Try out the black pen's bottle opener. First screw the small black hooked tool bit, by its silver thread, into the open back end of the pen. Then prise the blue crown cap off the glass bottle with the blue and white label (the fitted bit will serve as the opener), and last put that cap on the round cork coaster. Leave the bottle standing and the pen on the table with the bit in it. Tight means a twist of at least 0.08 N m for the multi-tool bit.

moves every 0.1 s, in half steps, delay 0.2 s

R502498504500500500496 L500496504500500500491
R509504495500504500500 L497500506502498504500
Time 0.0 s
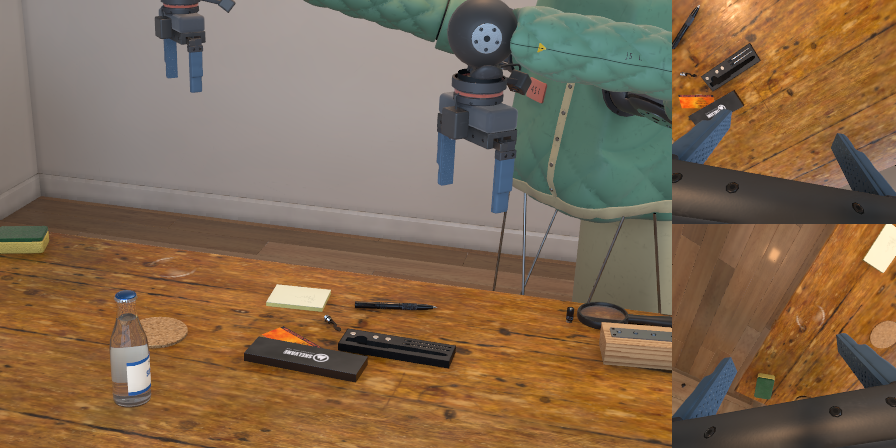C522 R433612701500600500549500413110e470573822 L547615565500600500549500413110e672580575

R520512482500512500492 L491508511507492511474
R534526464500522500500 L484520516514486518500
R548538448500530500490 L474528521521482526477
R559548437500536500500e495514438 L467534526528478531500
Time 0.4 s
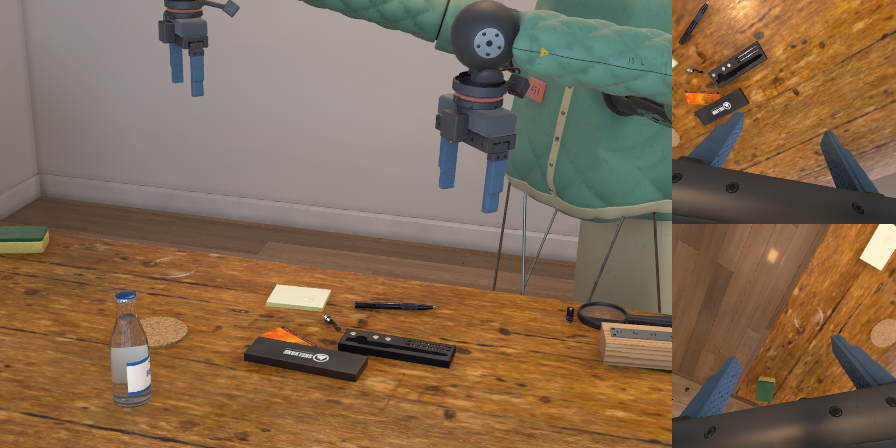C522 R438616695500600500538500408090e470574819 L544618567490599507554512417074e675583574

R566554430498542500491e498508430 L461538531532474535476
R570554426498546500500 L459540533536472536500
R570554426500544500491 L461538533538474534483
R572556423500544500500 L463534530538478532500e514530498
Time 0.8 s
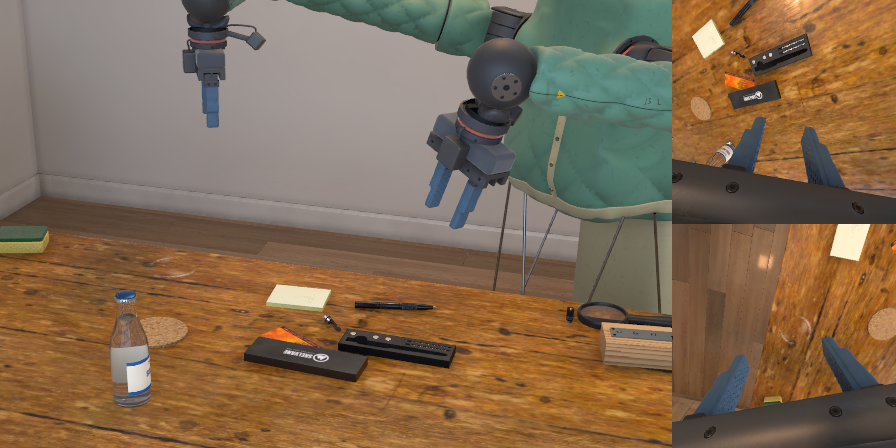C522 R450627681500600500512500401080e469575807 L537626572467591524561540432039e681591574

R570556426498544500490 L467528528533480528493e510526499
R570556426498546500500 L474520523527484521500
R570556426498546500491e512520408 L484514518520490514500
R572558423500544500500e515522404 L489506511513494509500
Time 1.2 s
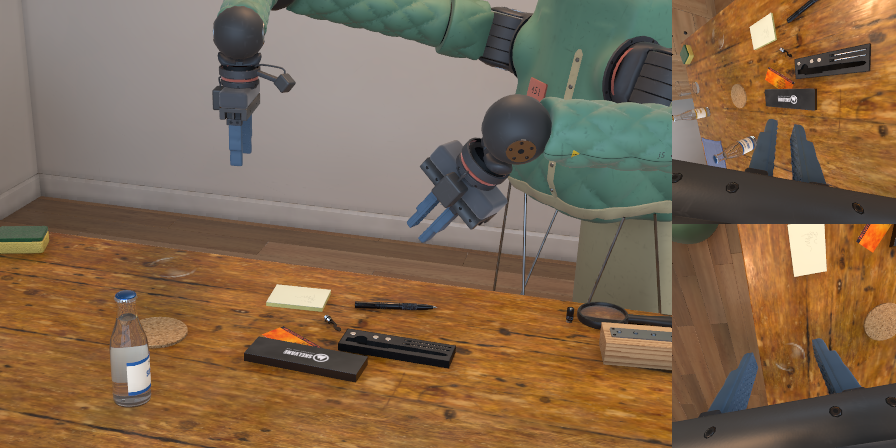C522 R465640664500600500478500402061e470579792 L530634577446575538560566454016e685597574

R570554426500544500491e517526405
R570556426498546500500e521528403 L500496504500500502500
R568554428498544500491e525530402
R572556425498544500500e529534400
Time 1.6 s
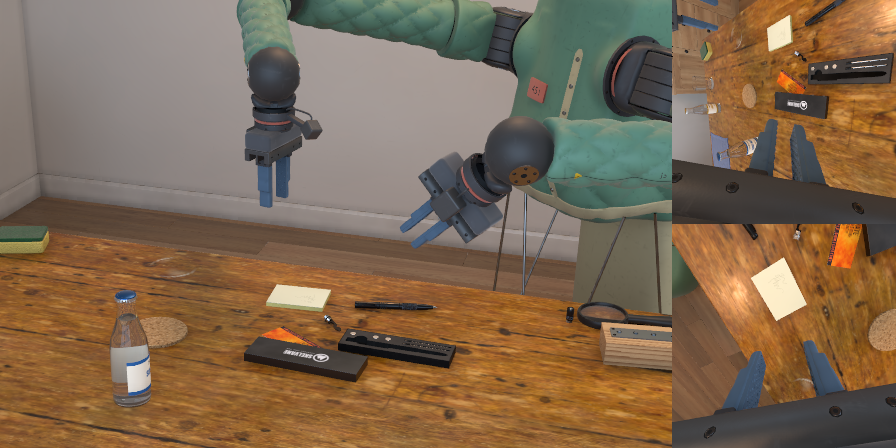C522 R482654645500600500444500417035e473581773 L529635578442571541558571459016e686599574

R572556423498544500492e533536400
R566562430498542500500e535540403
R559570437500538500500e536546411
R543580455500528500500
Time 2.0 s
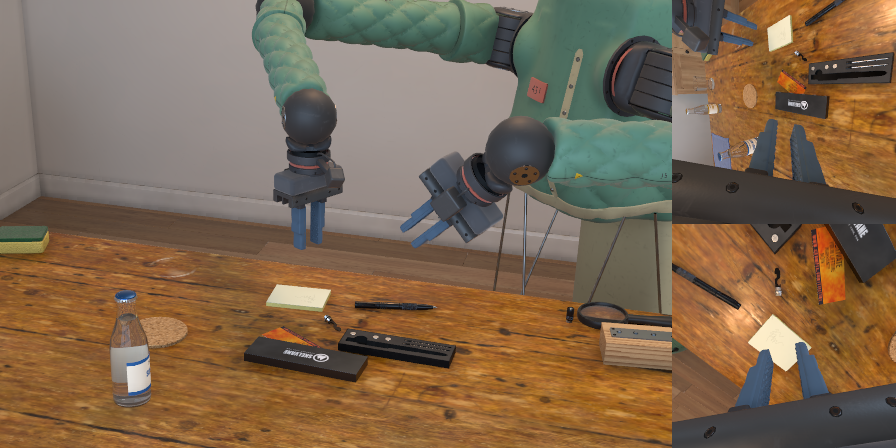C522 R495666631500600500423500437026e480586755 L529635578442571541558571459016e686598574

R518580480498512500500
R506574499498504500500
R500552504e506540483
R500528504 L500494504
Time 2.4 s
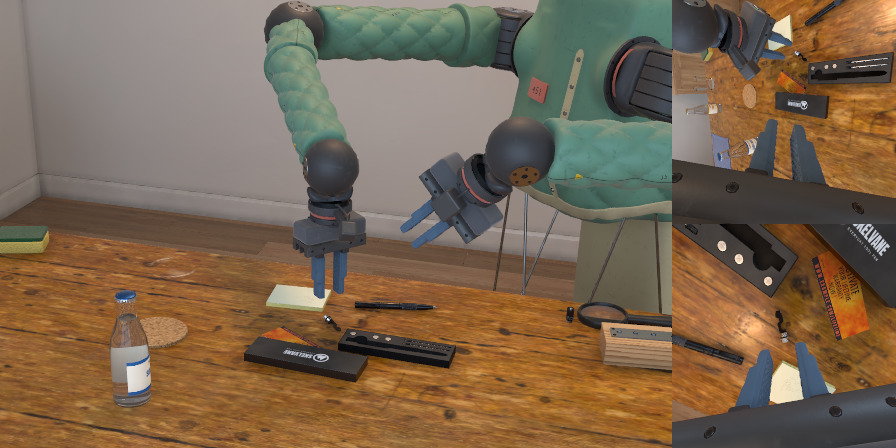C522 R500685624500600500415500447026e482596746 L528635578442571540558571459016e686598574

R502506502
hold
R500496502
L500498502
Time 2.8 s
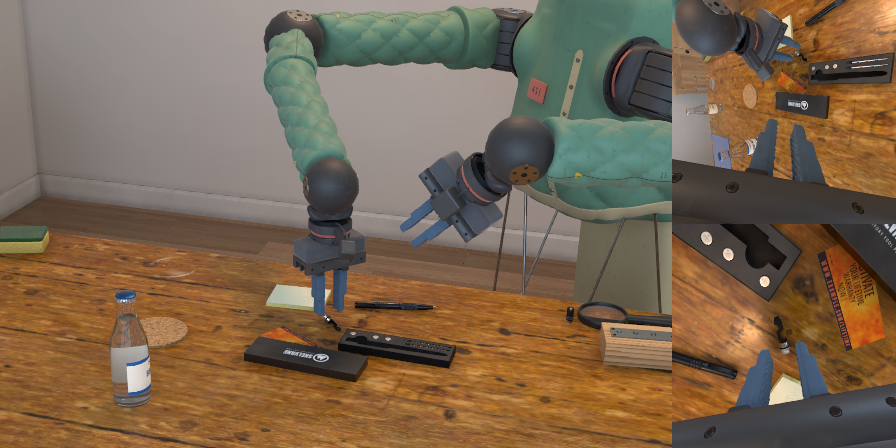C522 R501688624500600500415500447026e483598746 L529635578442571540558571459016e686599574

hold
L502496504
R500494504 L503494506
R501492506
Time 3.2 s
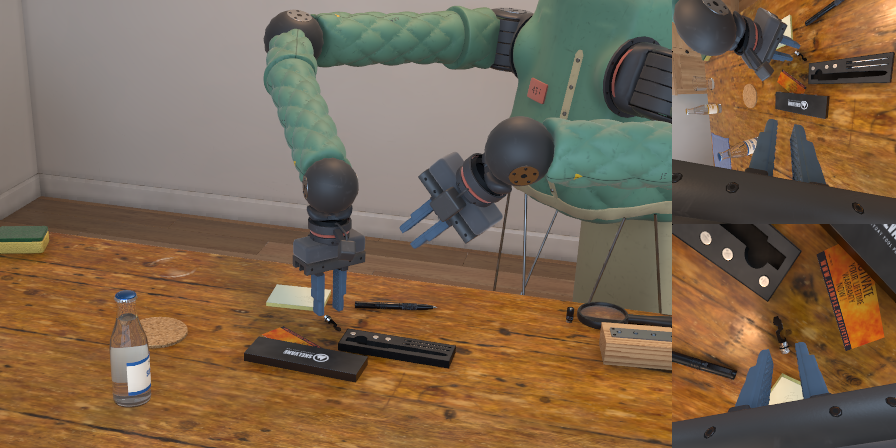C522 R500688624500600500415500447026e483598746 L529635578442571541558571459016e686599574

L500494504
hold
hold
R504510498
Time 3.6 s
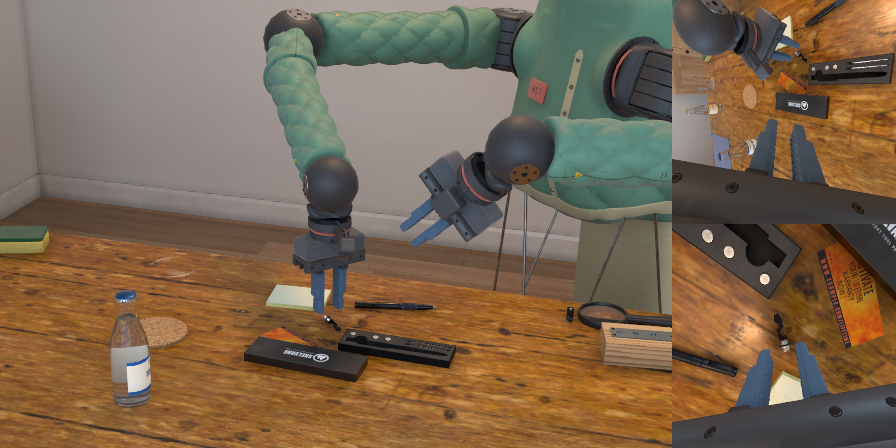C522 R500687625500600500415500447026e482598746 L529634579442571540558571459016e686599574

R504520496
R504516496
R502504500
hold
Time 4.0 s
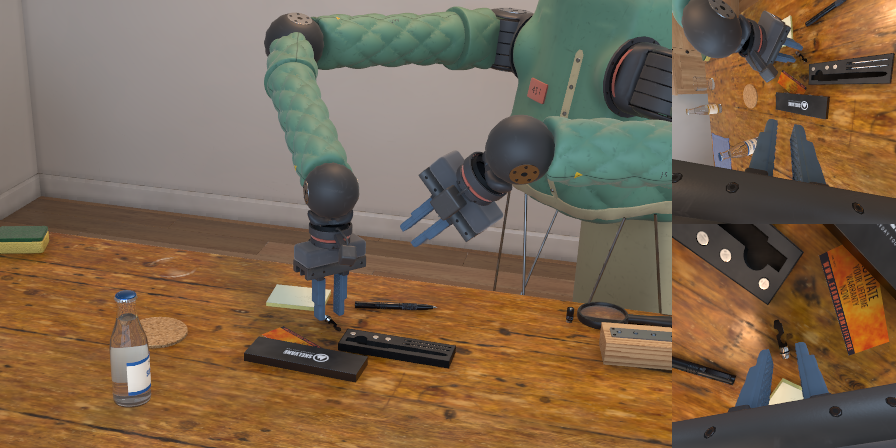C522 R501690623500600500415500447026e483600745 L529635579442571541558571459016e686599574

hold
R500498504
R500502502
R500506502
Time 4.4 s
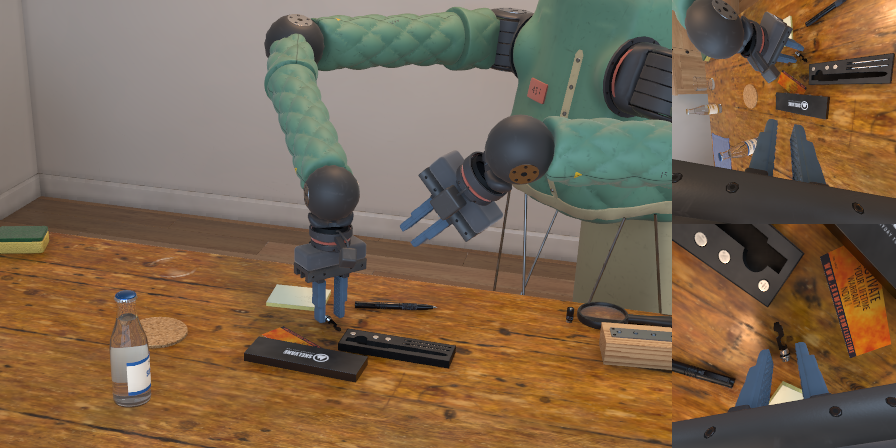C522 R501691624500600500415500447026e483600745 L529634579442571540558571459016e686599574

R500506502
R500506504
R500508504
R500508502
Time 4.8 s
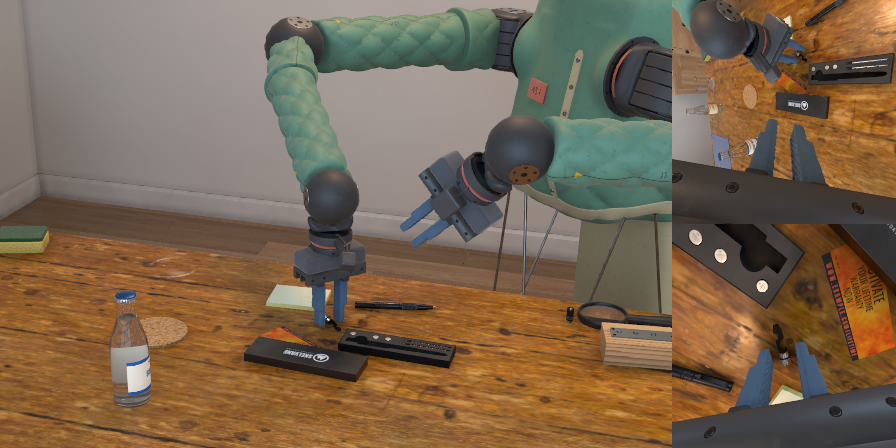C522 R501693623500600500415500447026e483601745 L529635579442571541558571459016e686599574

R500496502
hold
hold
hold
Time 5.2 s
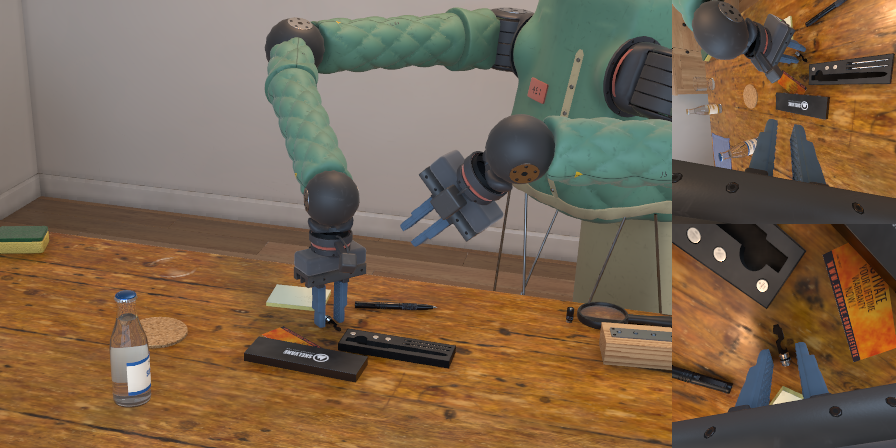C522 R501693623500600500415500447026e483602745 L529635579442571541558571459016e686599574

hold
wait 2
R500494502498498500474
hold
R500496504500500500500
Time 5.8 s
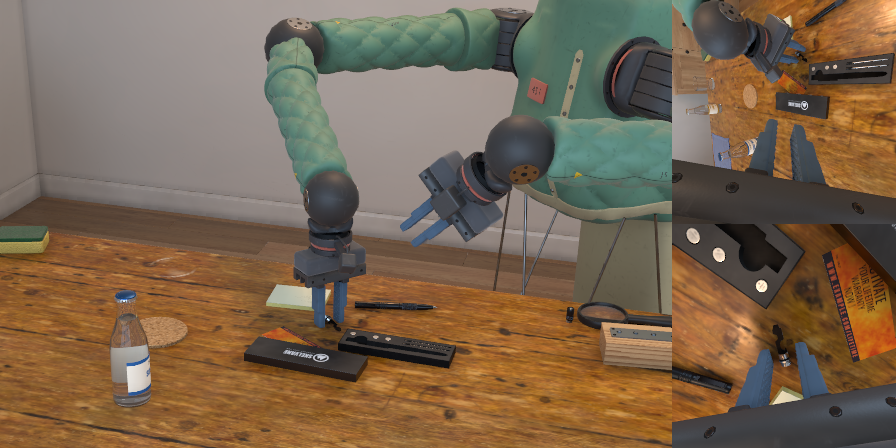C522 R501693623500600500415500447026e483602745 L529635579442571541558571459016e686599574

R502496504
hold
hold
hold
hold
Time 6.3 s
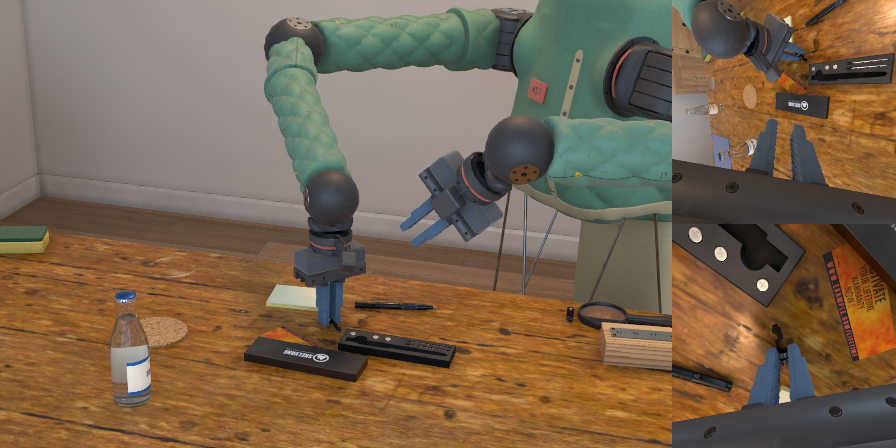C522 R501692624500600500415500447011e483602745 L529635579442571541558571459016e686599574

R502476500493496493500
R506454497488492483500
R509430491479486474500
R516416478472482465500e483532530
R525414451465480460500
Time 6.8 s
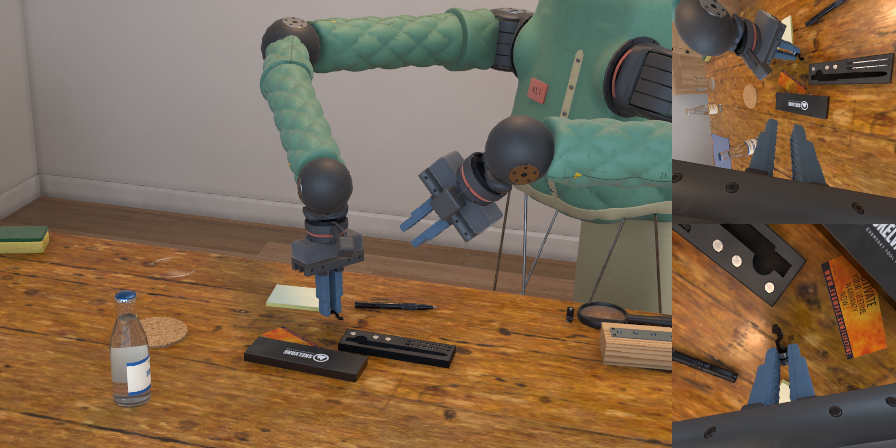C522 R502684622511599492419504441011e479603751 L529635579442571541558571459016e686599574

R533420422461478460500
R541424405457478461500
R543428400457480461500e534584446 L502498502
R538432411460484464500e540578443
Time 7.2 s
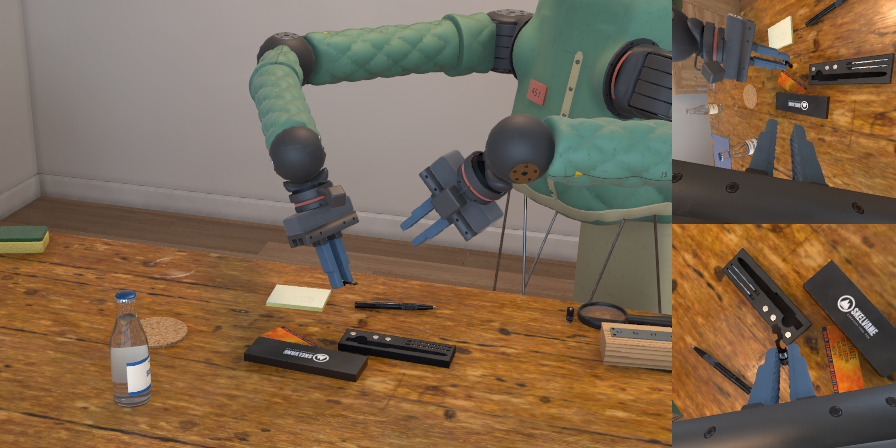C522 R508666607542586470432508427011e479615750 L529634579442571540558571459016e686599574

R533436422460486468500e543572439
R526454443469490475500e540558445 L500496504
R518468462478494484500
R510482481489498491500 L500496504
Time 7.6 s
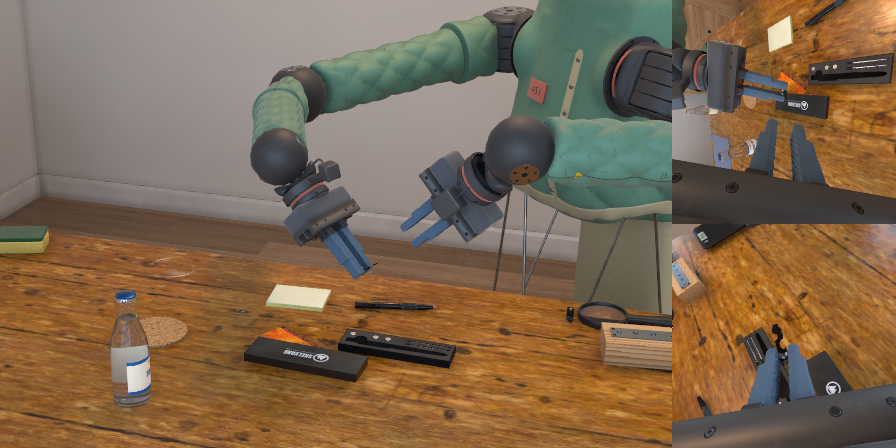C522 R514654590563564456441502419011e486627742 L529635579442571541558571459016e686599574

R504492496
hold
hold
hold
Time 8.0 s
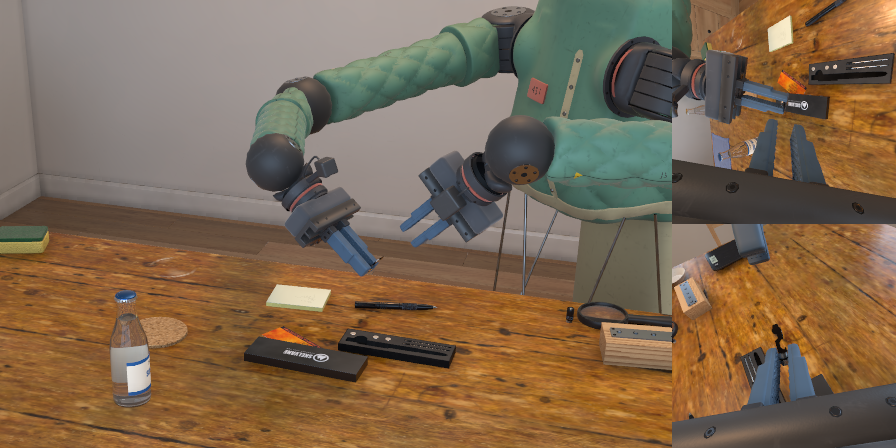C522 R516652587566559453442500418011e487630740 L529635579442571540558571459016e686599574

hold
R502496502 L489510511
L476526519
L467538524
L463542526
R500496504 L469536526
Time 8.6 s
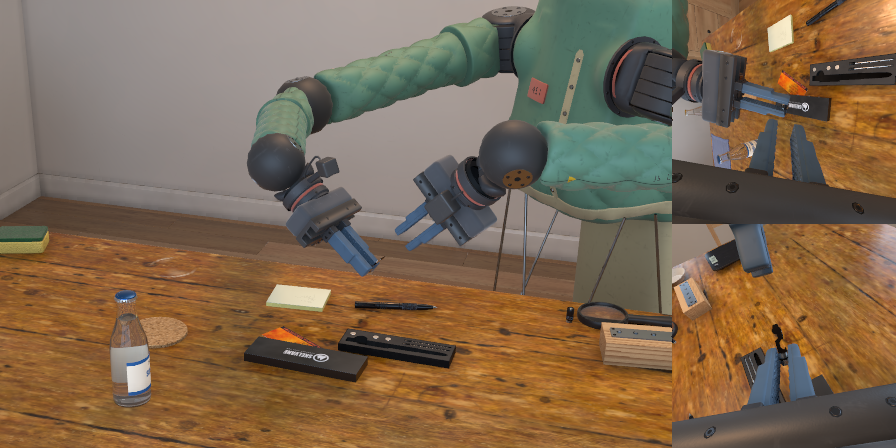C522 R516652587566559453442500419011e487630740 L524640581442571541558571459016e682599573

L476528521
L480522518
L484518516
L491510511
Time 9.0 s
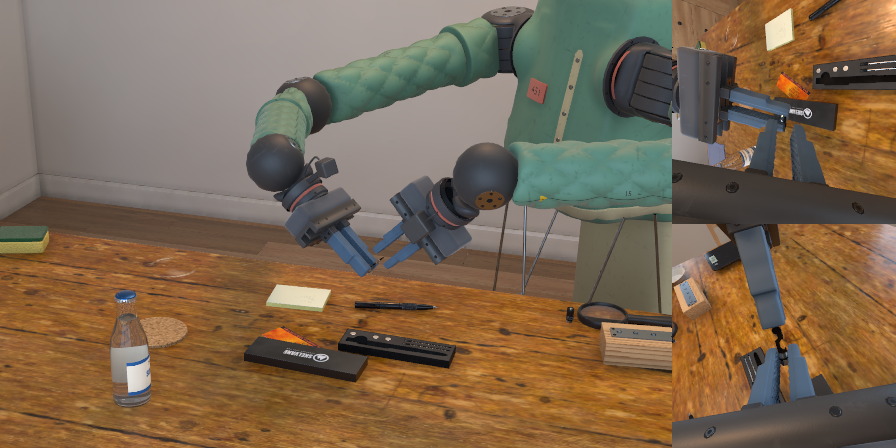C522 R516652587566559453442500419011e487630740 L518647585442571541558571459016e676600572

hold
R502496502 L500496502
L500496502500500500484e482498498
Le482498498
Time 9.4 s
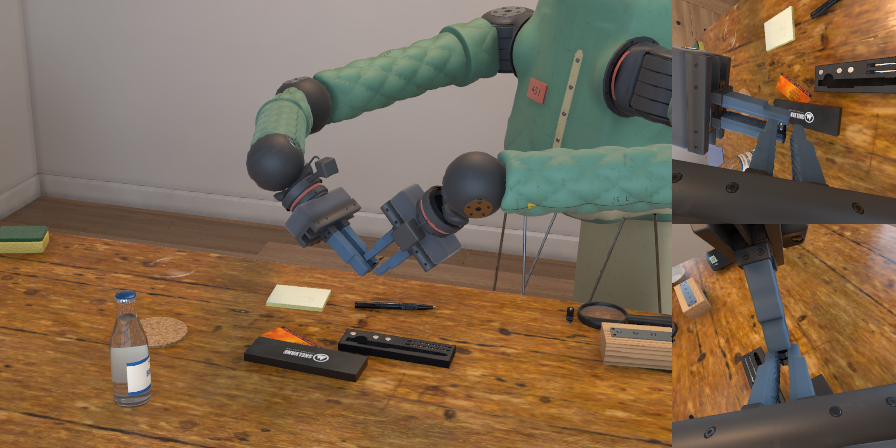C522 R516652587566559453442500419011e487630740 L517649587442571541558571459016e675600572

hold
R500498504
hold
hold
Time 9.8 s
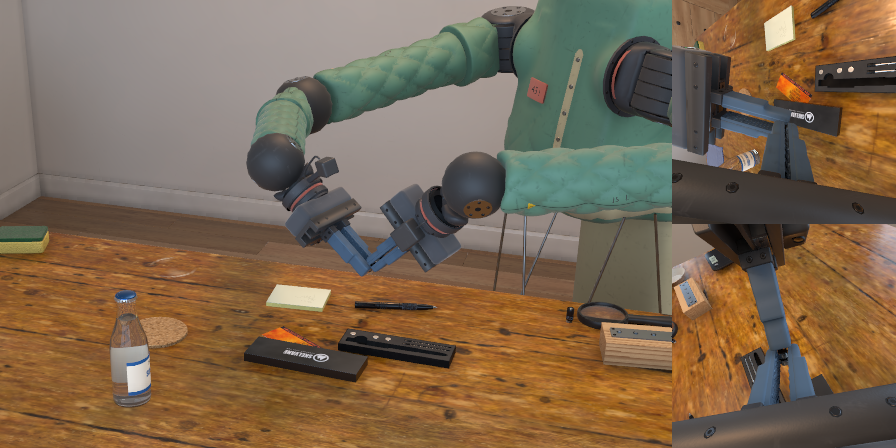C522 R516652587566559454442500419011e487629740 L516650587442571541558570459002e675599572

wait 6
L502492504
hold
hold
hold
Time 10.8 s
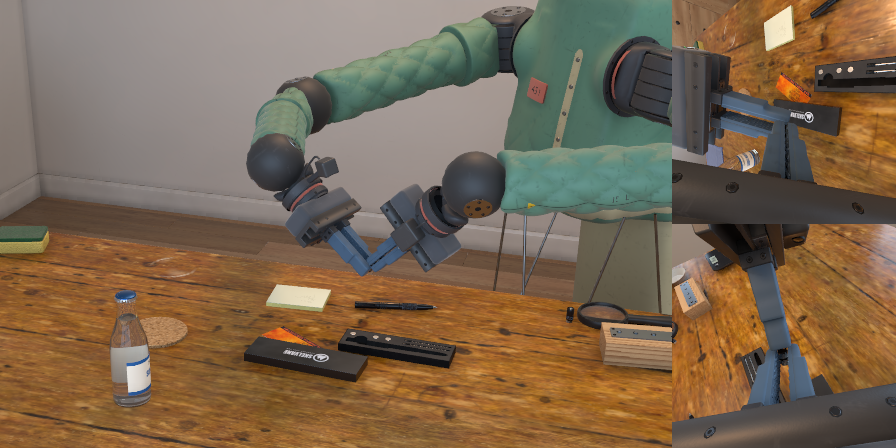C522 R516652587566559453442500418011e487630740 L516649587442571540558570459002e675599572

R502496504
hold
hold
hold
R502496504
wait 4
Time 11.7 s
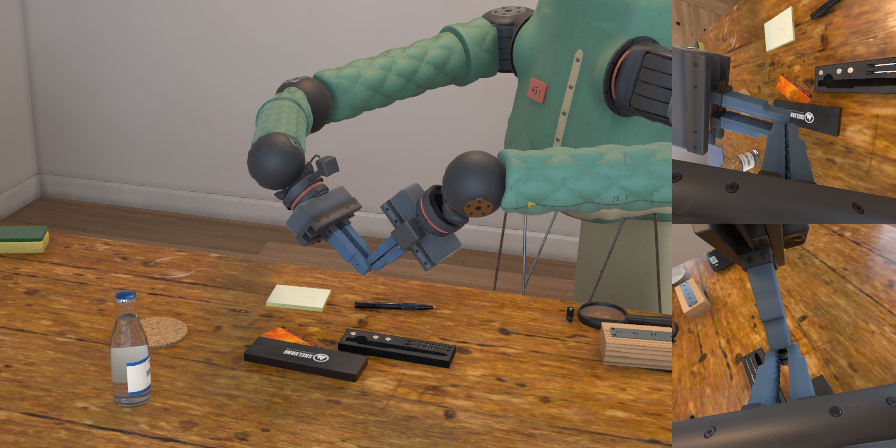C522 R516652587566559453442501419011e487629740 L517649587443571541558570459002e675599572

R500498502500500500519
R498500502
R498502502
R498496504
R485486514
R471476528496498504500
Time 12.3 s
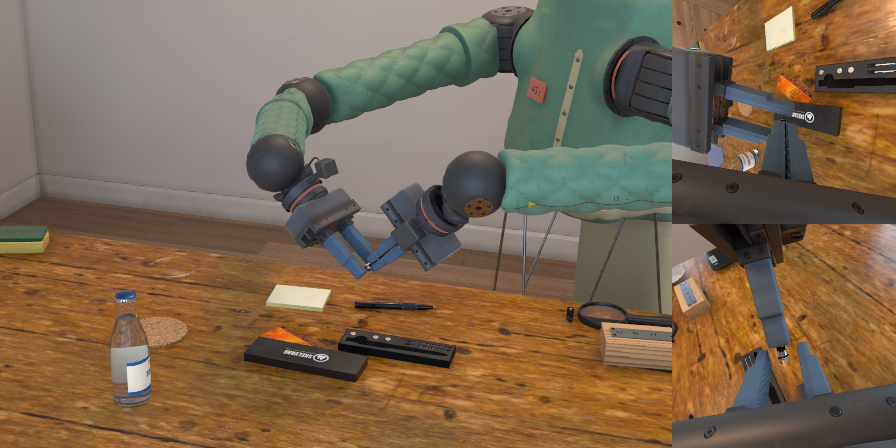C522 R515652587566559454442501419030e487630740 L517649587442571541558571459002e675599572

R465476542488486516500
R470480554479472529500
R490492553470460540500e488496519
R506504550465452546500e490496515
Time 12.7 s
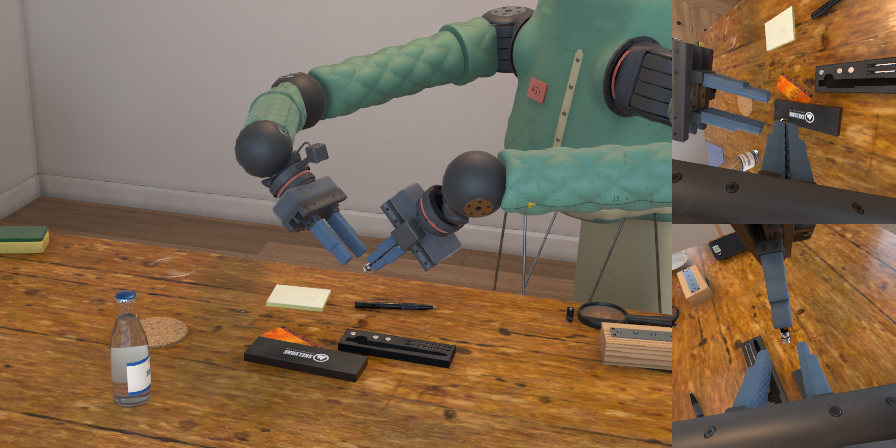C522 R508648597563564456455483412030e483628746 L517649587442571541558571459002e675599572

R514510549464444551500e492496515
R515510547466442550503 L502496502
R515510547467440548500 L504492500
R514510549469438546500 L506490499
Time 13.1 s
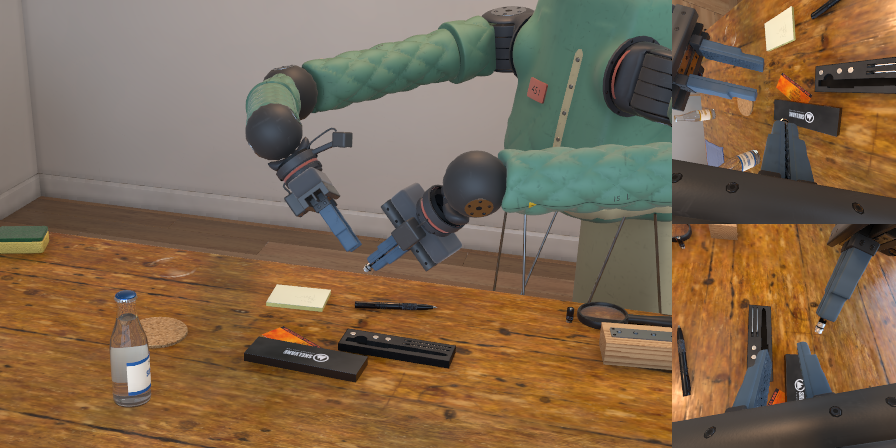C522 R511651605555573461498454411031e479626753 L517649587442571541558571459002e675599572

R516510551469434546500e495500509 L508488499
R514510549471434544500e493494513 L508486497
R513510547477434541500 L510484497
R513510547479432541500 L510486497
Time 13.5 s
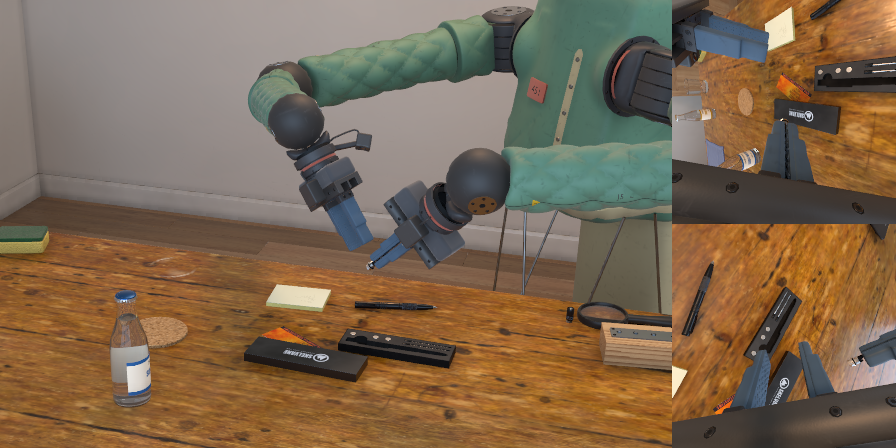C522 R514654616545583468559445440033e476625759 L518647585442571541558571459002e676599572

R516510549479428541500 L510488497
R513510547482428536500e497492506 L506490499
R514510549484426536500e496486504 L502492502
R514508549486426534500e497488506
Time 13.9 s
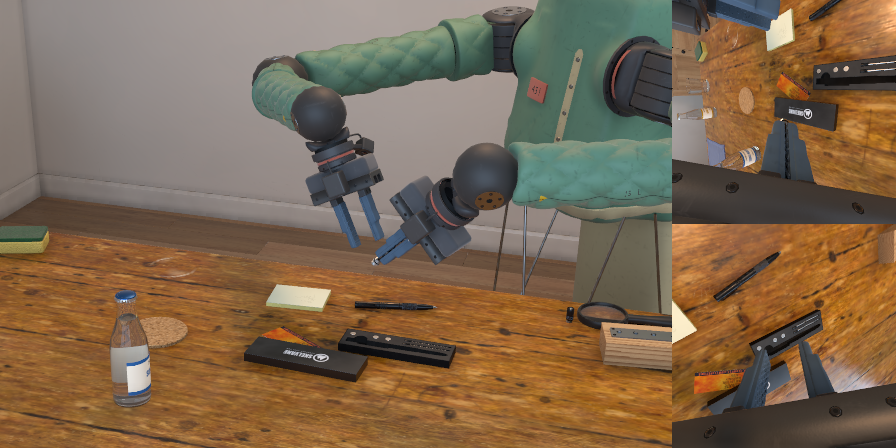C522 R517657625535590475590460483033e475623763 L520645584442571541558571459002e678599573

R513508547490426531500
R513512543492424531500
R508524531494420531500
R502532520495420529500e508496479
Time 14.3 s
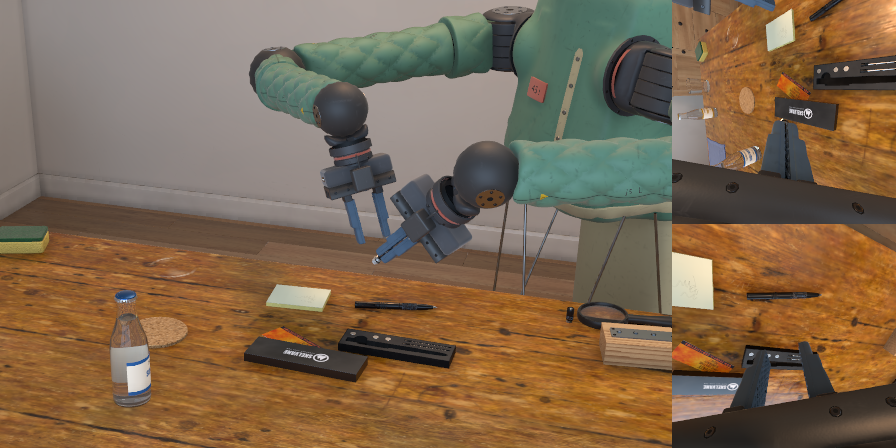C522 R519660634524596483591484539033e473620765 L520645584442571541558571459002e678599573

R499540512499422524500e511494471 L502496502
R499544508501420524500
R497544506503420522500
R495544507505422522500
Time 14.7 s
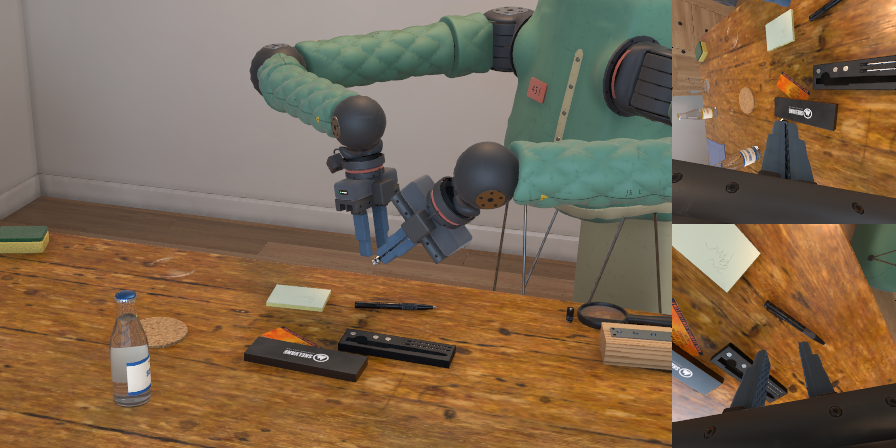C522 R519670637510599494548501588033e474618762 L520645584442571541558571459002e678599573

R496556504506432517500
R498564504505450511500e513520474 L500496504
R498560504503472506500e510520481
R500542502e508520485
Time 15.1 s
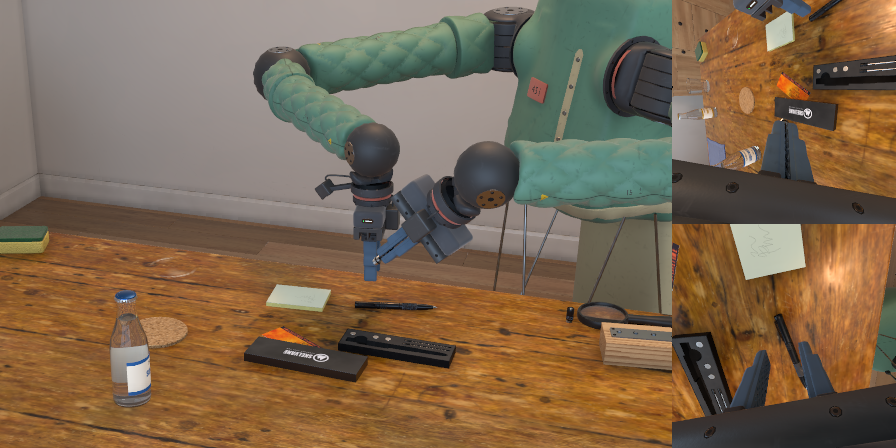C522 R518683638501600500505500600033e476620758 L520645584442571541558571459002e678599573

R502522502e507520489
Re507516489
R502498504500500500500
hold
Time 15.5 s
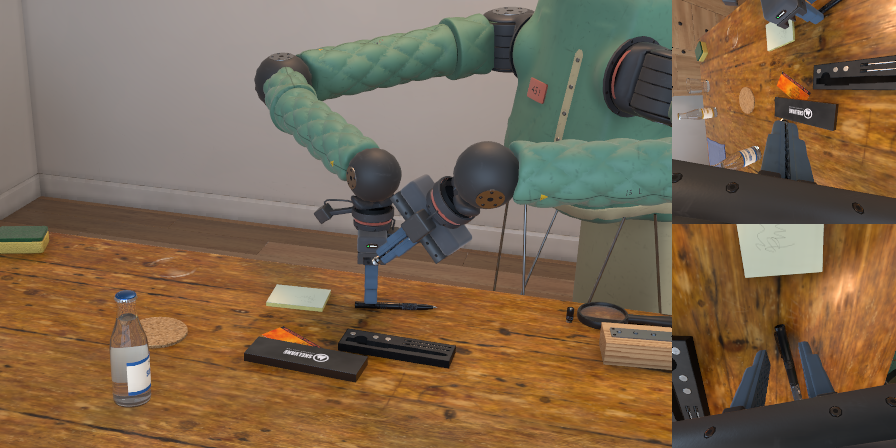C522 R518687638501600500504500600033e477622757 L520645584442571541558571459002e678599573

hold
hold
hold
R502496502
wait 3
R498510500498500502497
R496520500498500502493
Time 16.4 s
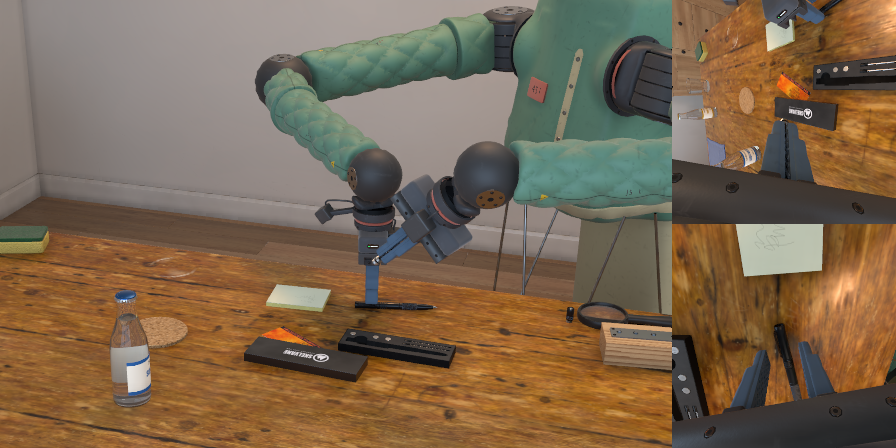C522 R519687638501600500504500600033e477622757 L520645584442571541558571459002e678599573

R498522502 L500498502
R498516502
L500496504
hold
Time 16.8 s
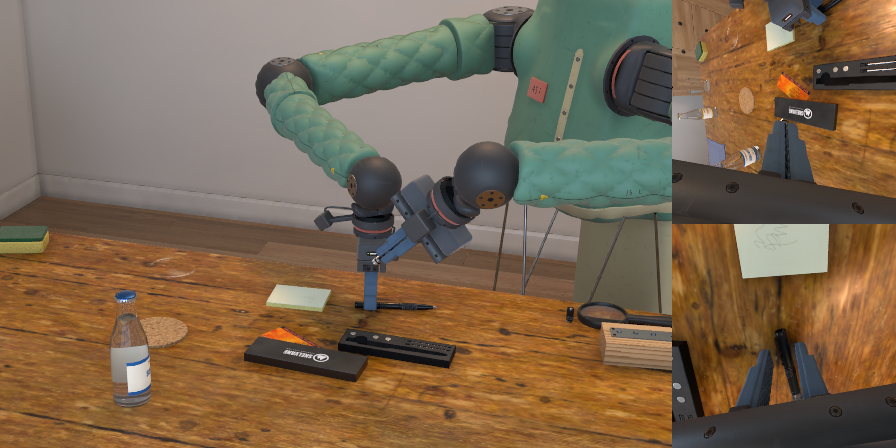C522 R518692637500600500504500600026e477625757 L520645584442571541558571459002e678599573

R502496502500500500474
hold
hold
hold
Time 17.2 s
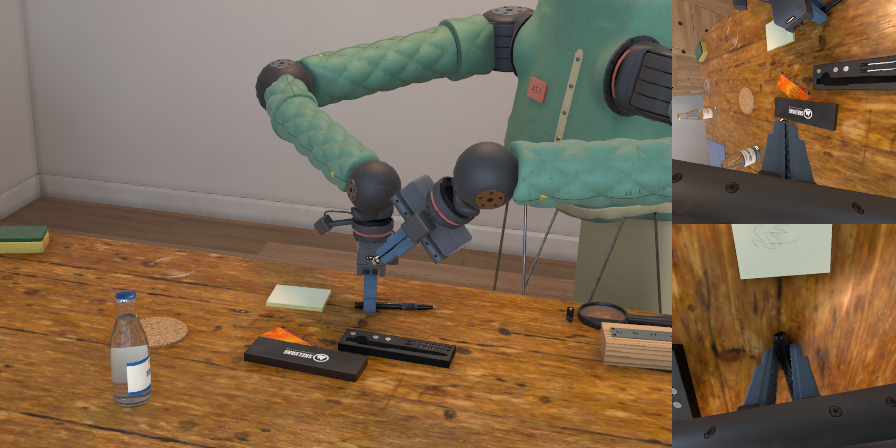C522 R518692637500600500504500600013e477625757 L520645584442571541558571459002e678599573

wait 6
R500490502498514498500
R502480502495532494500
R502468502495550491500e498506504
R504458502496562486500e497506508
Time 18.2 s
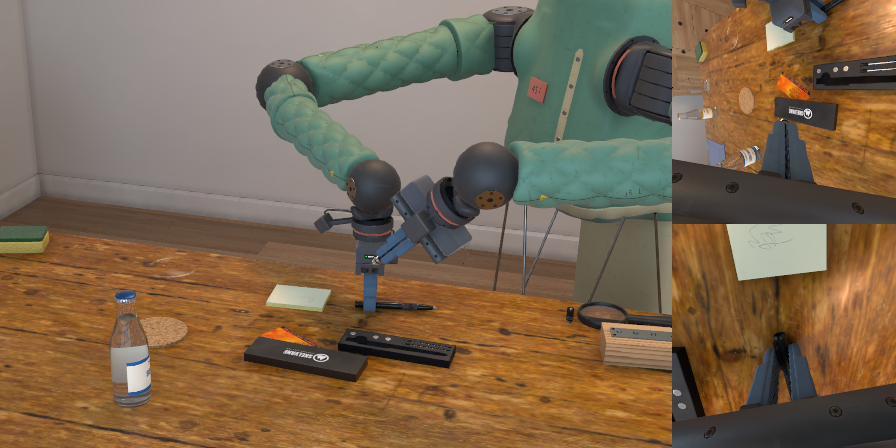C522 R518691637501600498515501599013e477626758 L520645584442571541558571459002e678599573

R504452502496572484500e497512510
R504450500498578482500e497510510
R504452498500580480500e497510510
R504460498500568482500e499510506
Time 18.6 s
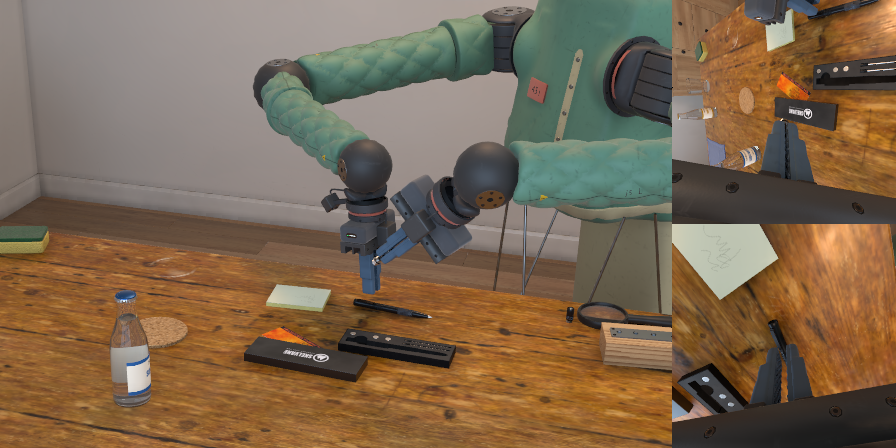C522 R519680637512599492568498573000e475626762 L520645585442571541558571459002e678599573

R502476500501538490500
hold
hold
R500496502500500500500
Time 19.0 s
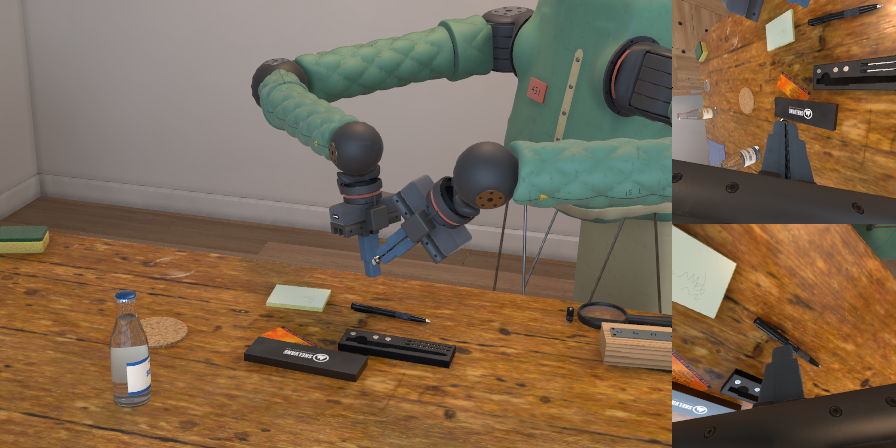C522 R519677636516598489583493555000e474626764 L520645584442571541558571459002e678599573

hold
R502498502500494502510 L500496504506492495500
R506502497501482506508 L500496504519478488500
R511508493501466512519 L502496502528466481500
R517512486504448518500 L502496502532460478500
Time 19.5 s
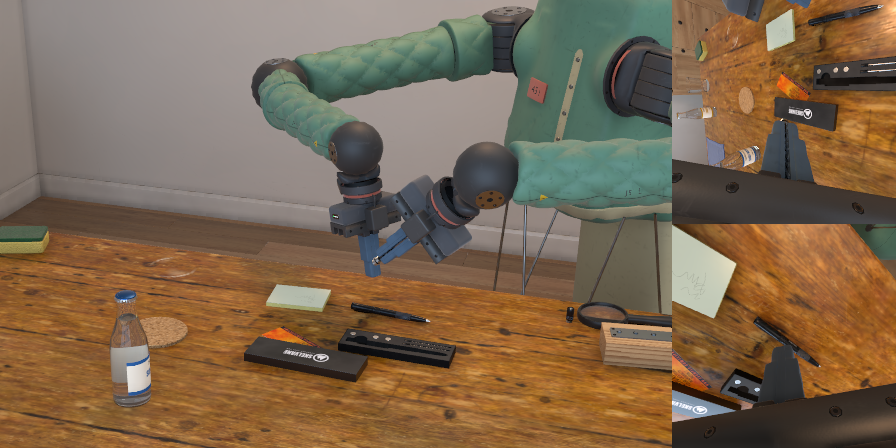C522 R519677636515598490582493557000e475626762 L520645585442571541562570465002e678599573

R518516484505438522524 L500496502532460478500
R518522484506438519500e526484443 L500496504531460476500
R513530488506450515500 L500494504531462476500e482490498
R506534495503476508500 L500496504532462478500
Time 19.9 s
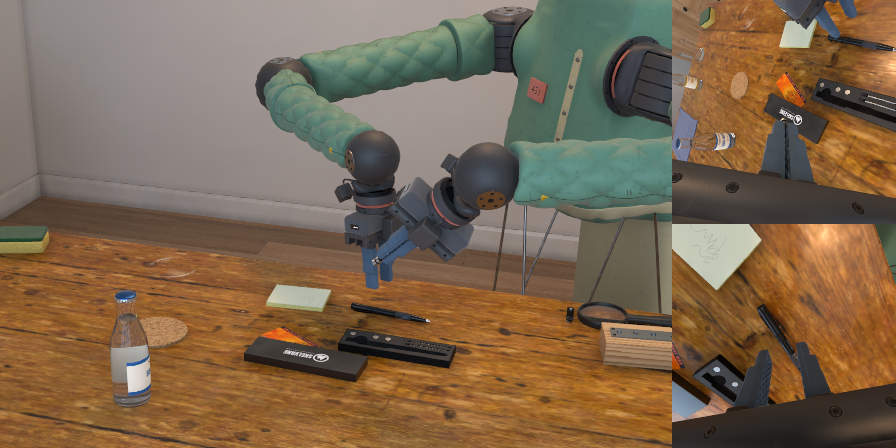C522 R522681633505600497554500584030e479622753 L520645584442571541578563502002e678598573

R502530502 L500496504532460478500
R502516504500500500500 L500496504532460478500
L502496502532462478500e486488500
L502496502531460476500
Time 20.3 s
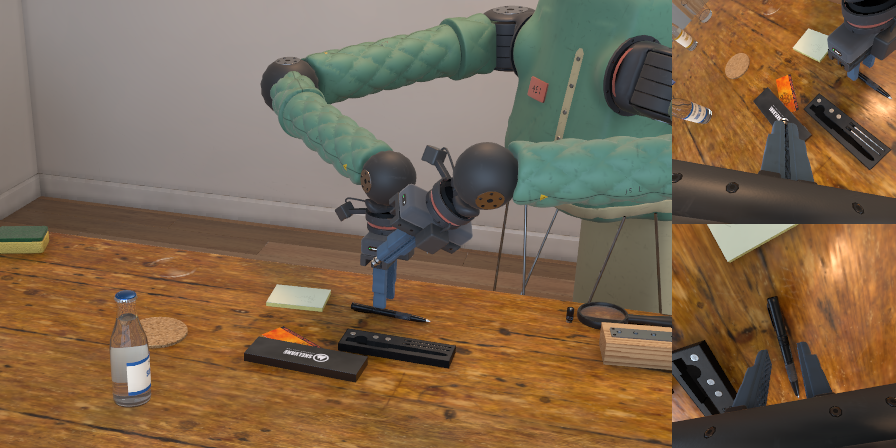C522 R524688631500600500539500592030e480623750 L519645585442571541581544538002e678597573

L502494502524468481500
L500496504513484490500
R500496502
hold
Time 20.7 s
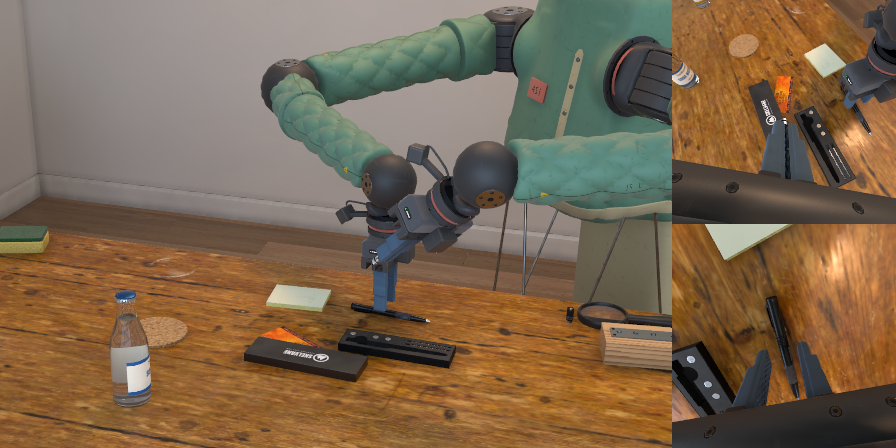C522 R524688631500600500539500592030e480623750 L520645584442571541573522565002e678594573

L502496502
hold
hold
L502496504
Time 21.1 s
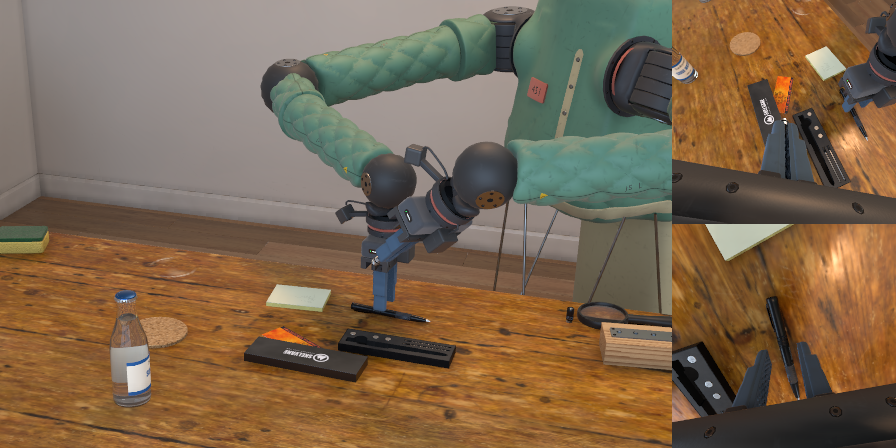C522 R524688631500600500539500592030e480623750 L520645584442571541573521565002e678594573

hold
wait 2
R500510502500500500496
R500520500500500500494
R500522500
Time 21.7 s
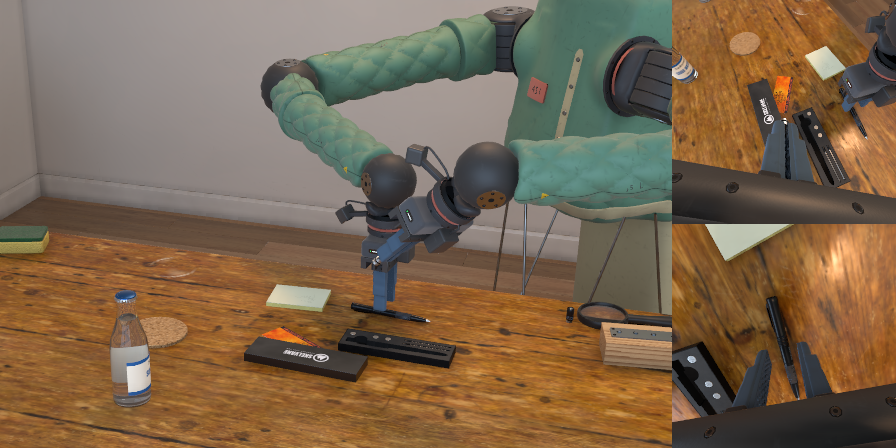C522 R524689631500600500539500592030e480624750 L520645585442571541573522565002e678594573

R500514502
R500506504
R500500502
hold
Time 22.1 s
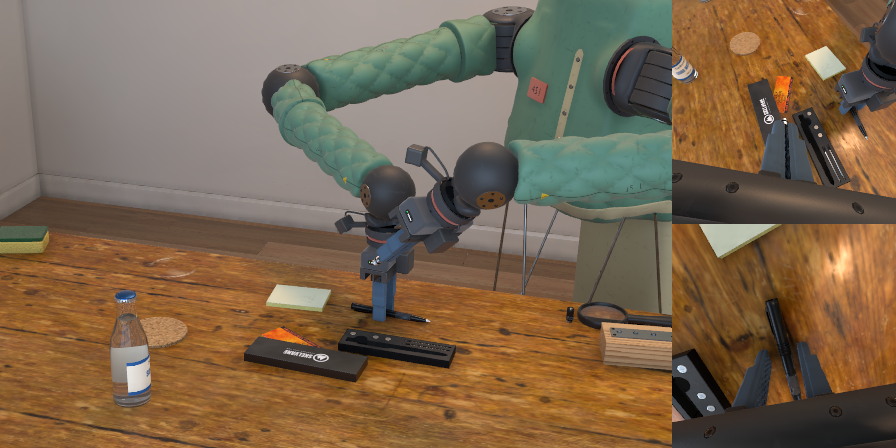C522 R523693631500600500539500592025e481626750 L520645584442571541573521565002e678594573

R502498502500500500476
hold
hold
hold
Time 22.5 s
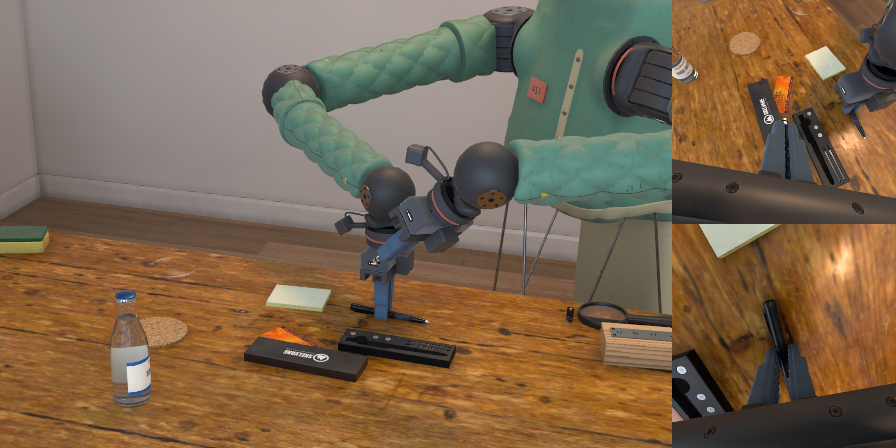C522 R523693631500600500539500592011e481626750 L520645584442571541573522565002e678594573

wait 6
R502490504498512498500
R502480502497528494500
R502468502495544491500e498506504
R502460502494558487500e497504506
R502454500496568484500
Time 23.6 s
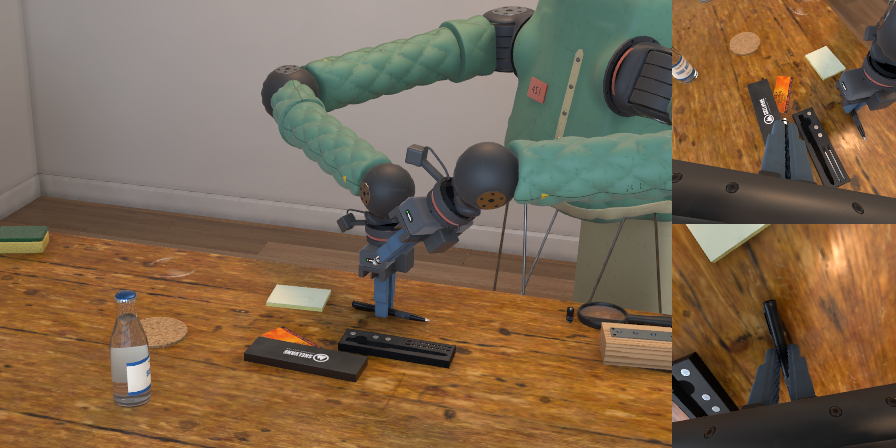C522 R524690631503600498552500585011e480627752 L520645584442571541573522565002e678594573

R506452499496574480500
R506450499497576478500
R502452498501574478500
R495462489503574477500e502512500
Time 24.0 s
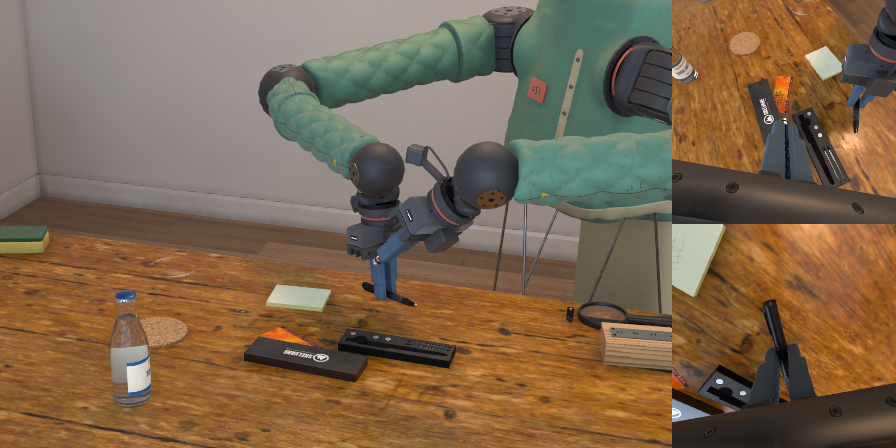C522 R525681630513599491587493548011e478628756 L520645585442571541573522565002e678594573

R489472477505574475500e505514493
R482478468507574473500e509522489 L502496502
R478482464509574471500e512526483
R478484462511574471500e512524484
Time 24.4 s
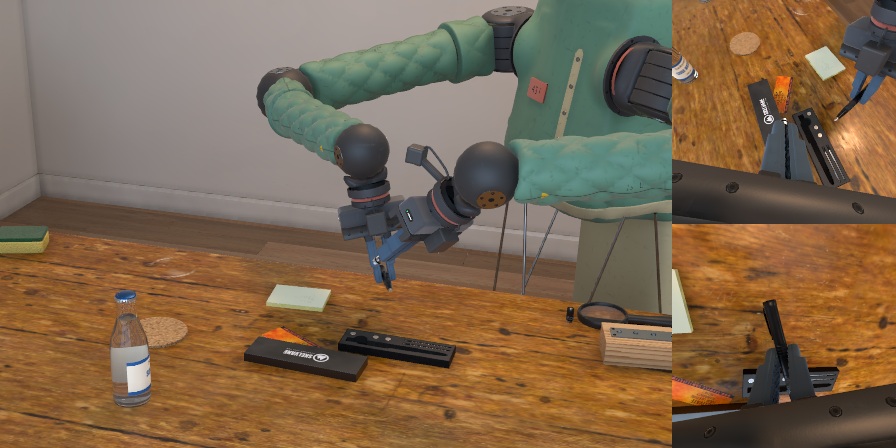C522 R523674627523596484597476495011e478631757 L520645585442571541573522565002e678595573

R478484464513572470500e514522480
R478484464514572468500e514520480
R478484464514568468500
R478484462518568466500 L500496504
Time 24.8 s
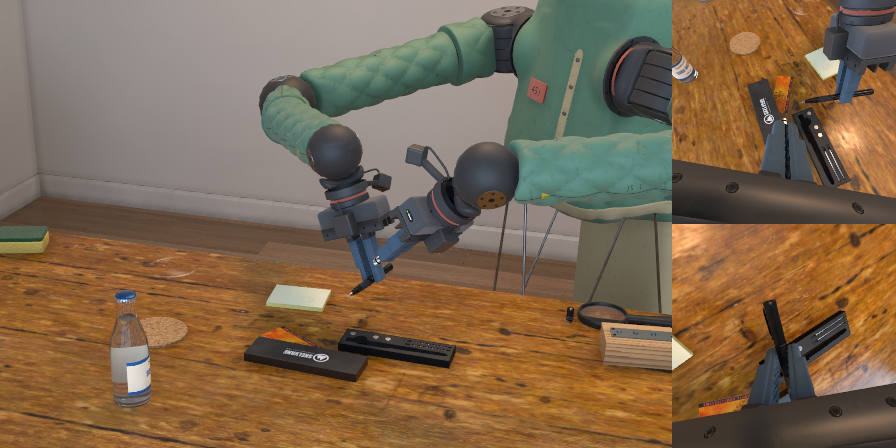C522 R518671618534591477572459444011e480634755 L520645584442571541573522565002e678594573

R478482462520568463500
R478482464522566463500e517510472
R476484467524564461500
R476482465525564459500
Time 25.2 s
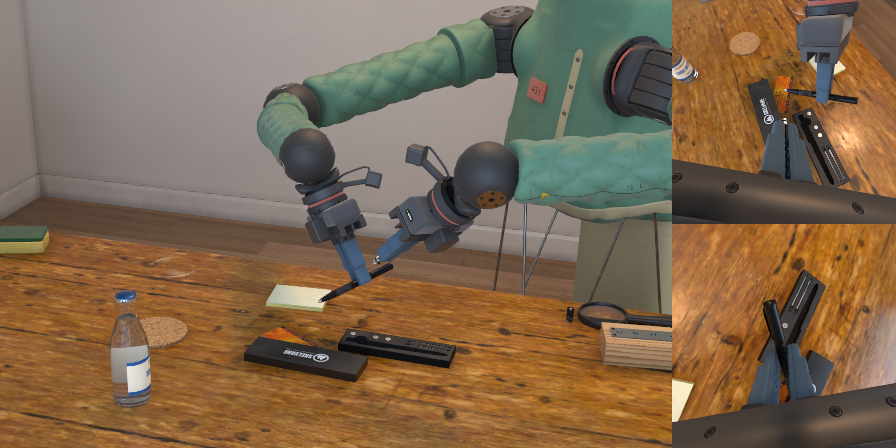C522 R513668609544585470523457413011e482637752 L520645584442571541573522565002e678594573

R480484464526560461500
R478482464528558461500
R480484468528550463500e522498465
R491484473523540469500e522498461
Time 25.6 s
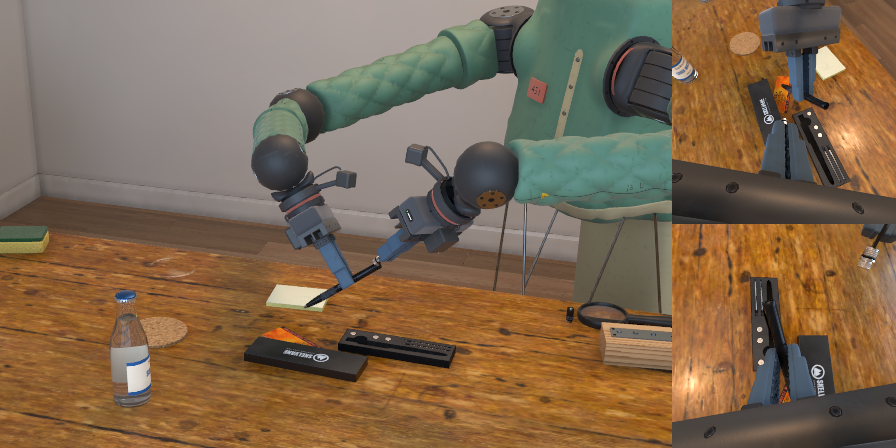C522 R507665601553576463469477408011e485638747 L520645584442571541573522565002e678594573

R499482476516530478500e520498465
R514486480507516489500
R522486483
R517490492500500500500
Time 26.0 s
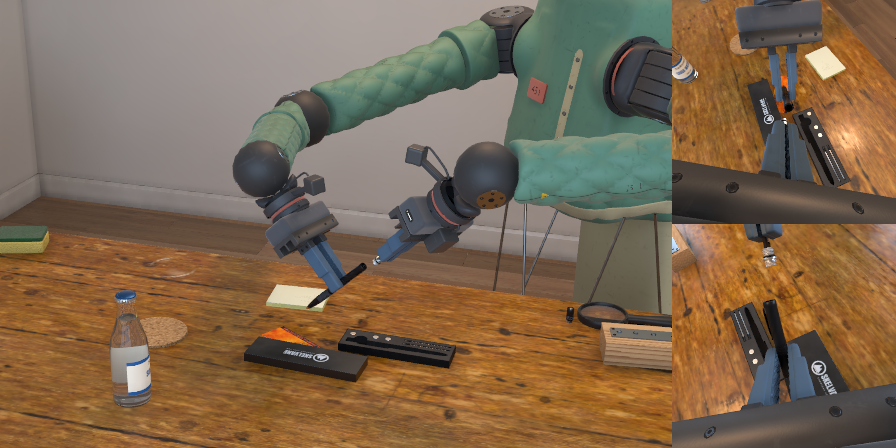C522 R506662594558571459442500418011e487637743 L520645584442571541573522565002e678594573

hold
hold
hold
hold
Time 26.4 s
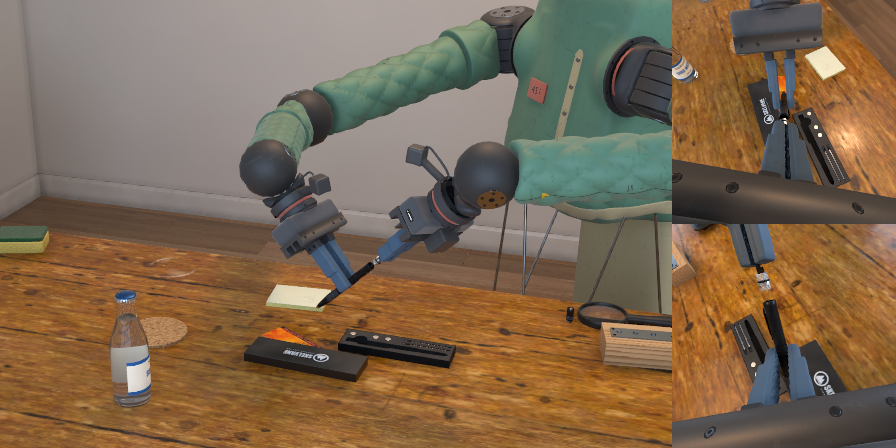C522 R508662593558571459442500418011e488637741 L520645584442571541573522565002e678594573

hold
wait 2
R502496504 L498498504
L497500506
L497502506
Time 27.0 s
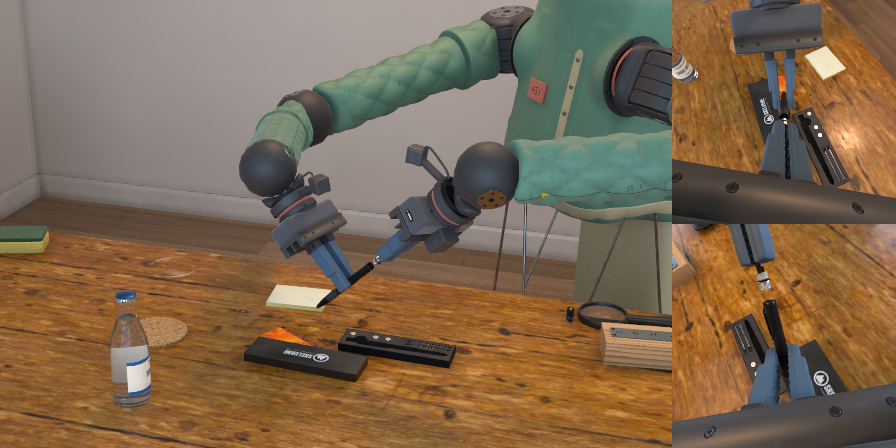C522 R508662593558571459442500418011e488637741 L520645585442571541573522565002e678594573

L497502506
L497502506
L497502506
L497502506
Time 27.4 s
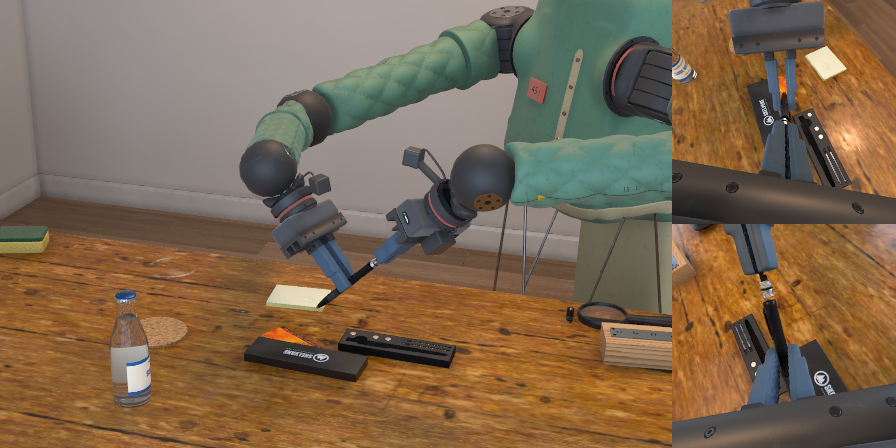C522 R508662593558571459442500418011e488637741 L519647585442571541573522565002e677595573

L497502506
hold
R502496504 L502496504
hold
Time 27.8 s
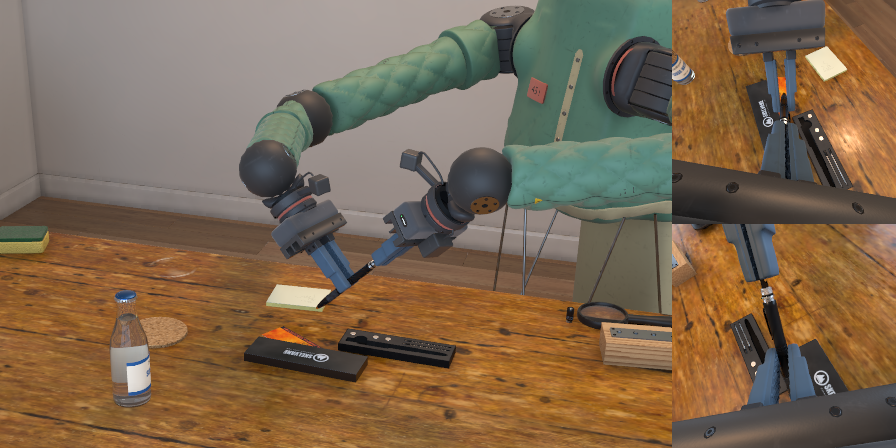C522 R508662593558571459442500418011e488637742 L518648586442571541573521565002e676595573

L500496502
hold
L500496502
hold
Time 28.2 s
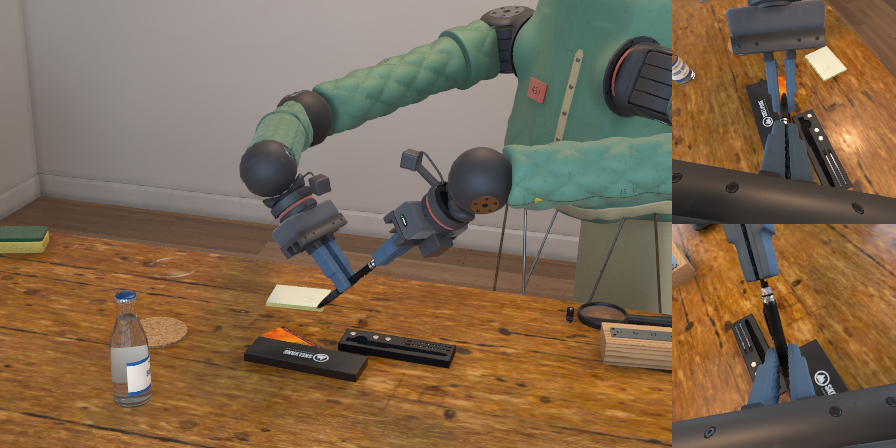C522 R508662593558571459442500418011e488637742 L518647586442571541573521565002e676595573

L500496502496502502500
L500496502476526517500
L500496502453556532500
L500496502442570541500
L500496502441574543500e490514497
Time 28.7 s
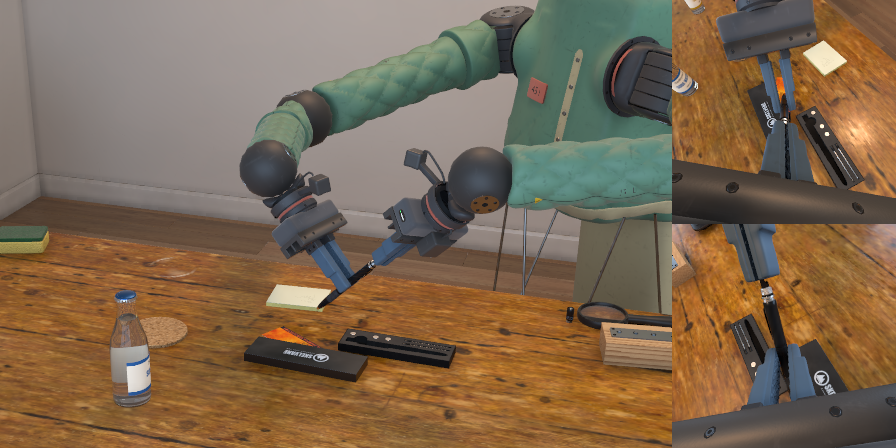C522 R508662593558571459442500419011e487637742 L518647586443571541582545536002e676596573

L500496504441572543500
L500494504439574545500
L500496502441574543500
L500496502441574543500e488514497
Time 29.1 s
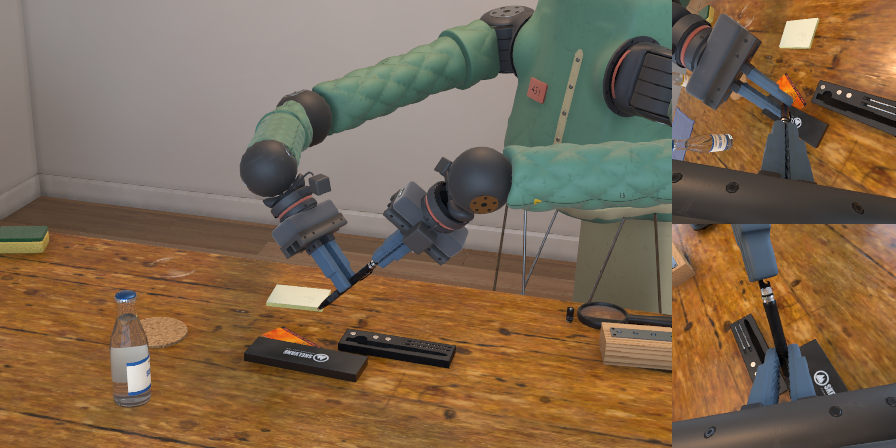C522 R508662593558571459442500418011e487637742 L518647586442571541563571468002e677600572

L500496502439574545500
L500494504439572545500
L500494502441572543500
L500496502441572543500e486514498
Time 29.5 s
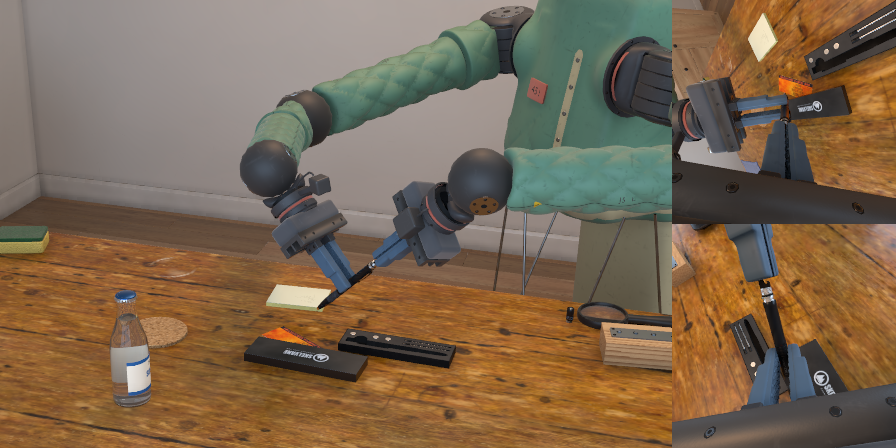C522 R508662593558571459442500418011e487637742 L518647586442570542509556417002e677603572

L500496502439574545500
L500494504439574545500
L500496504439574543500e486514498
L500496502441572543500
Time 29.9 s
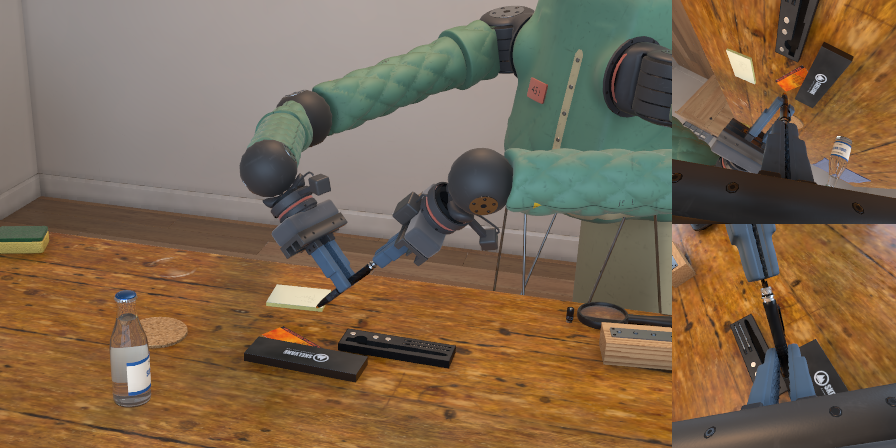C522 R508662593558571459442500418011e487637742 L518647586443570542449509415002e677606572

L500496502441574543500
L500496502443572543500e484516498
L500496504461546529500
hold
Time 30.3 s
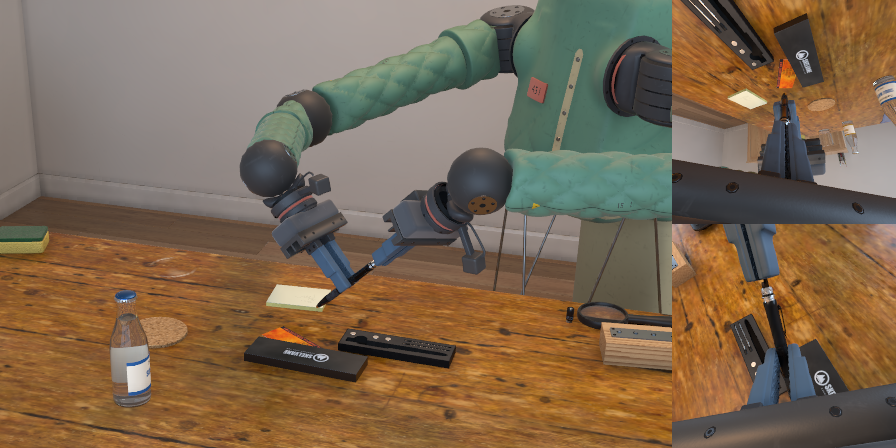C522 R508662593558571459442500419011e487637742 L518647586443571542420464452002e676608572

L500496504496504502500
L500496502
hold
R500496502500498500517
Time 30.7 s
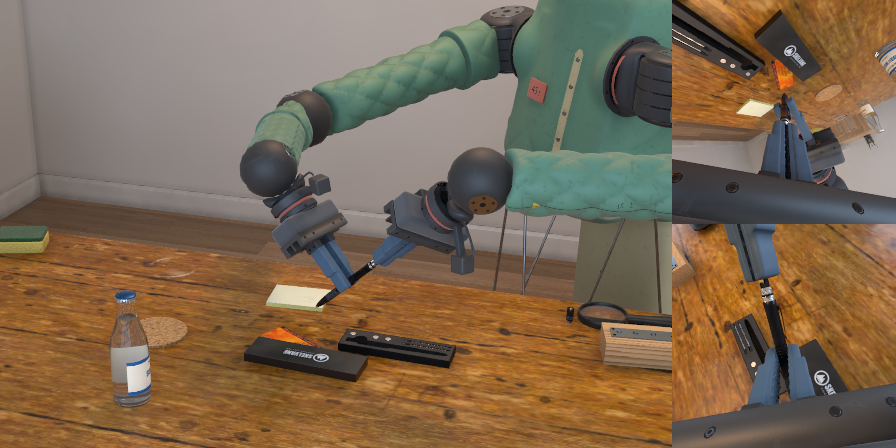C522 R508662593558571459442500419011e487637742 L518647586443571542419457461002e676608572

hold
hold
hold
hold
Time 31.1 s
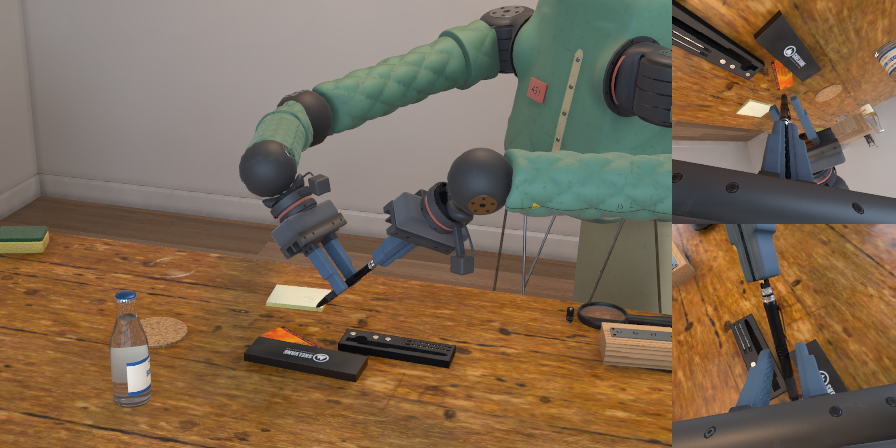C522 R508662593558571459442500418028e488637741 L518648586443571542419457461002e676608572

hold
L502496504502498498500
L502496504519478488500
R502494504 L500496504537454474500
R512486497 L500496502546444466500e486490500
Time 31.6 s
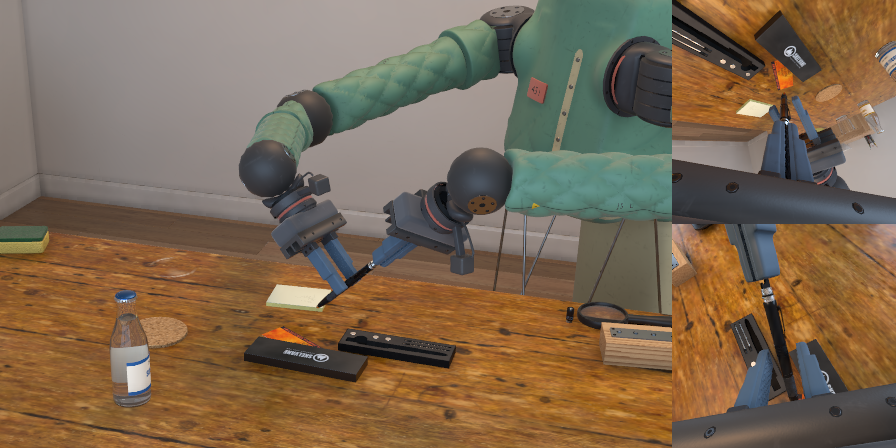C522 R508662593558571460443500418028e488637741 L518648586443571542420463453002e677608572

R521476490 L500494502546442466500
R525472487 L500494502546440464500
R523474487 L502496504548442464500
R515482492 L500496504548442466500
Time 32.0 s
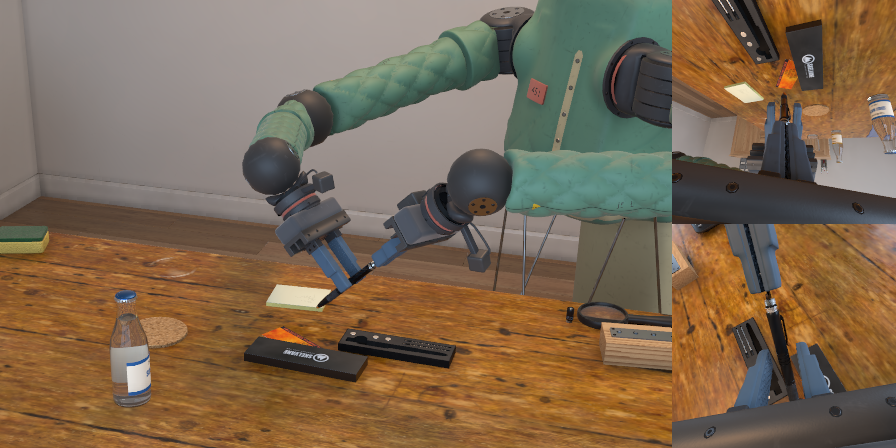C522 R511659591558571460443500418028e489635739 L518647586443571542440498420002e676606572

R504490500500500500472 L500494502545444469500e484494498
L500496504530464478500
L500496504511486491500
hold
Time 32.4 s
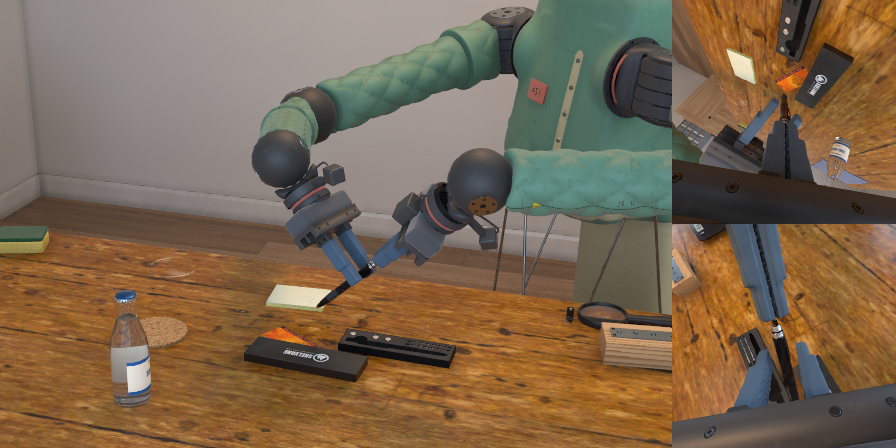C522 R513656589558571460443500418028e489633738 L518647586443570542482540410002e676604572

hold
hold
hold
hold
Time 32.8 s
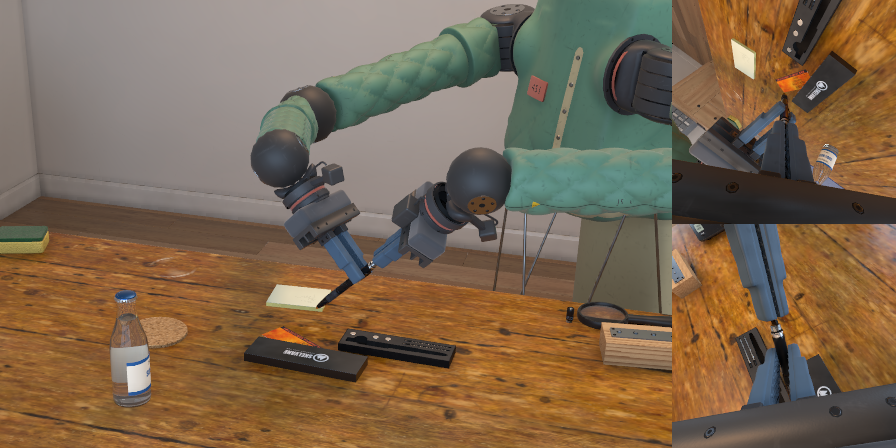C522 R513656590558571460443501418011e489633738 L518647586443571542484540410002e676604572

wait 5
L502496504476530519500
L502496504452560536500
L502496502443572543500
L500494502443572543500e484514498
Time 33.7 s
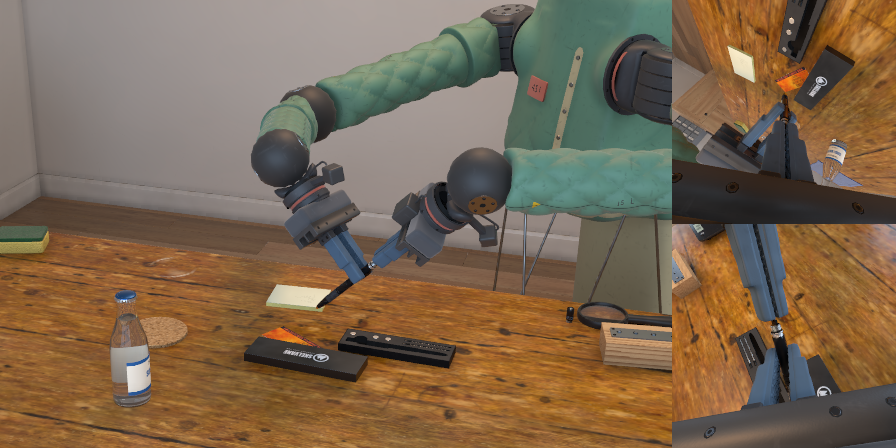C522 R513656590558571459442500418011e489633738 L518648586443571542454514413002e676606572

R500498504500500500500 L500494502443572543500
L500494504441574543500
R502498504 L502496504443572543500e488512497
L502494502443572545500
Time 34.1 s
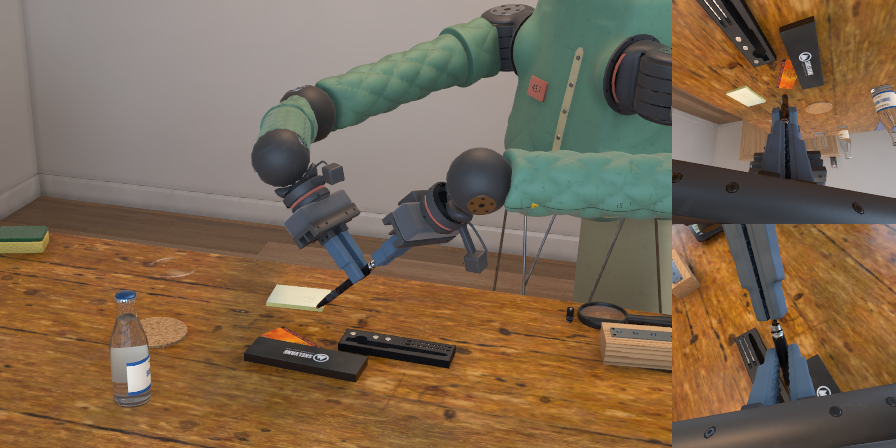C522 R513657590558571459442500419011e489634738 L518648586444571542419464453002e676608572

L502494502443572543500
L500494504443572543500
L500494504443574543500e484512498
L500494504443574543500
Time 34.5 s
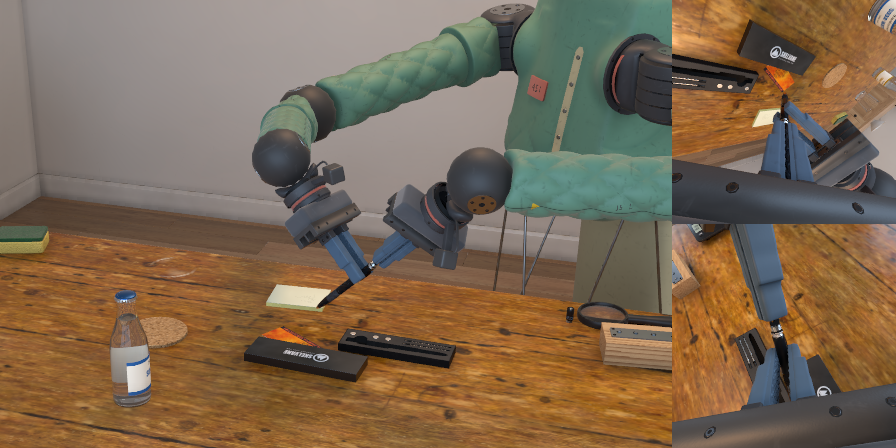C522 R513656590558571459442500419011e489633738 L518648586443571542425434510002e676610572

L500494504443572543500
L502494502446570540500
L502494502467544526500
L500494502487518512500
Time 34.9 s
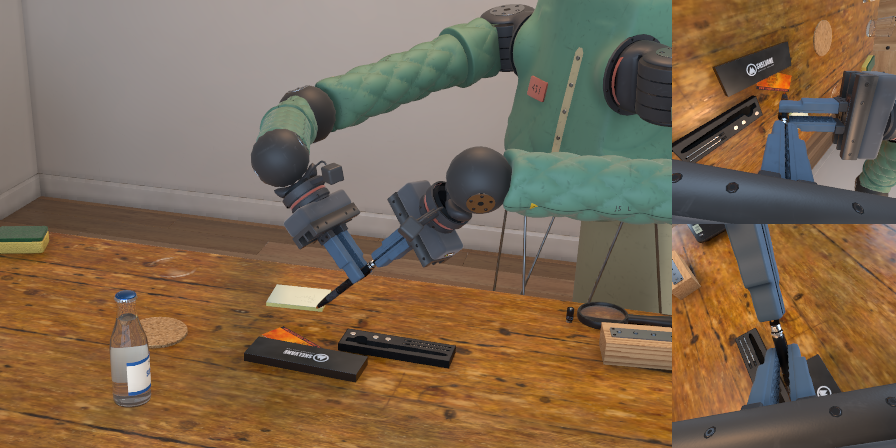C522 R513656590558570459442500419011e489634738 L518648586444571542472436572002e676612572

L500494504
hold
L502494504500500500514
hold
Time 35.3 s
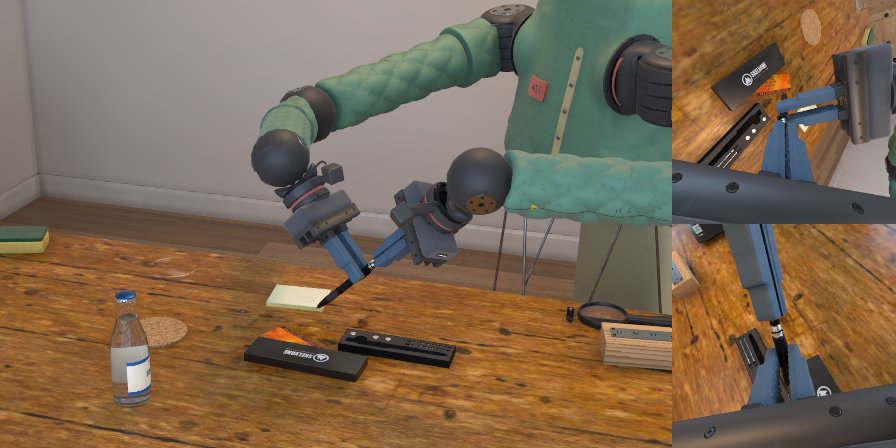C522 R513656590558570459442500419011e489634738 L518648586443571542476437574002e676613572

hold
hold
L500498502504496496500
L500498502524470481500e486492498
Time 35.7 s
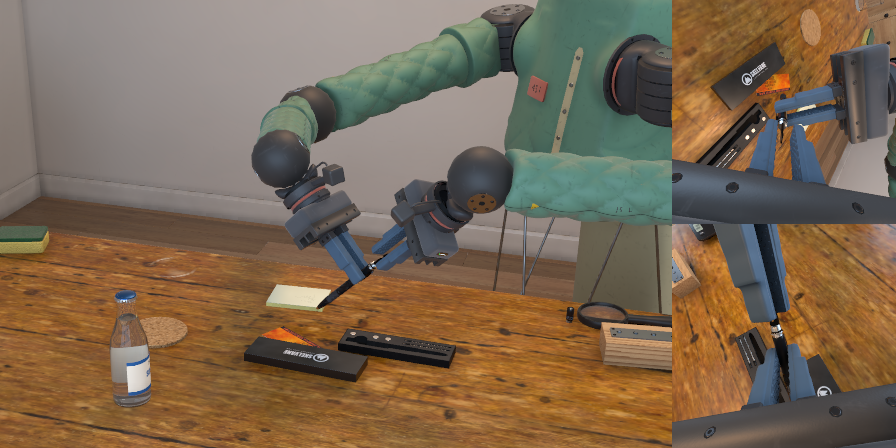C522 R513657590558571459442500418011e489634738 L518647586443571542476437574016e676613572

L500496504546442466500
L500494504558428459500
L502496504559426457500
L502498502559426455500
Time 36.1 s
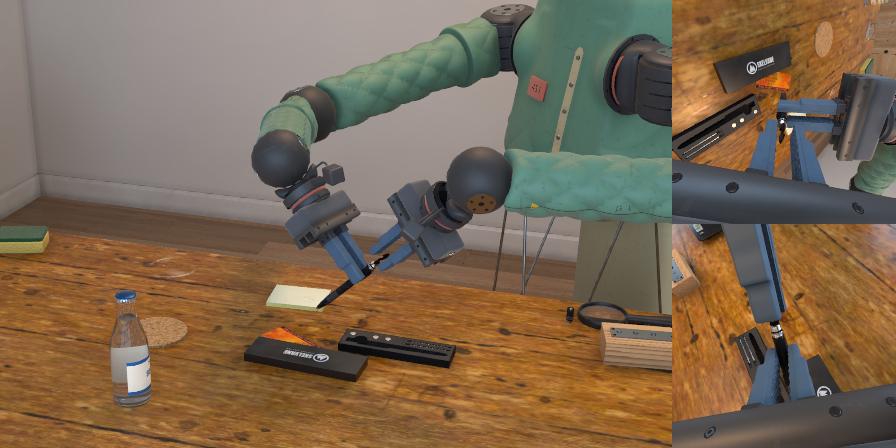C522 R513657590558571459442500418011e489634738 L518647586443571542441429539016e676611572

L500498502559426455500e486492498
L498496504559426457500
L500494504557426457500
Re510504485 L502496502559426457500e488490497
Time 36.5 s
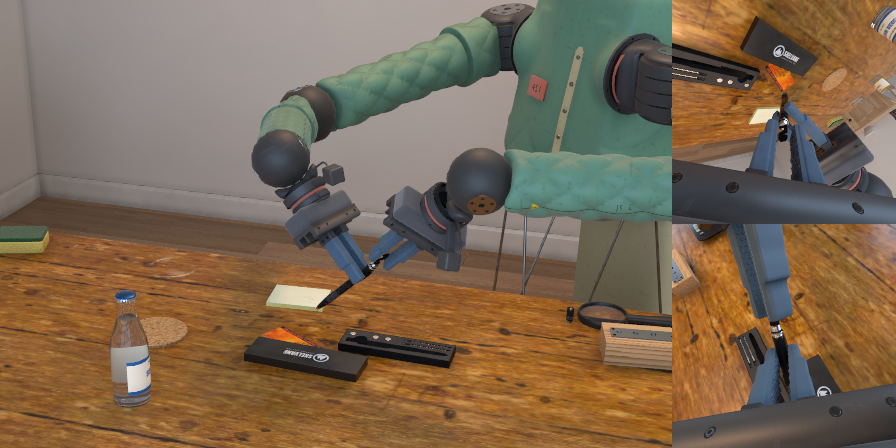C522 R513657589558571459442500418011e489633738 L518647586443571542418452469016e676609572

L500496502559426457500
L500496502559426455500
L500496504559426455500
L502496504559426457500e488490499
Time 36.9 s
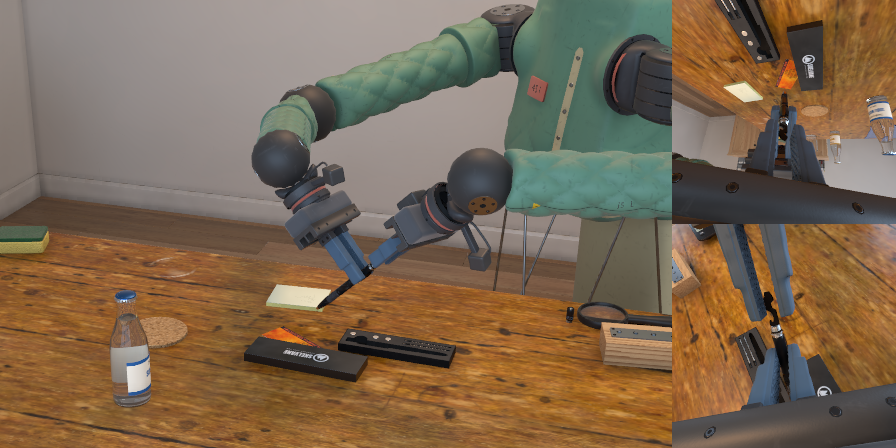C522 R513657590558571459442500418011e489633738 L518648586443571542443503418016e676606572

L502496504559426457500
L500494502559426457500
L500496502554432460500
L500498502535456474500
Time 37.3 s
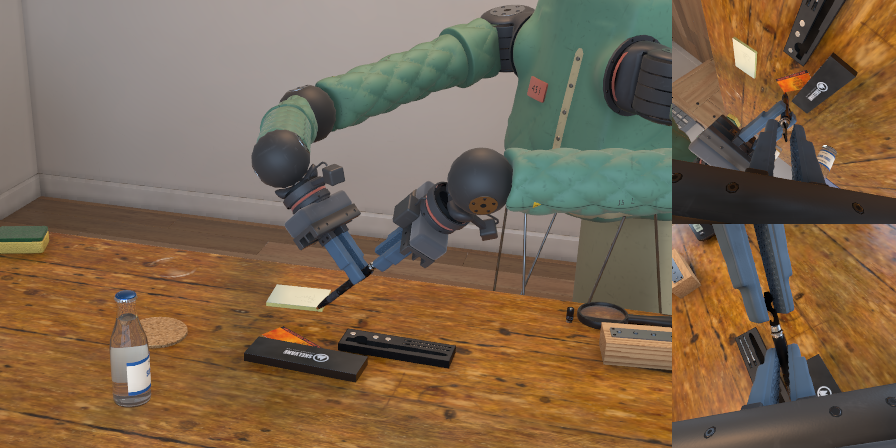C522 R513657590558571459442500418011e489633738 L518647586443571542509556418016e676604572

L500496504513484490484
hold
hold
hold
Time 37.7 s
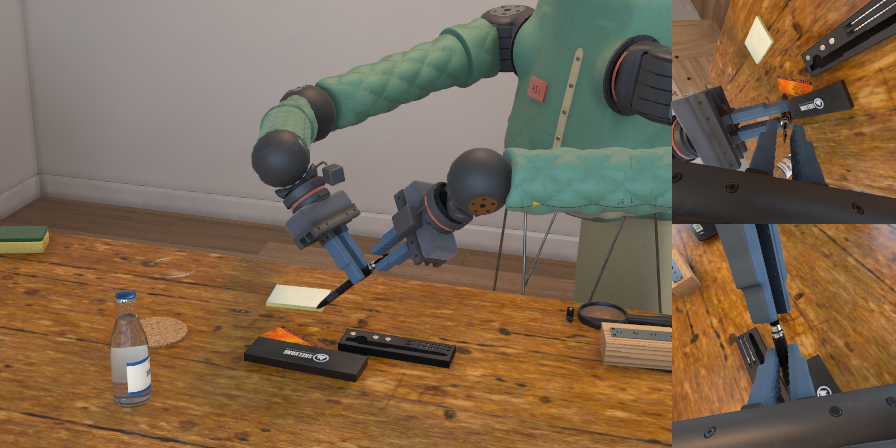C522 R513657590558571459442500418011e489633738 L518648586443571542524563426002e676603572

L500494504494506505500
L502496504474532519500e484504498
L502496504454560536500
L500496504443574543500
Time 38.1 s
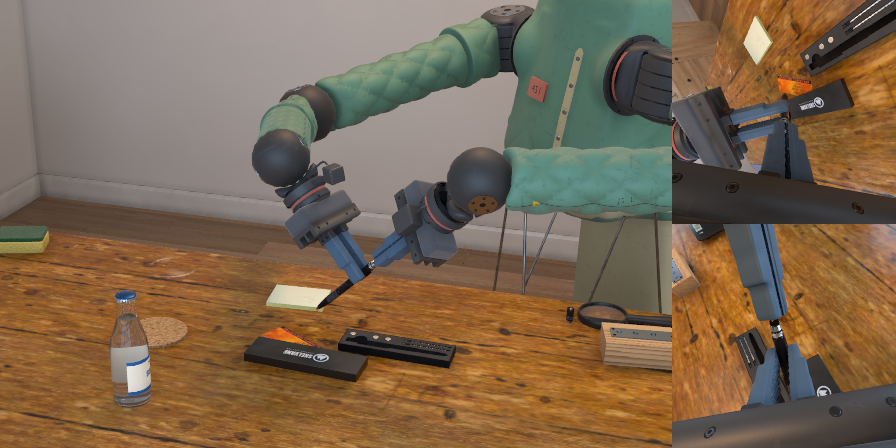C522 R513657590558571459442500418011e489633738 L518648586443571541514558420002e676603572

L500496504441574543500e484512498
L500494504441576545500
L502494504441576545500
L502496504439576545500
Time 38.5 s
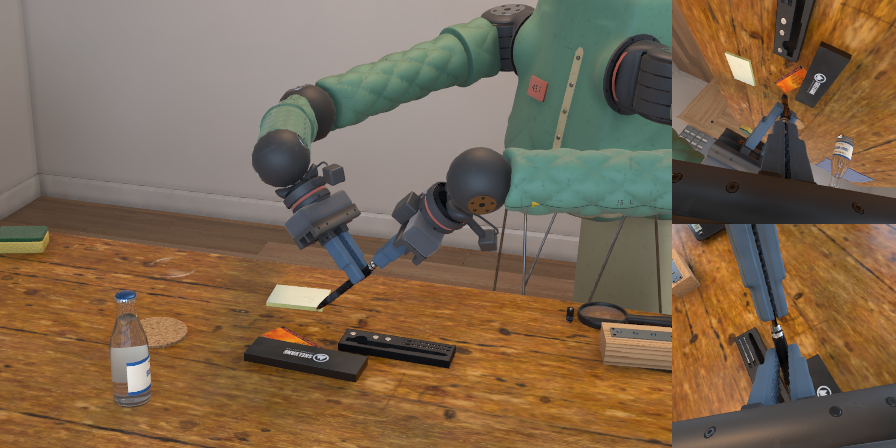C522 R513657590558571459442500419011e489633738 L518647586443571542454515413002e676605572

L502496502441576545500e484516498
L500496502441576545500
L500494502439576545500
L500494504441576545500e486512498
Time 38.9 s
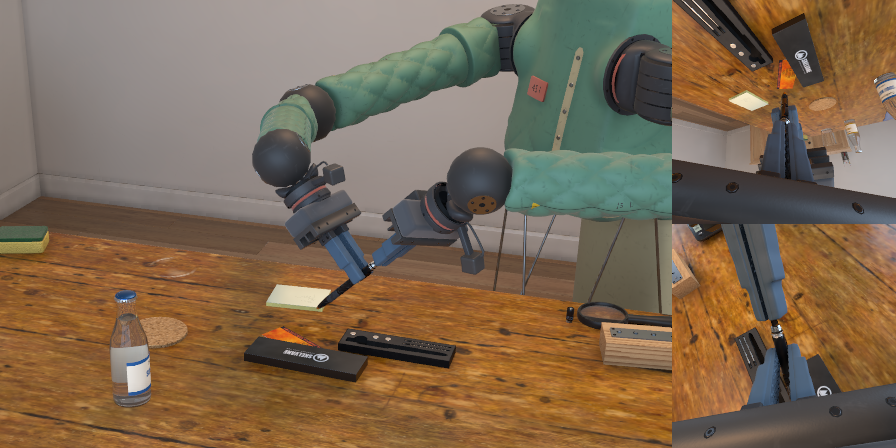C522 R513657589557571459442500419011e489633738 L518648586443571542419461456002e676608572

L500496504441576543500
L500494502441574543500
L502494502441576545500
L502496502441576545500e490516499
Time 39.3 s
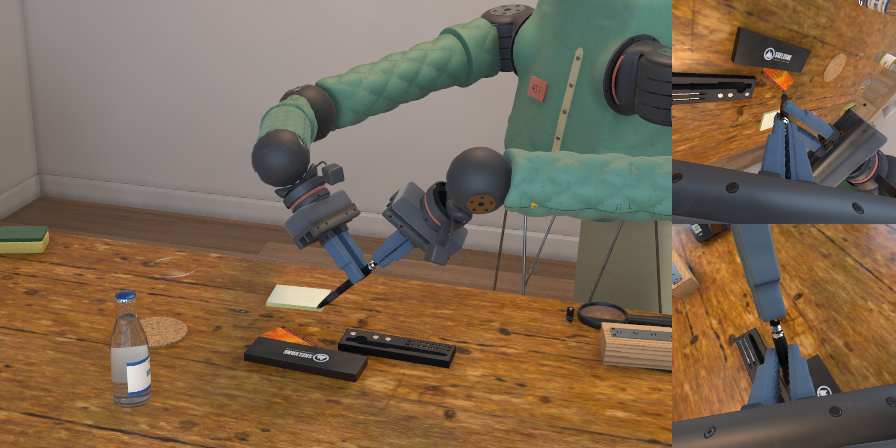C522 R513656590558570459442500419011e489633738 L518647586443571542432431525002e676610572

L500496502443572543514
L500494504465546526500
L500496504487518510500
hold
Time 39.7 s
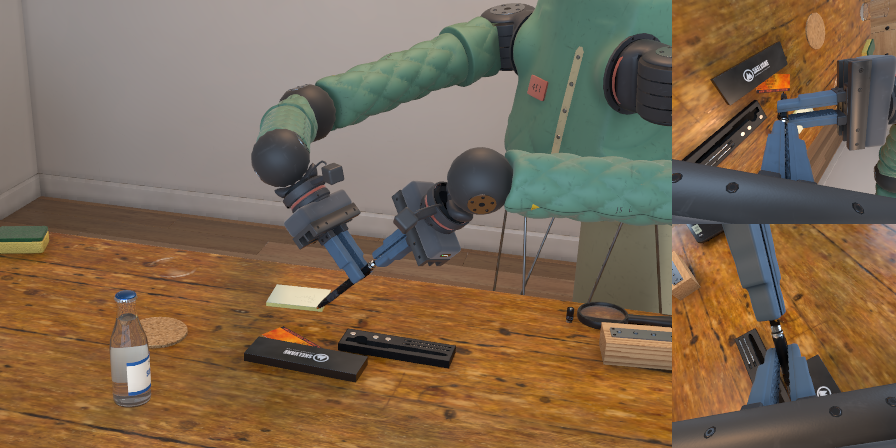C522 R513657590558570459442500419011e489633738 L518647586443571542476437574014e676613572

L500496502504494498500
L502496502524468481500
L502496504546442464500e486492498
L500496504557428457500
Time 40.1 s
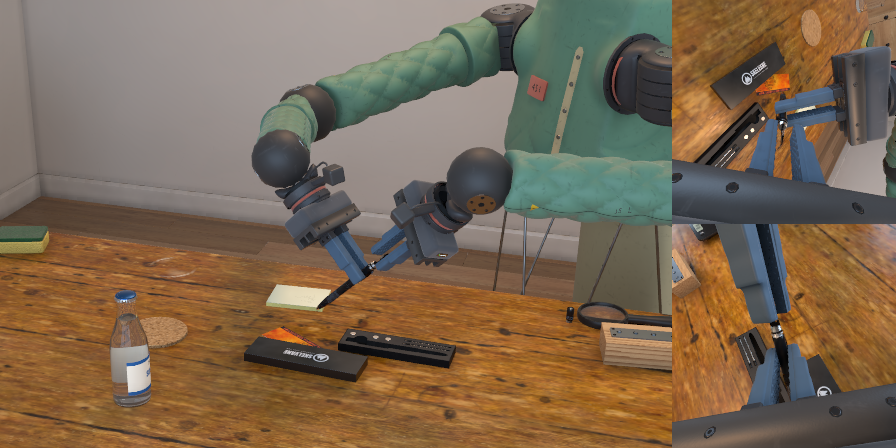C522 R513657590558571459442500418011e489633738 L518648586443571542459432560016e676612572

L500496502557426457500
L502498502561424455500
L502496504561426455500e488492497
L500496504557428457500
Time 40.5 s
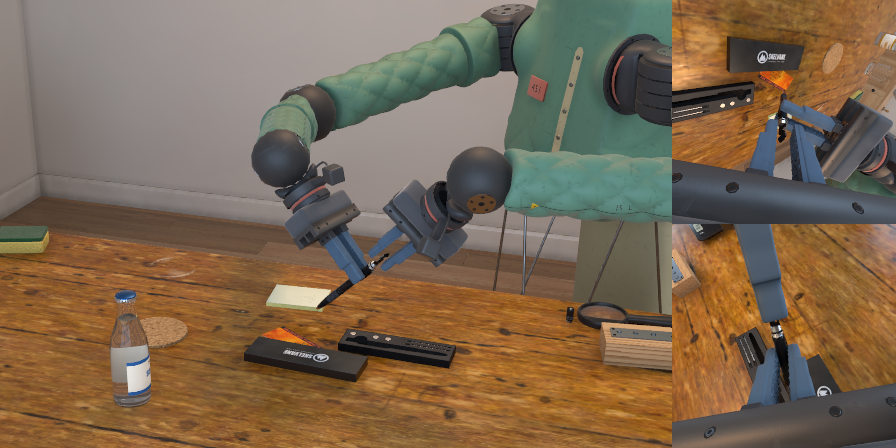C522 R513657590558571459442500418011e489633738 L518648586443571542423436504016e676610572

L498496504557426457500
Re512506484 L500496502559424457500e488492497
L500494502559426457500
L502496502559426455500
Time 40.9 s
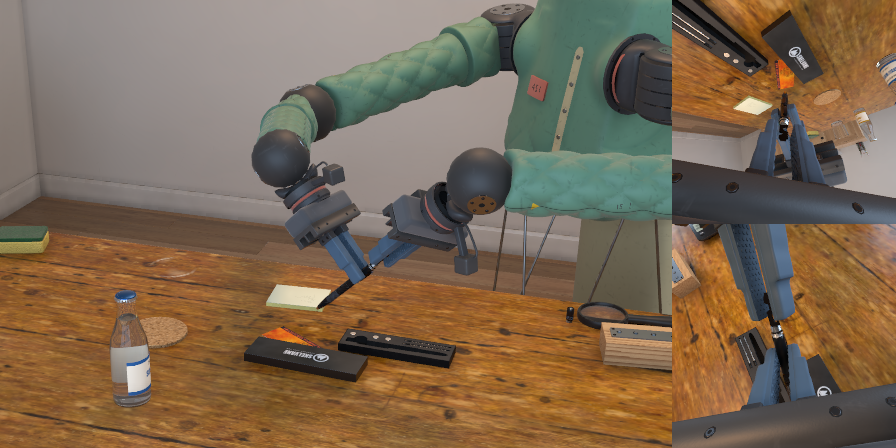C522 R513657590558571459442500418011e489633738 L518648586443571542425475439016e676608572

Re512504483 L502498504559426455500e486490498
L500496504559424457500
L500494504561424457500
L500496504561426457500
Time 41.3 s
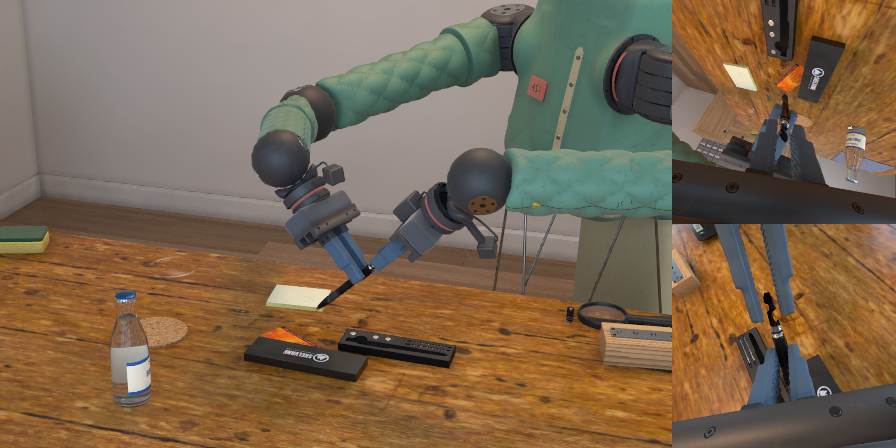C522 R513657590558571459442500418011e489633738 L518647586443571542470529409016e676605572

L500496502555430457500e482490498
L500496502533458474500
L502496504511486491484
hold
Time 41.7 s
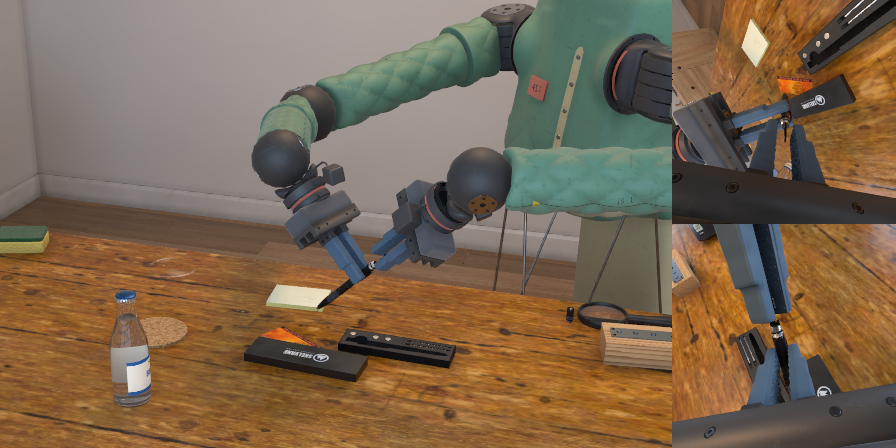C522 R513657590558571459442500418011e489633738 L518647586443571542524563426016e676603572

L500496502
L500496502500500502500
L500496504496506504500
L500496504474532519500
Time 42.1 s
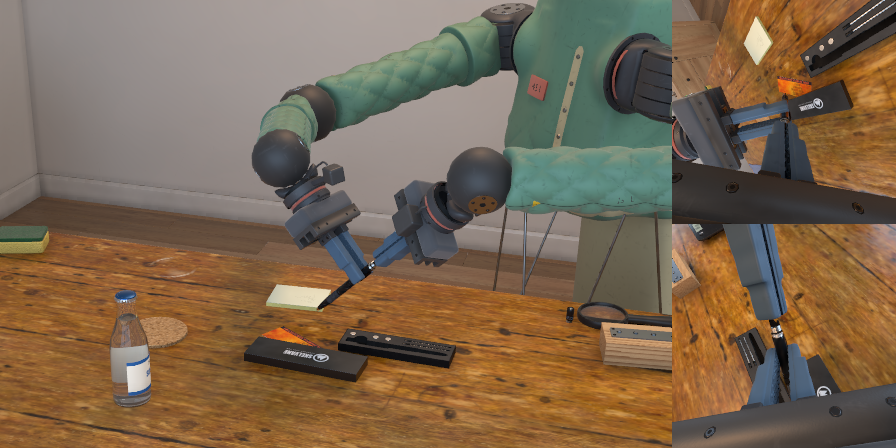C522 R513657590558571459442500418011e489633738 L518647586443571542524563426002e676603572

L500496504452558536500e484512498
L500496504443572543500
L500494502441574543500
L500496502439576545500e484516498
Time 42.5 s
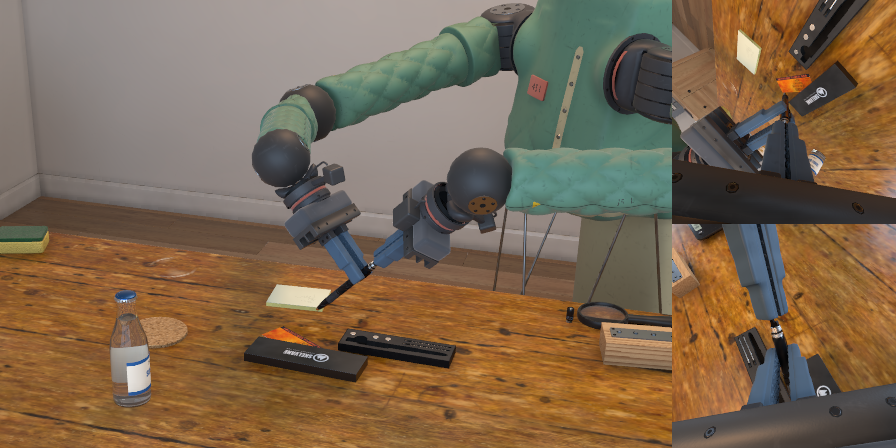C522 R513657590557571459442500418011e489633738 L518647586444571542475534409002e676605572

L500496504441574545500
L500496504441574545500
L500494504441576547500e490514499
L500496504441576545500
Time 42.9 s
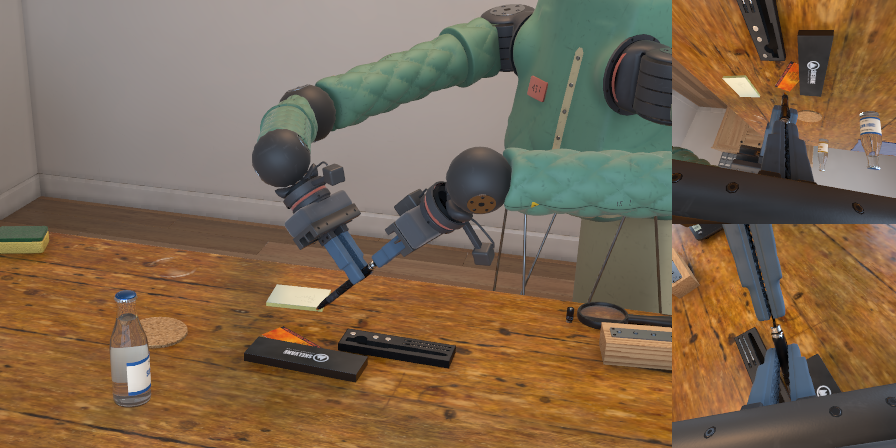C522 R513657590557571459442500419011e489633738 L518647586444571542431487429002e676607572

L500496502439578545500
L500496504439578545500
L500496502441574545500e486512498
L500494504441576547500
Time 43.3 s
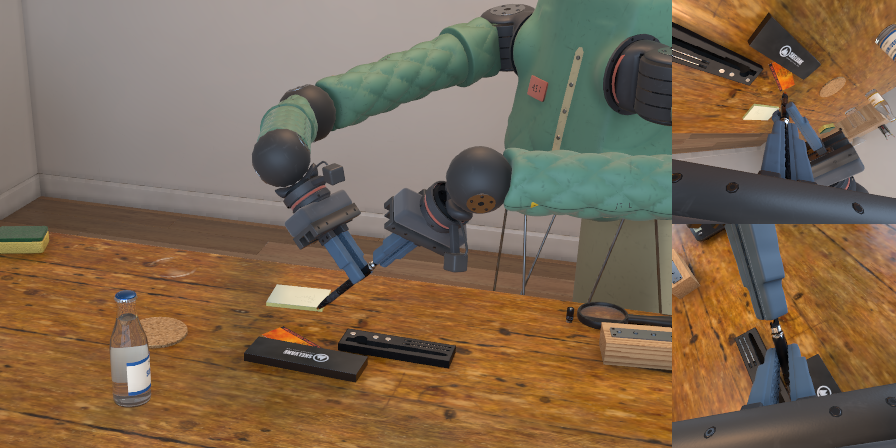C522 R513657590557571459442500419011e489633738 L518648586444571542419442490002e676610572

L500494504441576545500
L500494504439578545500
L500496502445572543500e484512498
L500496502467544526500
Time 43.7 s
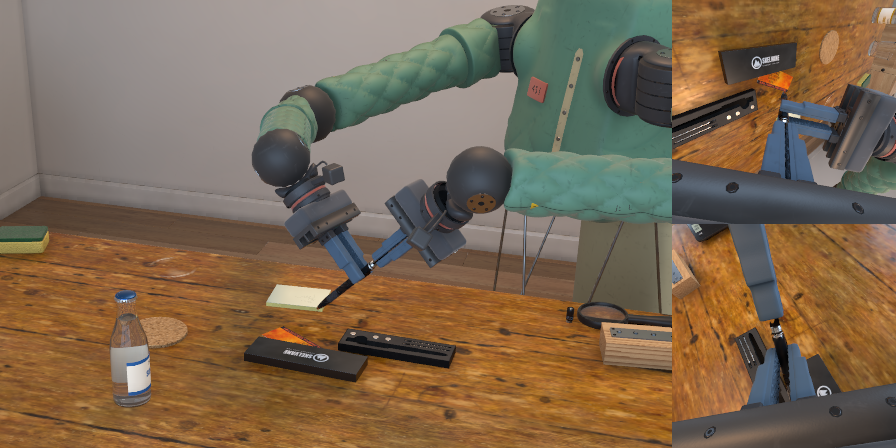C522 R513656590558571459442500419011e489634738 L518647586444572541455431557002e676612572

L500494502487516510500
L500494504
L500496504500502502500
hold
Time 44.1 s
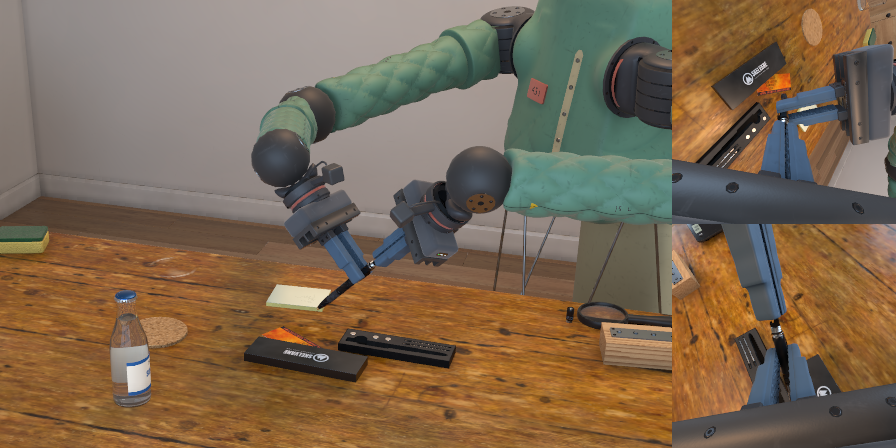C522 R513656589558571459442500419011e489634738 L518647586444571541475438574002e676612572

hold
L500496502500500500514
hold
hold
L500496504
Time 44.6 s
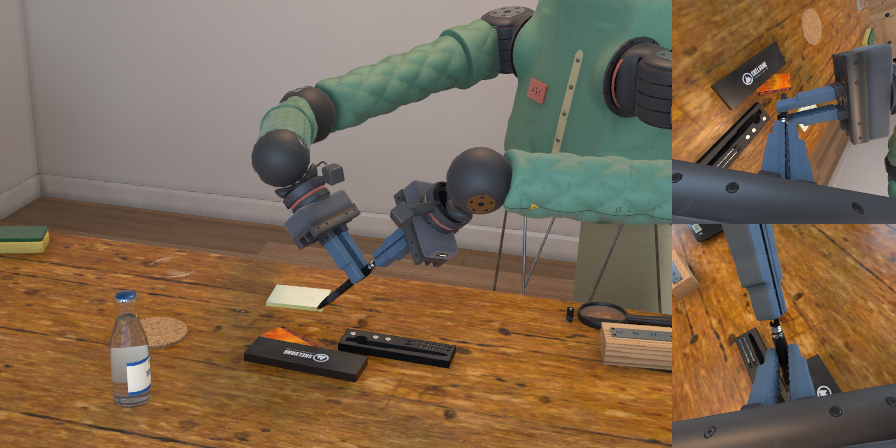C522 R513657589558571459442500419011e489634738 L518648586444571542475437574003e676612572

L500496504504496498500
L500496504524470483500
L502496502546442466500
L502496502557428457500
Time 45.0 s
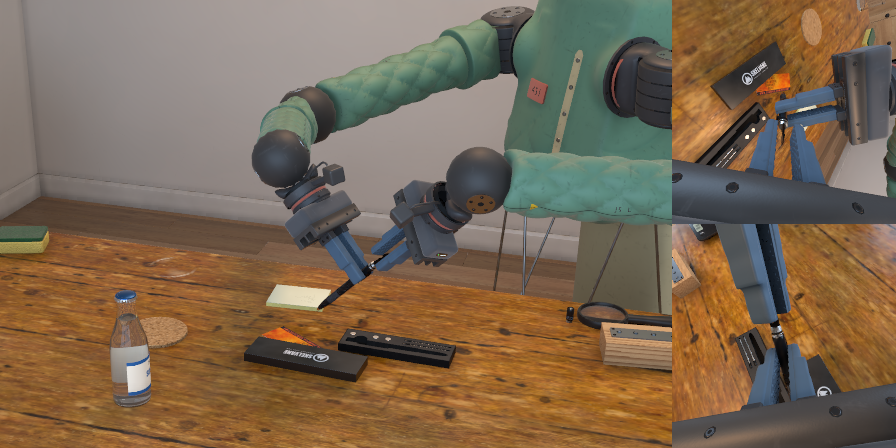C522 R513657590558571459442500418011e489634738 L518647586444571542471435571016e676612572

L500496504557426457500e488490497
L500496504557426457500
L502494504559426457500
L500496502559426455500
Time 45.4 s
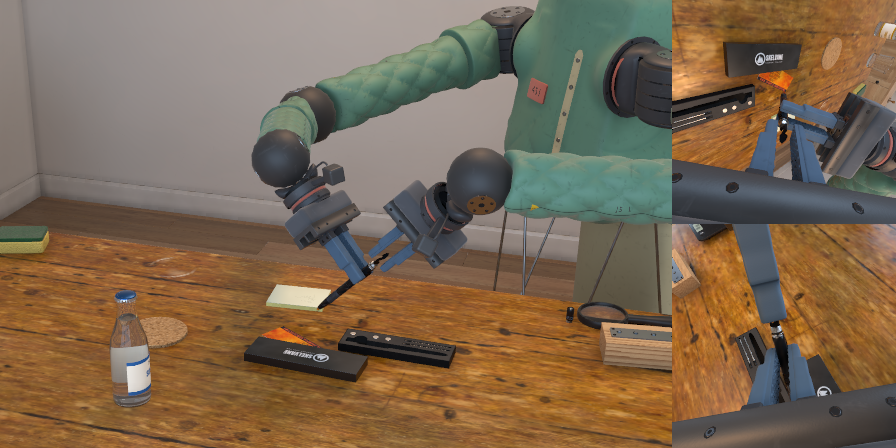C522 R513657589558571459442500418011e489634738 L518647586443571542427433513016e676610572

Re512506484 L500496502559426455500e484488498
L500498504559424455500
L502496504559424457500
L502496504559424457500
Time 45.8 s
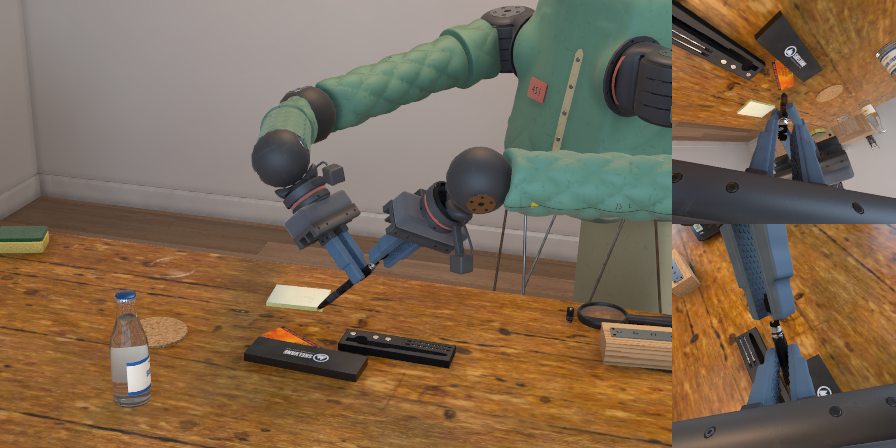C522 R513657590558571459442500418011e489634738 L518648586443571542421469446016e676607572

Re512506484 L500496502559426457500e484488498
L500496502559428457500
L500494502559426457500
L500496504557426455500
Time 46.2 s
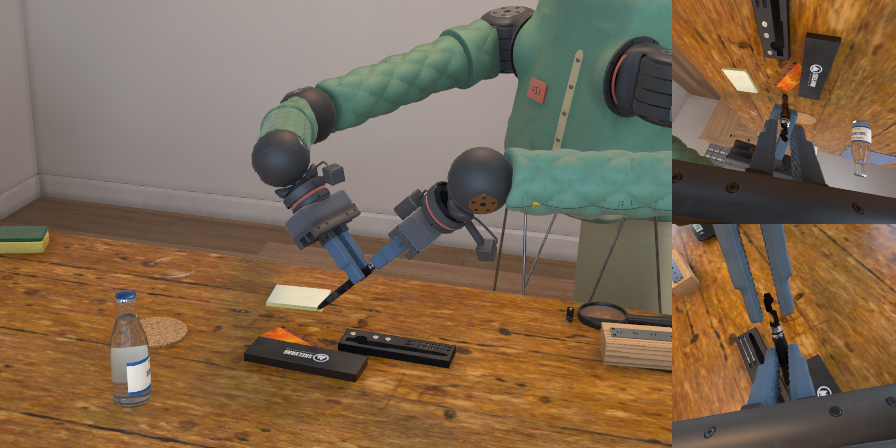C522 R513657590558571459442500418011e489634738 L518648586443571542463524410016e676605572

L500496504555432457500e482490498
L500496504533458474500
L502496502511484493484
hold
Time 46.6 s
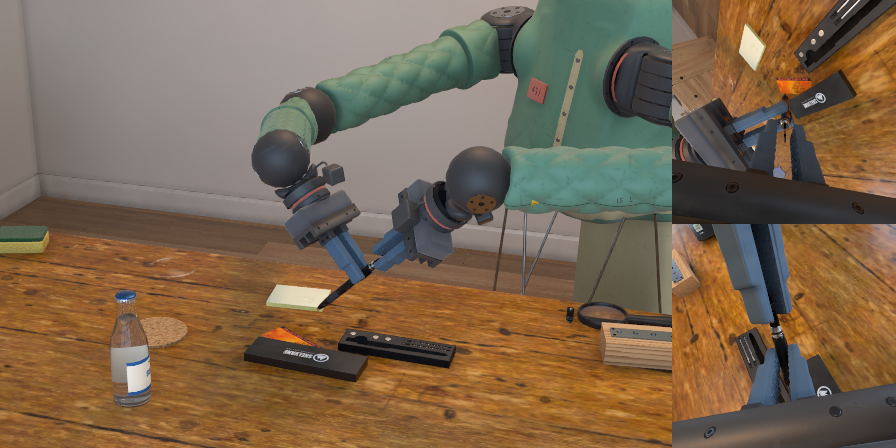C522 R513657590558571459442500418011e489634738 L518647586444571542521561424016e676602572

hold
L500496504
L500496504496506502500
L500496504474532517500
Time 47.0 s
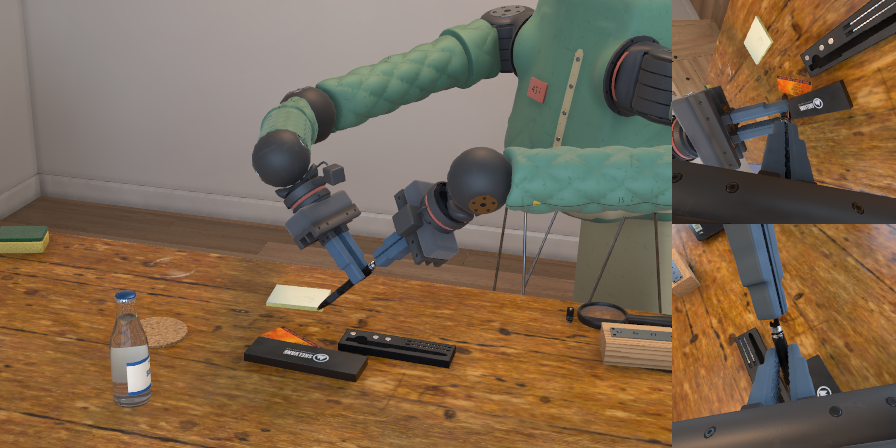C522 R513657590558571459442500418011e489634738 L518647586443571541525563426002e676603572

L500496504452560536500
L502496504443574543500e486516498
L502496504441576545500
L500496504439578545500
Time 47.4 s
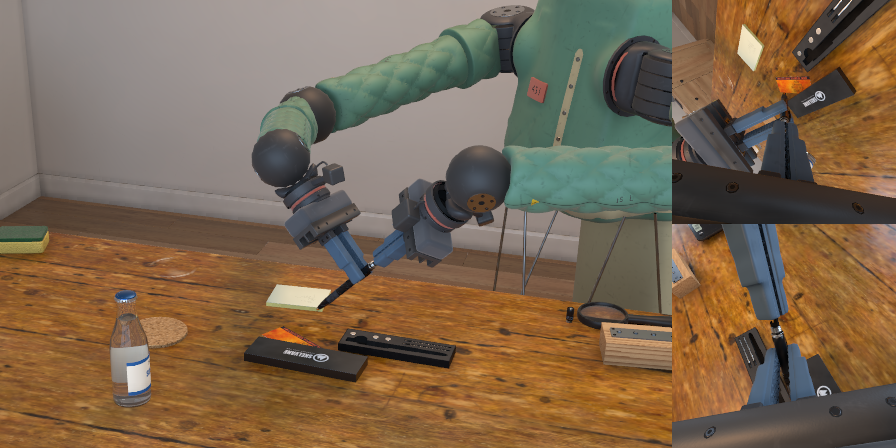C522 R513657590558571459442500418011e489634738 L518647586443571541492545411002e676605572

L500496504441576545500e484516498
L500496504441576545500
L500496502439576545500
L500496502439578545500e488512499
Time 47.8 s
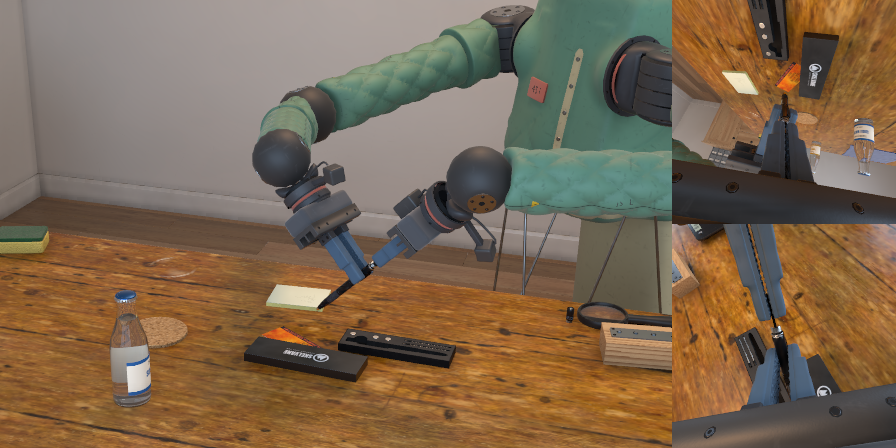C522 R513657590557571459442500419011e489634738 L518648586443571542436494423002e676607572

L500496502441576545500
L500494504441574543500
L500496504439576545500
L500496504441576545500e484514498
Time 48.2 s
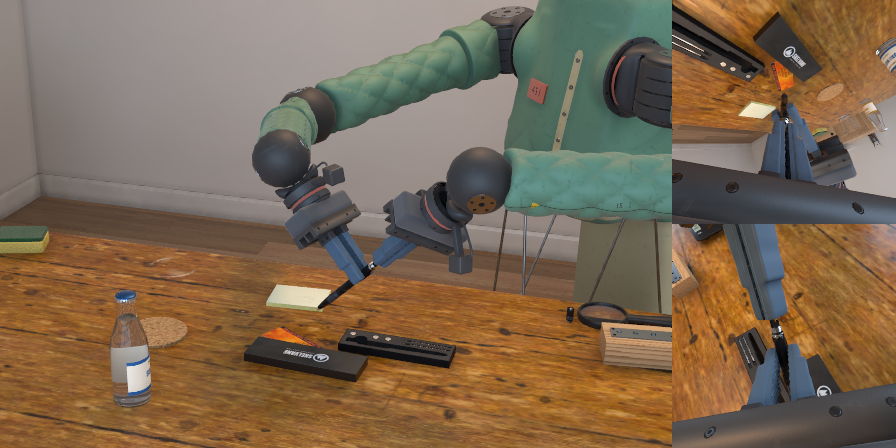C522 R513657589557571459442500419011e489634738 L518647586443571541418446481002e676609572

L500496502441576543500
L500496502441576543500
L500496504446570540514
L500496502465544526500e484506498
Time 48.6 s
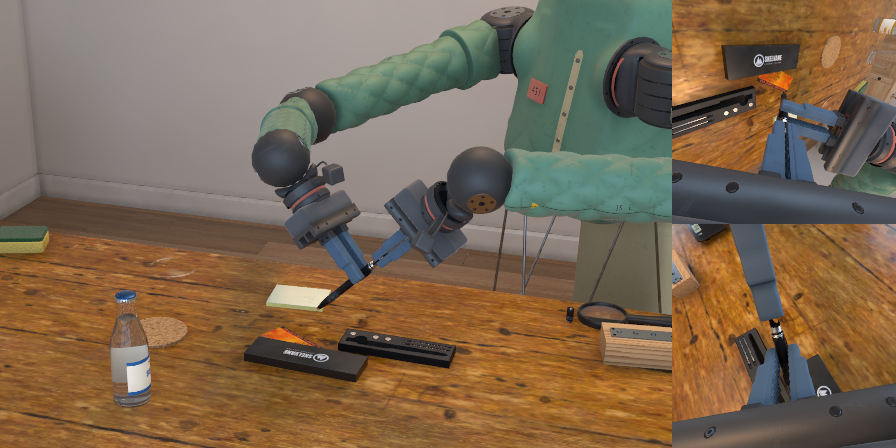C522 R513656589558571459442500419011e489635738 L518647586444571541449430550002e676612572

L500496504487516510500
hold
L502496504504496498500
L500496502526470481500
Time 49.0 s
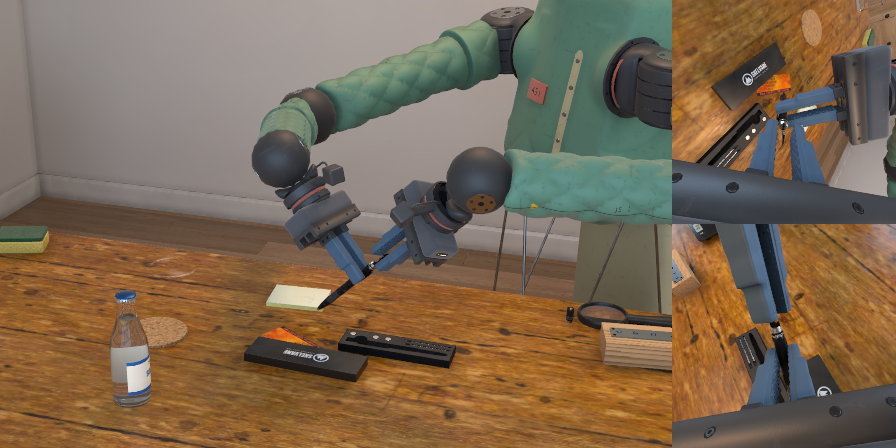C522 R513657590558571459442500418011e489635738 L518647586443571542476437574016e676612572

L500496502548440464500
L500496502555428457500
L502496502557426457500e488492497
L500496504557426457500
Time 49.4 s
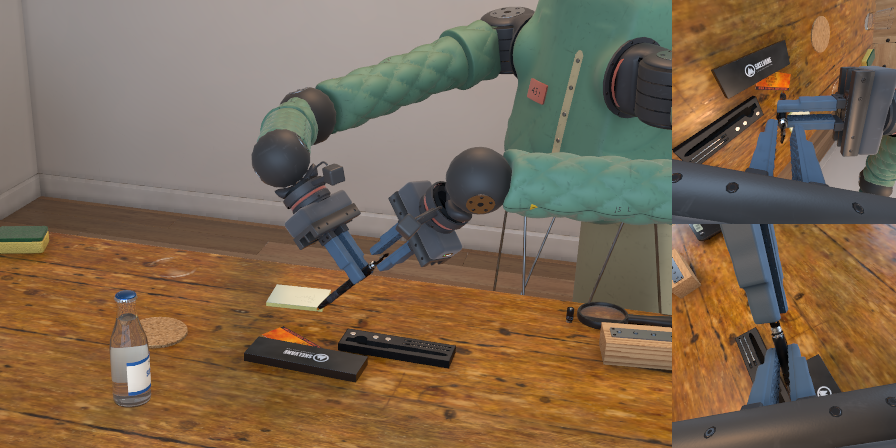C522 R513657589558571459442500418011e489635738 L518648586444571542446430546016e676611572

L502496504559424457500
Re512504483 L500496504559426457500e488492497
L500496502561424455500
L500494502557426457500
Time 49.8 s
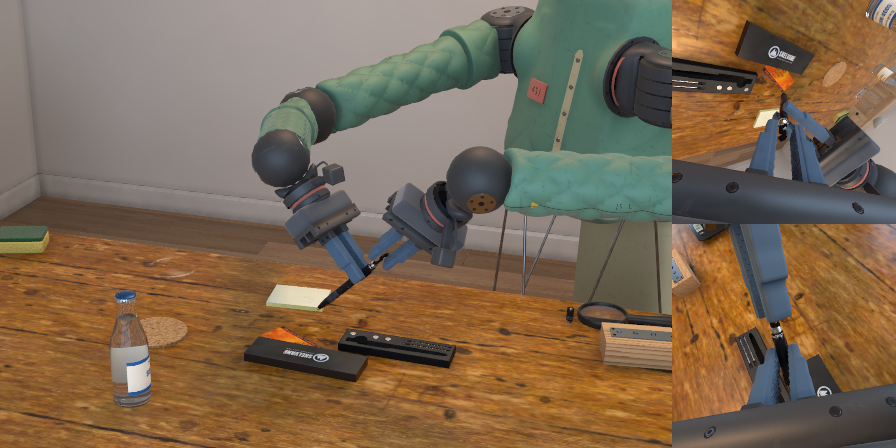C522 R513657590558571459442500418011e489634738 L518647586443571542418447478016e676609572

L502496504559424455500
Re512504483 L502496504559426455500e486488498
L500496504559426457500
L500496502559426457500
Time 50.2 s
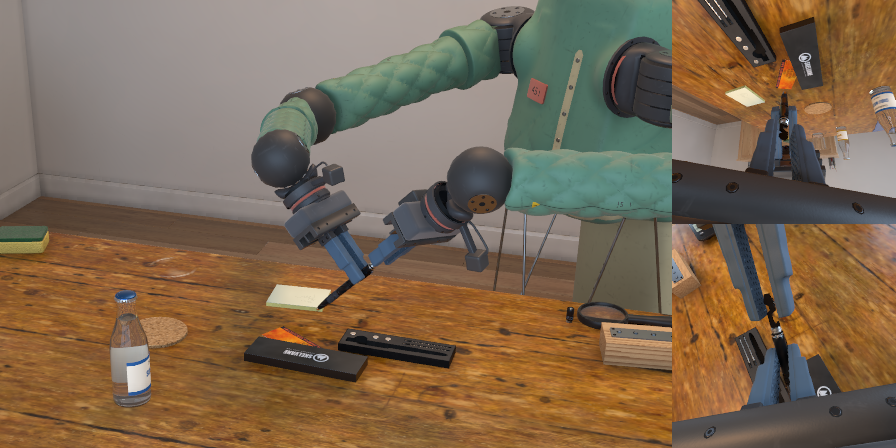C522 R513657590558571459442500418011e489634738 L518647586444571542443503418016e676606572

L500498502559424455500
L500496502557426457500e482490498
L500496504556430459500
L502496504535456474500
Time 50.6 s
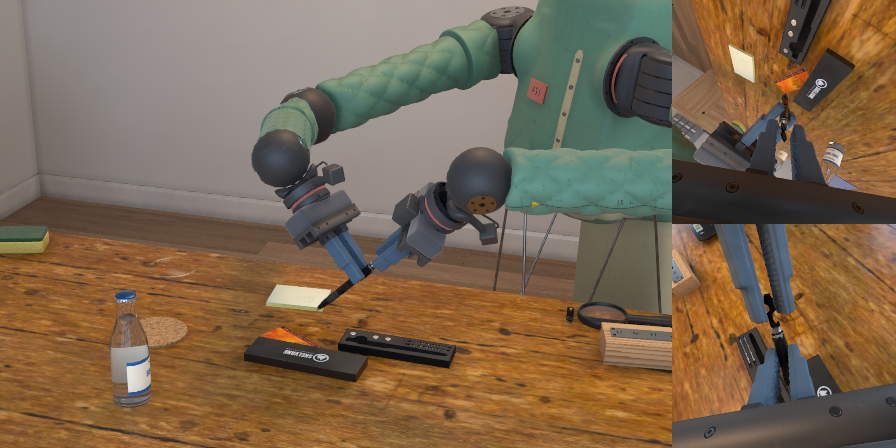C522 R513657590558571459442500418011e489634738 L518647586444571541494546412016e676604572

L502496504511486491484
L500496502
hold
hold
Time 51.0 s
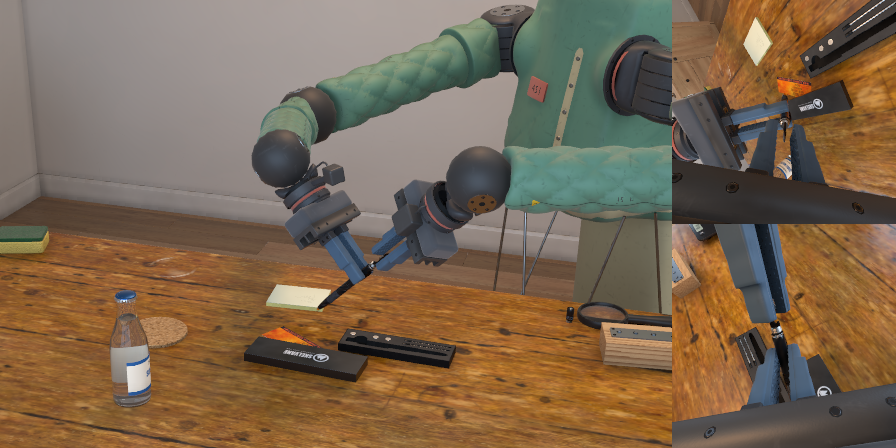C522 R513657590558571459442500418011e489634738 L518647586444571542524562426008e676603572

L502496504496506504500
L502496504476532519500
L500496504452558536500e490508499
Re510502485 L500496504441572543500
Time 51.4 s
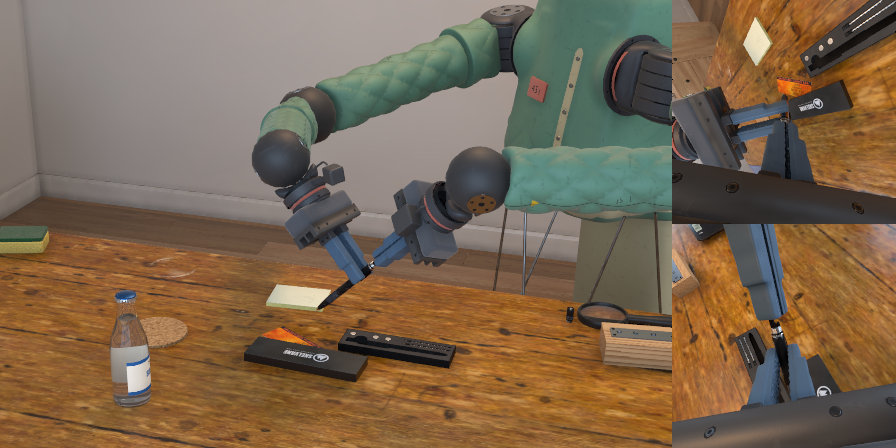C522 R513657590558571459442500418011e489634738 L518648586444571542519561423002e676604572

L500494502441574543500
L500492502441576545500
L502498502439576545500
L500496502441574545500
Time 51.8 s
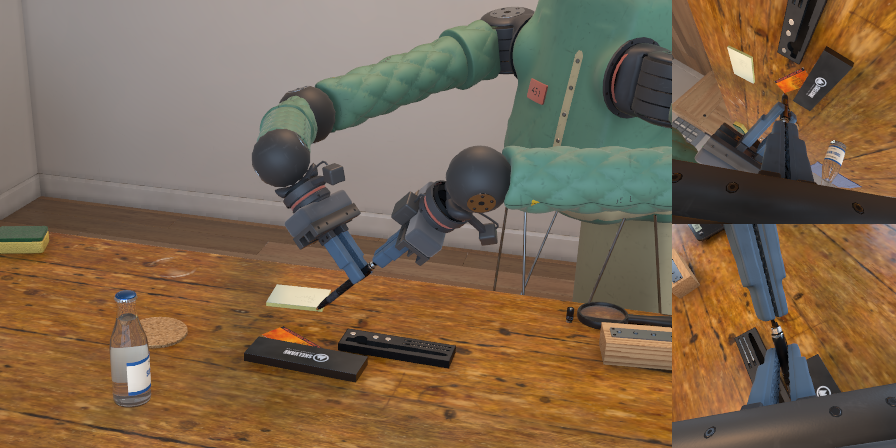C522 R513657590557571459442500419011e489634738 L518647586444571542453514413002e676605572

L500496504441576545500
L500496504441576545500e486516498
L500496504441576545500
L500494504441576545500
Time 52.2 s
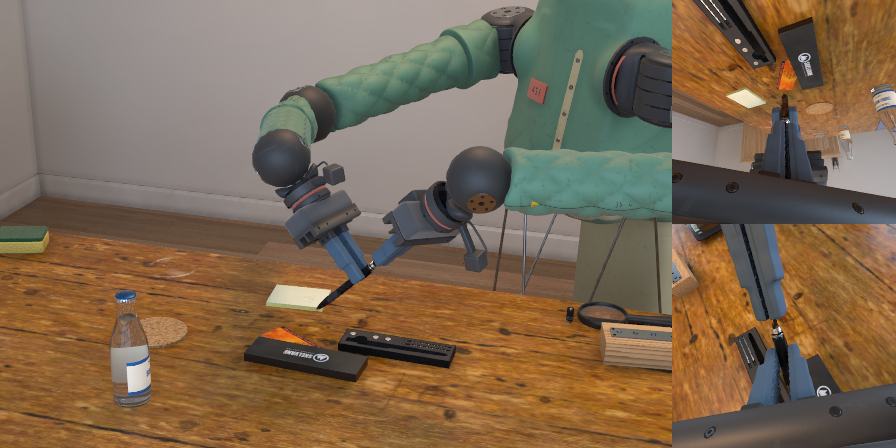C522 R513657589557571459442500419011e489634738 L518648586444572541419461457002e676608572

L500496502441576545500e488514497
L500496502441576545500
L500494502441576545500
L500494504441576545500e484512498
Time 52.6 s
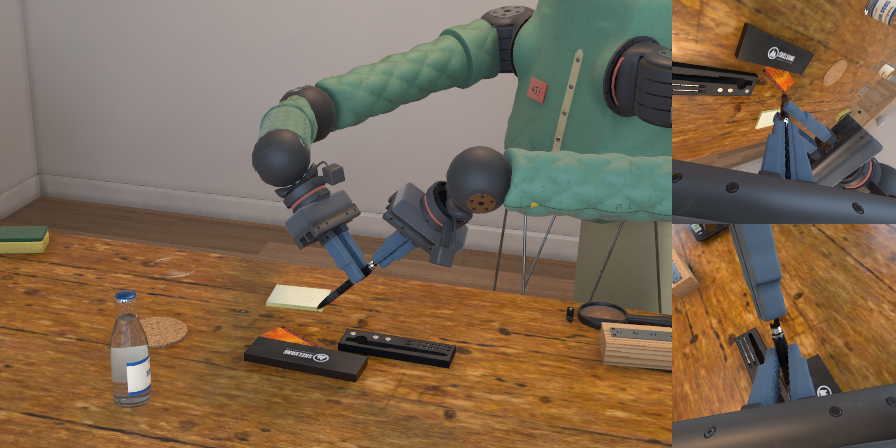C522 R513657589557571459442500419011e489634738 L518648586444571541432431526002e676611572

L500496504444570541500
L500494504467544526500
L500494502487518512500
hold
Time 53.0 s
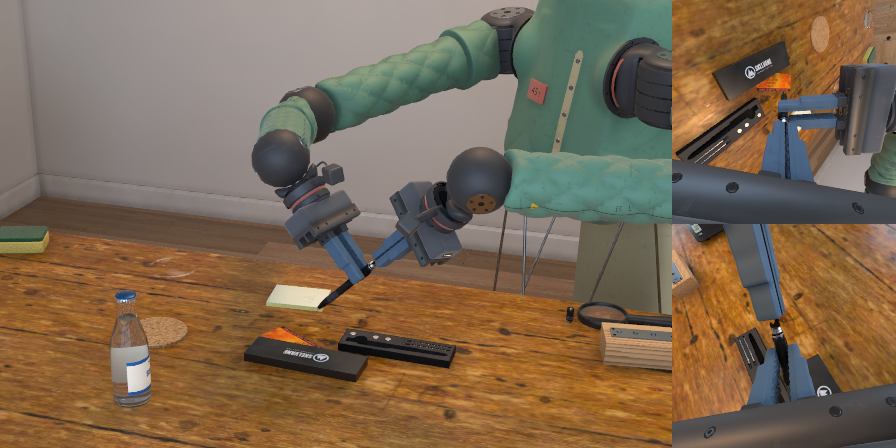C522 R513656590558570459442500419011e489634738 L518647586443571541474437573002e676612572

hold
L500496504500502500514
hold
hold
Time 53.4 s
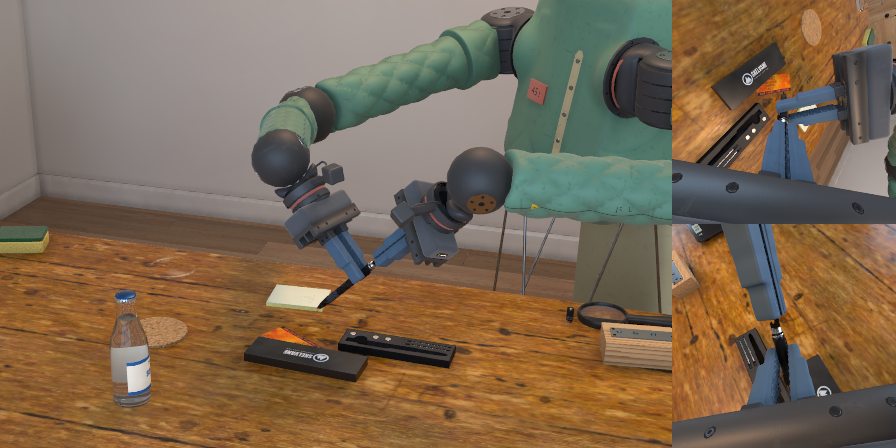C522 R513657590558571459442500419011e489634738 L518648586444571542476437574003e676612572

hold
L502496502504494498500
L502496502524468481500
L500496504546442466500
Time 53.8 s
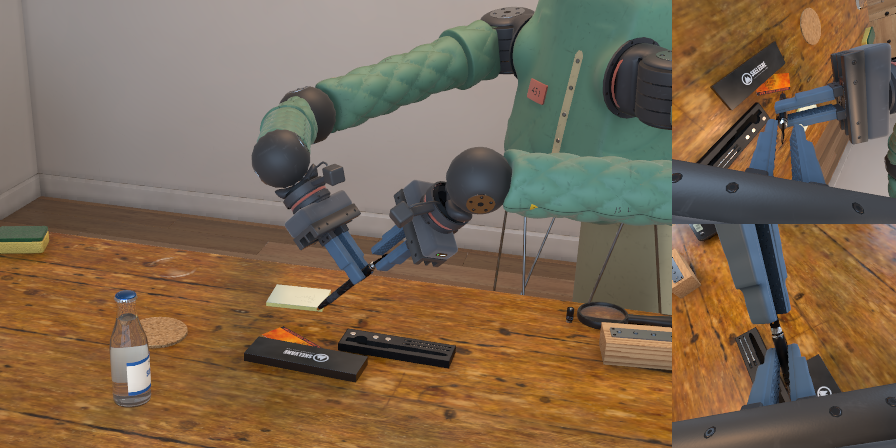C522 R513657589558571459442500418011e489634738 L518647586443571542472436571016e676612572

L500496504557428457500e488492497
L500496502559426457500
L500494502559424457500
L502498504559426457500
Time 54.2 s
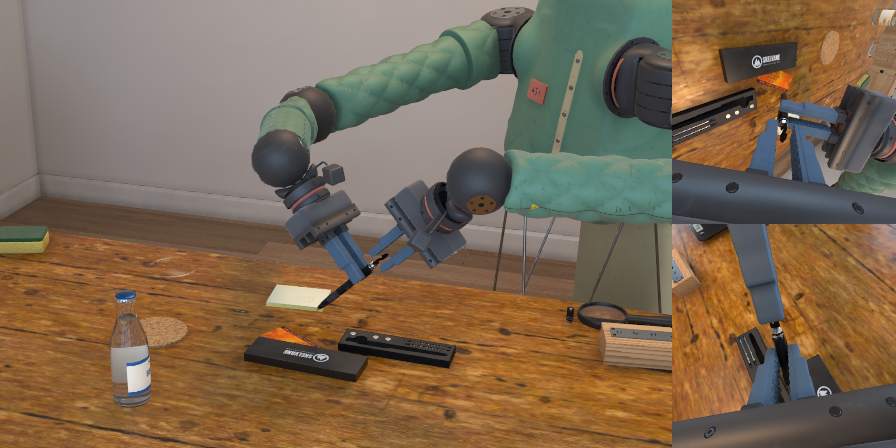C522 R513657590558571459442500418011e489634738 L518647586443571542427433513016e676610572

Re512504484 L500496504559424455500e486490498
L500496502561424455500
L500494504559426457500
L502498502559426457500e488492499
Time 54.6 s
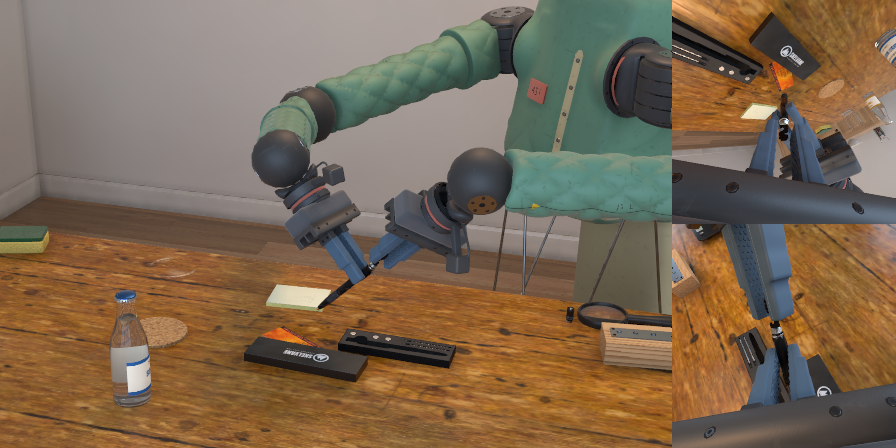C522 R513657590558571459442500418011e489634738 L518647586443571542420463453016e676608572

L500496502559424455500
L500494504559426455500
L500496504559426457500e488490499
L500496502557426457500
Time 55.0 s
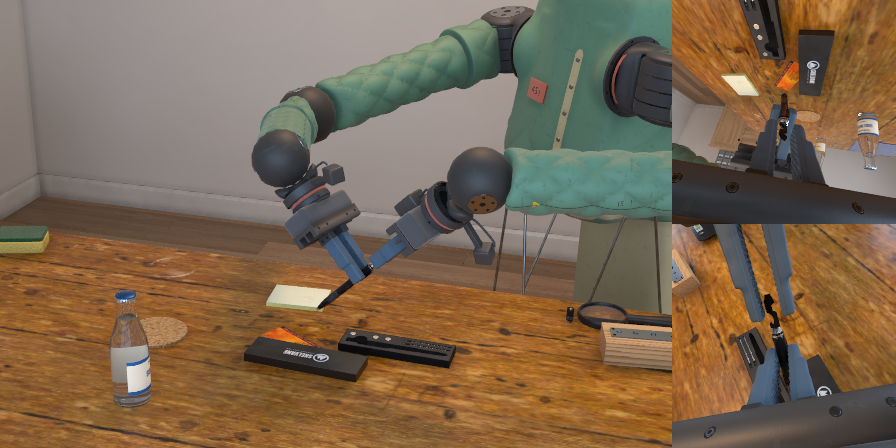C522 R513657590558571459442500418011e489634738 L518647586443571542456517412016e676606572

L502496502559426457500
L502496504556432459500
L502496504533458474500
L500494504513484490484
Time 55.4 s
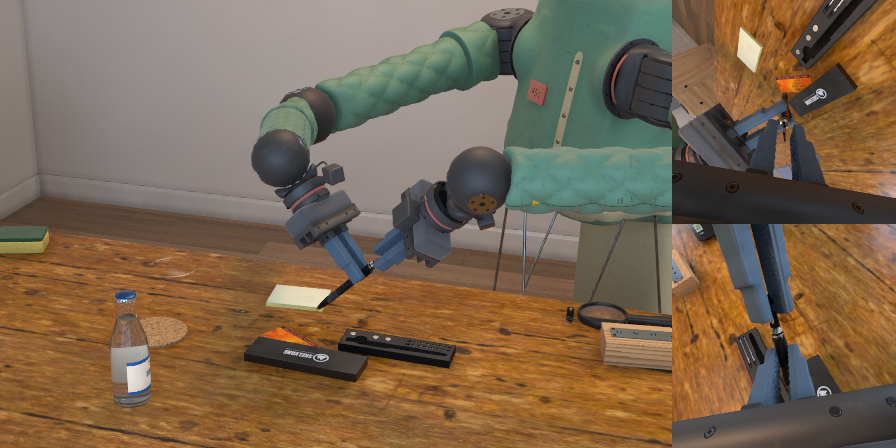C522 R513657590558571459442500418011e489634738 L518648586443571542521561424016e676604572

L500496502
hold
hold
L500496504494504503500e484498498
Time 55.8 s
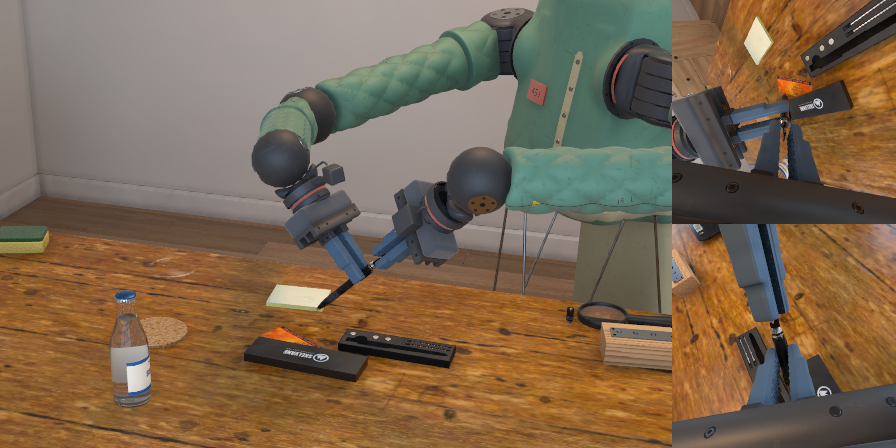C522 R513657589558571459442500418011e489634738 L518647586443571542524563426002e676603572

L500496504476528517500
L500496504456556533500
L502498504446568540500e486516498
L500496502446568540500
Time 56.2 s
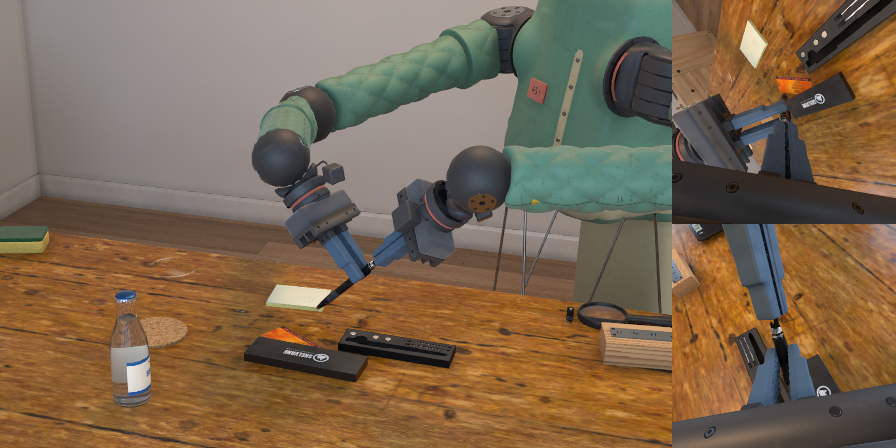C522 R513657590557571459442500418011e489634738 L518648586443571541494546412002e676604572

L500496504444570541500
L500496504444570541500e486516498
L500496504446570540500
L500494504445572543500
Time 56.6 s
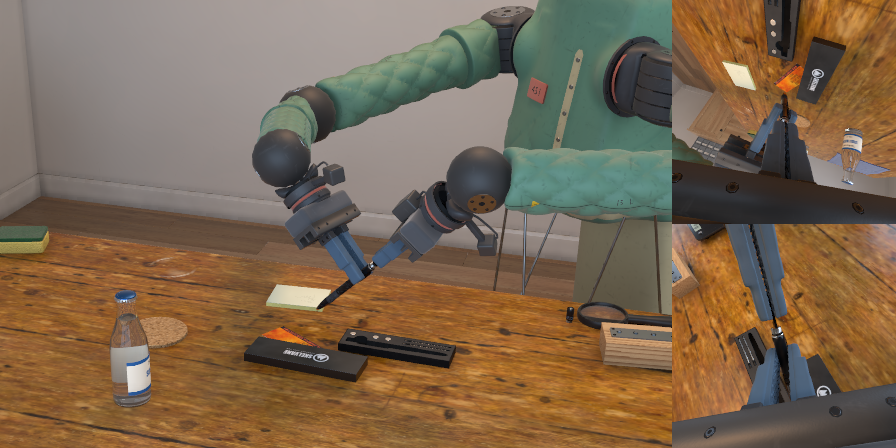C522 R513657589557571459442500419011e489634738 L518647586443571541441500419002e676606572

L500496504445572543500e488512499
L500496502446568540500
L500494502445570543500
L500494502448566538500
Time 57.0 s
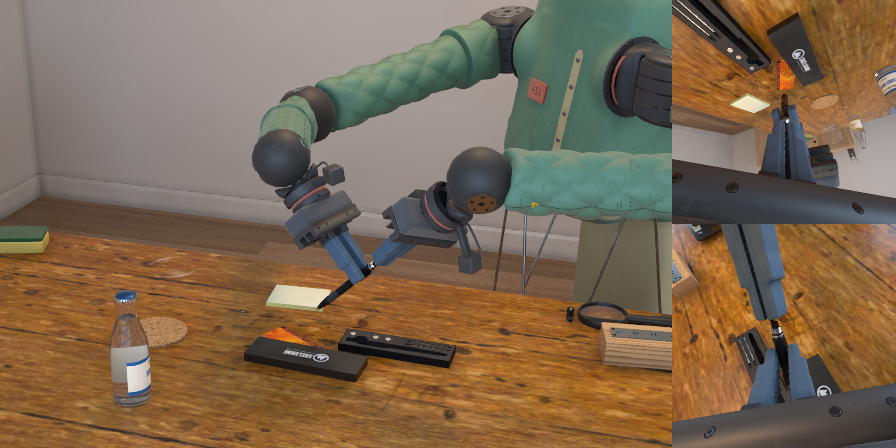C522 R513657589557571459442500419011e489634738 L518648586443571541418458461002e676608572

L502496504467542526500
L500496504489516509500
L500496502498504502500
hold
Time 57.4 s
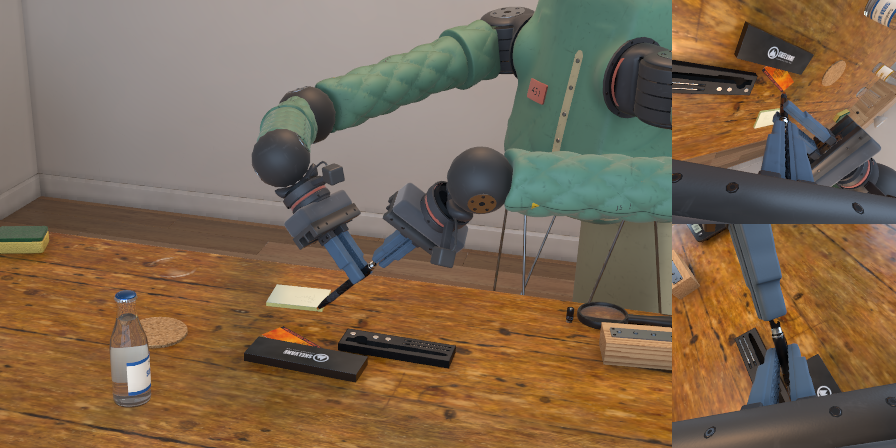C522 R513657589558571459442500419011e489634738 L518648586443571542422438499002e676610572

hold
L500494504491512507500
L500496504481522512500e486502498
L500496504480526514500
L500496502480528516500
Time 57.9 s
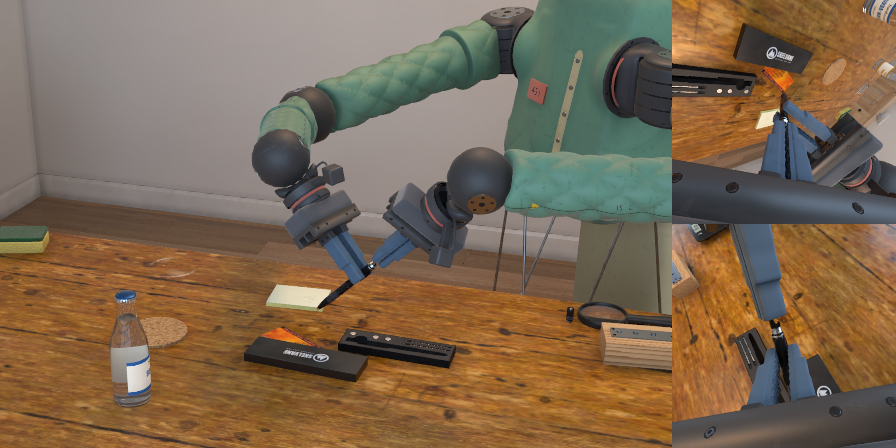C522 R513657589558571459442500419011e489634738 L518647586443571541424435507002e676610572

L500496502480528516500
L500496502480526516500
L500496504478526517500
L500496504478528515500
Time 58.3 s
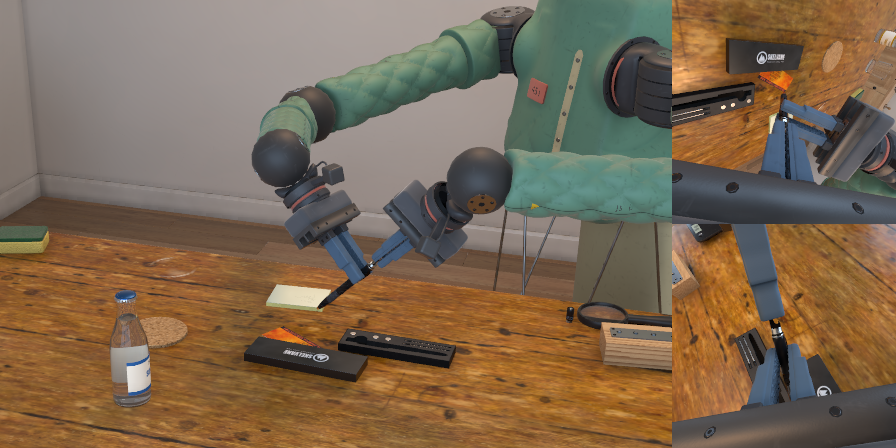C522 R513657589558571459442500419011e489634738 L518648586443571542435430531002e676611572

L500494502478528515500
L500496502480528516500e486502498
L500496502480526516500
L500496502478526517500
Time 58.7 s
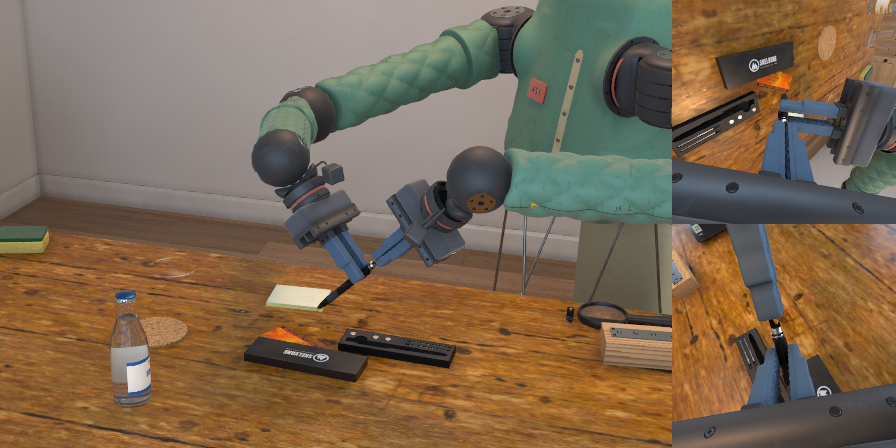C522 R513656589558570459442500419011e489634738 L518647586443571542452431554002e676612572

L500494504478528517500
L500496502480526514500
L500496502478526517500
L500496502480526516500
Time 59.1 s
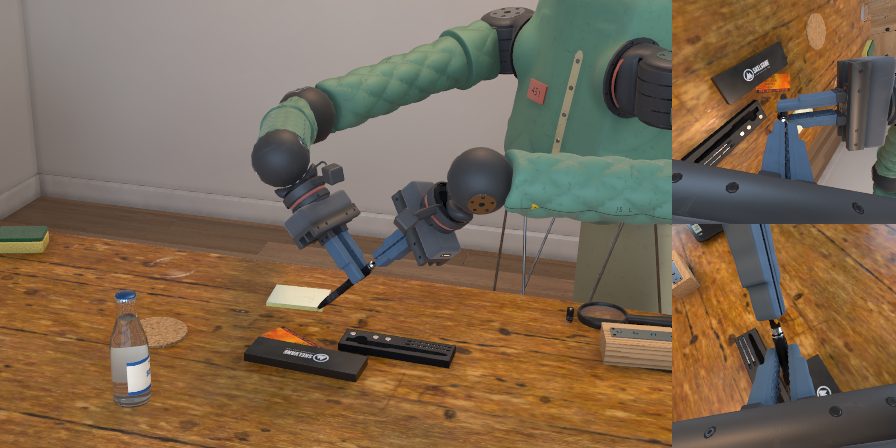C522 R513656589558570459442500419011e489634738 L518647586443571542475437573002e676612572

R502496504500500500500 L500496504507492493500
hold
hold
hold
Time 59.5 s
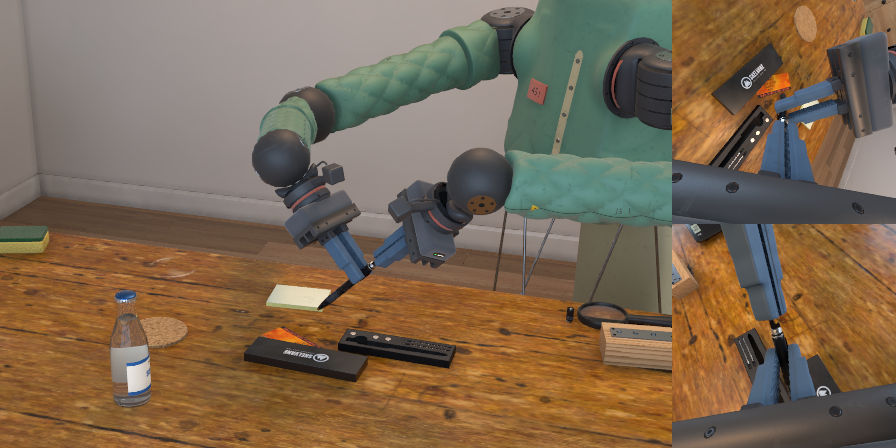C522 R513657590557570458441500419011e489634739 L518648586444571542475437574002e676613572

L502496502
R502496504500498500513
R500496504
hold
hold
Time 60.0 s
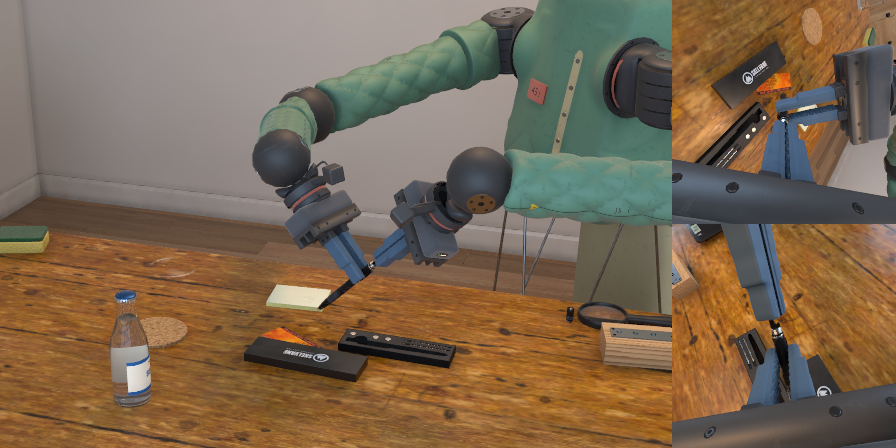C522 R513657589558571459441500419017e489634738 L518648586444571542475437574002e676613572

hold
hold
R502496502 L500496504509486493500
R504494500 L500496504532460478500
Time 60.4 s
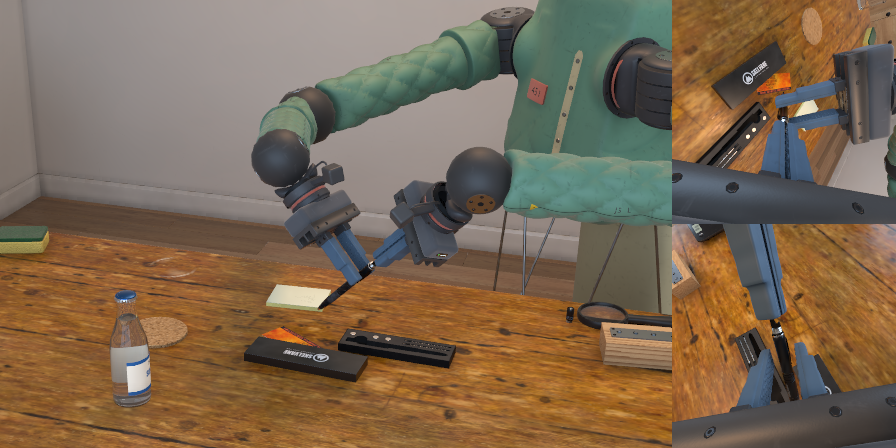C522 R513657590558570459442500419024e489634738 L518648586444571542475437574002e676613572

R506494499500500500497 L500496502546440466500e488490497
R508494499 L500496502552434462500
R506494499 L502494504542446467500
R504496502498500500479 L502496504522472483500
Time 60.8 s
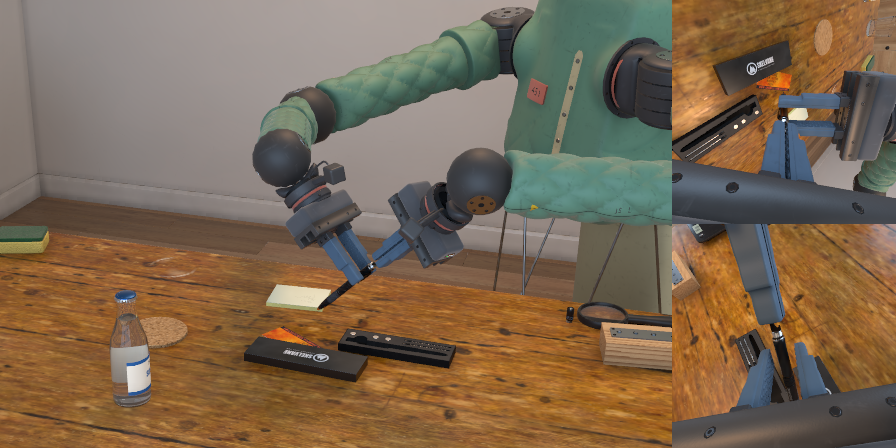C522 R514656589558570459442500419021e489634738 L518647586443571542439430536002e676611572

R502496502
hold
L500494502500500500500
hold
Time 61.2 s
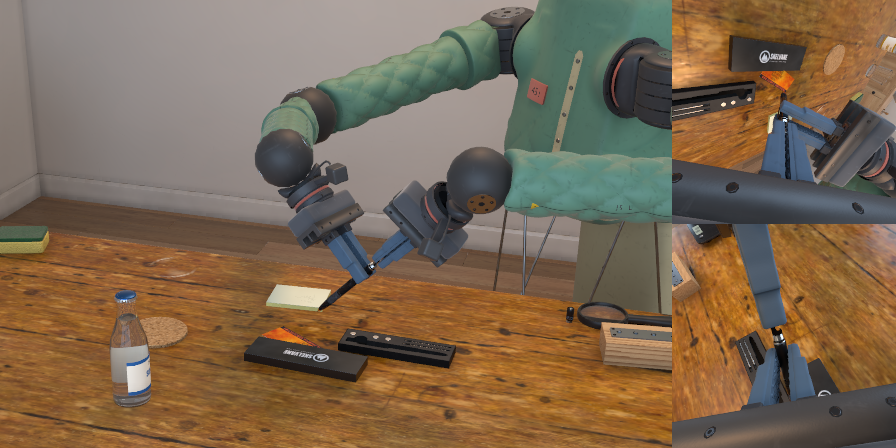C522 R515656589558570459442500419011e490634737 L518648586444572541430432521002e676611572

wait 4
L498496504
hold
R502496504500500500500
hold
hold
L500496502500500500518
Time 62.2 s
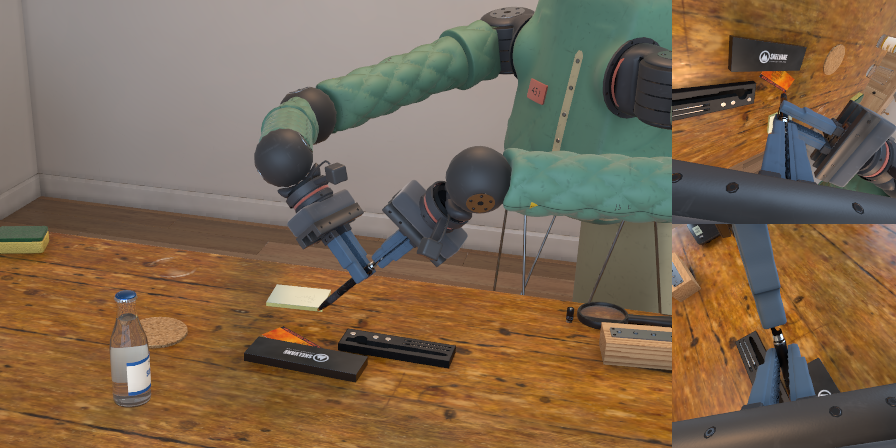C522 R514656589558570459442500419011e489634737 L518648586444572542429432521002e676611572

hold
hold
R500496502
hold
hold
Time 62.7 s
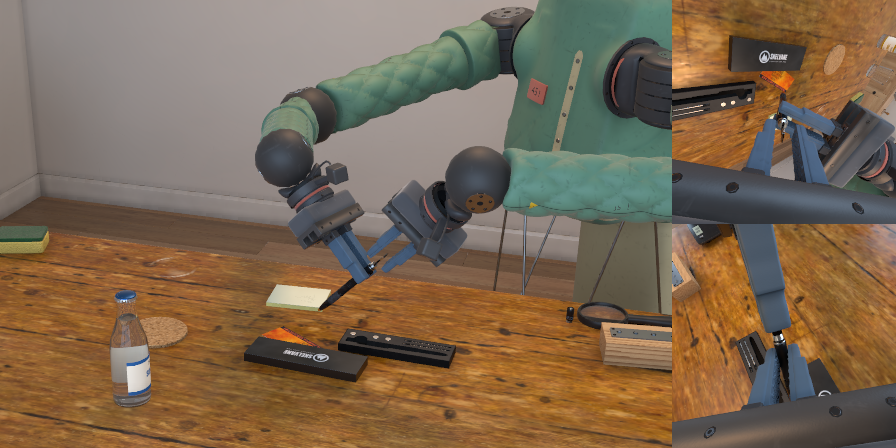C522 R515656588558570459442500419011e490634737 L518648586444572542429432521020e676611572

L506490499500500502509
L517476492
L524462483504494498513
L521458473513480492500
R500496504 L507468471527466489503
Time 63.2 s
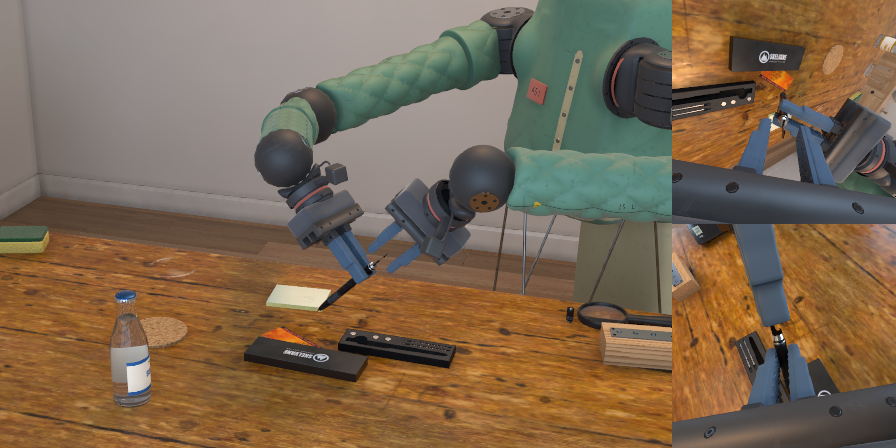C522 R515656588558570459442500419011e490634737 L520645584443571542430432521039e679610572

Re512504483 L483490478540452483500e484498498
L466508486548446480503e469500495
L460512488552442480500e465504496
L462512486554442480504e467508496
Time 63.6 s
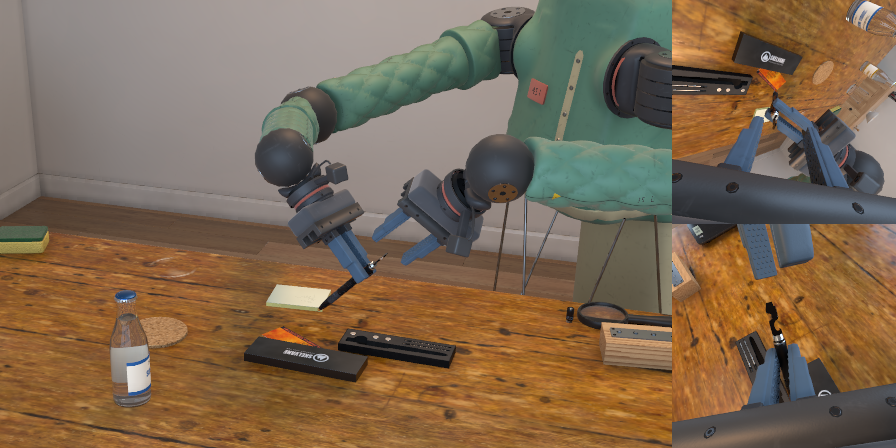C522 R515656589558570459442500419011e490634737 L520641578439567541422439484048e678609572

L462510486556446479500e465510494
R495496507500506496500 L462510486558446479503e463508494
R481498510498514484500 L462512488558448479500e463508494
R465498514497522470500 L462512488558450481503e463508496
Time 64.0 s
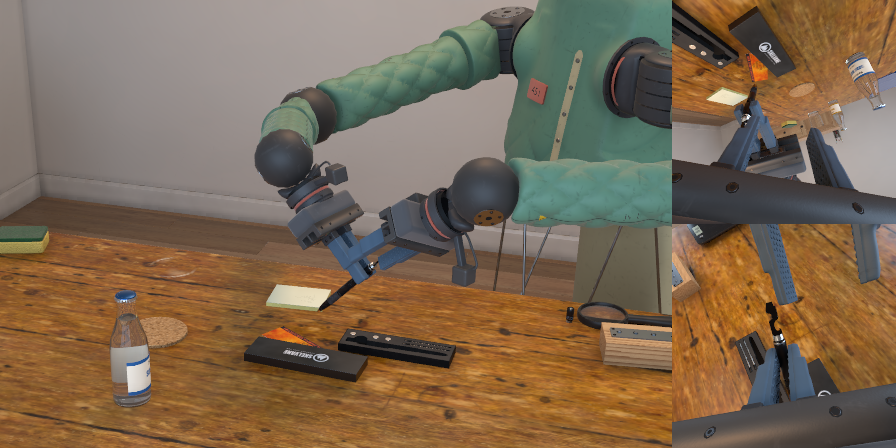C522 R515656588558570458441500419011e489634738 L511644575432561541433469433055e674609572

R451500516497528458500 L460512486560450481500e461508496
R446500518496530450500 L460512486562450481503e459508497
R444502521498530448500 L462512486564454481500e459510497
R444500521498528446500 L464512486564456481504e455510497
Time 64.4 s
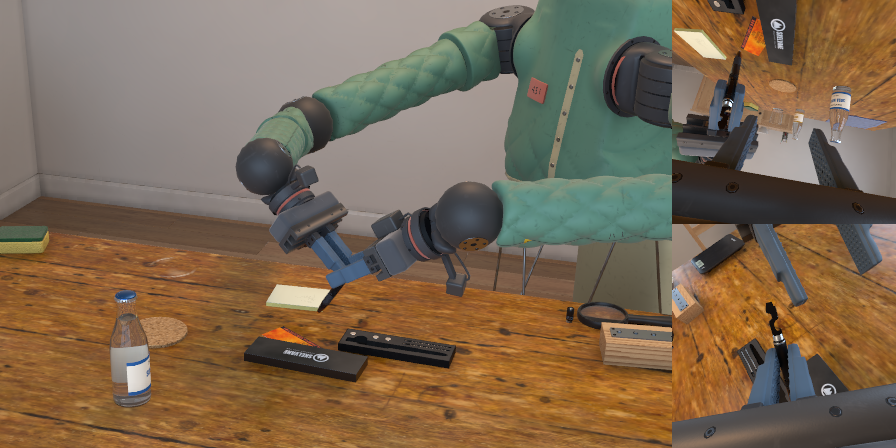C522 R506656591565554447430515430011e487646747 L502648571425553539462514408061e668610571

R444496519498524446500 L464508486564458483500e455508497
R442498521500522444500 L464508486566458482503e456514499
R442498521500518446500 L462510488566460482500
R446500520498514450500 L462512486568462482503
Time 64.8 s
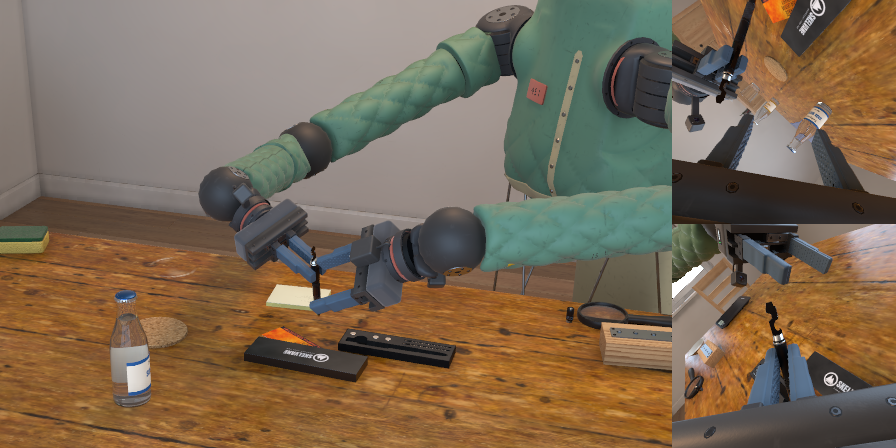C522 R493657595569526433429544444011e489661754 L494651568419545538497561421068e662610571

R459498515497510460500 L462510486569464484500e456576503
R475498511499506472500 L462512486571464484503e459604507
R491494505 L462516482577464483500e457608511
L462512484577466485504e453584511
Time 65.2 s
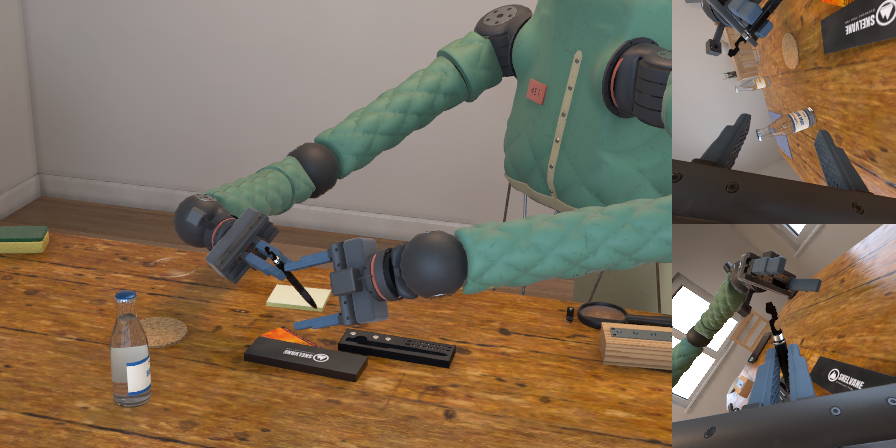C522 R483658598567503426443565450011e492671756 L486654565415538536523589461074e656621571

R500496504500500500500 L464512486575470485500e453574513
L462508488575472485503e449572516
L462508486573474488500e450576520
R502496502 L462510486573476488503e446574522
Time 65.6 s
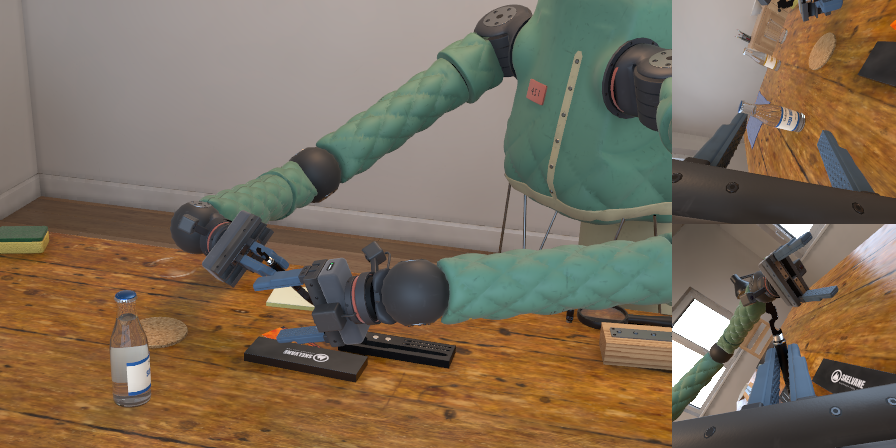C522 R482657598567501426445567450011e492671757 L477657561410528534537590523081e649635573

L464512486577476487500e446572524
L464510486577478487503e445568527
L462510486579480489500e441566529
L454512489577482489503e430572536
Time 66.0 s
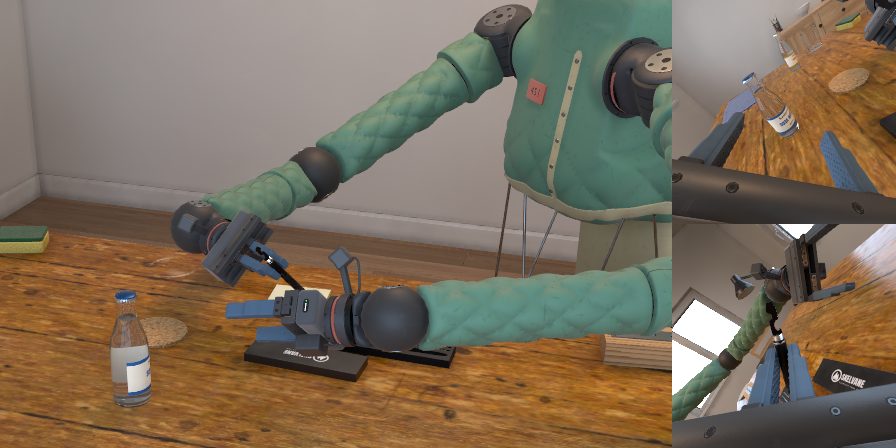C522 R482657598567501426445567450011e492671756 L468661557407518531536553577087e641648577

L445518494570486492500e418568542
L432526504558490493500e403566549
L423528515530494497500e395550548
L426530523
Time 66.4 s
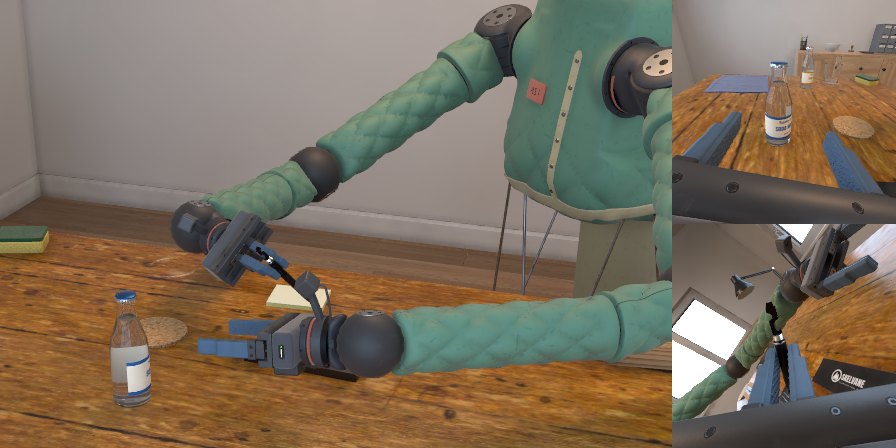C522 R482657598567501426445567450011e492671756 L456666555405509529529504596090e628661584

L446518518
L469508512
L487504508
R502498502
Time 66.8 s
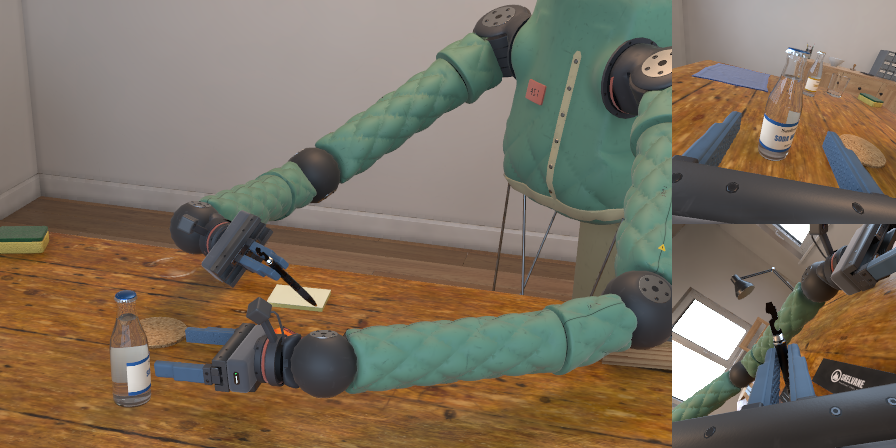C522 R482657598567500426445567450011e492671756 L445671557404508528528500596090e615665590

R502498500
L500498504
hold
hold
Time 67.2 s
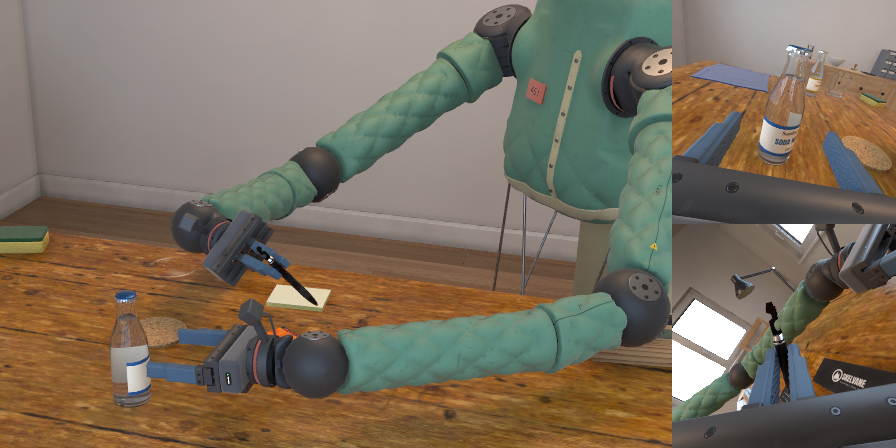C522 R482657598567501426445567450011e493671756 L444671558404508528528500596090e614665591

R500496502 Le482492504
L501496506e485476496
L502490502e487464489
Le483466492
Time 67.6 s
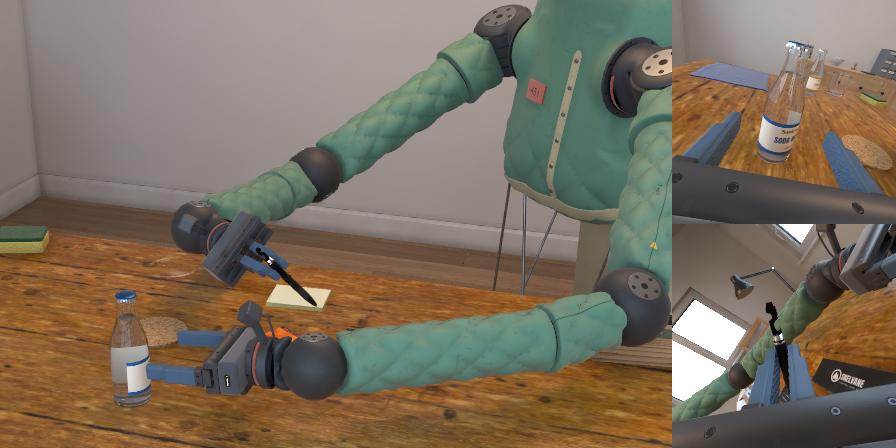C522 R482658598567501426445567450011e493671756 L443672558404508528528500596090e615662589

R501494506 Le479466492
Le481468496
Le475470497
hold
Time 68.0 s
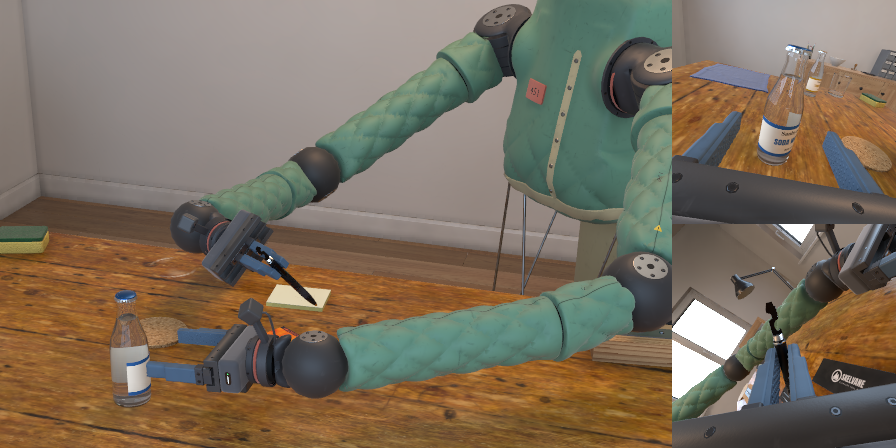C522 R482657599567501426445567450011e492671756 L444671558404508528528500596090e616654585

hold
R502496504
hold
hold
L498496504500500498497
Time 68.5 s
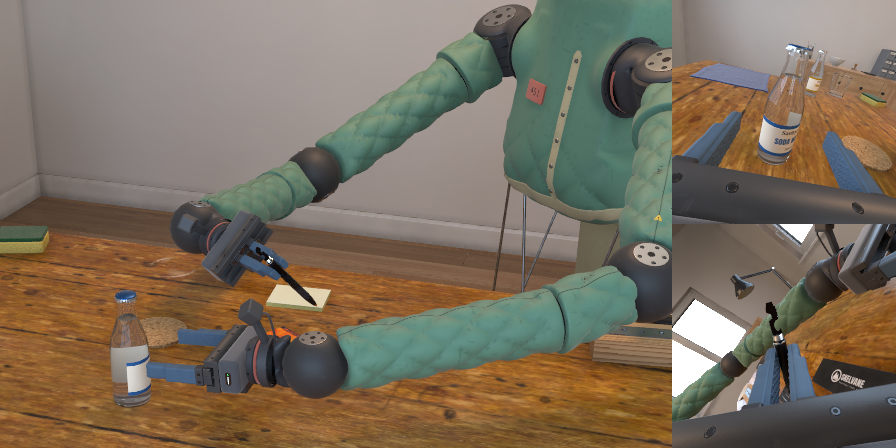C522 R482658598567501426445567450011e492671757 L444672558404508528528500596090e616651584

L487498508496500486500
L473500511493500475500e444452506
L458500517490500463493e423434513
L450506518487500457487e406434525
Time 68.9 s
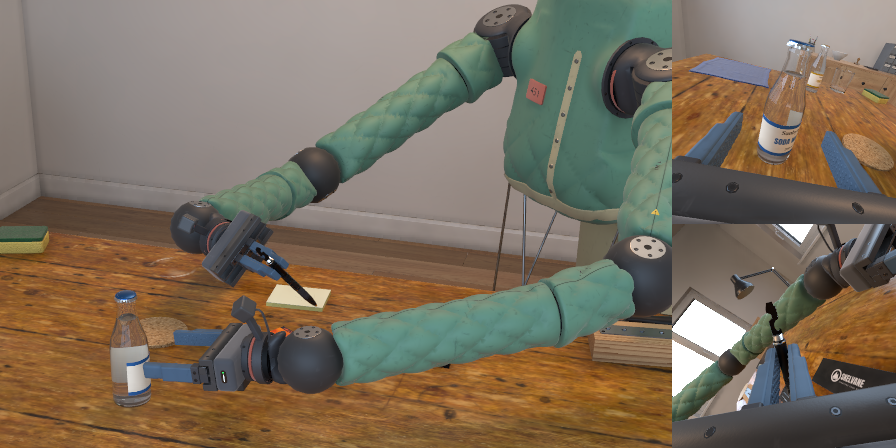C522 R482658598567501426445567450011e492671757 L440672559406518528528500596087e613645584

L449506516488498469500e407468535
L453514515494498483496e414506544
L461520513
L467512512500500498460
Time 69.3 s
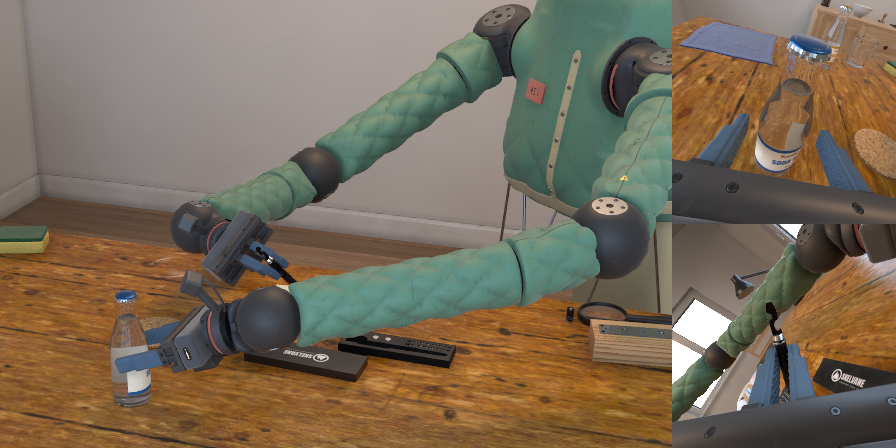C522 R482658598567501426445567450011e493671756 L428676562412540525527500596070e599635587

L483506510500500500460
R502494504 L497498506498500500460
L502498504500500500490
L500498504500500500490
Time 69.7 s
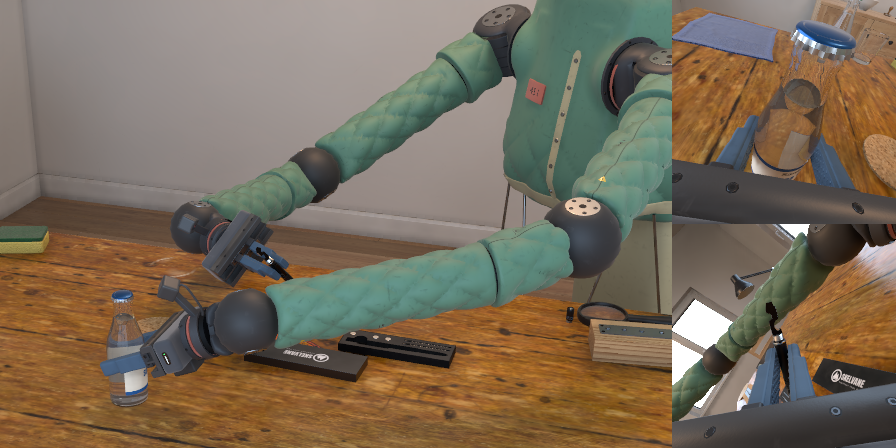C522 R482657598567501426445567450011e492671756 L425677563412541525528500596053e593636591

R500496502 L500498504500500500490
hold
hold
hold
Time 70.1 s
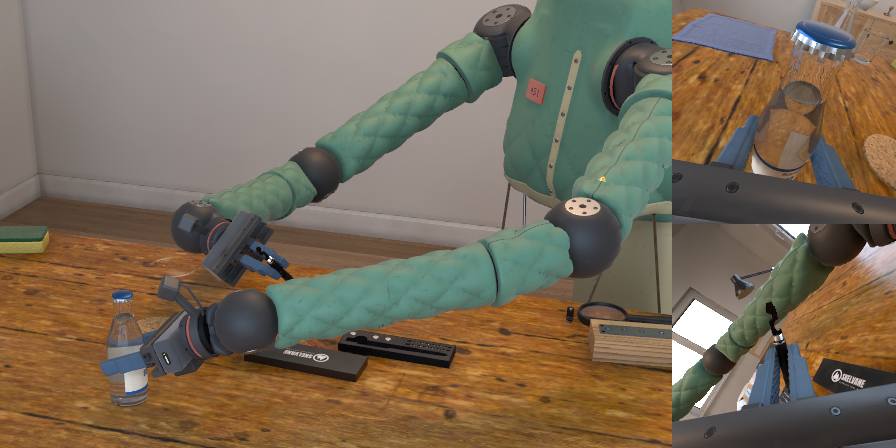C522 R482657598567501426445567450011e492671756 L425677563412541525528500596053e593637591

hold
L501498506
hold
hold
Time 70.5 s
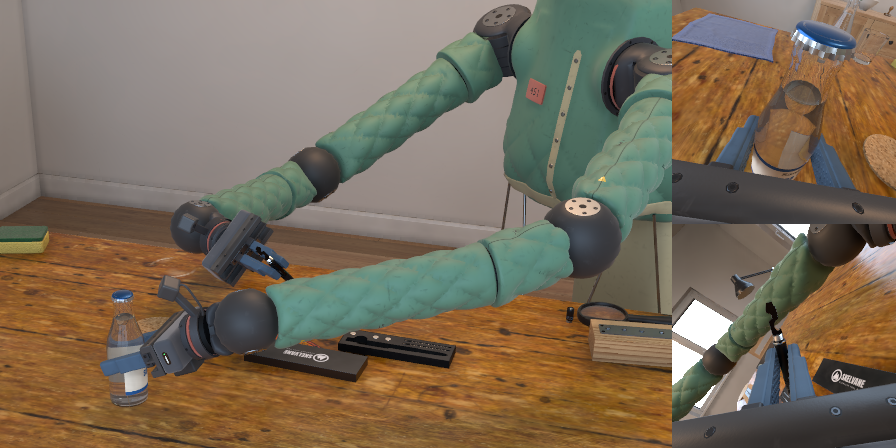C522 R482657598567501426445567450011e493671756 L425677563412541525527500596053e593637591

L505486509500506500500
L512474517500514498500
L527464527500520498500
L545468537498526500500
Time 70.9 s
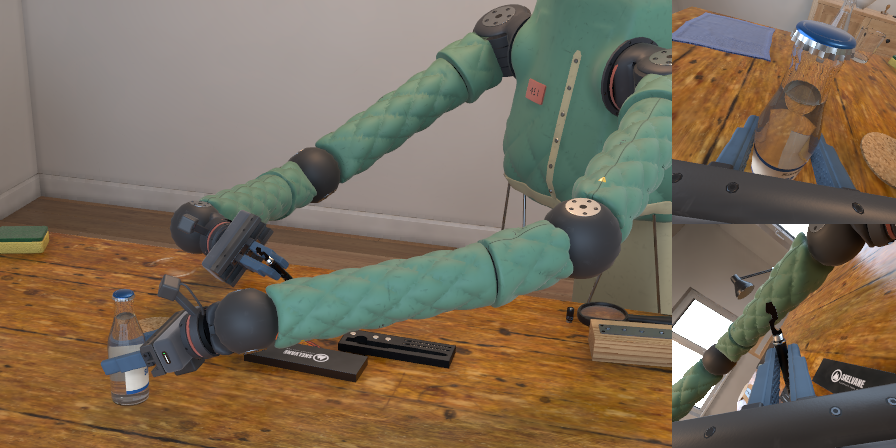C522 R482658598567501426445567450011e492671756 L426676565414541529532500595053e594636590

L564478545498532500500e515512494
L572488552500536500500e519514494
L572492552502536500500e516516496
L570494552502536500500e516520500
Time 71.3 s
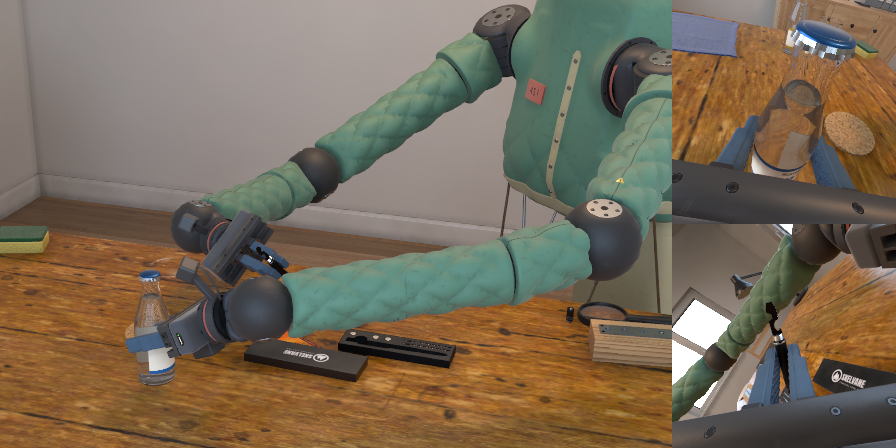C522 R482657598567501426445567450011e492671757 L438672573422542547552500585053e602636586

L564494547500532502500e510520501
L553494538500526502500e502516504
L539496528502518502500e497516506
R500496504 L527500521502512502500
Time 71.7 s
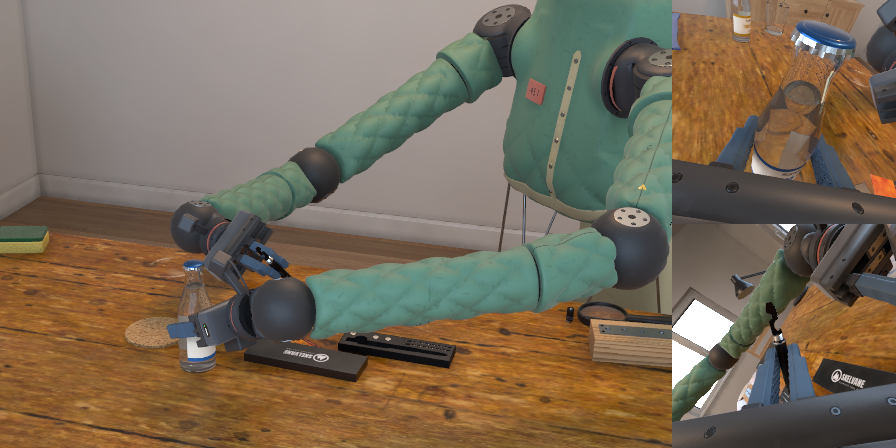C522 R482657598567501426445567450011e492671757 L452672584436542565571500570053e610637583

L518504516
L511506511500504500500
L509508507
L507508507
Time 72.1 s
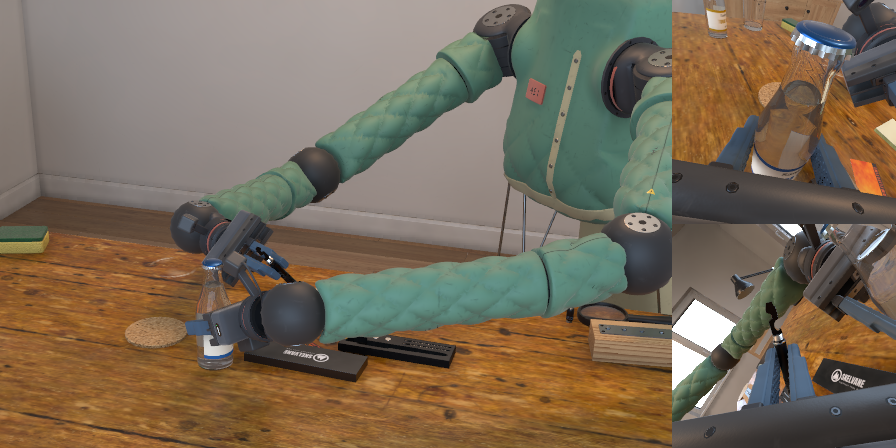C522 R482657598567501426445567450011e492671757 L456674586439541568574500567053e612639583

L509508507
R502496502 L507508507
L505504507
hold
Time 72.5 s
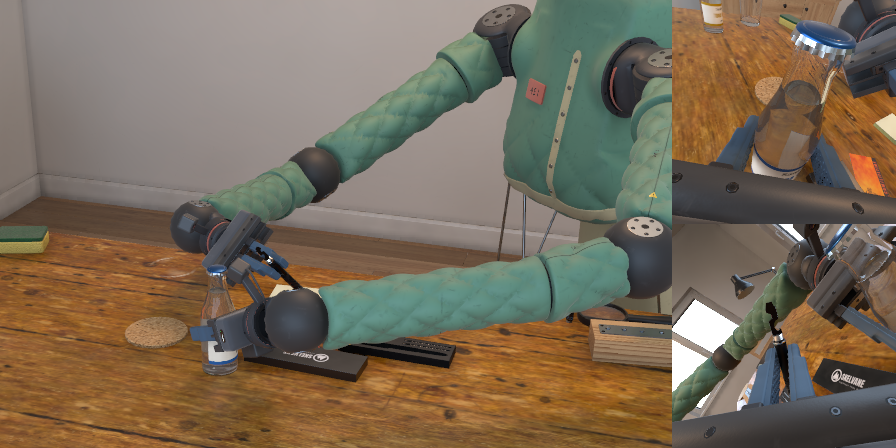C522 R482657598567501426445567450011e492671757 L457677587439541568574500567053e614641582

hold
hold
R491498495498500502500
R481500488496500502500
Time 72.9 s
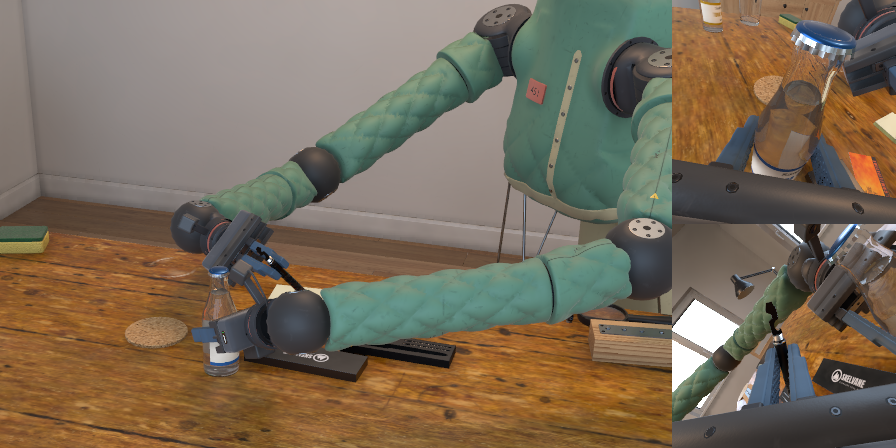C522 R482657598567501426445567450011e493671756 L457677587439541568574500567053e614641582

R474502483494500505500
R469502479493502507500
R467502478493502507500
R469502479495500507500
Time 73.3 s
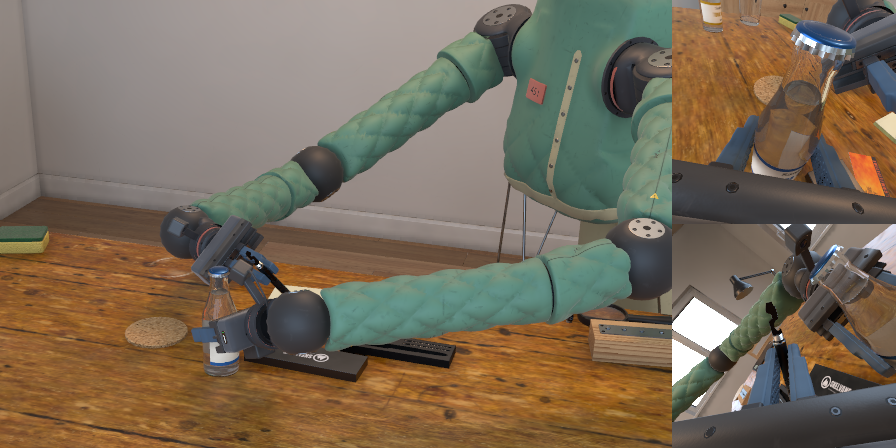C522 R476659594567500426442563448011e495668750 L457677587439541568574500567053e614641582

R476500485496500504500
R483498490496500502500
R492498497
hold
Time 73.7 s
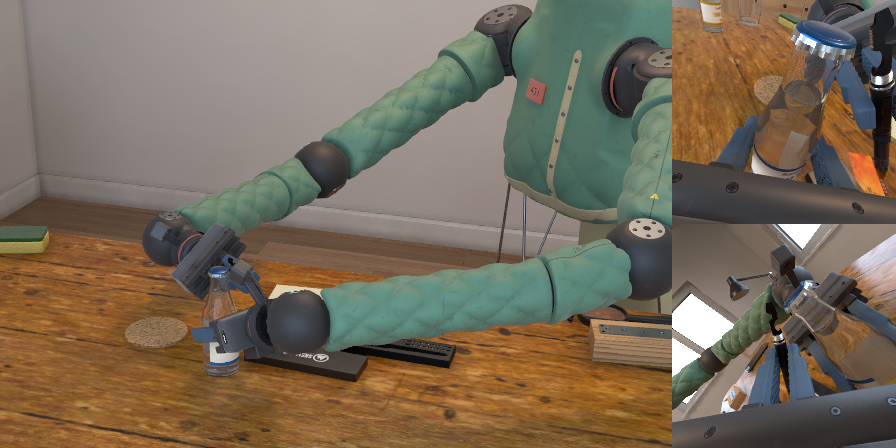C522 R471660590567500426441559446011e497663742 L457677587439541568574500567053e614641582

hold
hold
hold
hold
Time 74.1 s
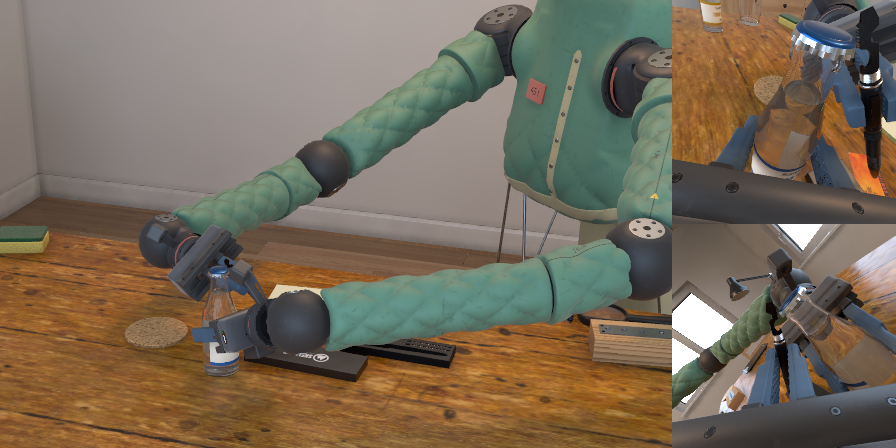C522 R470660590567500426440559446011e497663741 L457677587439541568574500567053e614641582

R502494504
hold
hold
hold
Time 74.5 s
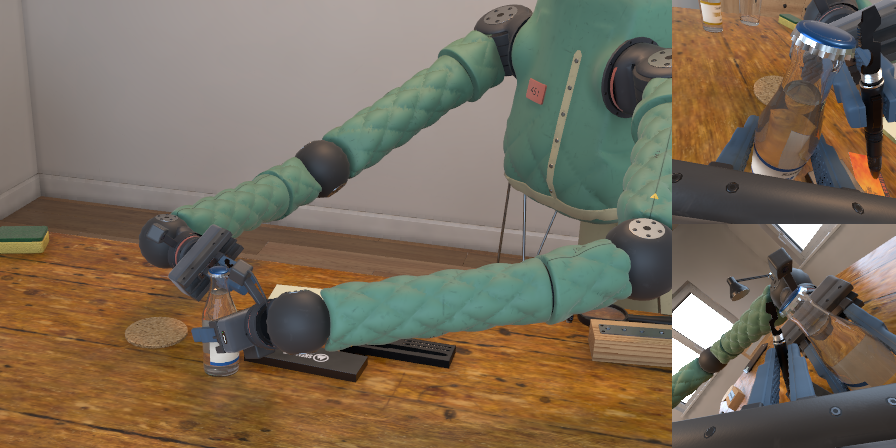C522 R470660590567500426440559446011e497663741 L457677587439541568574500567053e614641582

R498492500498502502500
R496490498496502504500
R496492498
R496494498
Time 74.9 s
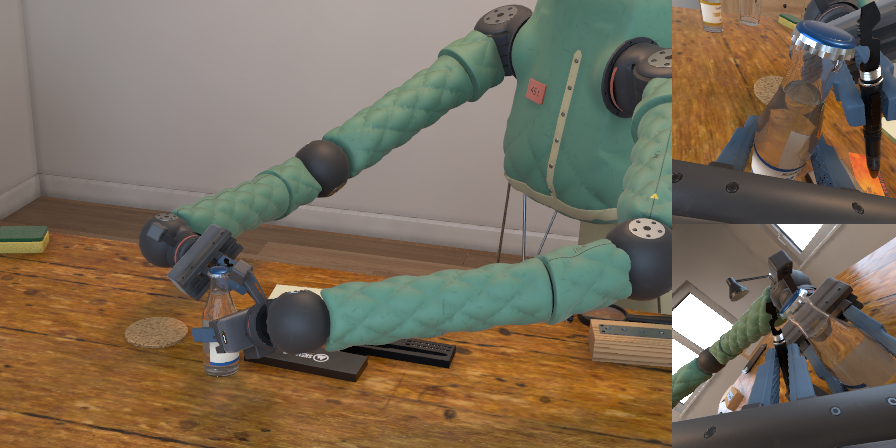C522 R470659589567500426439557445011e497662741 L457677587439541568574500567053e614641582

R496496498
R496496498
R496496500
hold
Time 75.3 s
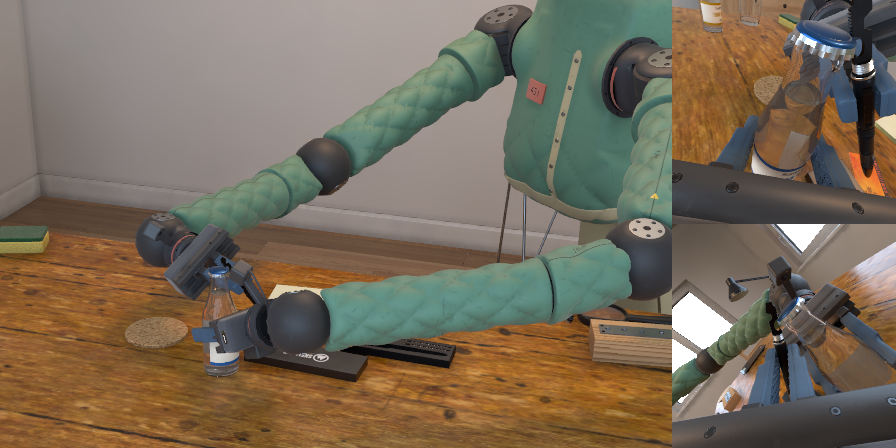C522 R469659588567500426439557445011e498660739 L457677587439541568574500567053e614641582

hold
R500496502
hold
hold
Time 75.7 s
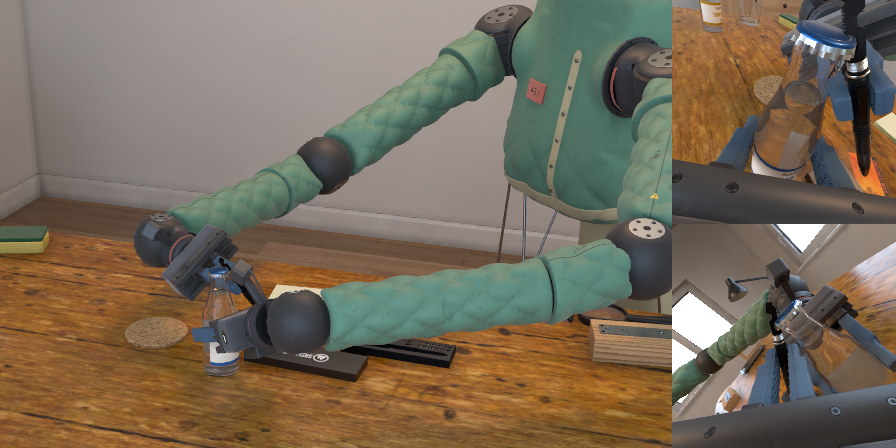C522 R468659588567500426439557445011e498660738 L457677587439541568574500567053e614641582

hold
R500496502
R498496500
hold
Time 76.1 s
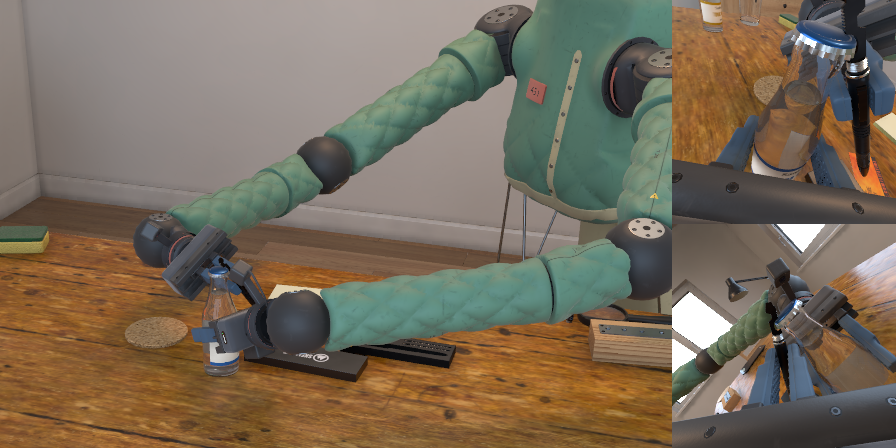C522 R468659588567500426439557445011e498659738 L457677587439541568574500567053e613641582

hold
hold
R502496504
R505496506 L500500504498500500510
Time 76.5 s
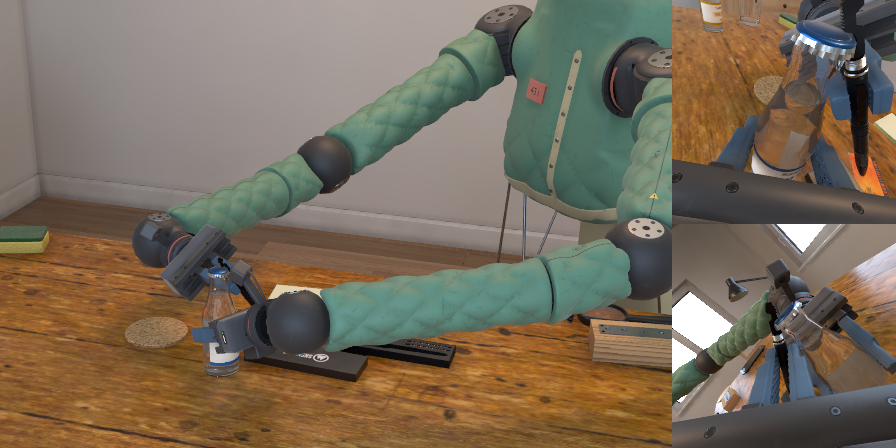C522 R468659588567500426439557445011e498659737 L457677587439540568574499567053e613641582

L500500504498500500507
R502494504
hold
hold
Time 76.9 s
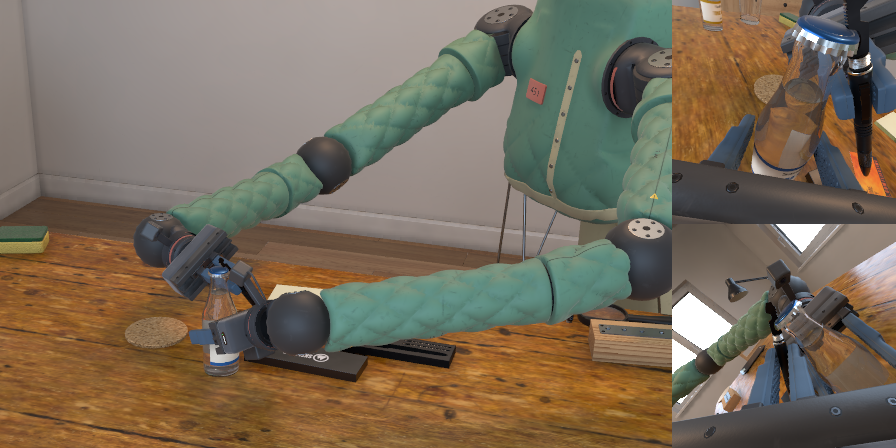C522 R468659588567500425439557445011e498660738 L457678587439541568574500567060e614641582

hold
hold
L502490504500500502500
L502482502500500504500
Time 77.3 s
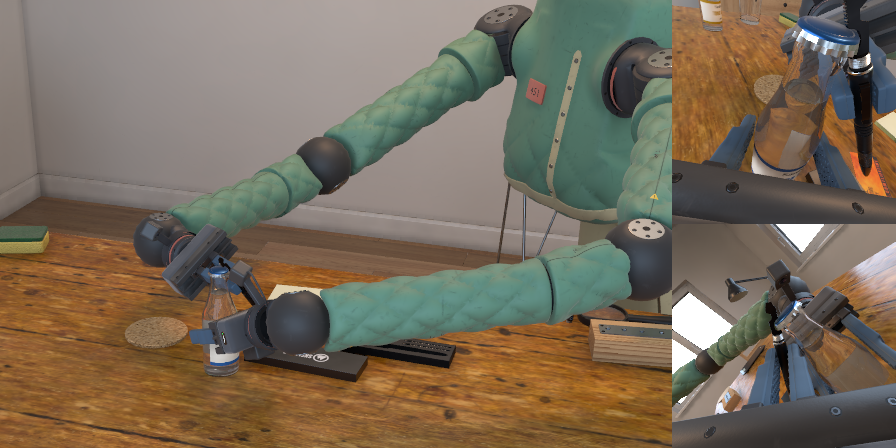C522 R468659588567500425439557445011e498660738 L457678587439541568574500567060e614641582

L502474502501502508500
L504468500499504512500
L504466500498504514500e485530514
L504466500494506519496
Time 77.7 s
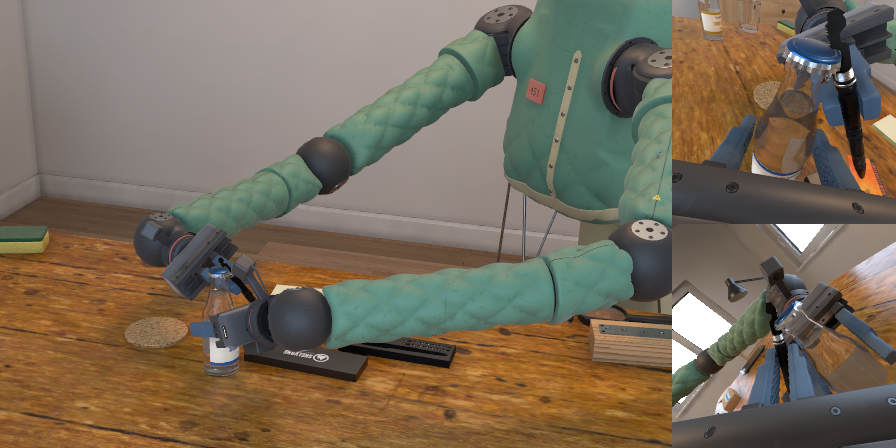C522 R468659588567500425439557445011e498660738 L457673587438537569575504566060e615641582

L504474502494506517500
L506476503494506515500
L506482503495504513500
L502488504497502508500
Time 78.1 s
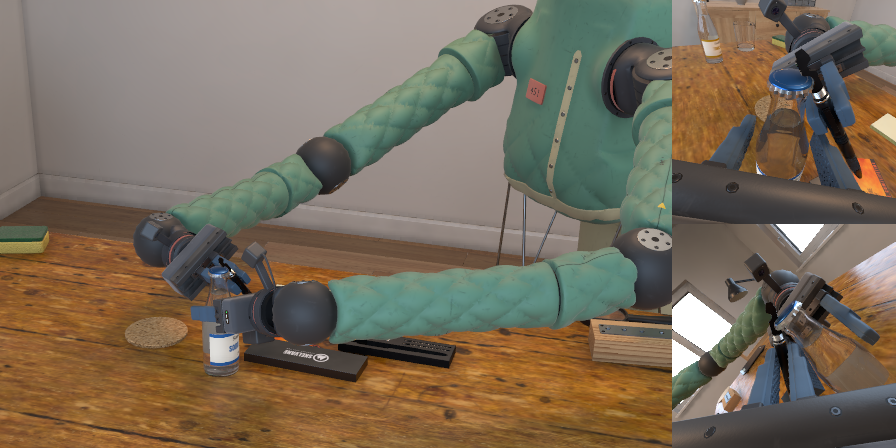C522 R468659588567500425439557445011e498660738 L458668587436533570577516562056e616645582

L500492504498502504500
hold
hold
L502496502498500500460
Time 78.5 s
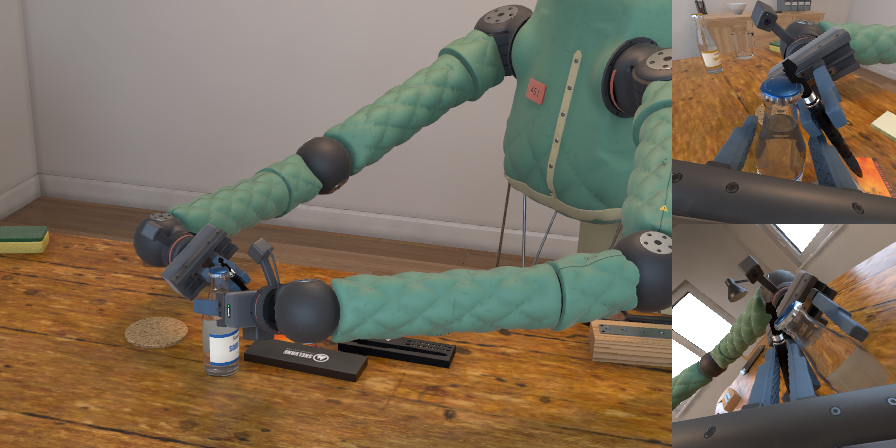C522 R468659588567500426439557445011e498660738 L458667587436531570577520561056e617646583

L502496502498500500460
L502496504500500500460
L502496504500500500460
L502496504500500500490
R500494504500500500500 L502496504500500500490
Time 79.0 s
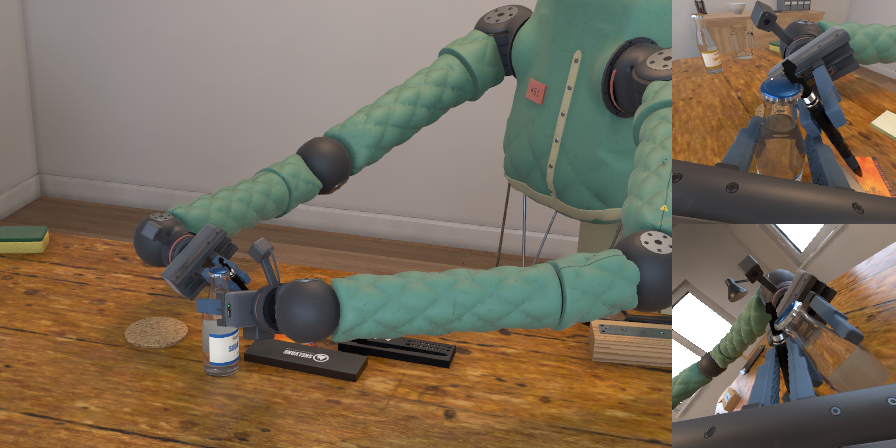C522 R468659588567500426439557445011e498660738 L459667587436531570577520561047e617645582

L502496504498500500490
hold
hold
hold
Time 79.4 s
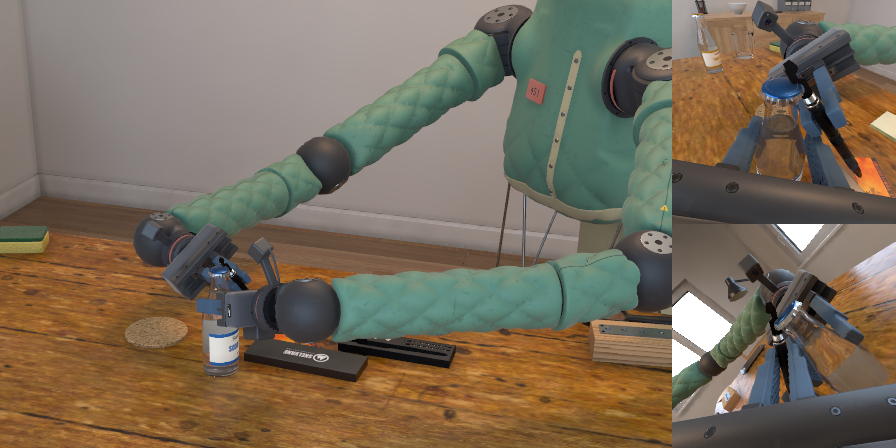C522 R468659588567500426439557445011e498660738 L459667587436531570577520561047e617645582

R503490506502500498500
R505486507504500496500
R505484507505500493500e504482483
R507480507503500494500e502480484 L500498502
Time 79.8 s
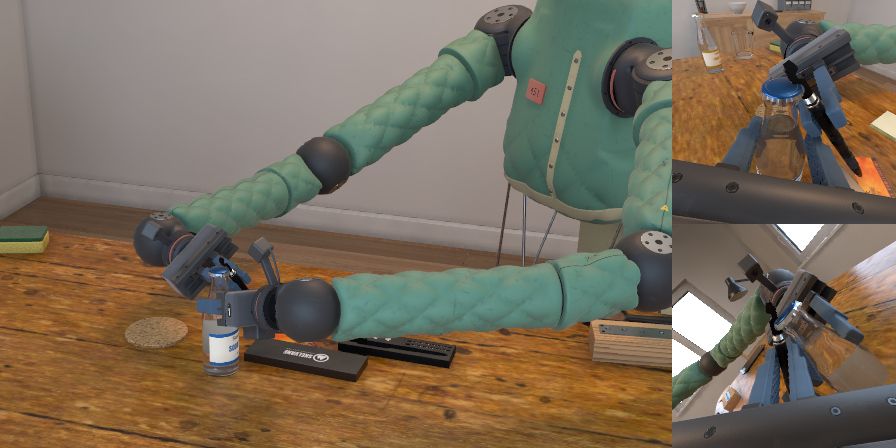C522 R469659588567501426439558446011e497660739 L459667587436531570577520561047e617645582

R507478507503500494500e506484481
R507478507
R507482507500498496500
hold
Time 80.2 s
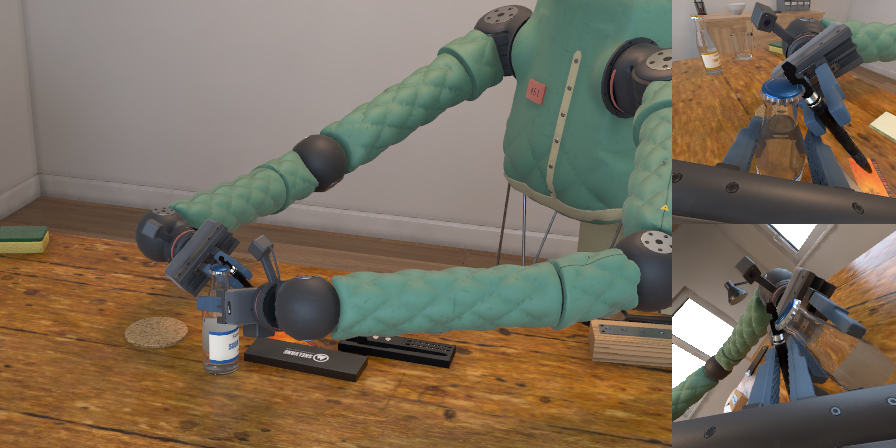C522 R469657589566502425442564450011e495659742 L459666587436531570577520561047e617645582

R507484505
hold
hold
R509478507498498498500
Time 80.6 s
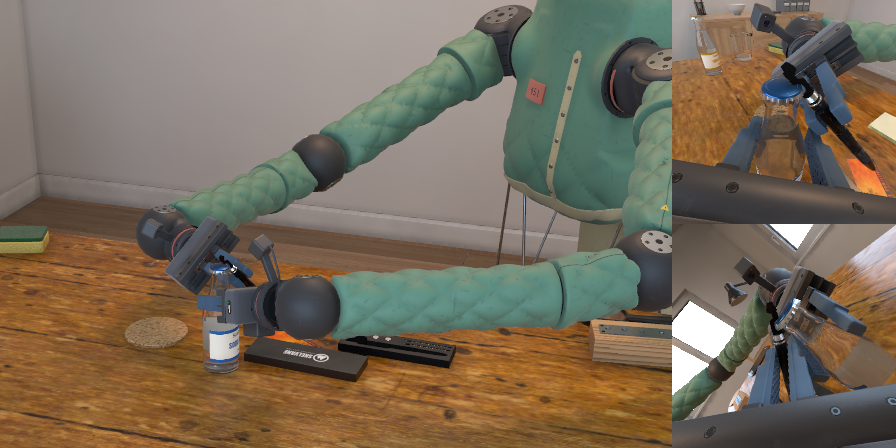C522 R469657589566502425443565450011e495659742 L459666587436531571577520561047e617645582

R511474509499498494500
R511470511501498492500
R511468511501498492500
R513464511501498492500
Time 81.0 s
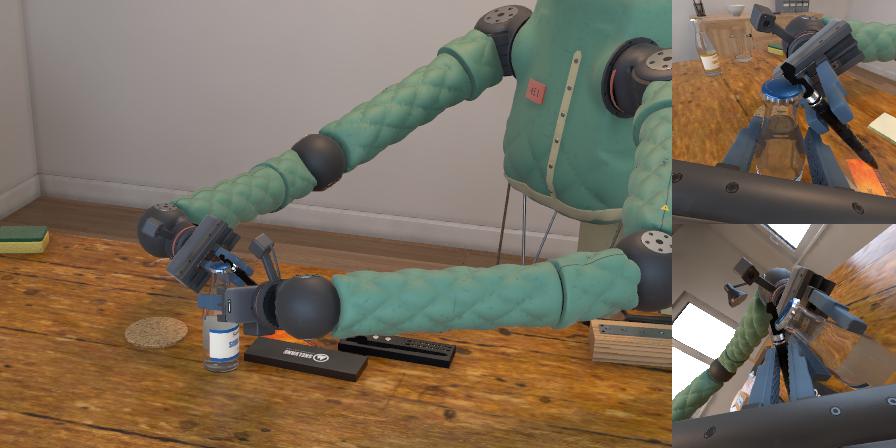C522 R470656590566502425444568453011e494660743 L459665588437531571577520560047e617645582

R515464510499498492500
R515466508
R513468507
hold
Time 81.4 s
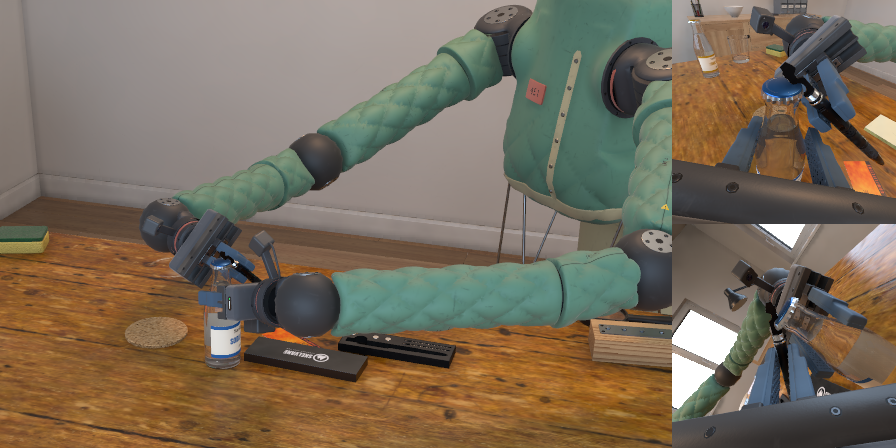C522 R470655590565503424446572456011e493660745 L459664588437530572578519560047e617645582

hold
R513470507494496497500
hold
R515466508495496494500
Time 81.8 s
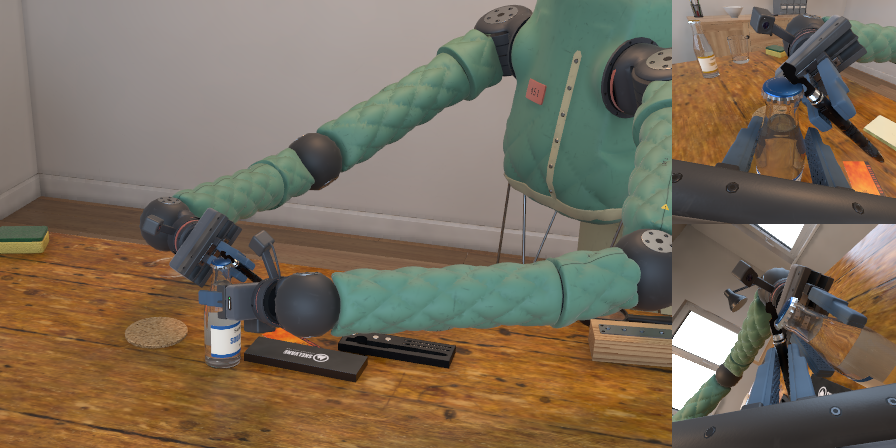C522 R470655590565503424446572456011e493660745 L459664588437530572578519560047e617645582

R515460510
R517456510497496492500
R517454510
R517452510495496493500 L495526493494494501500
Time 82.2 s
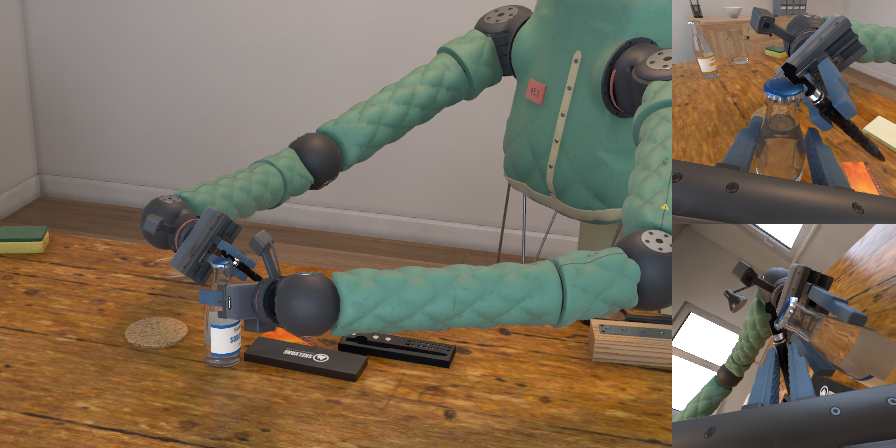C522 R470654591565504424447573458011e493660746 L459663588438529572578519560047e617645582

R519448510495494491500 L495528491
R519450510495494493500
R517454510
hold
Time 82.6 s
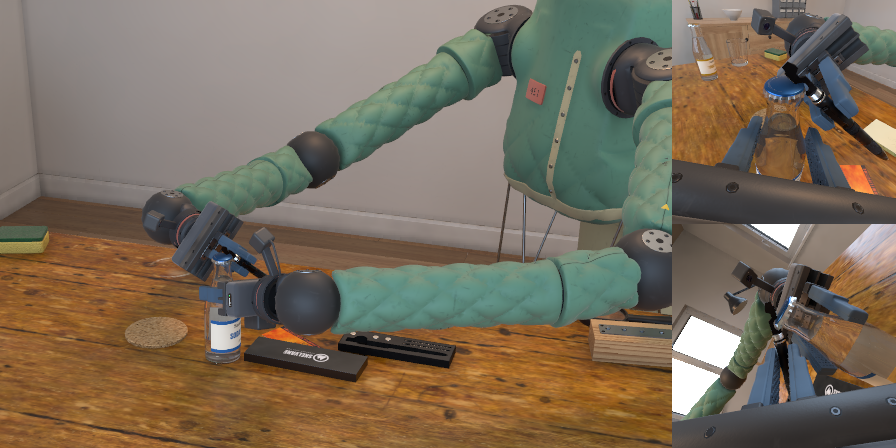C522 R470652591565504424448576460011e492659747 L459662588438528573578518560047e617645582

hold
R517454510491494493500
R517450510493494493500
R519448510
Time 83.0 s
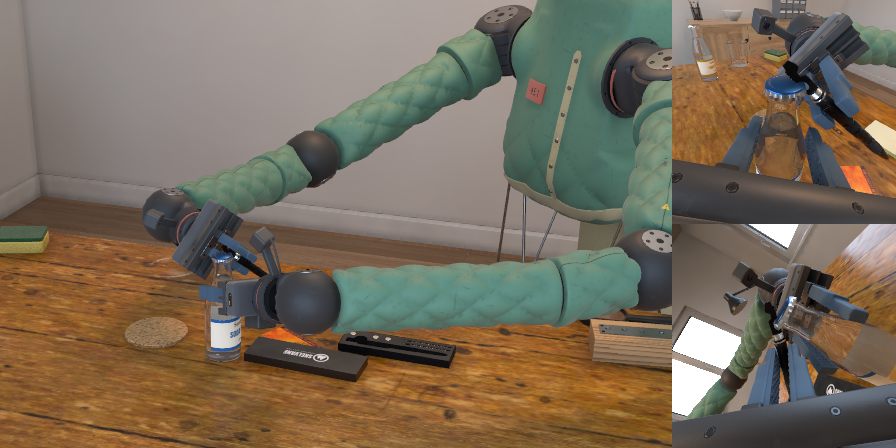C522 R470652591565505424448576461011e492659747 L459662588438528573578518560047e617645582

R519446510
R519446510
R519446510493492491500
R519448510
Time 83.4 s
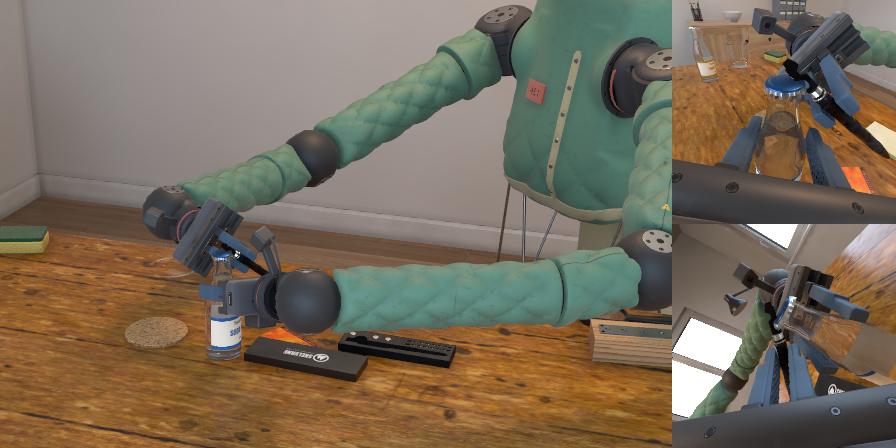C522 R470651591564505424448576462011e491659747 L459661588438528573578517560049e617645582

hold
R519452510491494495500
hold
hold
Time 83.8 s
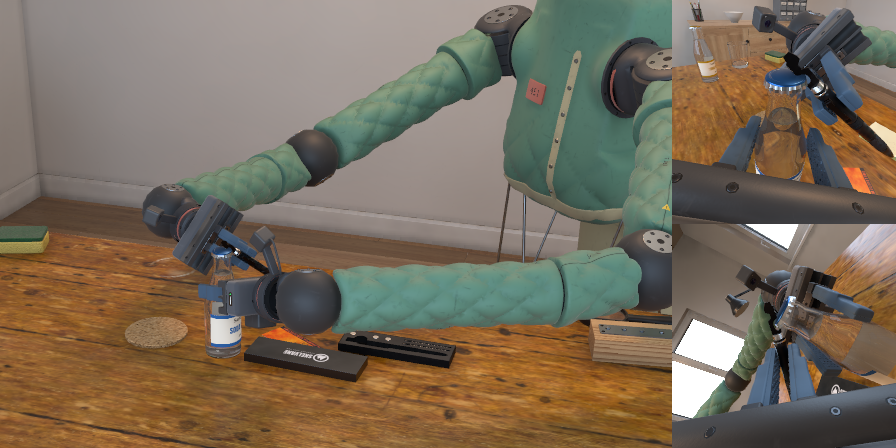C522 R470650591564504424449577462011e491659748 L460661588437527573578517560050e617645582

R510460503
R510462501
R522478520502498496500 L496502498496498502490
R539456542504500496500e482512536 L500500502496500500490
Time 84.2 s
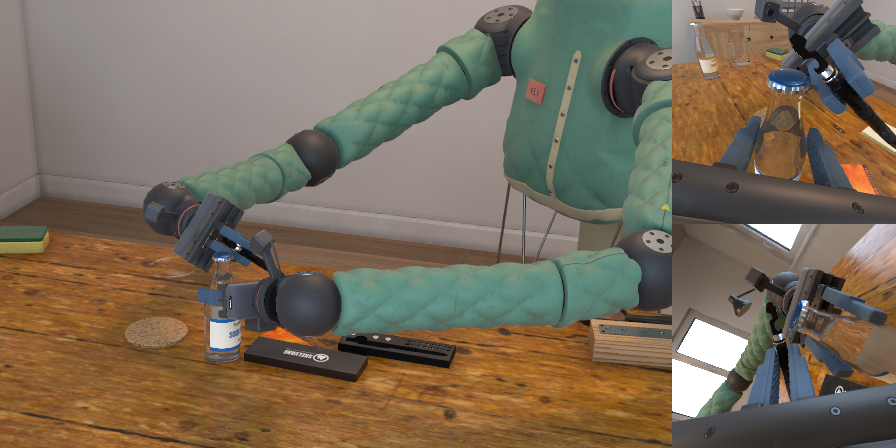C522 R472645591566501425452577458011e492658746 L459666587436530571577519561047e617646583

R530462535e487502526 L498500504496500500490
R512484515
hold
L502500502
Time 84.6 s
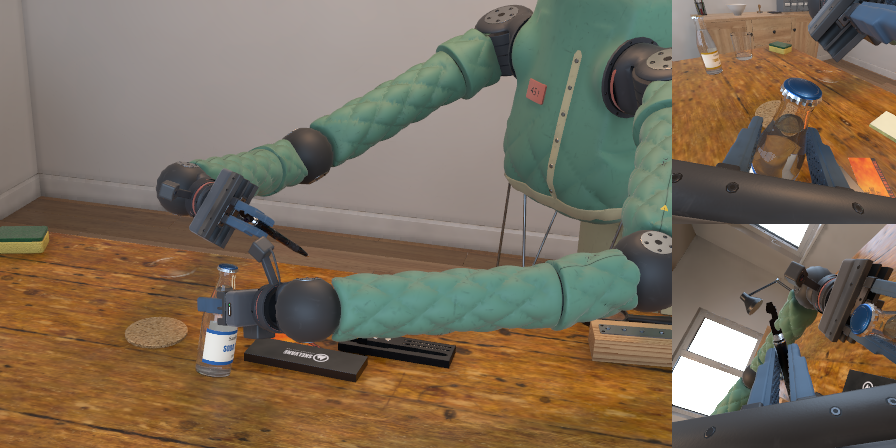C522 R477639597567500426453578459011e488660754 L459666587436531570577520561046e617646583

R500496504
R500496504
hold
L500500502
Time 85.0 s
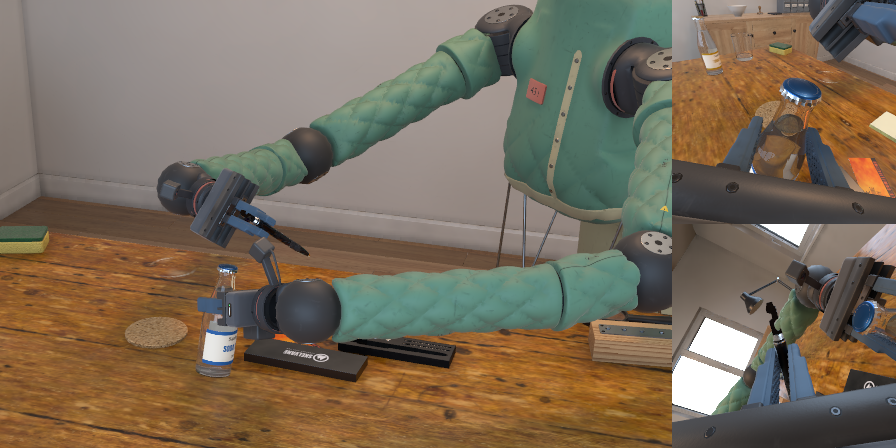C522 R477640596567501426453578459011e488660754 L459666587436531570577521561046e617646583

hold
hold
hold
L498500500502500496500
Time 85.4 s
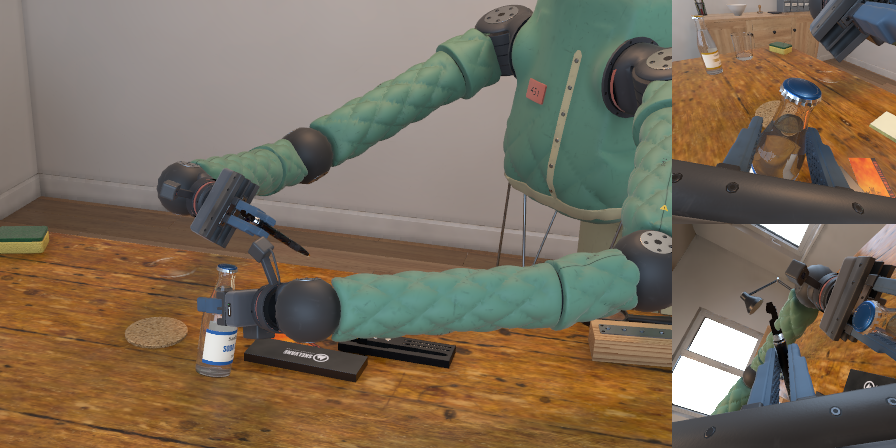C522 R477640596567501426453578459011e488660753 L459666587436531570577520561046e617646583

L496500496505500493500
R500496504 L491500495509500489500
L489502491513500486500
L489502491513500486500
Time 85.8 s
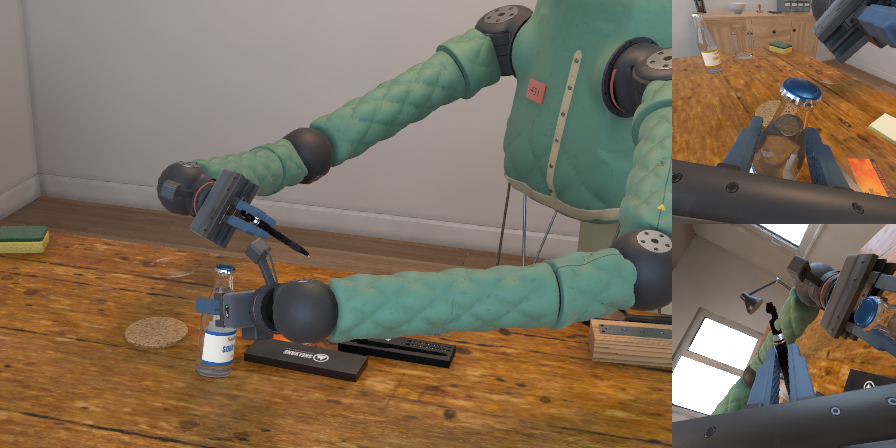C522 R477640596567501426453578459011e488660754 L458666586437530572577515561046e614645583

R500498502 L491502493509498489500
R498508498496500502500 L494502497505498493500e460516521
R493518493493500505500 L496502498504500496510
R487532489491500509500 L498502500502500498500
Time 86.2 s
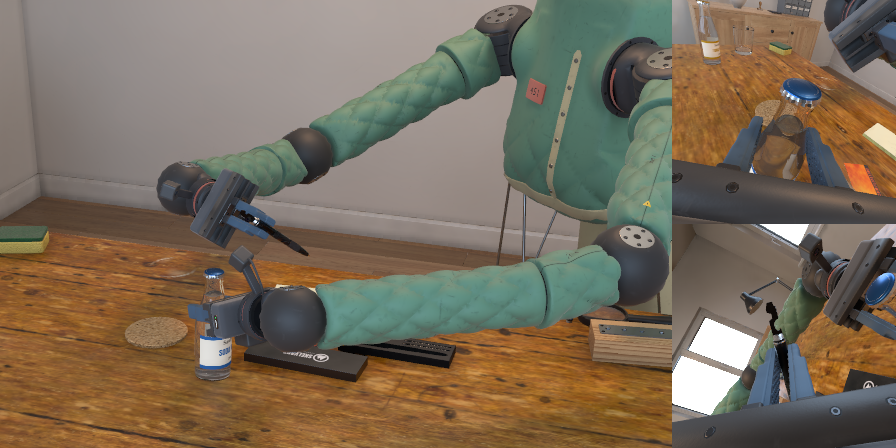C522 R477641596567500426453578458011e489660753 L455667583440530574578502562046e609645585

R484540486489500513500
R482546484485500514500
R482544484485500514500 L502494504498500502500
R480540482487500514500 L502494504495500507500
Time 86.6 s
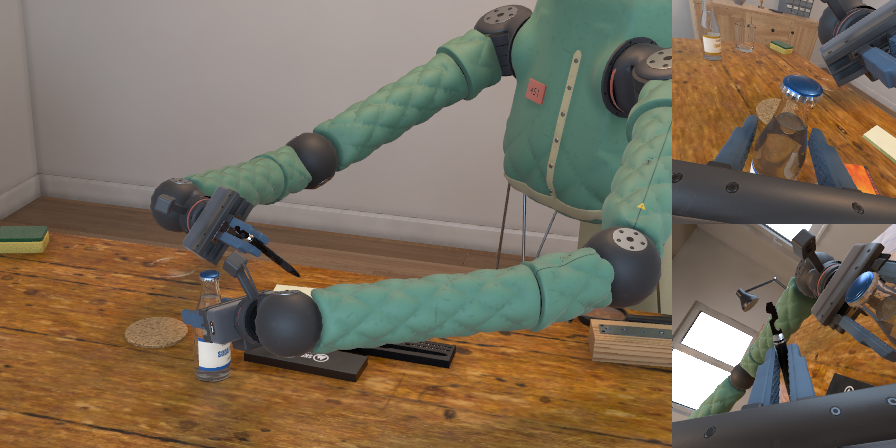C522 R473650592567500426447570452011e493662747 L455668583440530575578501562056e608646586

R478530482489500513500 L502492504491498511500
R482520484493500509500 L505490506488498516500
R489510489495500507500 L507488505486498520500
R494504497 L504488504486502522500
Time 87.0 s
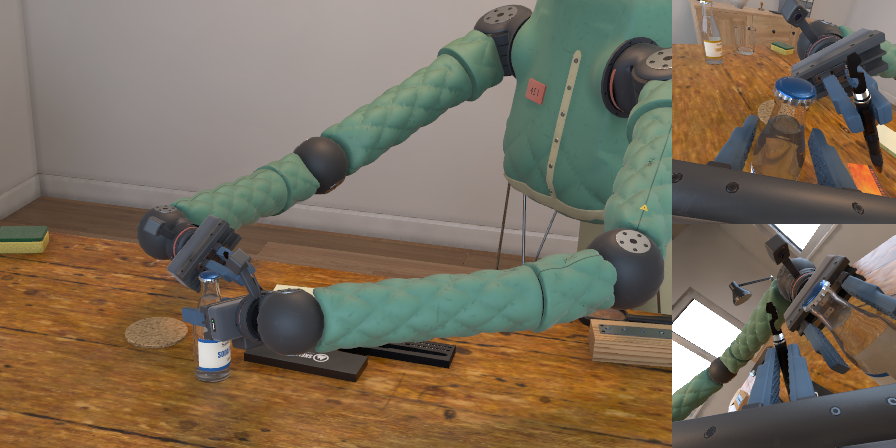C522 R469657588567500426442561447011e498659738 L455667583438529573577508563056e610647585

L502490504486506522500
L501494506486506520500
L503494506490504515500
L504492504495504511500
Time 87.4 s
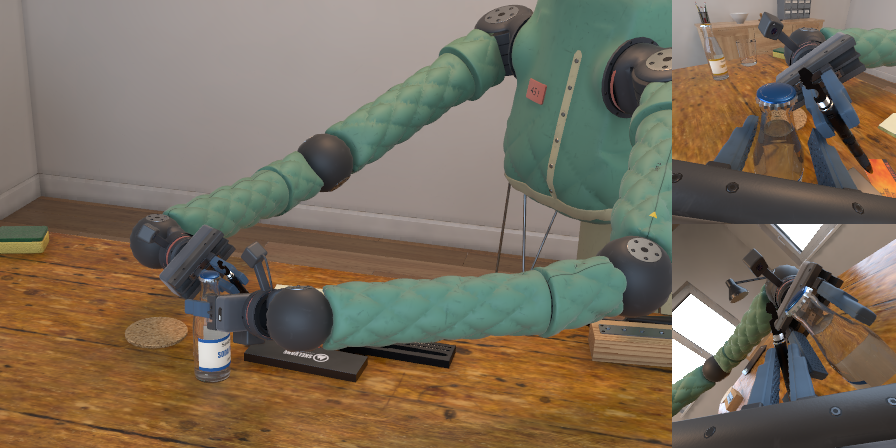C522 R467659587567500426440559445011e498657736 L456666584435527571576529559056e612650585

L502496502498502504500
hold
L500496504500500500496
hold
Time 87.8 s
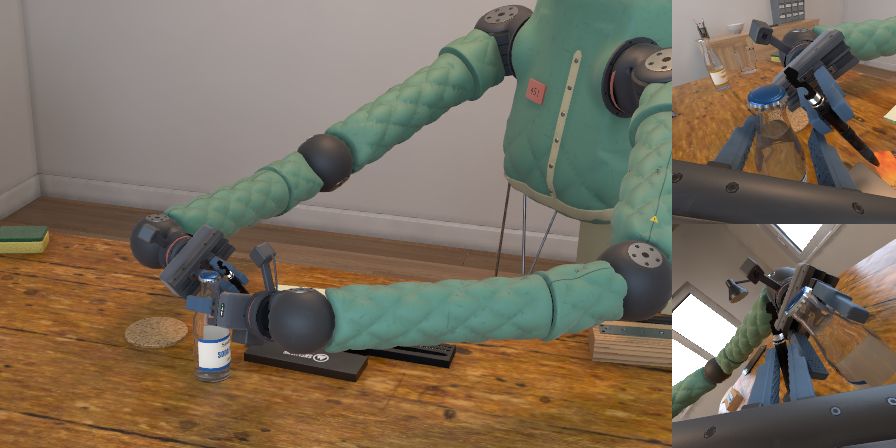C522 R468659587567500426440559446011e498657736 L456665584435525572575533557056e612651586

hold
L502496502
hold
hold
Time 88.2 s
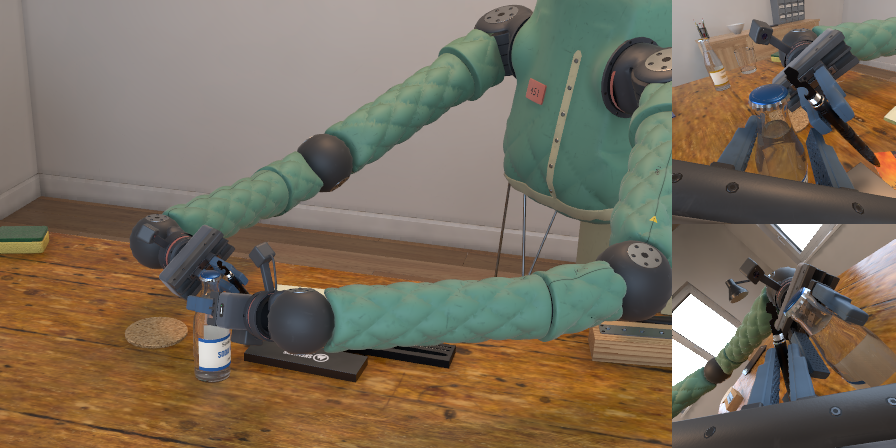C522 R467659587567500426440559446011e498657736 L456665584435525572575533557052e612651586

R500494500498500502500
R500494496496502504500
R497494494
R496494496
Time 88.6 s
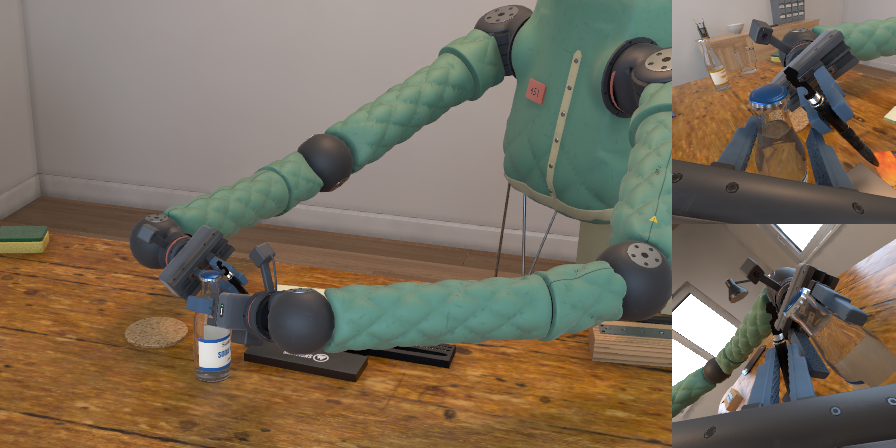C522 R467659586567500426440558445011e499657735 L456665584435525572575533557052e612651586

R496494498
R498494500
R498494500
R498494502500500500500
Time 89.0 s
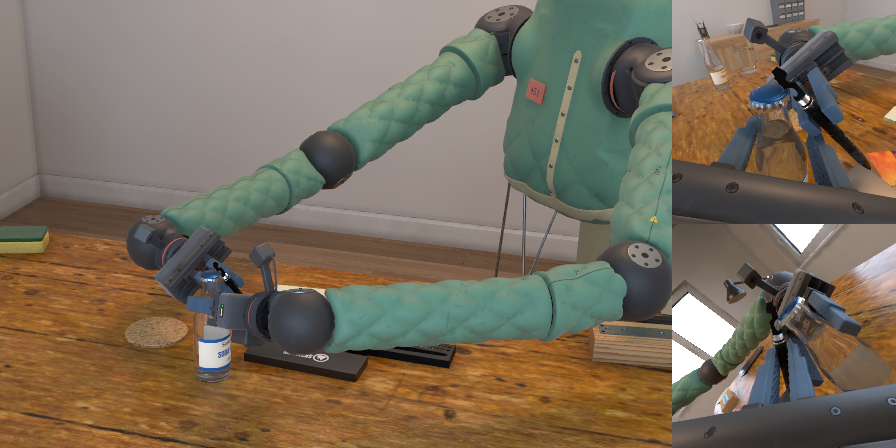C522 R466659585567500426439557445011e500654732 L456665584435525572575533557052e612651586

R500496504
R500496504
hold
hold
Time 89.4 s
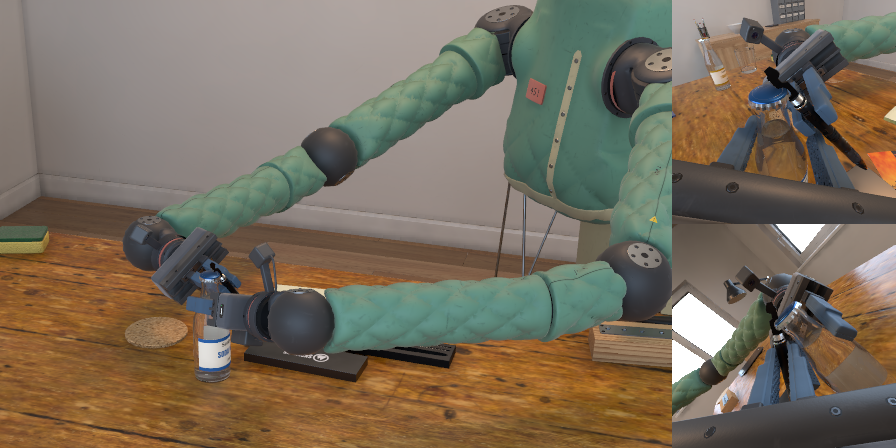C522 R465659584567500426439557445011e501652730 L456666583435525572575533557052e612651586

L503494506498500500500
hold
hold
R503494506506502495500
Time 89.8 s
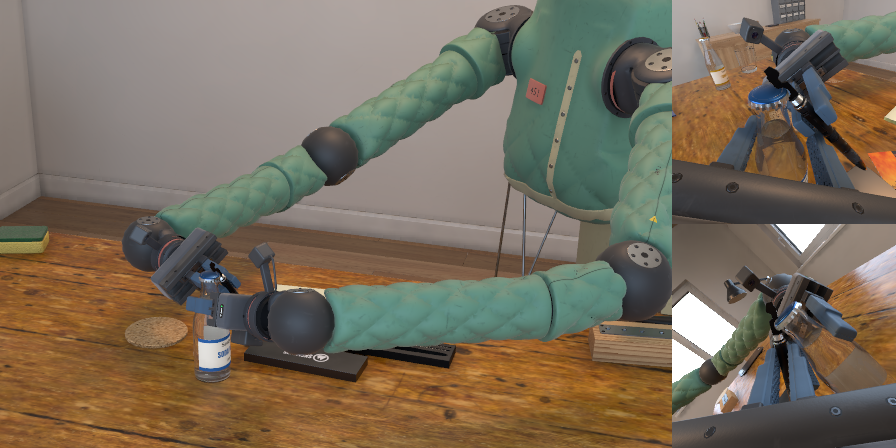C522 R465659584567500426439557444011e501652729 L456666583435526571575533557053e613651586

R503492508509502491500 L502494504
R503490508511500489500 L502492504
R505490507509500489500 L503490506
R505492506505502493500 L505488506
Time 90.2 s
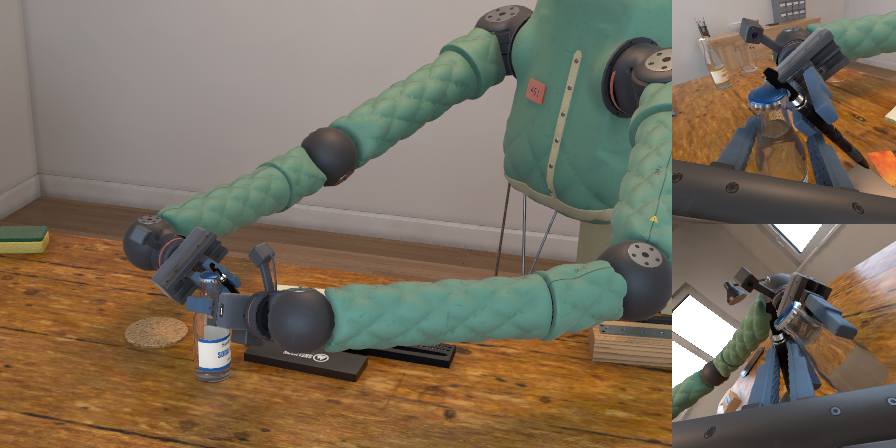C522 R465658584567500426441561447011e501652730 L456666583435526571575533557052e612651586

L502488504
R501494506
hold
L502494504500500500460
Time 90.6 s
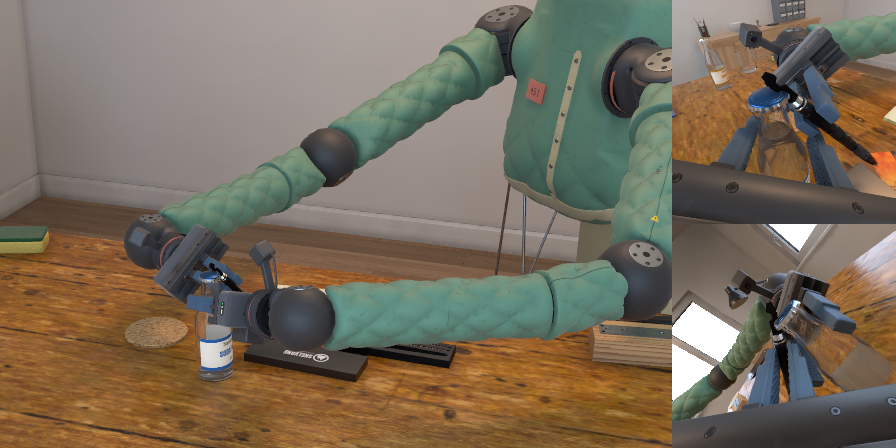C522 R465658584567500426444565449011e500653731 L456664583435526571575533557052e613650585

L502494504500500500460
L502494504500500500460
L503496506500502500460
L503496506498502502490
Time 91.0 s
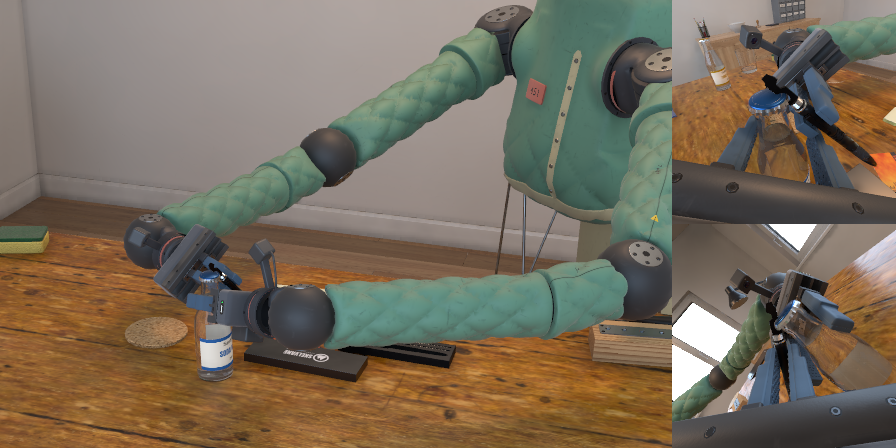C522 R466658584567500426444565448011e500653731 L456664583435526571575532557047e613650585

L503496506498500502490
L503496506498500502490
hold
hold
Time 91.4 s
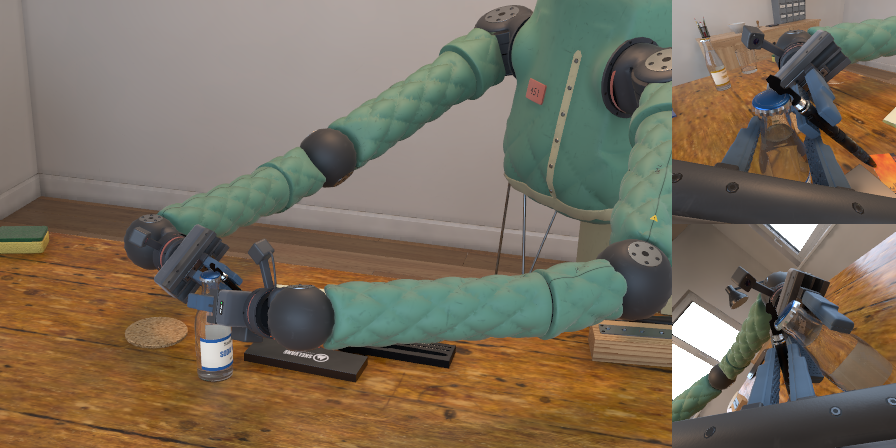C522 R466658584567500426444564448011e500653731 L456664583435525571575532558047e613650585

hold
hold
R503488506504500496500
R505480507507500493500
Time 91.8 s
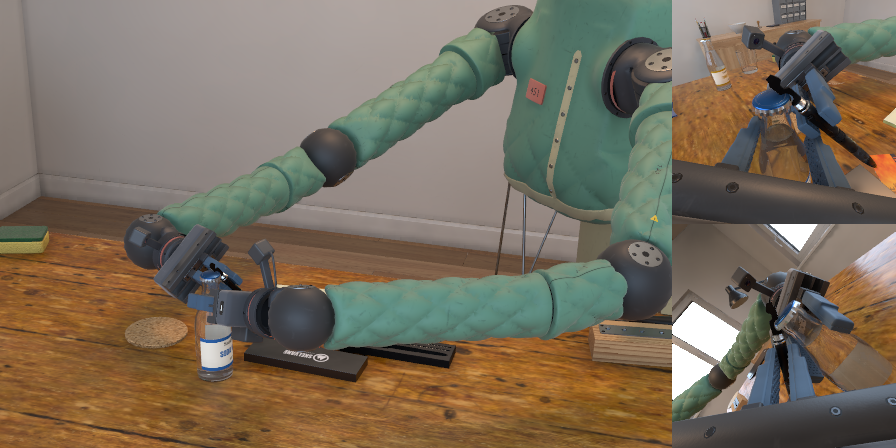C522 R466658584567500426444564448011e500653731 L456664583435525571575532558047e613650585

R505474509507502493500
R507472509505500493500
R505466507501500494500e506472479 L503504508496500502490
R507464505501502494500 L502506504496500502490
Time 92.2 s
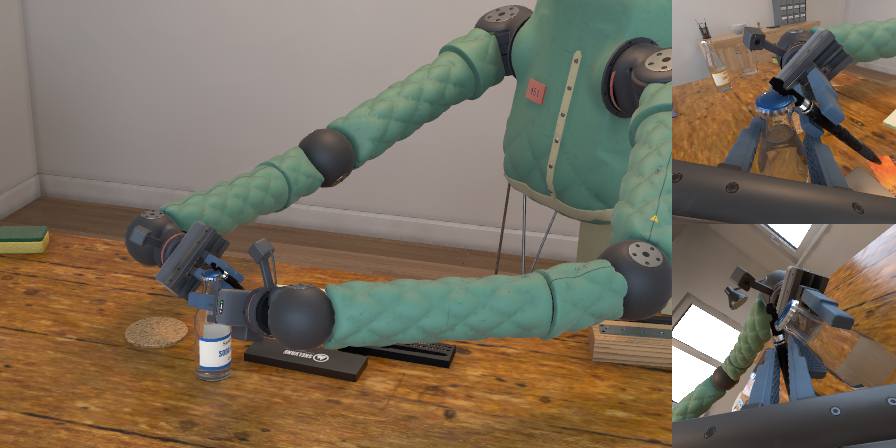C522 R466657585567502426445569452011e499654734 L456663583435525572575532558044e613650585

R507462507499502494500 L500510504494500501490
R507460507499500492500 L500514504
hold
hold
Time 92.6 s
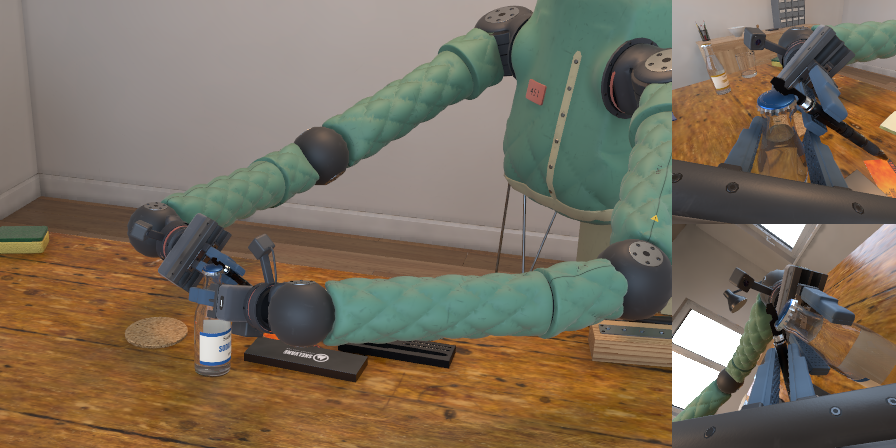C522 R467655586566503425447572455011e496654737 L456661584435524572576531557044e613650585

hold
hold
hold
R507464507
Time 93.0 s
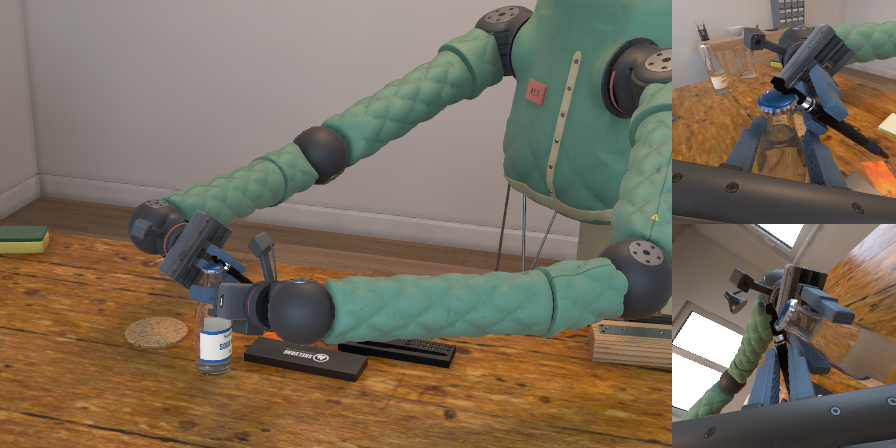C522 R467654586567503425448573456011e496654737 L456661584435524573576530558043e613650585

R509458509495500494500
R511456509
R513454509495498494500
R513452511495498493500 L498528498490498503500
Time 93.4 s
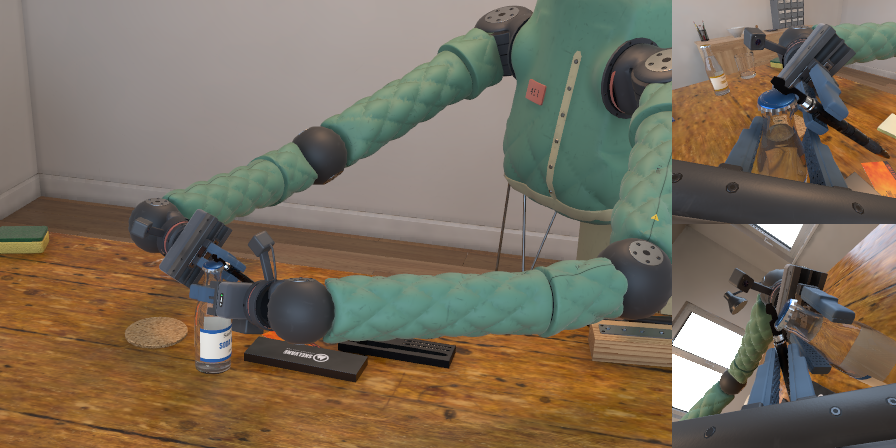C522 R467653586566504425447574458011e495654738 L456660584436523573576530557043e613650585

R513450511
R515448510493496493500
R517448510495496493500
R517450510
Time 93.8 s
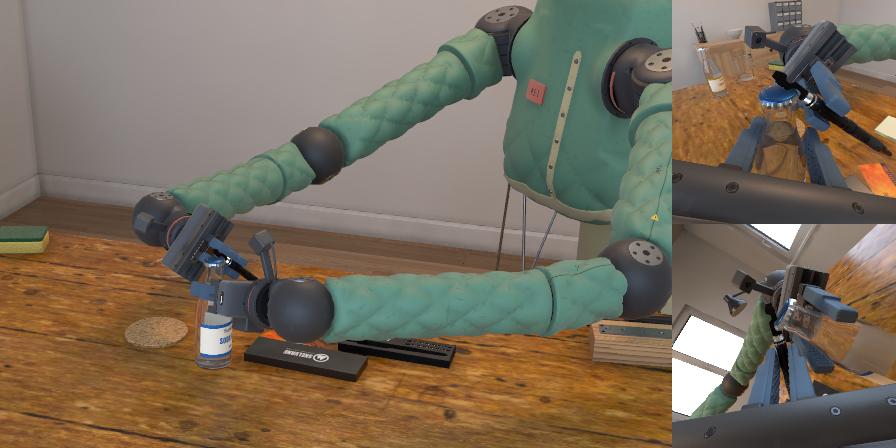C522 R467652587565504424448575459011e494655740 L456660585436522574577530557044e612650585

hold
R515456508491494493500 L495536493
hold
R513458509
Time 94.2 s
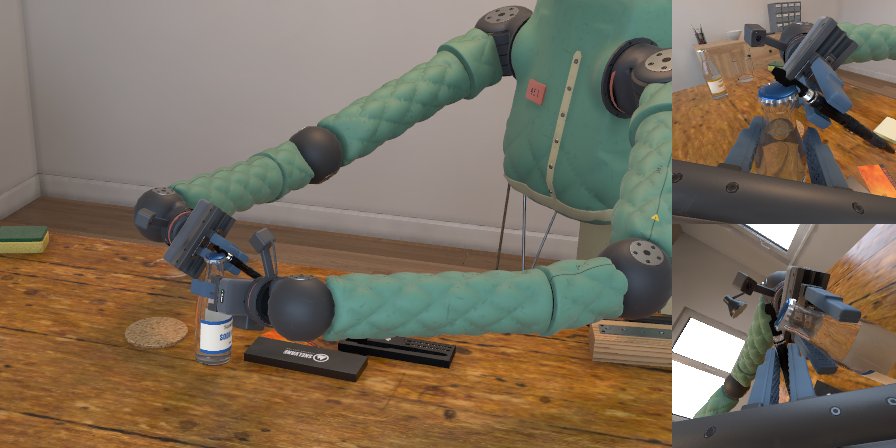C522 R468651587565504424448576460011e494655741 L457659585437522574577530557045e613650585

R511468507
R511470505
R522434516
R533394526
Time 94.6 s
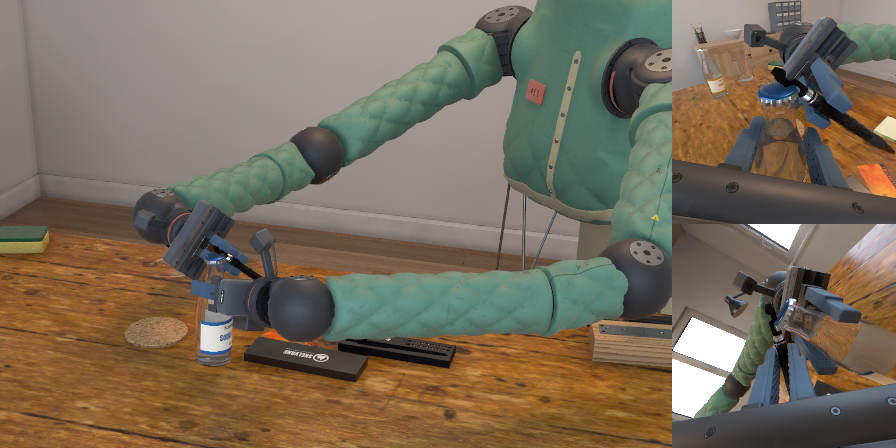C522 R468652587565504424448575459011e494655740 L457660585436523574577530557045e613650585

R533394526
R498510504500500502500 L503488508500500500490
R477580493 L506448515506504503490
L503476506500502502490
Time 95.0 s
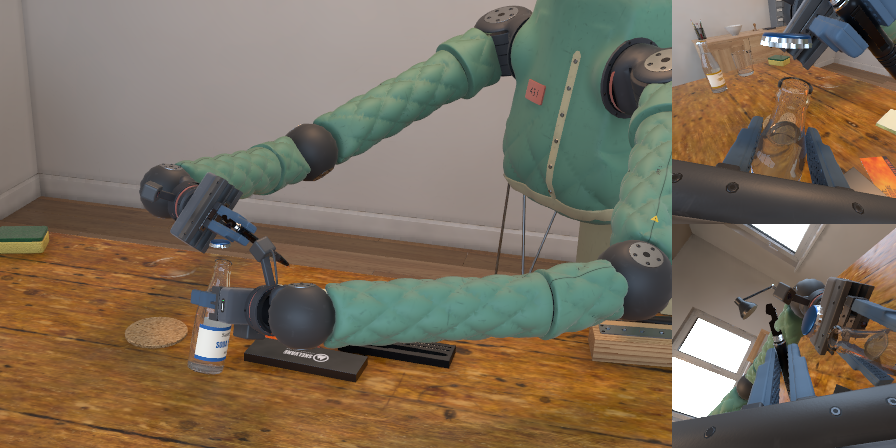C522 R472638590565502424449575458011e492655744 L457664584436524573576531557045e613651585

R502494504500500498500 L500500502498500500490
R502498504 L502496504498500500490
L502496504498500502490
L500496502500498502490
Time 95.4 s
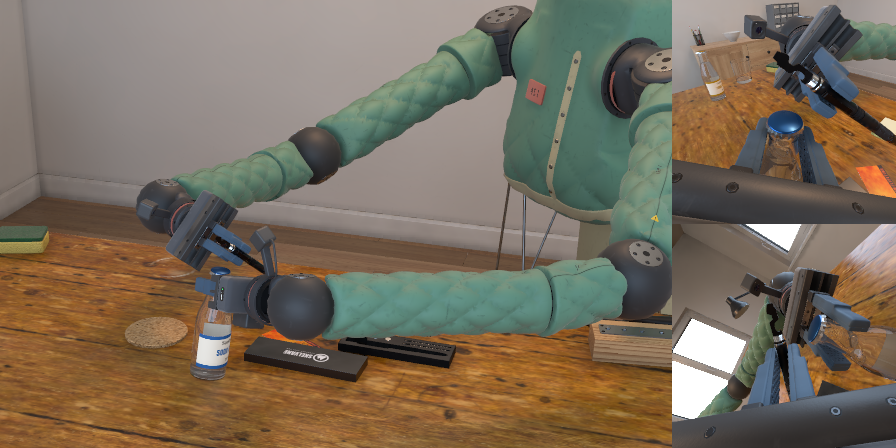C522 R469647588564505423448576461011e493656743 L457658586437522575577530556031e613650585

L500496502500498500490
hold
hold
hold
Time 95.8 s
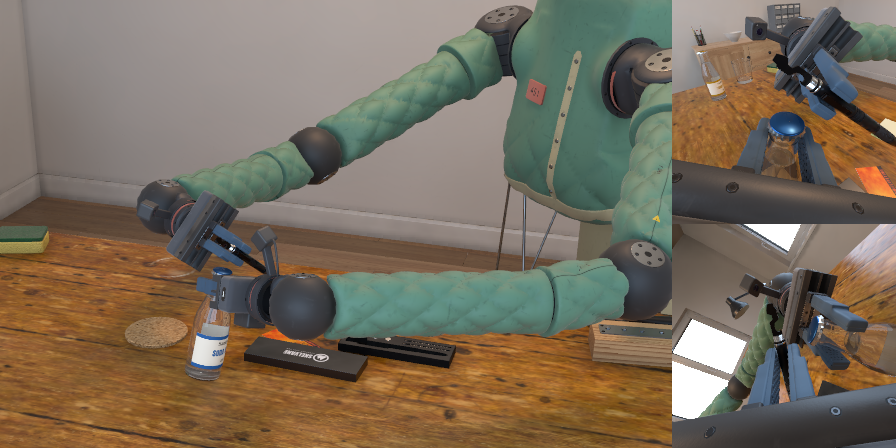C522 R469648588564505423448576461011e493656743 L457658586437522574577530557030e613650585

hold
hold
hold
hold
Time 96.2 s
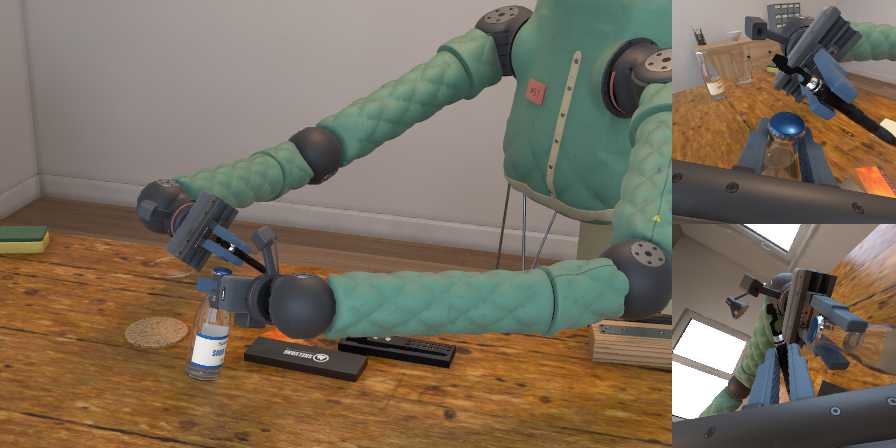C522 R469648588564505423448576461011e493656743 L457658586437522574577530557030e613650585

hold
hold
hold
hold
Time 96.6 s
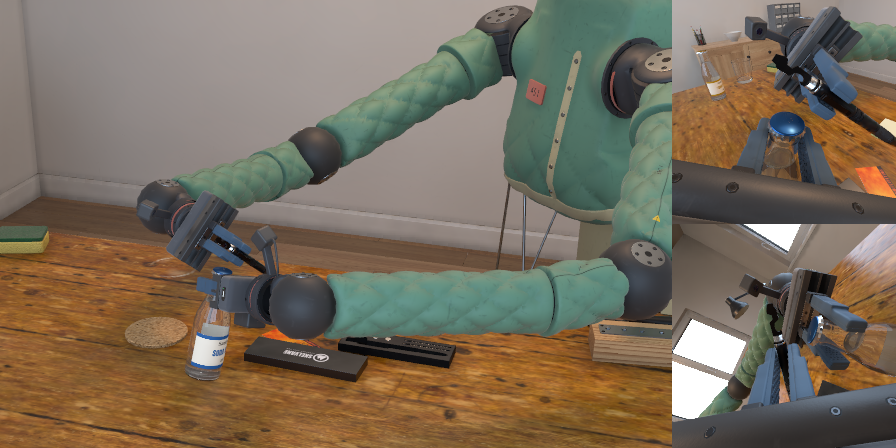C522 R469648588564505423448576461011e493656743 L457658586437522574577530557030e613650585

hold
hold
R512494513 L498496500500500498500
R521494522 L494496499502500496500
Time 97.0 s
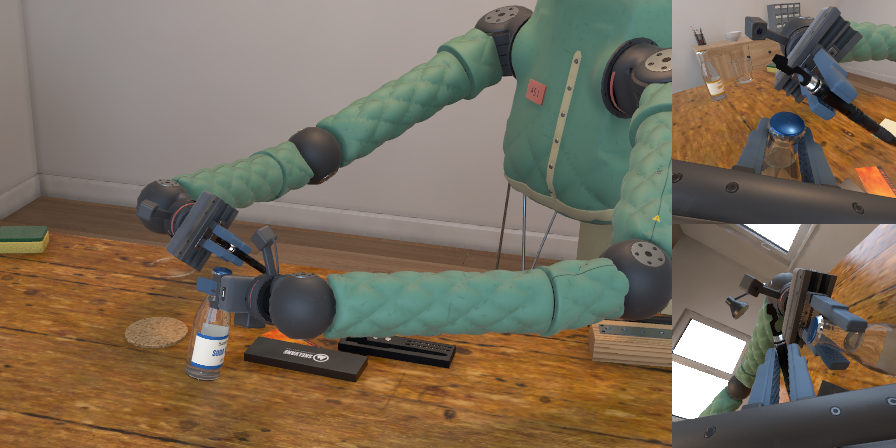C522 R469648588564505423448576461011e493656743 L457658586437522574577530557030e613650585

R525494527 L488498497503500492500
R528492529e494514519 L483498494507500487500
R525494525 L481498492508500485500
R518494520 L481500492506500485500
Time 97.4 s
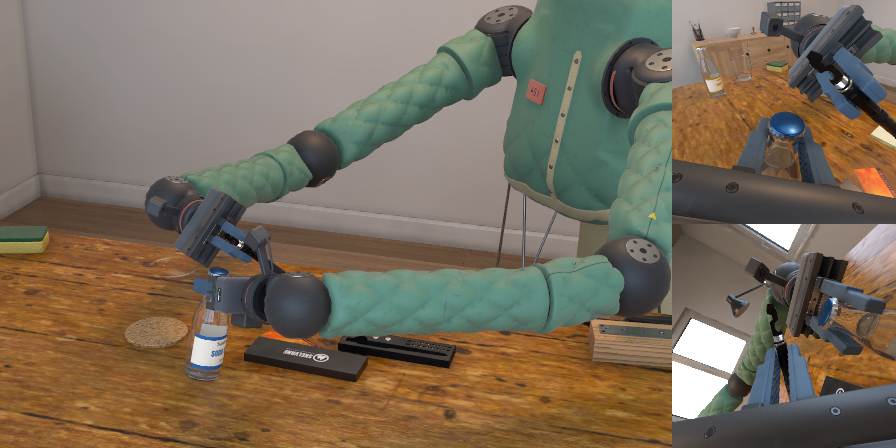C522 R473647592564505423448576461011e490661750 L455658585438524575579524557030e609648586

R513496511 L483500494505500487500
L487500495503500492500
L492500499502500496500
L496500498500498498530
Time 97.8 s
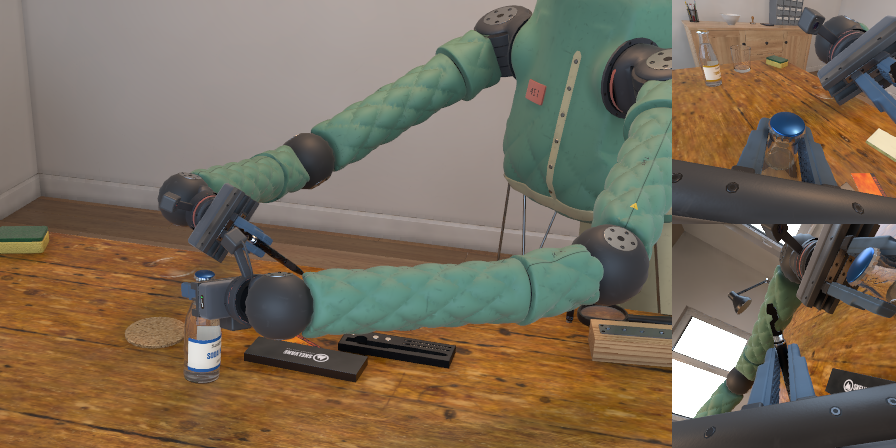C522 R476647595564505423448576461011e489663753 L451659583442526577581511558030e601645589

hold
L500498502498500502500
hold
hold
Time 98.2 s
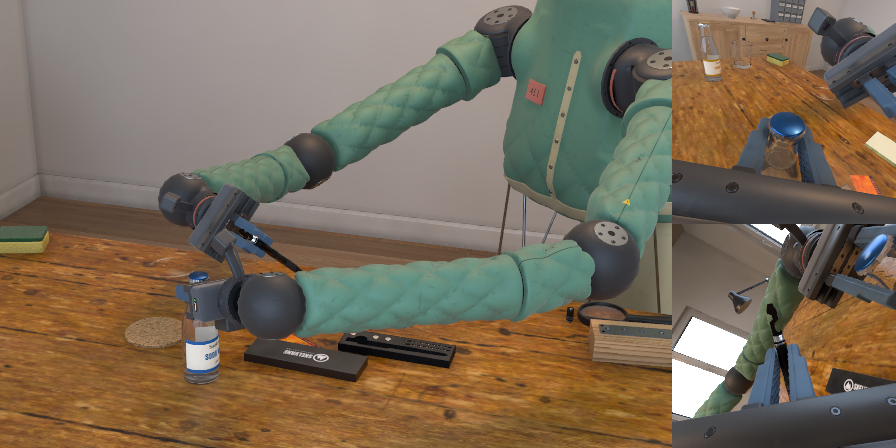C522 R476647595564505423448576461011e489663754 L450659582442527577581508558030e600644589

hold
R502494504 L502494504
hold
hold
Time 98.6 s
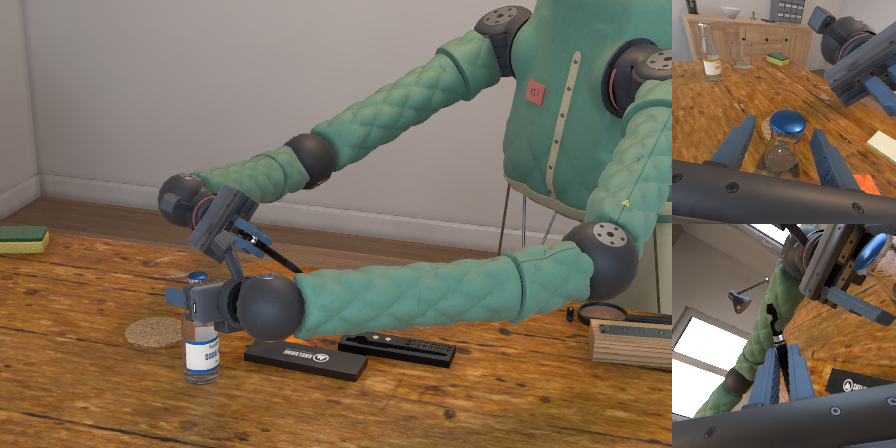C522 R476647595564505423448576461011e489663754 L450659582442527577581509558060e600645589

hold
hold
hold
L504476500496500496500e477478507
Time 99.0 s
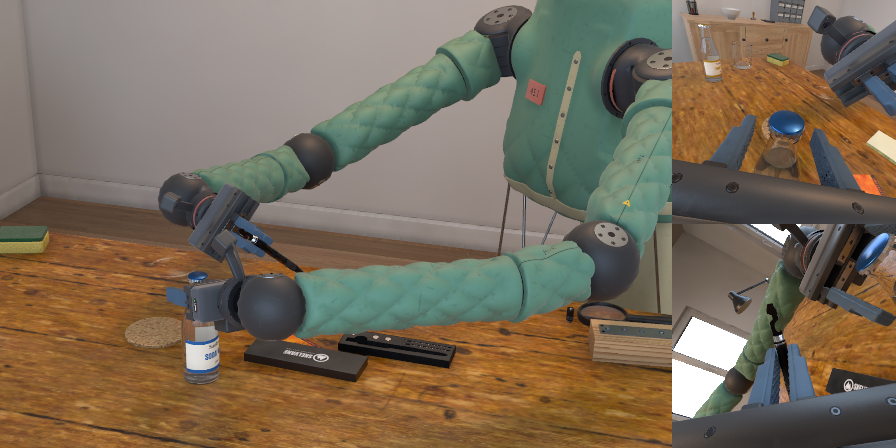C522 R476647595564505423448576461011e489663754 L450659582442527577581509558060e600645589

L507456495487500493500
L511438491473502493500
L511438491459508497500
L507450493446518504500
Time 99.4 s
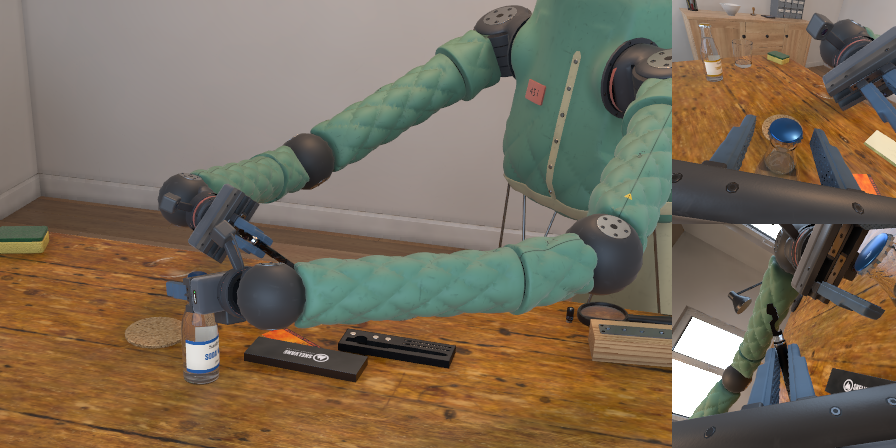C522 R476647595564505423448576461011e489663754 L451652581443536574582512557060e602637586

R500498502498502500500 L504472498439528511497
R497504492496508502500 L502480500437534513500
R494512483493514505500 L502478498439538513500e456448519
R495520472489522509500 L504476498441542509500e448442522
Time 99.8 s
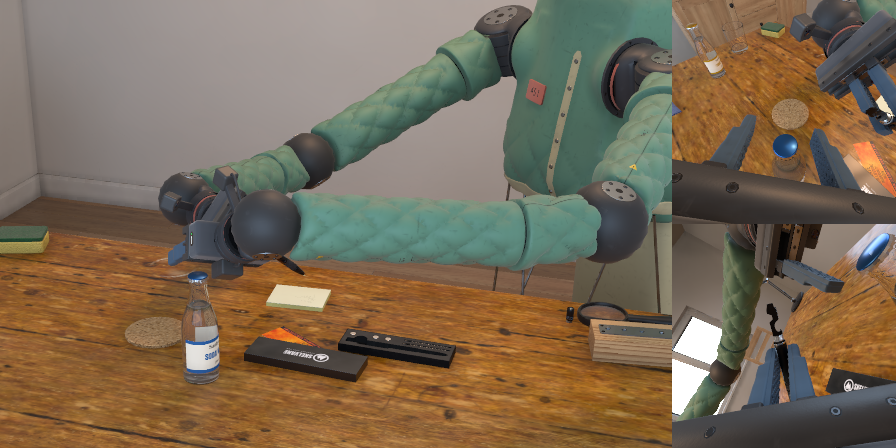C522 R476647595563504423447575461011e490664754 L452646579451559564587534535057e599624586

R492526467487526512500 L504476498442544507500
R483530462486528516500 L504476498444548504500
R473530461486526518500 L504476498448550500500
R471524471488516517500 L504478500451552496500
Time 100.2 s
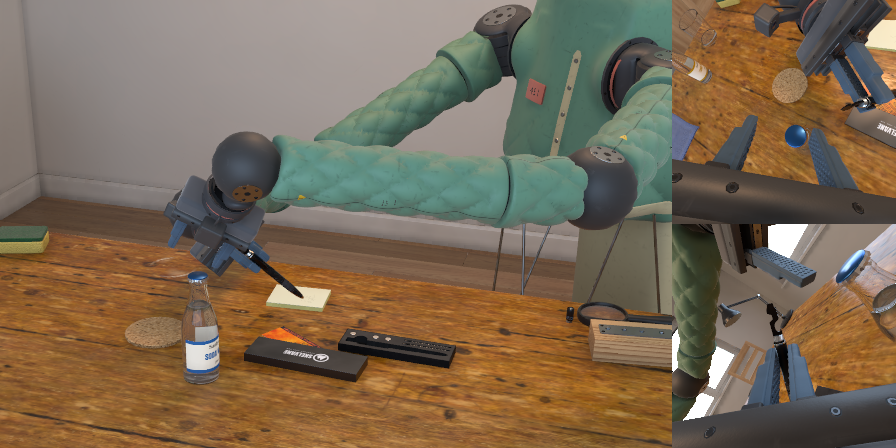C522 R474653588550502413436568465011e494670752 L453641578464581547588546488057e593612588

R470518483490506517500 L504482500453554493500
R473508491493502513500 L504496502457554491500e444466539
R479504494495500509500 L504506504458556489500
R492498497497500506500 L503512506462554486500
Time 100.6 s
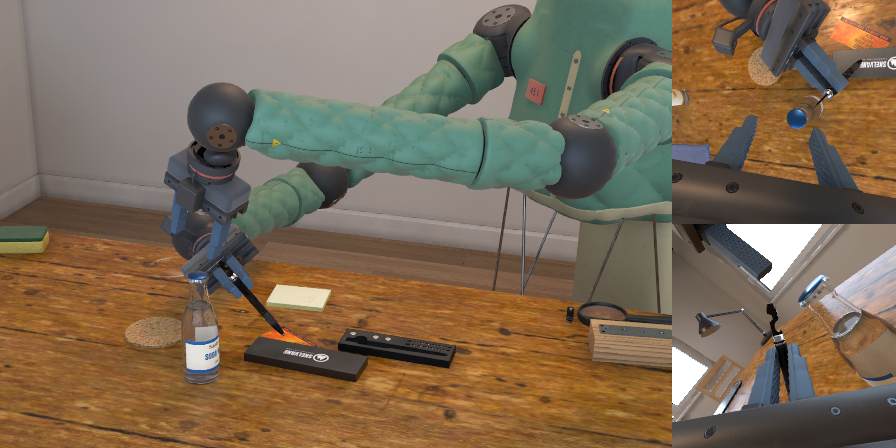C522 R466659581541500409424555466011e498671747 L453639577484596523571527436057e586602593

L503514506468548486500
L503510506479534488500
L503504506487524491500
L500500504493512495500
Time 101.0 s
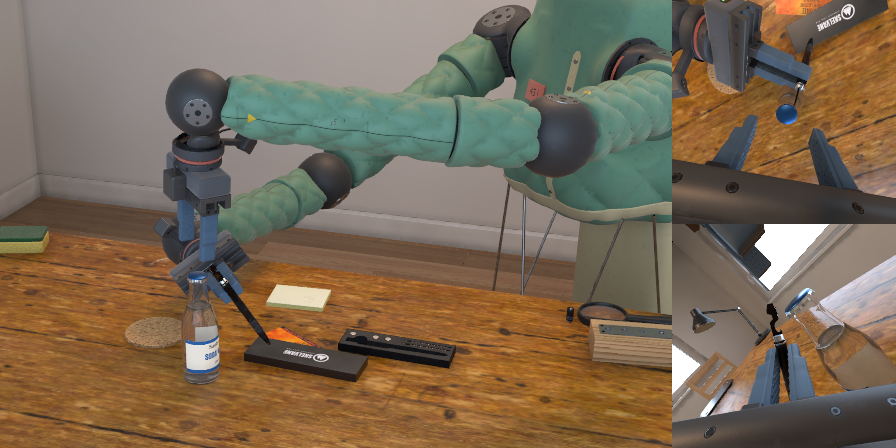C522 R465659581541500409422553465011e498670745 L453642578497600505548506412057e581598596

L500498504
hold
L502498504500500500500
hold
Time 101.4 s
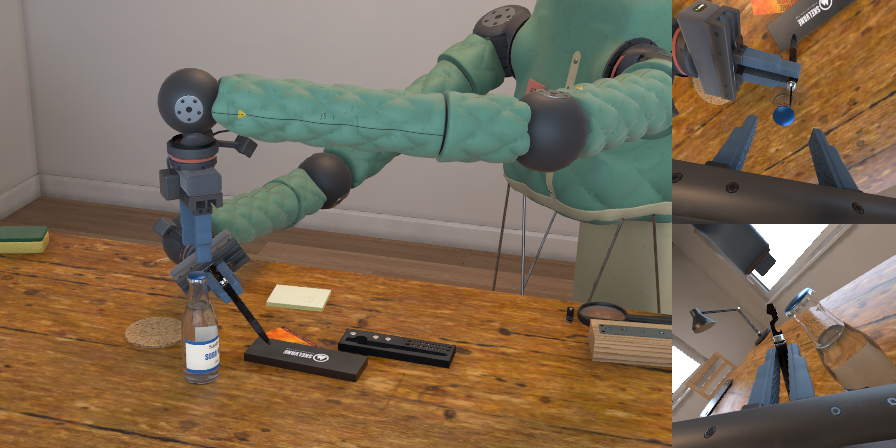C522 R465659581541500409422553465011e498670745 L453642578500600500541500409057e579598597

R494492501498500502500
R488490499498500504500
R488492499498500504500
R490494499
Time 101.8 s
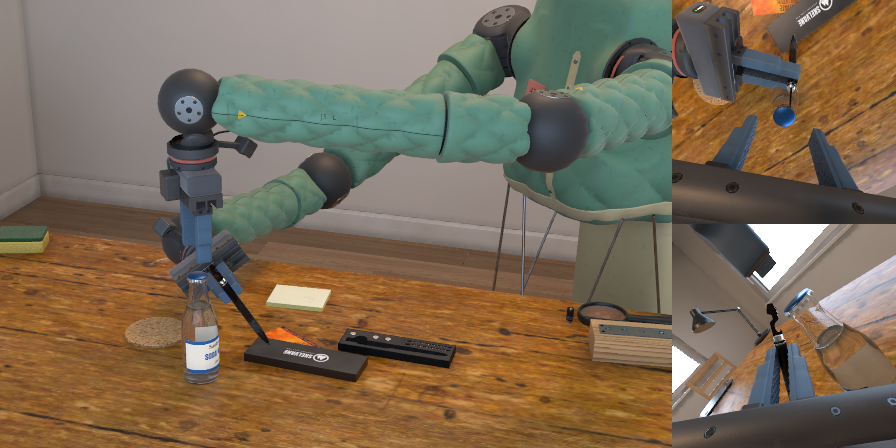C522 R464659580541500409422551465011e498669744 L453643578500600501541500409057e579598597

R494494499
R496494500
R498494502
hold
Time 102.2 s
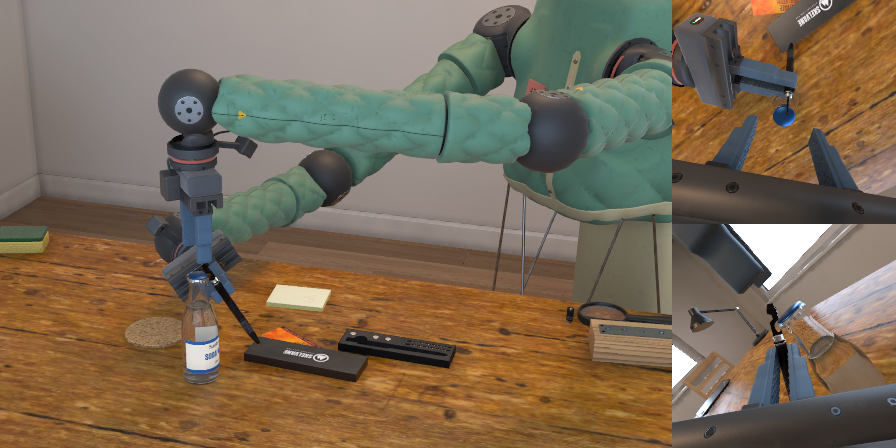C522 R462659580541500409421550465011e499668742 L453643578500600501541500409057e579598597

R500492502
R500490502
R500490504
R500492504
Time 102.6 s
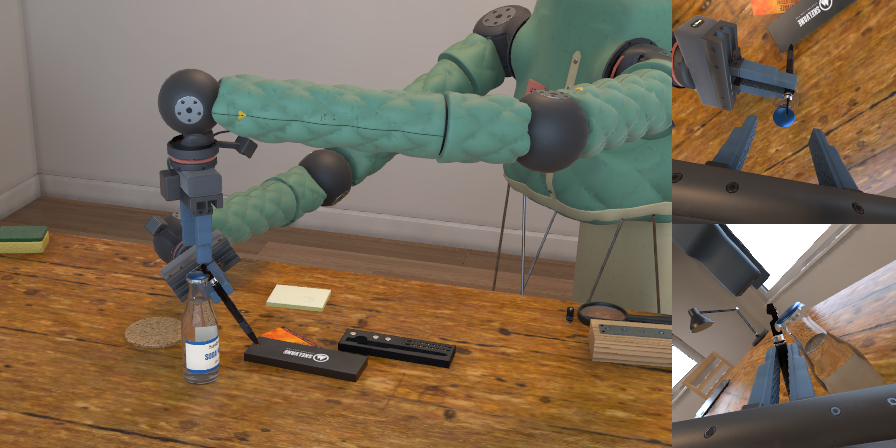C522 R462659579541500409421550465011e499667742 L453643578500600501541500409057e579598597

hold
hold
R500494504
hold
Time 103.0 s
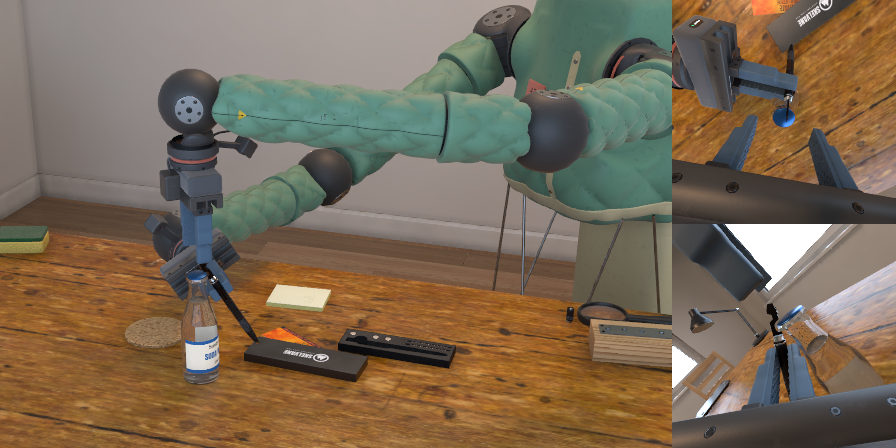C522 R462658579541500409421550465011e499667742 L453643578500600501541500409057e579598597

hold
hold
L502510502498500500493
L502526502498500500488
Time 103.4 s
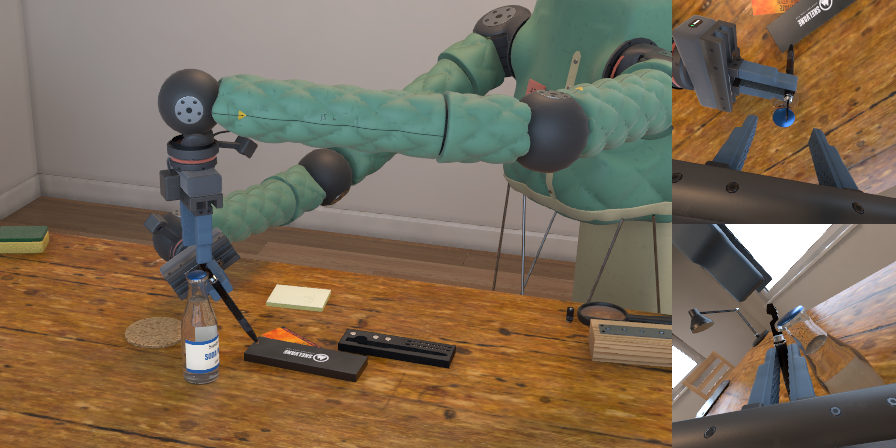C522 R462658579541500409421550465011e499667742 L453643578500600501541500409057e579598597

L500534504e476524515
L500530504500500500495e476522515
L500524504e480520516
L502520504
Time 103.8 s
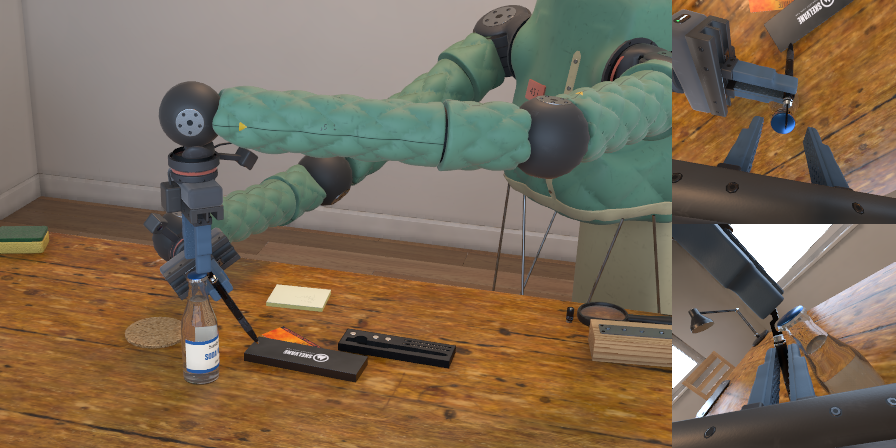C522 R462658579541500409421550465011e499666742 L453649578500600500541500409042e580601597

L500508504
L500498504
hold
hold
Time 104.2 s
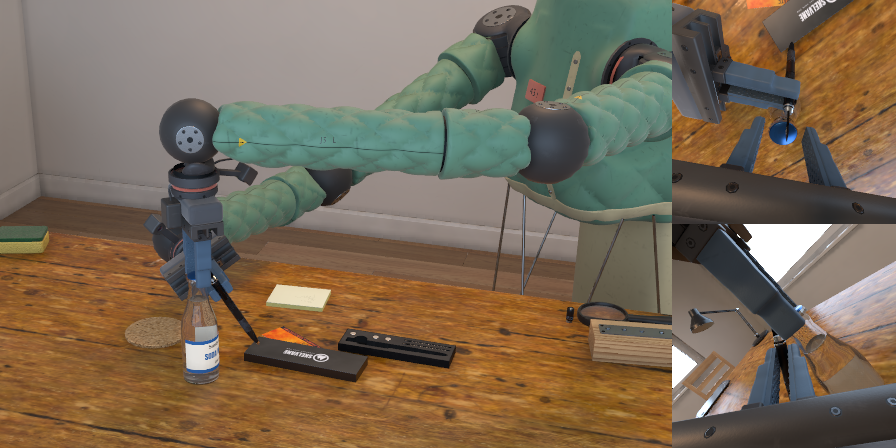C522 R462658579541500409421550465011e499667742 L453653578500600500541500409042e580602597

hold
hold
L500498504500500500497
hold
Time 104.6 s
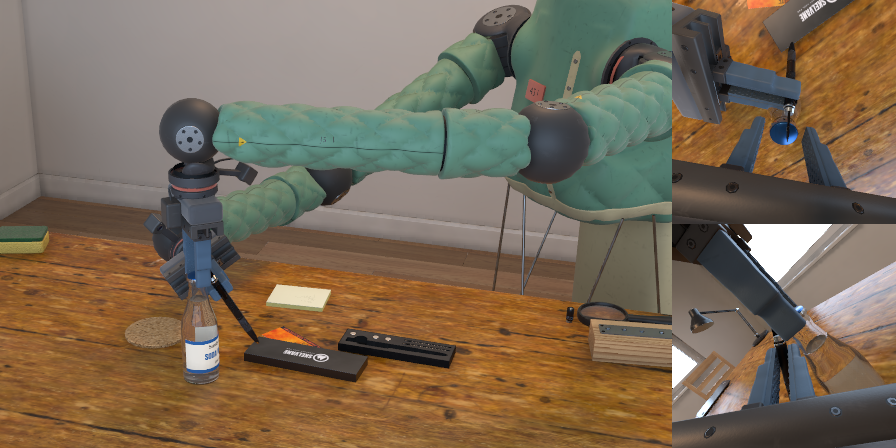C522 R462658579541500409421550465011e499667742 L453653578500600500541500409042e580602597

L502498504
L502496504498500500497
hold
L500496504500500500497
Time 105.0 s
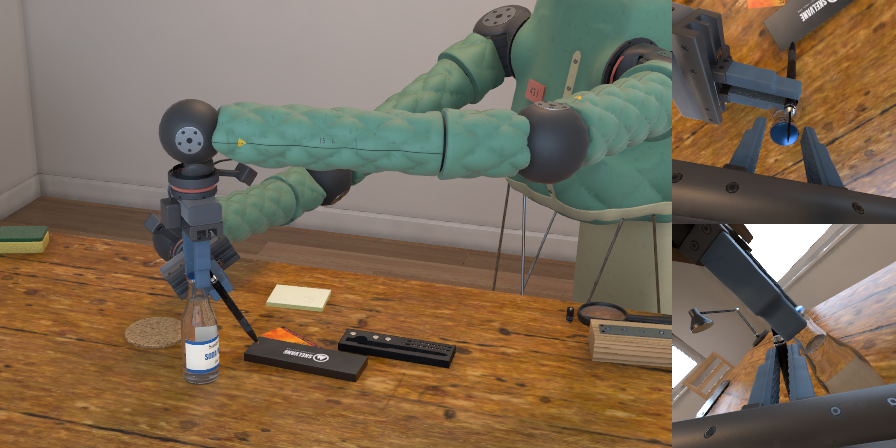C522 R462658579541500409421550465011e499667742 L453653578500600500541500409036e580602597

hold
L502496502500500500497
hold
L502496504500500500497
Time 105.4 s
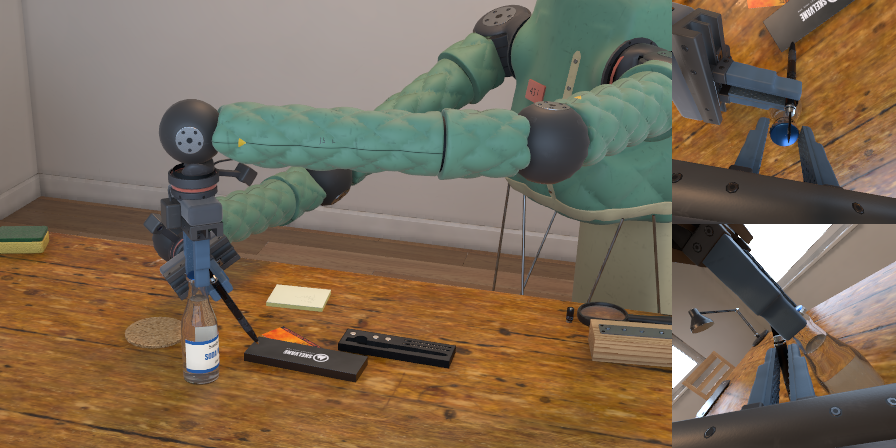C522 R462658579541500409421550465011e499667742 L453653578500600500541500409031e580602597

L500496504
hold
hold
hold
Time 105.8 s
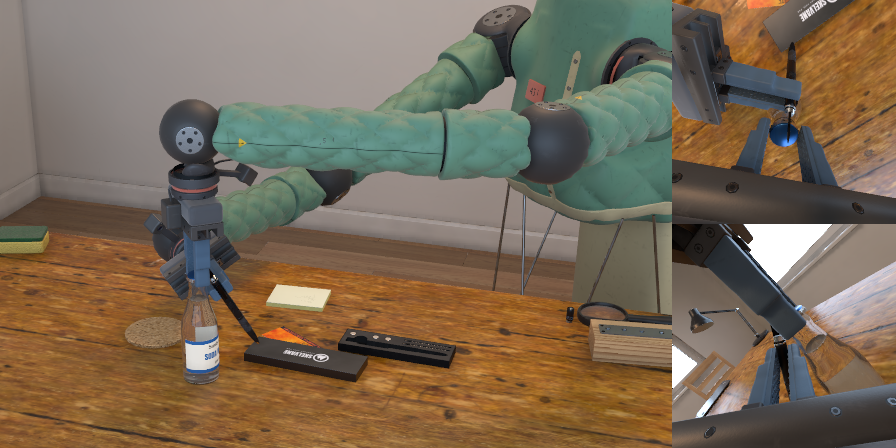C522 R462658579541500409421550465011e499667742 L453653578500600500541500409031e580602597

hold
hold
R500490504 L502492504
R500486504 L502488504
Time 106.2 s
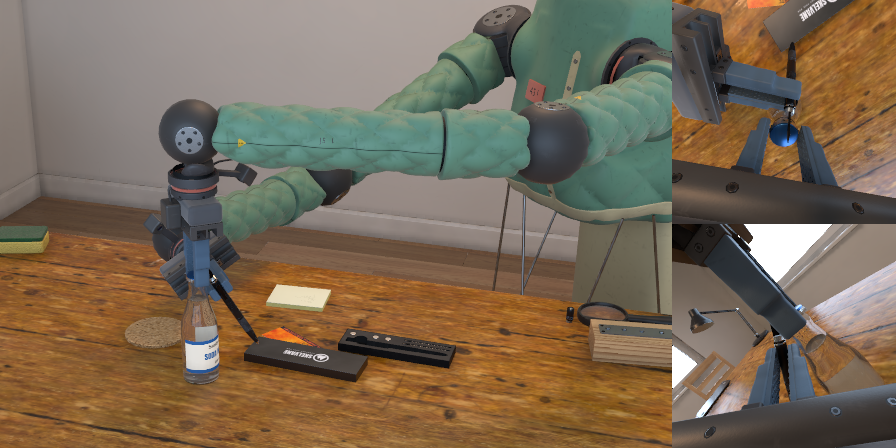C522 R462658579541500409421550465011e499667742 L453653578500600500541500409031e580602597

R500482504 L502484504
R500480504 L500480504
R500478502 L500480502
R500480502 L500480502
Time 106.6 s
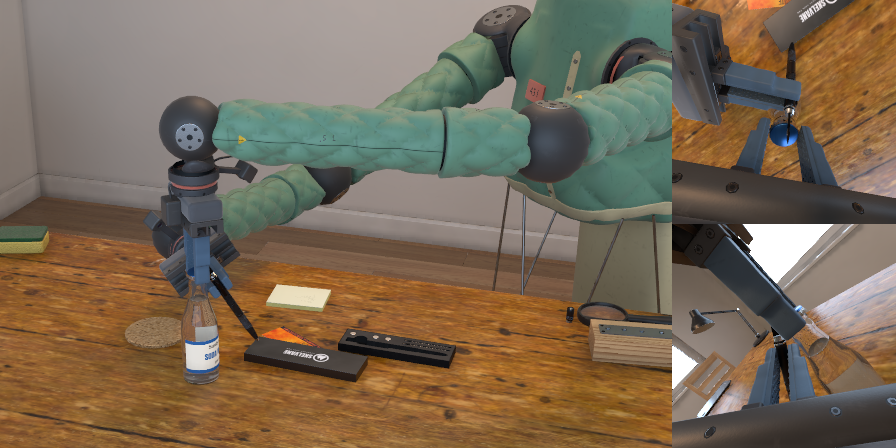C522 R462656579541500409421550465011e498666742 L453651578500600500541500409031e580601597

R502484504 L502484504
R502486504 L502488504
R505492506 L502490504
R513494509e503494492
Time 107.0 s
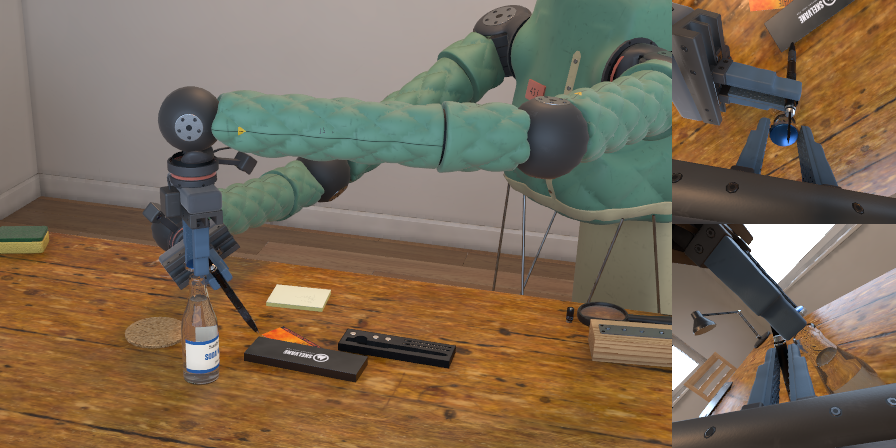C522 R462653579541500409421550465011e497665742 L453648578500600500541500409031e580600597

R532492518
R556484530 L500494504
R581480543500500504500 L500490504
R593478552498498514500 L500484504
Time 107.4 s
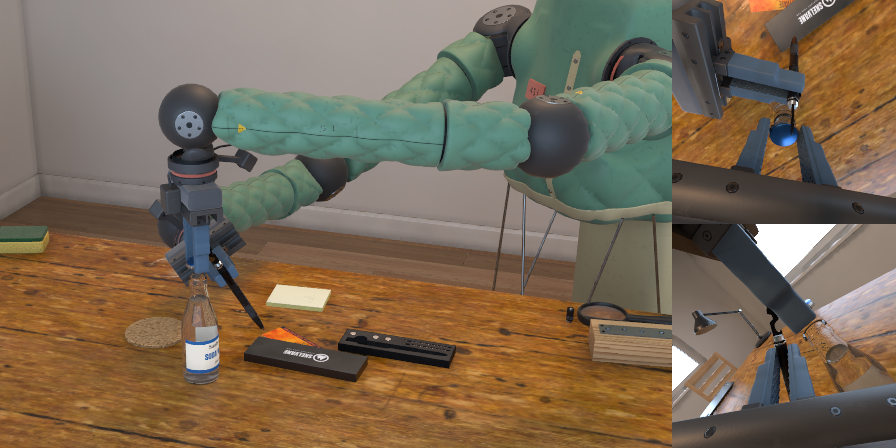C522 R467652581540500409421550465011e495669749 L453648578500600500541500409031e580600597

R573486558495496543500e474508557 L502482502
R541494558492494571500e466482550 L502482502
R518500554492490586500e465468542
R508504551492488587500e468466536
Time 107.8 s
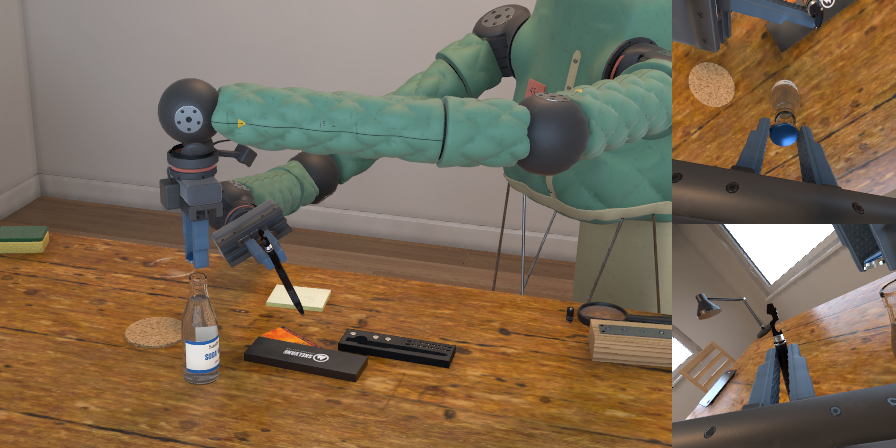C522 R483649592540507409412531463011e488670765 L453645578500600500541500409031e579599597

R504504552492484587500e471466531
R506504552492478587500e475466529 L502496502
R506500552494474587500
R506502554494470587500 L501494506
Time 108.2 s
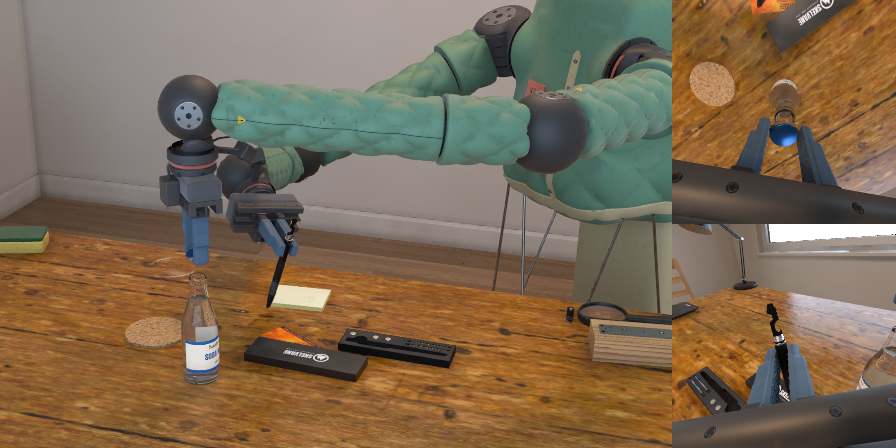C522 R485651603538527412416470455011e480662775 L453645578500600500541500409031e579599597

R506502552495466581500 L493494523
R504504552497462579500e482464518 L483496544
R504502554497458579500e480456518 L470500570
R506502552499454577500e484458516 L461506583
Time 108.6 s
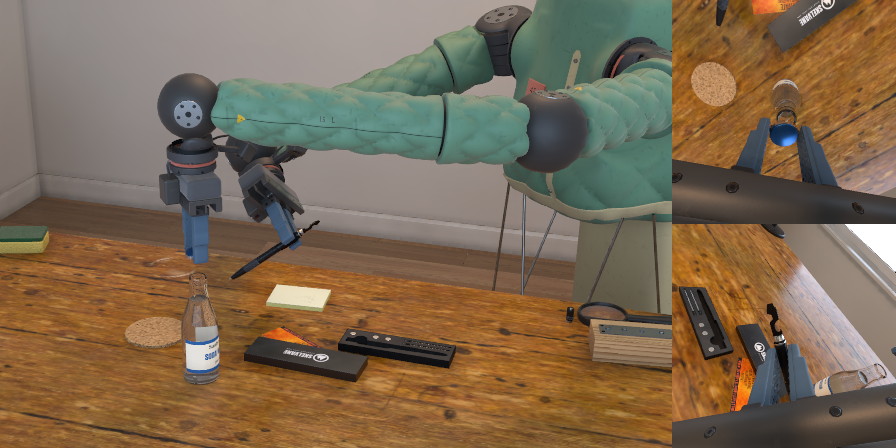C522 R486652614534547419463427442011e475653783 L452644581500600500541500409031e578599599

R506502552501452574500e485458512 L455528584
R506502552500448570500e487460512 L454552572
R504504554502444568500 L453568566
R504502554504440566500 L453572562
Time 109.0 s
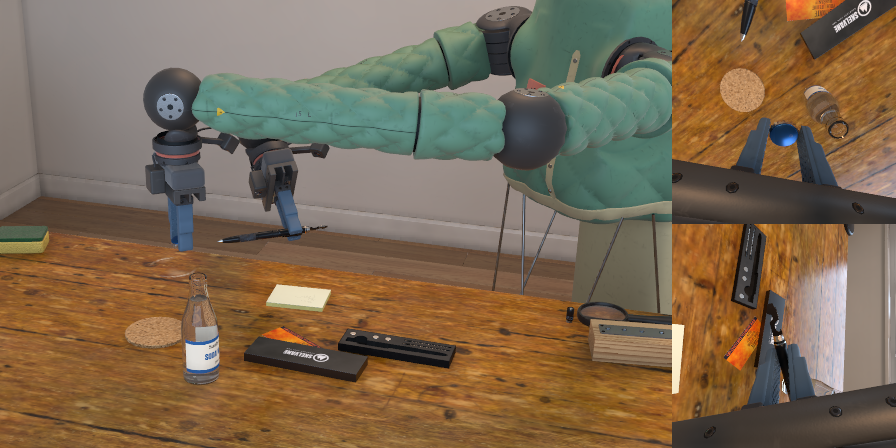C522 R487654626528566431536426444011e471643788 L442651599501600500541500409031e569602605

R504500554506438566500 L460574553e442548559
R504500554507436562500 L471570542e452540552
R508502551509432557500 L483566526
R506512550510430555500e494468503 L492564515
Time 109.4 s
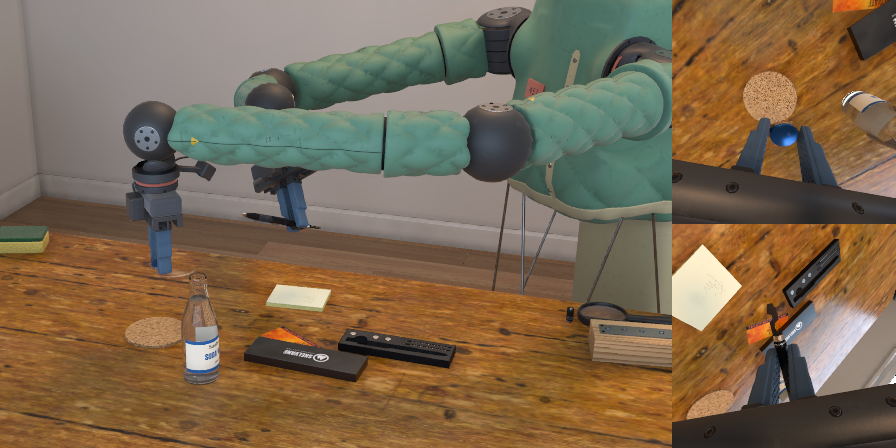C522 R487655636522579443582453466011e468633792 L433666609501600500541500409031e561609613

R505518546512426551500e496466498 L499564506
R505526546514424549500e498474496 L502564502
R507530543515422545500e499480492 L504556500
R507530541517422538500e500480486 L502538500
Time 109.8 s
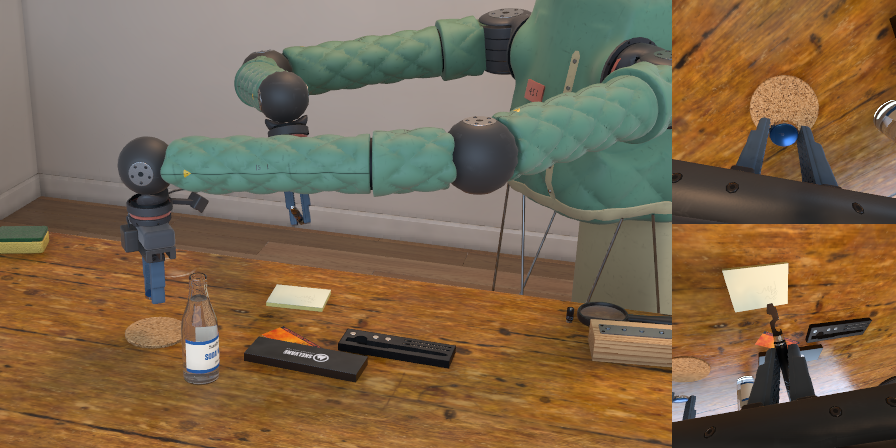C522 R489659646514590459598491515011e467625793 L431680612501600500541500409031e559617615

R507530543518420536500 L502520502
R505526544520420532500
R505528544521418528500
R505526542523420524500e502482482 L502496502
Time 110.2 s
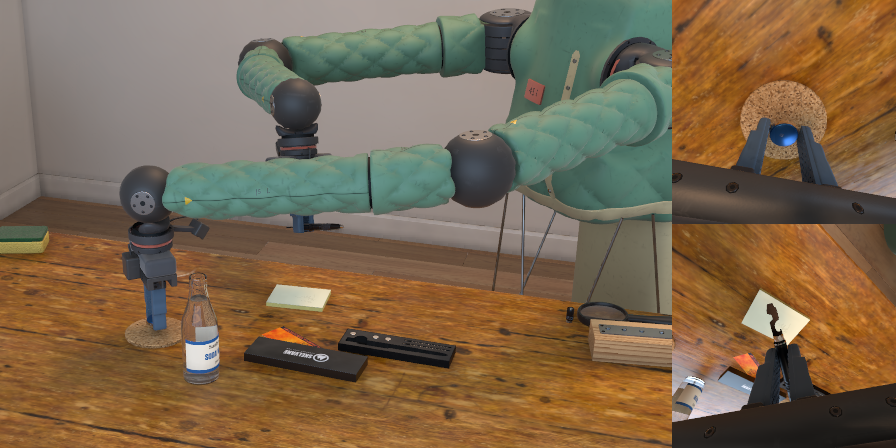C522 R489666656506597477573512568011e466619792 L431688612501600500541500409031e559619616

R506524538522428518500
R506518532520440514500
R503512522515456508500
R502506514509472505500
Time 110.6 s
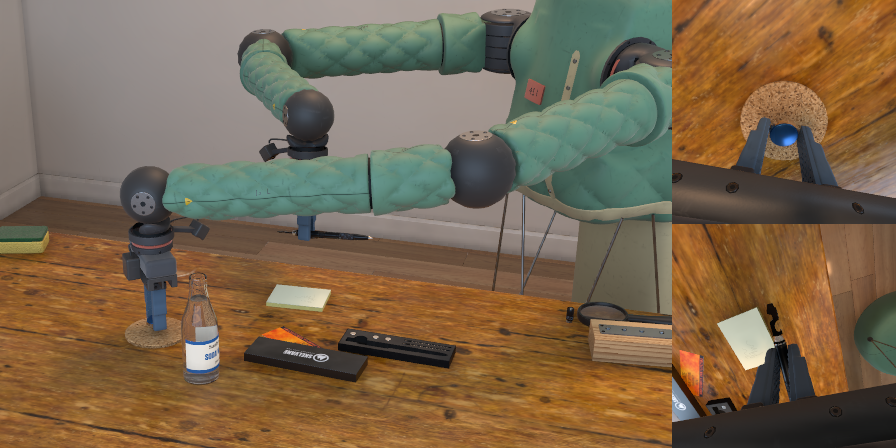C522 R490672664498600495523506597011e466615790 L431688612500600500541500409031e559620616

R503502510504484502500
hold
hold
hold
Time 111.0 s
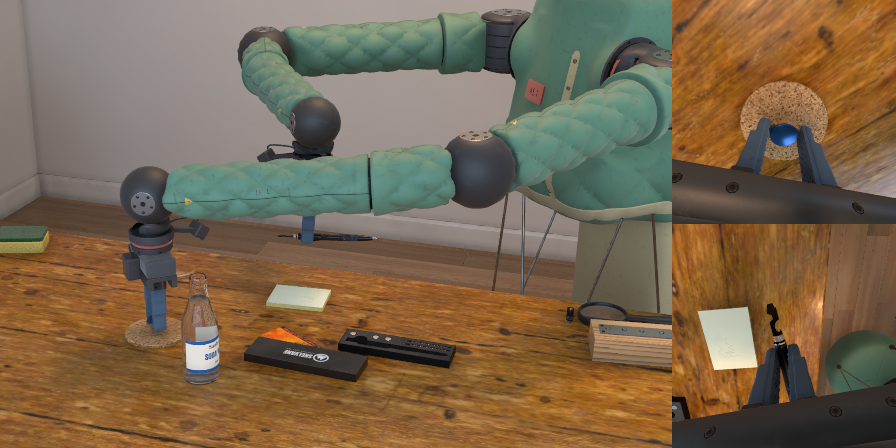C522 R490674667495600500504500600011e466614790 L431688612500600500541500409031e559620616

hold
R502498500
hold
R502498500
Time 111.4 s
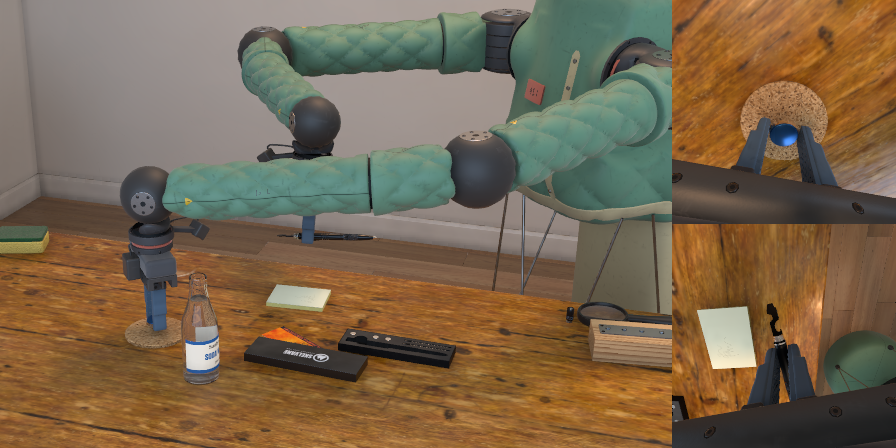C522 R490674667495600500504500600011e466614790 L431688612500600500541500409031e559620616

hold
hold
hold
L502498502
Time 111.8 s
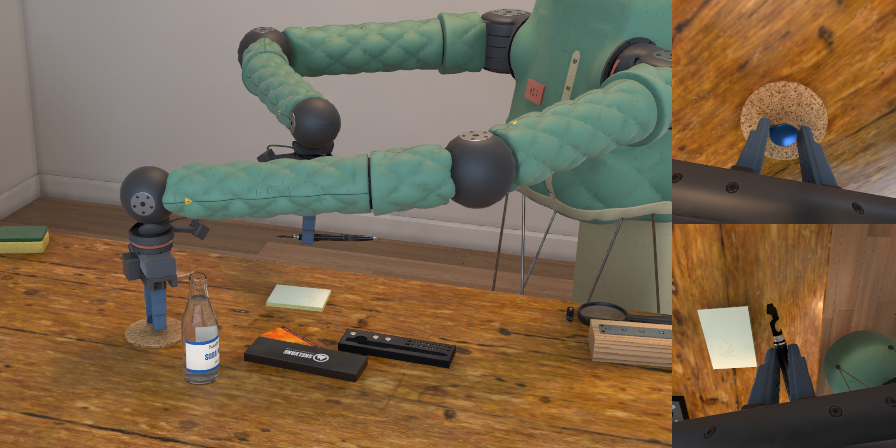C522 R491674666495600500504500600011e466614790 L431688612500600500541500409031e559620616

L502502502
L502506502
L502508502
L502508502
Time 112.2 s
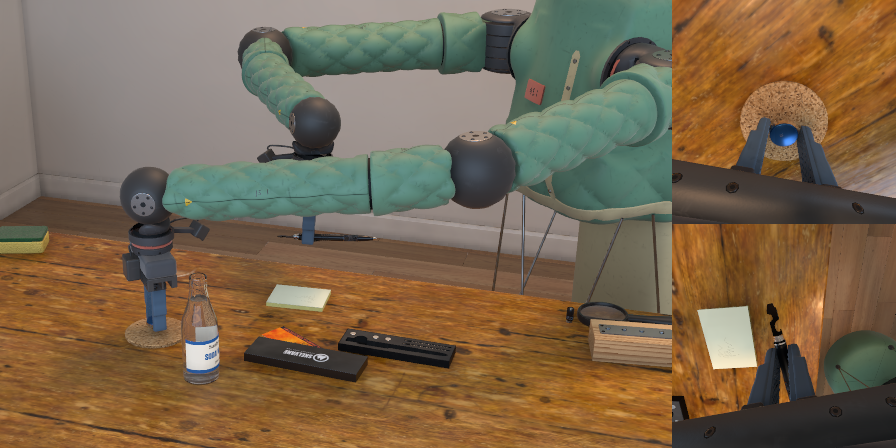C522 R491674666495600500504500600011e466614790 L431689612500600500541500409031e558620616

L502508502
L502506502
L504496502
hold
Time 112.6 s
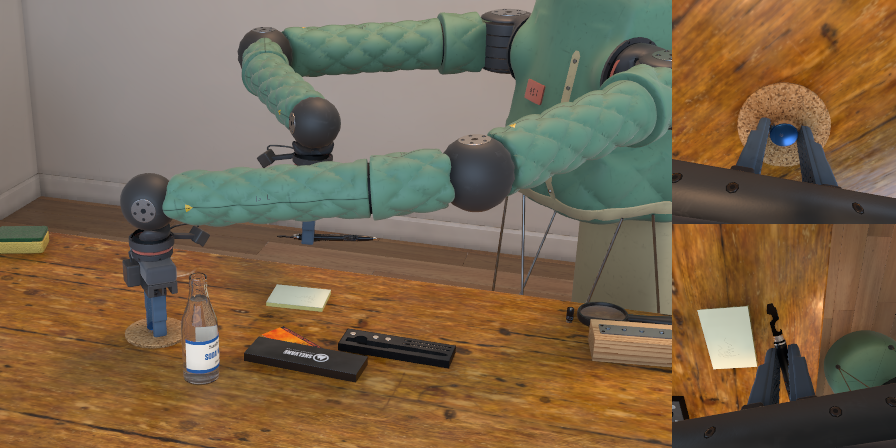C522 R491674666495600500504500600011e466614790 L431691612500600500541500409031e558621616

L502496502
hold
hold
hold
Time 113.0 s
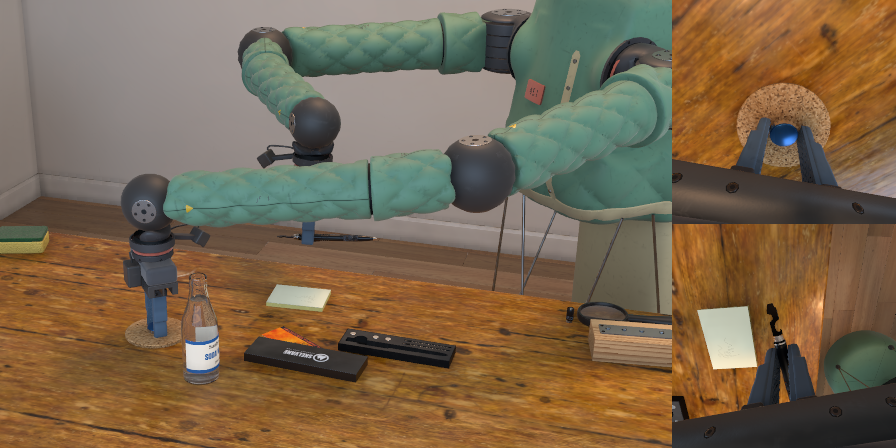C522 R491674666495600500504500600011e466614790 L431691612500600500541500409031e559621616

hold
hold
L502496502500500500519
hold
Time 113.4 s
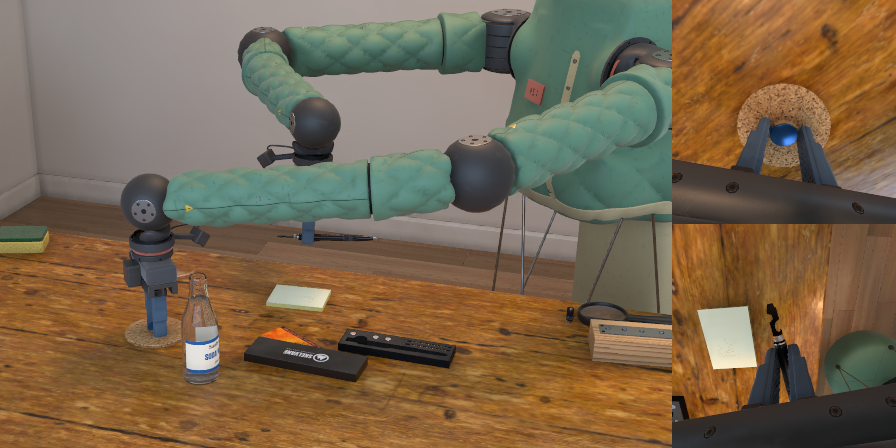C522 R491674666495600500504500600011e466614790 L431691612500600500541500409031e559621616

hold
hold
hold
hold
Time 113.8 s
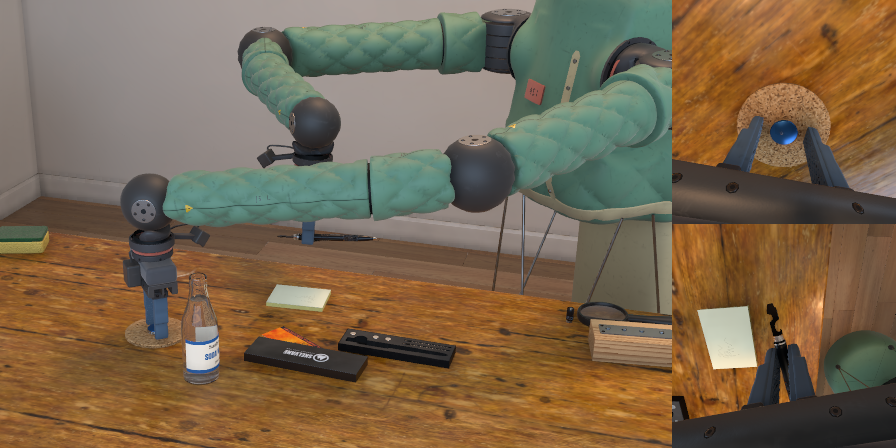C522 R491674666495600500504500600011e466614790 L431691612500600500541500409050e558621616

hold
hold
hold
hold
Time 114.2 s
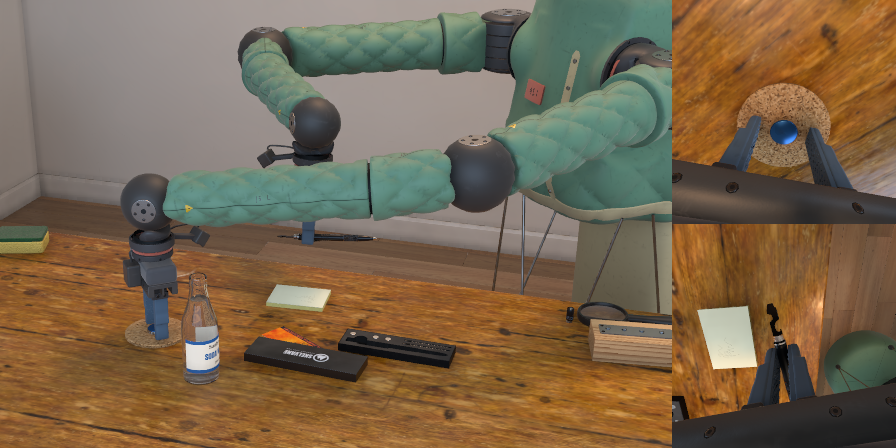C522 R491674666495600500504500600011e466614790 L431691612500600500541500409050e558621616

L504496500
hold
hold
hold
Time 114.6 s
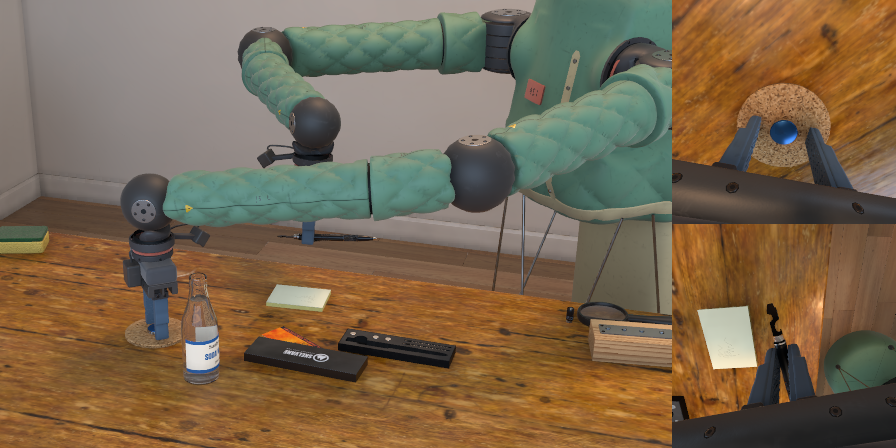C522 R491674666495600500504500600011e466614790 L432691611500600500541500409050e559621616

L502476502500500502503
L502452502500500502508
L504424502
L506404501502494502513
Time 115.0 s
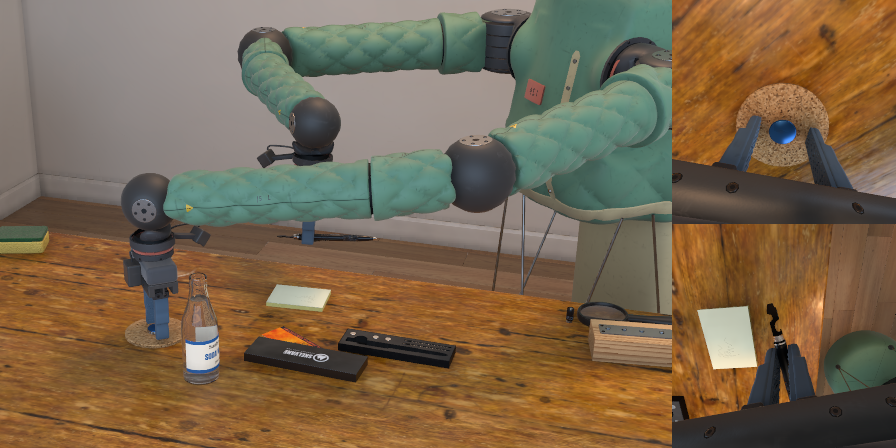C522 R490674666495600500504500600011e466614790 L432688611500600500541500409050e559619615

L513388494509478507500e507462491
L523380487517460512504e527464471
L532376480526448515500e546476459
R504496498e501502494 L536382478530442517503e549484456
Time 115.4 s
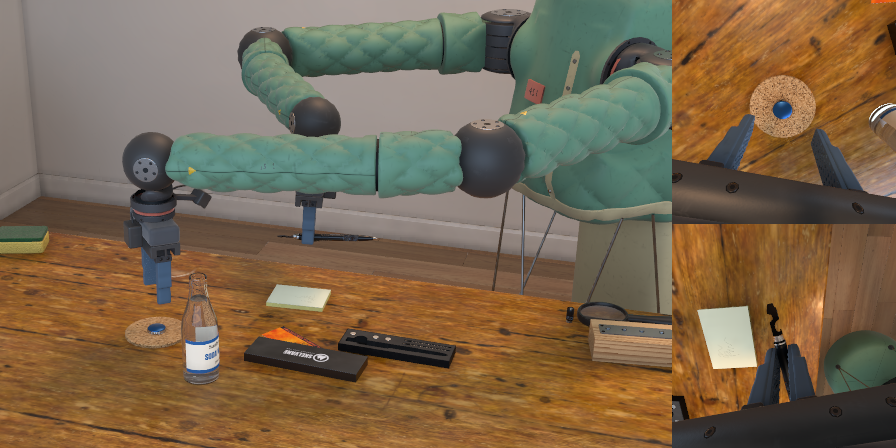C522 R491674666495600500504500600011e466615789 L433668610496600504551506414067e566610608

R515502486e503514475 L537392472534440514500e553492456
R527504473 L540402465540438512504e555502457
R543502453 L548434444543440509500e563520454
R557508439 L560474423543442507505e571538452
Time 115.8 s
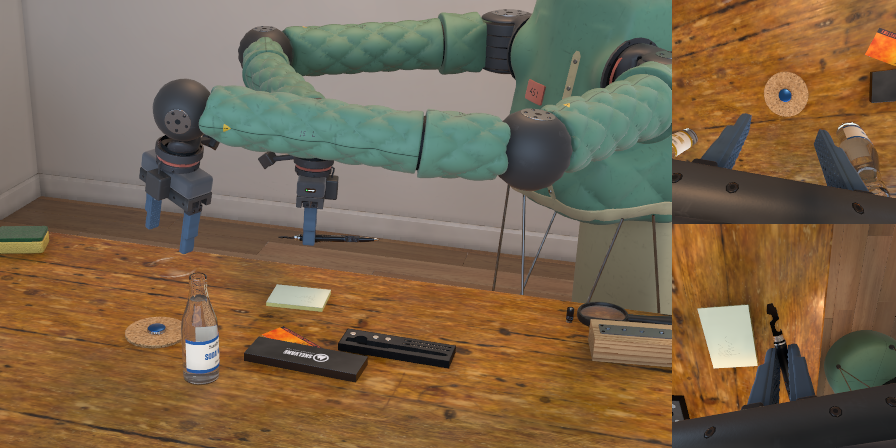C522 R493675664495600500504500600011e467614786 L441644605479595521579529446074e581606596

R566512430 L566504408547446503500e570550458
R564508428 L564502406548448500504
R565512432e532516412 L564502406550450498500
R559522439e533520420 L562508412550452496503
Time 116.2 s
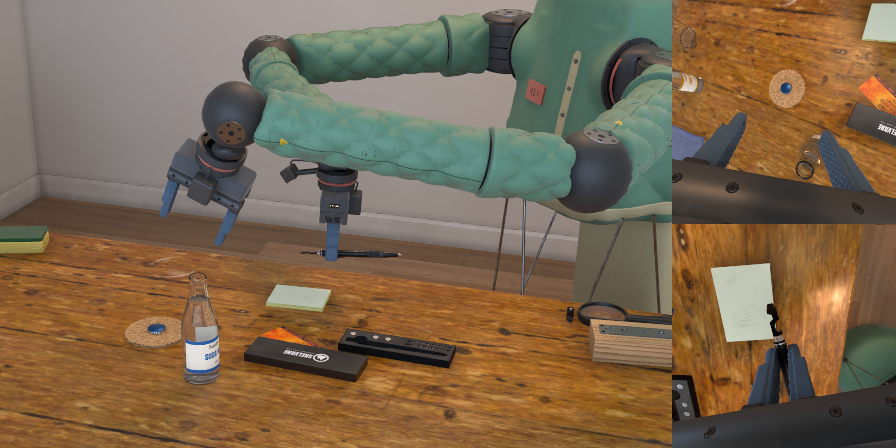C522 R505677650495600500504500600011e472617769 L453639587463584539591542497083e600614584

R542538459e527528438 L555520421554454494500
R522556479 L541542439557458491500
R506550495 L514574468559462491500
R502532500 L497596492557464489500
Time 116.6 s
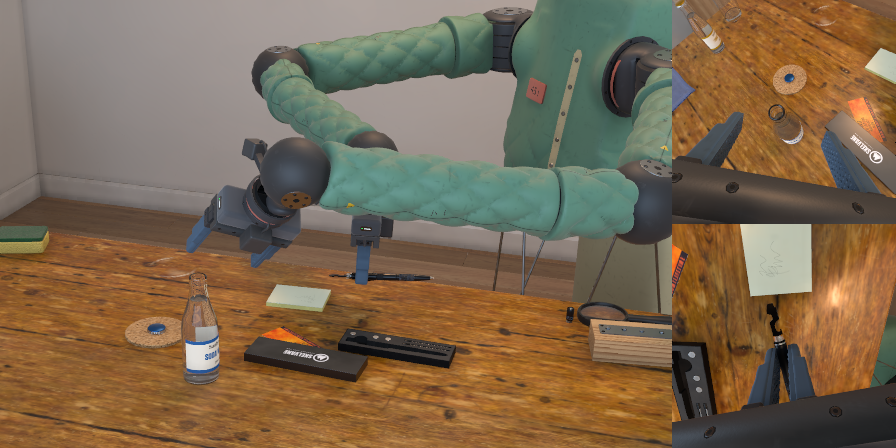C522 R515684639495600500504500600011e477621758 L465643569449567554585530543086e614623579

R502520502 L485600512543474491500
R502516504500500502500 L480582520530484495500
L479556525e460538523
L484534520504498500500
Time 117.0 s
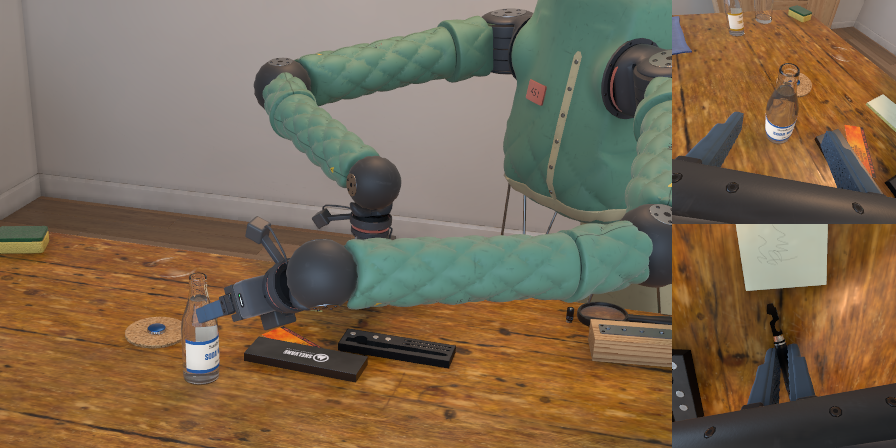C522 R516692638495600500504500600011e477625757 L464663566440549562573504568086e615639581

R502498502 L491512513
hold
hold
hold
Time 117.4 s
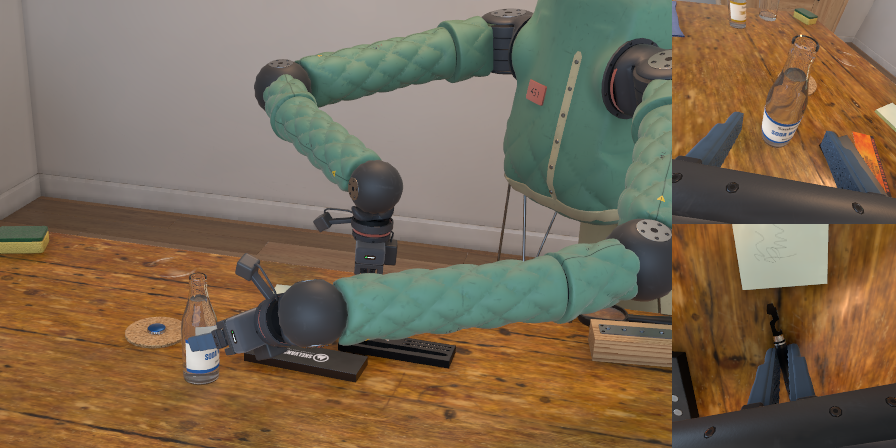C522 R516693638494600500504500600011e477625757 L462670569439547563572500570086e614641582

L500496504
hold
L499496506
R500498502
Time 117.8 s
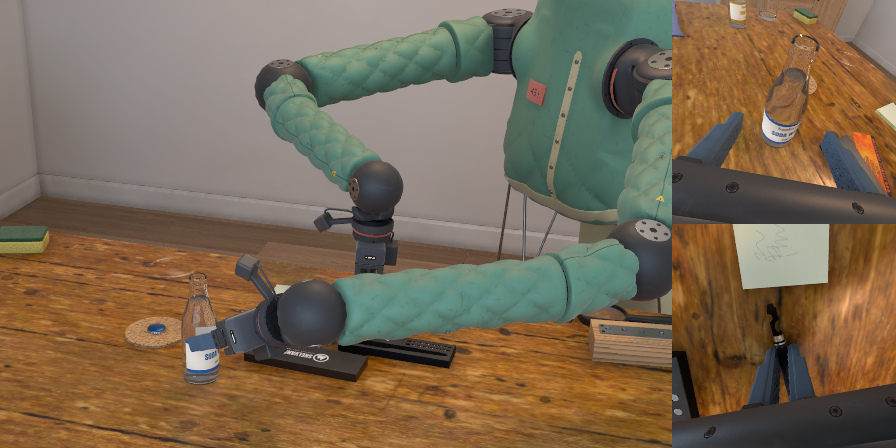C522 R516693638495600500504500600011e477625757 L461670569439547563572500569086e614641582

hold
hold
R500498502500500500527 L489502513
L479510525
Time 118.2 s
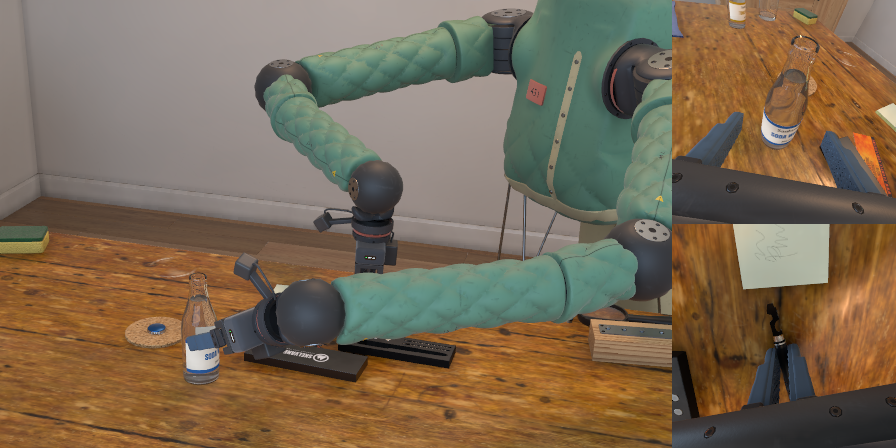C522 R516693638495600500504500600011e477625757 L461670570439547563572500569086e613641582

L473516531
R500494502 L475518527500498500500
R500478502 L479514525
R500456502 L484510522
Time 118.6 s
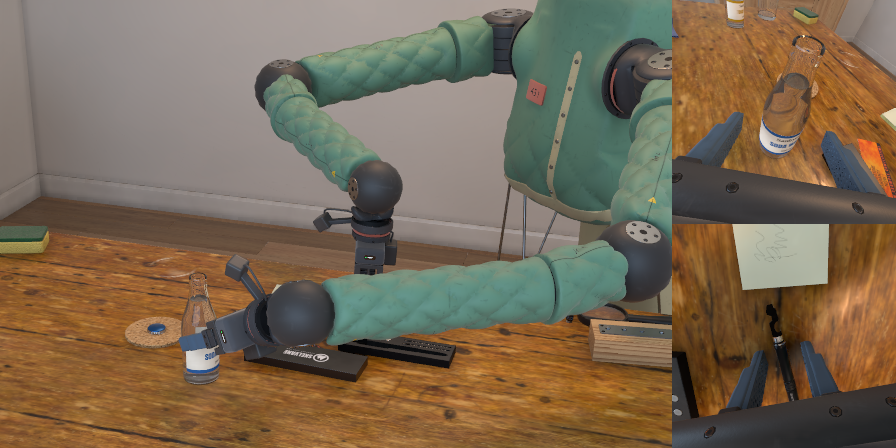C522 R516692638495600500504500600038e477625757 L456674575439547563572500570086e609643585

R501430506 L486506520
R498414514e495464507 L484506520
R484414536e487462526 L484506520
R473426560e478466551 L488506517500500500460
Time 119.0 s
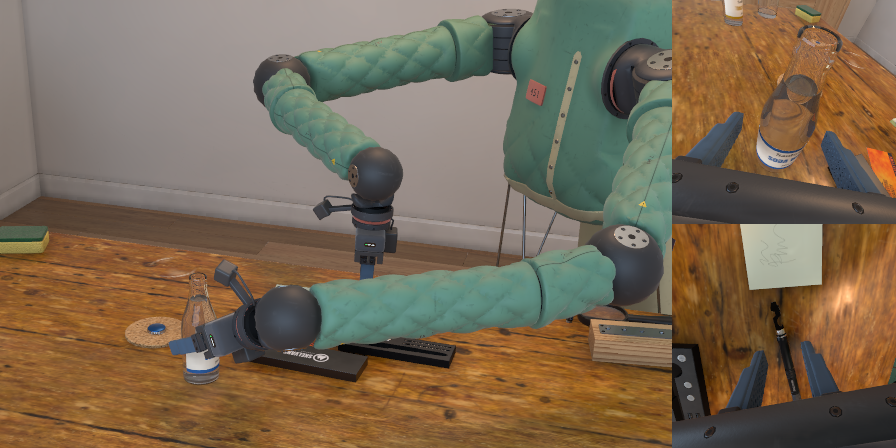C522 R516682638495600500504500600038e476618758 L453676578438547563571500570086e607645586

R466438574 L493504511500500500460
R463442583 L498500504500500500460
R462444587 L500494502498500500460
R463448585 L502494502498500500460
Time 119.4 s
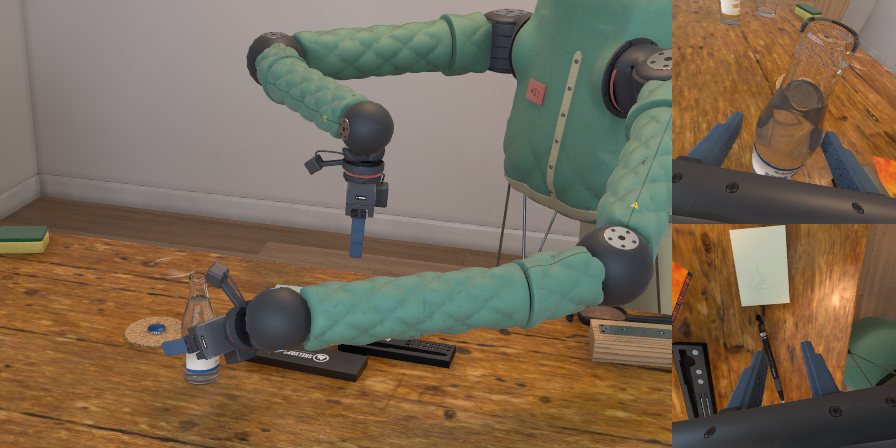C522 R508666654494600500504500600038e470611773 L450678581438547563572500570063e605646587

R463452581e483484576 L502494502500500500490
R468456572e487484566 L502494502500500500490
R476464557e492486551 L502494502500500500490
R486476538
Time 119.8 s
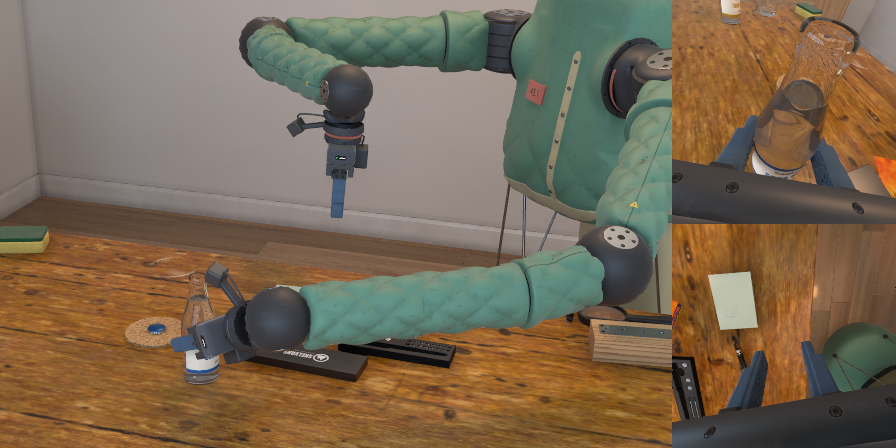C522 R501657668495600500504500600038e466606791 L450678581439547563572500570053e605646587

R494486519
hold
hold
R500498504
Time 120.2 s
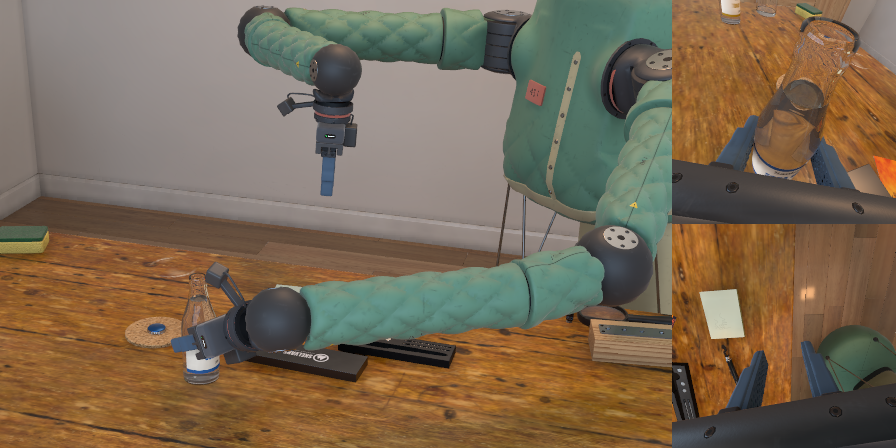C522 R499653675495600500504500600038e466604796 L450678581439547563572500570053e605646587

L500494504
hold
R500498504
hold
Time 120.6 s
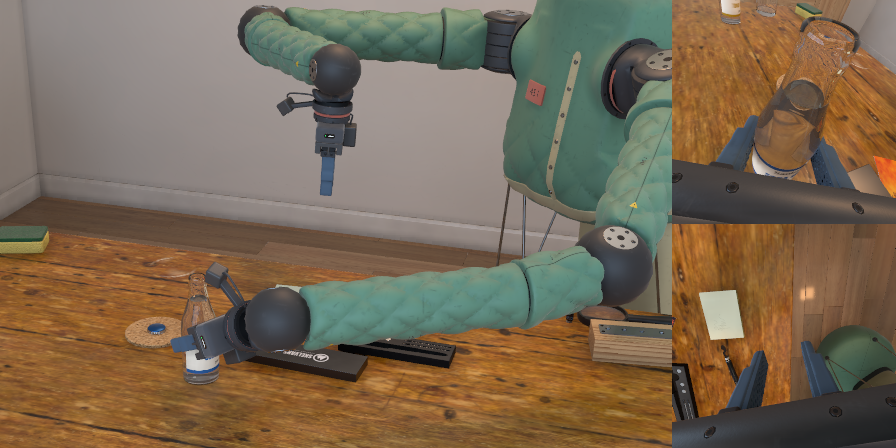C522 R498653675495600500504500600038e466604796 L450678581439547563572500570053e605646587

hold
R500496502 L502494502
hold
hold
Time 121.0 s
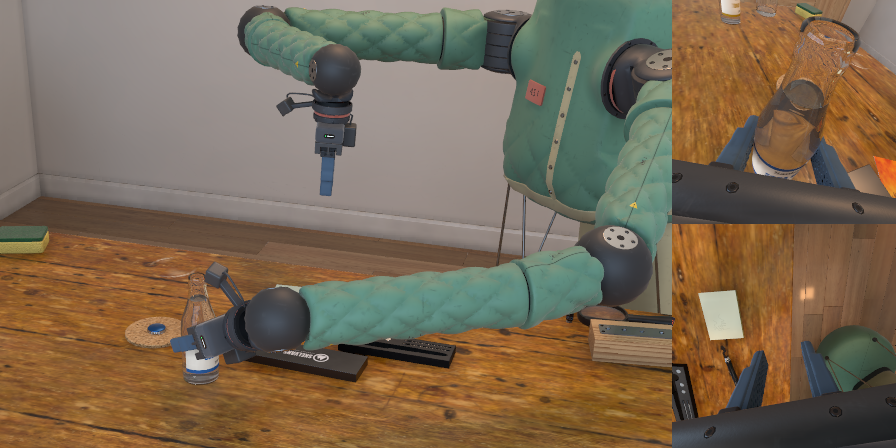C522 R498653675495600500504500600038e466604796 L450678581439547563572500570053e605646587

L502484502500494500500
L500476500498488500500e496490498
L500472498498484498500
L496468496498482498500
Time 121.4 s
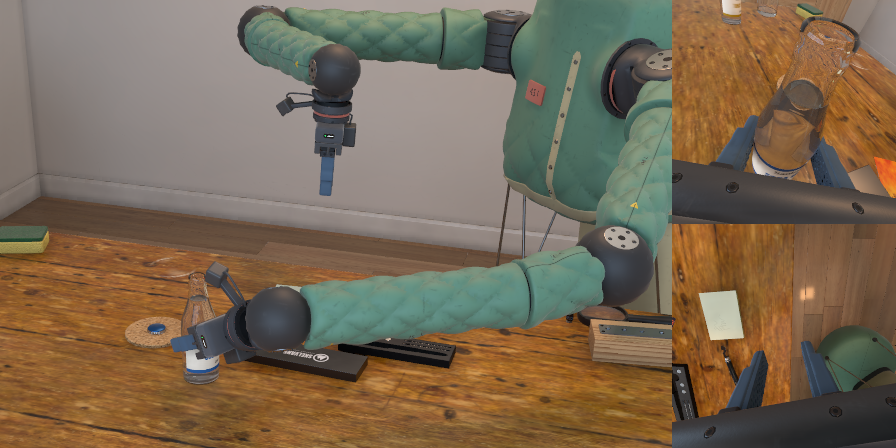C522 R498653675495600500504500600038e466604796 L450677581437547561569500572053e607645586

L487476491500480498500
L476484485500476500500
L465490476498470500500
L458492467498466498500
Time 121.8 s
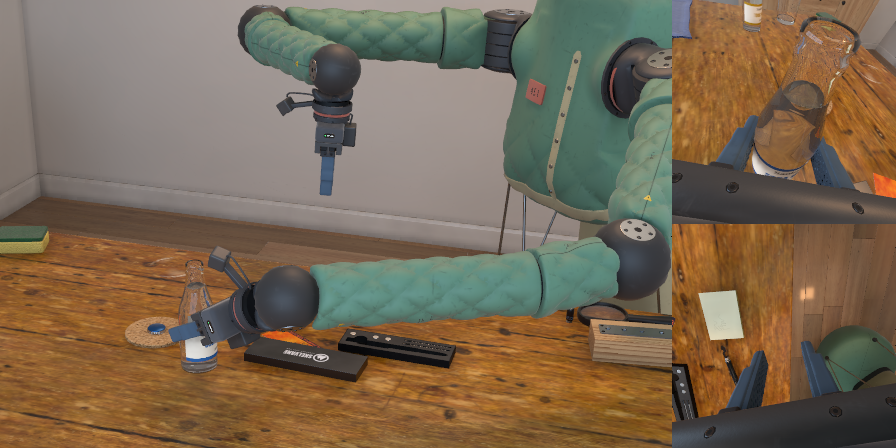C522 R498653675495600500504500600038e466604796 L448673579429549551559500581053e610642584

L452492465500464500500
L450494466500462502500e458488517
L453494463498462502500e453480515
L456490465498464502500
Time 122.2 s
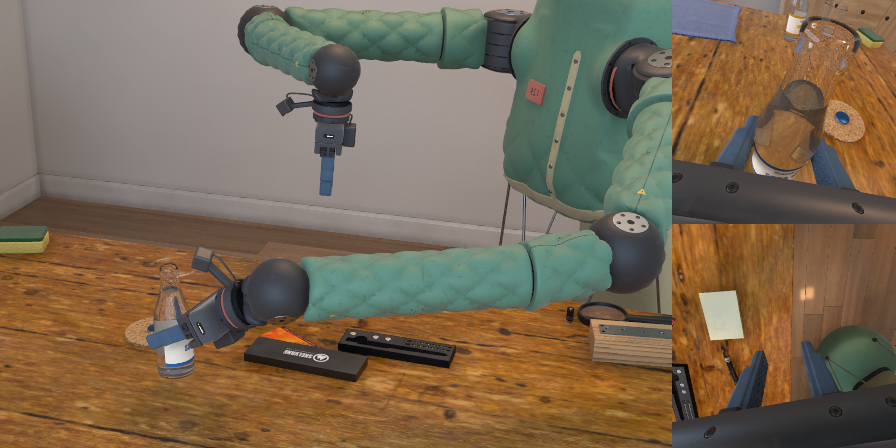C522 R498653675495600500504500600038e466604796 L438673571419549532537500593053e606638585

L462492470500470504500
L469498475500474504500
L480504484498482502500
L489510495498490500500
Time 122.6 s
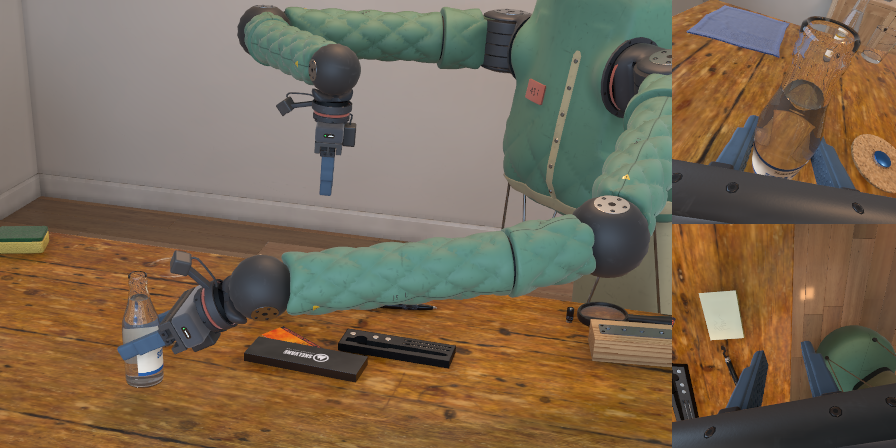C522 R498653675495600500504500600038e466604796 L428673563412547510511500599053e600633586

L498514500500496500500
L502512502
L502506502
hold
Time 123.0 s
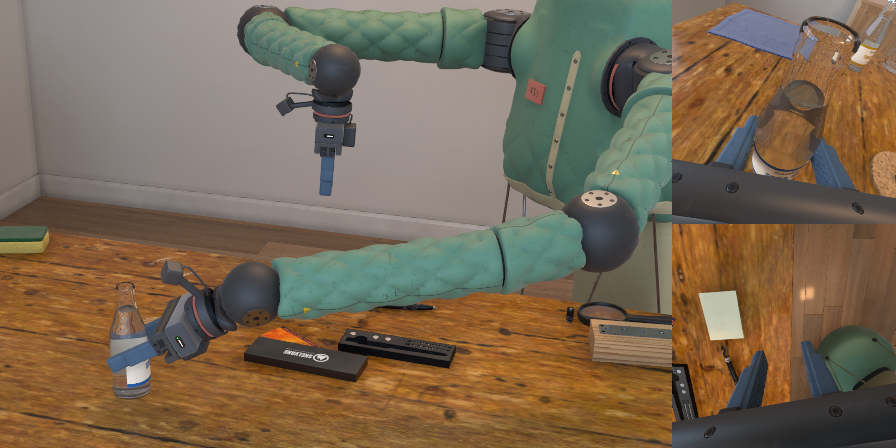C522 R498653675495600500504500600038e466604796 L426676562412547506507500600053e598634587

hold
hold
hold
L502496504
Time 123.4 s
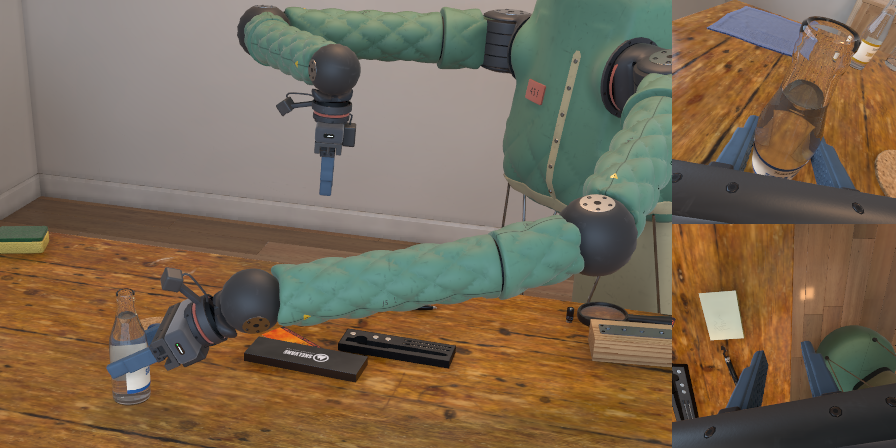C522 R498653675495600500504500600038e466604796 L426677562412547506507500600053e598634588

L502498504
L502498504
L502498504500500500533
hold
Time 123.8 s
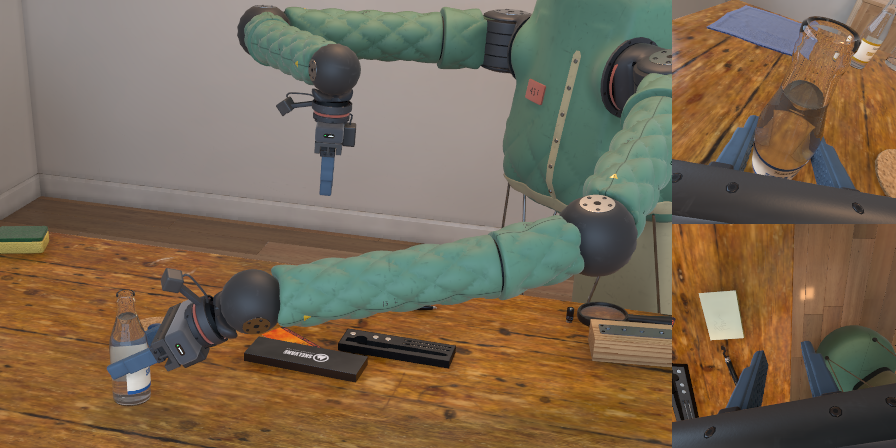C522 R498653675495600500504500600038e466604796 L426678562412547506507500600053e598635588

hold
hold
hold
hold
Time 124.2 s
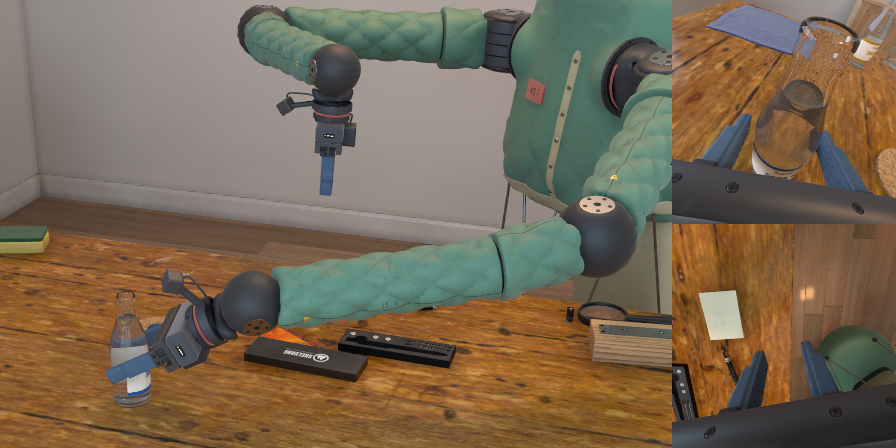C522 R498653675495600500504500600038e466604796 L426678562412547506507500600086e598635588

hold
hold
L504492504
L516486502
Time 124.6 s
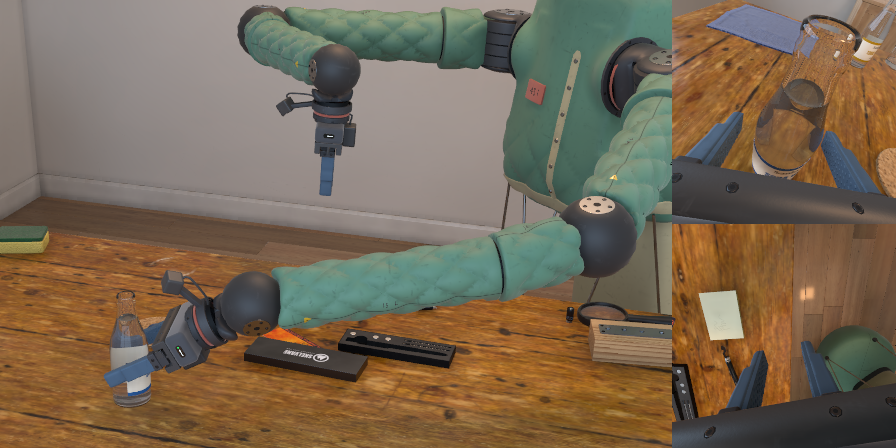C522 R498653675495600500504500600038e466604796 L426678562412547506507500600086e598635588

L532478500
L546470499
L551466502e532484482
L551462502e530480482
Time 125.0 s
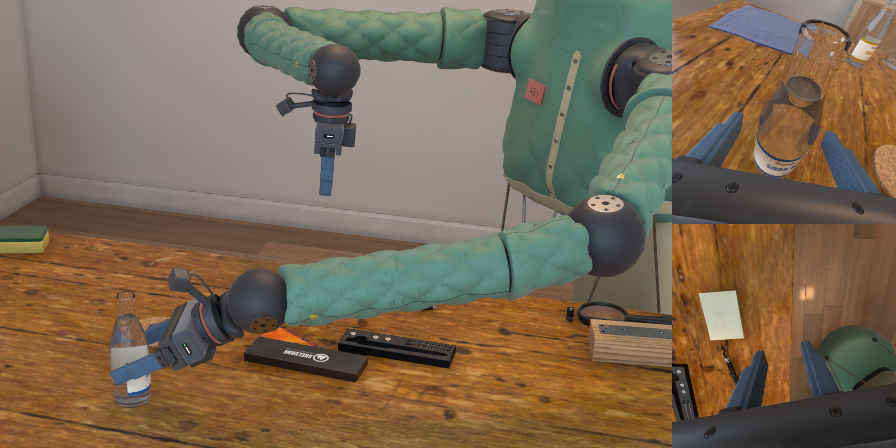C522 R498653675495600500504500600038e466604796 L431676561412547506507500600086e605632584

L546454501e531486486
L548444500
L548430498
L546426501
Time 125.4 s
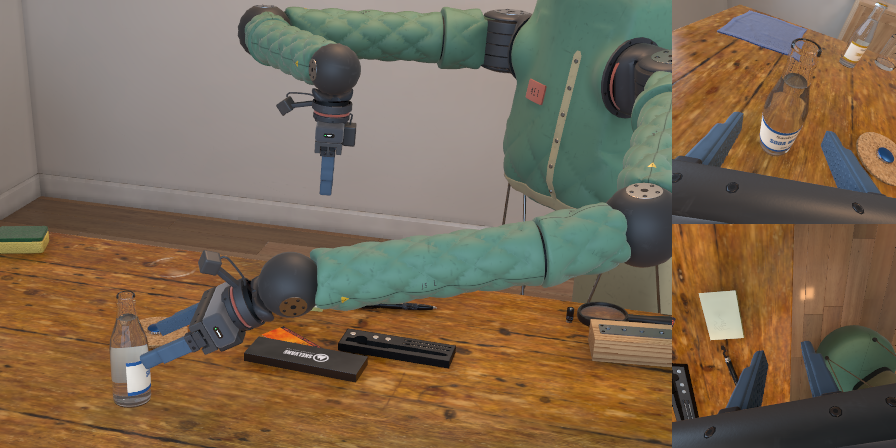C522 R498653675495600500504500600038e466604796 L443666561412547506507500600086e616625578

L540428501
L532444502
L522460501e502486498
L510480503e494496503
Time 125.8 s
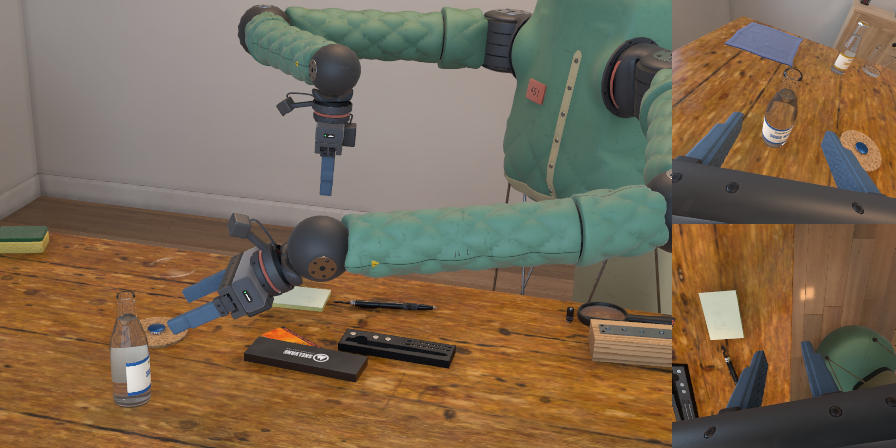C522 R498653675495600500504500600038e466604796 L451654560412547506507500600086e626618575

L502490504e482508504
Le485514506
hold
hold
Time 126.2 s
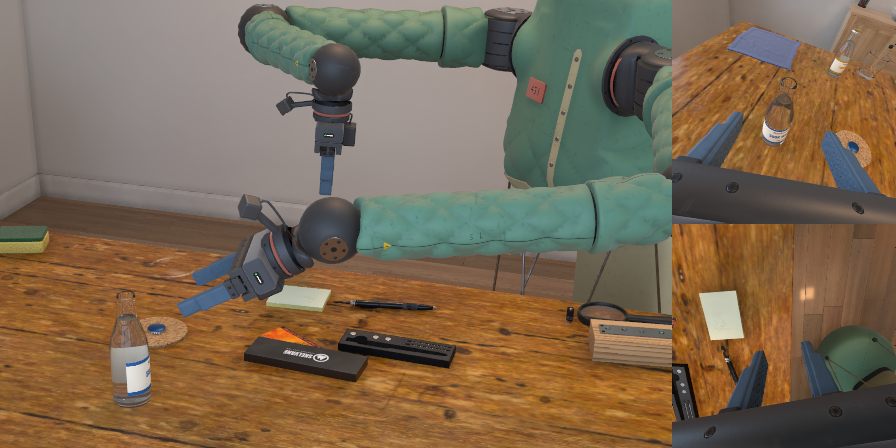C522 R498653675495600500504500600038e466604796 L453651560412547506507500600086e627616575

L502496504
hold
hold
hold
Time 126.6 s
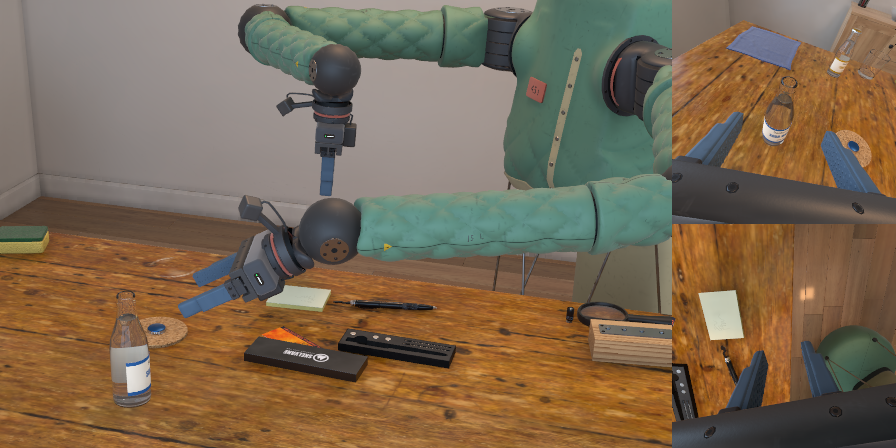C522 R498653675495600500504500600038e466603796 L453650560412547506507500600086e627616575

hold
hold
hold
hold
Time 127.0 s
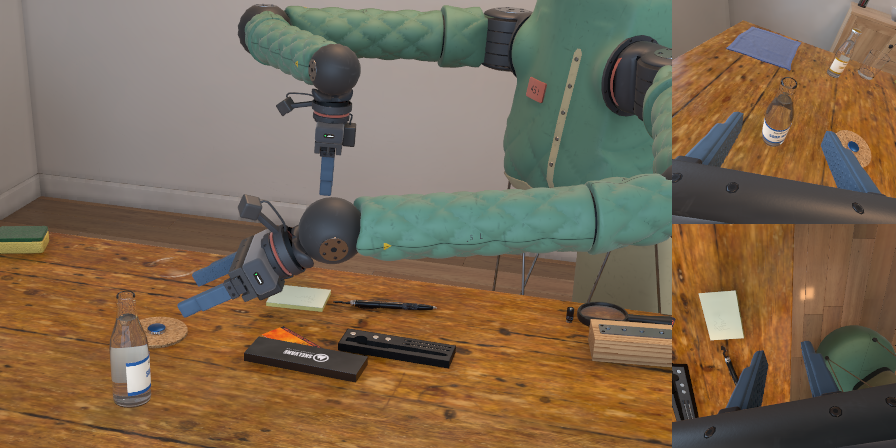C522 R498653675495600500504500600038e466603796 L453650560412547506507500600086e627616575

hold
hold
hold
hold
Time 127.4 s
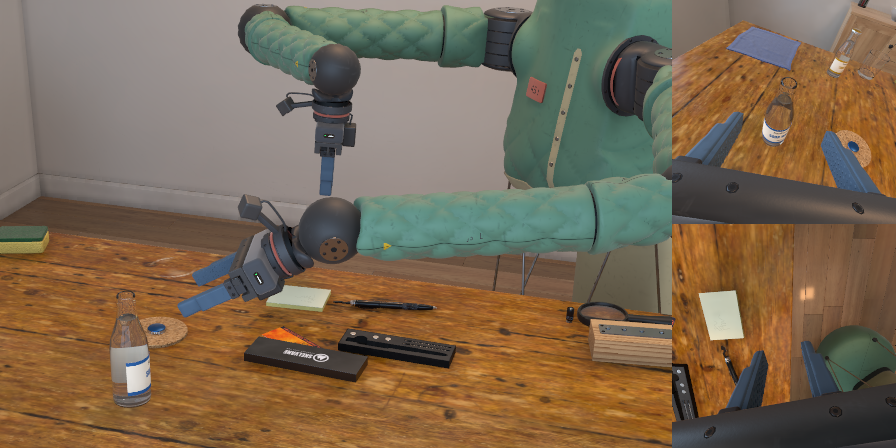C522 R498653675495600500504500600038e466603796 L453650560412547506507500600086e627616575

hold
hold
hold
hold
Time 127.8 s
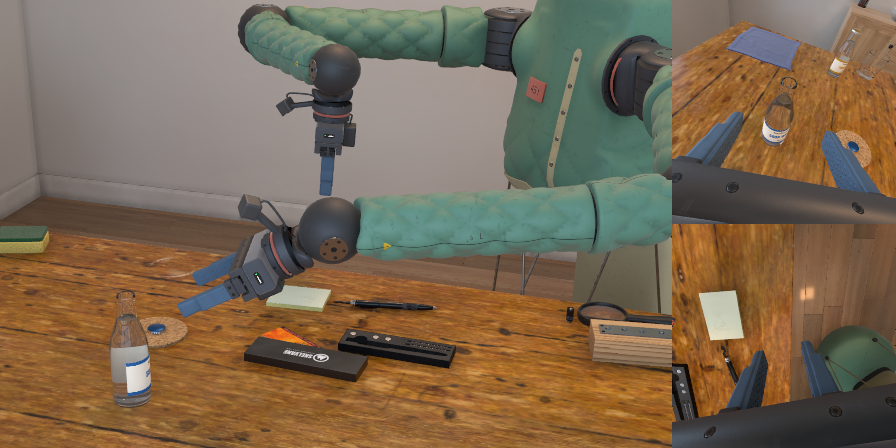C522 R498653675495600500504500600038e466603796 L453650560412547506507500600086e627616575

done
